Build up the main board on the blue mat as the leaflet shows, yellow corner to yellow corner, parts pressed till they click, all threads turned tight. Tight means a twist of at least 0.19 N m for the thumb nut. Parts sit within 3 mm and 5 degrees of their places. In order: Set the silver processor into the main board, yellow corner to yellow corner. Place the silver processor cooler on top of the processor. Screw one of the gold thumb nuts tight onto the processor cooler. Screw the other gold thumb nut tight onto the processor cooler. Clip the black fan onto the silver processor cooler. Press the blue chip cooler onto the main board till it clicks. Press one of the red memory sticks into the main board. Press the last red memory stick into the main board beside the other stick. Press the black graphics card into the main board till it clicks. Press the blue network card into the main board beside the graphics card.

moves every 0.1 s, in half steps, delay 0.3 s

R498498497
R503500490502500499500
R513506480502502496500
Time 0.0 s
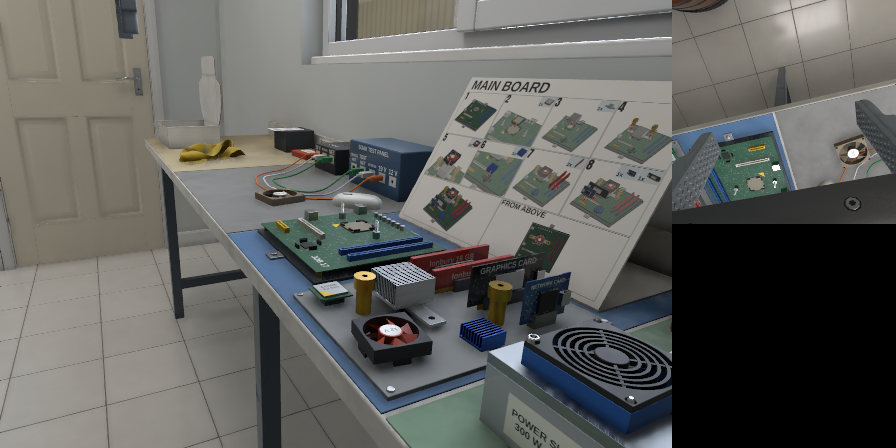C517 R420483442500600500458500591110

R528518458504506489500
R546532435508510484500
R563544414509512478500
R571550402509514476500
R575552397509516473500
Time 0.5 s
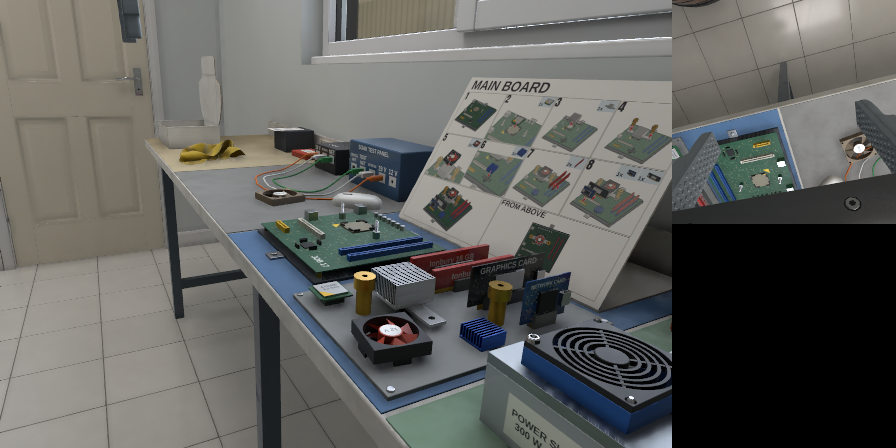C517 R423485438504600501460500591110

R575554394509516473500
R577554393508516471500
R577554393507514472500
R577552393507516472500
R577552393505516471500
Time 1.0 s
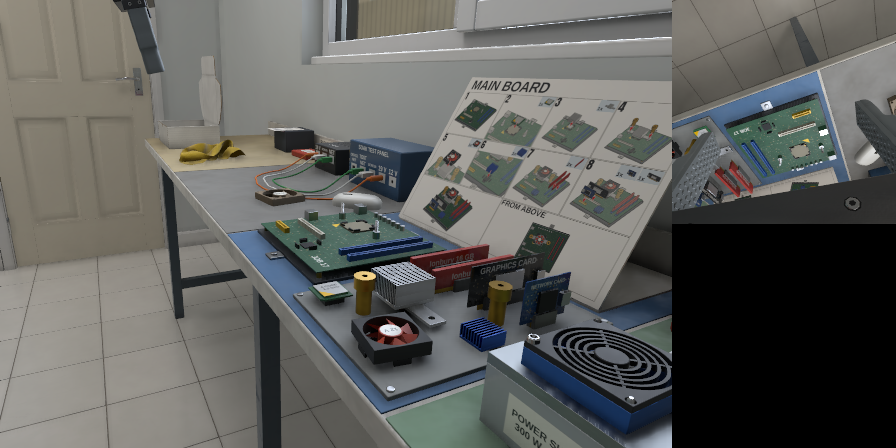C517 R439497417522597507470500595110

R577552393505516471500
R577552393505514471500
R572550400504514472500
R563544409503514475500
R549534429501510479500
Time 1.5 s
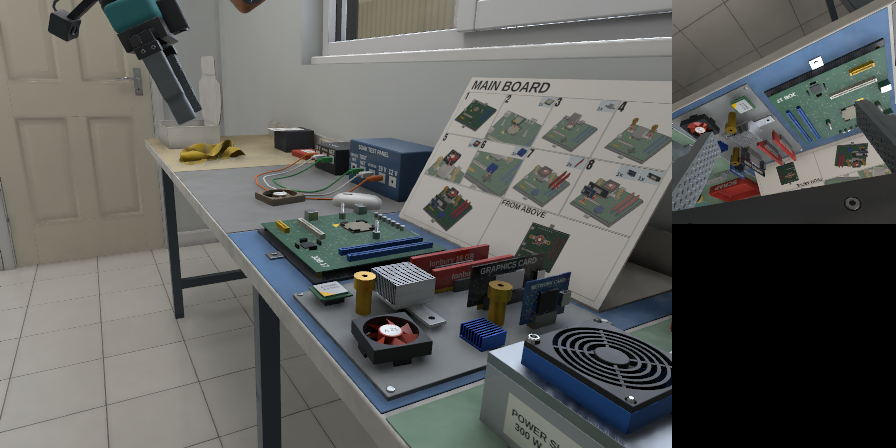C517 R456509394542590508481500598110

R534522449501508484500
R520512470
hold
hold
hold
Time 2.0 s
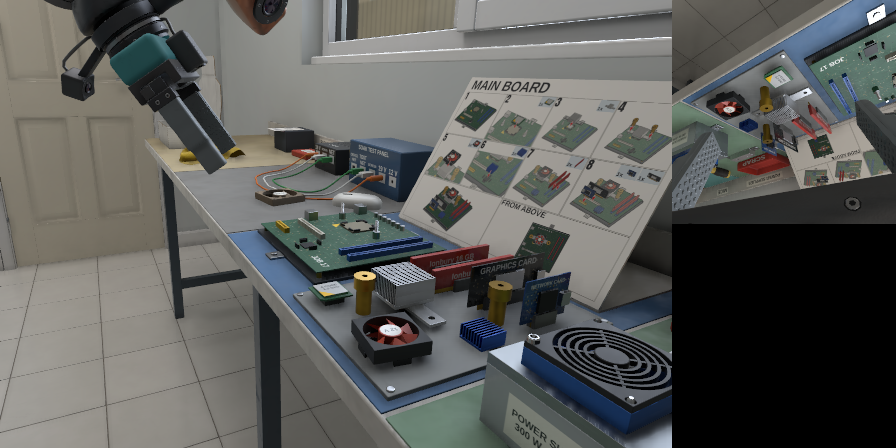C517 R468517377556582506489500599110

hold
hold
hold
R497496500
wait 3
R503500498500494500460
R508502497500488500460
R515506496500476500460
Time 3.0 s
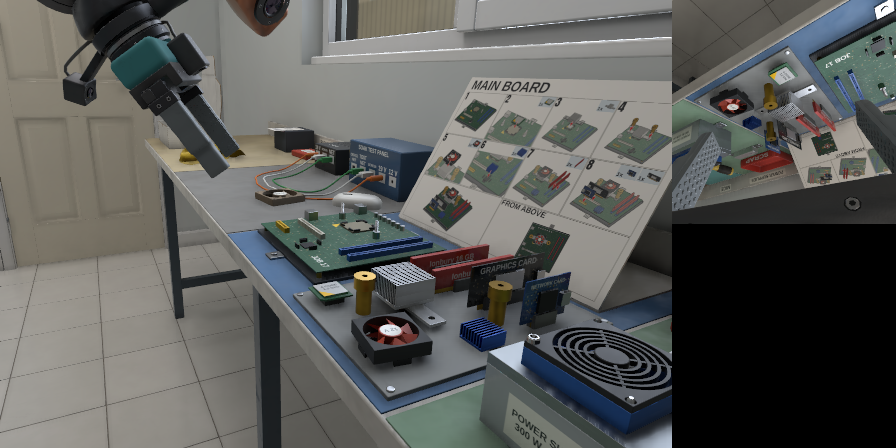C517 R469517376557582506490500599110

R520510497500466500476
R524512499500458500500
R529514498500454500500
R528514497500454500500
R528514497500454500500
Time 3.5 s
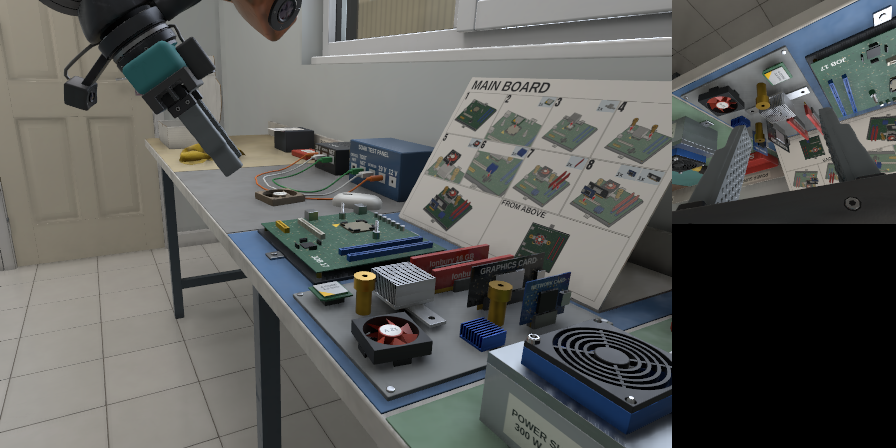C517 R471519376556582513478500597056

R526514495500454500500
R528514497500454500500
R528514497500452500500
R525514496500452500500
R524514495498452501500
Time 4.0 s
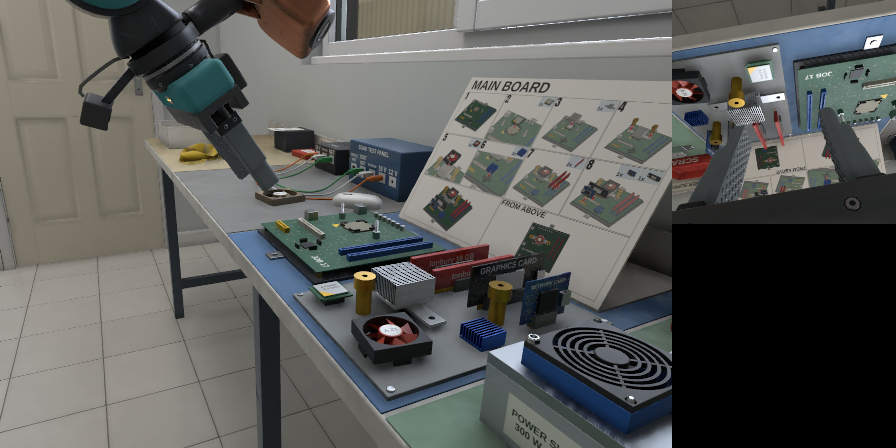C517 R478522376547583531445500584056

R525516496498454501500
R526514495498454501500
R526516495500454500500
R525514493500454500500
R524514492500454500500
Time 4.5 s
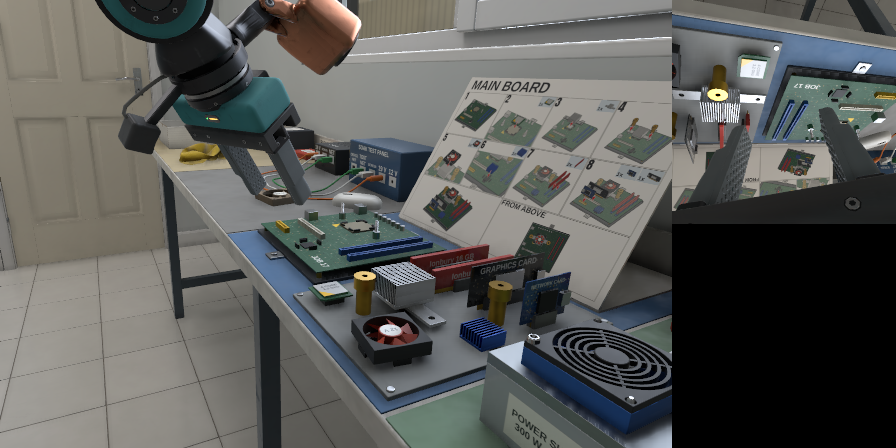C517 R484526375533583545419500559056

R522514493498454501500
R522516493498452501500
R525516493498452501500
R524516492498454501500
R524514492500454500500
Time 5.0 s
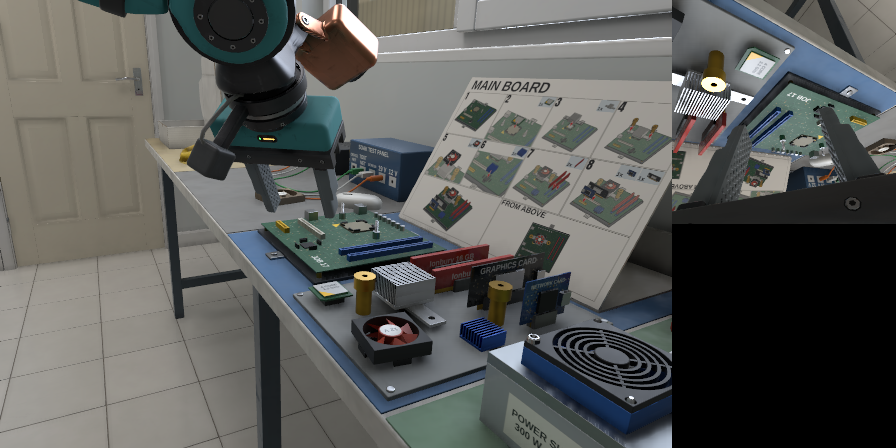C517 R490530374515584553404501527056

R523514490500454500500
R524516492498454501500
R526514491498454501500
R523514490498456501500
R520512490500462500500
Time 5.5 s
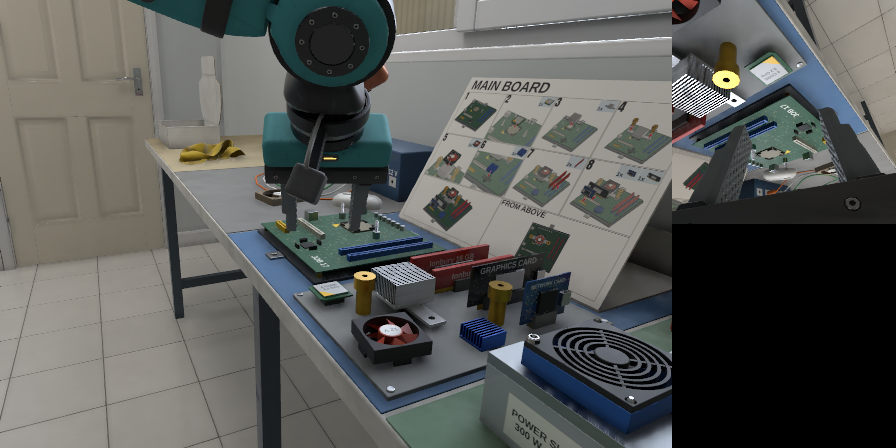C517 R495534372496584554400501491056

R512508493500472500500
R508504497500480500500
hold
hold
hold
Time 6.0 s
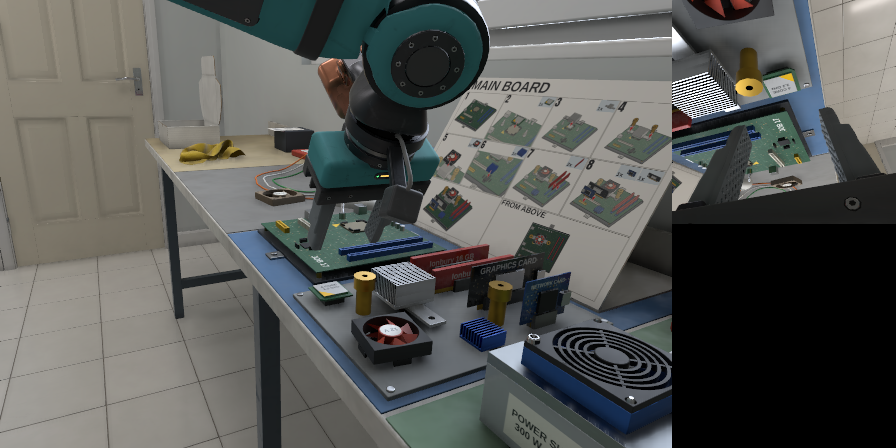C517 R501537370479584549408501461056

hold
hold
R496512508
R491526517
R484552532
R480568540
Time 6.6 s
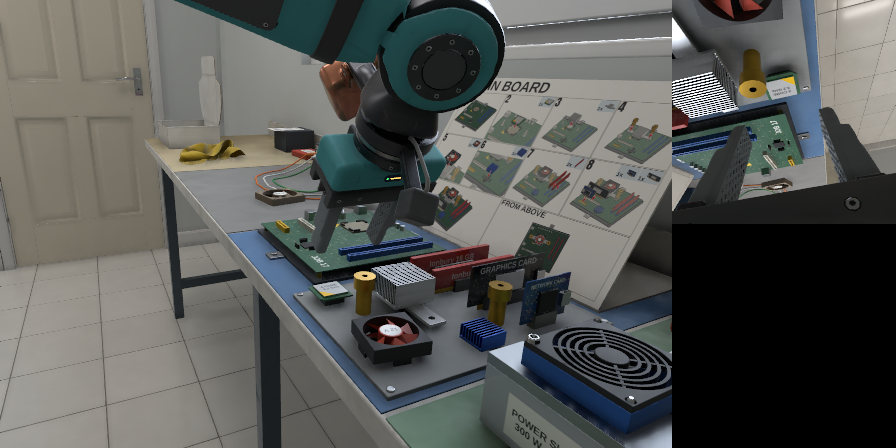C517 R501538370477584548410500457056

R479570541
R481562537
R485544527
R491528517499500498500
R493512508
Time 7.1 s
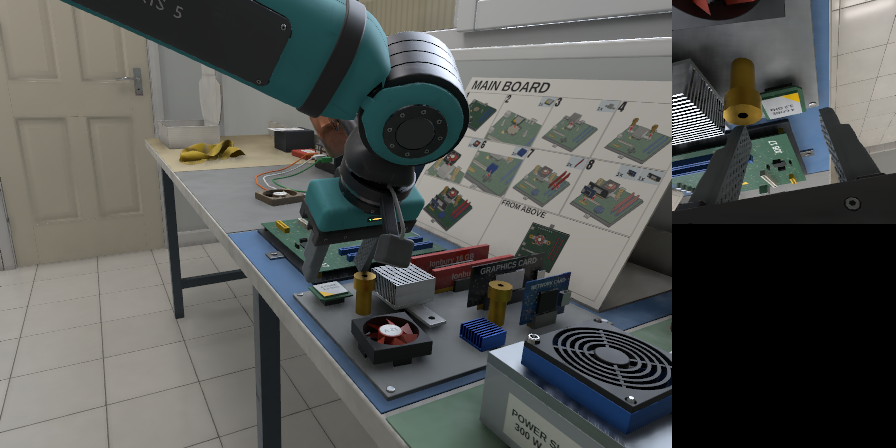C517 R498550377477585548410500457056

hold
R498498501500500500500
R498498501500500500480
hold
hold
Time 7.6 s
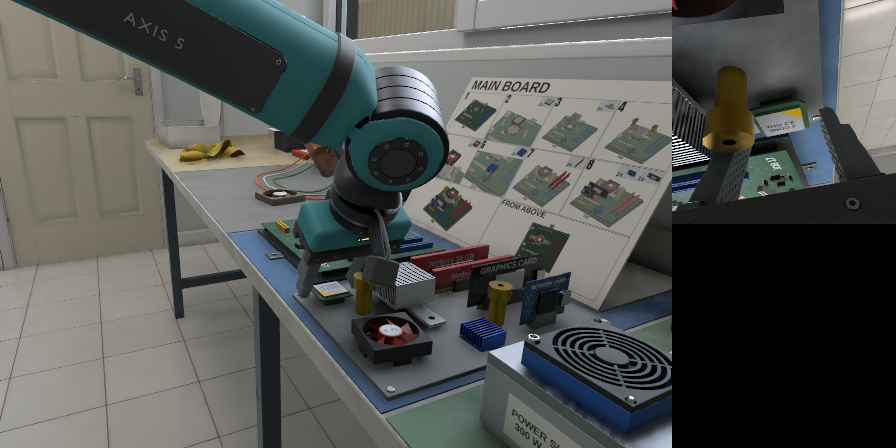C517 R497556380477585548410500457056

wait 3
R500484503
R500470510500502500500
R503462530500512500500
R509464551500524500500
R514470565500534500500
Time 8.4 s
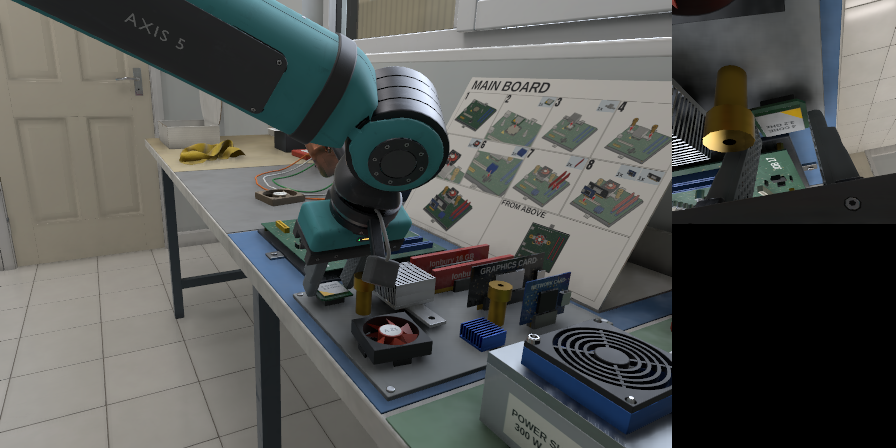C517 R497555380477585548410500457039

R515474569502542499500
R514478567502546499500
R514480567502548499500
R515480566502548499500
R515480566502548499500
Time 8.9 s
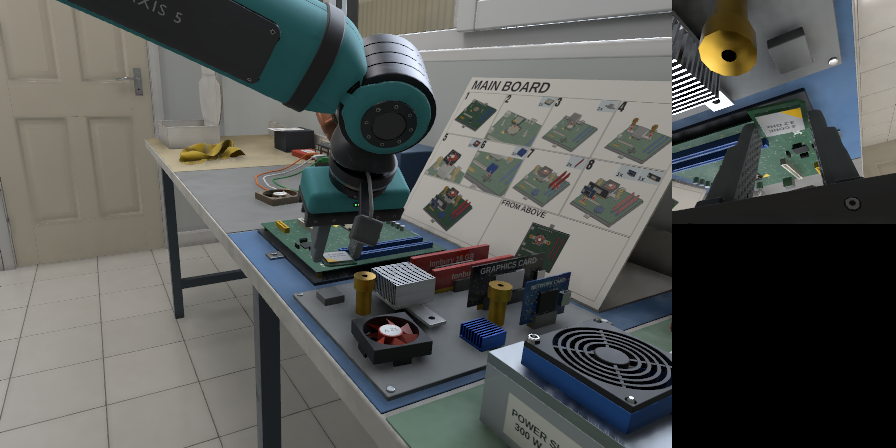C517 R499548391486585551404499474039

R514480565502548499500
R514482565502548499500
R515484566500548497500
R515486566500548497500
R514486565499548498500
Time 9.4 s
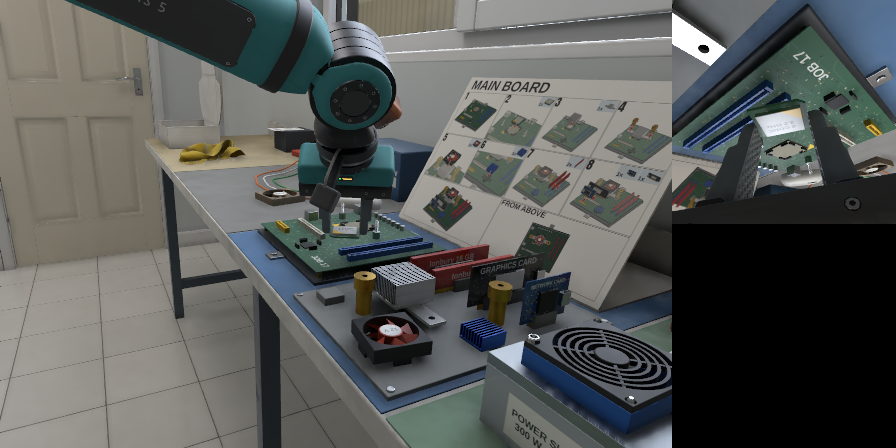C517 R503545406505585553401499510039

R514488565500548500500
R514490565502546499500
R516492563502546499500
R515496562502548499500
R515502562502548499500
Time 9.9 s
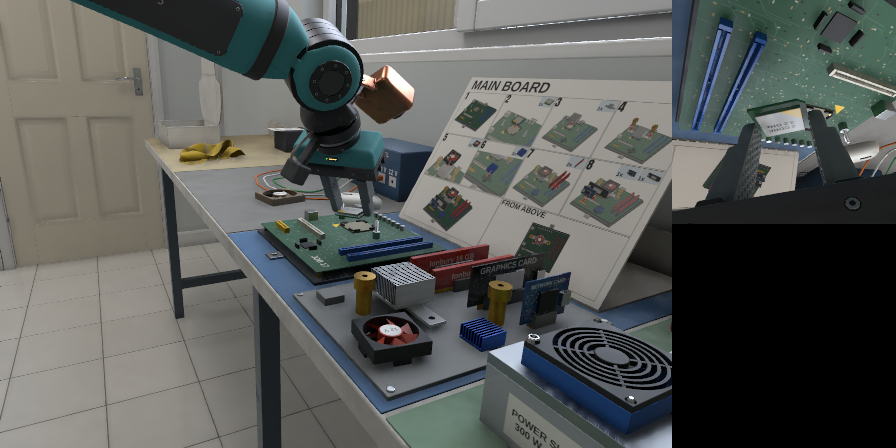C517 R506542420524585547411500545039

R513512560500548500500
R511524554500546500500
R509532541499544498500
R507536525500538497500
R501530512502530499500
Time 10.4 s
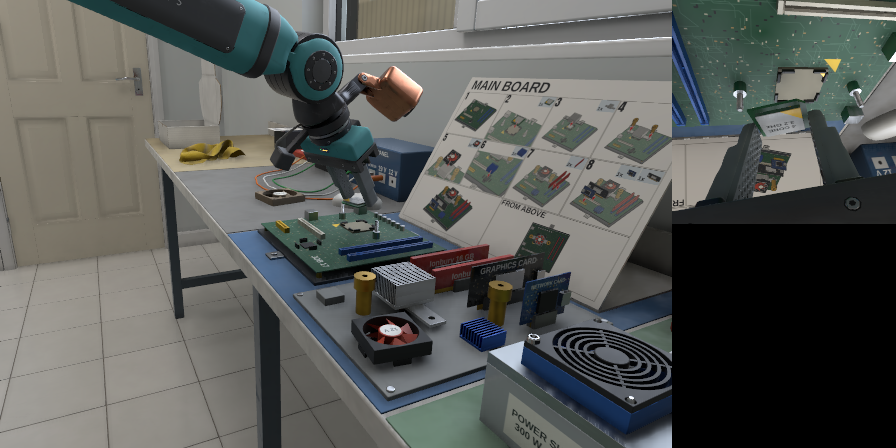C517 R510543434539585536433500574039

R501522502500520500500
R500512500
hold
hold
hold
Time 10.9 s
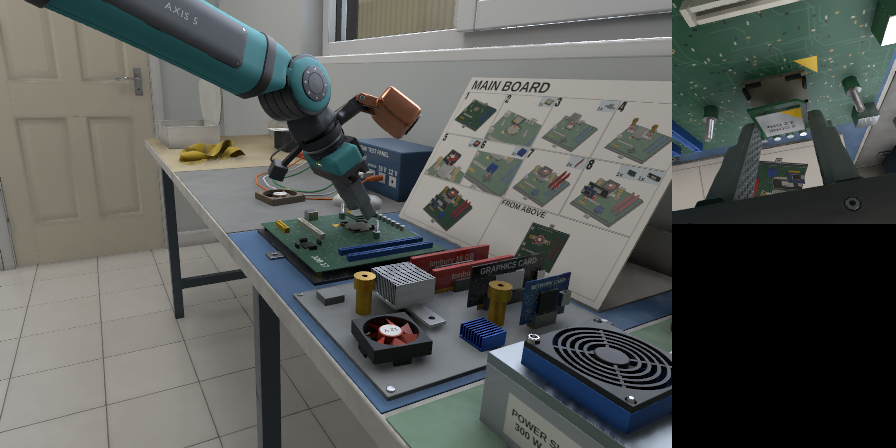C517 R511550440548585524455500589039

hold
hold
R499496496
hold
R499496496
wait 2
R499500498
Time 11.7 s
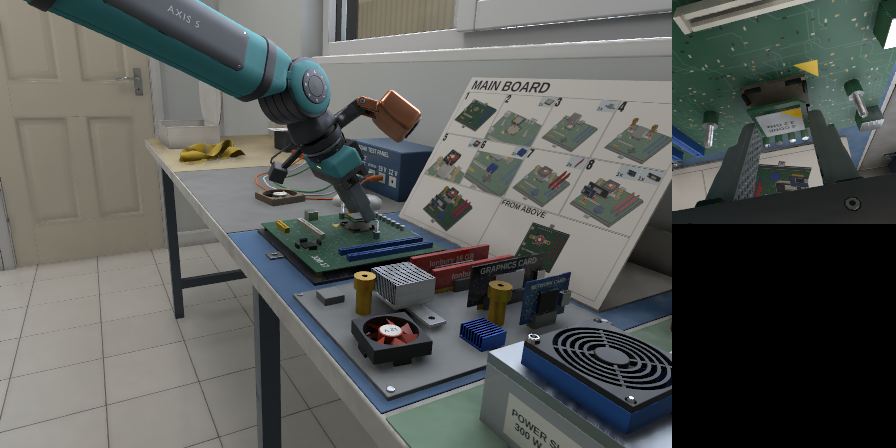C517 R511551440548585523456500590039

R499504498
R499510498
R498512497
R498512497
R499508498
hold
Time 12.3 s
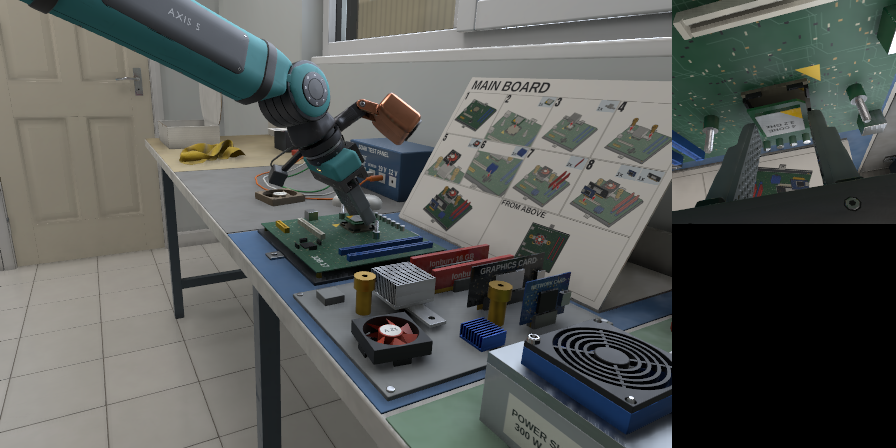C517 R511552440548585523456500590039

R499500498
hold
hold
R499498498500500500510
R499498498500500500508
R499498498
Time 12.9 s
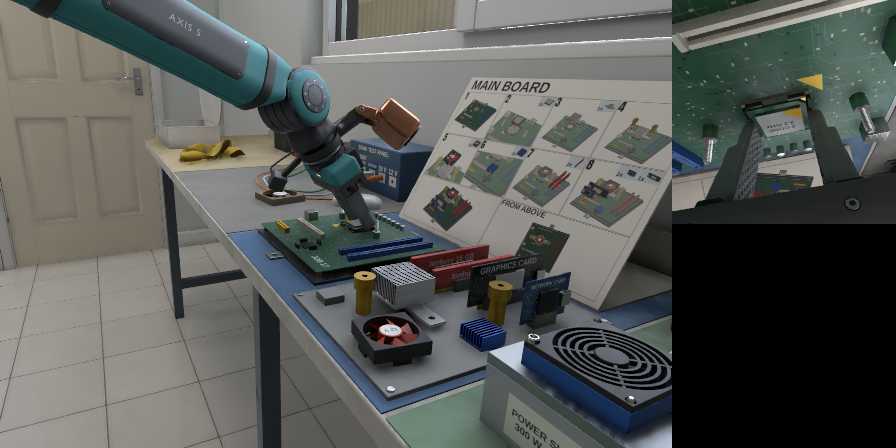C517 R511554440548585523456500590039

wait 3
R496482495
R491468492
R488452484
R486448475
R490456447502500499500
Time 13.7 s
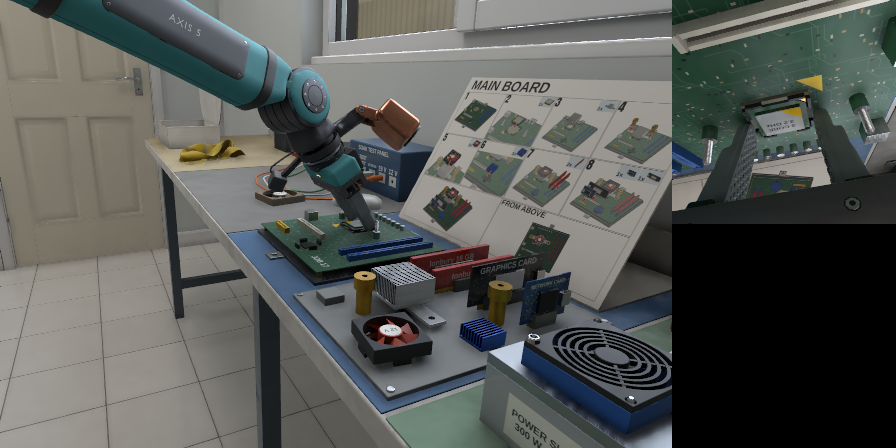C517 R511554440548585523456500590047

R492464418502500496525
R494472391504500495500
R495476378504500492500
R494480374504500492500
R496482372504500492500
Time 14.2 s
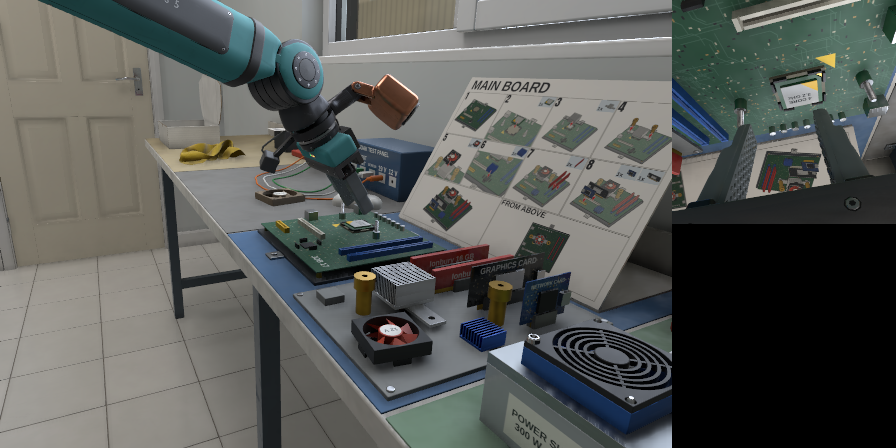C517 R509545432548584523456500590051

R496484372504502492500
R497484374503502490500
R496484372503500490500
R497484374503500490500
R498486383502500493500
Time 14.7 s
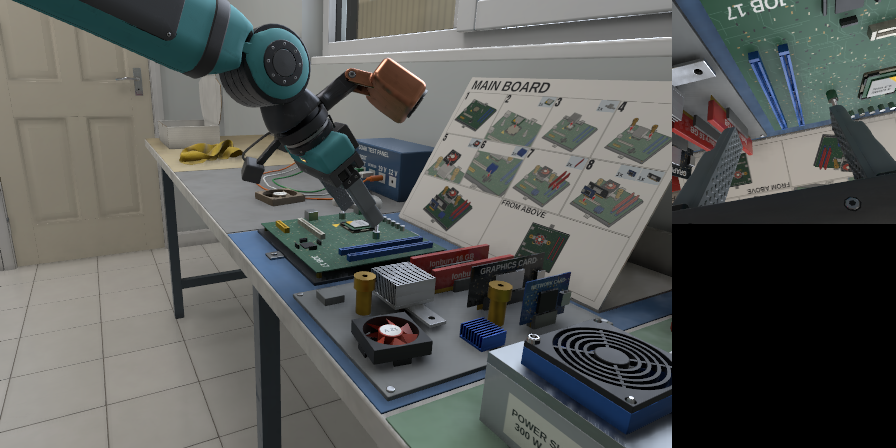C517 R508540405553580527456499590072

R497488397502502493500
R497492424
R498494448502500496500
R499496473
hold
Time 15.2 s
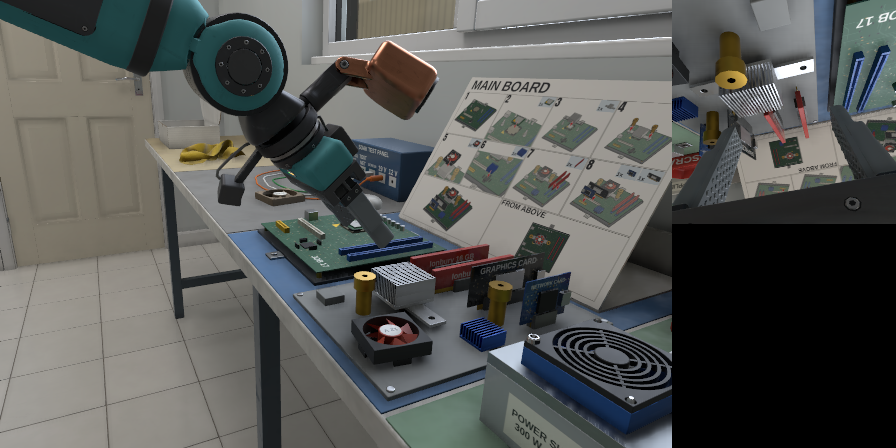C517 R508538379558576529456500590072

hold
hold
hold
hold
R497498500
R497498502
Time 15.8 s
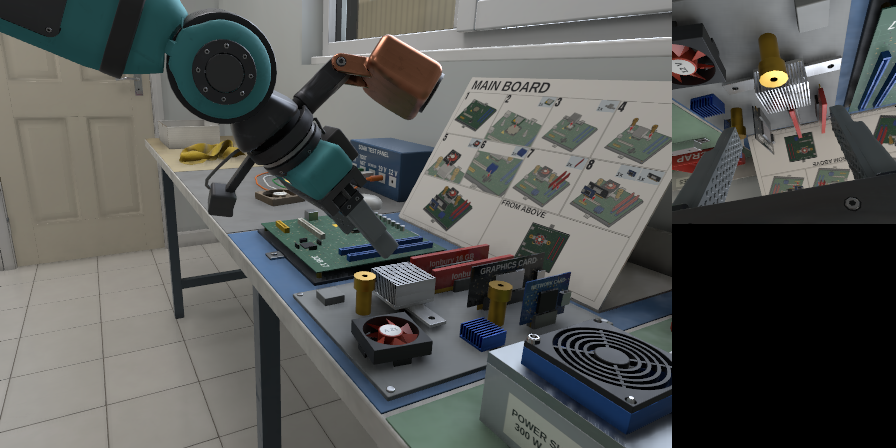C517 R508537372559575529456500590072

hold
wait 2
R507510502
R519524508
R536546518
R548560524
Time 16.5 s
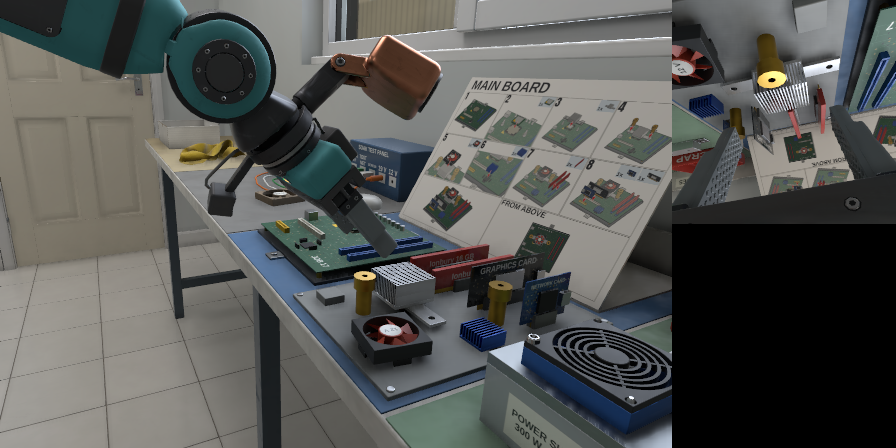C517 R508537372559575529456500590072

R551564524
R544554522
R529538515
R517524509
R508512504
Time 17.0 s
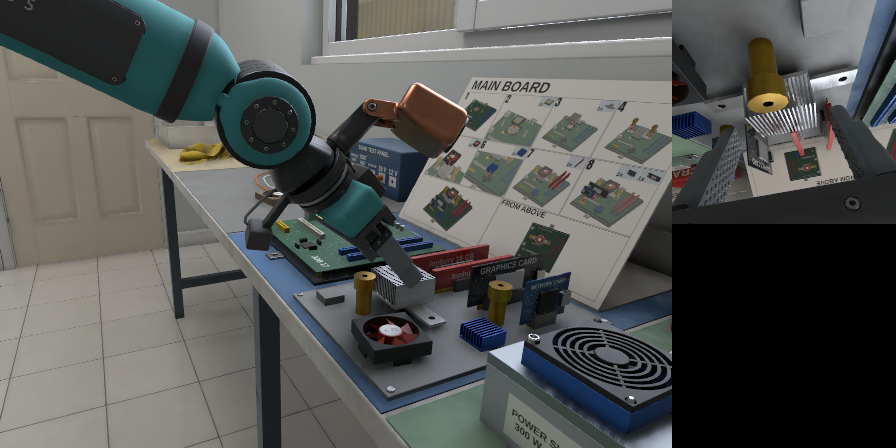C517 R517549376559575529456500590072

hold
hold
hold
R500496500500500500476
hold
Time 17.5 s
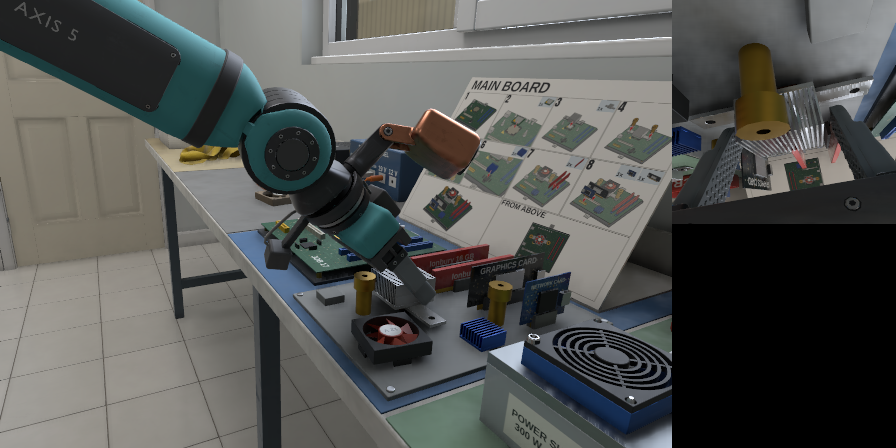C517 R520553378559575529456500590072

hold
hold
R497498500
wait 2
R497482500
R496466505
R493446528
R490438556
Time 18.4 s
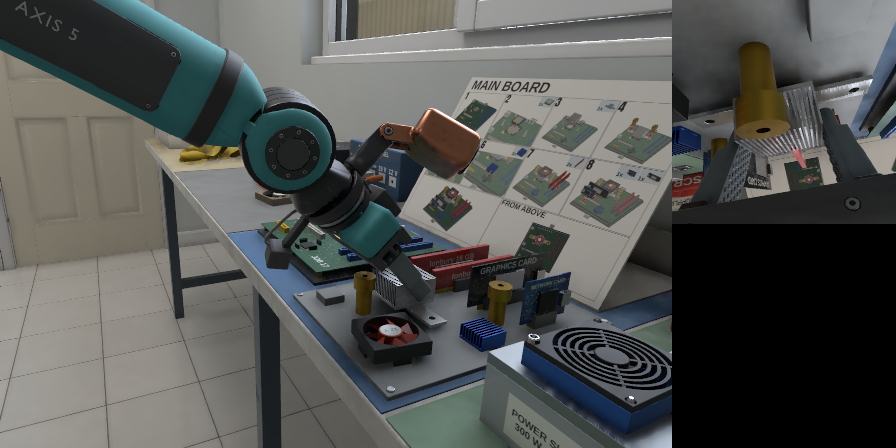C517 R520553378559575529456500590054

R487442588
R484452608
R481464620
R479472624
R480478626
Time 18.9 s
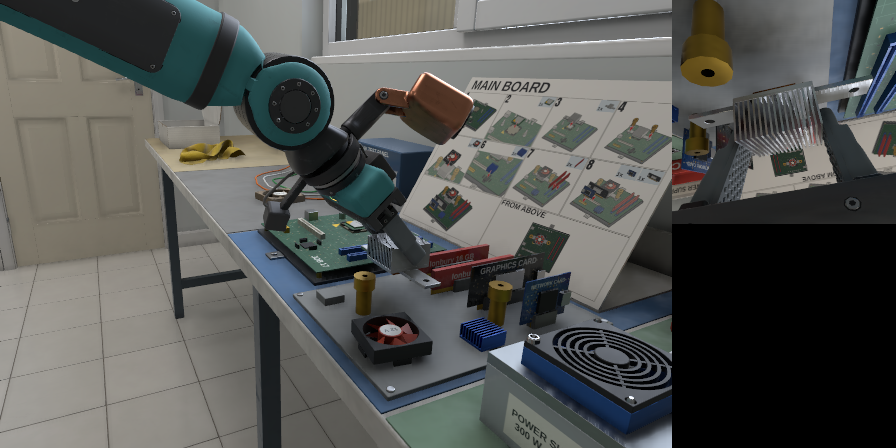C517 R519544386559575529456500590054

R480482626500500500500
R480486626
R479490624
R480500616
R482508602
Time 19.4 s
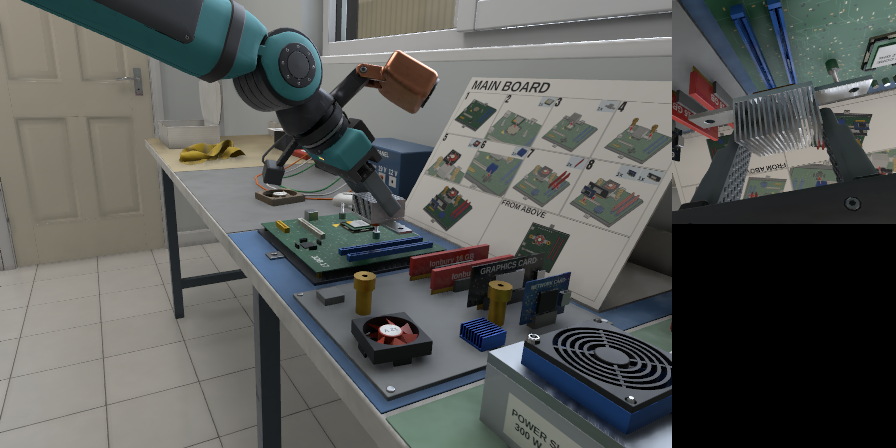C517 R515538414559575528457500590054

R488516573
R492518542
R497512515
hold
hold
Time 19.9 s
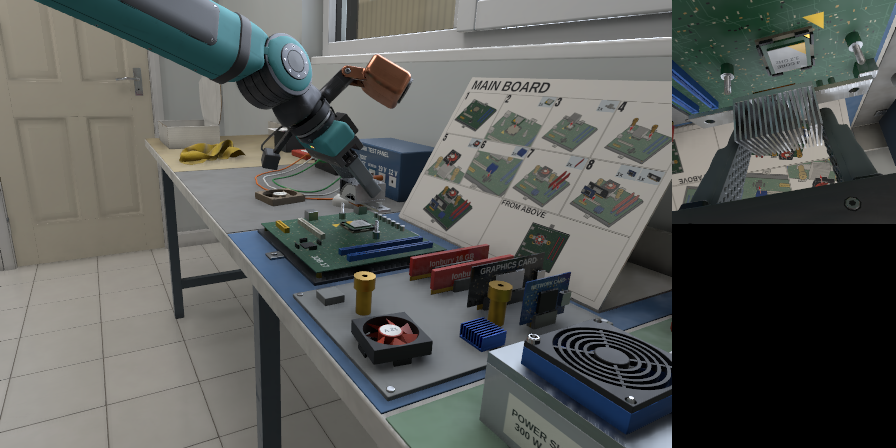C517 R511539438559575528457501590054

hold
hold
hold
R499496496
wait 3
R499502498
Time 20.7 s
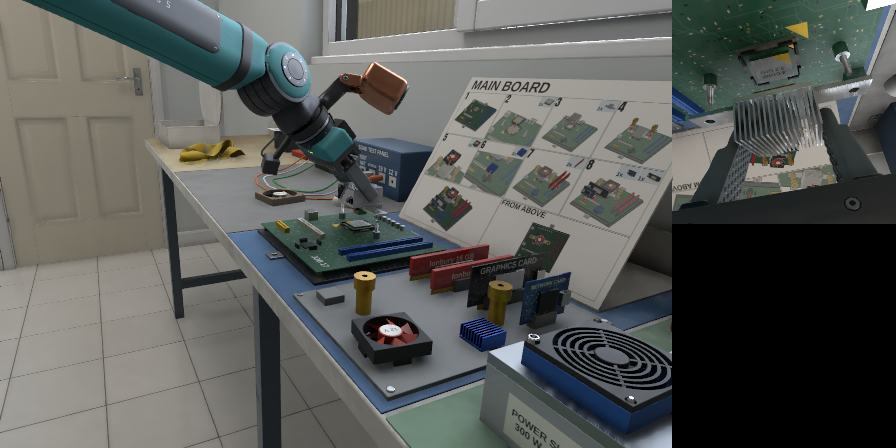C517 R511541440559575529456500590054

R499510498
R499516498
R499518498
R498520497
R498520497
R499518498
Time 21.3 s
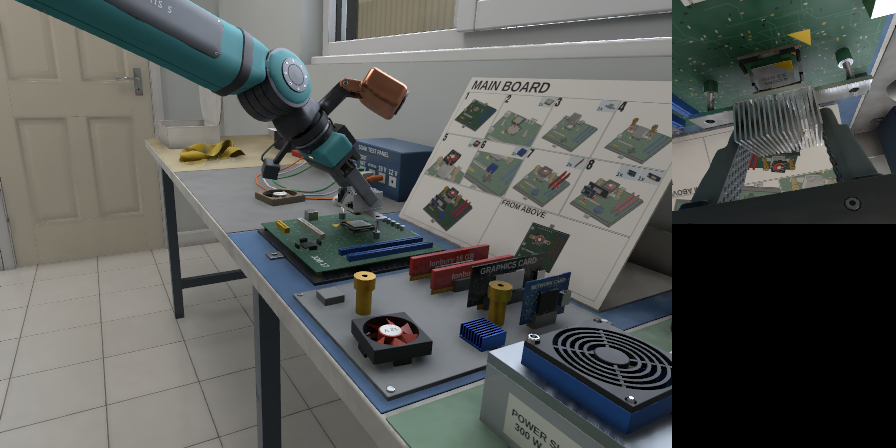C517 R511544440559575529457500590054

R499512498
R499506498
hold
hold
hold
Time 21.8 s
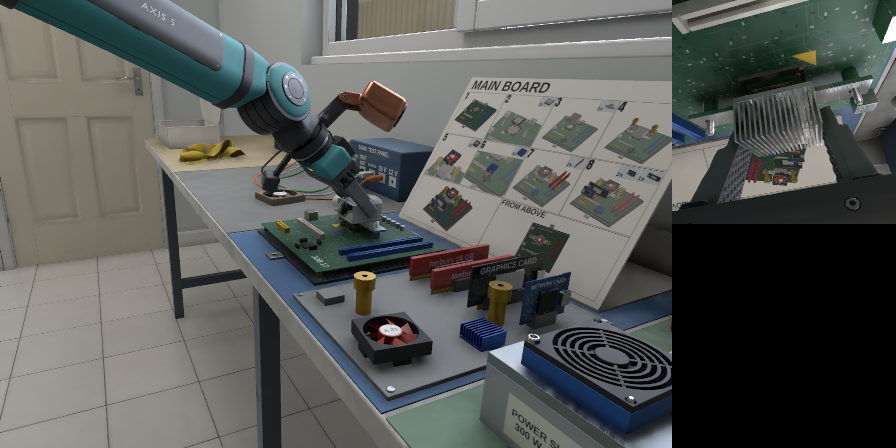C517 R511548440559575529456500590054

hold
R499500498500500500512
hold
hold
hold
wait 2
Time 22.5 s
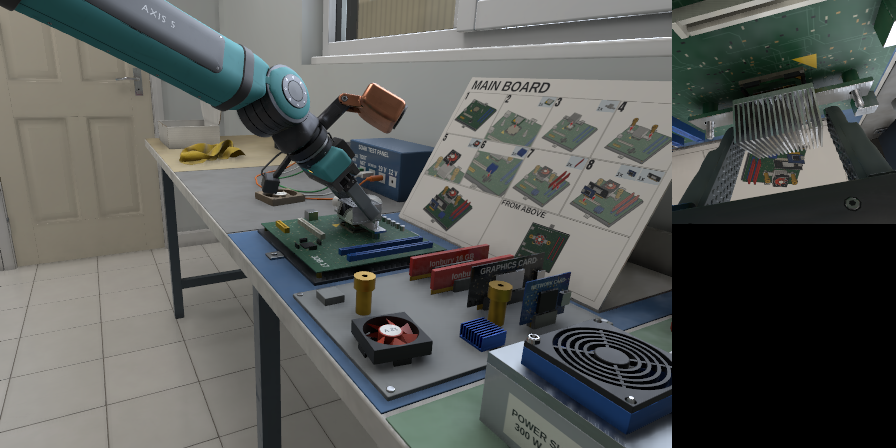C517 R511549440559575529456500590066

R494480495
R488462491
R480438480500494503500
R474428469498486504500
R478436459496474508500
R482454453493464510474
R488470451491458514500
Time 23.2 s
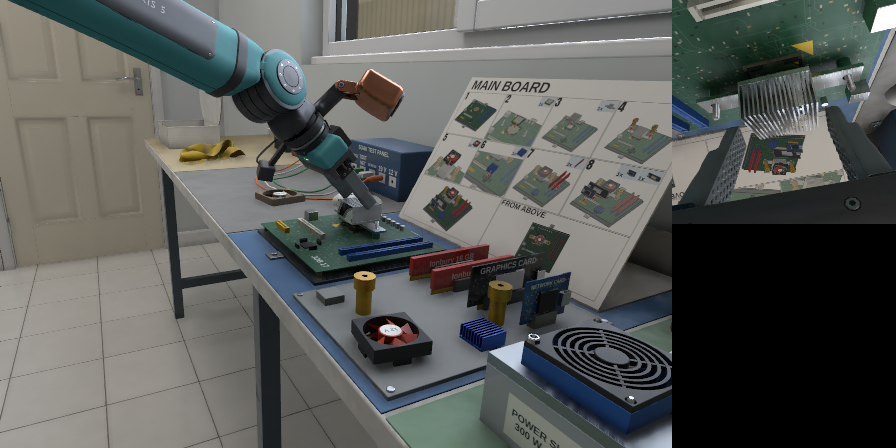C517 R509542438558576529455500589066

R489480450490456513500
R491484449490456513500
R491486446489456511500
R493488445487456513500
R495490444486456511500
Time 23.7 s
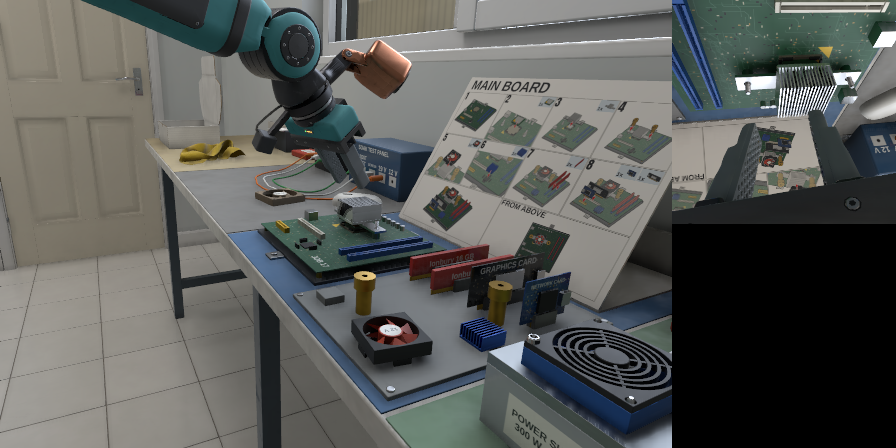C517 R506534428542582539432500573040

R495492444484456509500
R496494442484456509500
R496494442483456508500
R496496442483456508500
R498496441484456505500
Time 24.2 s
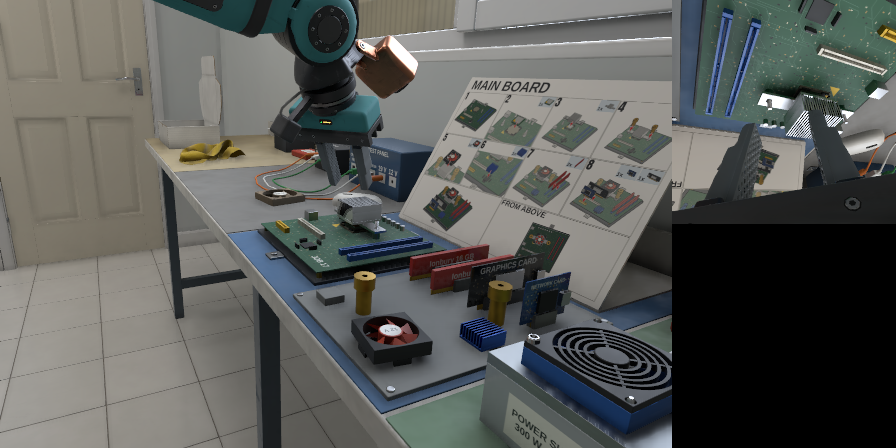C517 R504532416521589540411500546040

R498498441482456503500
R499498440482456503500
R499498440481456502500
R499498440483456501500
R499498440483456501500
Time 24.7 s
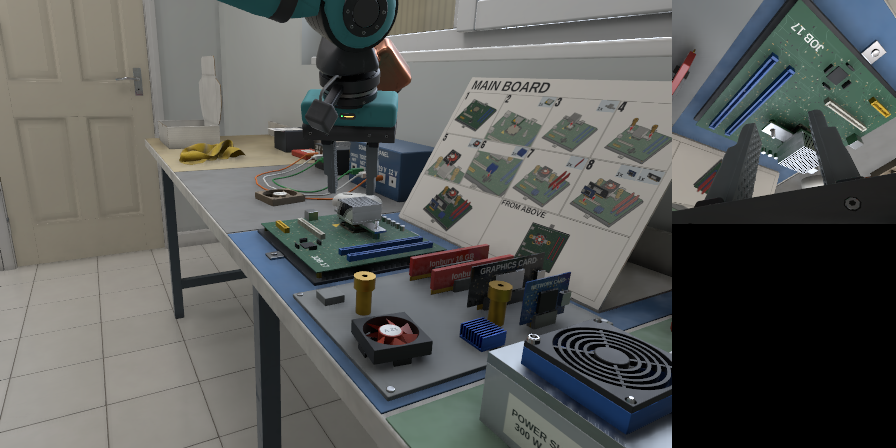C517 R504532404505594533401500514040

R501498439483456498500
R504500439482456496500
R504500439482458496500
R504500439484458495500
R505500441482456493500
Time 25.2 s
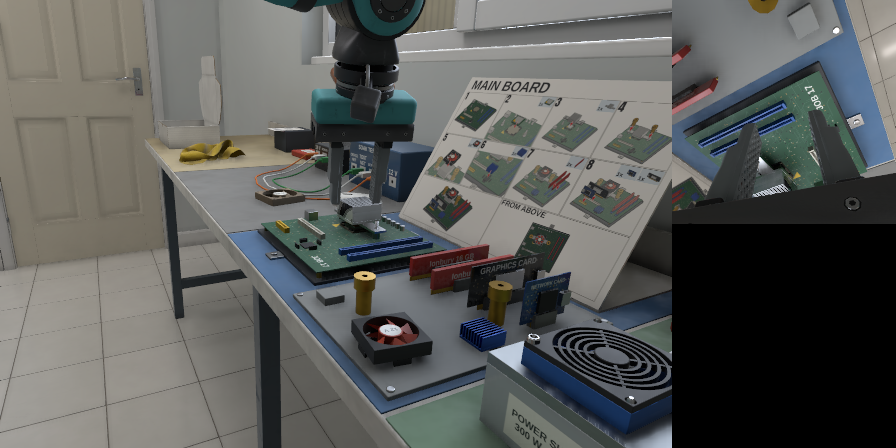C517 R505532390496598520402500479040

R505500441484456492500
R504500446486460491500
R505500451487464493500
R502498463491474494500
R502498476494482495500
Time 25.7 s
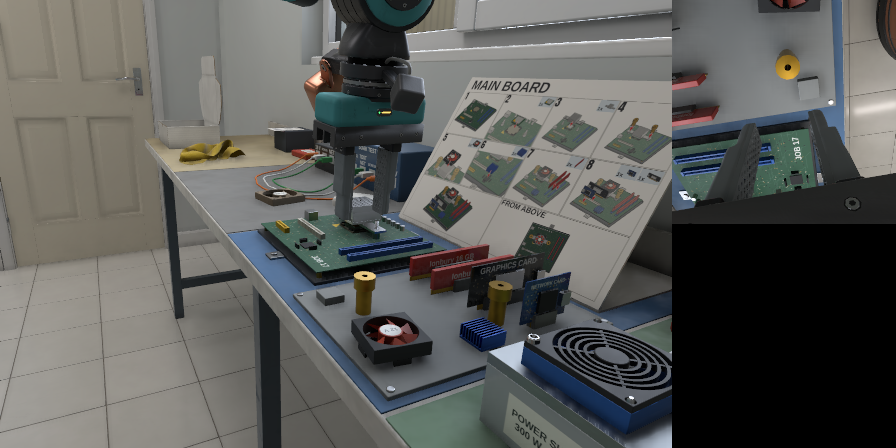C517 R506532377497600506415500448040

R500498487
hold
hold
hold
hold
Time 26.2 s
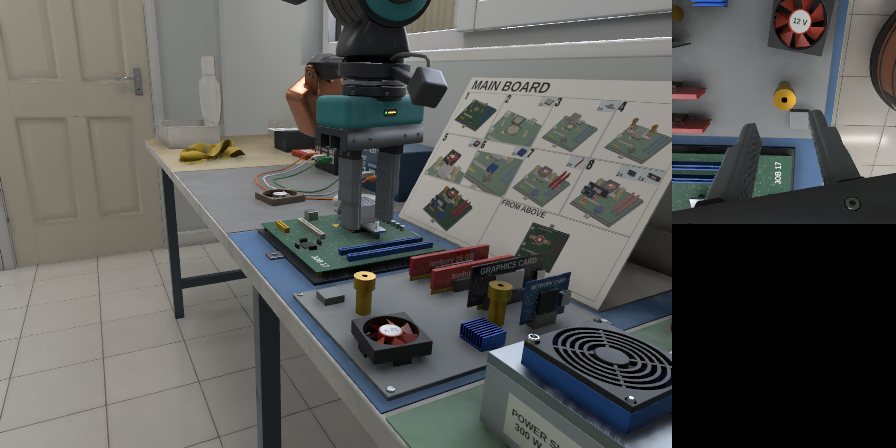C517 R507533371500600500424501435040

hold
hold
R497498502
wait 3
R497504500500504500500
R497512500500510500500
R497528500500520500500
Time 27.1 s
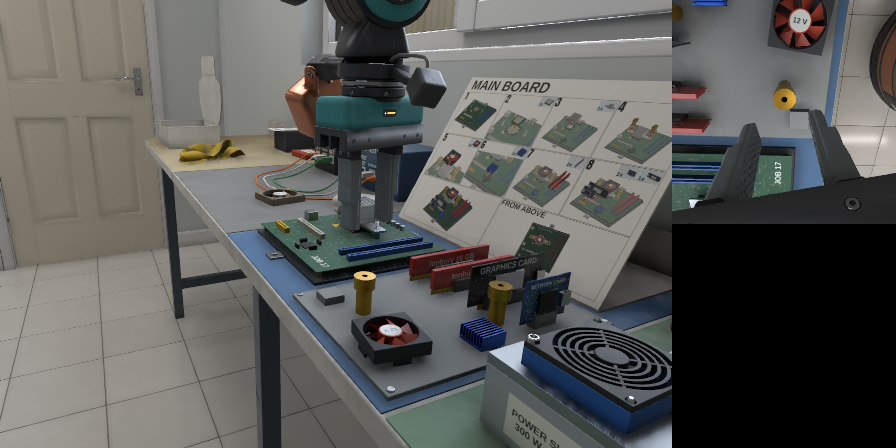C517 R507533371500600500424500435040

R500540500500528500500
R500548500500534500500
R499550498500532500500
R497554500500522500500
R497554500
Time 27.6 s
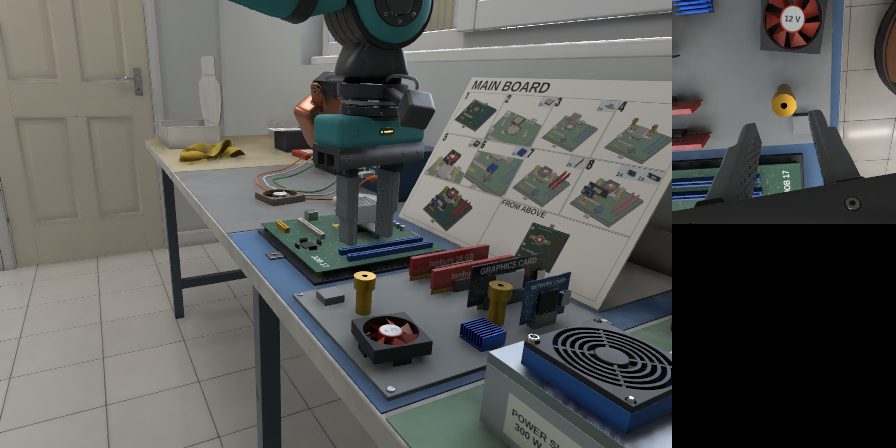C517 R507538371500600500416500445040

R497546500
R499532498
R499516498
hold
hold
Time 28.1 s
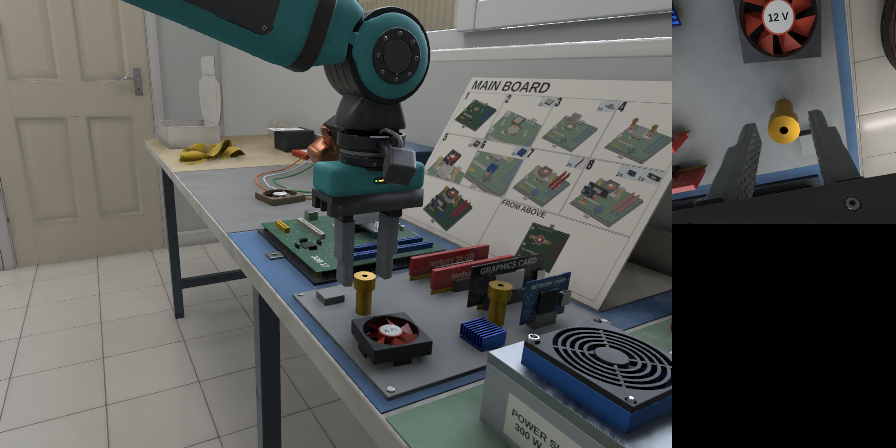C517 R507550371500600500410500456040

R498498501500500500478
hold
hold
hold
hold
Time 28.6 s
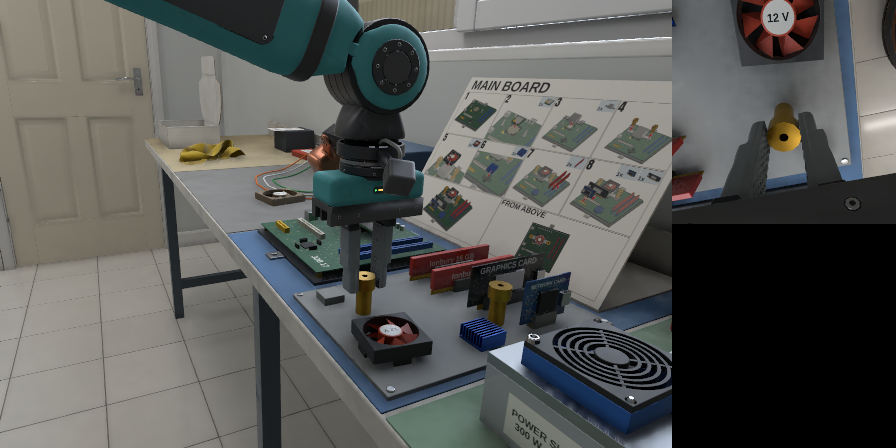C517 R507552371500600500410500456024

hold
R498484501
R498470507
R496460531502494499500
R495458556502486499500
R495462579500474500500
R495464589500464500500
R495466595500458500500
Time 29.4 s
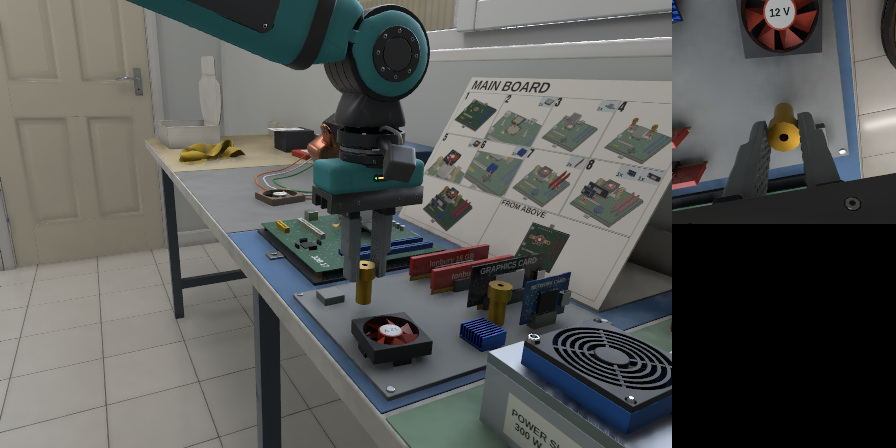C517 R507548373500600500411500455023

R493466596500456500500
R494468598500456500500
R494472598500456500500
R494472598500454500500
R493472599502454499500
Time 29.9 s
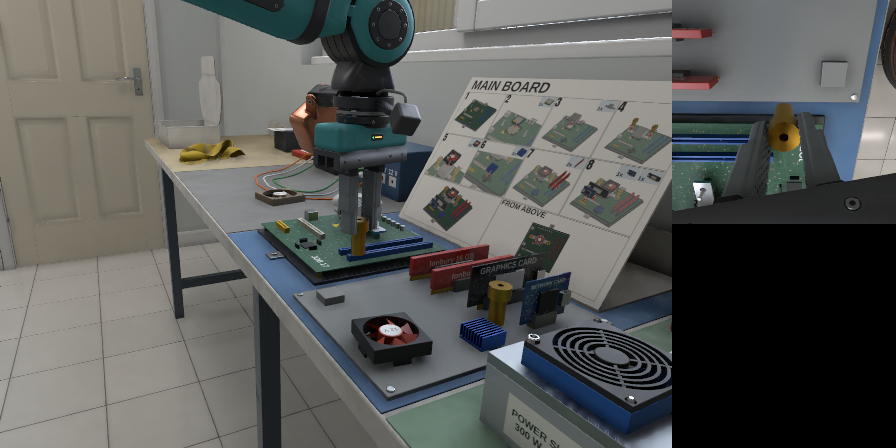C517 R506540392500600500425500433023

R494474598503456500500
R494474598503456500500
R495478599501456502500
R494480600500456500500
R494486600500456500500
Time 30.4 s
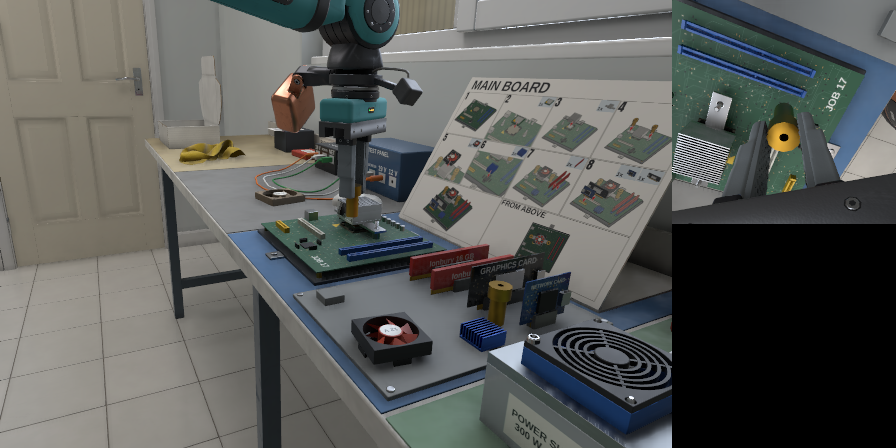C517 R505534414500600500453500412023

R493490599500456500500
R496500596500456500500
R495510592500458500500
R496524574502462499500
R496534554503468500500
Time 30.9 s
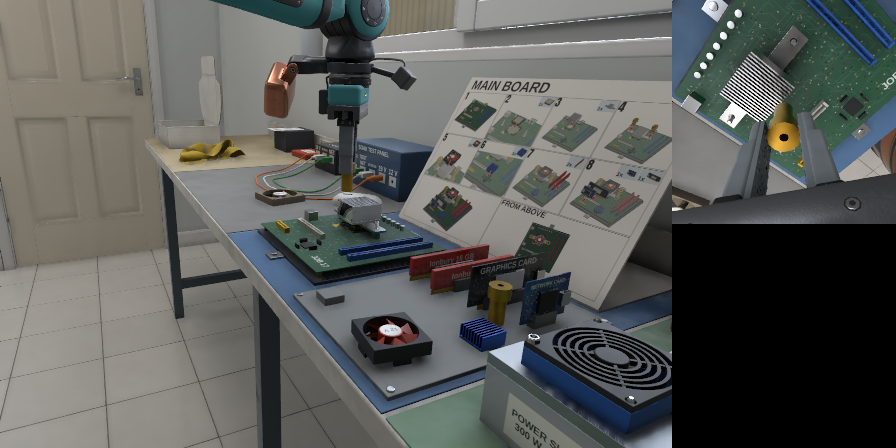C517 R504531437500600500485500401023

R496532528503476500500
R497524512500484500500
R500512503
R499504498500498500500
hold
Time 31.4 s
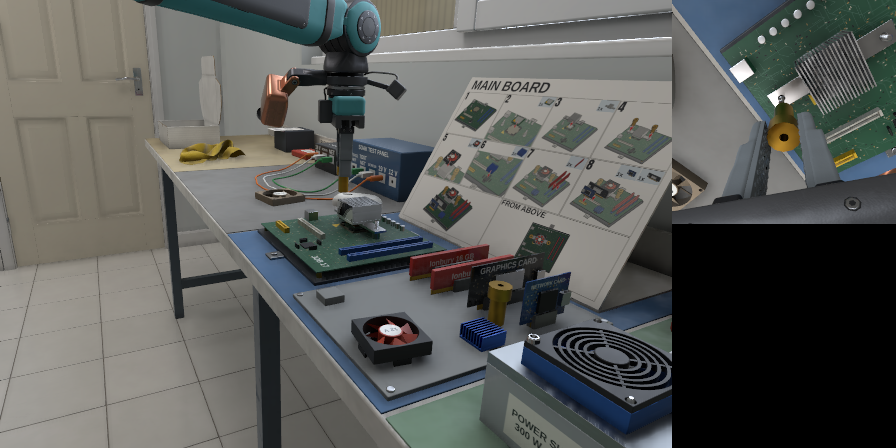C517 R503537452500600500513500401023

hold
R500496497
hold
hold
R499496496
R501496494
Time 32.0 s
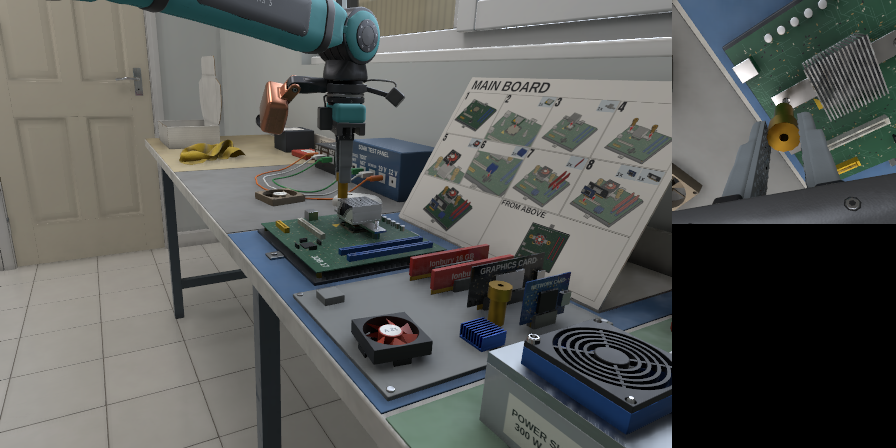C517 R503539453500600500516500401023

hold
hold
hold
R498502497
R498510497
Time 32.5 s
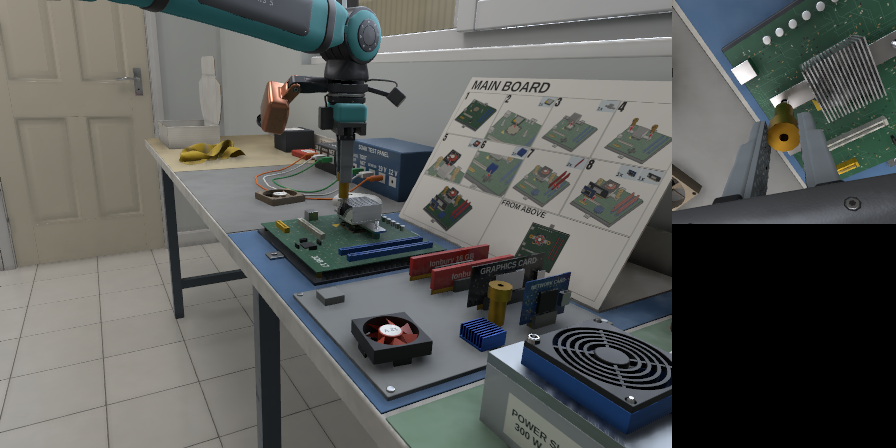C517 R503539453500600500516500401023

R498516497
R499518498
R499516498
R499514498
hold
hold
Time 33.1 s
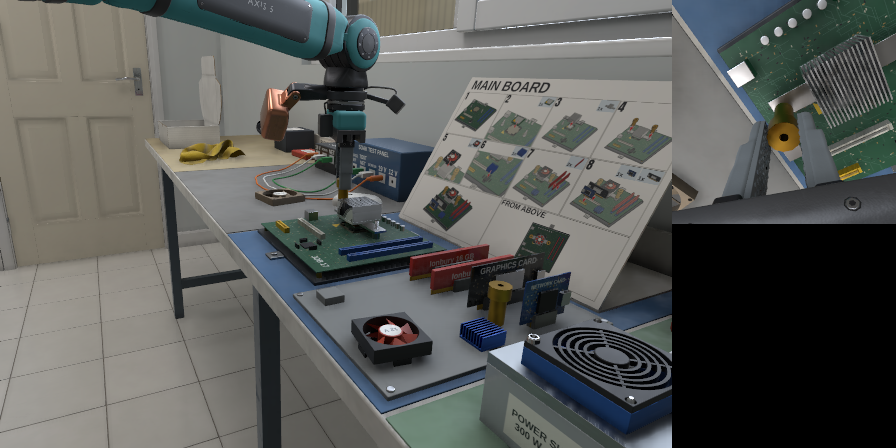C517 R503542452500600500516500401023

hold
hold
R500500497500526500500
R500500497500558500500
R500500497500592500500
R500500497500616500500
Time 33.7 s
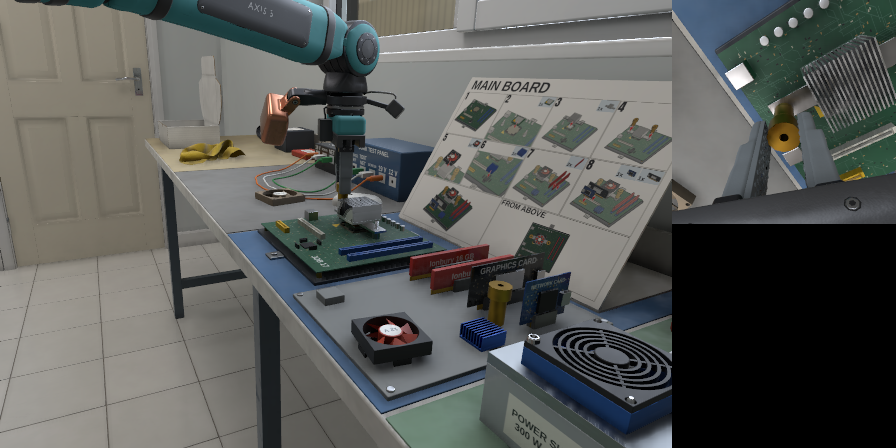C517 R503543452500600500515500401023

R500500497500628500500
R500500497500634500500
R500500497500634500500
R500500497500634500500
R500500497500634500500
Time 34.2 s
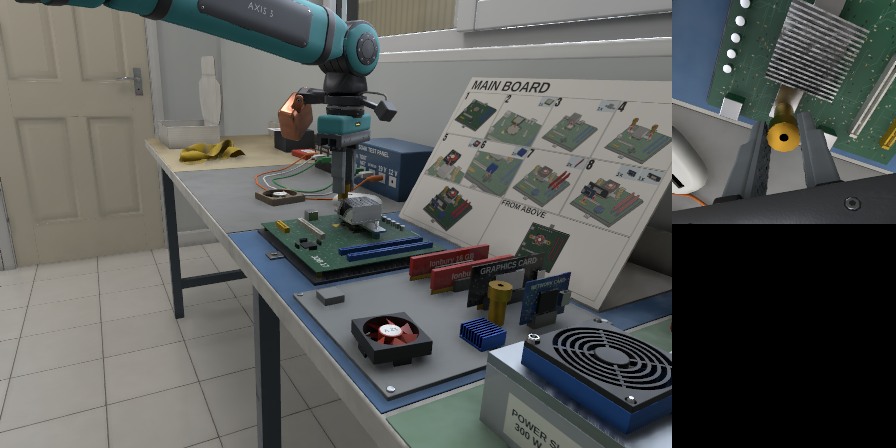C517 R503543452500600500442500418023

R500500497500636500500
R500500497500636500500
R500500497500634500500
R500500497499634498500
R500500497499634498500
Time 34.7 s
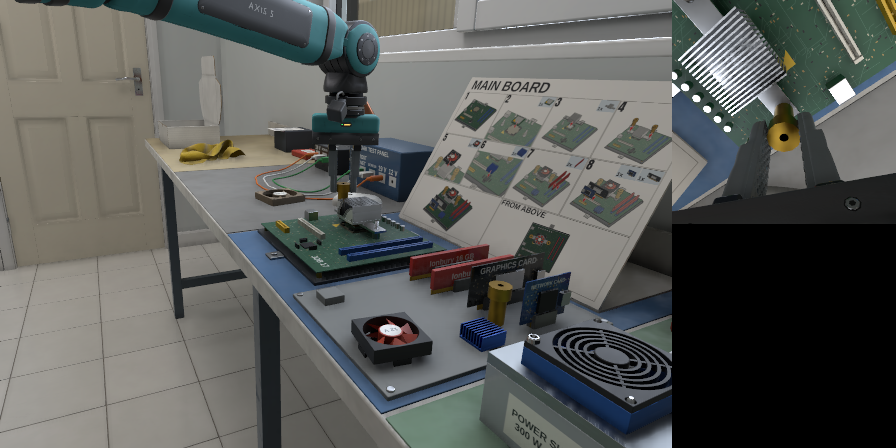C517 R503543452500600500400500507023

R500500497499636498500
R500500497499636498500
R500500497499634498500
R500500497499634498500
R500500497500634500500
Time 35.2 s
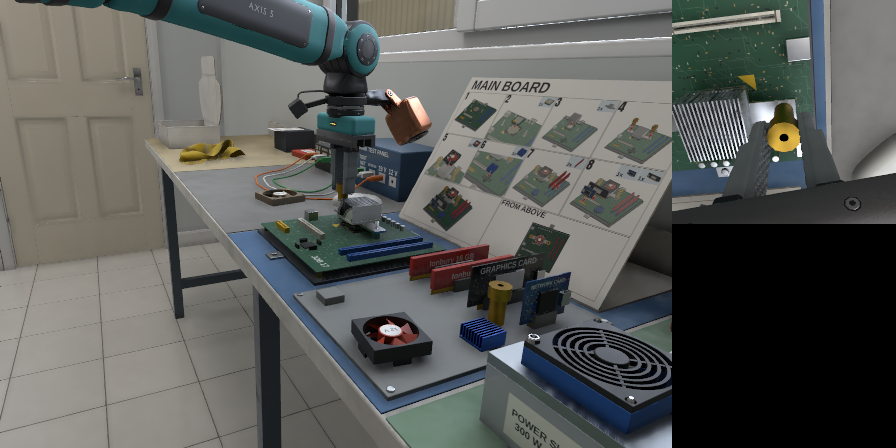C517 R503544452500600500455500589023

R500500497500634500500
R500500497500634500500
R500500497498636501500
R500500497498636501500
R500500497498634501500
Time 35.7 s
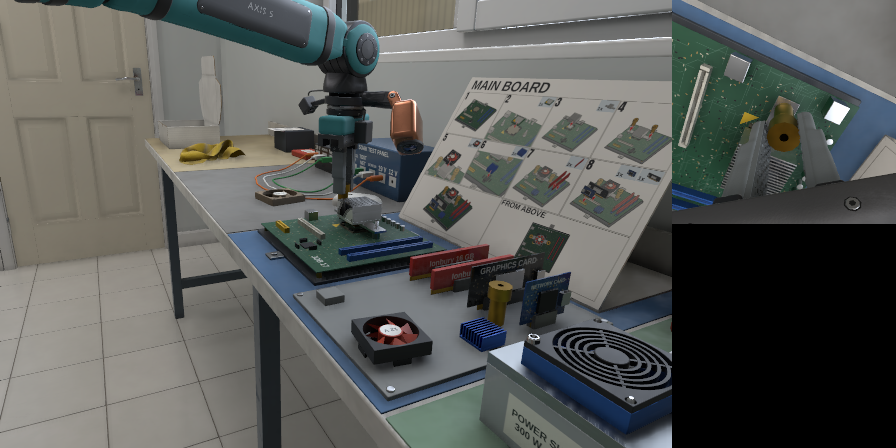C517 R503544452500600500553500585023

R500500497500634500500
R500500497500632500500
R500500497500616500500
R500500497500594500500
R500500497500560500500
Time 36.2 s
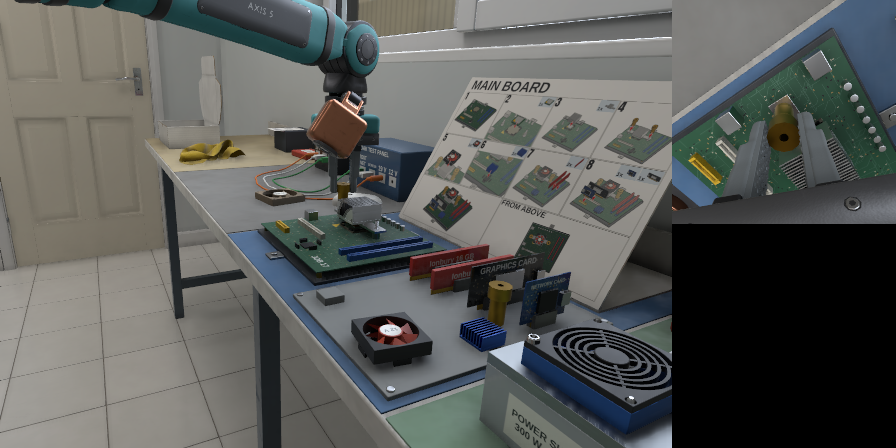C517 R503544452500600500600500499023

hold
hold
hold
hold
R499496498
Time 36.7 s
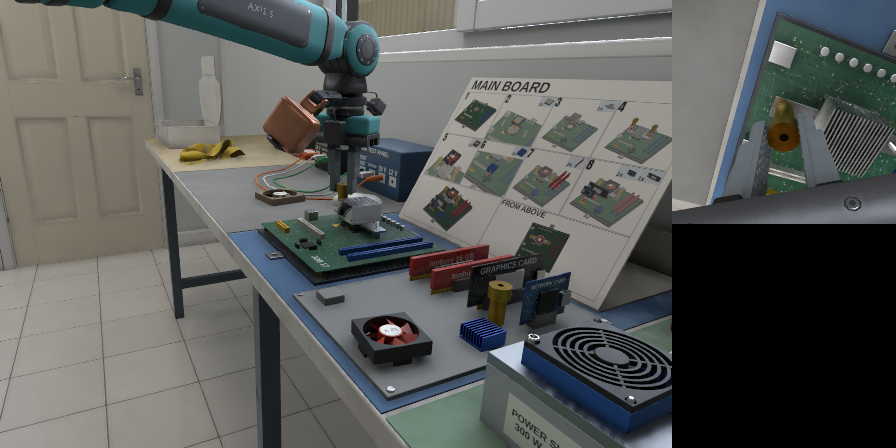C517 R503544452500600500585500448023

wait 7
R500498497500474500510
R500498497500444500500
R500500497500408500500
R498498497500386500500
R498498497500374500500
R498496497500370500500
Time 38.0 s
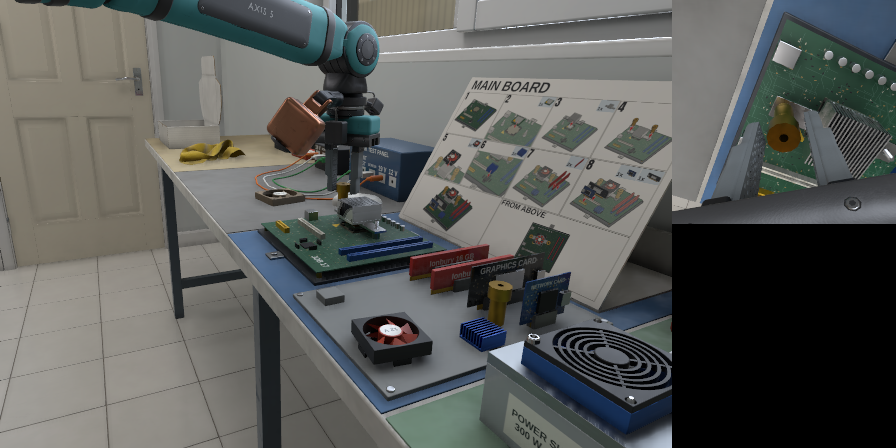C517 R503544453500600500592500460033

R499496498500368500500
R500496497500368500500
R500498497500368500500
R500498497500370500500
R499498498502370499500
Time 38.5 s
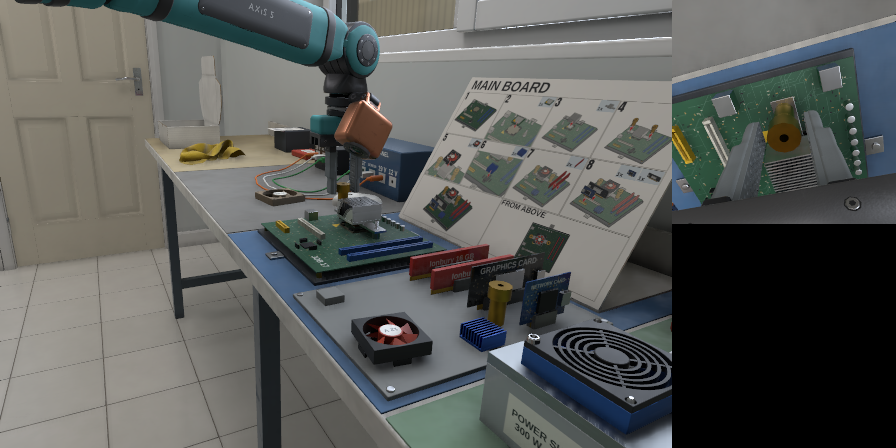C517 R503544452500600500587500550033

R499496498502368499500
R498496497502368499500
R499496498500368500500
R499496498500370500500
R500496497500370500500
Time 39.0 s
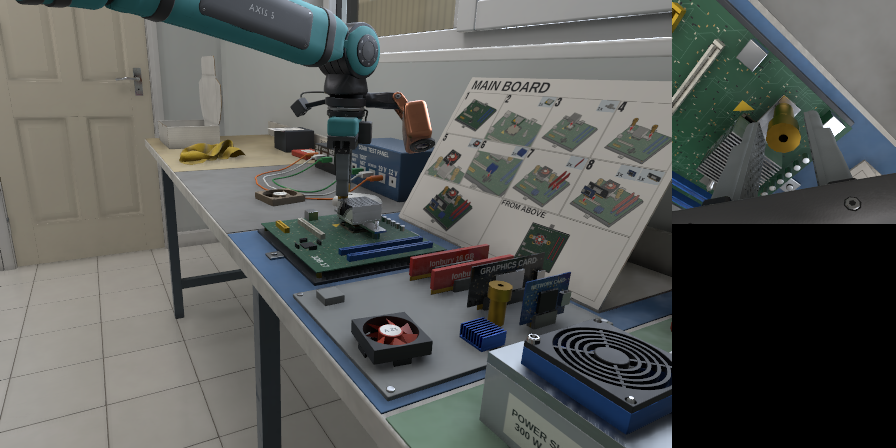C517 R503544452500600499504501600033

R499496496503368500500
R499496496503368500500
R499498498501368502500
R499498498500370500500
R499498498500368500500
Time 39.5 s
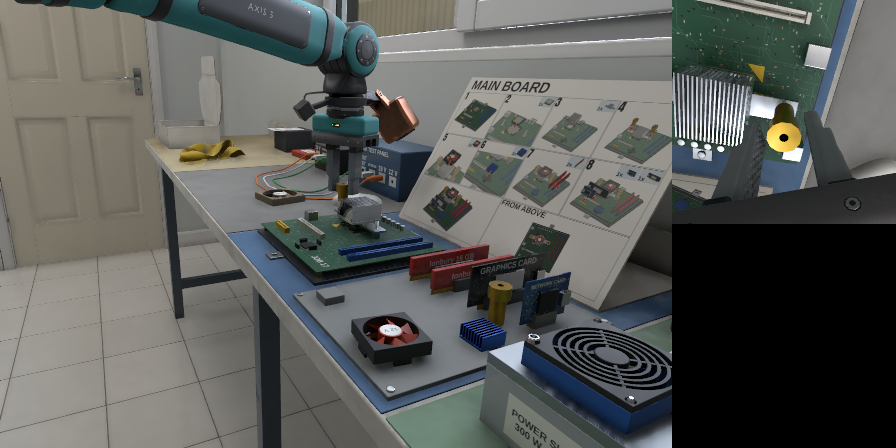C517 R503544452500600499417501556033

R500496497500368500500
R500496497501368502500
R499498498501370502500
R499498498500370500500
R499496498500368500500
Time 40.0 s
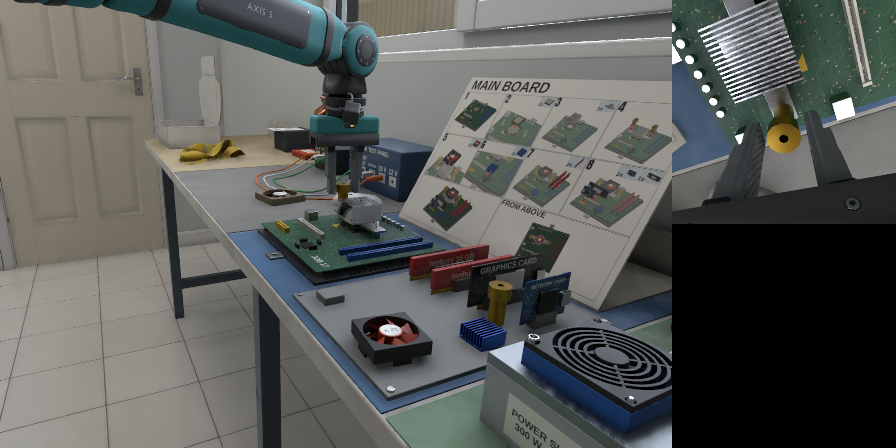C517 R503544452501600500409500459033

R499496498500368500500
R500496497500372500500
R500498497500388500500
R498496497500408500500
R499498498498442501500
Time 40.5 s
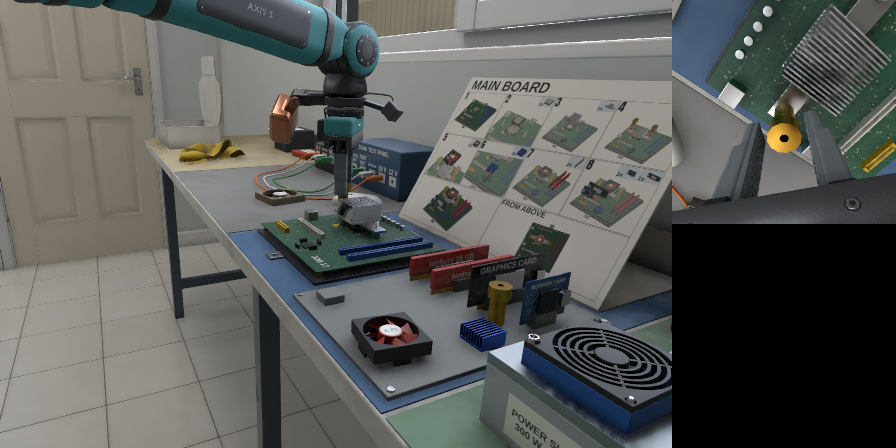C517 R503544453500600500487500401033

hold
hold
hold
R498496497
hold
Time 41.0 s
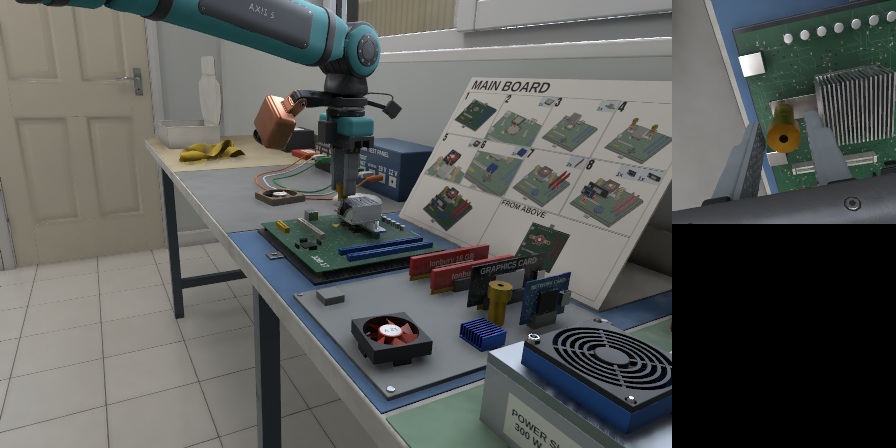C517 R503544453499600500547500412033

hold
hold
R498496497
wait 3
R499498498502526499484
R499498498502556499500
R499496498500592500500
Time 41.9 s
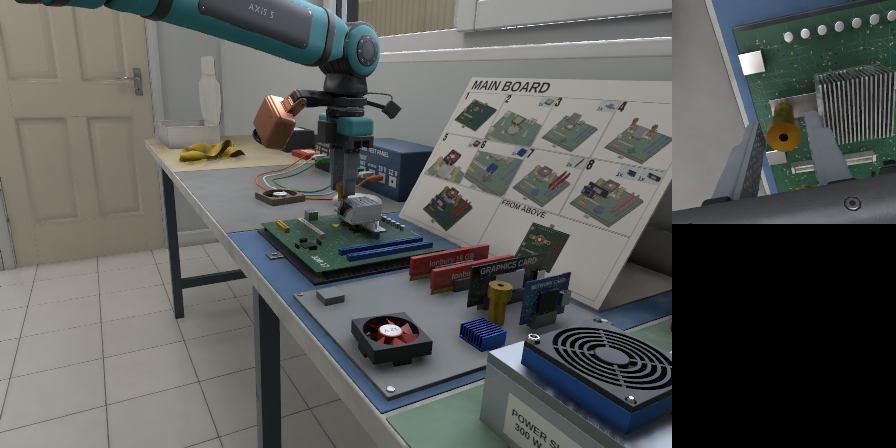C517 R503544452499600500547500412033

R499496498500614500500
R499496498500626500494
R499496496500630500500
R499496496500632500500
R499496496500632500500
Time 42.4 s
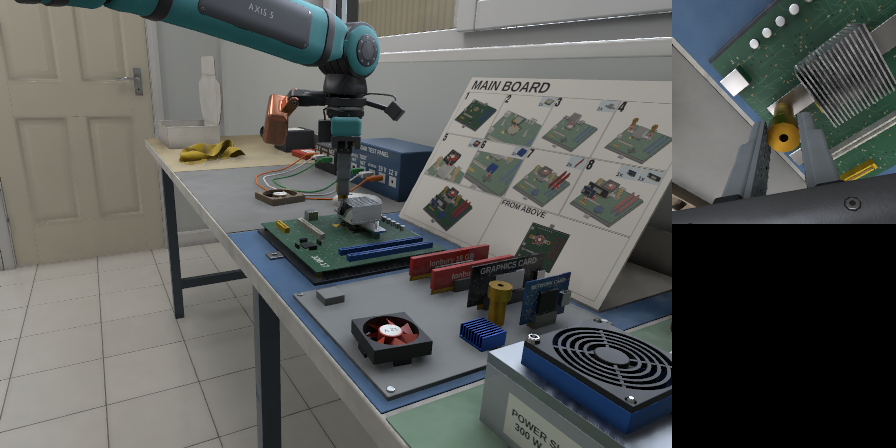C517 R503544452500600500492500400023

R499496496500632500500
R498496497500632500500
R498496497500632500500
R498496497500632500500
R498496497500630500500
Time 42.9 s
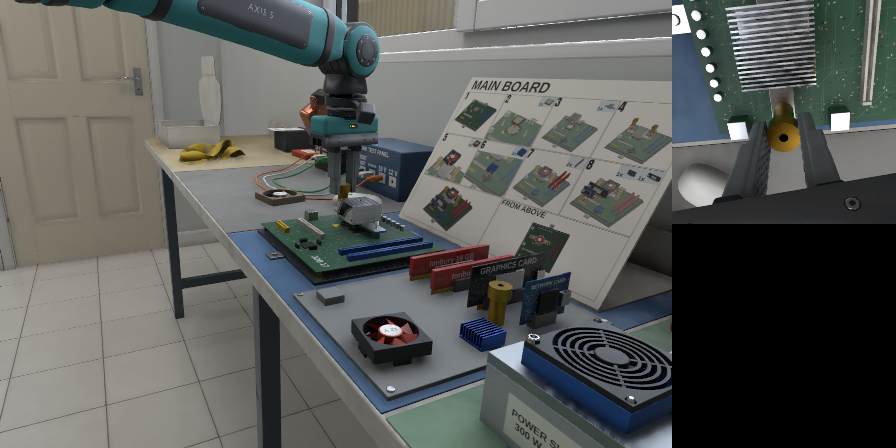C517 R503544453500600500411500454023

R498496497500630500500
R498496497500632500500
R498496497500632500500
R496496495500632500500
R496496495500630500500
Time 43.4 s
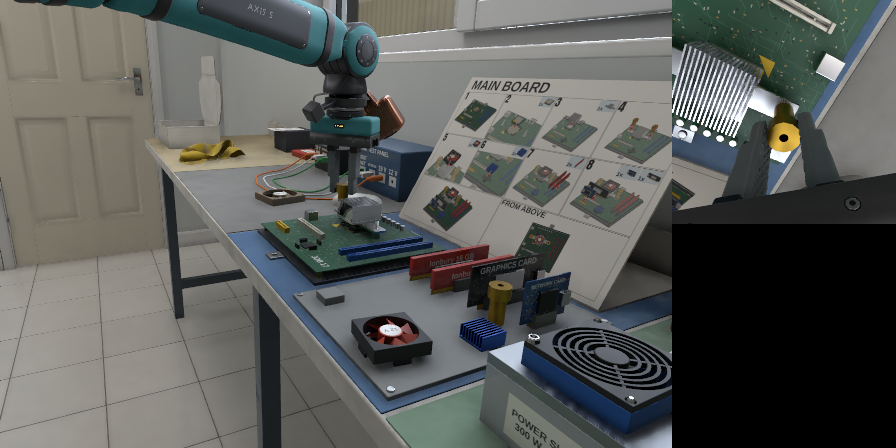C517 R503544453500600500414500551023

R496496495498632501500
R498496497498632501500
R498496497500632500500
R498496497500630500500
R498496497500630500500
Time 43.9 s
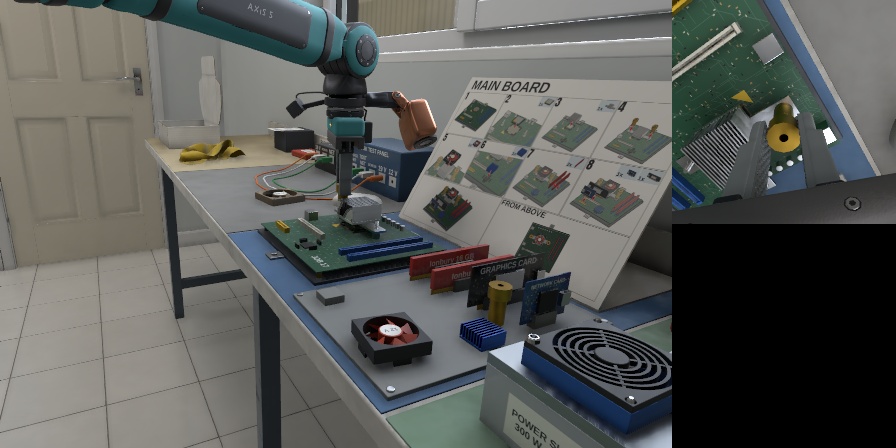C517 R503544452501600500498500600023

R498496497501632502500
R496496498501632502500
R496496498501632502500
R496496498500632500500
R498496497501628502500
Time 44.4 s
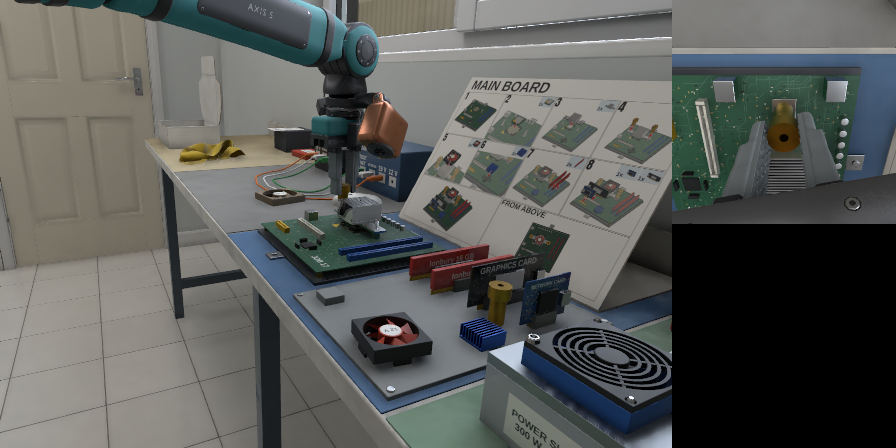C517 R503544452500600500584500555023

R498496497501614502500
R498496497501592502500
R499496498500556500500
R499496498500526500500
hold
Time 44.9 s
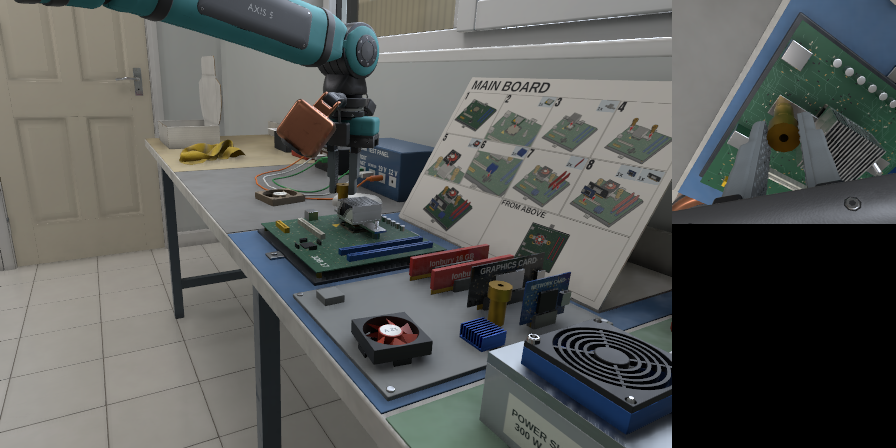C517 R503544452500600500593500463023

hold
hold
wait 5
R499496498500474500510
R499496498501444502500
R499496498500408500500
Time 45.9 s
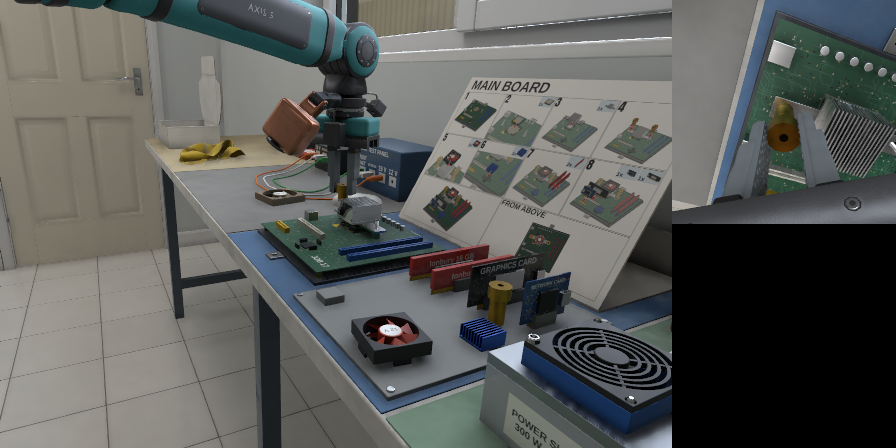C517 R503544452500600500585500447023

R500498497500386500500
R499496498500374500500
R499496498500370500500
R499496498500368500500
R500498497502368499500
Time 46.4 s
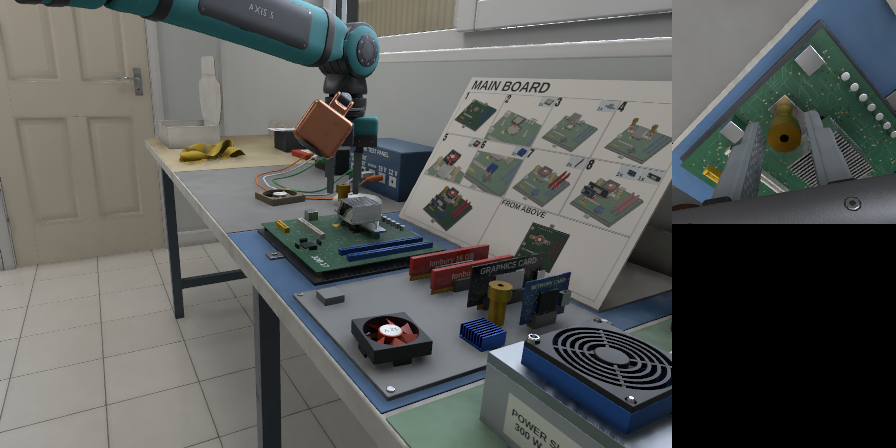C517 R503544452500600500600500502033

R500498497502368499500
R499496496502368499500
R498496497500368500500
R498496497500370500500
R499498498500370500500
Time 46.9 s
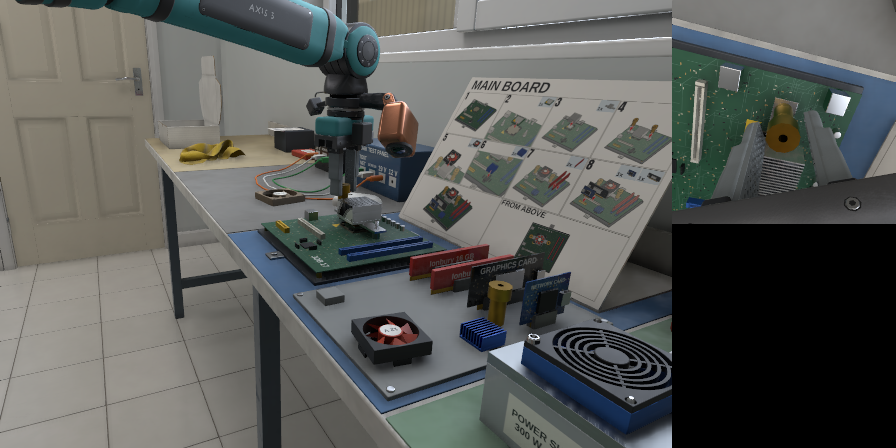C517 R503544453500600500551500586033

R499498498502370499500
R499496498502368499500
R500496497502368499500
R500496497500368500500
R500498497501368502500
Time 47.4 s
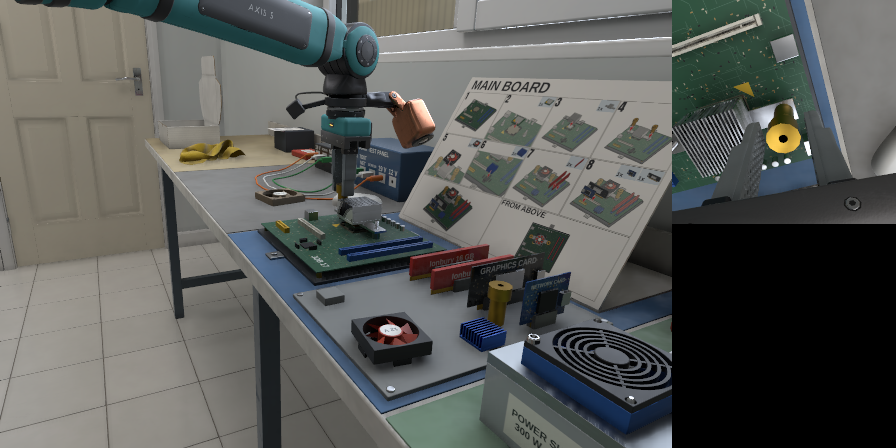C517 R503544453500600499455501589033

R499498498501368502500
R499496498501370502500
R499496498500370500500
R500496497500370500500
R499498496500368500500
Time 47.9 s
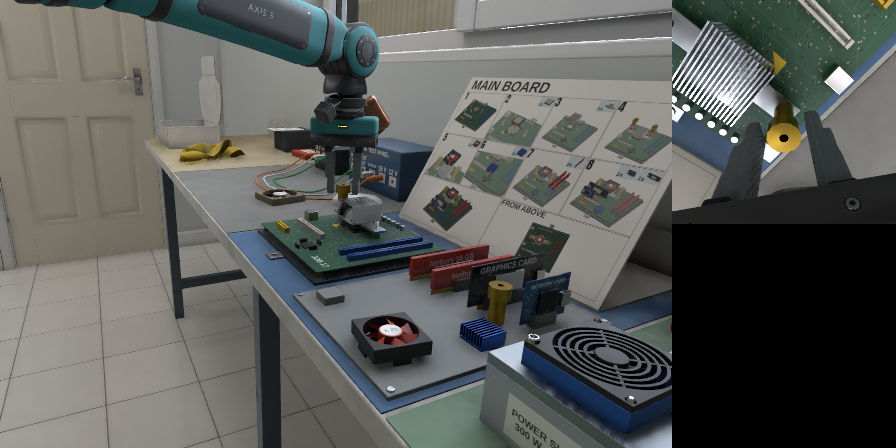C517 R503544453500600500400500508033

R499496496501368502500
R499496498501368502500
R499496498500368500500
R499498498500368500500
R499498498500372500500
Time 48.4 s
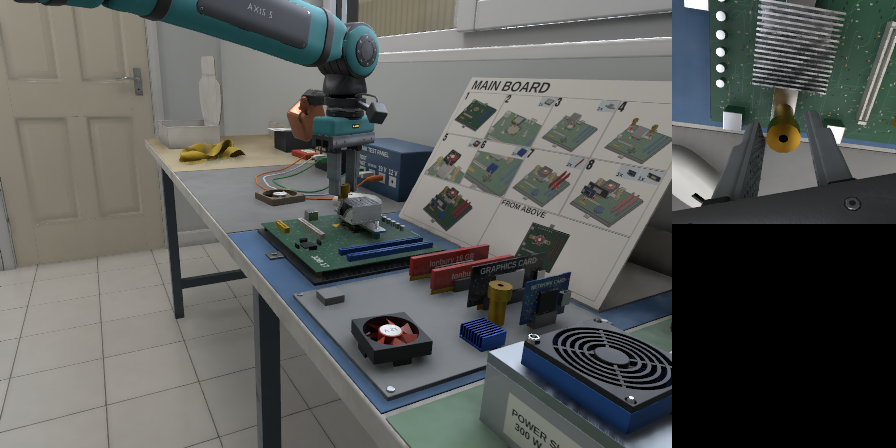C517 R503544452500600500440500420033

R499496498500388500500
R499496498500408500500
R499496498500444500500
R500498497498474501500
R500498497
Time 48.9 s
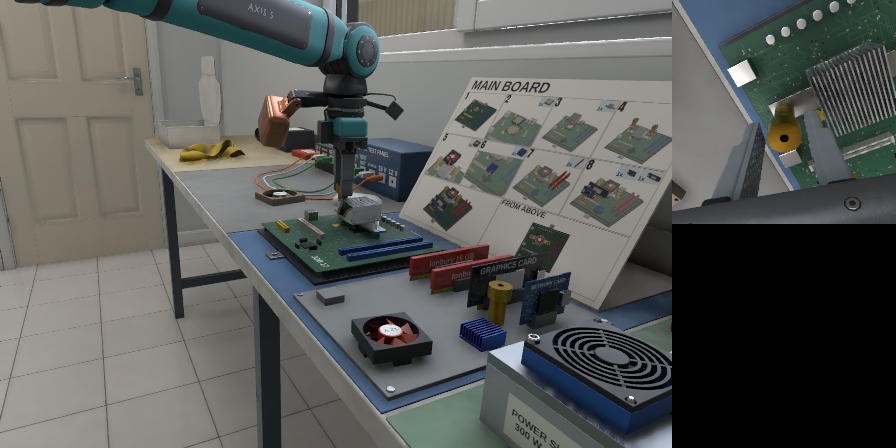C517 R503544453500600501531501405033

hold
R498496497
hold
hold
hold
R498498497
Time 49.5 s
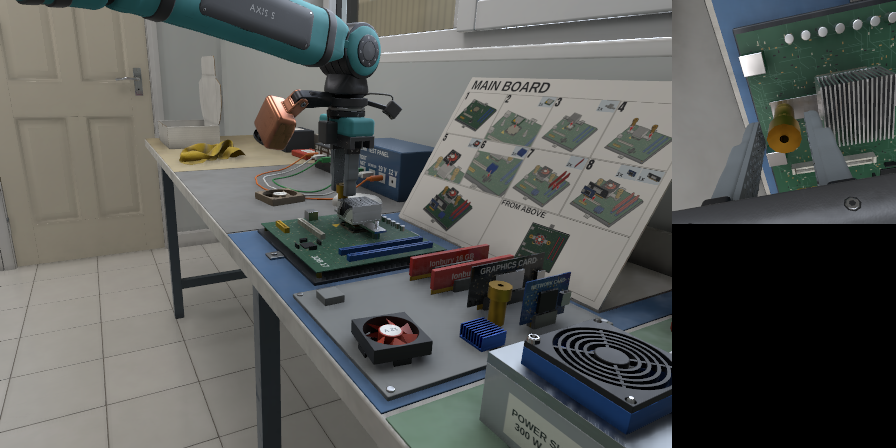C517 R503544452499600500547500412033

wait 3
R499496498502526499484
R500496497502556499500
R500496497500592500500
R499496498500614500500
R499496498500626500500
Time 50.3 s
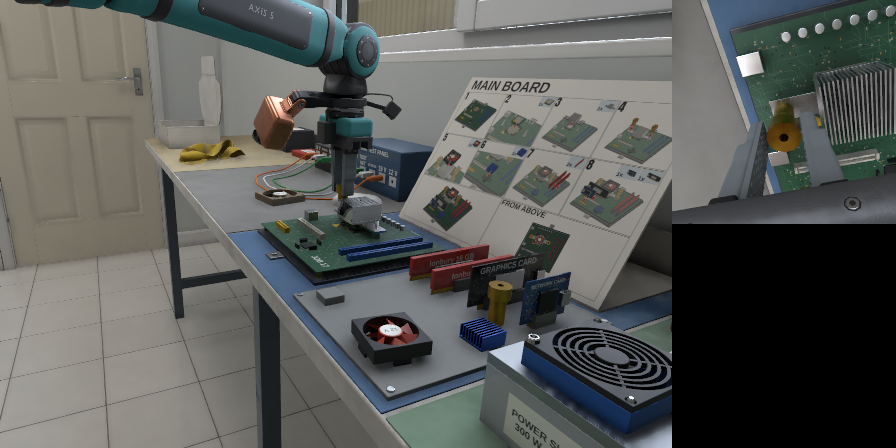C517 R503544452500600500540500408024

R499496498500630500493
R499496496500632500504
R499496496500632500500
R499496496500632500500
R499496496500630500500
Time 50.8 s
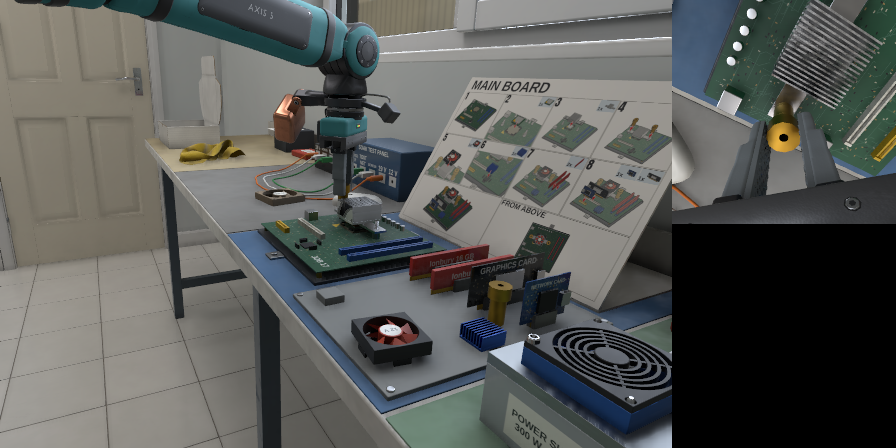C517 R503544453500600500454500411023

R499496496500630500500
R499496496500632500500
R499496496500632500500
R496496495500632500500
R496496495500632500500
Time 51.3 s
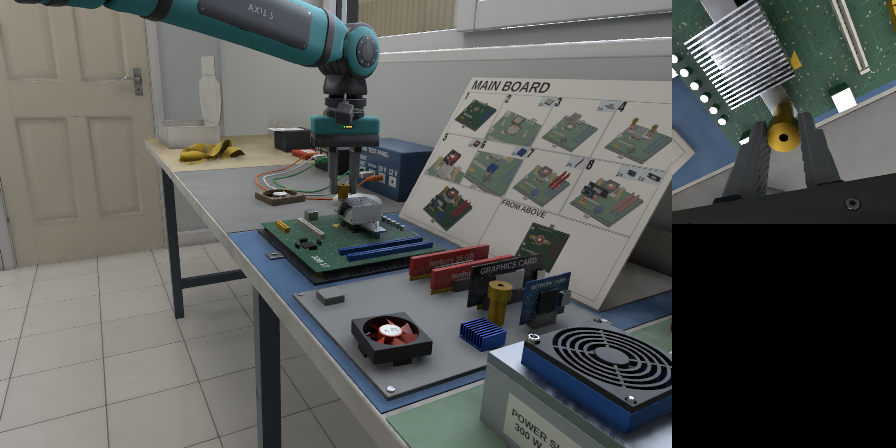C517 R503544453500600500400500492024

R496496495500632500500
R496496495498632501500
R496496495498630501500
R496496495498630501500
R496496495498632501500
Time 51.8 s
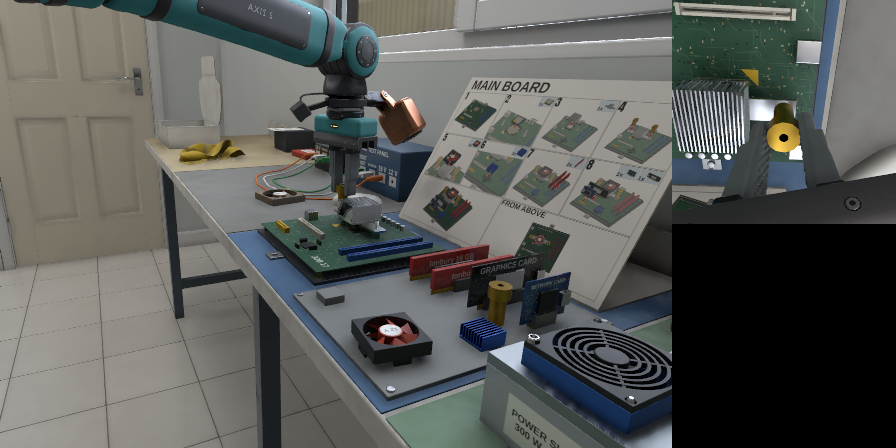C517 R503544453500600501441500581024

R496496495498632501500
R498496497498632501500
R498496497498630501500
R496496498498632501500
R496496498501632502500
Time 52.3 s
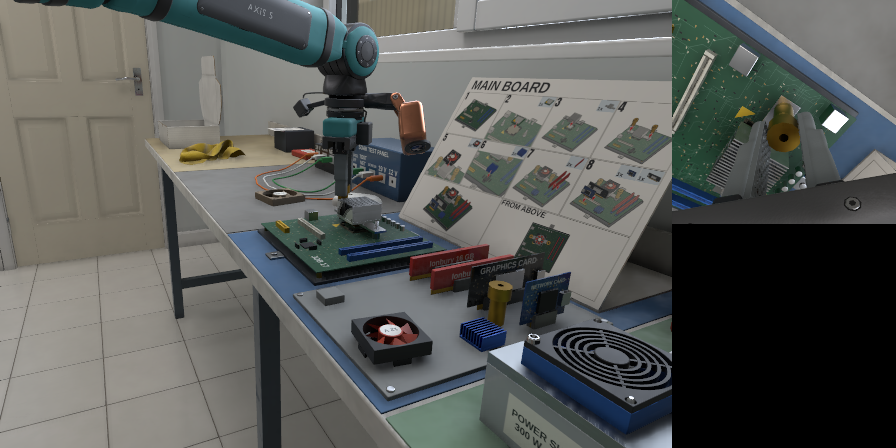C517 R503544452501600500537500593024

R496496498501632502500
R498496497501630502500
R498496497501628502500
R498496497501614502500
R498496497501592502500
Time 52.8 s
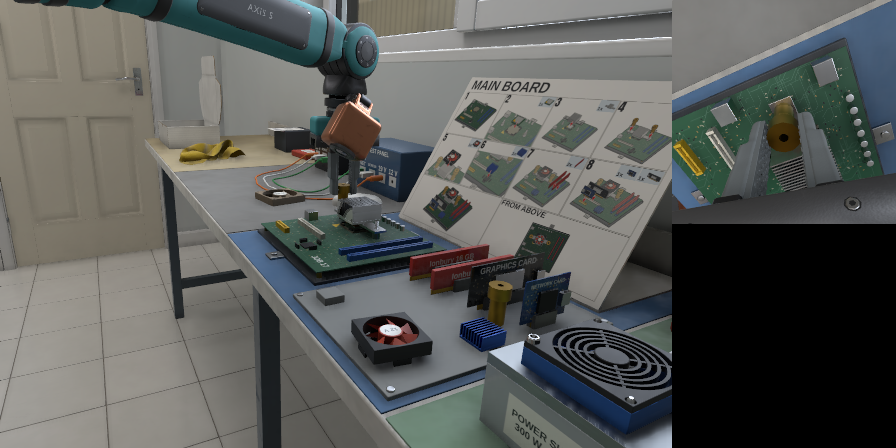C517 R503544452500600500599500517024

R499496498501556502500
R499496498501526502500
hold
hold
hold
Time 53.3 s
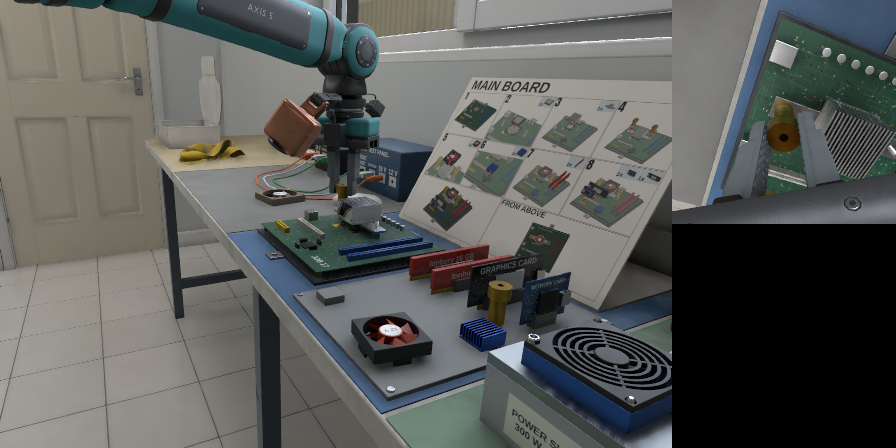C517 R503544452500600500586500449024

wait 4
R500496500500474500510
R500496500500444500500
R499496498500408500500
R498498497500386500500
R499496496500374500500
R500496497500370500500
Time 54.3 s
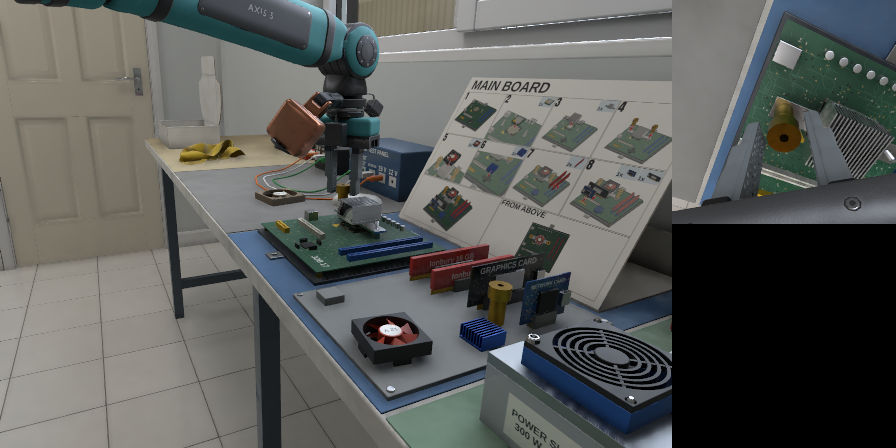C517 R503544453500600500592500460033

R499496498500368500500
R499498498500368500500
R499498498500368500500
R500498497500370500500
R499496498502370499500
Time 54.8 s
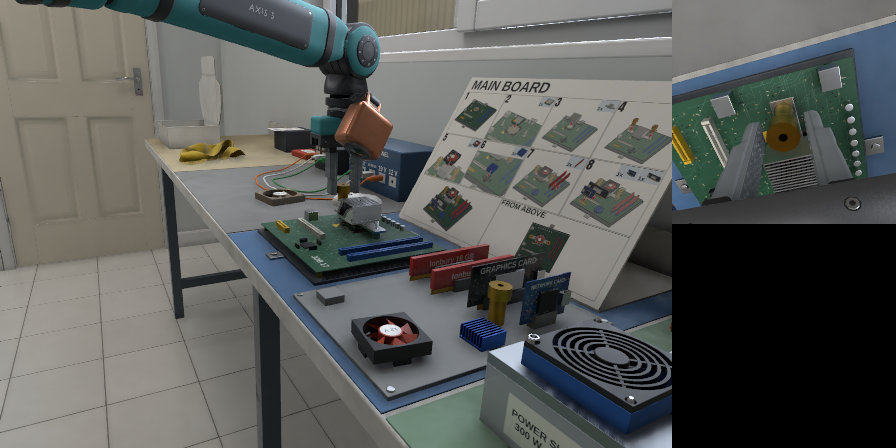C517 R503544452500600500587500550033

R498496497502368499500
R498496497502368499500
R499496496500368500500
R500496497500370500500
R500498497500370500500
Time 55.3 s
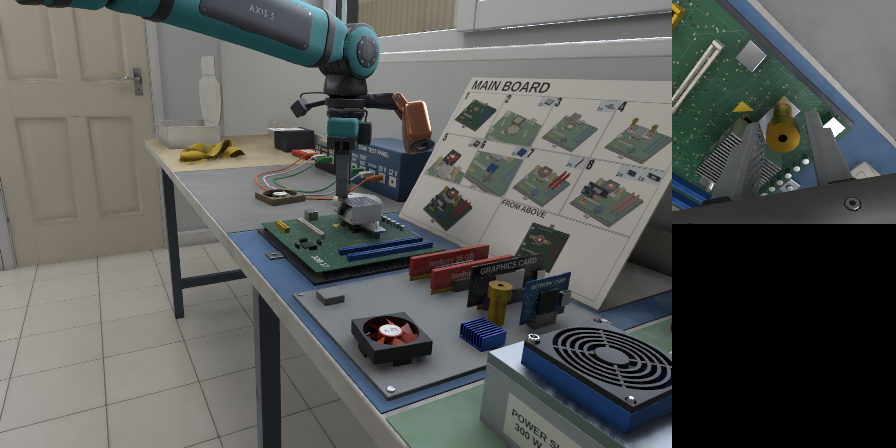C517 R503544453500600499504501600033

R499498498503368500500
R499498498501368502500
R499496498501368502500
R499496498500368500500
R500496497500368500500
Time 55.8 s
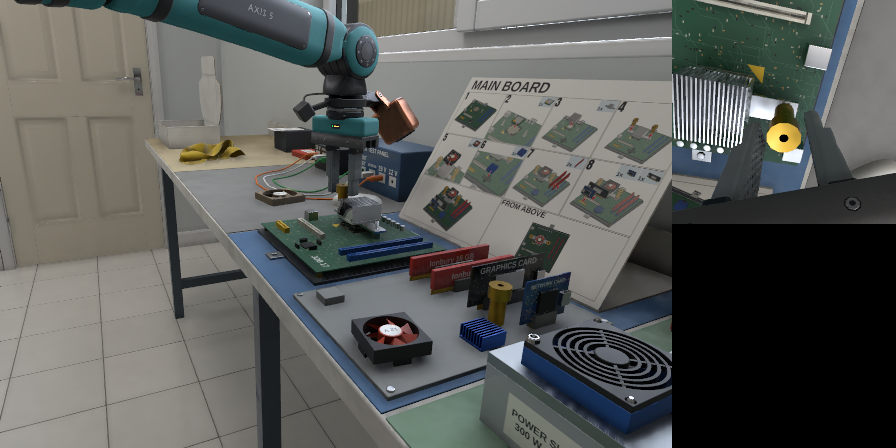C517 R503544453500600499417501556033

R500496497501370502500
R500496497501370502500
R499498498501370502500
R498498497500368500500
R498498497500368500500
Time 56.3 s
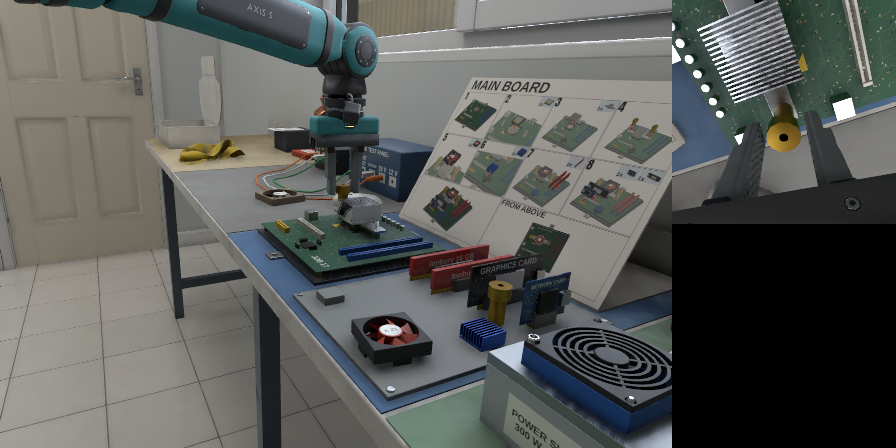C517 R503544453500600500409500459033

R499496498500368500500
R499496498500372500500
R499496498500386500500
R500498497500408500500
R500496497500444500500
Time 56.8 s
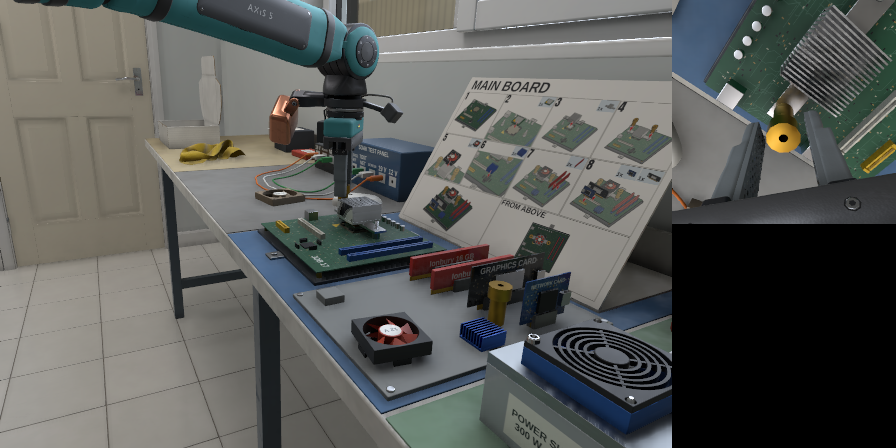C517 R503544452500600500487500401033

R500496497500474500500
R499496498
hold
hold
R498498497500528500484
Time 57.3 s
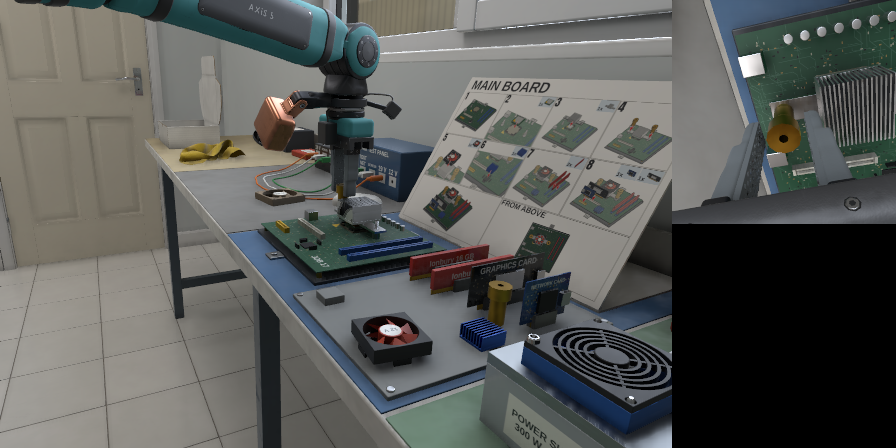C517 R503544452500600500547501412033

R498498497500558500500
R499498498500592500500
R499498498500614500500
R499498498500626500493
R499498498500630500504
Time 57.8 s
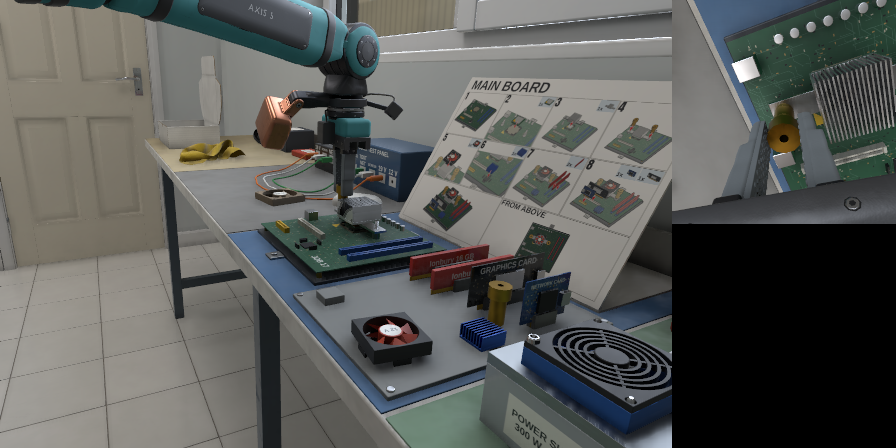C517 R503544453500600500528500404024

R499498498500630500500
R499498498500630500500
R499498498500632500500
R499498498500632500500
R499498498502632499500
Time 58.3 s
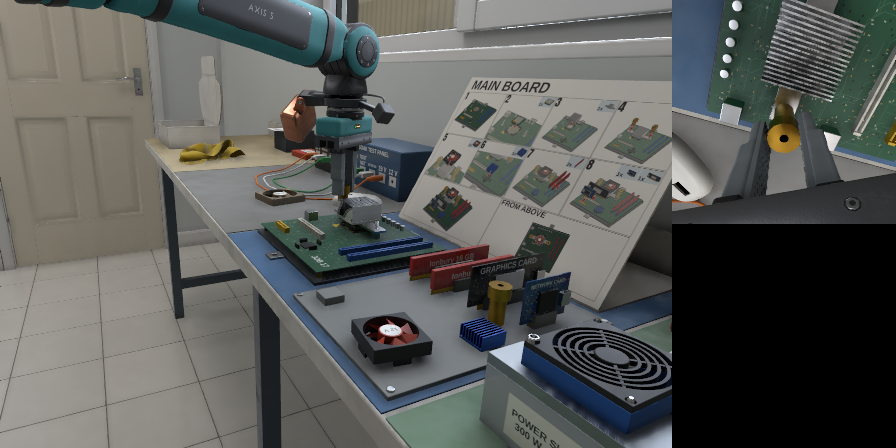C517 R503544452500600500437500422024

R499498498502630499500
R499498498502630499500
R499498498502630499500
R499498498500632500500
R499498498500632500500
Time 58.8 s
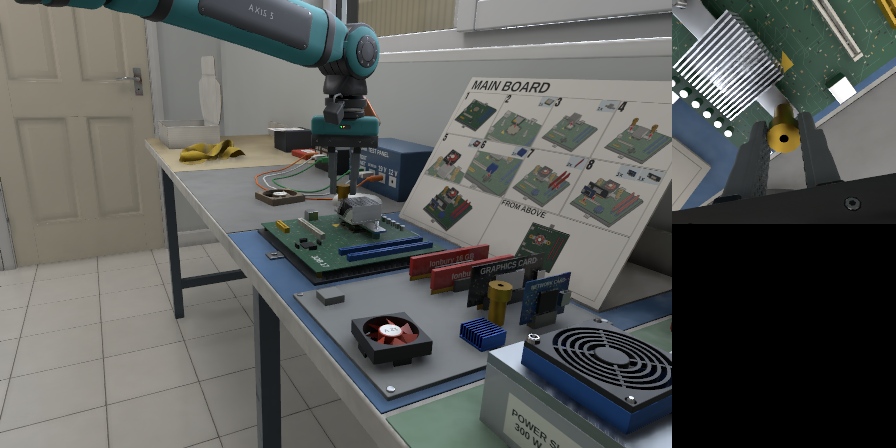C517 R503544452500600500401500512024

R499498498500632500500
R499498498499630498500
R499498498499630498500
R499498498500630500500
R499498498500632500500
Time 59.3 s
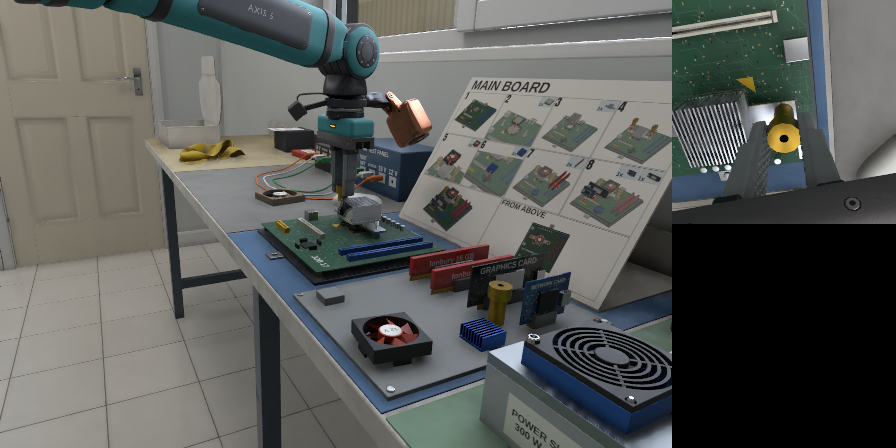C517 R503544452500600500458500591024

R500498497500632500500
R500498497500632500500
R500496497500630500500
R499496498500630500500
R499498498500632500500
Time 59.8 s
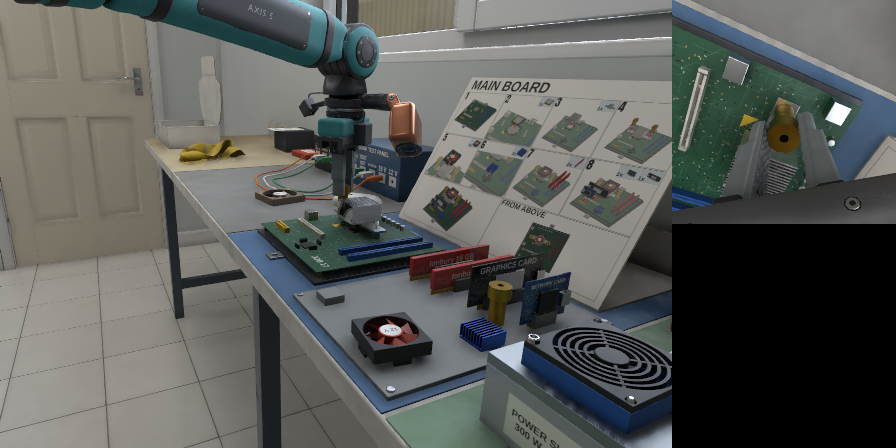C517 R503544453500600500554500584024

R499498498500632500500
R499498498500628500500
R499498498500612500500
R499496498500592500500
R499496498500558500500
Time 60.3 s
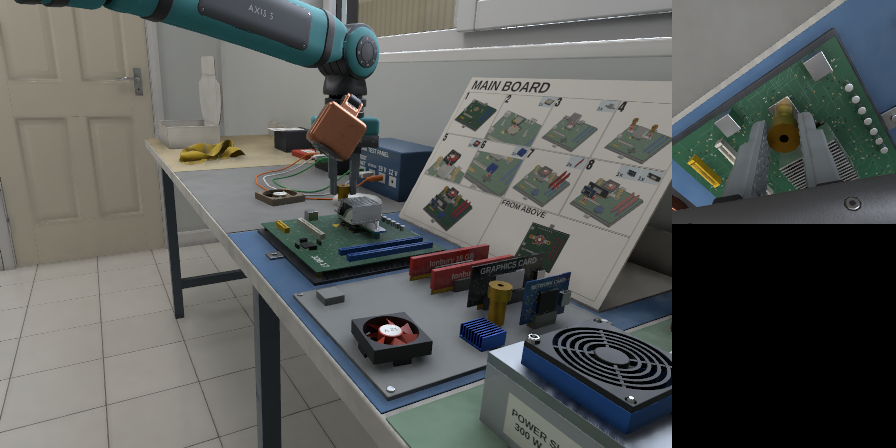C517 R503545453500600500600500499024

hold
hold
hold
hold
R499496498500472500510
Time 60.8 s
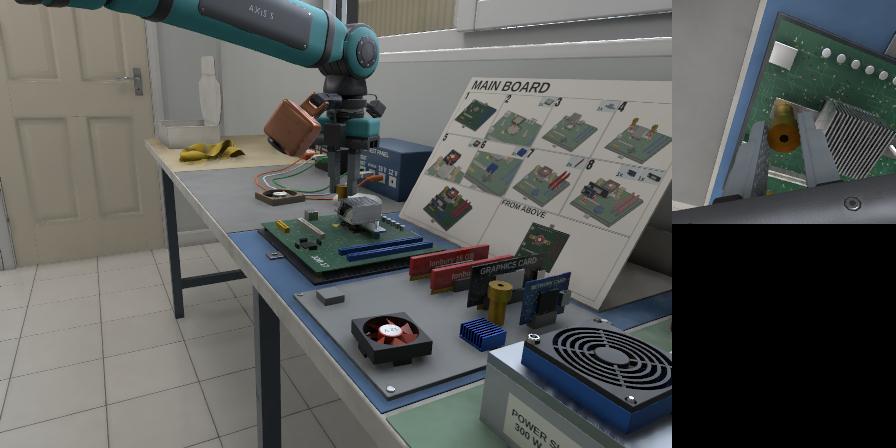C517 R503545453500600500586500449024

R499496498500442500500
R499498496500408500500
R499498496500386500500
R499498496500374500500
R499496498500370500500
R499496498500370500500
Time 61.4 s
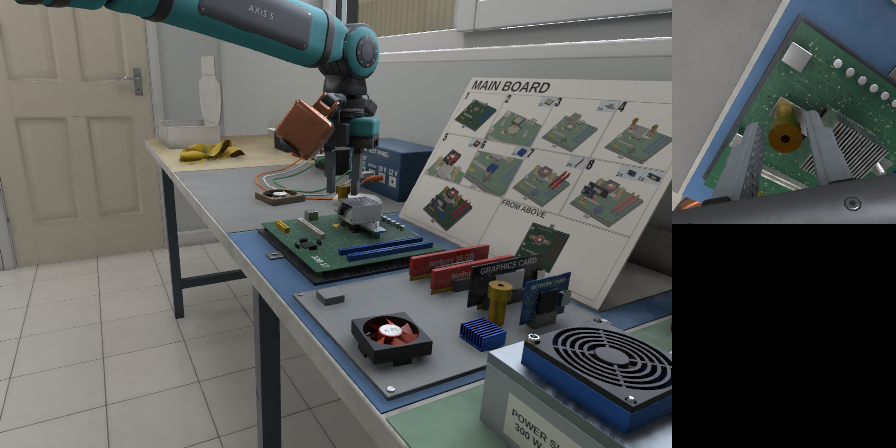C517 R503545453500600500597500475034

R499496498500368500500
R499496498500368500500
R500498497502368499500
R500498497502370499500
R499496496502370499500
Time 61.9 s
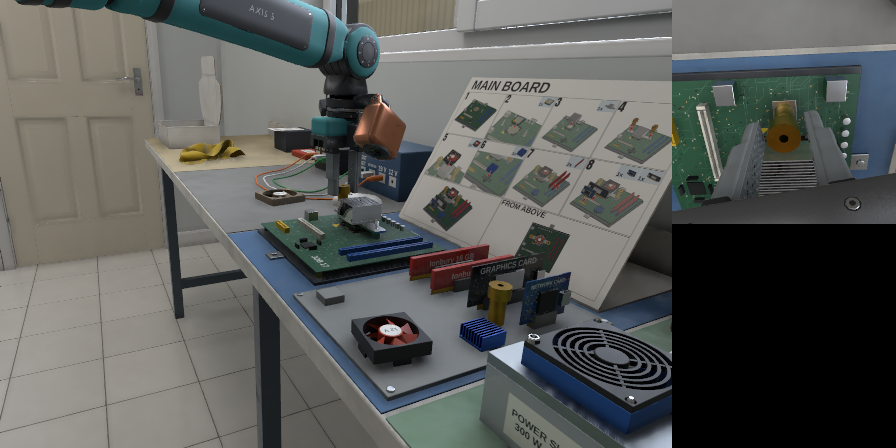C517 R503545453500600499574501567034

R498496497500368500500
R499496498500368500500
R499498498500368500500
R500498497503368500500
R499496496503368500500
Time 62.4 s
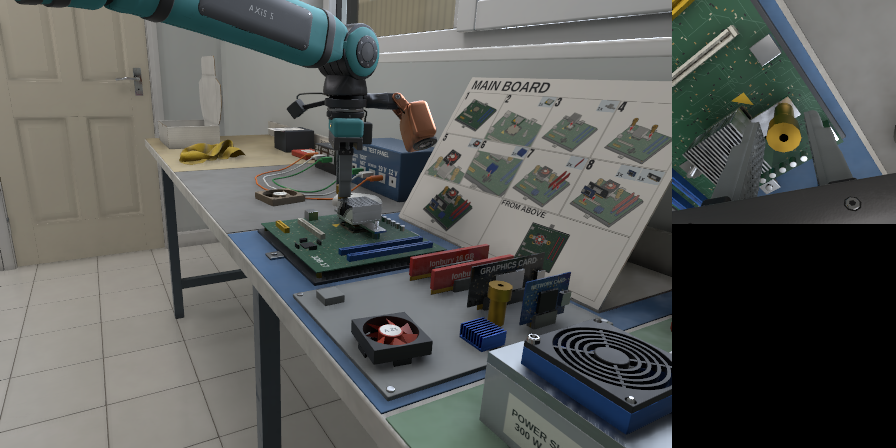C517 R503544452500600499482501598034

R500496497503370500500
R499496498500370500500
R499498498500370500500
R499496498500368500500
R499496498501368502500
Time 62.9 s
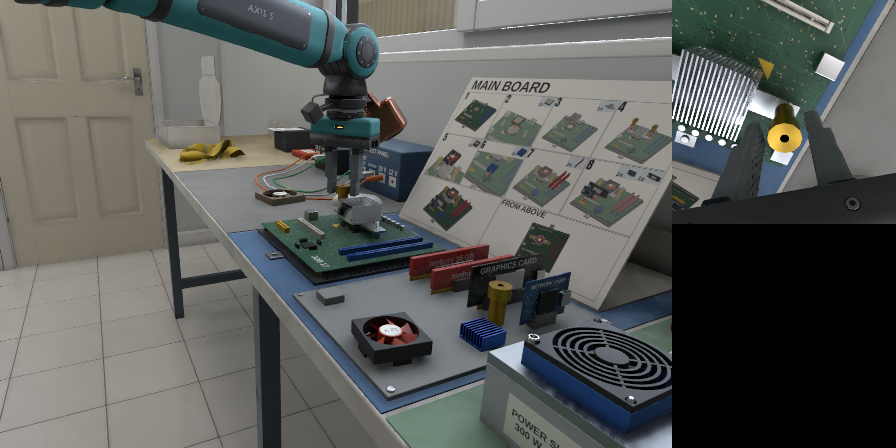C517 R503545452500600500407500536034

R499496498501368502500
R500498497500368500500
R500498497500368500500
R499496498500370500500
R499496498500370500500
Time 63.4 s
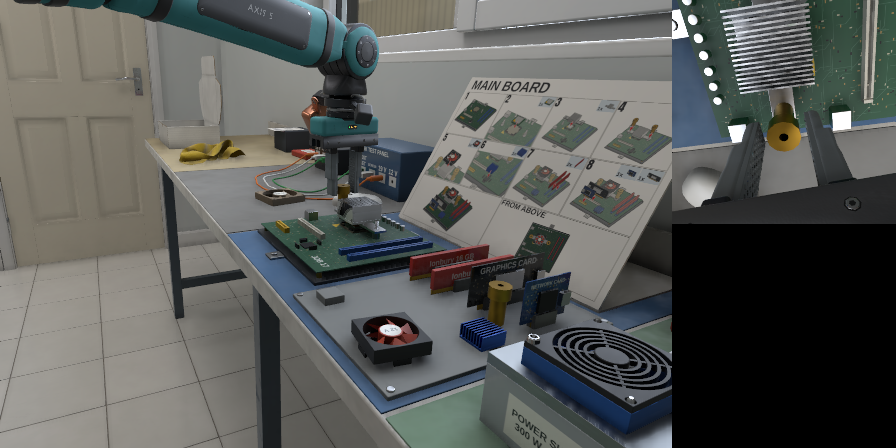C517 R503544453500600500420500440034

R499496498500372500500
R498496497500386500500
R498498497498408501500
R500498497498444501500
R500498497500474500500
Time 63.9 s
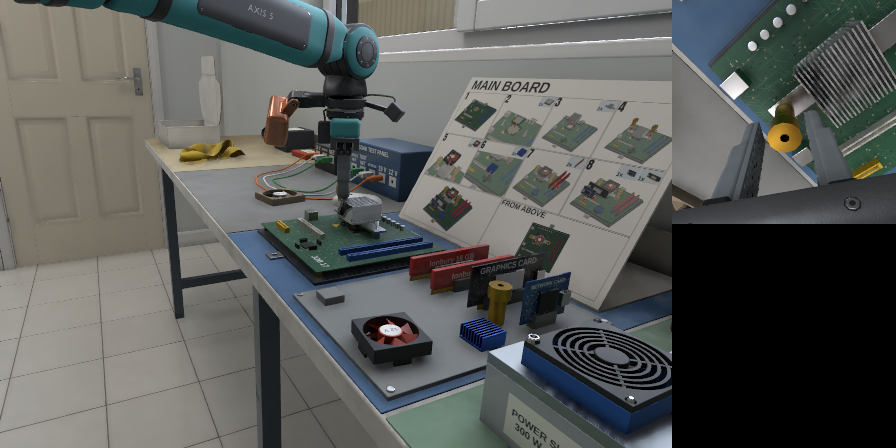C517 R503544453500600500508500400034

hold
R498496497
hold
R499496498500504500479
R499496498500526500500
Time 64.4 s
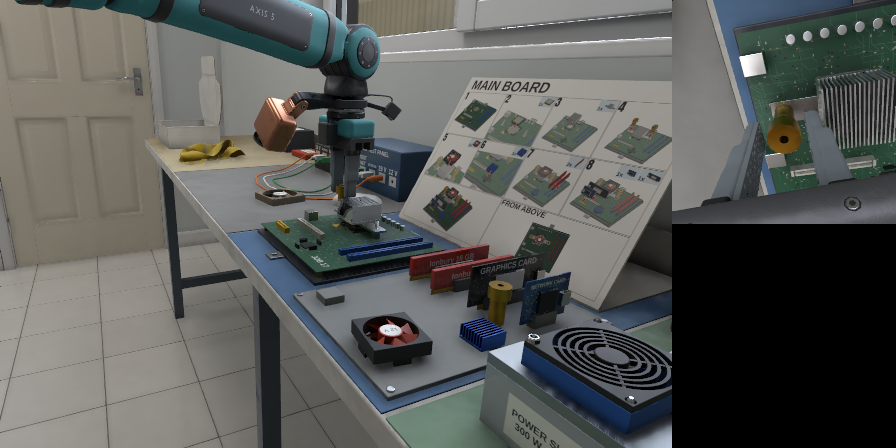C517 R503545452500600500549500413034

R499496498500554500500
R499496498500586500500
R499496498500610500500
R499496498500622500500
R499496498500628500500
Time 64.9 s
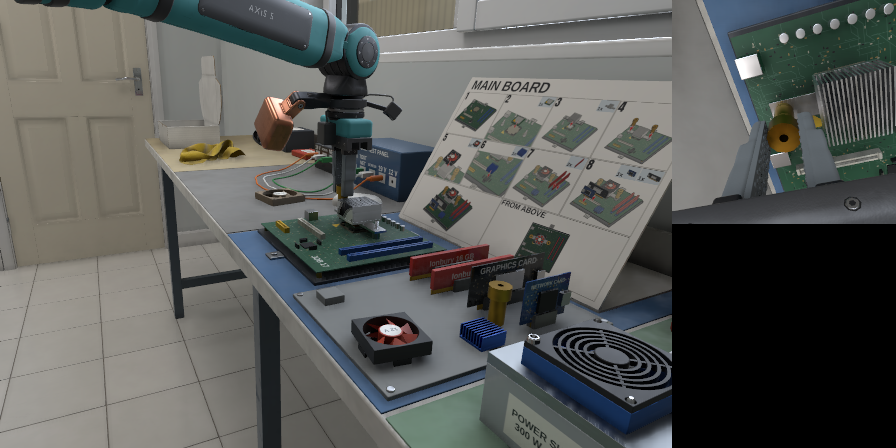C517 R503545452500600500536500407023

R499496498500628500500
R499496498500628500500
R499496498500626500500
R499496498500626500500
R499496498500628500500
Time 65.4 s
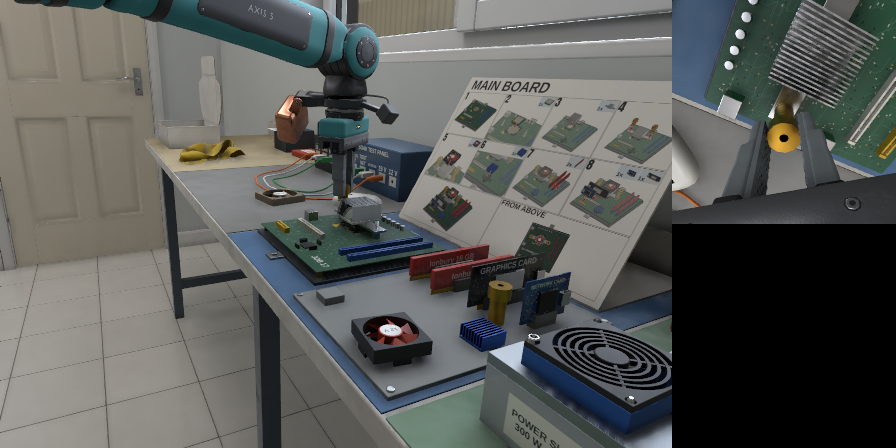C517 R503545452500600500449500414023

R499496498500628500500
R499496498500628500500
R499496498500628500500
R499496498500628500500
R499496498500628500500
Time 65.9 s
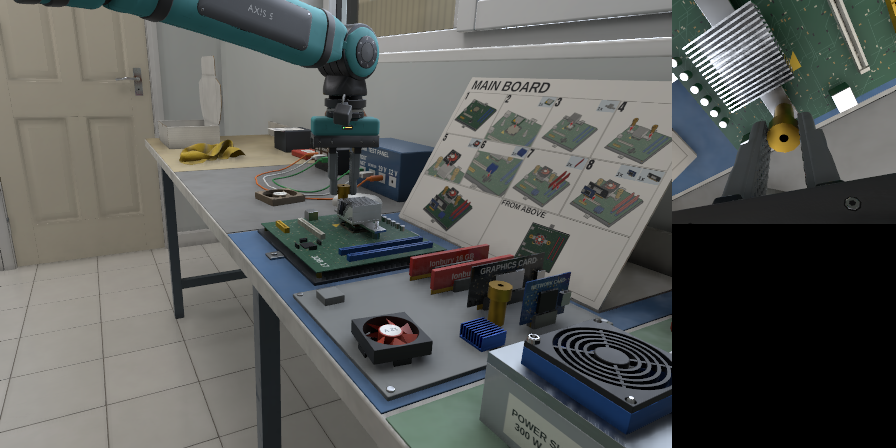C517 R503545452500600500400500495023

R499496498500626500500
R499496498500626500500
R499496498500628500500
R499496498500628500500
R499496498500628500500
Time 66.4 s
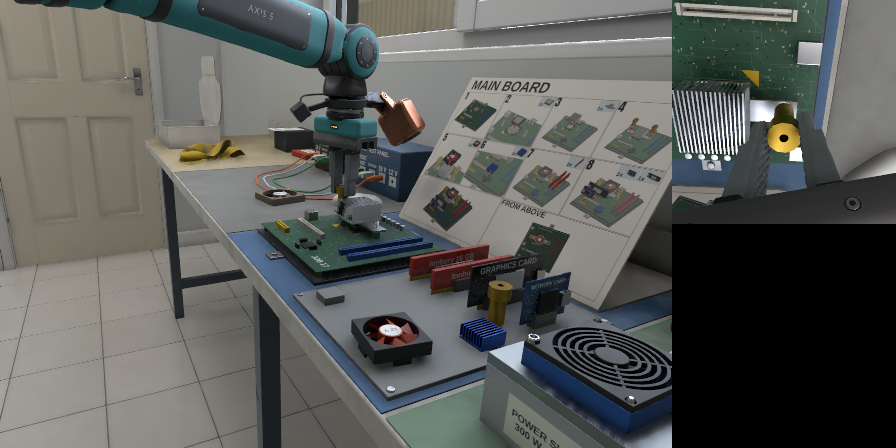C517 R503545452500600500440500580023

R499496498500628500500
R499496498500628500500
R499496498500624500500
R499496498500610500500
R499496498500590500500
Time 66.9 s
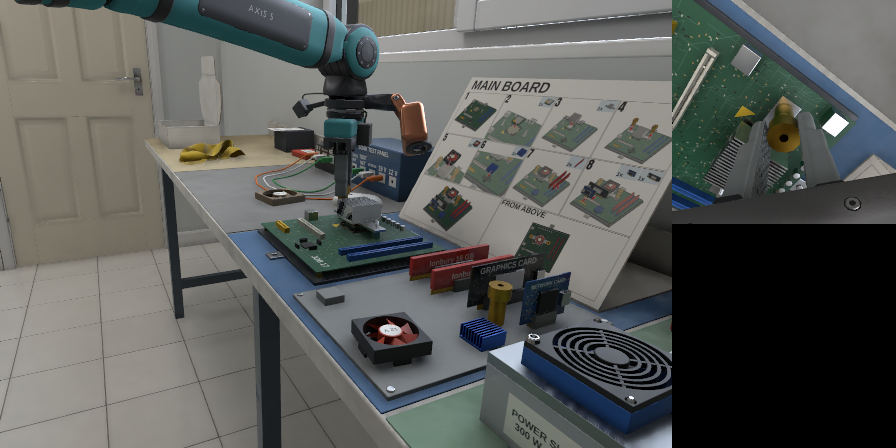C517 R503545452500600500534500594023

R499496498500558500500
hold
hold
hold
hold
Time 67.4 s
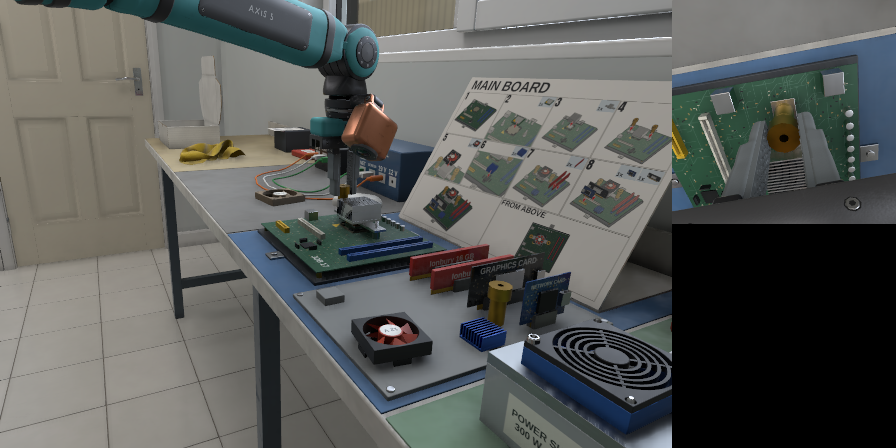C517 R503545453500600499589500546024

R500496497500502500510
hold
hold
R498498497
hold
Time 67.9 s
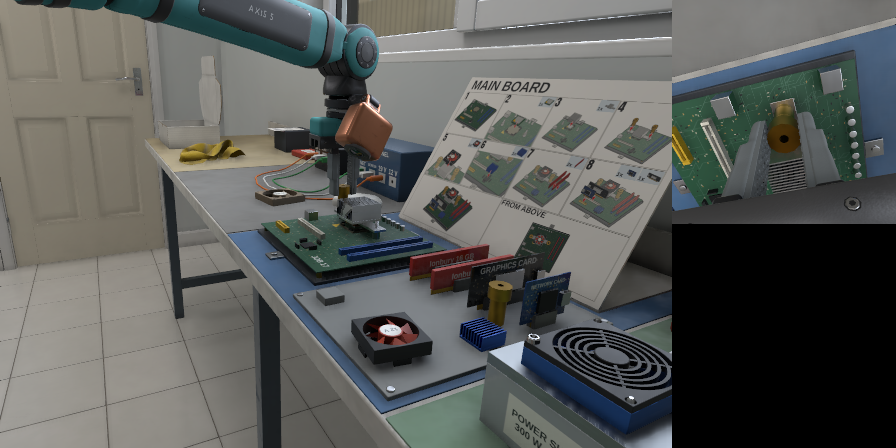C517 R503545453500600499591500542028

hold
hold
R500482497
R501468494
R507462480
R517464459
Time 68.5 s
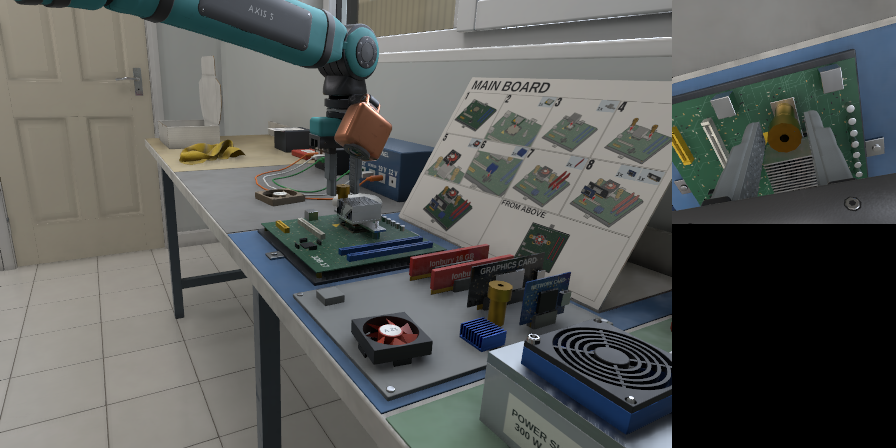C517 R503545452500600499591500541034

R531472428501496502500
R543478404501492502507
R550482388500490500500
R551484383500490500500
R551486383499488498500
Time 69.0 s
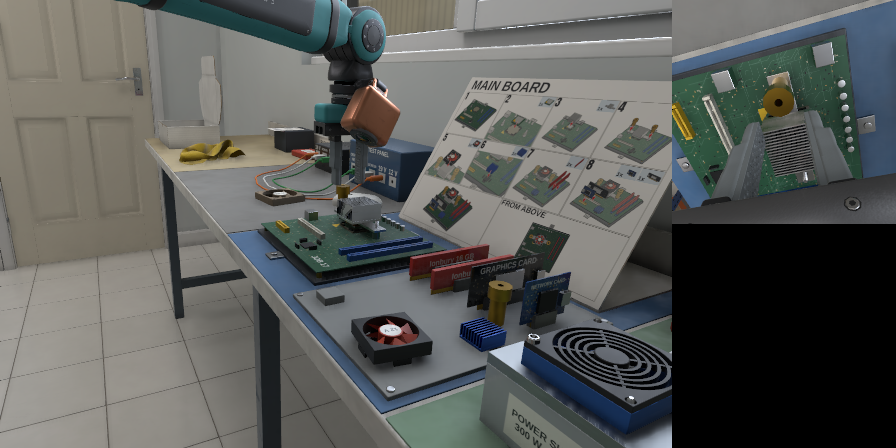C517 R506538447500600499591500542034

R551488383500488500500
R551490383499488498500
R551490383500490500500
R551490383499488498500
R553490381500488500500
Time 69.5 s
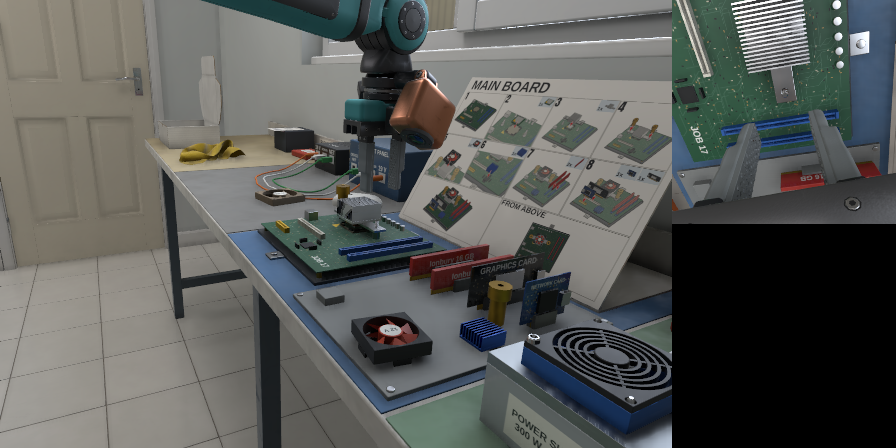C517 R517536422499600500587501550041

R551490383499488498500
R551490383499490498500
R551490383499488498500
R551492385500488500500
R547494394500490500500
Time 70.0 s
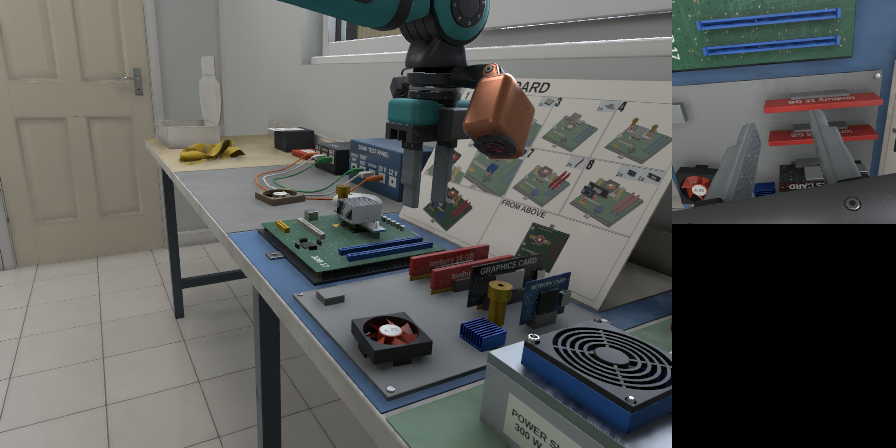C517 R529534396499600500582501557041

R542494407499492498500
R529494430499494498500
R519494453
R507496477
R503496490500498500500
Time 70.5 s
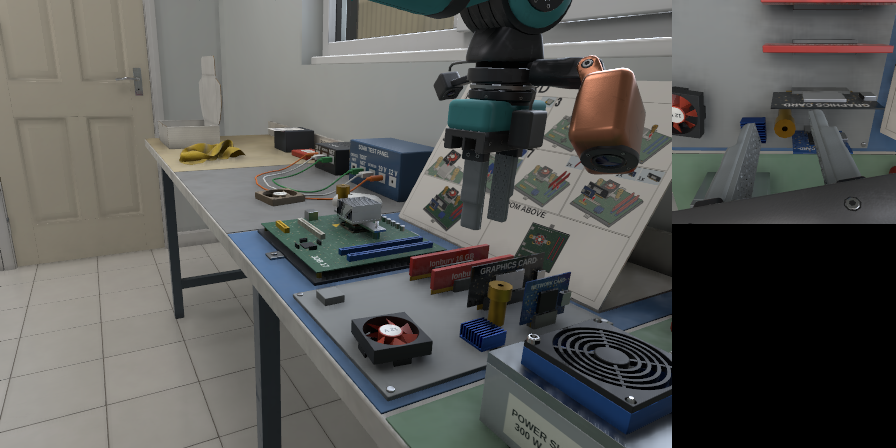C517 R540533372499600500577500564041

hold
hold
hold
hold
hold
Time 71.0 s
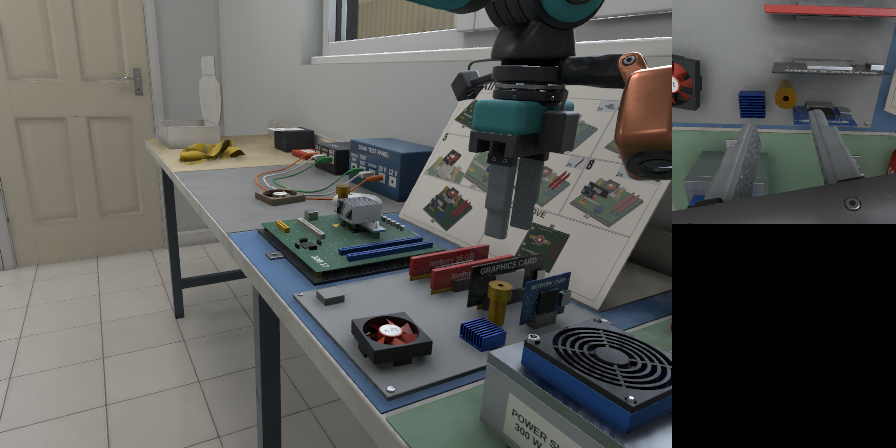C517 R543532366500600500576500565041

R497498502
R495498504
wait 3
R500512500
R500528500
R500554500
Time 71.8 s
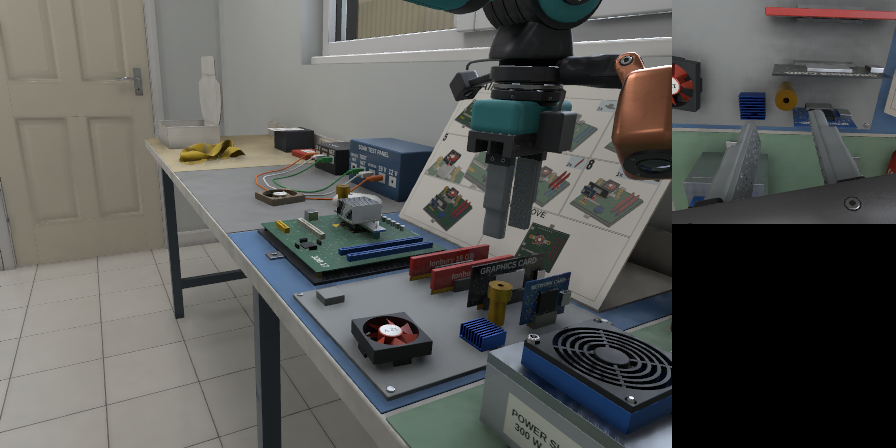C517 R543533366500600500575500566041

R498570501499500498500
R498574501
R497564500
R497546500
R497528500
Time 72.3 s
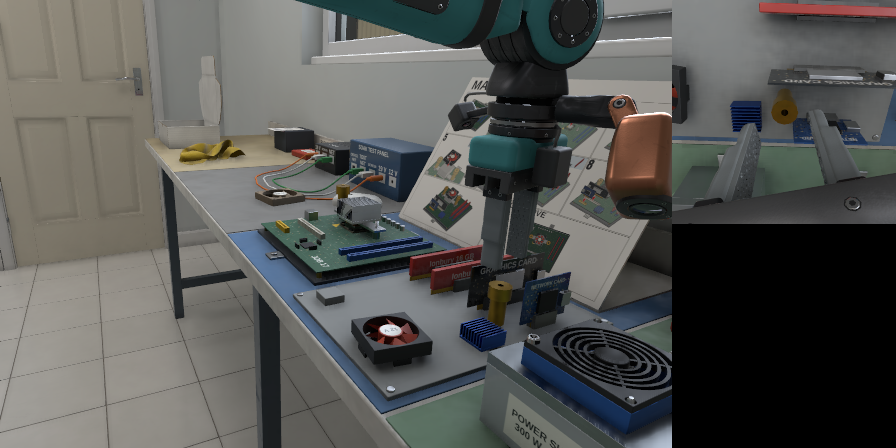C517 R543543366500600500575500566041

R497514500
hold
hold
hold
R498496501500500500478
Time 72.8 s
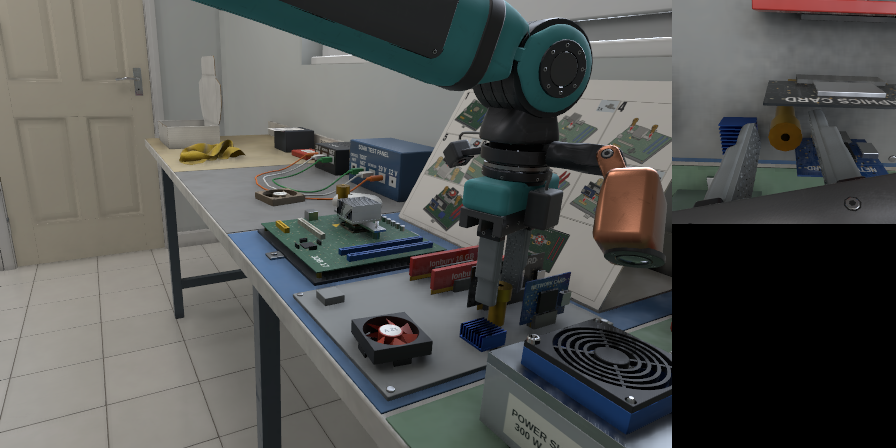C517 R543551366500600500575500566041

hold
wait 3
R499498498500500500494
hold
hold
R498498501
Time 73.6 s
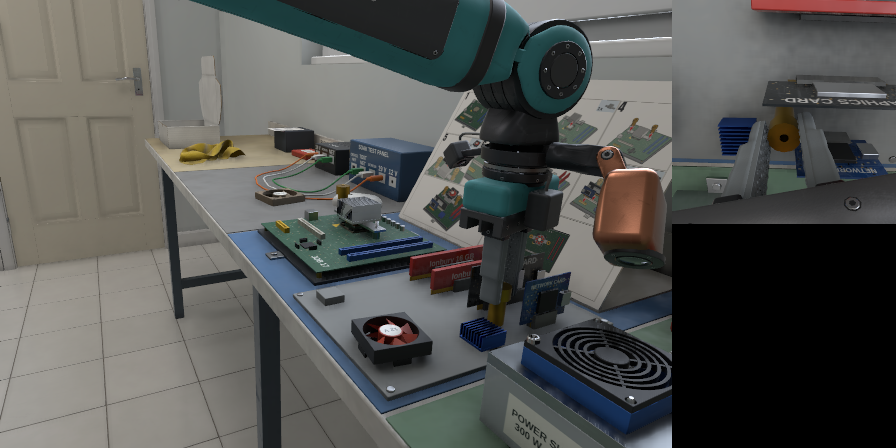C517 R543551366500600500575500566023

hold
R498490501
R498474501
R497450502500494500500
R495428504500484500500
R493416510500472500500
R491418514500464500500
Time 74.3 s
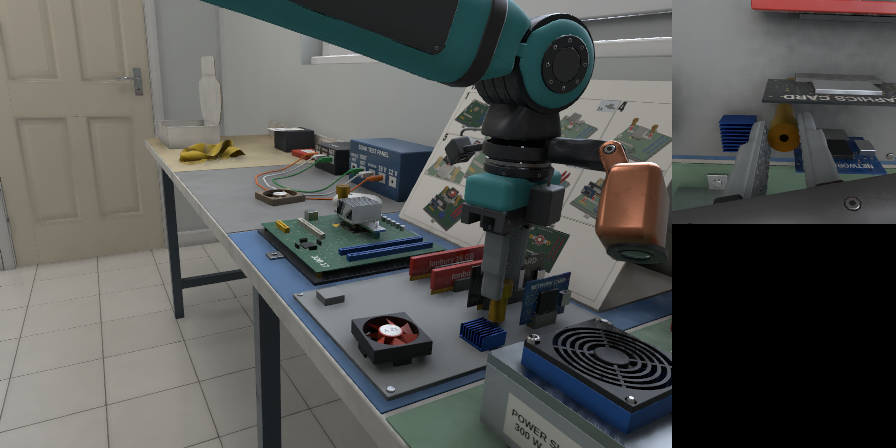C517 R543549366500600500575500566023

R487424523500458500500
R485432529500456500500
R479440539500456500500
R476448548500456500500
R473460556500456500500
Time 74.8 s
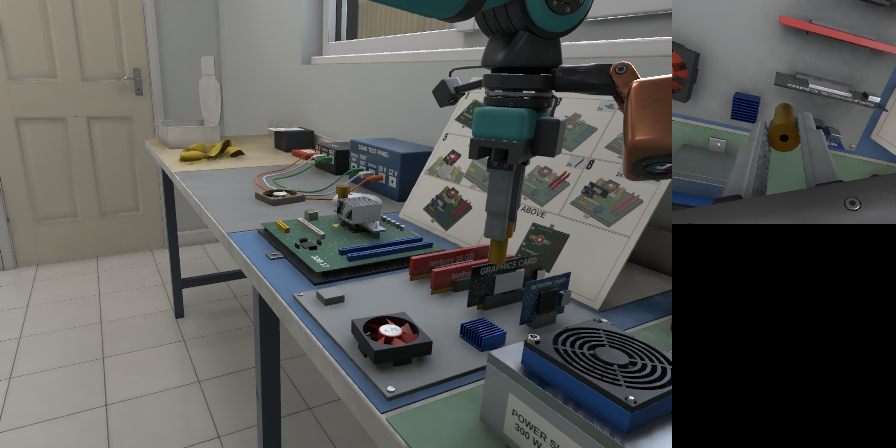C517 R542533369500600499557501582023

R471470560500456500500
R469480564502456499500
R469490564502456499500
R468496567503456500500
R468504567501456502500
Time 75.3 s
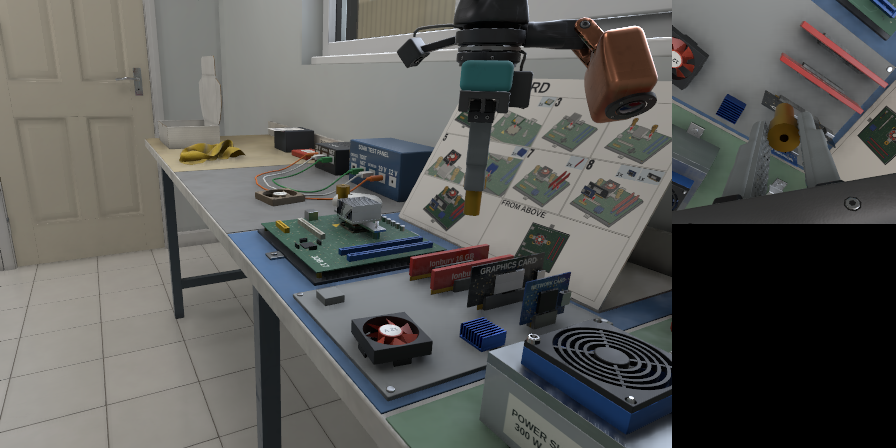C517 R537523381500600499526501596023

R468508567500454500500
R469512564500456500500
R469512564500456500500
R469514564500456500500
R469516564500456500500
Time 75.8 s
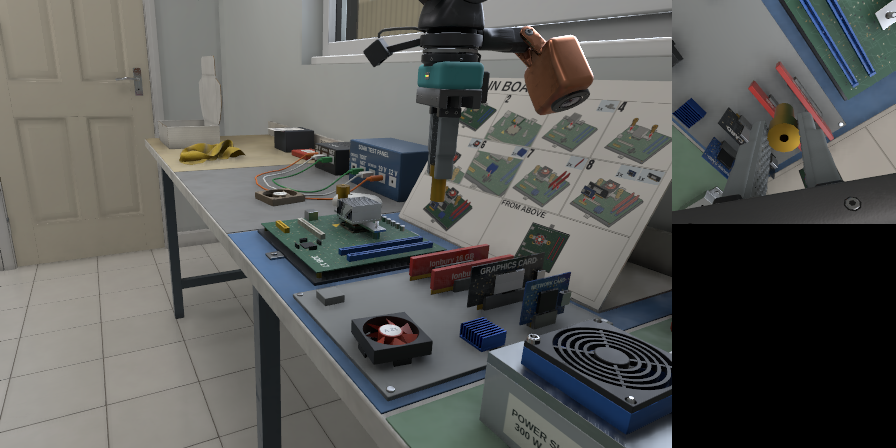C517 R530524395500600499492501600023

R470518563503456500500
R469518562503456500500
R469520562503456500500
R469522562500456500500
R471526560500456500500
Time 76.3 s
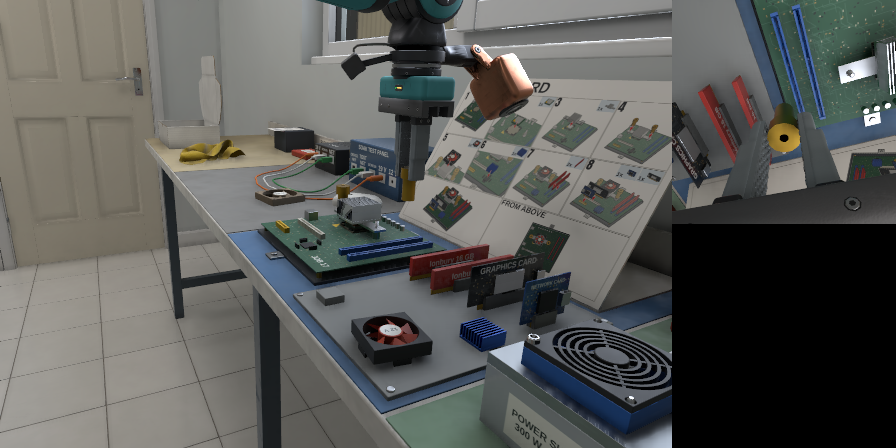C517 R523528410500600499459501591023

R474528555500458500500
R477528545500462500500
R483526533501470502500
R489520519501480502500
R495514506503488500500
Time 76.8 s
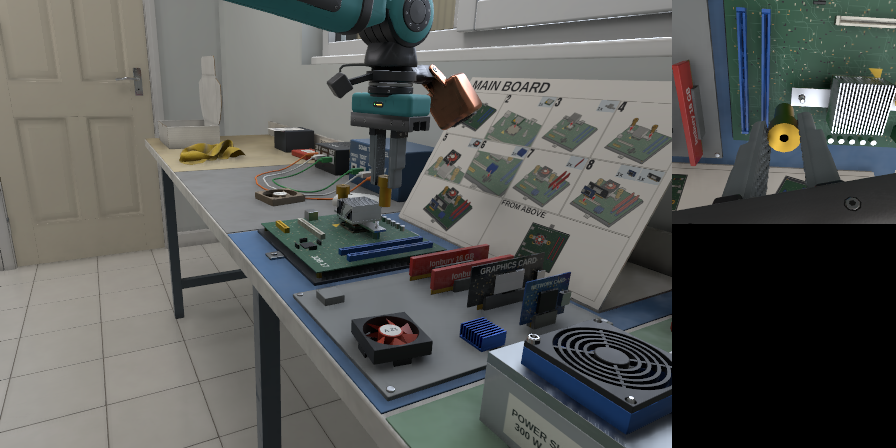C517 R517534423501600499431501572023

R497506500502494499500
R499500498
hold
hold
hold
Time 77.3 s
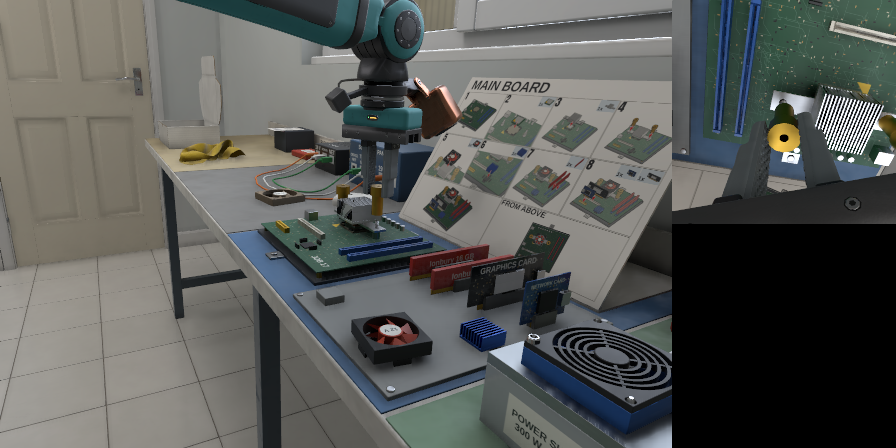C517 R515538427500600500422500563023

hold
R499496496
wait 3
R500504497
R499512496
R499518496
R499520498
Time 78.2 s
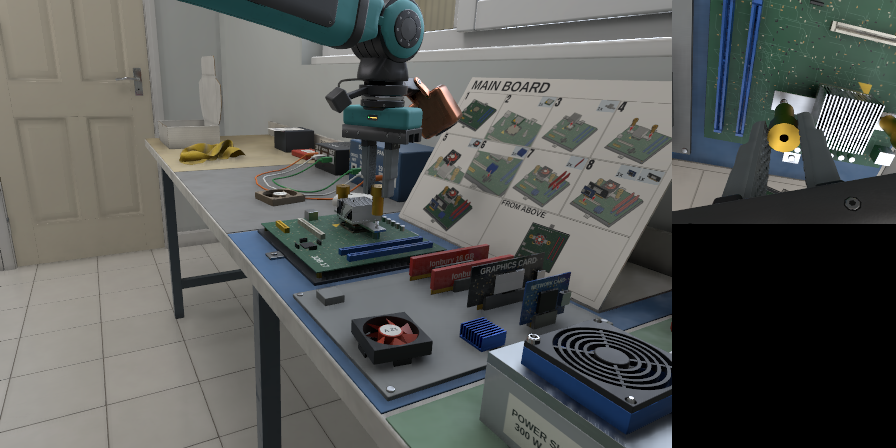C517 R516538426501600500422500563023

R499518498
R499514498
R499508498
hold
hold
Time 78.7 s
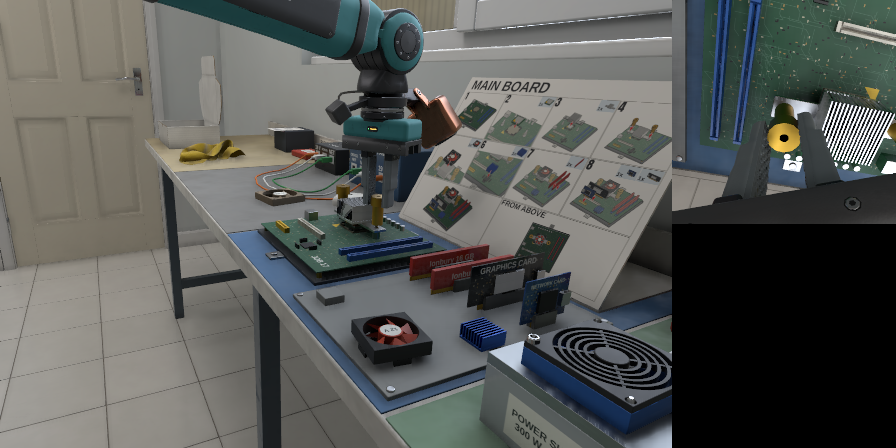C517 R516543426501600500422500563023

R499500498500526500500
R500500497500554500500
R500500497500586500500
R500500497500608500500
R500500497500620500500
R500500497500626500500
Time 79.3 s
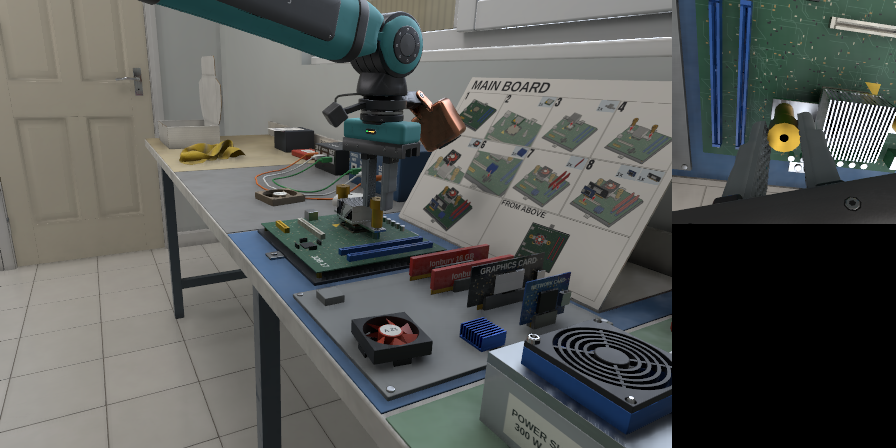C517 R516543426501600500431500572023

R500500497500626500500
R500500497500626500500
R500500497500626500500
R499500496500626500500
R499500496500626500500
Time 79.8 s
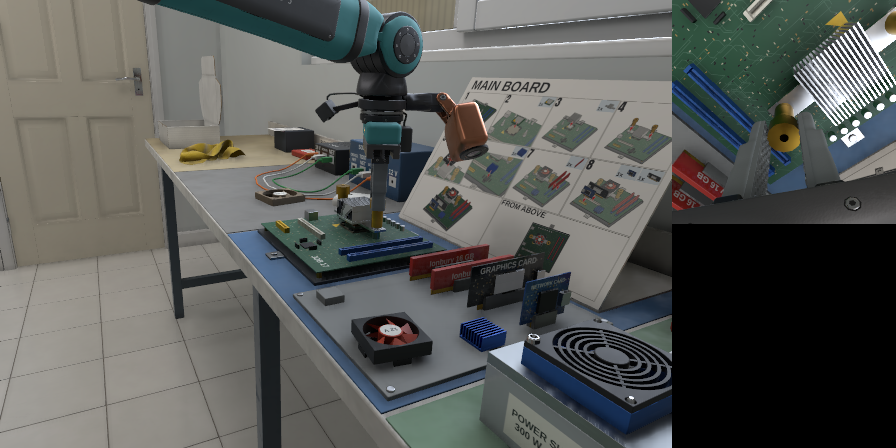C517 R515543426500600500512500599023

R499500496500626500500
R499500496498626501500
R499500496498628501500
R499500496500628500500
R499500496500624500500
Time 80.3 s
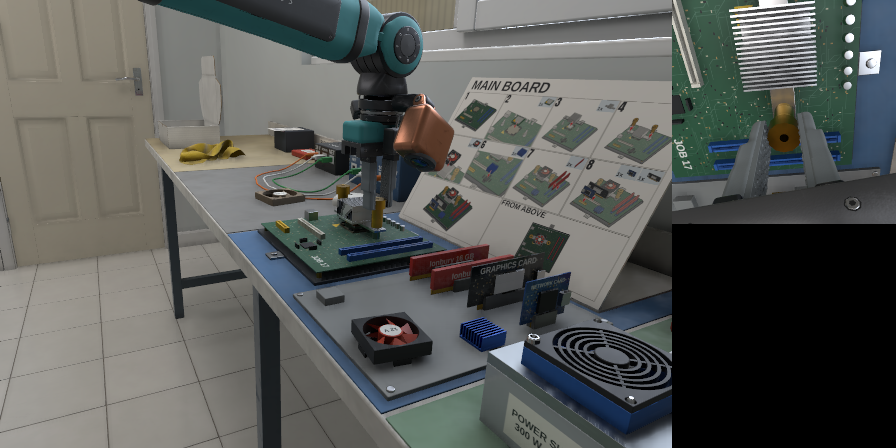C517 R516543427500600500588500547023

R499500496500608500500
R499500496500588500500
R499500496500556500500
hold
hold
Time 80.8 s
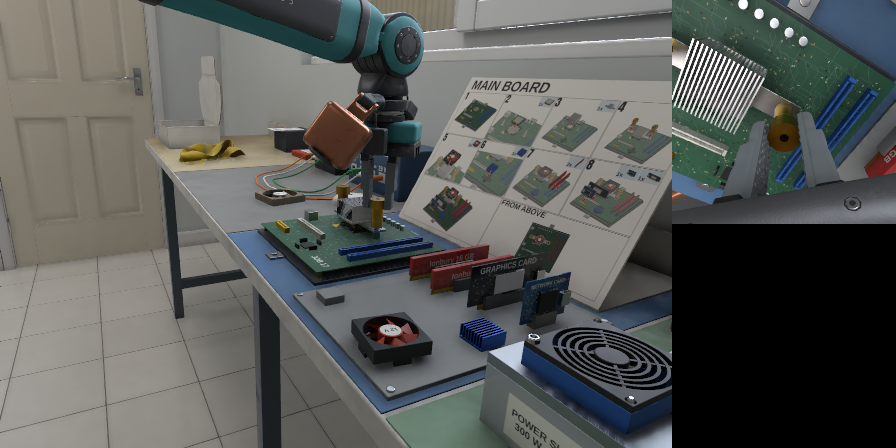C517 R516543427500600500590500457023

hold
hold
R499496498
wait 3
R498498497500474500510
R498500494500444500500
R499500496500408500500
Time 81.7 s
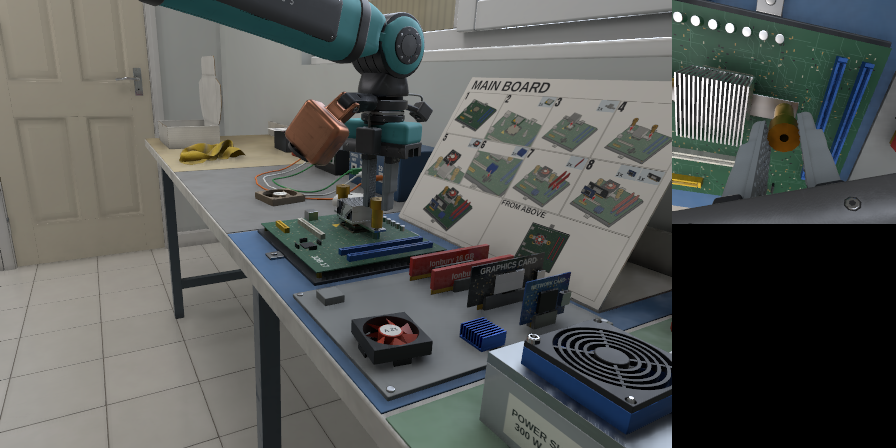C517 R516543427500600500577500436023

R499500496500386500500
R499498498500374500500
R499496498500370500500
R499496498500370500500
R499498498500368500500
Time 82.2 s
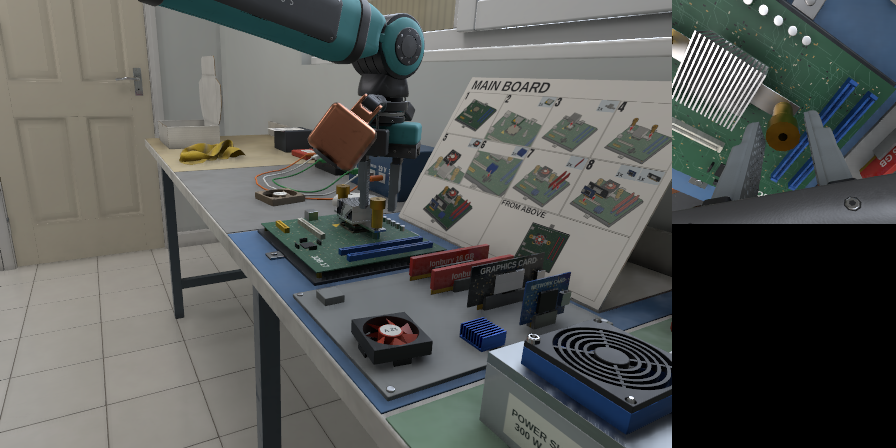C517 R516544426500600500598500478033

R499498498500368500500
R499498498500368500500
R499496498502368499500
R499496498502370499500
R499496498502370499500
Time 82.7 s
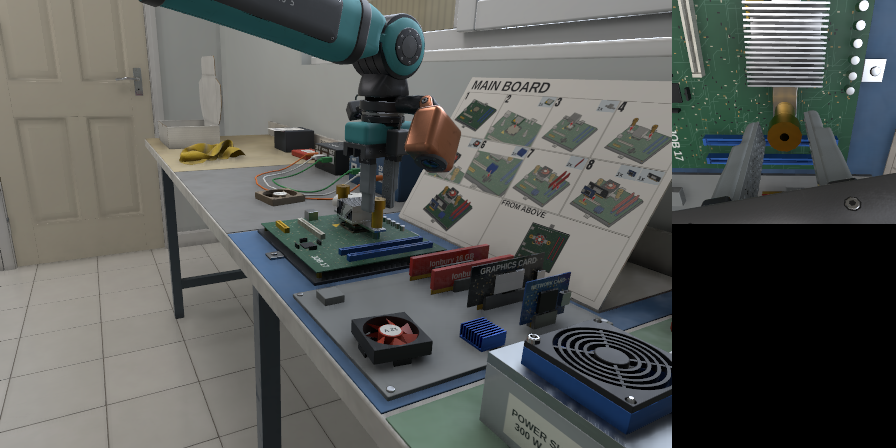C517 R516544426499600499570501571033

R499498498502370499500
R499498498502368499500
R499498498500368500500
R499496498500368500500
R499496498500368500500
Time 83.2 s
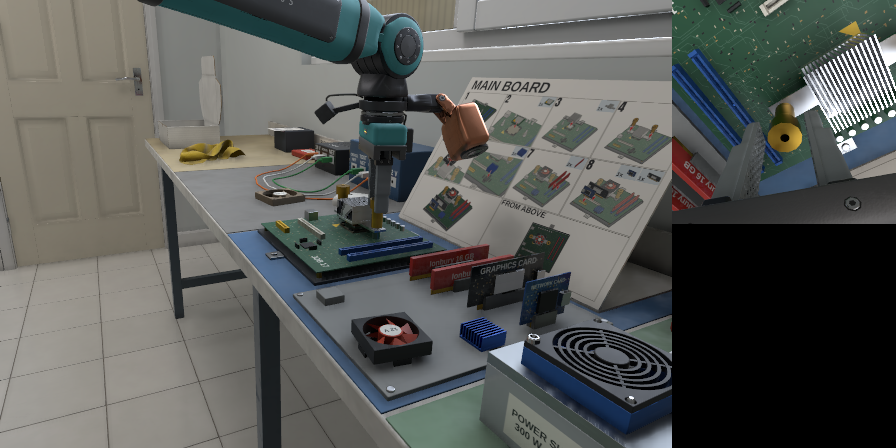C517 R516544426500600499477501597033

R499496498503368500500
R499496498501370502500
R499498498500370500500
R499498498500368500500
R498498497500368500500
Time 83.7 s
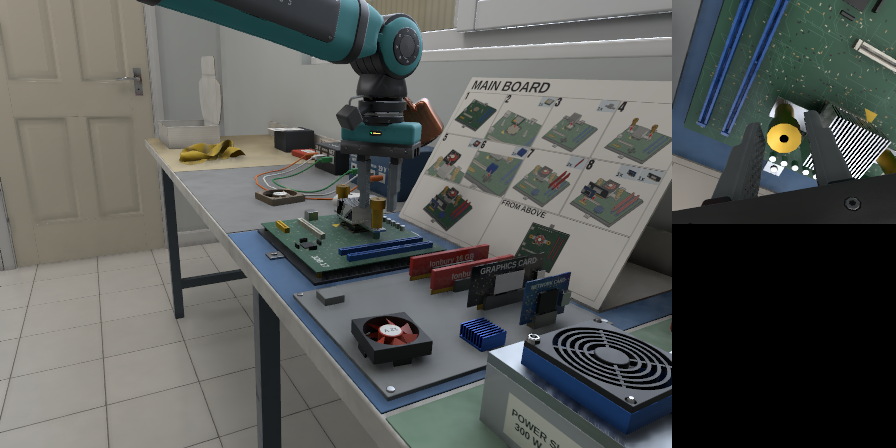C517 R516544426501600500405501532033

R500496497501368502500
R499496498501370502500
R499496498500370500500
R499498498500368500500
R499498498500370500500
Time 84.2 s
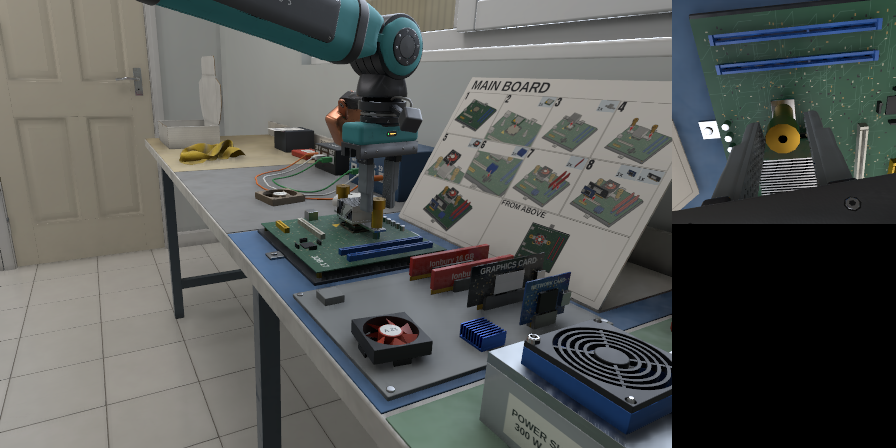C517 R515544426500600500423501436033

R499498498498386501500
R499498498500408500500
R499496498500444500500
R500498497500474500500
hold
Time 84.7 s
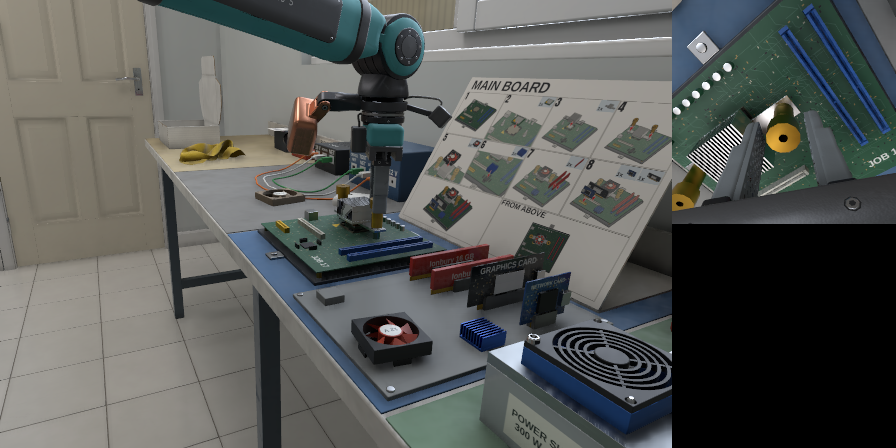C517 R516544426499600501511501401033

R499498498
hold
hold
hold
R499498498500528500484
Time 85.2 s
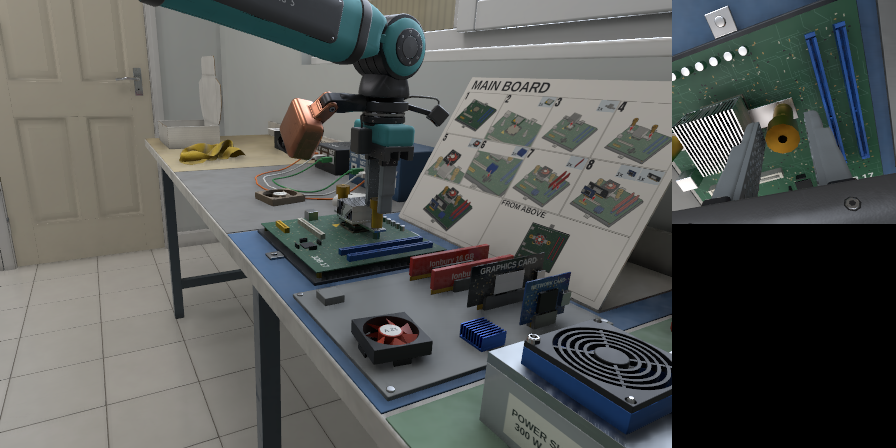C517 R516544426499600500535501406033

R499498498500558500500
R499498498500592500500
R500498497500612500500
R500498497500626500500
R499498496500630500500
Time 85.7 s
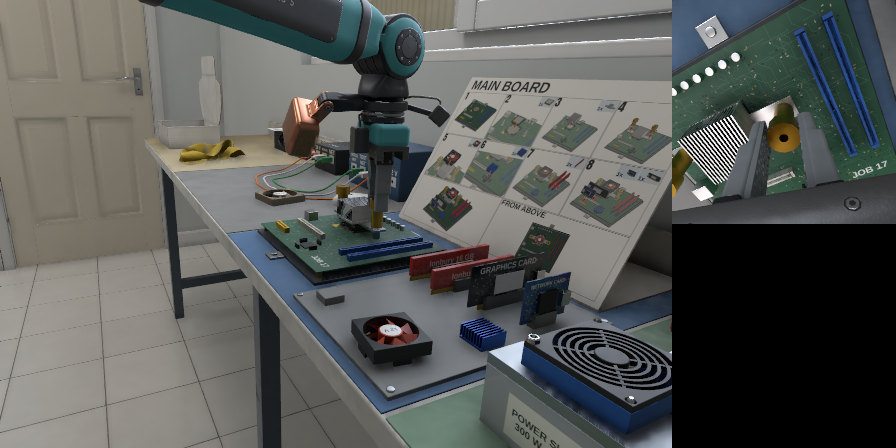C517 R516544426499600500514500401024

R499498496500632500500
R499498496500632500500
R499498496500632500500
R499498496500632500500
R499498496500632500500
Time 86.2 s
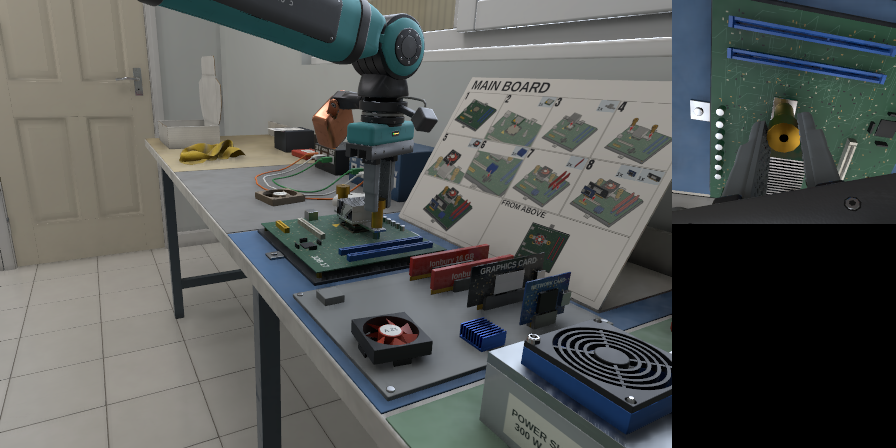C517 R516544426500600501427500432023

R499498496500632500500
R499498496500630500500
R499498496500630500500
R499498496500632500500
R499498496500632500500
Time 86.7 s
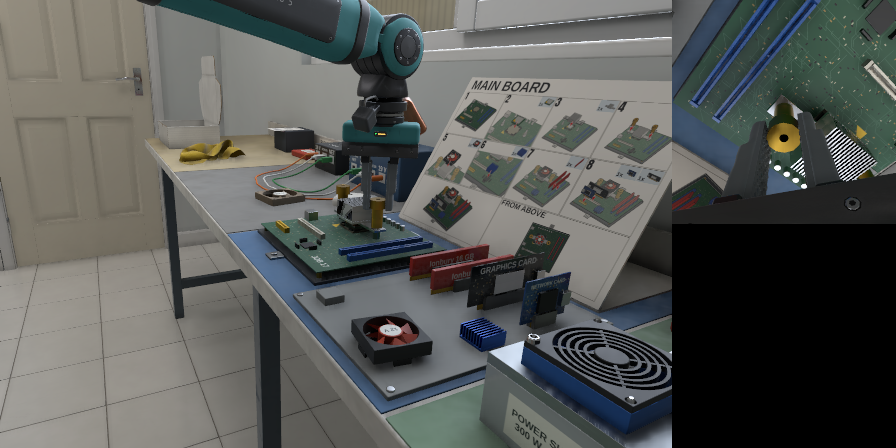C517 R516544426500600501404500527023

R499498496500632500500
R499498496500632500500
R499498496498632501500
R498498497498632501500
R498498497498630501500
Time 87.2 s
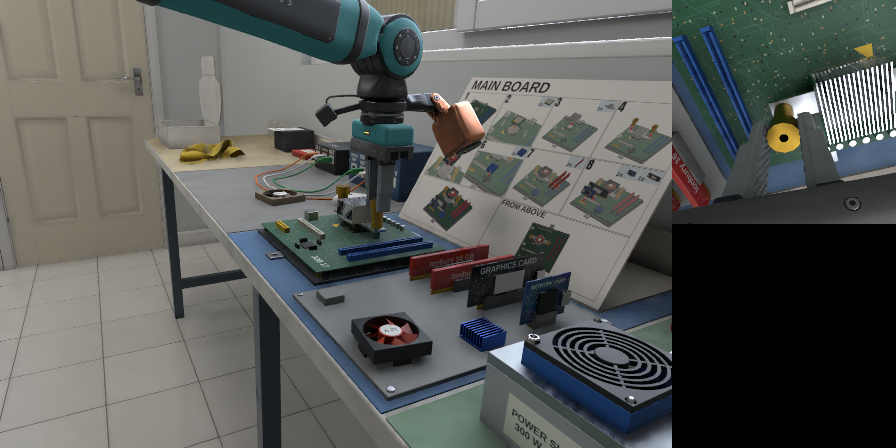C517 R516544426501600500471500596023

R498498497498630501500
R499498496498632501500
R499498496498632501500
R498498497498632501500
R498498497500632500500
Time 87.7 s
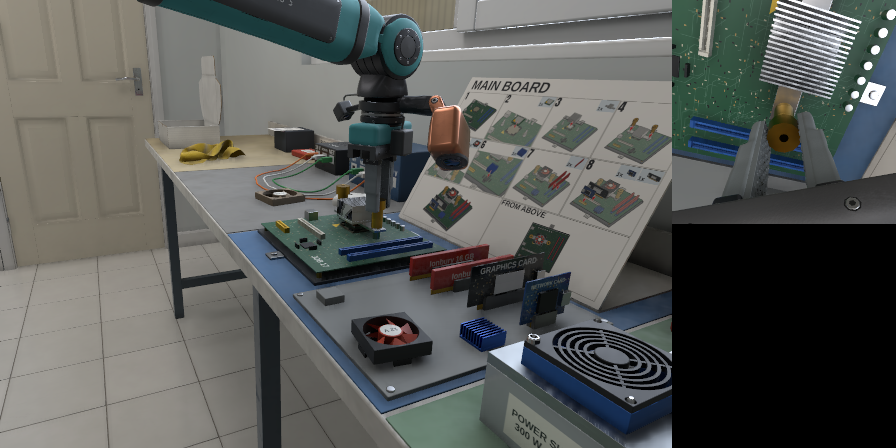C517 R516544426500600500566500575023

R498498497500632500500
R498498497501628502500
R498498497501612502500
R498498497501592502500
R498496497501558502500
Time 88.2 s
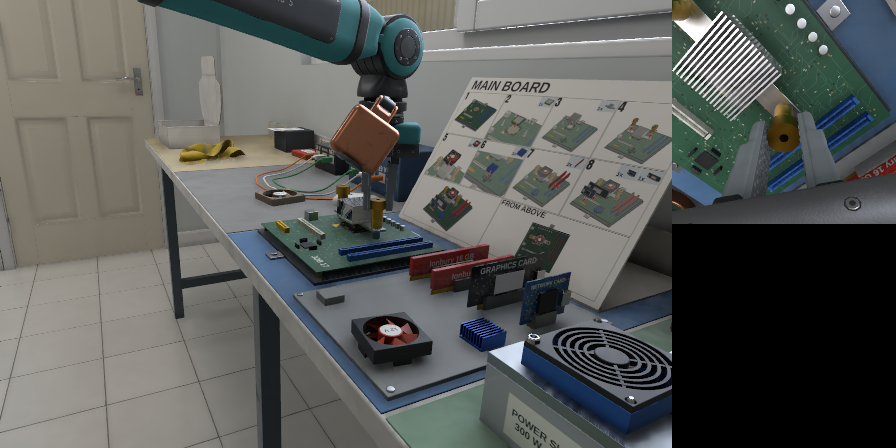C517 R516544426500600500599500483023

hold
hold
hold
hold
R499496498500500500500
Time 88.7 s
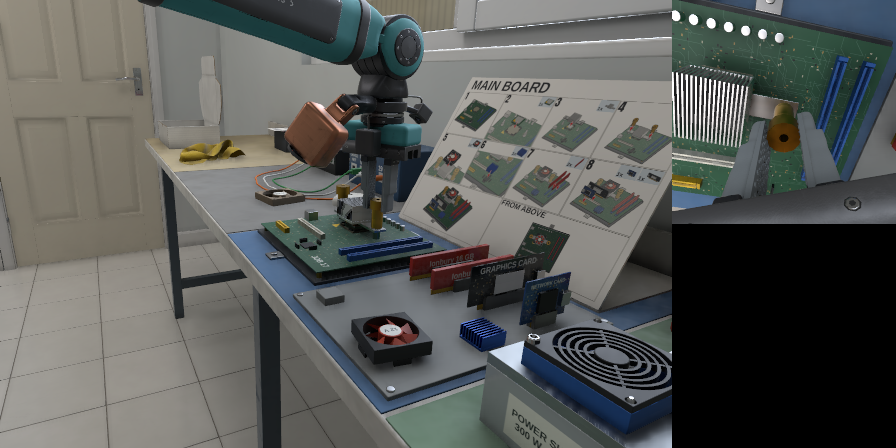C517 R516544426500600500577500436023

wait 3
R498496497500472500510
R499496496500442500500
R499498496500408500500
R500498497500386500500
R499498498500374500500
R499498498500368500500
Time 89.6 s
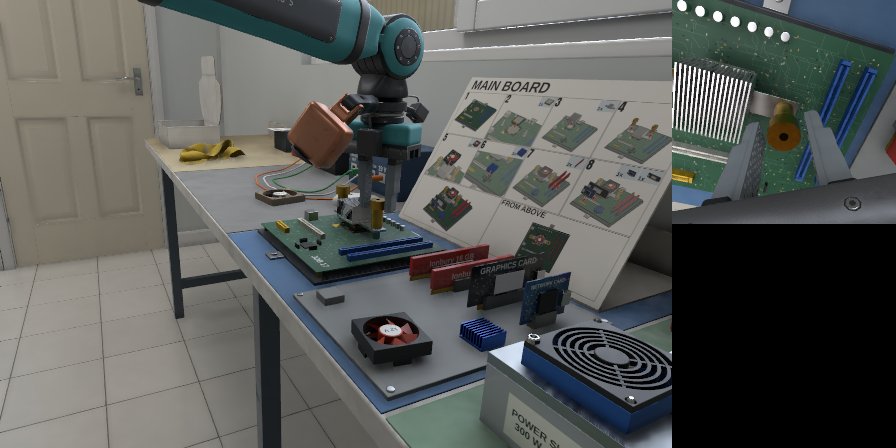C517 R515544426500600500585500447033

R499498498500368500500
R499498498500368500500
R499496498500368500500
R499496498502368499500
R499496498502370499500
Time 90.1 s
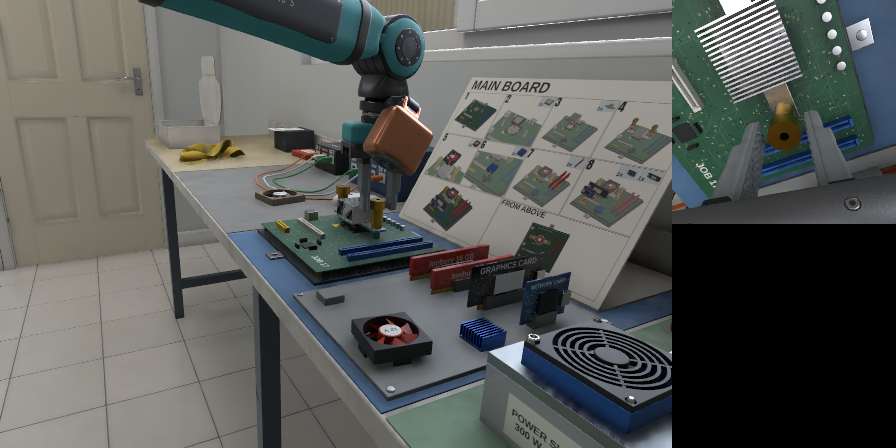C517 R516544426499600499593501538033

R499498498502370499500
R499498498502370499500
R499498498502368499500
R499496498502368499500
R499496498500368500500
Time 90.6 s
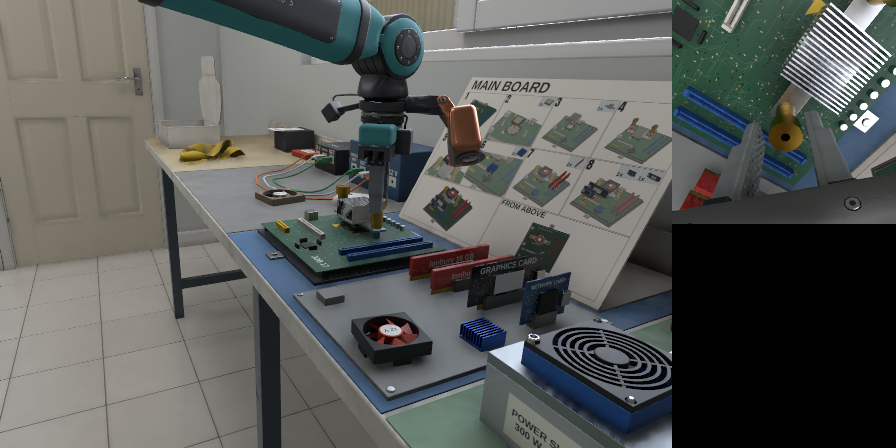C517 R516544426500600499517501598033

R499496498500368500500
R499498498500368500500
R499498498502370499500
R499496498502370499500
R499496498501370502500
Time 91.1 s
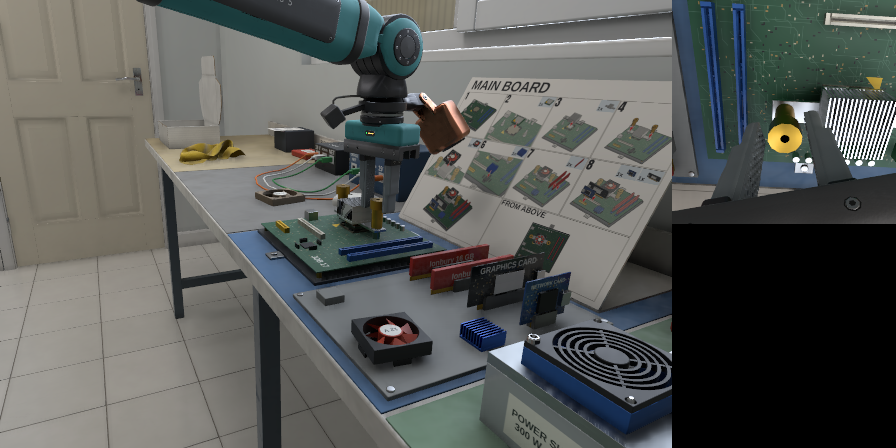C517 R516544426500600500425501567033

R499496498501368502500
R499498498500368500500
R499498498500368500500
R499496498500368500500
R500498497500368500500
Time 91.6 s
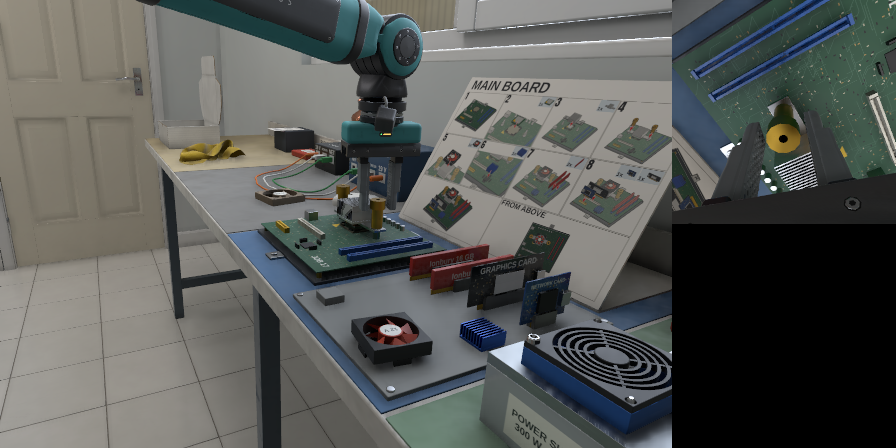C517 R516544426500600501404500472033

R500498497500370500500
R499498498498372501500
R499496498498386501500
R499496498498408501500
R498496497500444500500
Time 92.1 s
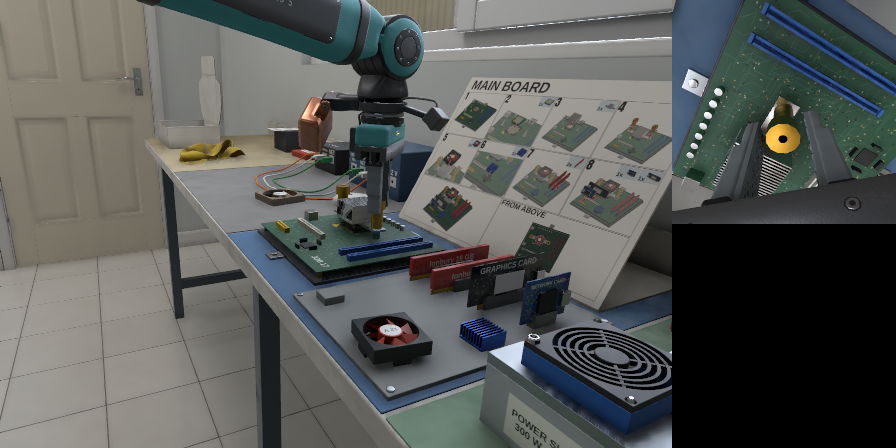C517 R516544426500600501473501404033

R499498498500474500500
hold
hold
hold
R499496498500528500484
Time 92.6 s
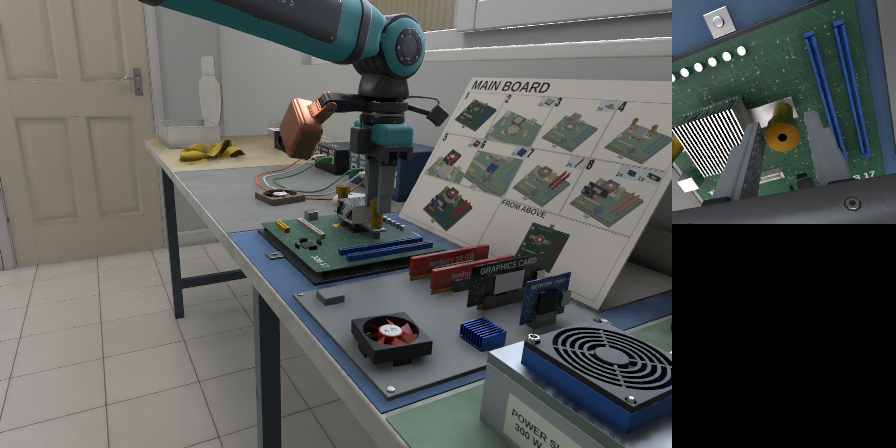C517 R515544426499600500535500406033

R499496498500558500500
R499498498500592500500
R498498497500612500500
R499498496500626500500
R499498496500630500493
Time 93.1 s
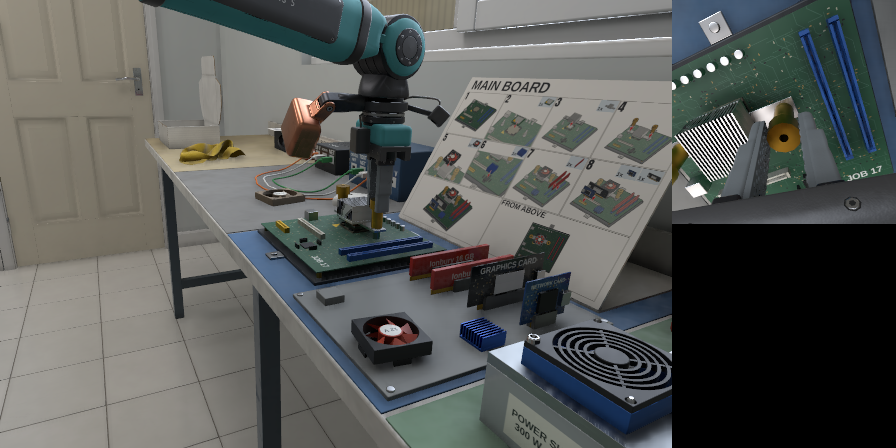C517 R516544426499600500521500402024

R499498496500632500504
R499498496500630500500
R499498496500630500500
R499498496500630500500
R499498496500632500500
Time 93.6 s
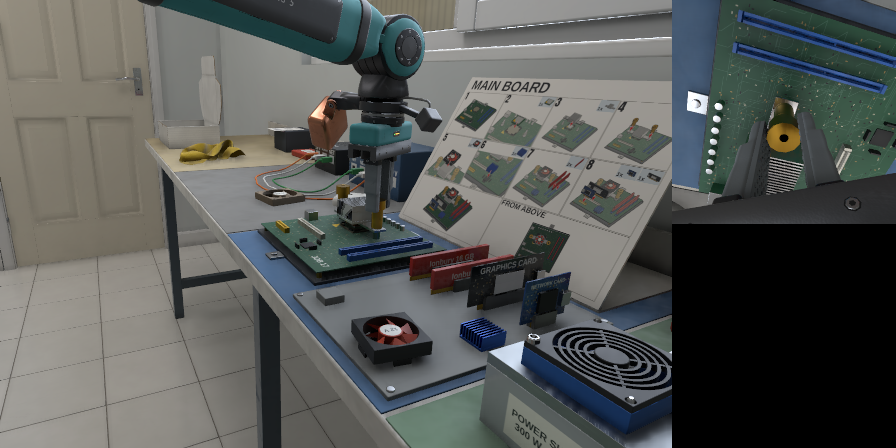C517 R516544426500600501434500425024

R499498496500632500500
R499498496500632500500
R499498496500632500500
R499498496500632500500
R499498496498630501500
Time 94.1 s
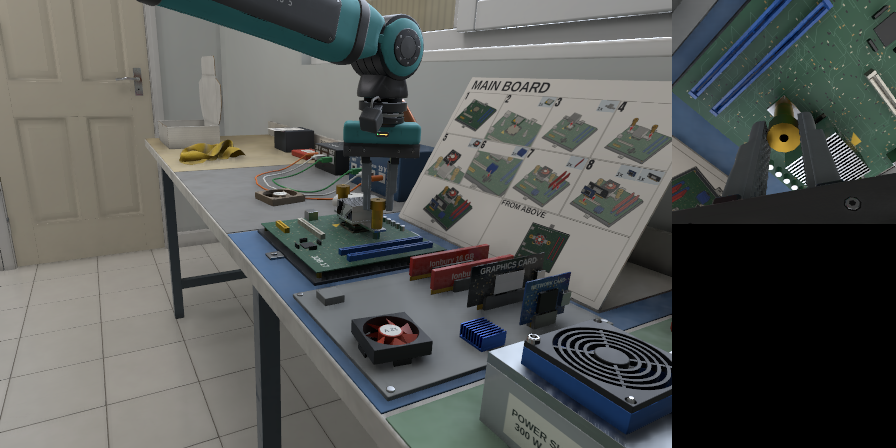C517 R516544426500600501401500516024

R499498496498630501500
R499498496498630501500
R499498496500632500500
R499498496500632500500
R499498496498632501500
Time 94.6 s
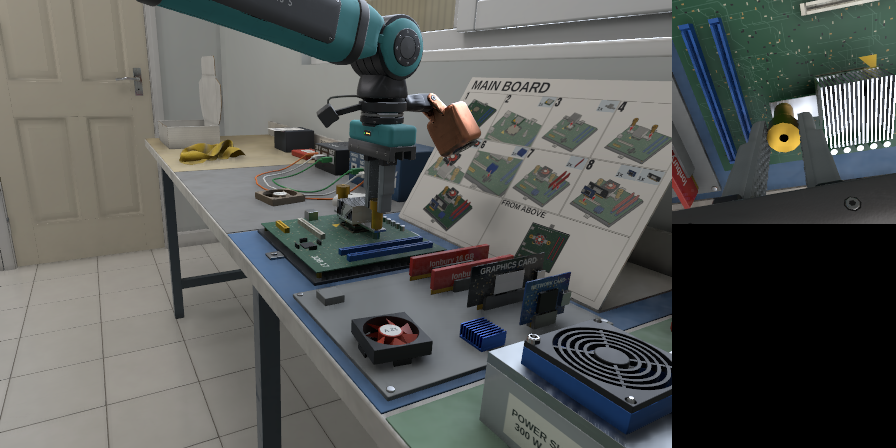C517 R516544426500600500461500592024

R499498496498630501500
R499498496498630501500
R499498496498630501500
R499498496498632501500
R498498497498632501500
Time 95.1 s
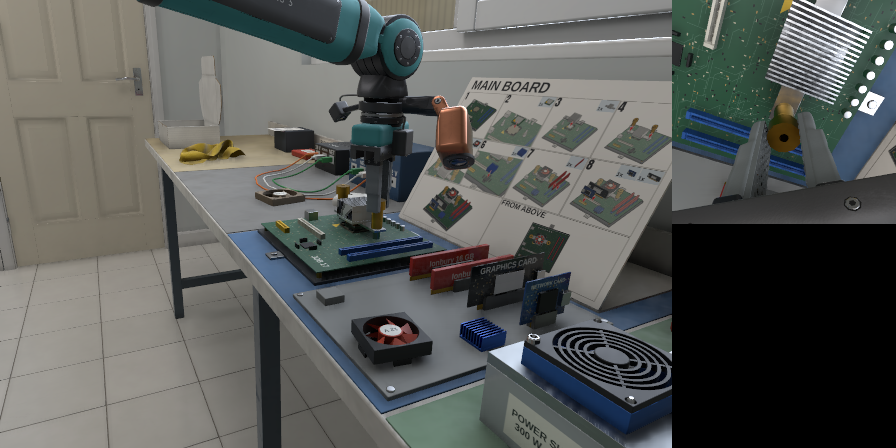C517 R516544426500600500557500582024

R498498497498632501500
R498498497498628501500
R499498496501612502500
R499498496501592502500
R499498496501558502500
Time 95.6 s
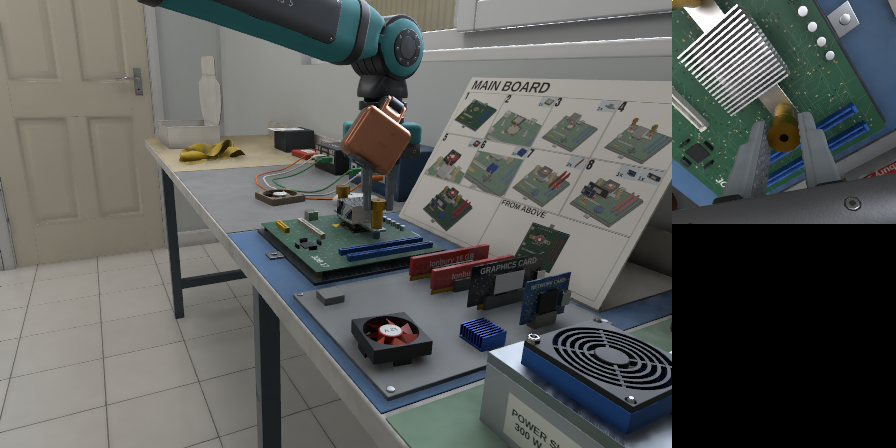C517 R516544426500600500600500495024

hold
hold
hold
hold
R499498498500500500500
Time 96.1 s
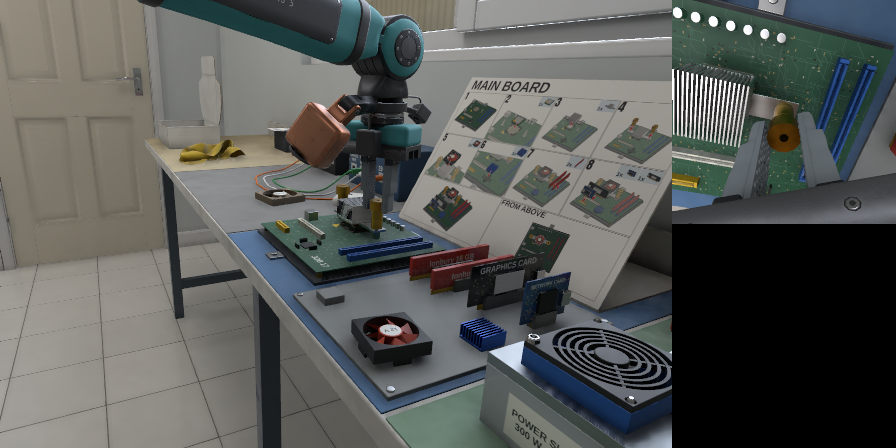C517 R516544426500600500578500438024

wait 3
R499498496500472500510
R499498496500442500500
R499498496500408500500
R499496498500386500500
R499496498500374500500
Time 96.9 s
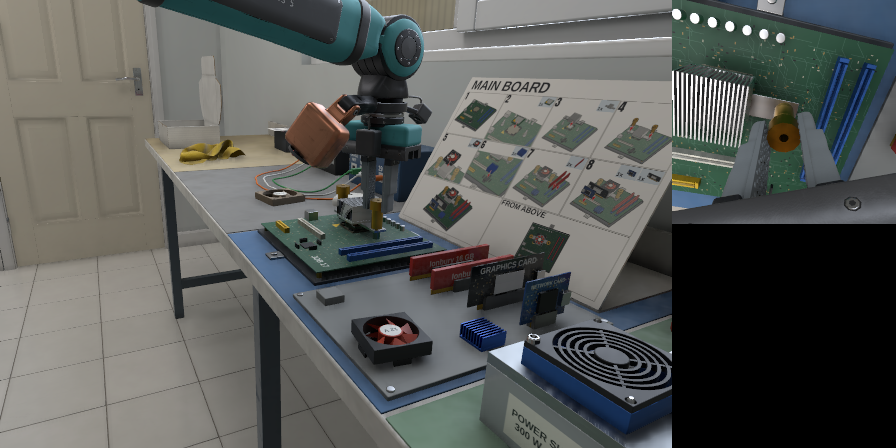C517 R516544426500600500580500440025

R499496498500370500500
R499498498500368500500
R499498498500368500500
R499498498500368500500
R499496498502368499500
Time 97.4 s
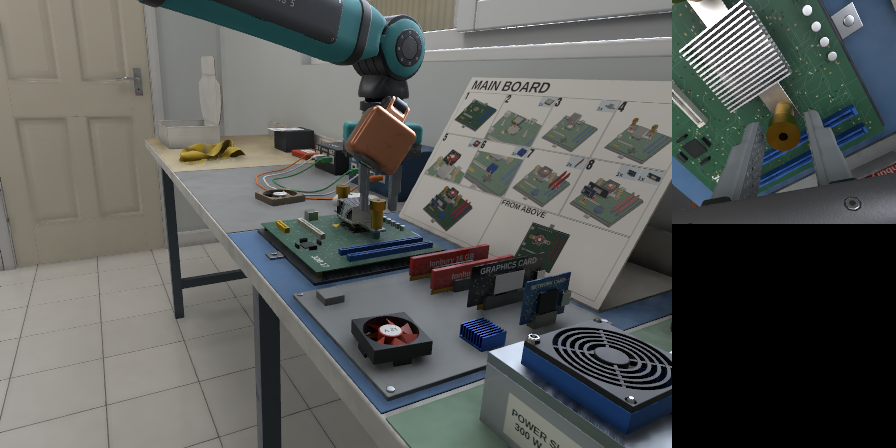C517 R516544426499600500598501519034

R499496498502368499500
R499496498502368499500
R499498498502370499500
R499498498502370499500
R499498498502368499500
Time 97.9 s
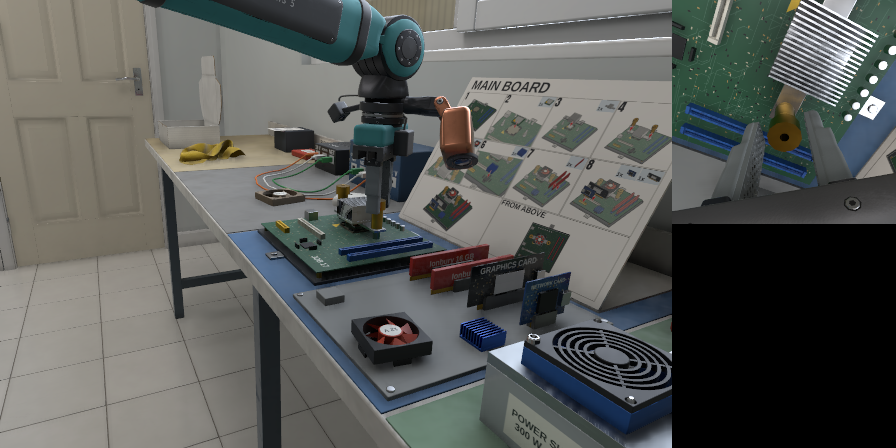C517 R516544426500600499535501594034

R499496498500368500500
R499496498500368500500
R499496498500370500500
R499498498502370499500
R499498498501368502500
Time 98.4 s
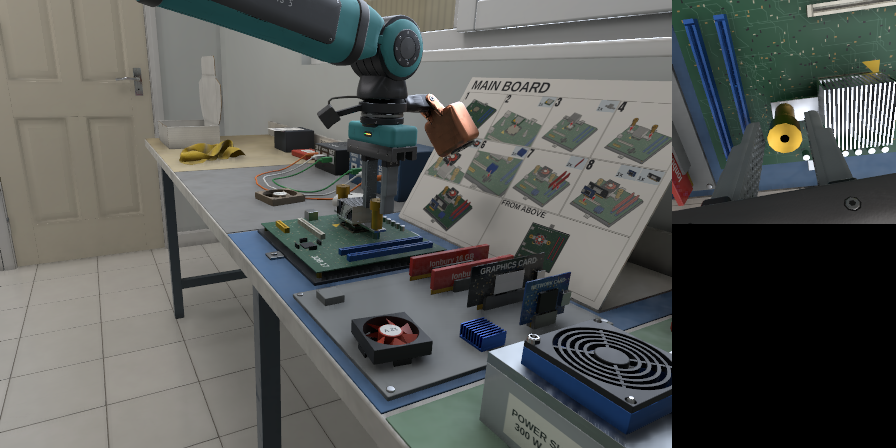C517 R516544426501600500439501579034

R499498498501368502500
R500496497500368500500
R498496497500370500500
R498496497500368500500
R499498498501368502500
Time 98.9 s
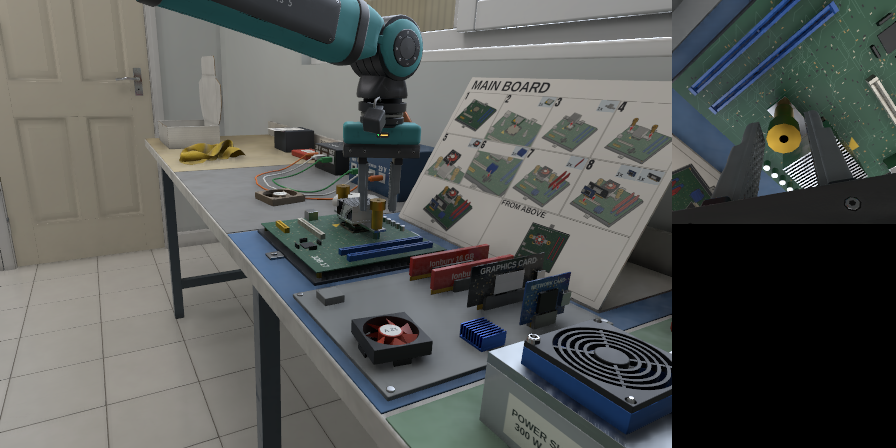C517 R516544426500600500401500490034

R499498498501368502500
R499498498500370500500
R499496498500372500500
R499496498500386500500
R500496497498408501500
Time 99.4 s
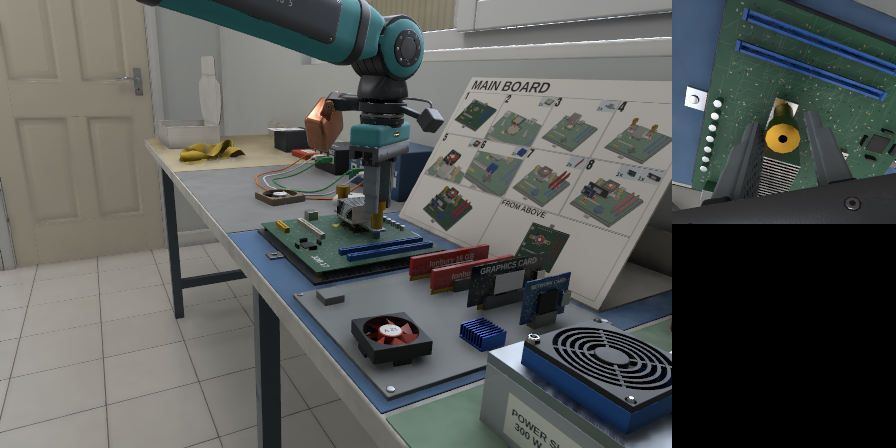C517 R516544426500600501456501410034

R500498497500444500500
R499498498500474500500
hold
hold
hold
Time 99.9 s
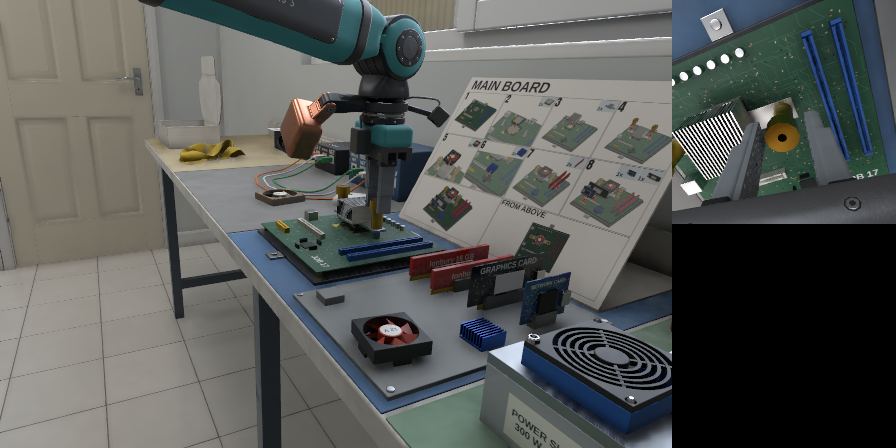C517 R516544426499600500534501406034

R499498498500528500479
R499498498500558500500
R500498497499594498500
R500498497500616500500
R500498497500630500500
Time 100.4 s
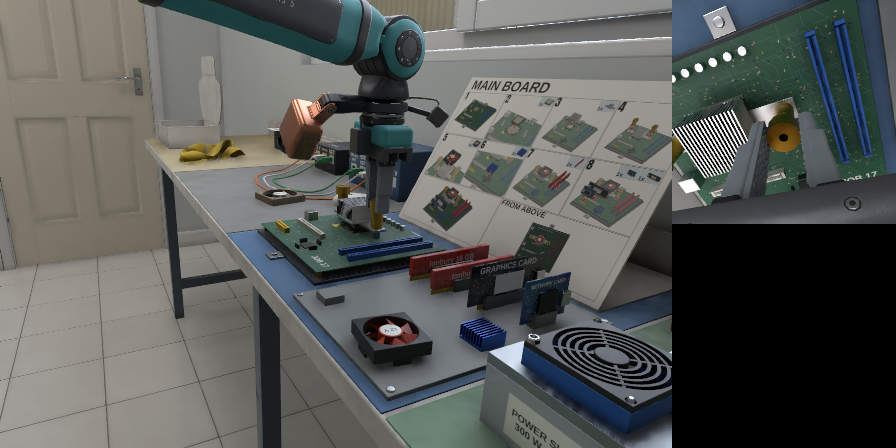C517 R515544426499600500529501404024

R500498497500634500500
R500498497500636500500
R499498496500636500500
R499498496500636500500
R499498496500636500500
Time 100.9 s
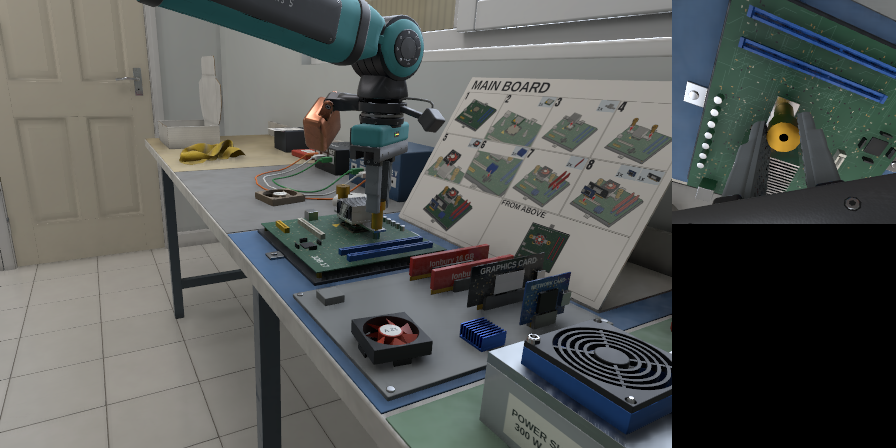C517 R515544427500600501442500418024

R499498496500636500500
R499498496500636500500
R499498496500636500500
R499498496500636500500
R499498496500638500500
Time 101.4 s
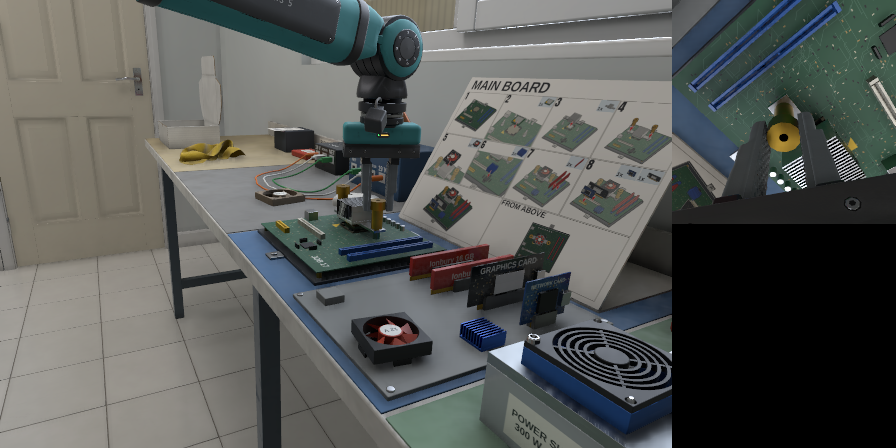C517 R516544427501600500400501508024

R499498496500638500500
R499498496500638500500
R499498496500636500500
R499498496500636500500
R499498496500636500500
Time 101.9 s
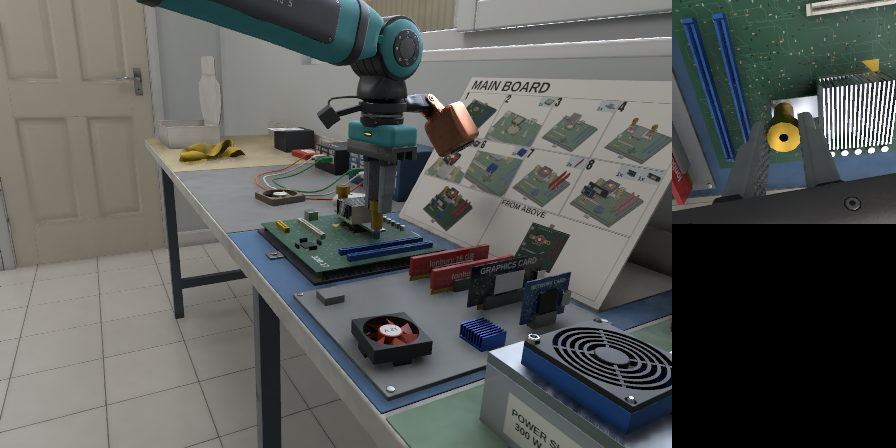C517 R516544426501600500457501590024

R498498497500638500500
R498498497500638500500
R498498497500638500500
R498498497500634500500
R498498497500618500500
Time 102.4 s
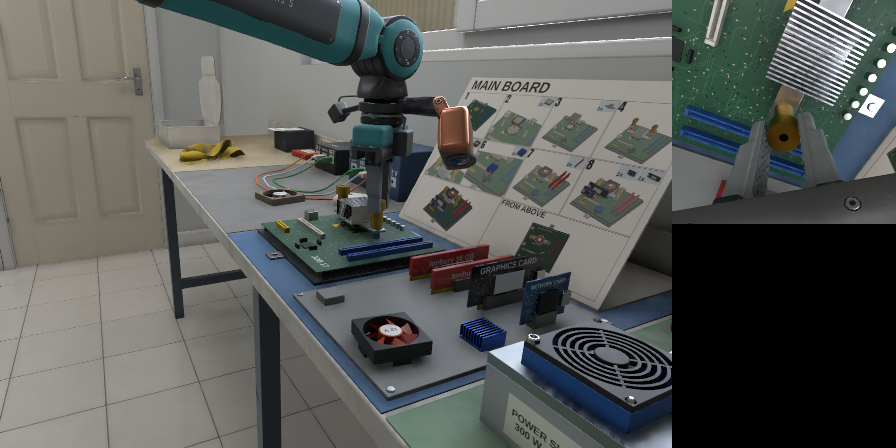C517 R516544426500600499555500583024

R499498496500596500500
R499498496500560500500
R499498496500530500500
hold
R499498498
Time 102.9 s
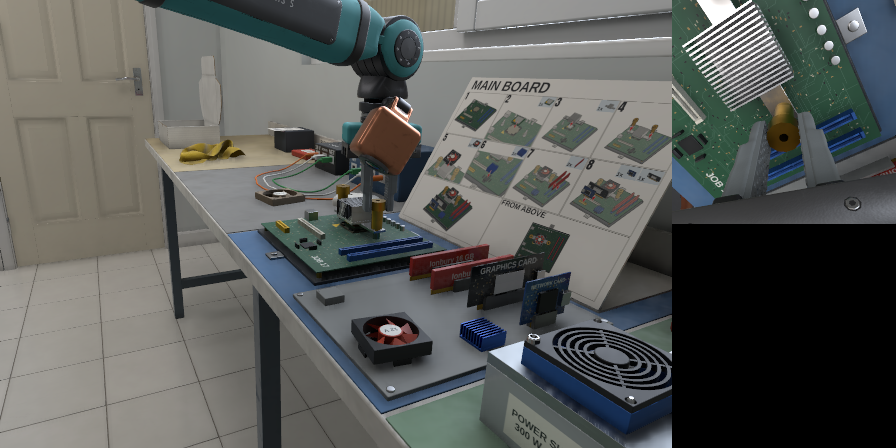C517 R516544426500600499599500510024

hold
R499498498501502502510
hold
hold
R499496498
hold
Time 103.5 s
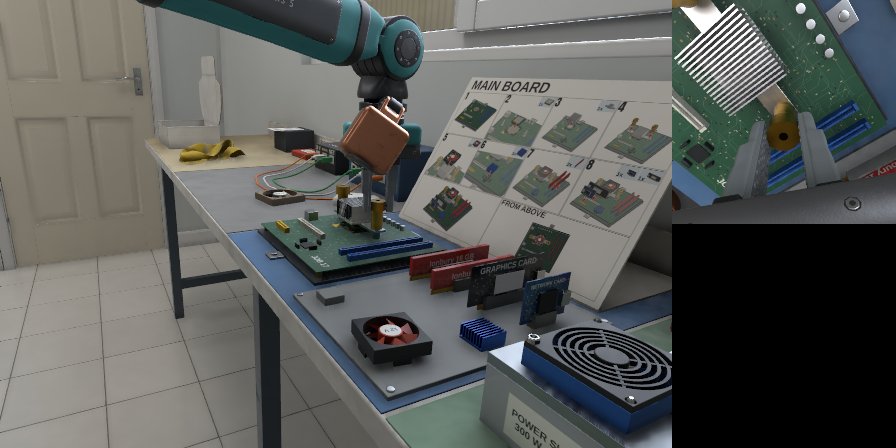C517 R516544426500600499600500503030

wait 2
R499480498
R499462496
R494446479497492500500
R490442460494484499500
R485452444489472499500
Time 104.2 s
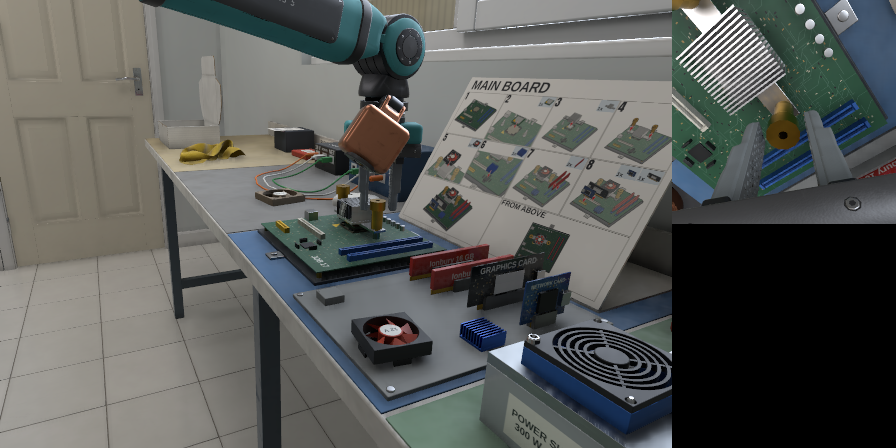C517 R516543426499600500600501502034

R483466432485464497540
R484482429484458495540
R485488428484456495534
R485492428484456495500
R485496431484456495500
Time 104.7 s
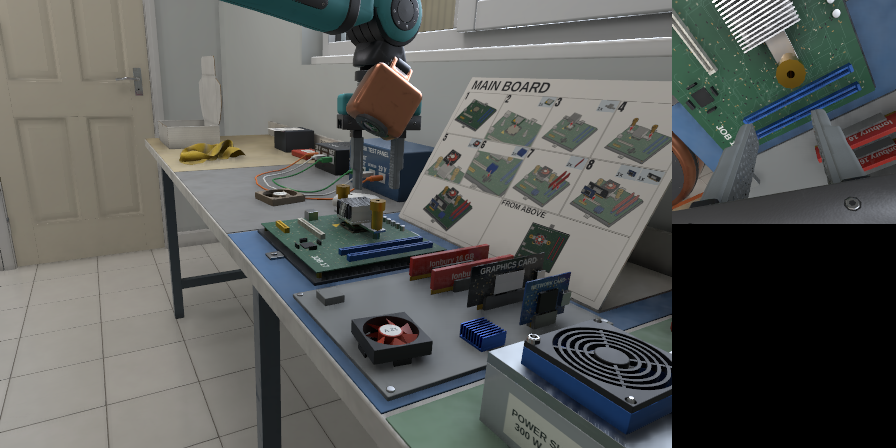C517 R513534416501600493598500520055

R486498433484456492500
R486500433486456491500
R485500431486456488500
R486500433486456488500
R486502433486456488500
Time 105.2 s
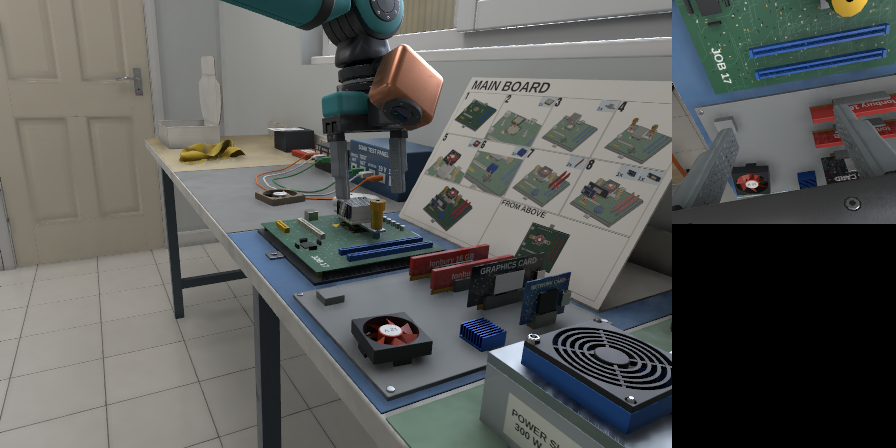C517 R510533401510598483586501552078

R489502433487456487500
R489504433489456486500
R489504436491456484500
R487504437491458484500
R487506437492458483500
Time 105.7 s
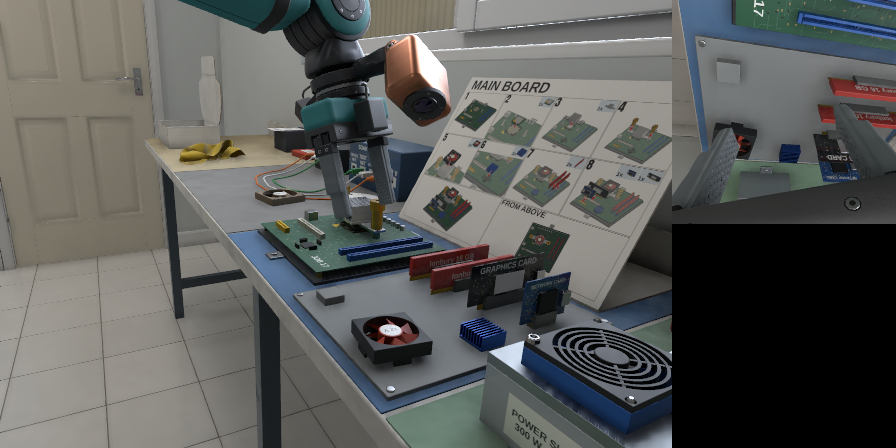C517 R508534386525594479563501578078

R487506437493456485500
R487506440495456484500
R488504439495456484500
R487506440497456482500
R487506440497456482500
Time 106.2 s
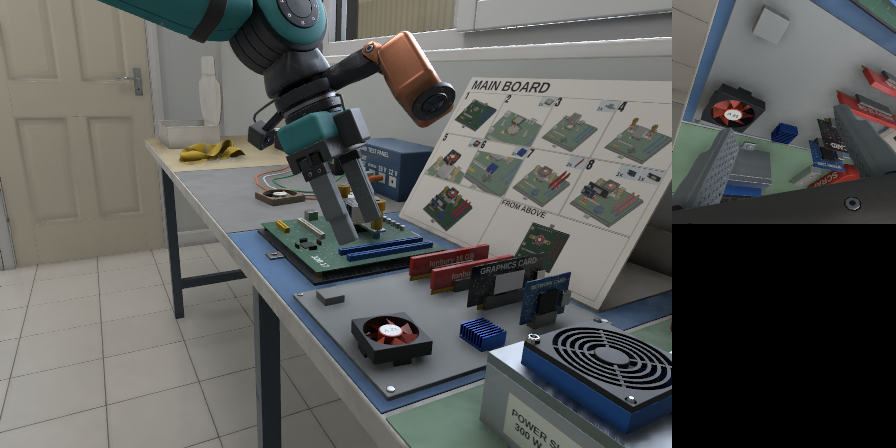C517 R506536373542589485533500594078

R486506443498456481500
R486506443501456482500
R486506443502458483500
R485506448503460485500
R488506454502464486500
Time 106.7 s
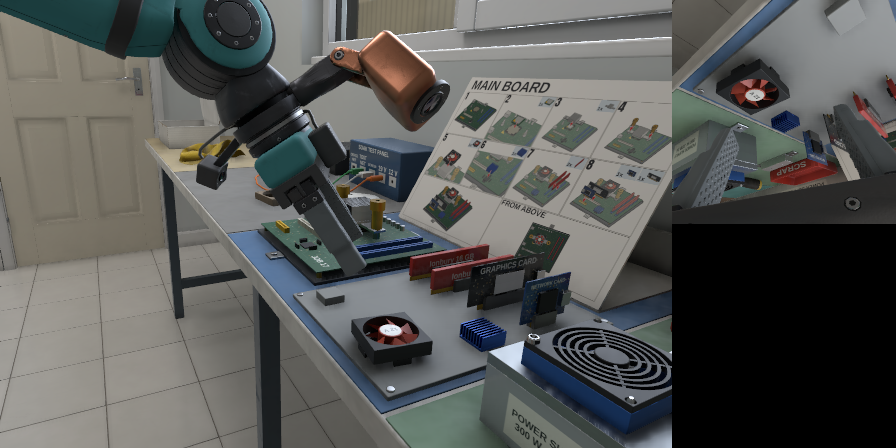C517 R503537359556583500500501600078

R490504464501474489500
R493502475501482492500
hold
hold
hold
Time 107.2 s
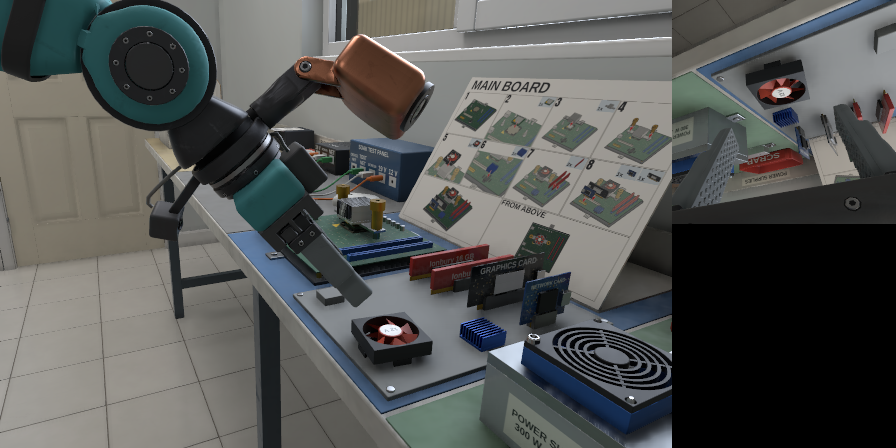C517 R501539349562576517473500596078

hold
hold
hold
R497498500
R496498501
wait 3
R510510503
R520524507
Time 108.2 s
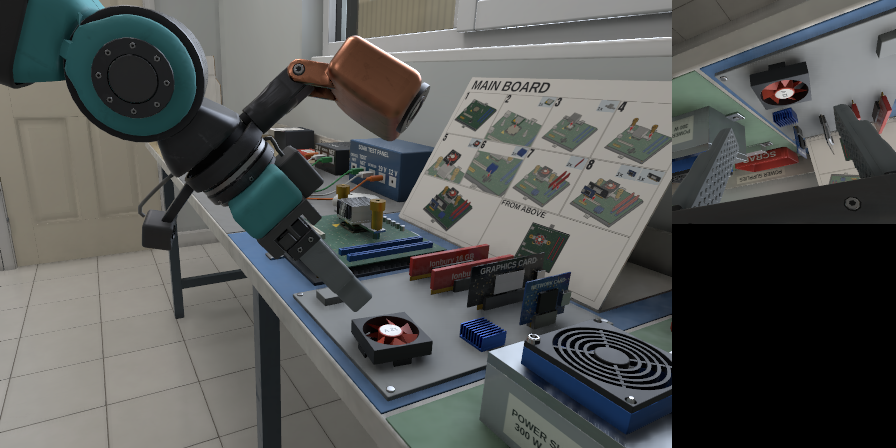C517 R500539349563575519471500596078

R540546512
R552560515
R555564516
R547556515
R531540511
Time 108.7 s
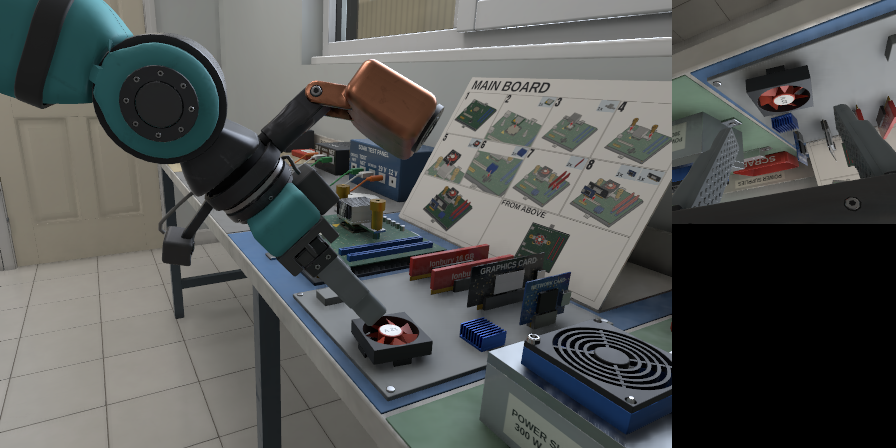C517 R505545350563575519471500596078

R519524505
R510512503
hold
hold
hold
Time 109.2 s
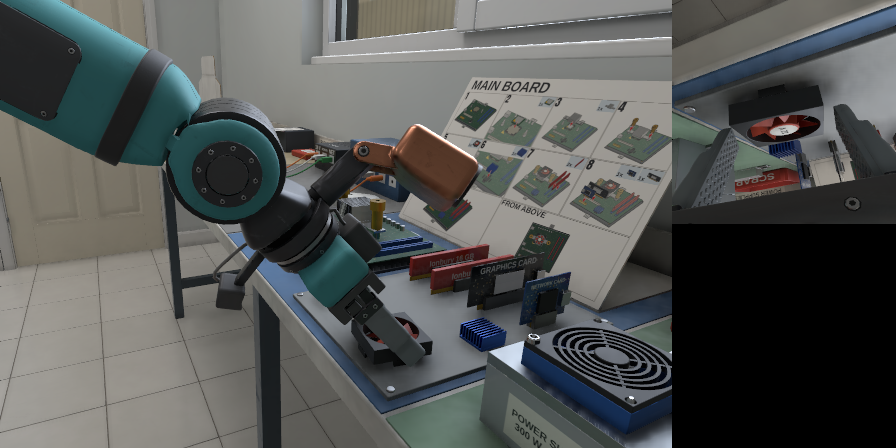C517 R514555353563575519471500596078

R497498500500498500460
R497498500500498500460
R497498500500500500460
R498496501500500500490
R498496501500500500490
R500496500500500500490
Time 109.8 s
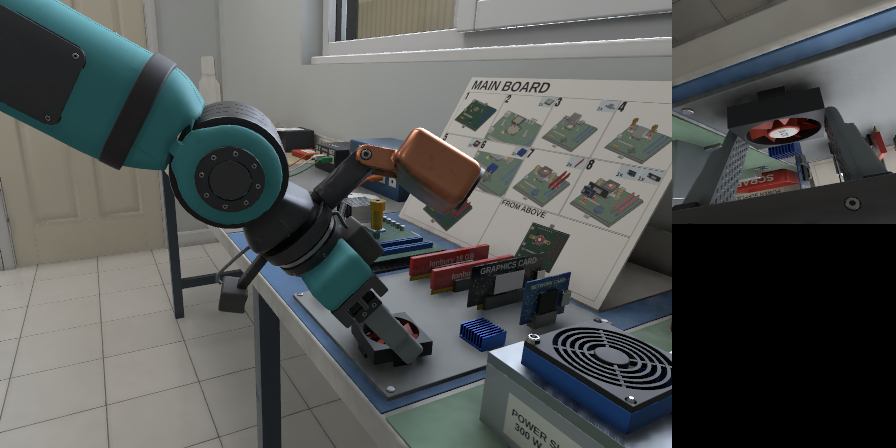C517 R514556353563575520470500595059

R499498498
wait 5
R498484504
R499468511
R496456538
R495452569500498500500
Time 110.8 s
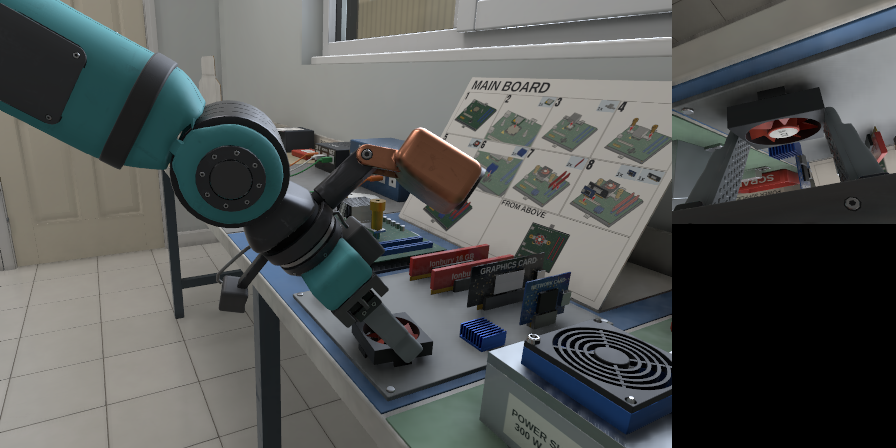C517 R514556353563576519470500595059

R495450599499496498500
R494452618500494500500
R494454628502494499500
R494458628502494499500
R494458628502492499500
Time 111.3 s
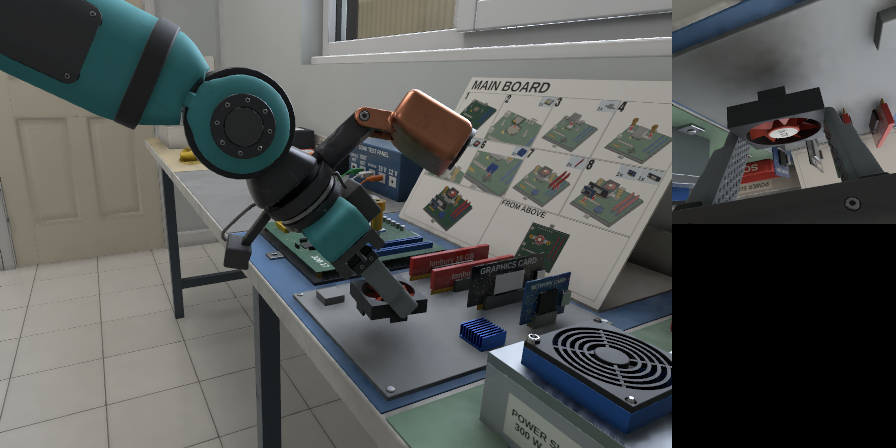C517 R514548363562576519469501595059

R494460628502492499500
R494460630502492499500
R494464630500494500500
R494466630500494500500
R494470630500494500500
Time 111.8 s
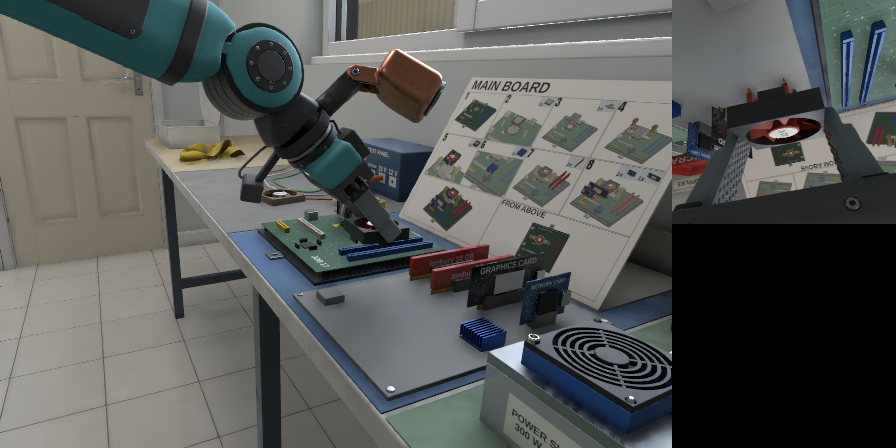C517 R513538391562575522465501594059

R494478630502492499500
R494488630
R494508618502494499500
R495526599502494499500
R497534565
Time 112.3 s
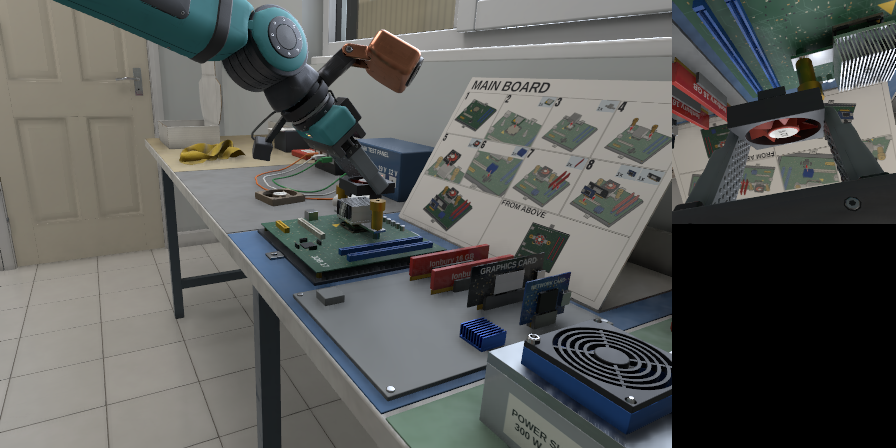C517 R512532420561575525461502592059

R497532532
R497520510501498502500
hold
hold
hold
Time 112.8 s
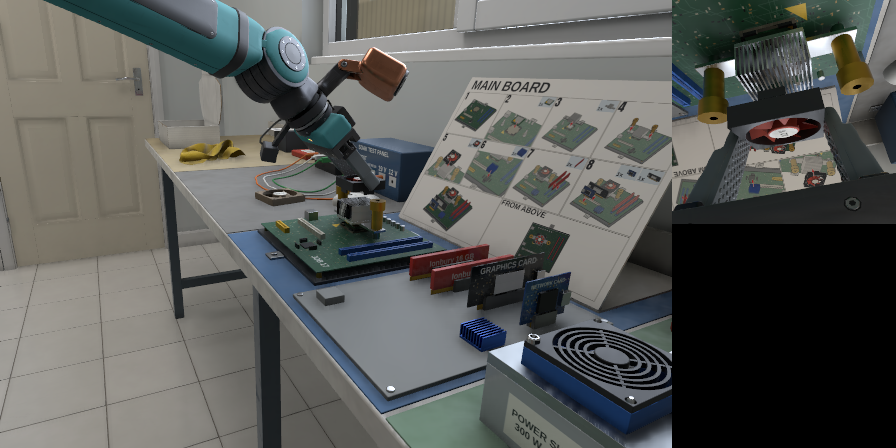C517 R511537440560575527458501591059

hold
hold
R500496497
R501496494
hold
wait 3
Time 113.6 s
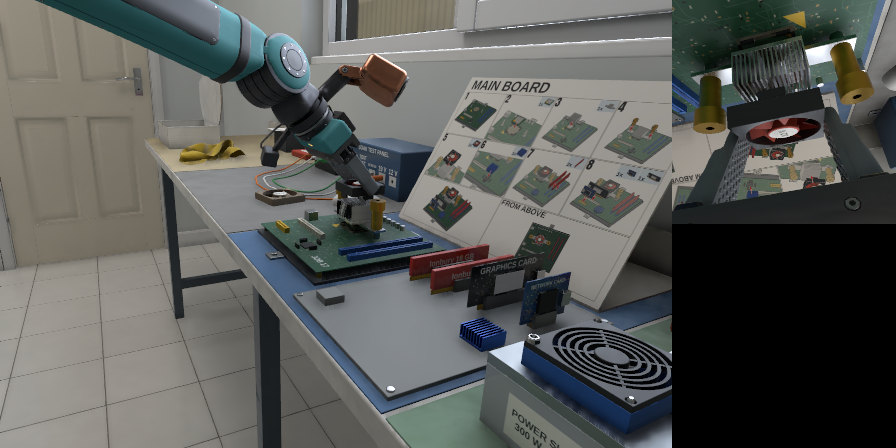C517 R511538440560575528457501590059

R499502498
R497508500
R497514500
R499516498
R499514498
R499512498
R499514498
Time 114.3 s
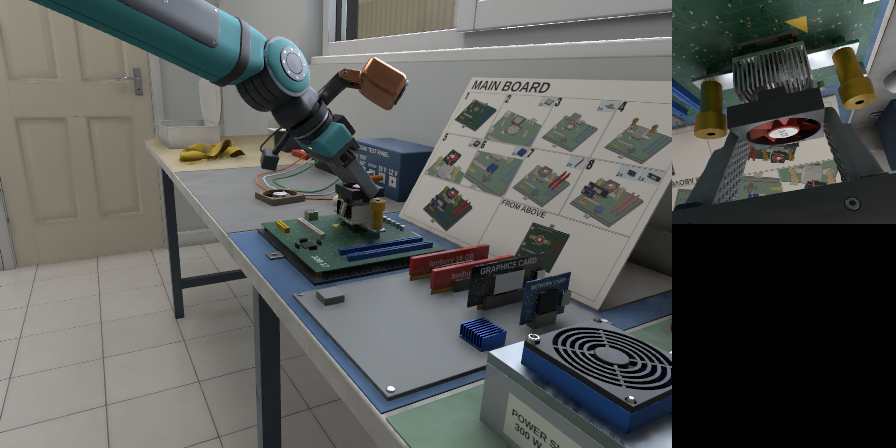C517 R511540440560575528457501590059

R500516497500500503500
R502522499
R502528499
hold
hold
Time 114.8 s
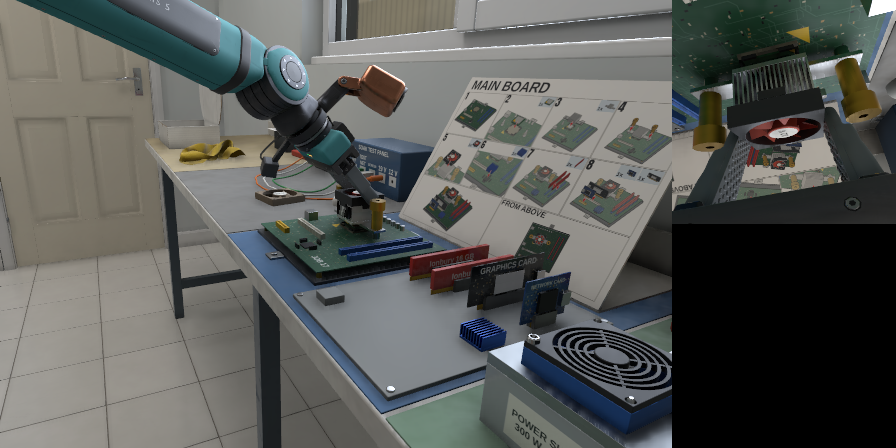C517 R511542440560575528457501590059

R500516497500500503500
R500506497501500502500
R500502497
R499498498500500500510
R499498498500500500508
hold
R498496497
hold
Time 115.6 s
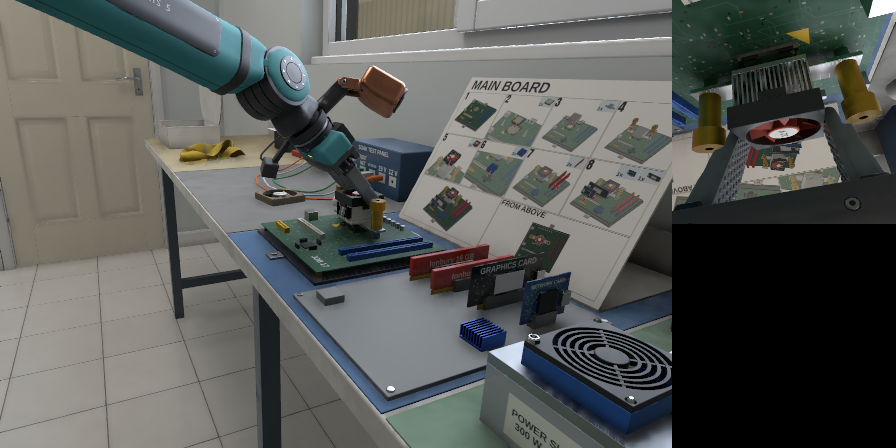C517 R511543440560575528457501590063

hold
hold
R494480495
R488464491
R485446477
R487444460
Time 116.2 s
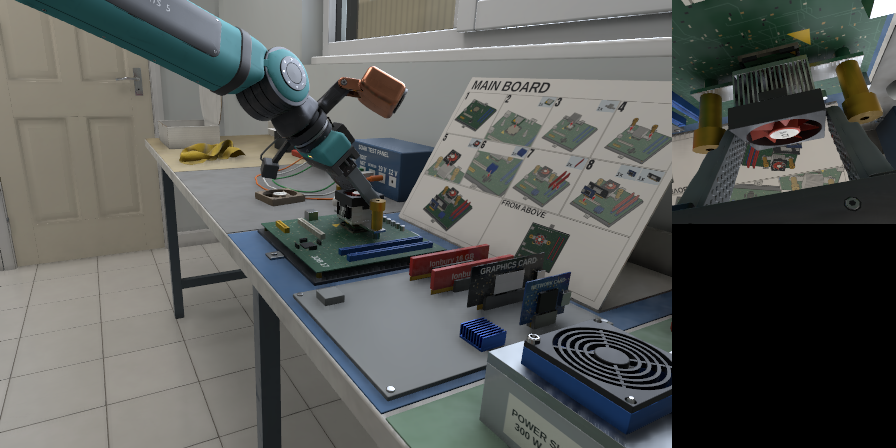C517 R511543440560575528457501590067

R497456427
R508472396501500502481
R517488371
R522496365
R525504362
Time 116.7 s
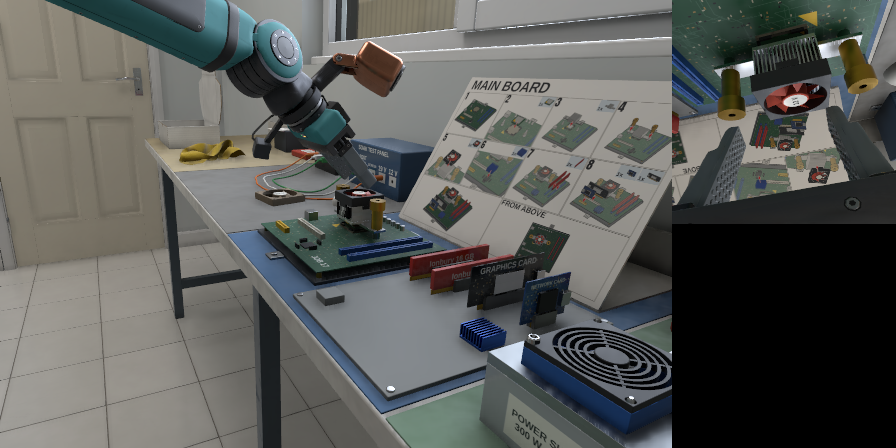C517 R509534434560575528457501590067

R525506362
R525508362
R527508364499498498500
R527510364
R528514363
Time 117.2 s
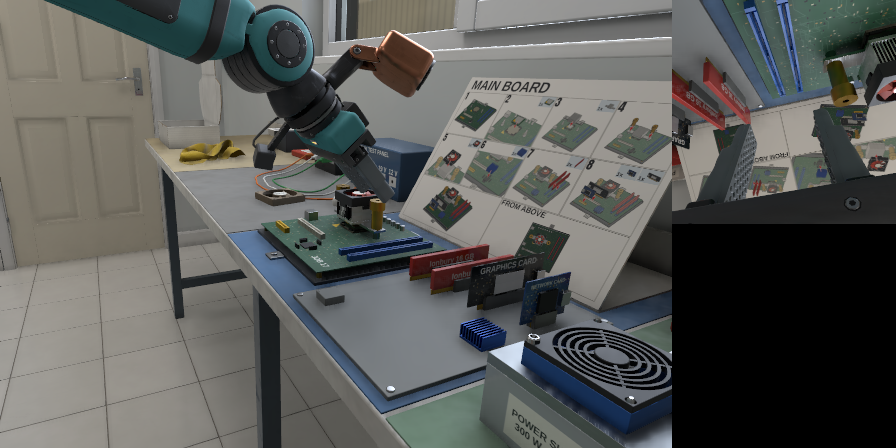C517 R514533405559575529456500590048

R527514364
R528514365498500501500
R527514374
R525512385
R518510411
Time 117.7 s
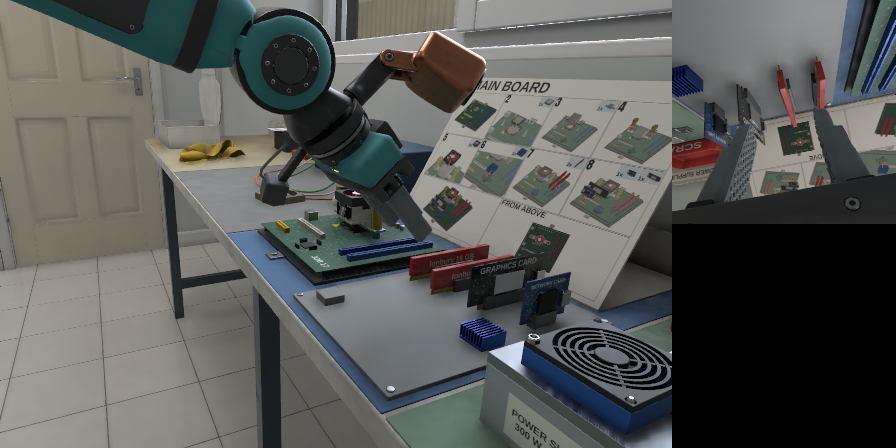C517 R520536375559575529455500589048

R511506439
R506502468
hold
R500498497500500500500
R497498500
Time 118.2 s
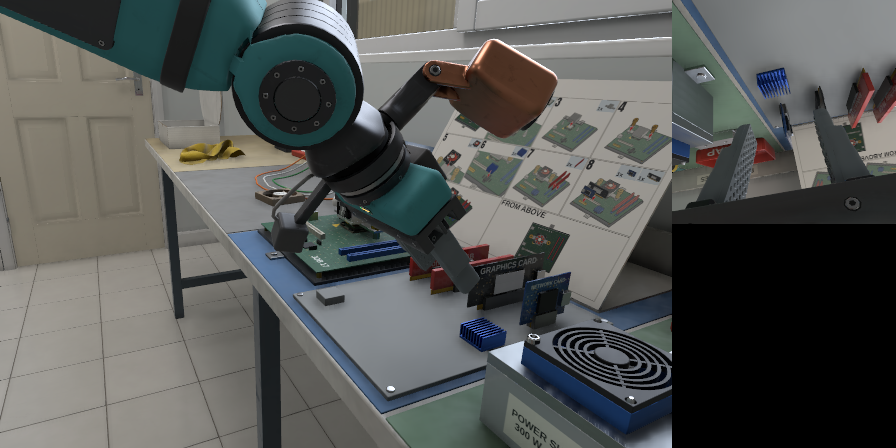C517 R525539352559576529455500589048

hold
hold
hold
hold
R497498502
R498498504
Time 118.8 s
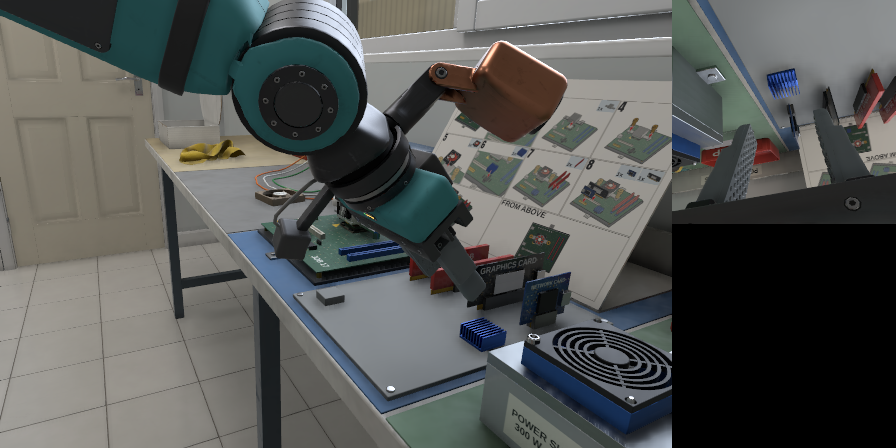C517 R526539350558576529455500589048

hold
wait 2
R506508505
R517524509
R535546519
R547560525
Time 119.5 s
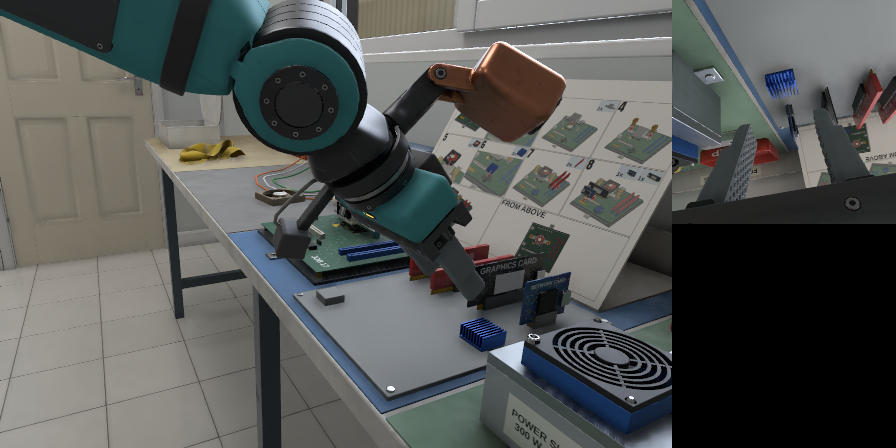C517 R526540351558576529455500589048

R549564525
R543556523
R529538515
R519522511
R508508504
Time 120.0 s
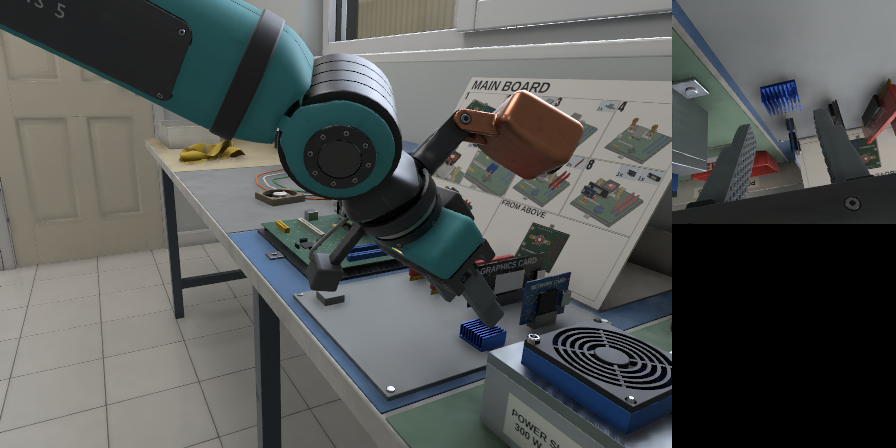C517 R533550355558576529455500589048

hold
R498500501
hold
R498498501500500500460
R497498500500500500460
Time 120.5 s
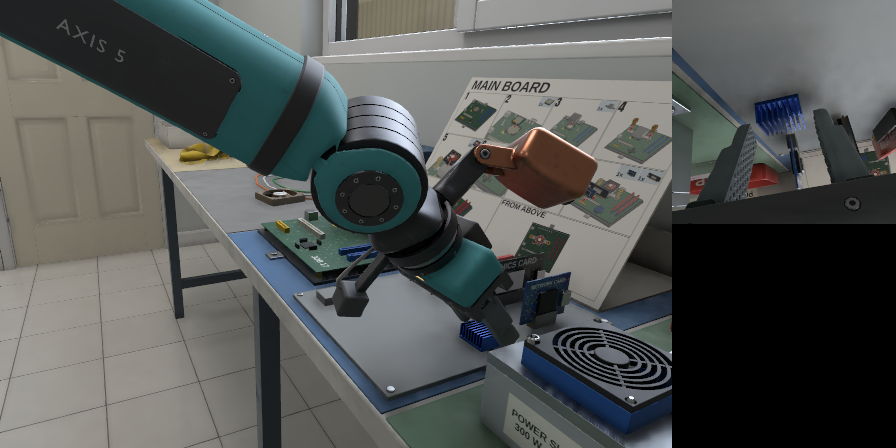C517 R538556357558576529455500589048

R497496500500500500460
R497496500500500500490
R500496500500500500490
R500498500500500500490
hold
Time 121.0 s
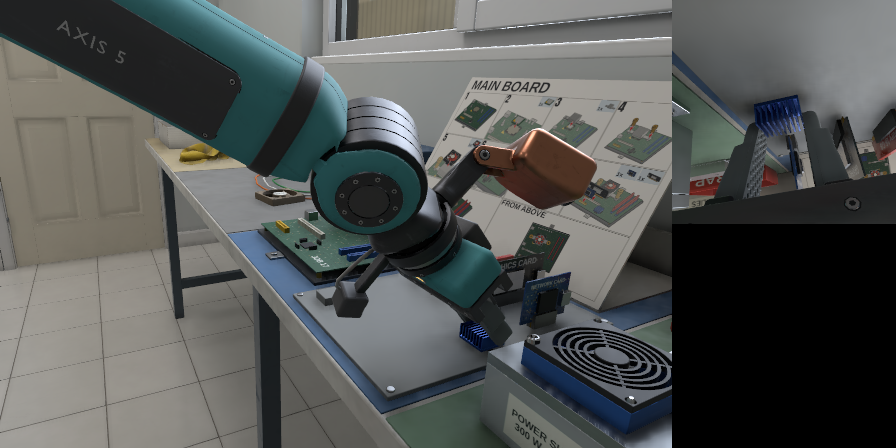C517 R538556357558576529455500589030

R497498500
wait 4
R498484501
R495470506
R478460524
R459460549
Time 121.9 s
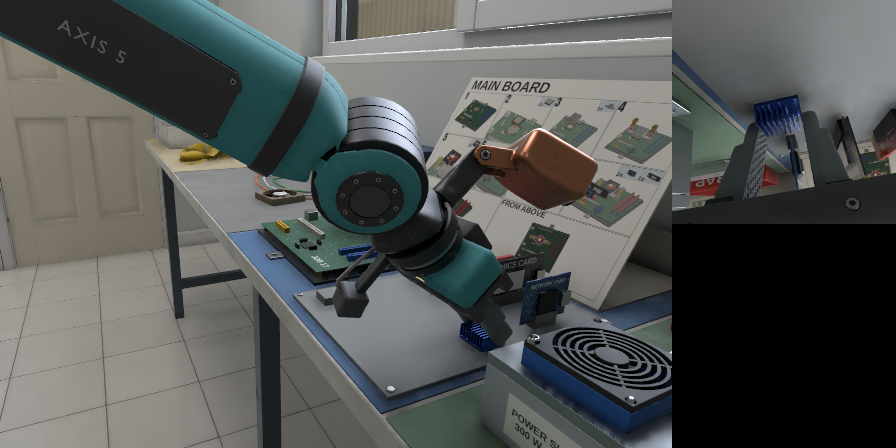C517 R538556357558576529455500589030

R440466573
R428476590
R421484598
R419488602502502499500
R419494602
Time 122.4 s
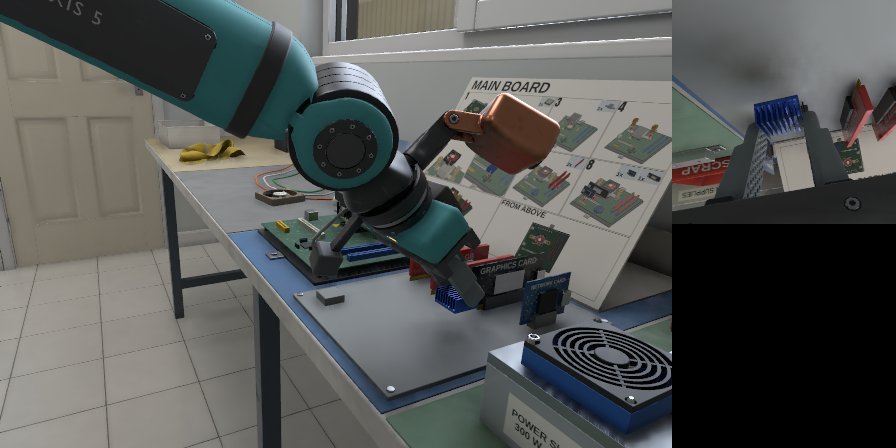C517 R531549366558576529455500589030

R419496602
R420498599
R420500599
R420500599500500500500
R420502599
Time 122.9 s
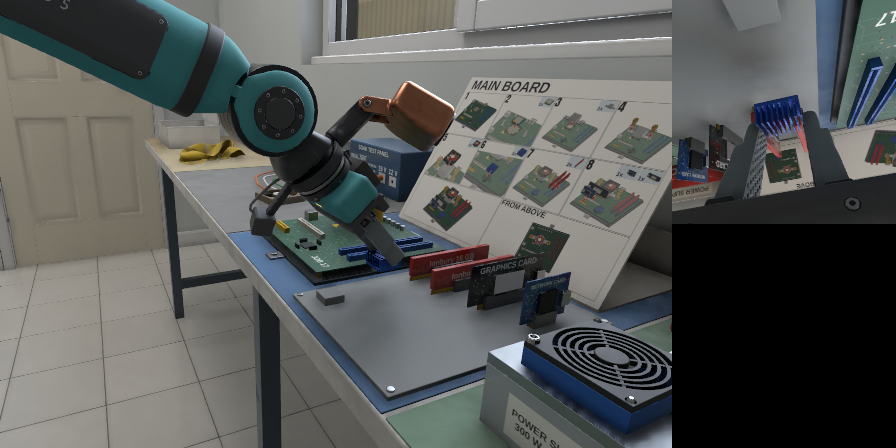C517 R514547388559575528456500590030

R425502593
R433502584
R450502563
R466502541
R482500519
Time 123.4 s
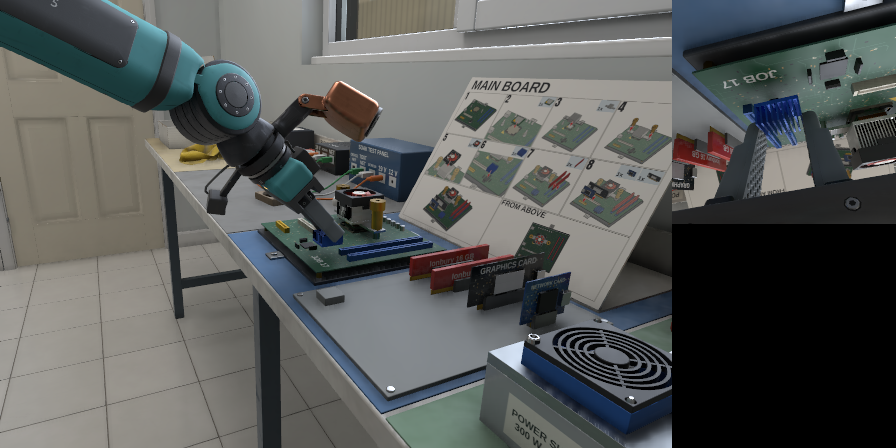C517 R496548410560575528457501590030

R492498506
hold
hold
hold
hold
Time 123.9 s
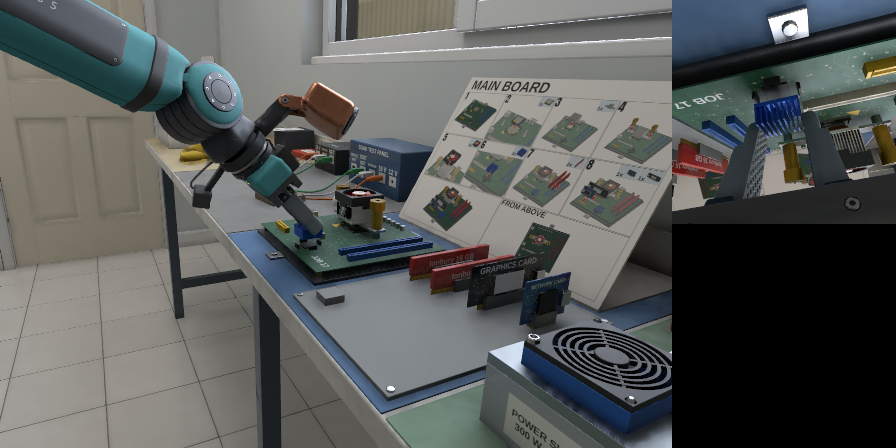C517 R491548417559575528456500590030

hold
hold
R500496497
hold
hold
R499498498
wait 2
R499502498
R499506498
R499512498
R499514498
R499514498
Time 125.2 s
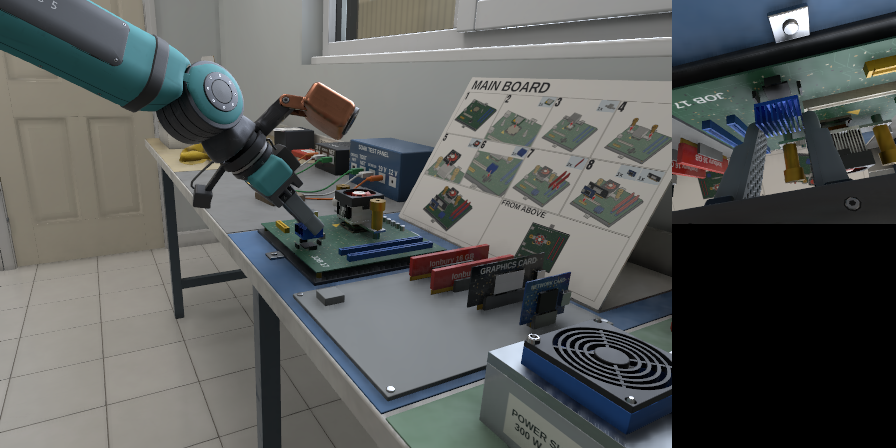C517 R491549417559575528456500590030

R499512498
R499512498
R500516500
R502522499500500503500
R503528500498500504500
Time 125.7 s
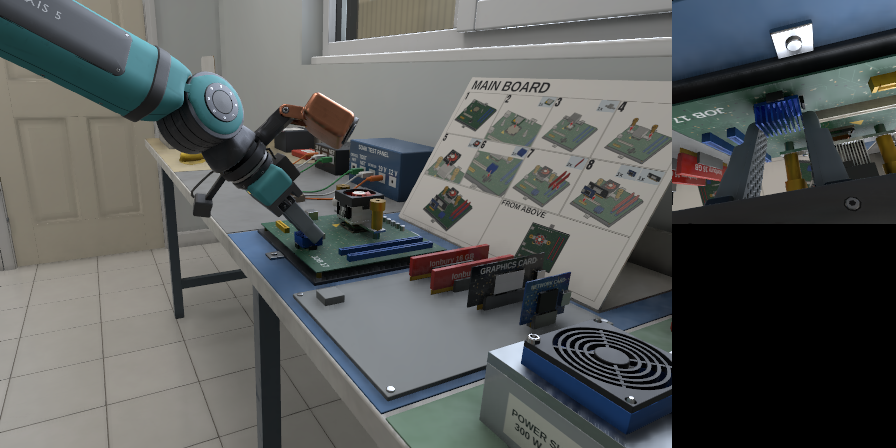C517 R491552417559575528456500590030

hold
R503528500
hold
hold
R502516499
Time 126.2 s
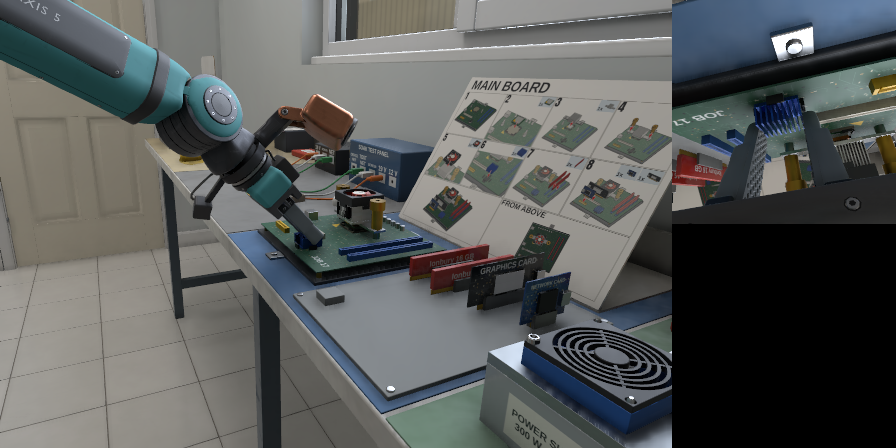C517 R491552417560575529456500590030

R502506499498500501500
R502502499
R499500498498500501511
R499498498
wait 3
R499496498
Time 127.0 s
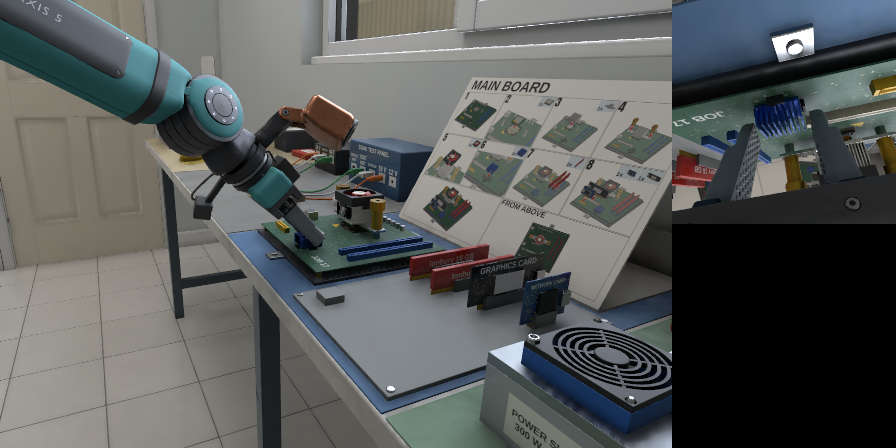C517 R491553417559575529456500590041

hold
hold
R495484496
R490468493
R489454489
R495450484
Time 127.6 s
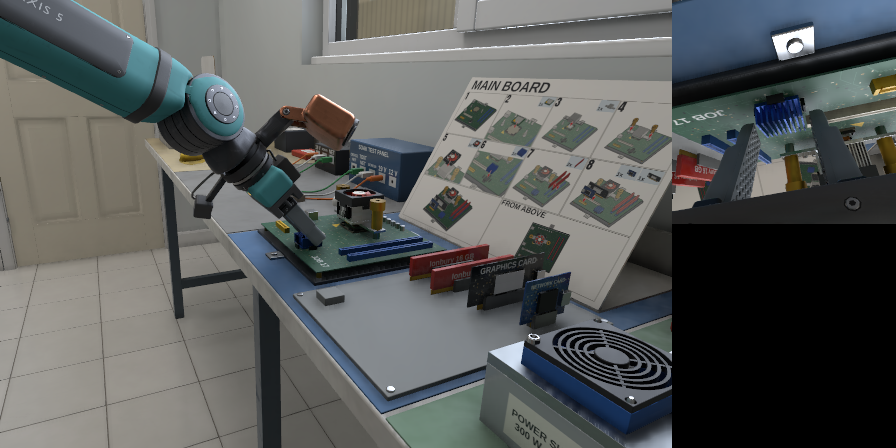C517 R491552417559576528456500590041

R524454472
R554458459502502499481
R583466447
R598468440
R605470437500500497500
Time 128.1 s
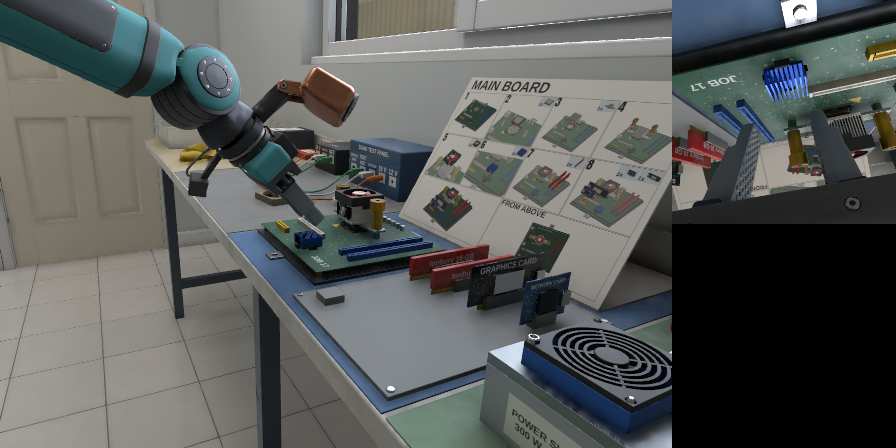C517 R492543414559576529456500590041

R607472436
R601476441
R590480446
R567484459
R545488473500502497500
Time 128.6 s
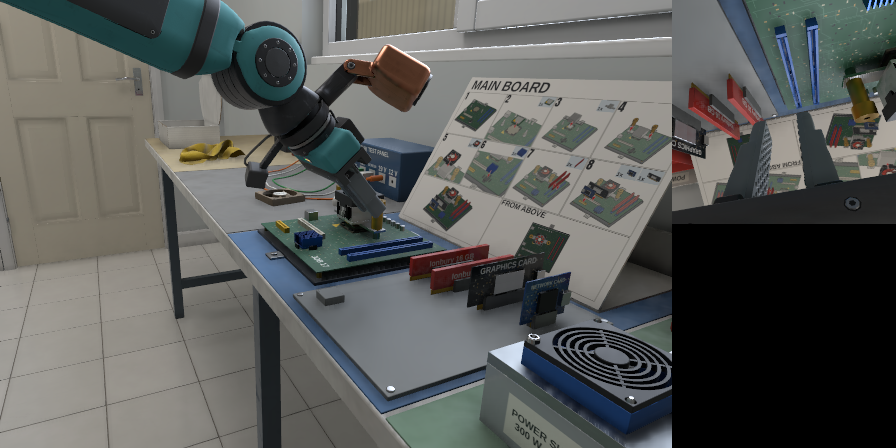C517 R514537401560575529456500590022

R522492486
hold
R500496497
hold
hold
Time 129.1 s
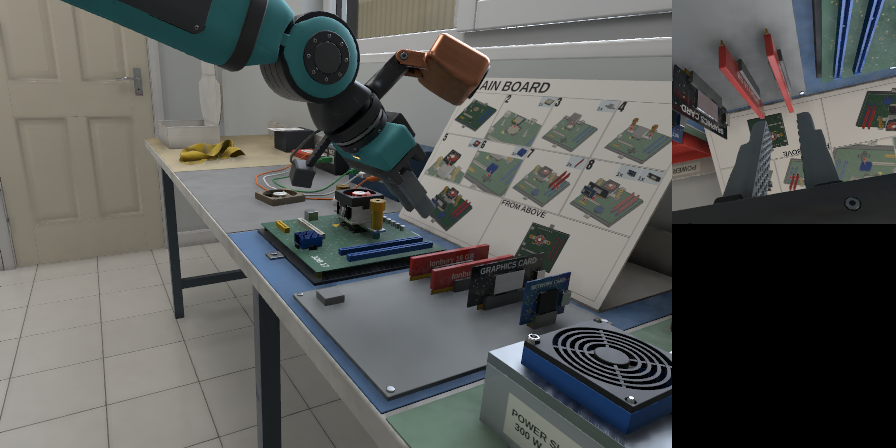C517 R526535394560574529457500590022

R508510504
R521526511
R541552521
R553568527
R556570527
R548560524
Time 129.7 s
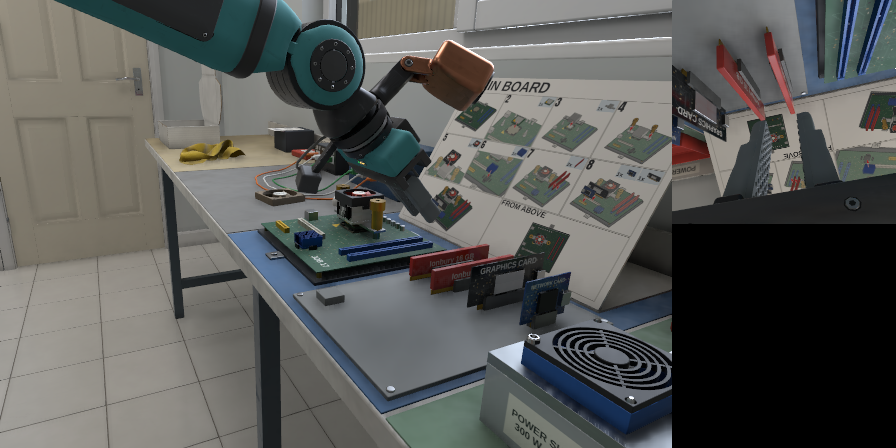C517 R529537395561574528457500590022

R535542516
R523526510
R511512504
hold
hold
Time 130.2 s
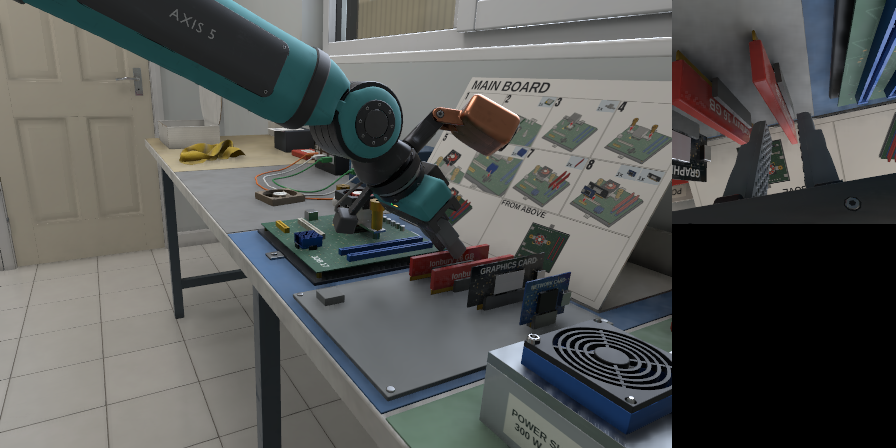C517 R539551400561574528457500590022

R499498498500500500478
hold
hold
R499498498
hold
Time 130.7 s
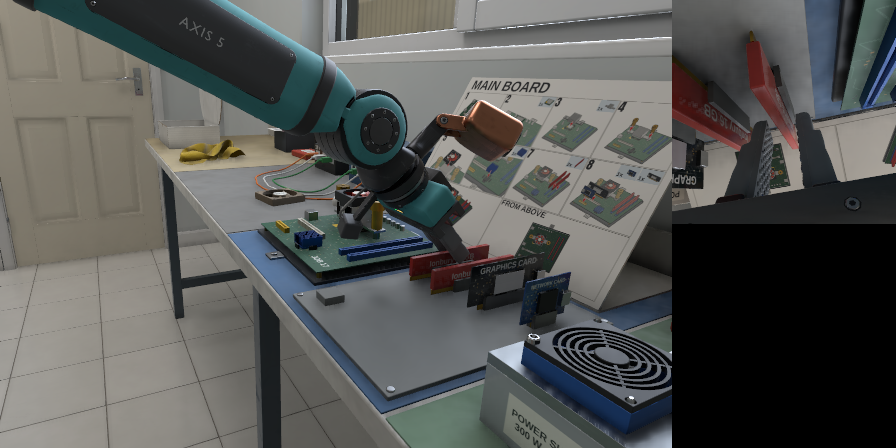C517 R540552401561574528457500590010

hold
R499484498
R497468500
R488456507
R474458515
R447468536
R423478554
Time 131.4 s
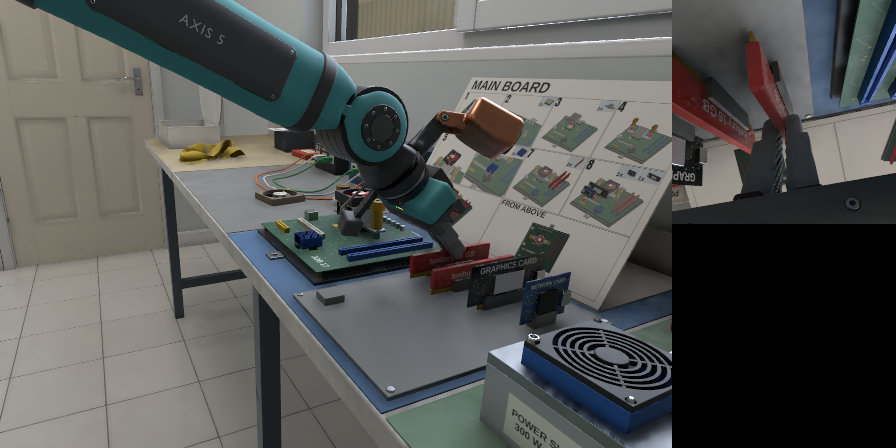C517 R540550401560574529457500590005

R409488565502498499500
R411492561
R431496548
R453498531
R477500515
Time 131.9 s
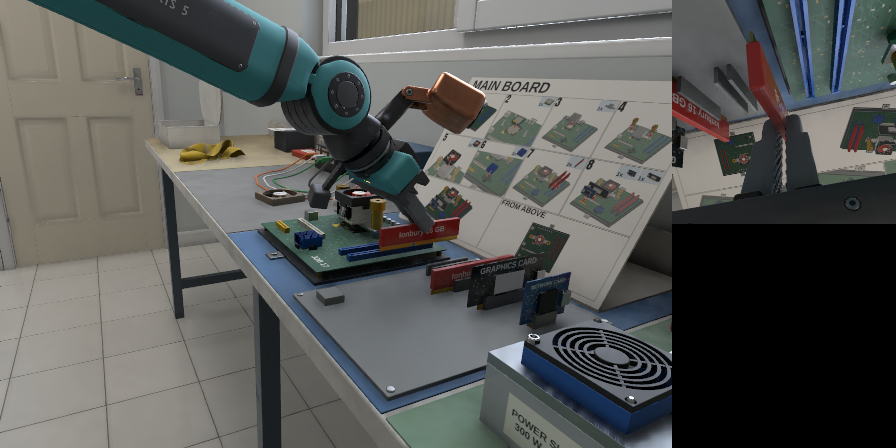C517 R529544409561574528457501590005

R489500506
hold
hold
hold
R499502498
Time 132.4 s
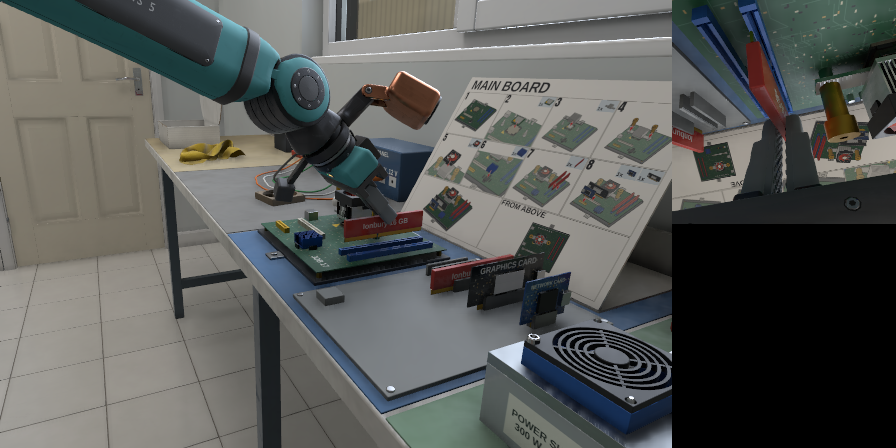C517 R519544416561574529457500590005

R499508498
R499514498
R499518498
R499516498
R499514498498500501500
R500518500
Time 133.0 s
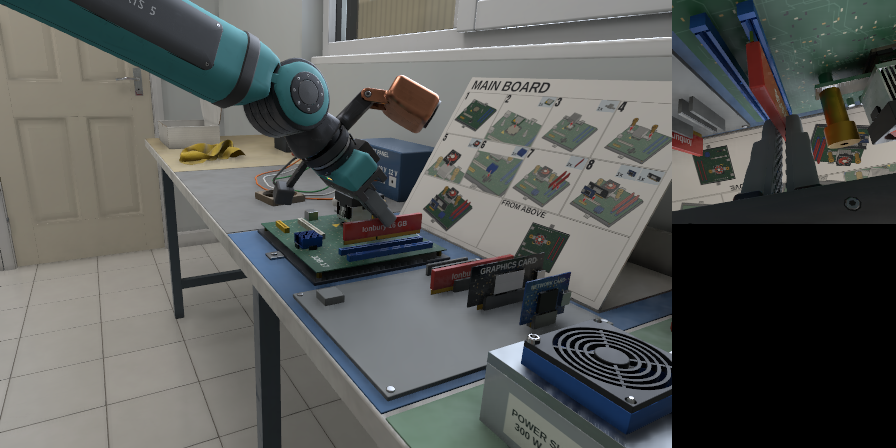C517 R519546416561574529457500590005

R503524500
R503530500498500504500
R503532500
R503532500
hold
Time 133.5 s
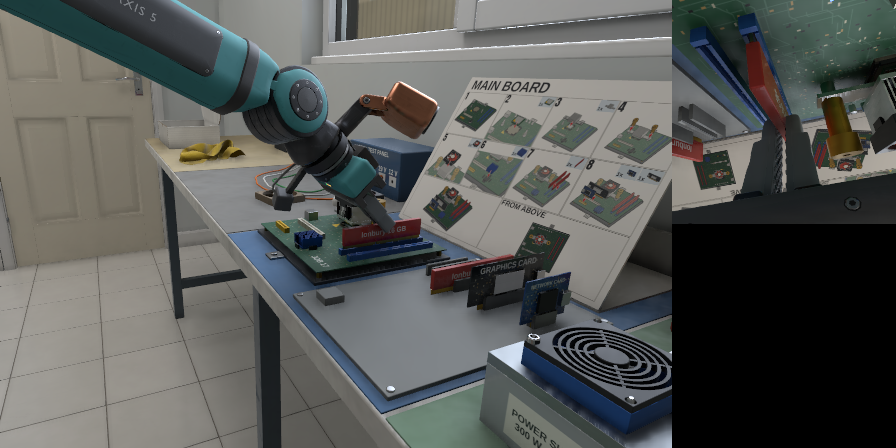C517 R518548416561574529456500590005

hold
R502516499
R500508500498500501500
R500502500
R499500498498500501511
hold
R499496498
hold
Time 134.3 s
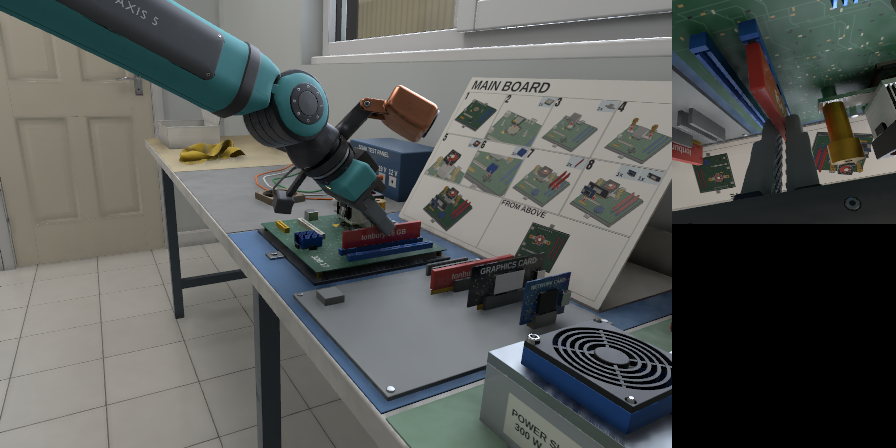C517 R518549416561574529456500590009

hold
hold
R499496498
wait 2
R495482496
R490468493
R485452487
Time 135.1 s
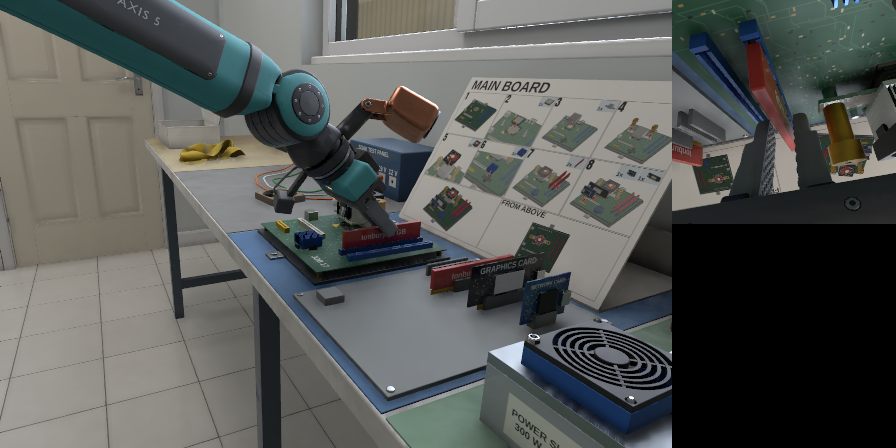C517 R519549416560574529456500590016

R490450477
R506454452
R526462425500500500506
R543470402
R552474390
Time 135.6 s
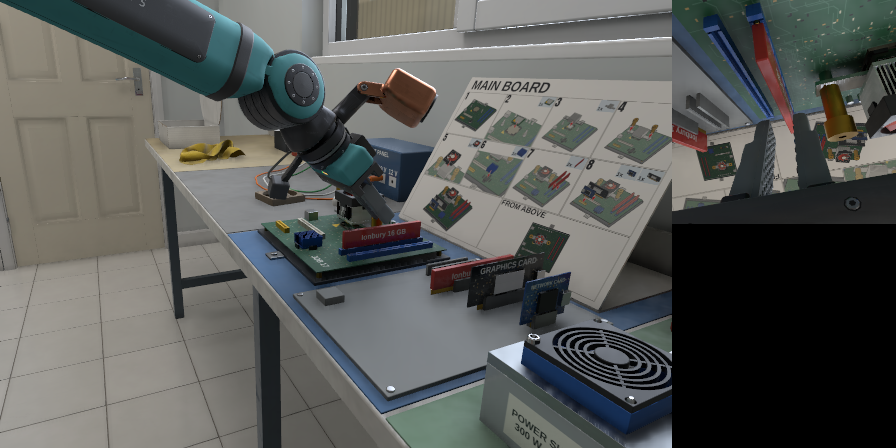C517 R517542414560574529456500590016

R551478393
R546482402
R536486425
R524490449
R513494475
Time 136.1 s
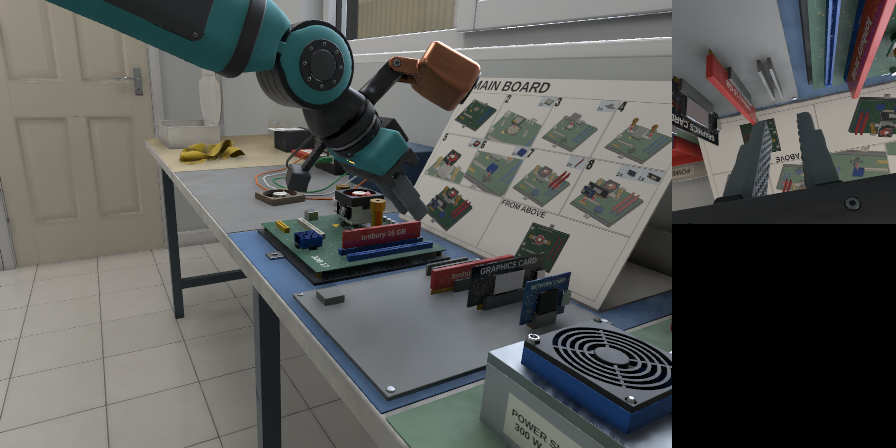C517 R526536394560574529456500590022

R504496489
hold
hold
hold
hold
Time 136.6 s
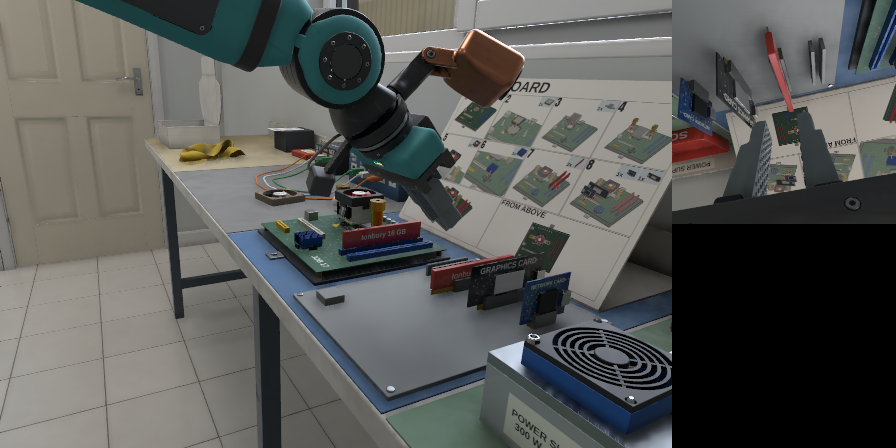C517 R531535384560574529456500590022

hold
R498498501
hold
hold
R497498500
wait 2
R508510504
R521526511
R541550521
R555568529
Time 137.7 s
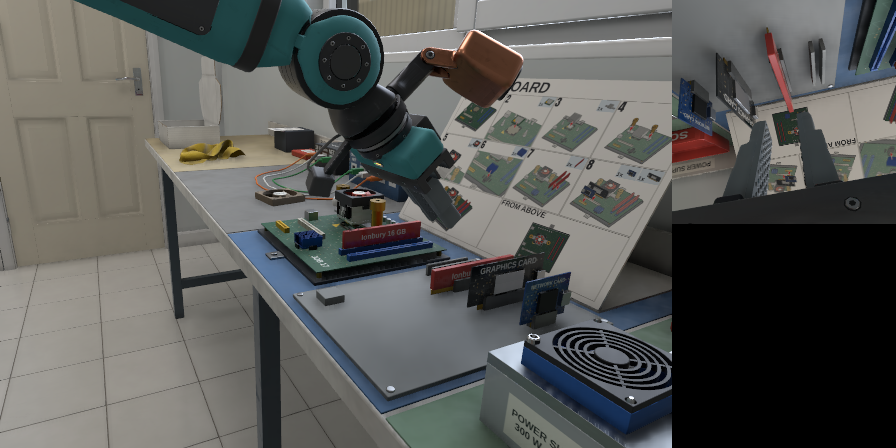C517 R531535384560574529456500590022

R556570527
R548562524
R535542516
R523526510
R511512504
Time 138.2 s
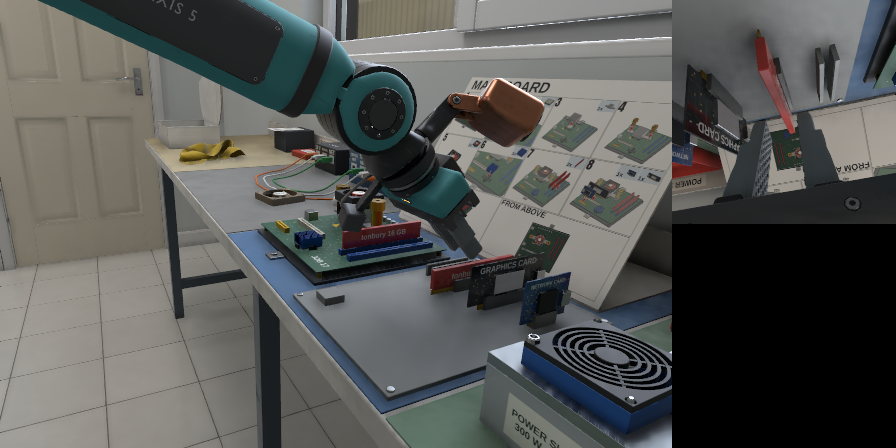C517 R541547389560575529456500590022

hold
hold
R498498501500502500478
hold
R498498501500500500500
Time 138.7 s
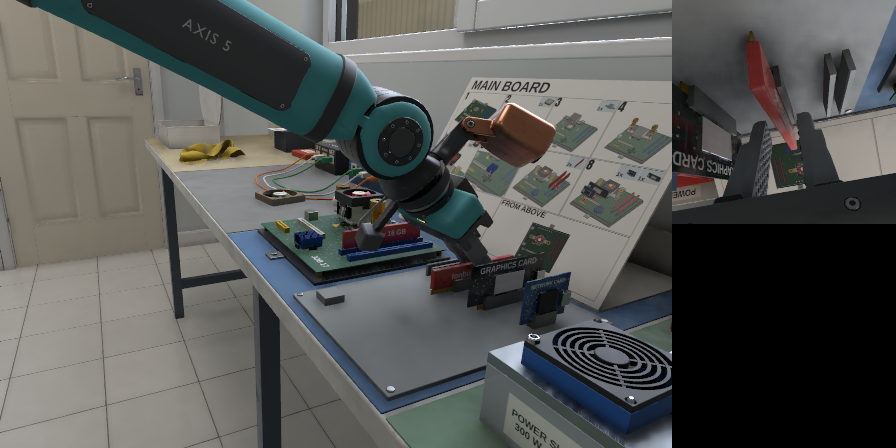C517 R545552391560574529456500590022

hold
hold
hold
R499486498
R497474500
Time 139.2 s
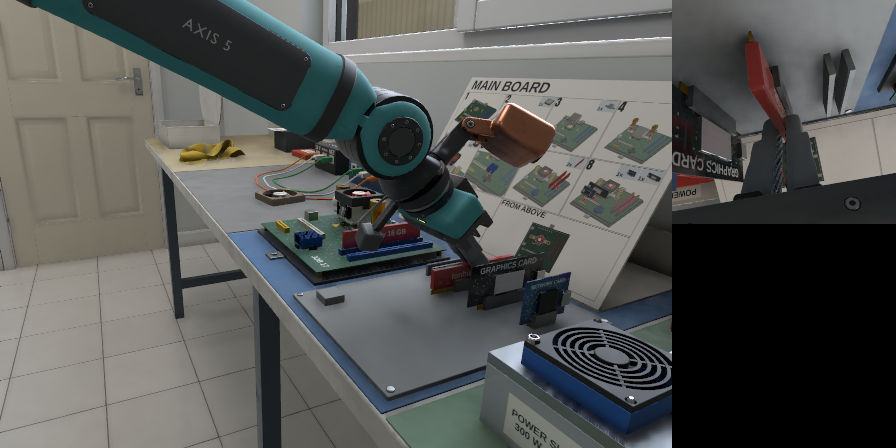C517 R545552391560574529457500590005

R492462503
R484458512
R462464529
R441474548
R422484562
R415492570
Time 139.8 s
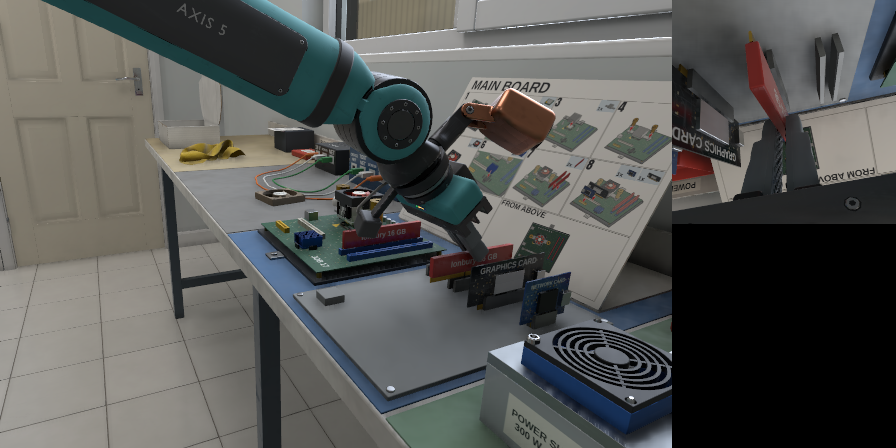C517 R544548392560575529457500590005

R417494566
R427498559
R444498543
R463498528
R483498513
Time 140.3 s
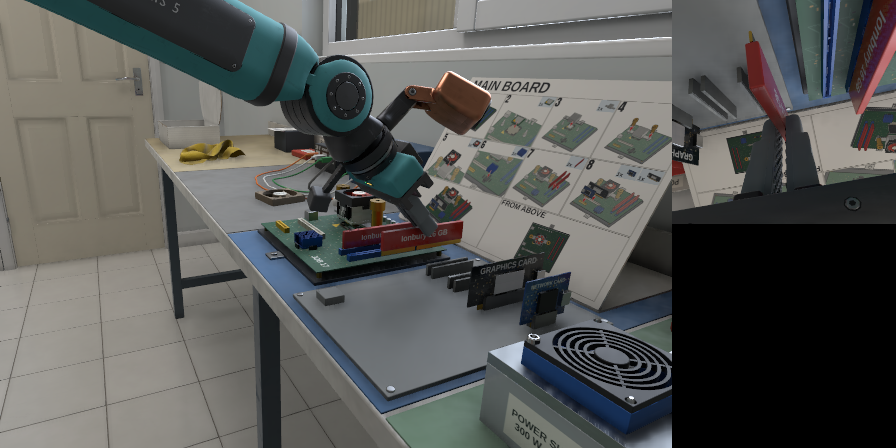C517 R529544404561574528457501590005

hold
hold
hold
R497502500
R497508500
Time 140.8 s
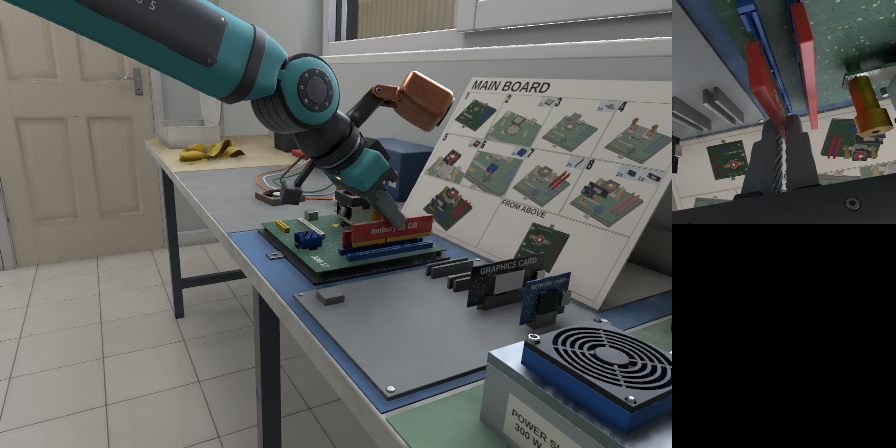C517 R521544411560574529457500590005

R497516500
R499518498
R499516498
R498514501
R500518500
R500524500500500503500
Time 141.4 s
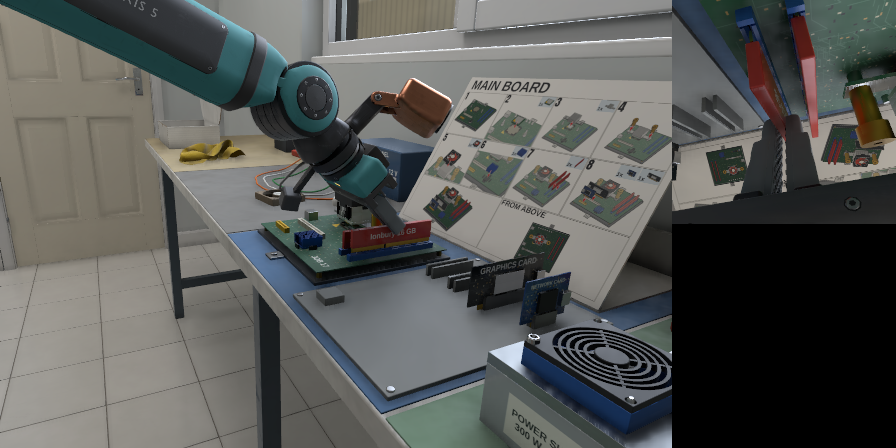C517 R521547411560574529457501590005

R501528502
R501528502498500504500
R501526502
hold
hold
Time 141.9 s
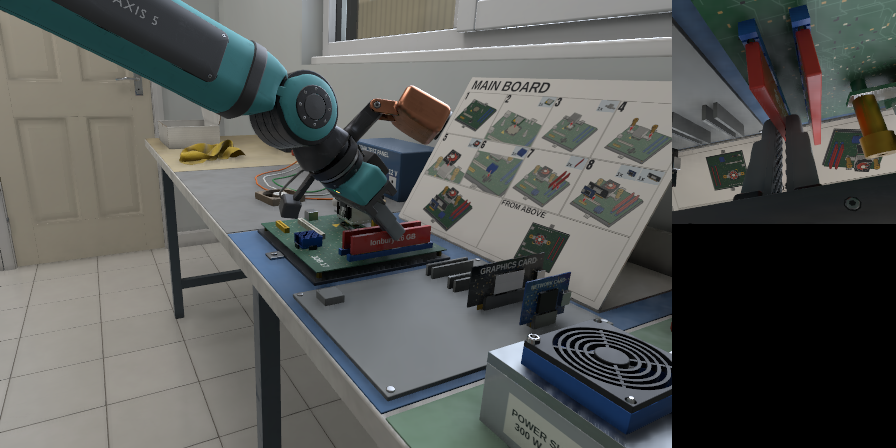C517 R521549411561574529456500590006

R500516500500500503500
R500508500501500502500
R500502500
R500500500500500500511
R498498501
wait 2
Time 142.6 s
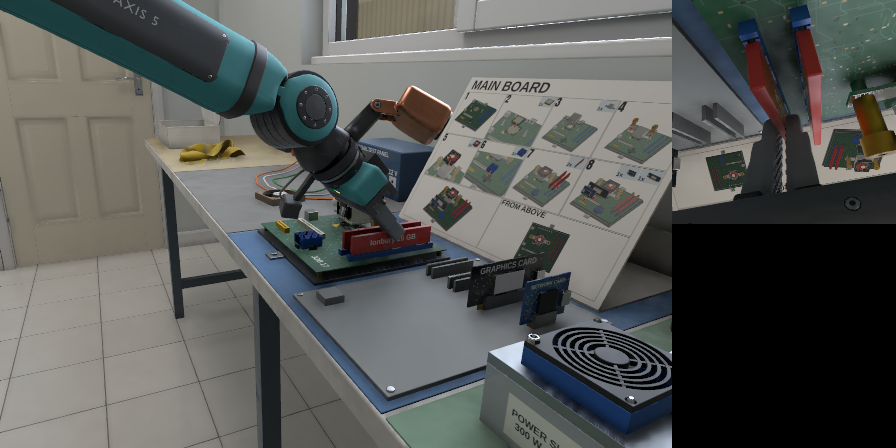C517 R521549411560574529456500590005

hold
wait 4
R500496497
hold
hold
R499498498
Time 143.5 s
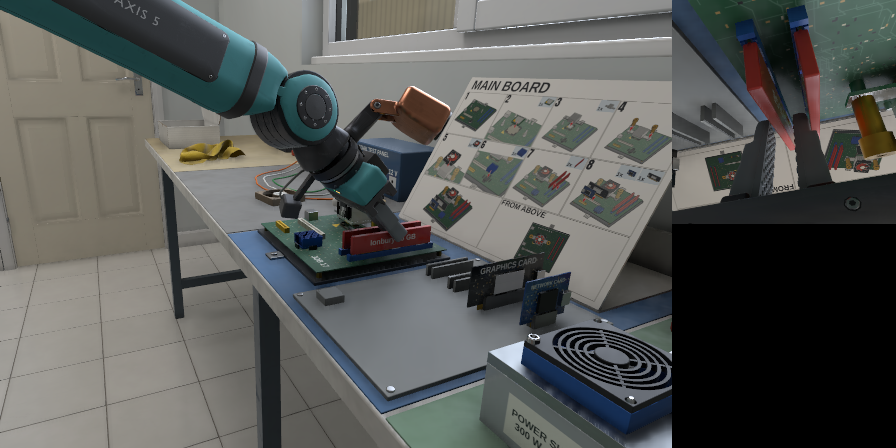C517 R521549411561574529456500590016

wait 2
R494484495
R490470493
R486454488
R488450481
R501454459
R520462434500500500508
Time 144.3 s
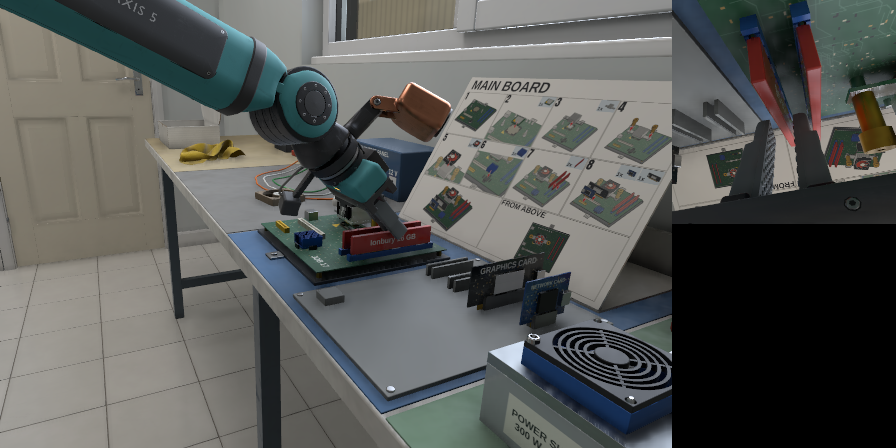C517 R521547410561574529456500590016

R538472411
R548476398
R552478390
R552480390
R549484397
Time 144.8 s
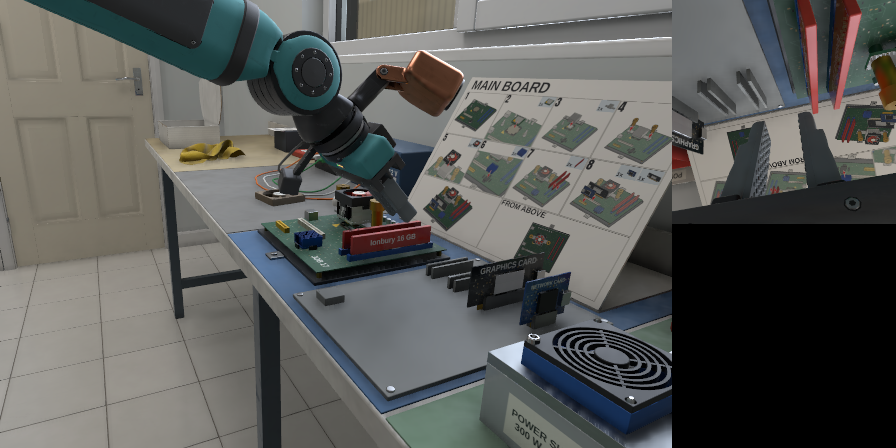C517 R523538400560574529456500590024

R543486409
R533490432
R520492454
R510496477
R503496490
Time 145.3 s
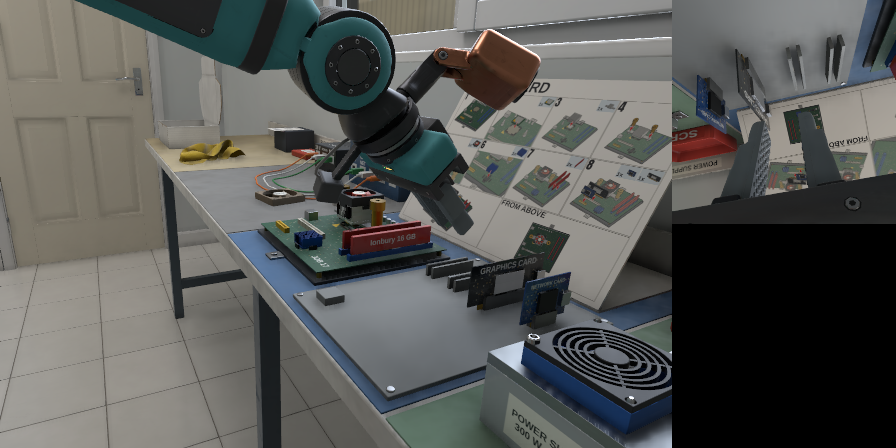C517 R534535377560574530456500590024

R499496498498500501500
hold
hold
R509510506
R521526511
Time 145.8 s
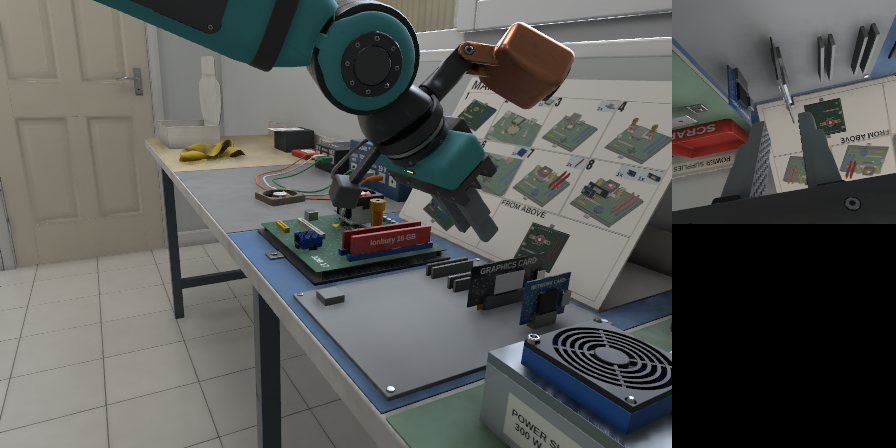C517 R537534371560574529456500590024

R541552521
R553568527
R556570527
R548562524
R535544516
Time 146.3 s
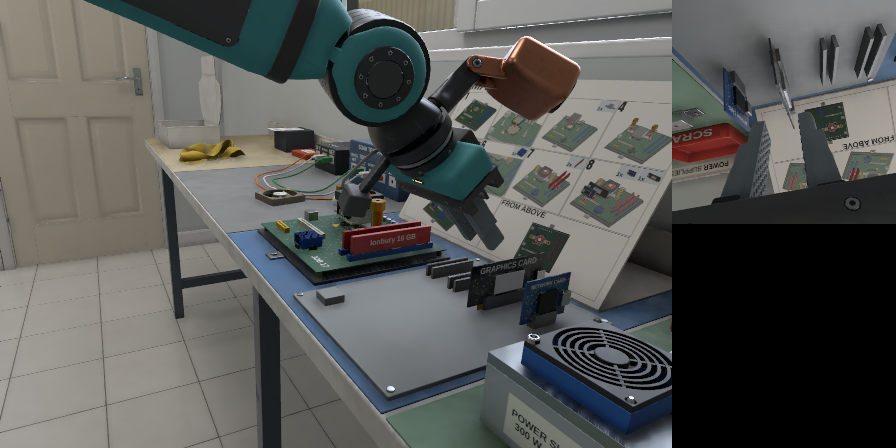C517 R541538373560575529456500590024

R521526511
R510510507
R502502503
hold
R497498500500500500476
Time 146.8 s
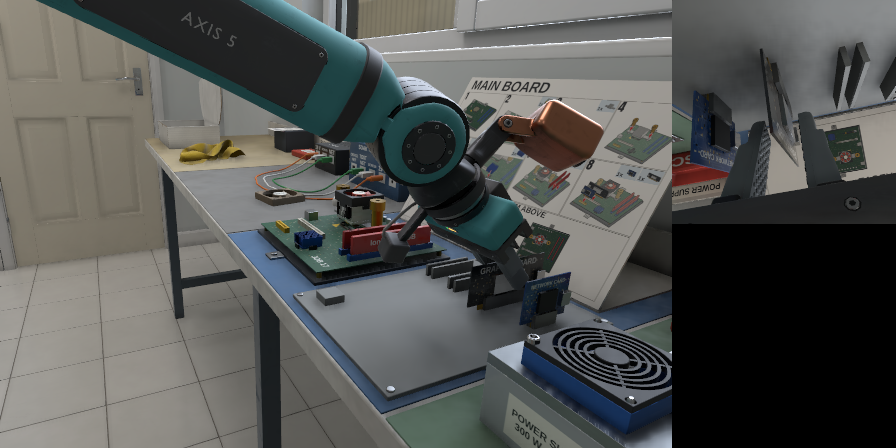C517 R551551378560575529456500590024

hold
hold
hold
R500498500
hold
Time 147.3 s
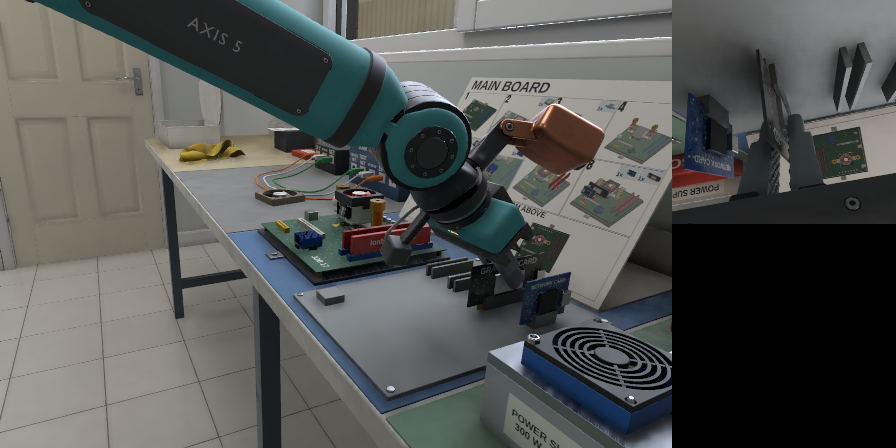C517 R551552378560575529456500590008

hold
R499482498
R496468501
R486452511500498500500
R471448527500492500500
R454452548502480499500
R442456559502468499500
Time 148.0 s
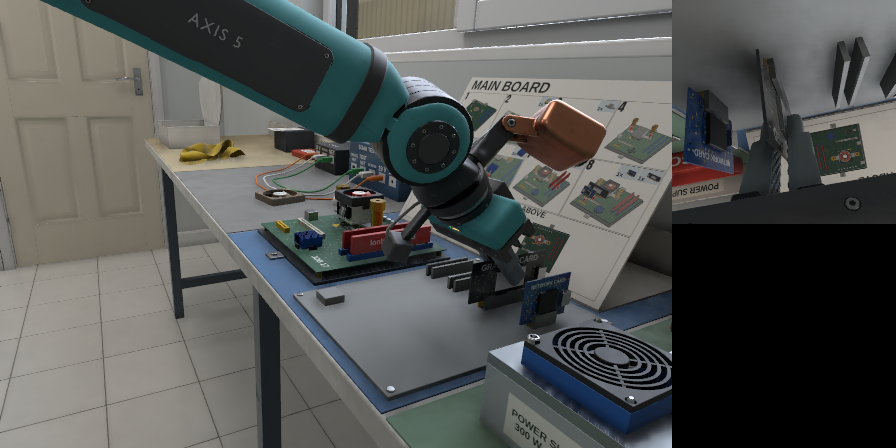C517 R551550378560575529456500590007

R436462564502460499500
R436466564500454500500
R433470564500454500500
R431472565501452502500
R431472565501452502500
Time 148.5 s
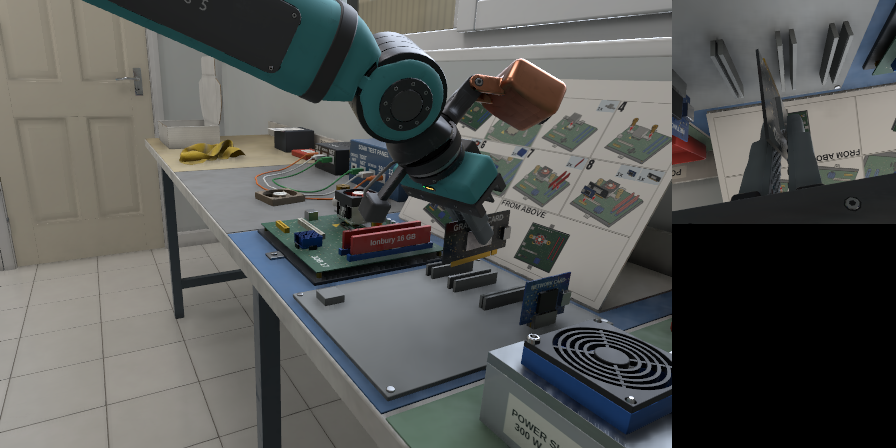C517 R542540388555575538442500582007

R433472564501452502500
R433472564502454499500
R430472564502454499500
R430474564503452500500
R430476564501452502500
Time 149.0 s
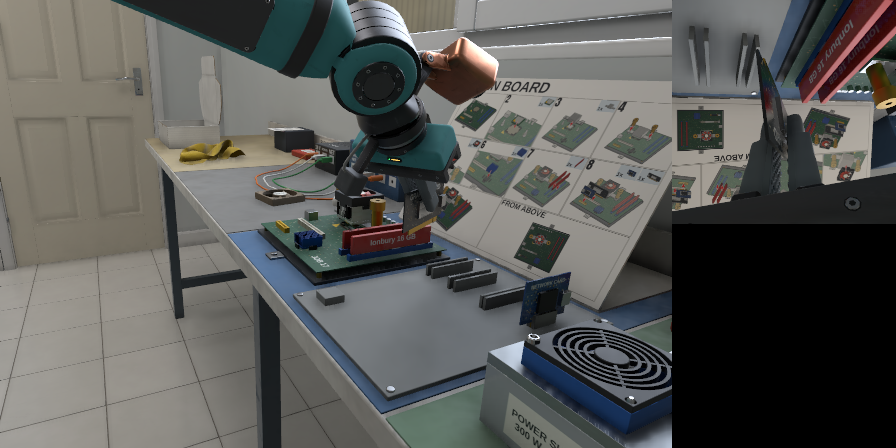C517 R528534402538575554417500556007

R430480564501452502500
R429484562501454502500
R428488560501454502500
R428496560501452502500
R428506560500452500500
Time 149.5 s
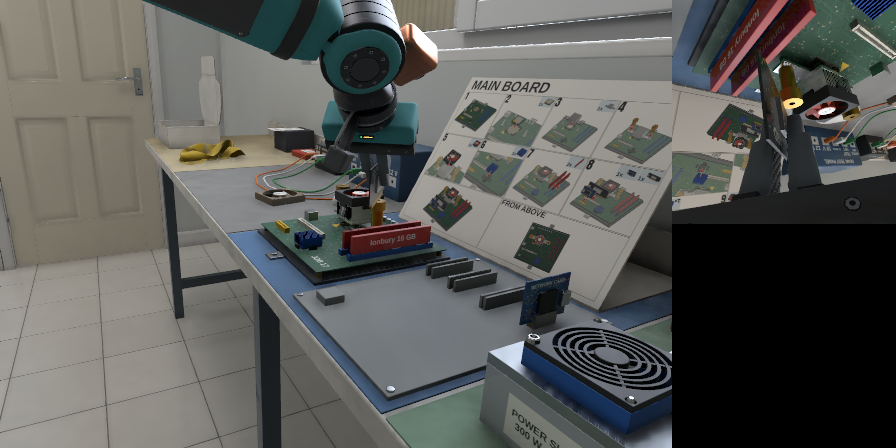C517 R513530416516575564403501524007

R431518558500452500500
R439534552501454502500
R447548543501454502500
R461558528501458502500
R474558515500464500500
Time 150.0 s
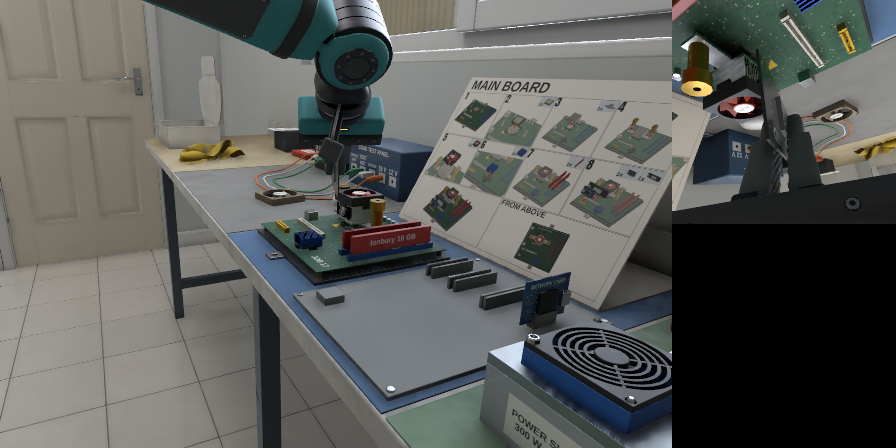C517 R497530430493575566401501489007

R485544507500474500500
R491528502500482500500
R496512498
hold
R499500498
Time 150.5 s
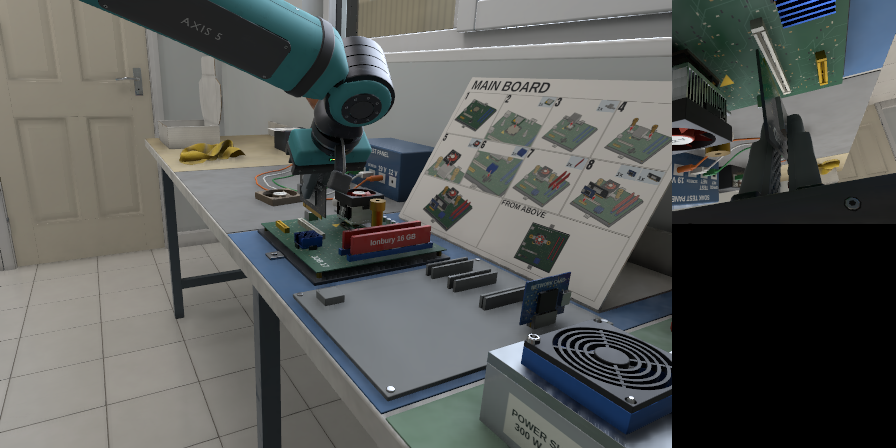C517 R489542436474575561408501460007

hold
hold
R499502498
R499508498
R499514498
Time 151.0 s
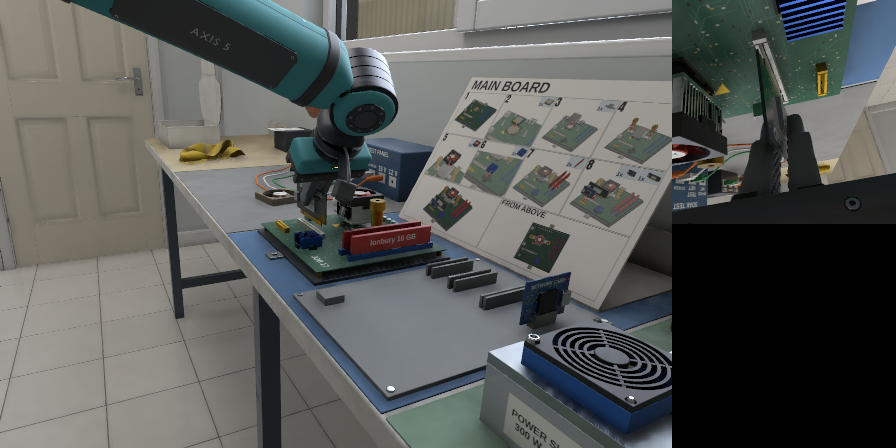C517 R489544436471575560410501457007

R499518498
R499516498498500501500
R499514498
R498518501
R498524501
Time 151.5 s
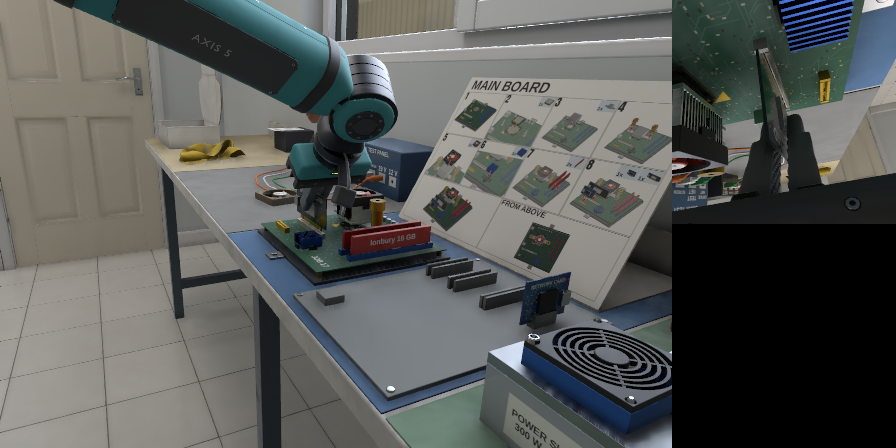C517 R489546436471575560410501457007

R498532501497500500500
R497536502496500498500
hold
hold
R497528502
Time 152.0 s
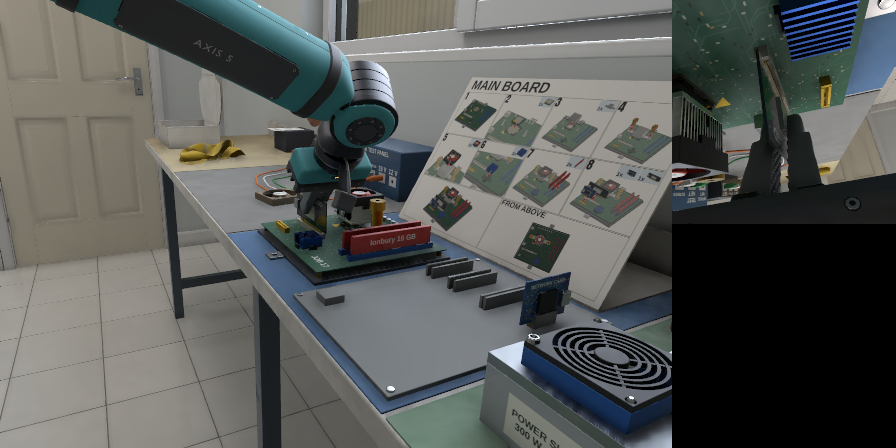C517 R489547436471574561410500456007

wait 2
R498518501498500501500
R498508501
R499502498
R499500498500500500512
R499498498
hold
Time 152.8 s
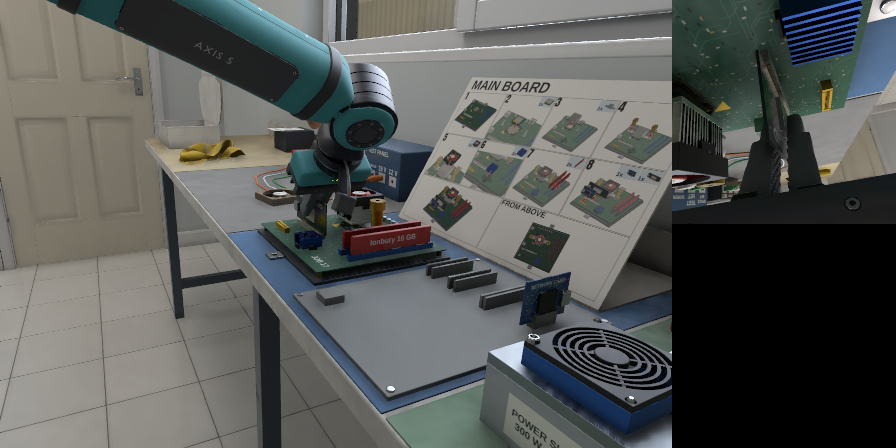C517 R489548436471575560410500456007

hold
hold
hold
hold
R501482494
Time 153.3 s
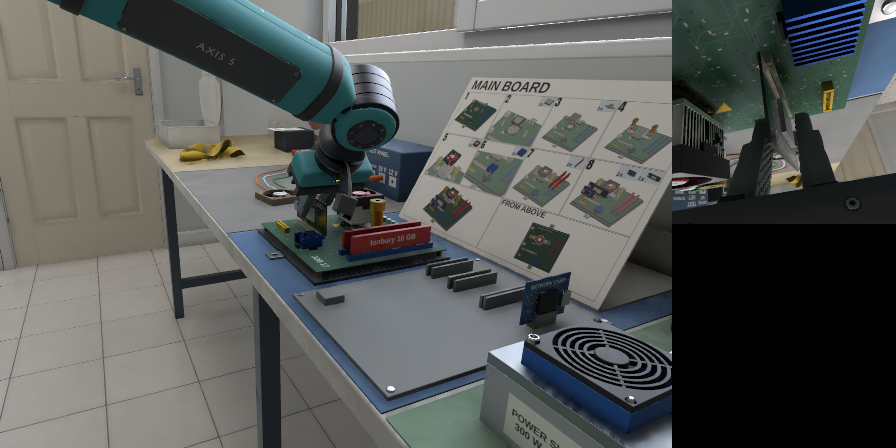C517 R489548436471575560410500456019

R505464486
R514442472500504500500
R523430457500510500500
R535436443500522500500
R545450433500532500505
R549468429500540500500
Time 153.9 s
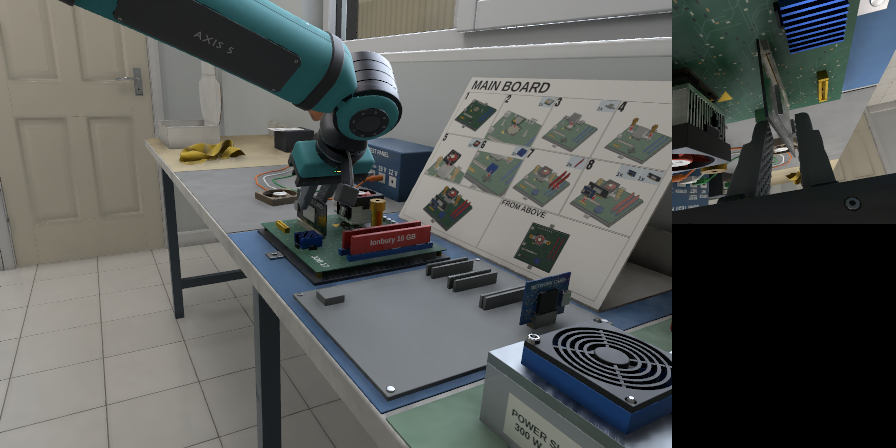C517 R490543434471575560410500457019

R552478430500544500500
R551484431499546498500
R552488430499546498500
R551490428499546498500
R551492428499546498500
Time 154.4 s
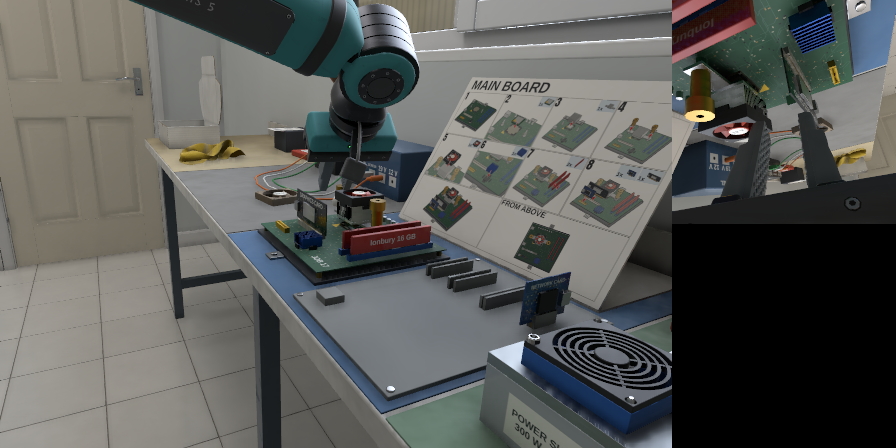C517 R499533420486574565402499479024

R552494427499548498500
R552496427499548498500
R552498427500546497500
R552498427500546497500
R551500425499546498500
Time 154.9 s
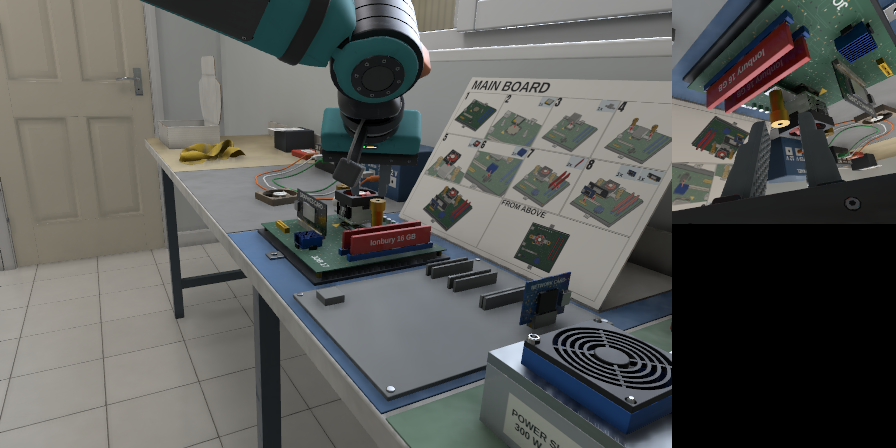C517 R511532405509575566401499515024

R551500425499546498500
R551500425499546498500
R551502425499546498500
R550502424499546498500
R550504424499546498500
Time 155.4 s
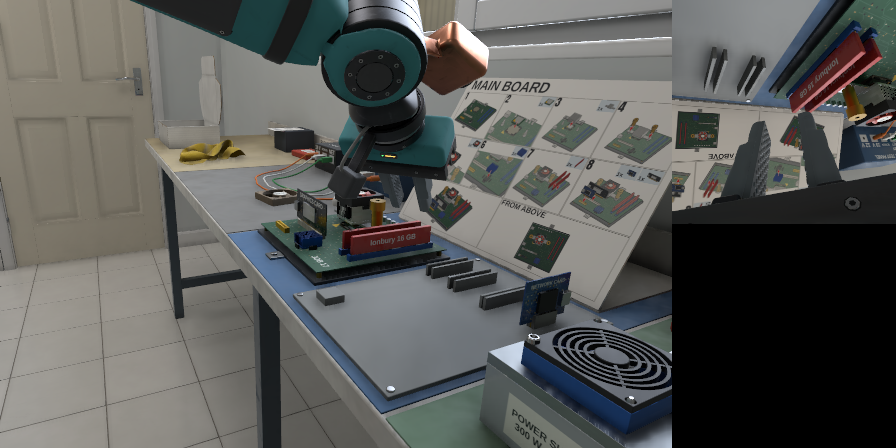C517 R523532388532575559412499548024

R550504424500546500500
R548504425498546501500
R545504430497542500500
R536504442497536500500
R526502458499526498500
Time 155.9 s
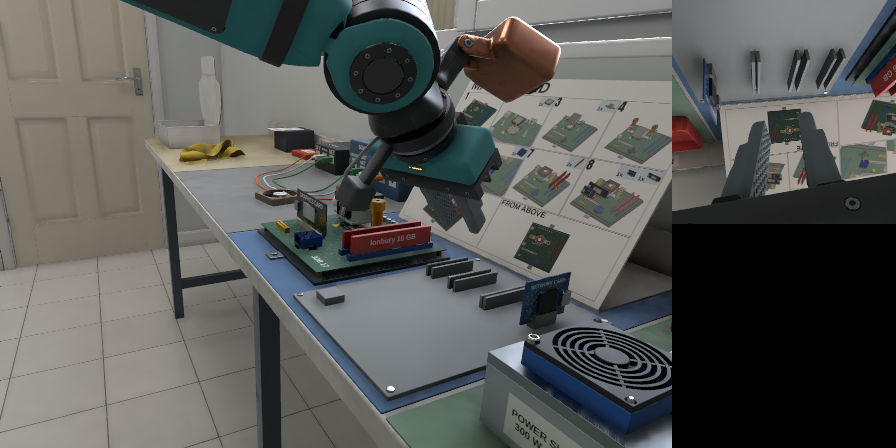C517 R535533372550574544434499575024

R517500472499518498500
R508498484
hold
hold
hold
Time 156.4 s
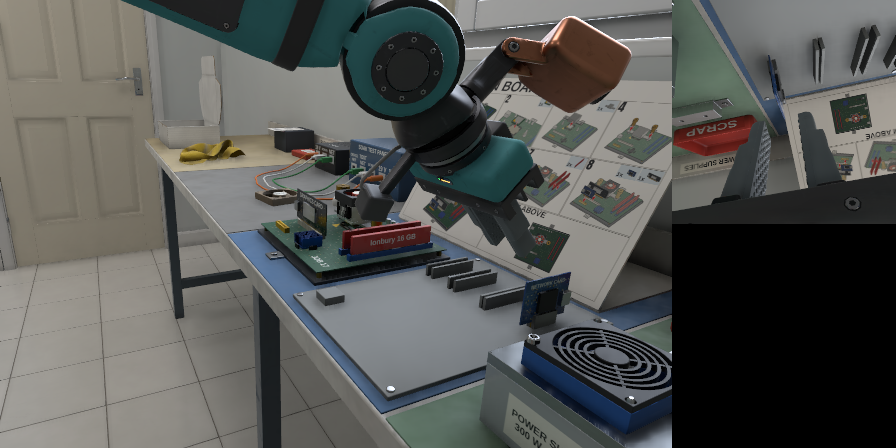C517 R543534360559575530455499589024

hold
hold
R497498502
hold
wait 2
R509510506
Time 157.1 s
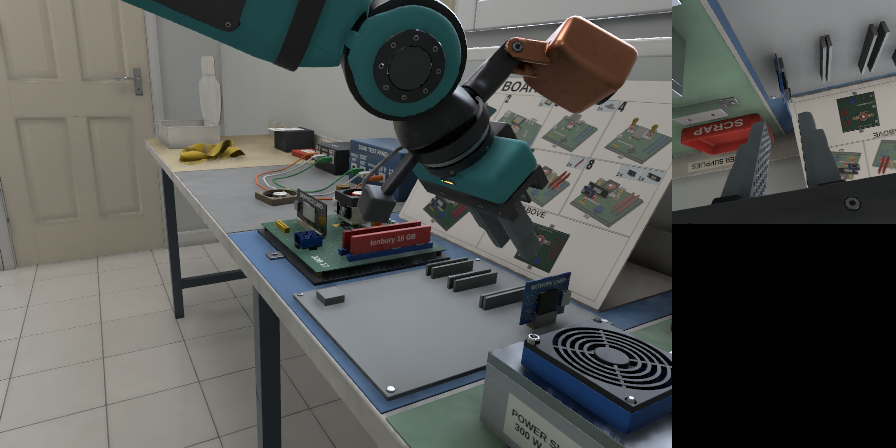C517 R543534359560575529456500590024

R521526511
R541552521
R553568527
R556570527
R548560526
R533542517
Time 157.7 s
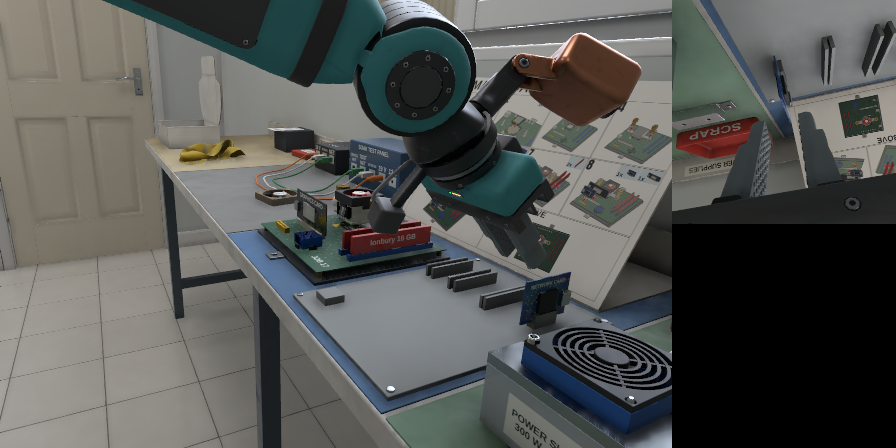C517 R547538361560575529456500590024

R520526513
R509512506
hold
hold
R498498501500502500476
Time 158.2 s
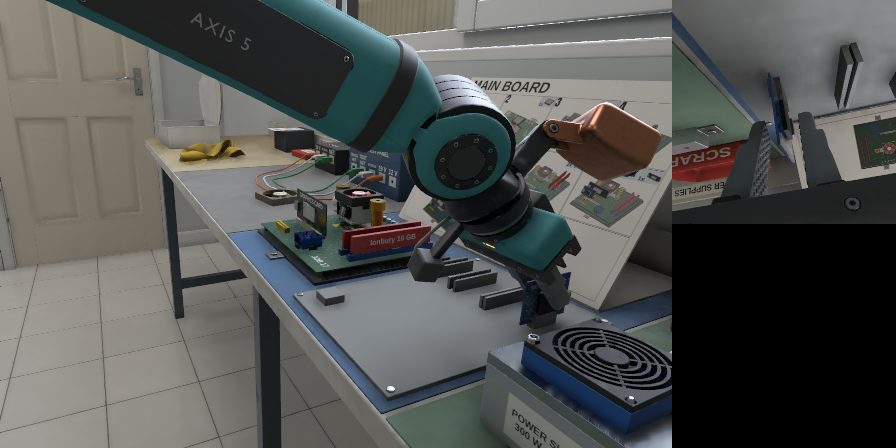C517 R557551366560575529456500590024

hold
hold
hold
hold
hold
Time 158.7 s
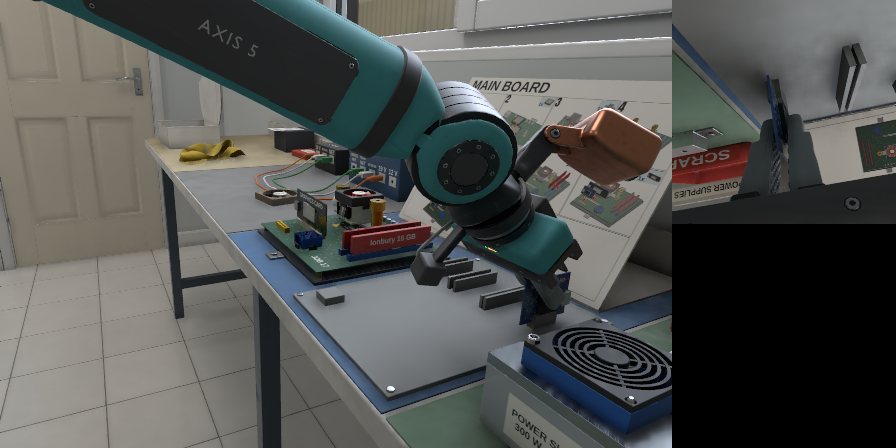C517 R557552366560575529457500590008

R497482500
R496466501
R483452513500496500500
R466450531500492500500
R443452557502480499500
R428458570502470499500
R417464579500460500500
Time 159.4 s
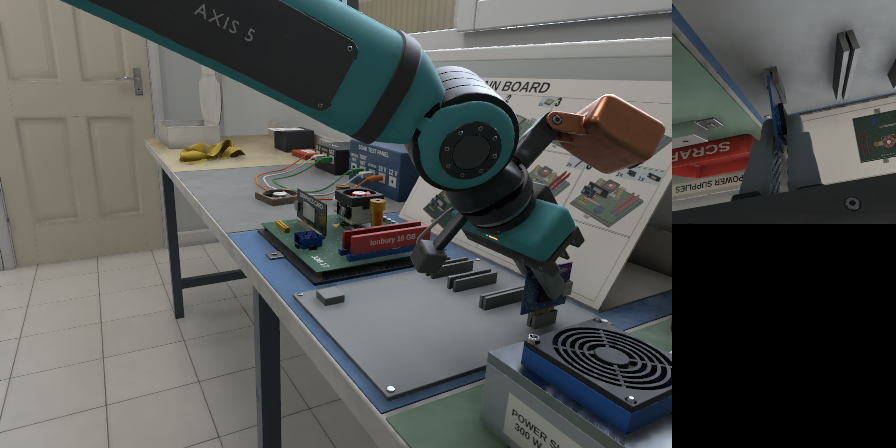C517 R557548366560575528457500590007

R415468580500456500500
R415470580501452502500
R415472580501452502500
R414472578501452502500
R414472578501452502500
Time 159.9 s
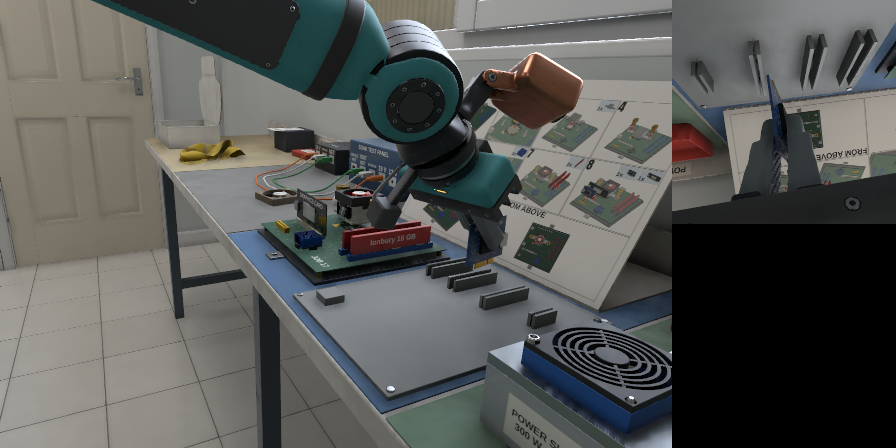C517 R542539381552575541438501578007

R414472578503452500500
R414474578503452500500
R411476578501452502500
R412478575500452500500
R410480577500452500500
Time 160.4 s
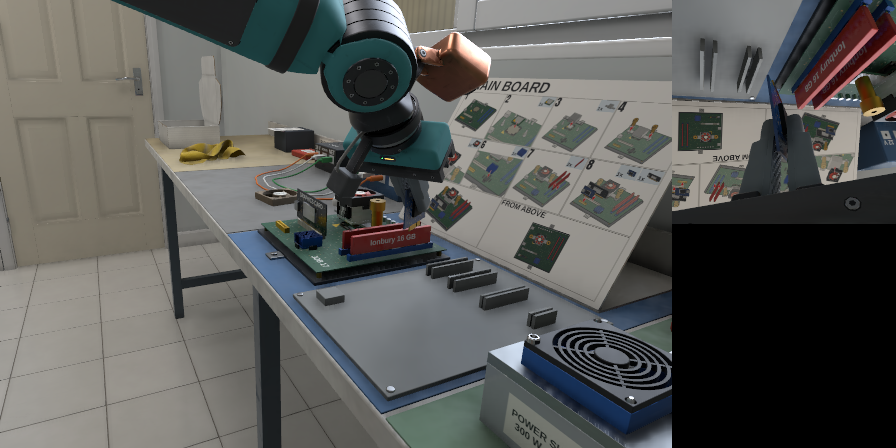C517 R523534398534575557414500551007

R412484575501452502500
R410488577501452502500
R412494575501452502500
R410502574501452502500
R412512572501452502500
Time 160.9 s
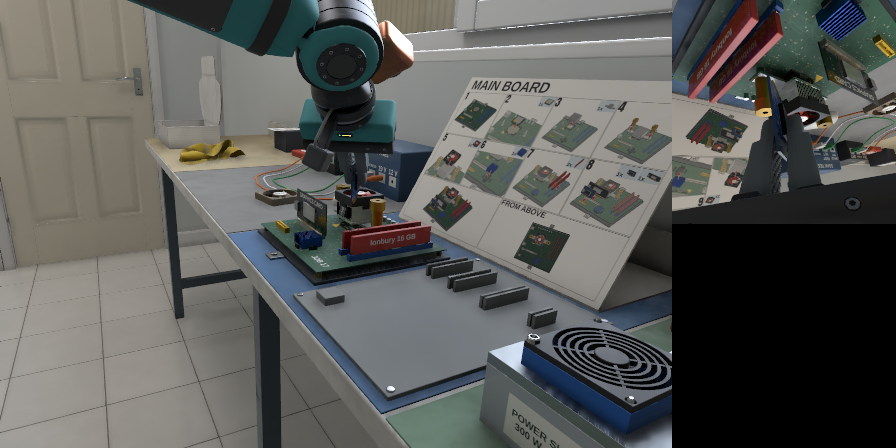C517 R504529415512575565402501518007

R418530568501452502500
R425546560501454502500
R443558544501458502500
R462560526501464502500
R479548511500474500500
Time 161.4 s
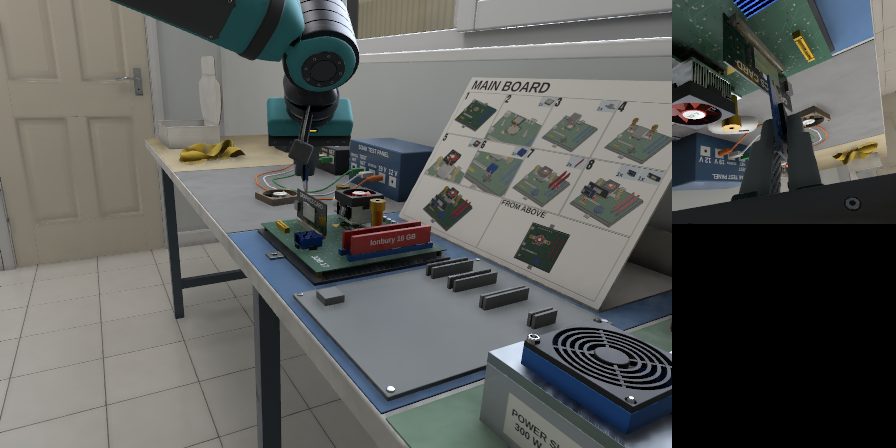C517 R485531431488575565402501482007

R490536503498482501500
R494516499
hold
hold
hold
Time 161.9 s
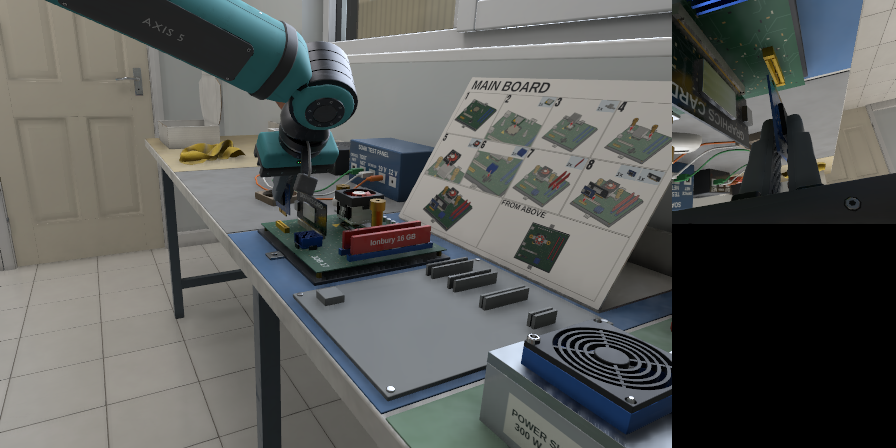C517 R477543438472575560409500458007

hold
hold
R500498497
hold
R500498497
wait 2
R499504498
R498510497
R498516497
R498516497
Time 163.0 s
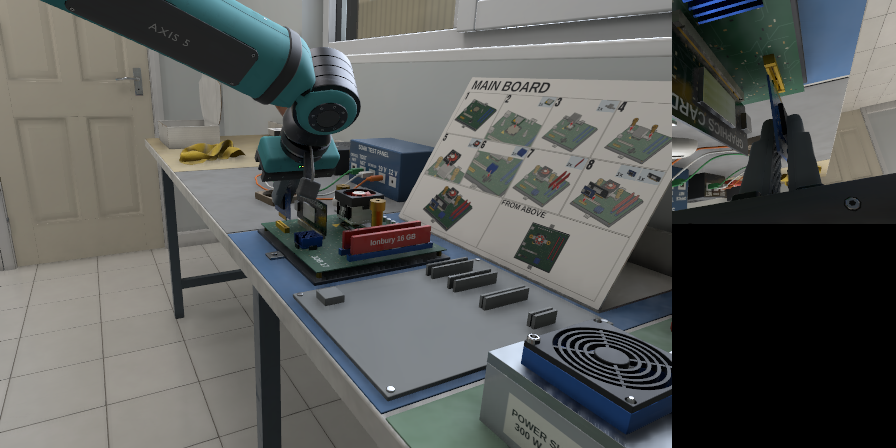C517 R477544438471575560410500457007

R499514498
R499514498
R500518500
R498526501497500500500
R498530501496500498500
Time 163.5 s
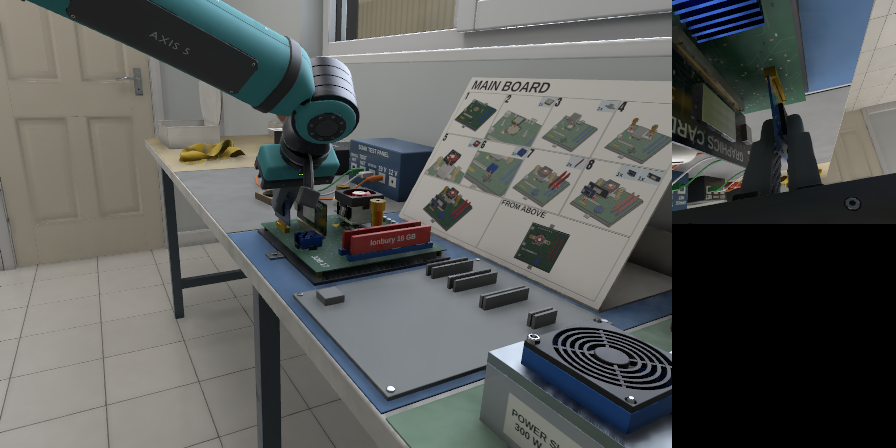C517 R477547437471575560410500457007

R497534502
R498528501
hold
hold
R498518501
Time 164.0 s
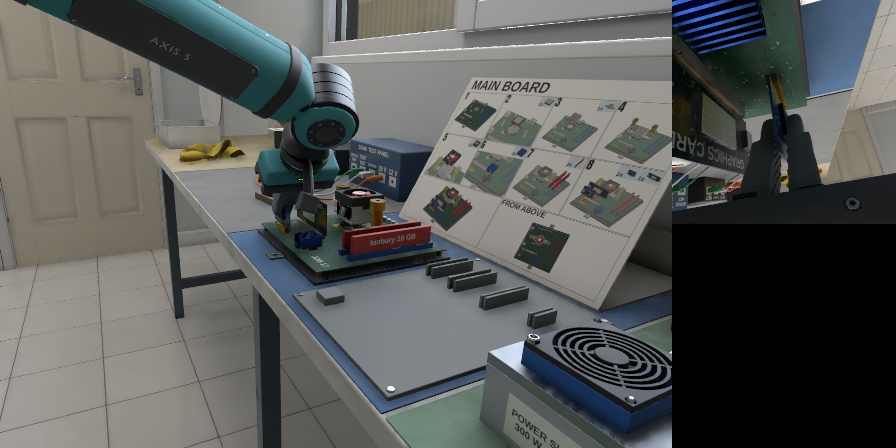C517 R477548437471574560410500457007

R498508501498500501500
R499504498
R499500498500500500512
hold
hold
hold
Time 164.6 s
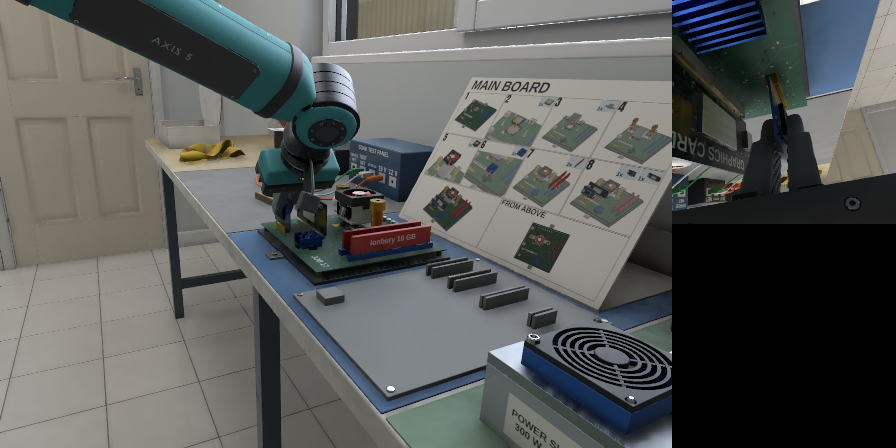C517 R477548437471574560410499457008

hold
R499496498
hold
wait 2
R501482494
R504468489
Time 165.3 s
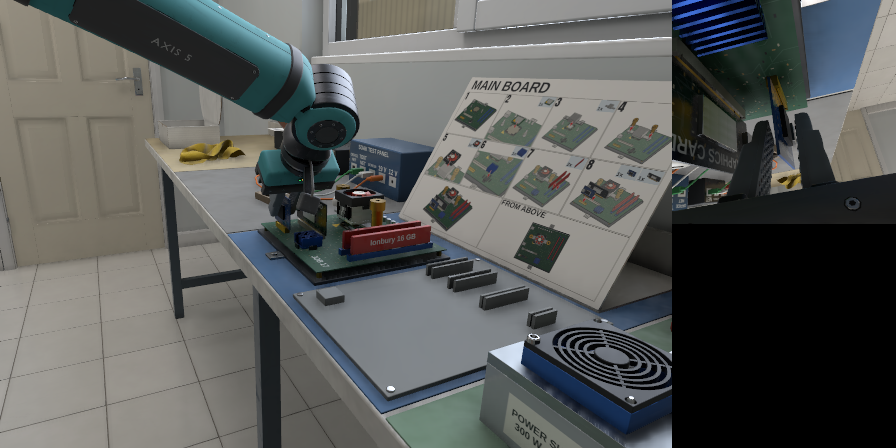C517 R477548437471575560410500457019

R513452477
R522446466499500498500
R540450447496500498500
R558456428493500498540
R574464413492500496540
R582468407492500496540
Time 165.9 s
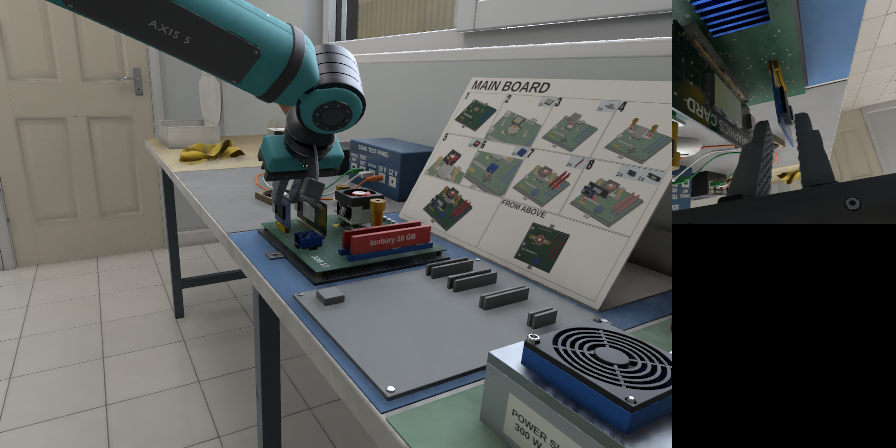C517 R479542434471575560410500457019

R583470404491500494540
R583470404489500496540
R583472404489500496528
R584474406489500496500
R579476412491500494500
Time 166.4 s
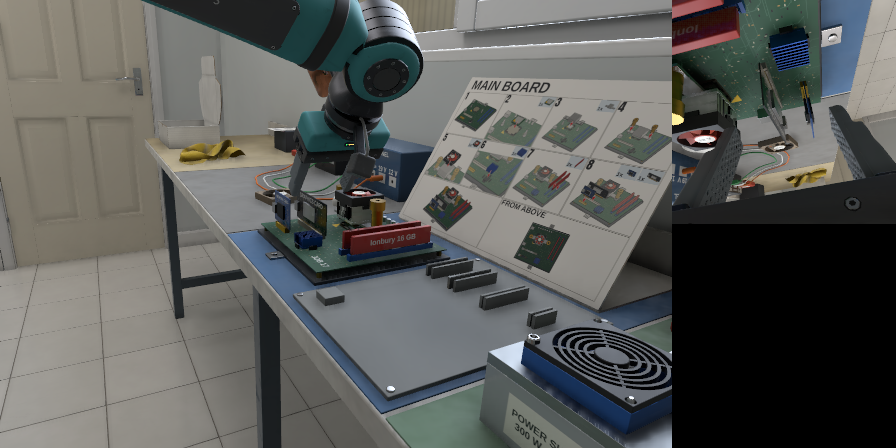C517 R495534416473579556410500457082

R567478423491500494500
R549482442
R532488460
R515494481
R506494491499500498500
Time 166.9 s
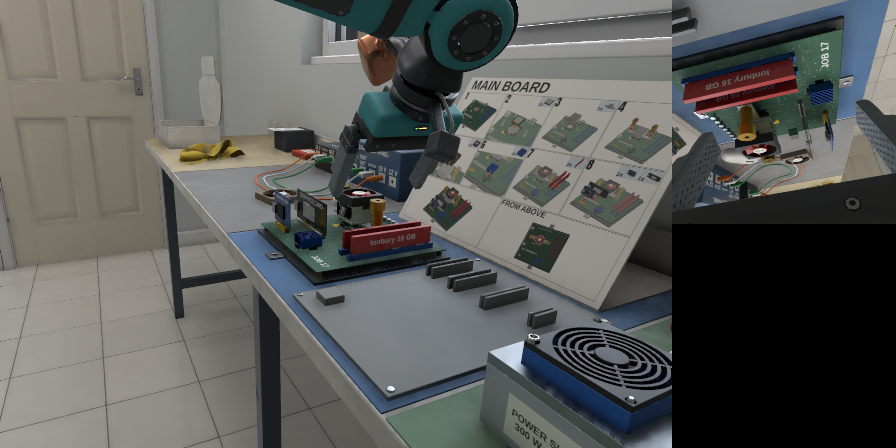C517 R513528396476583550410500457110

hold
hold
hold
hold
hold
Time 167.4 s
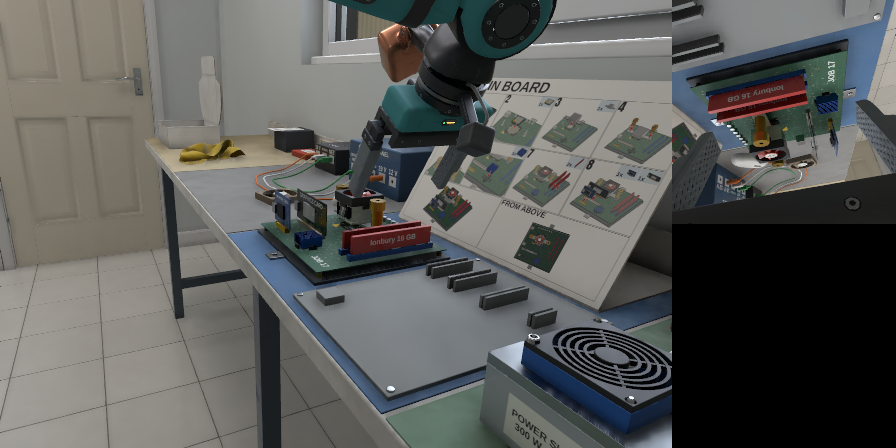C517 R518527391477584548410500457110

R497498502
hold
R497498502
hold
hold
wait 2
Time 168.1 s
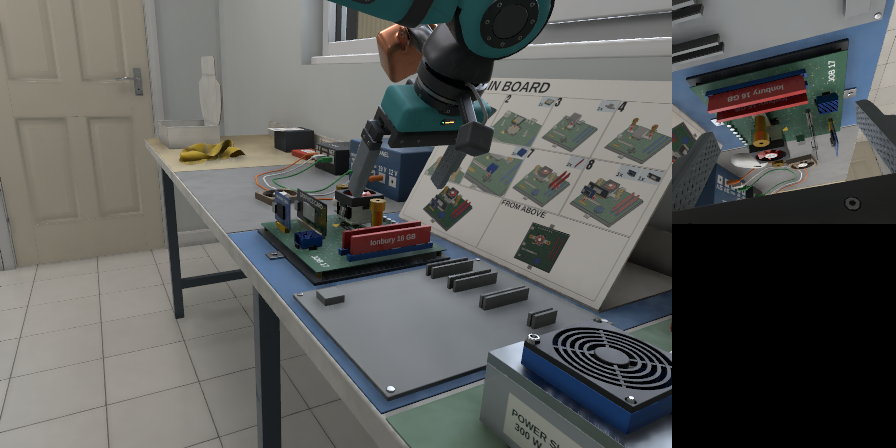C517 R517527391477584548410500457110

hold
hold
hold
hold
hold
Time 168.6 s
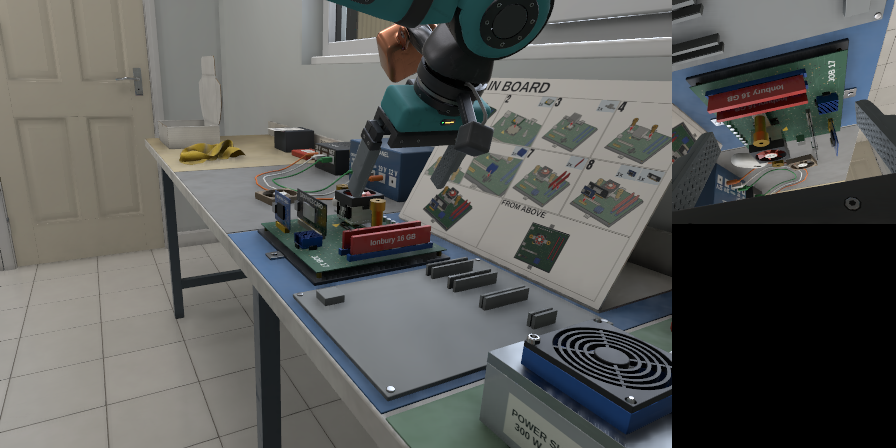C517 R517527391477584548410500457110

done
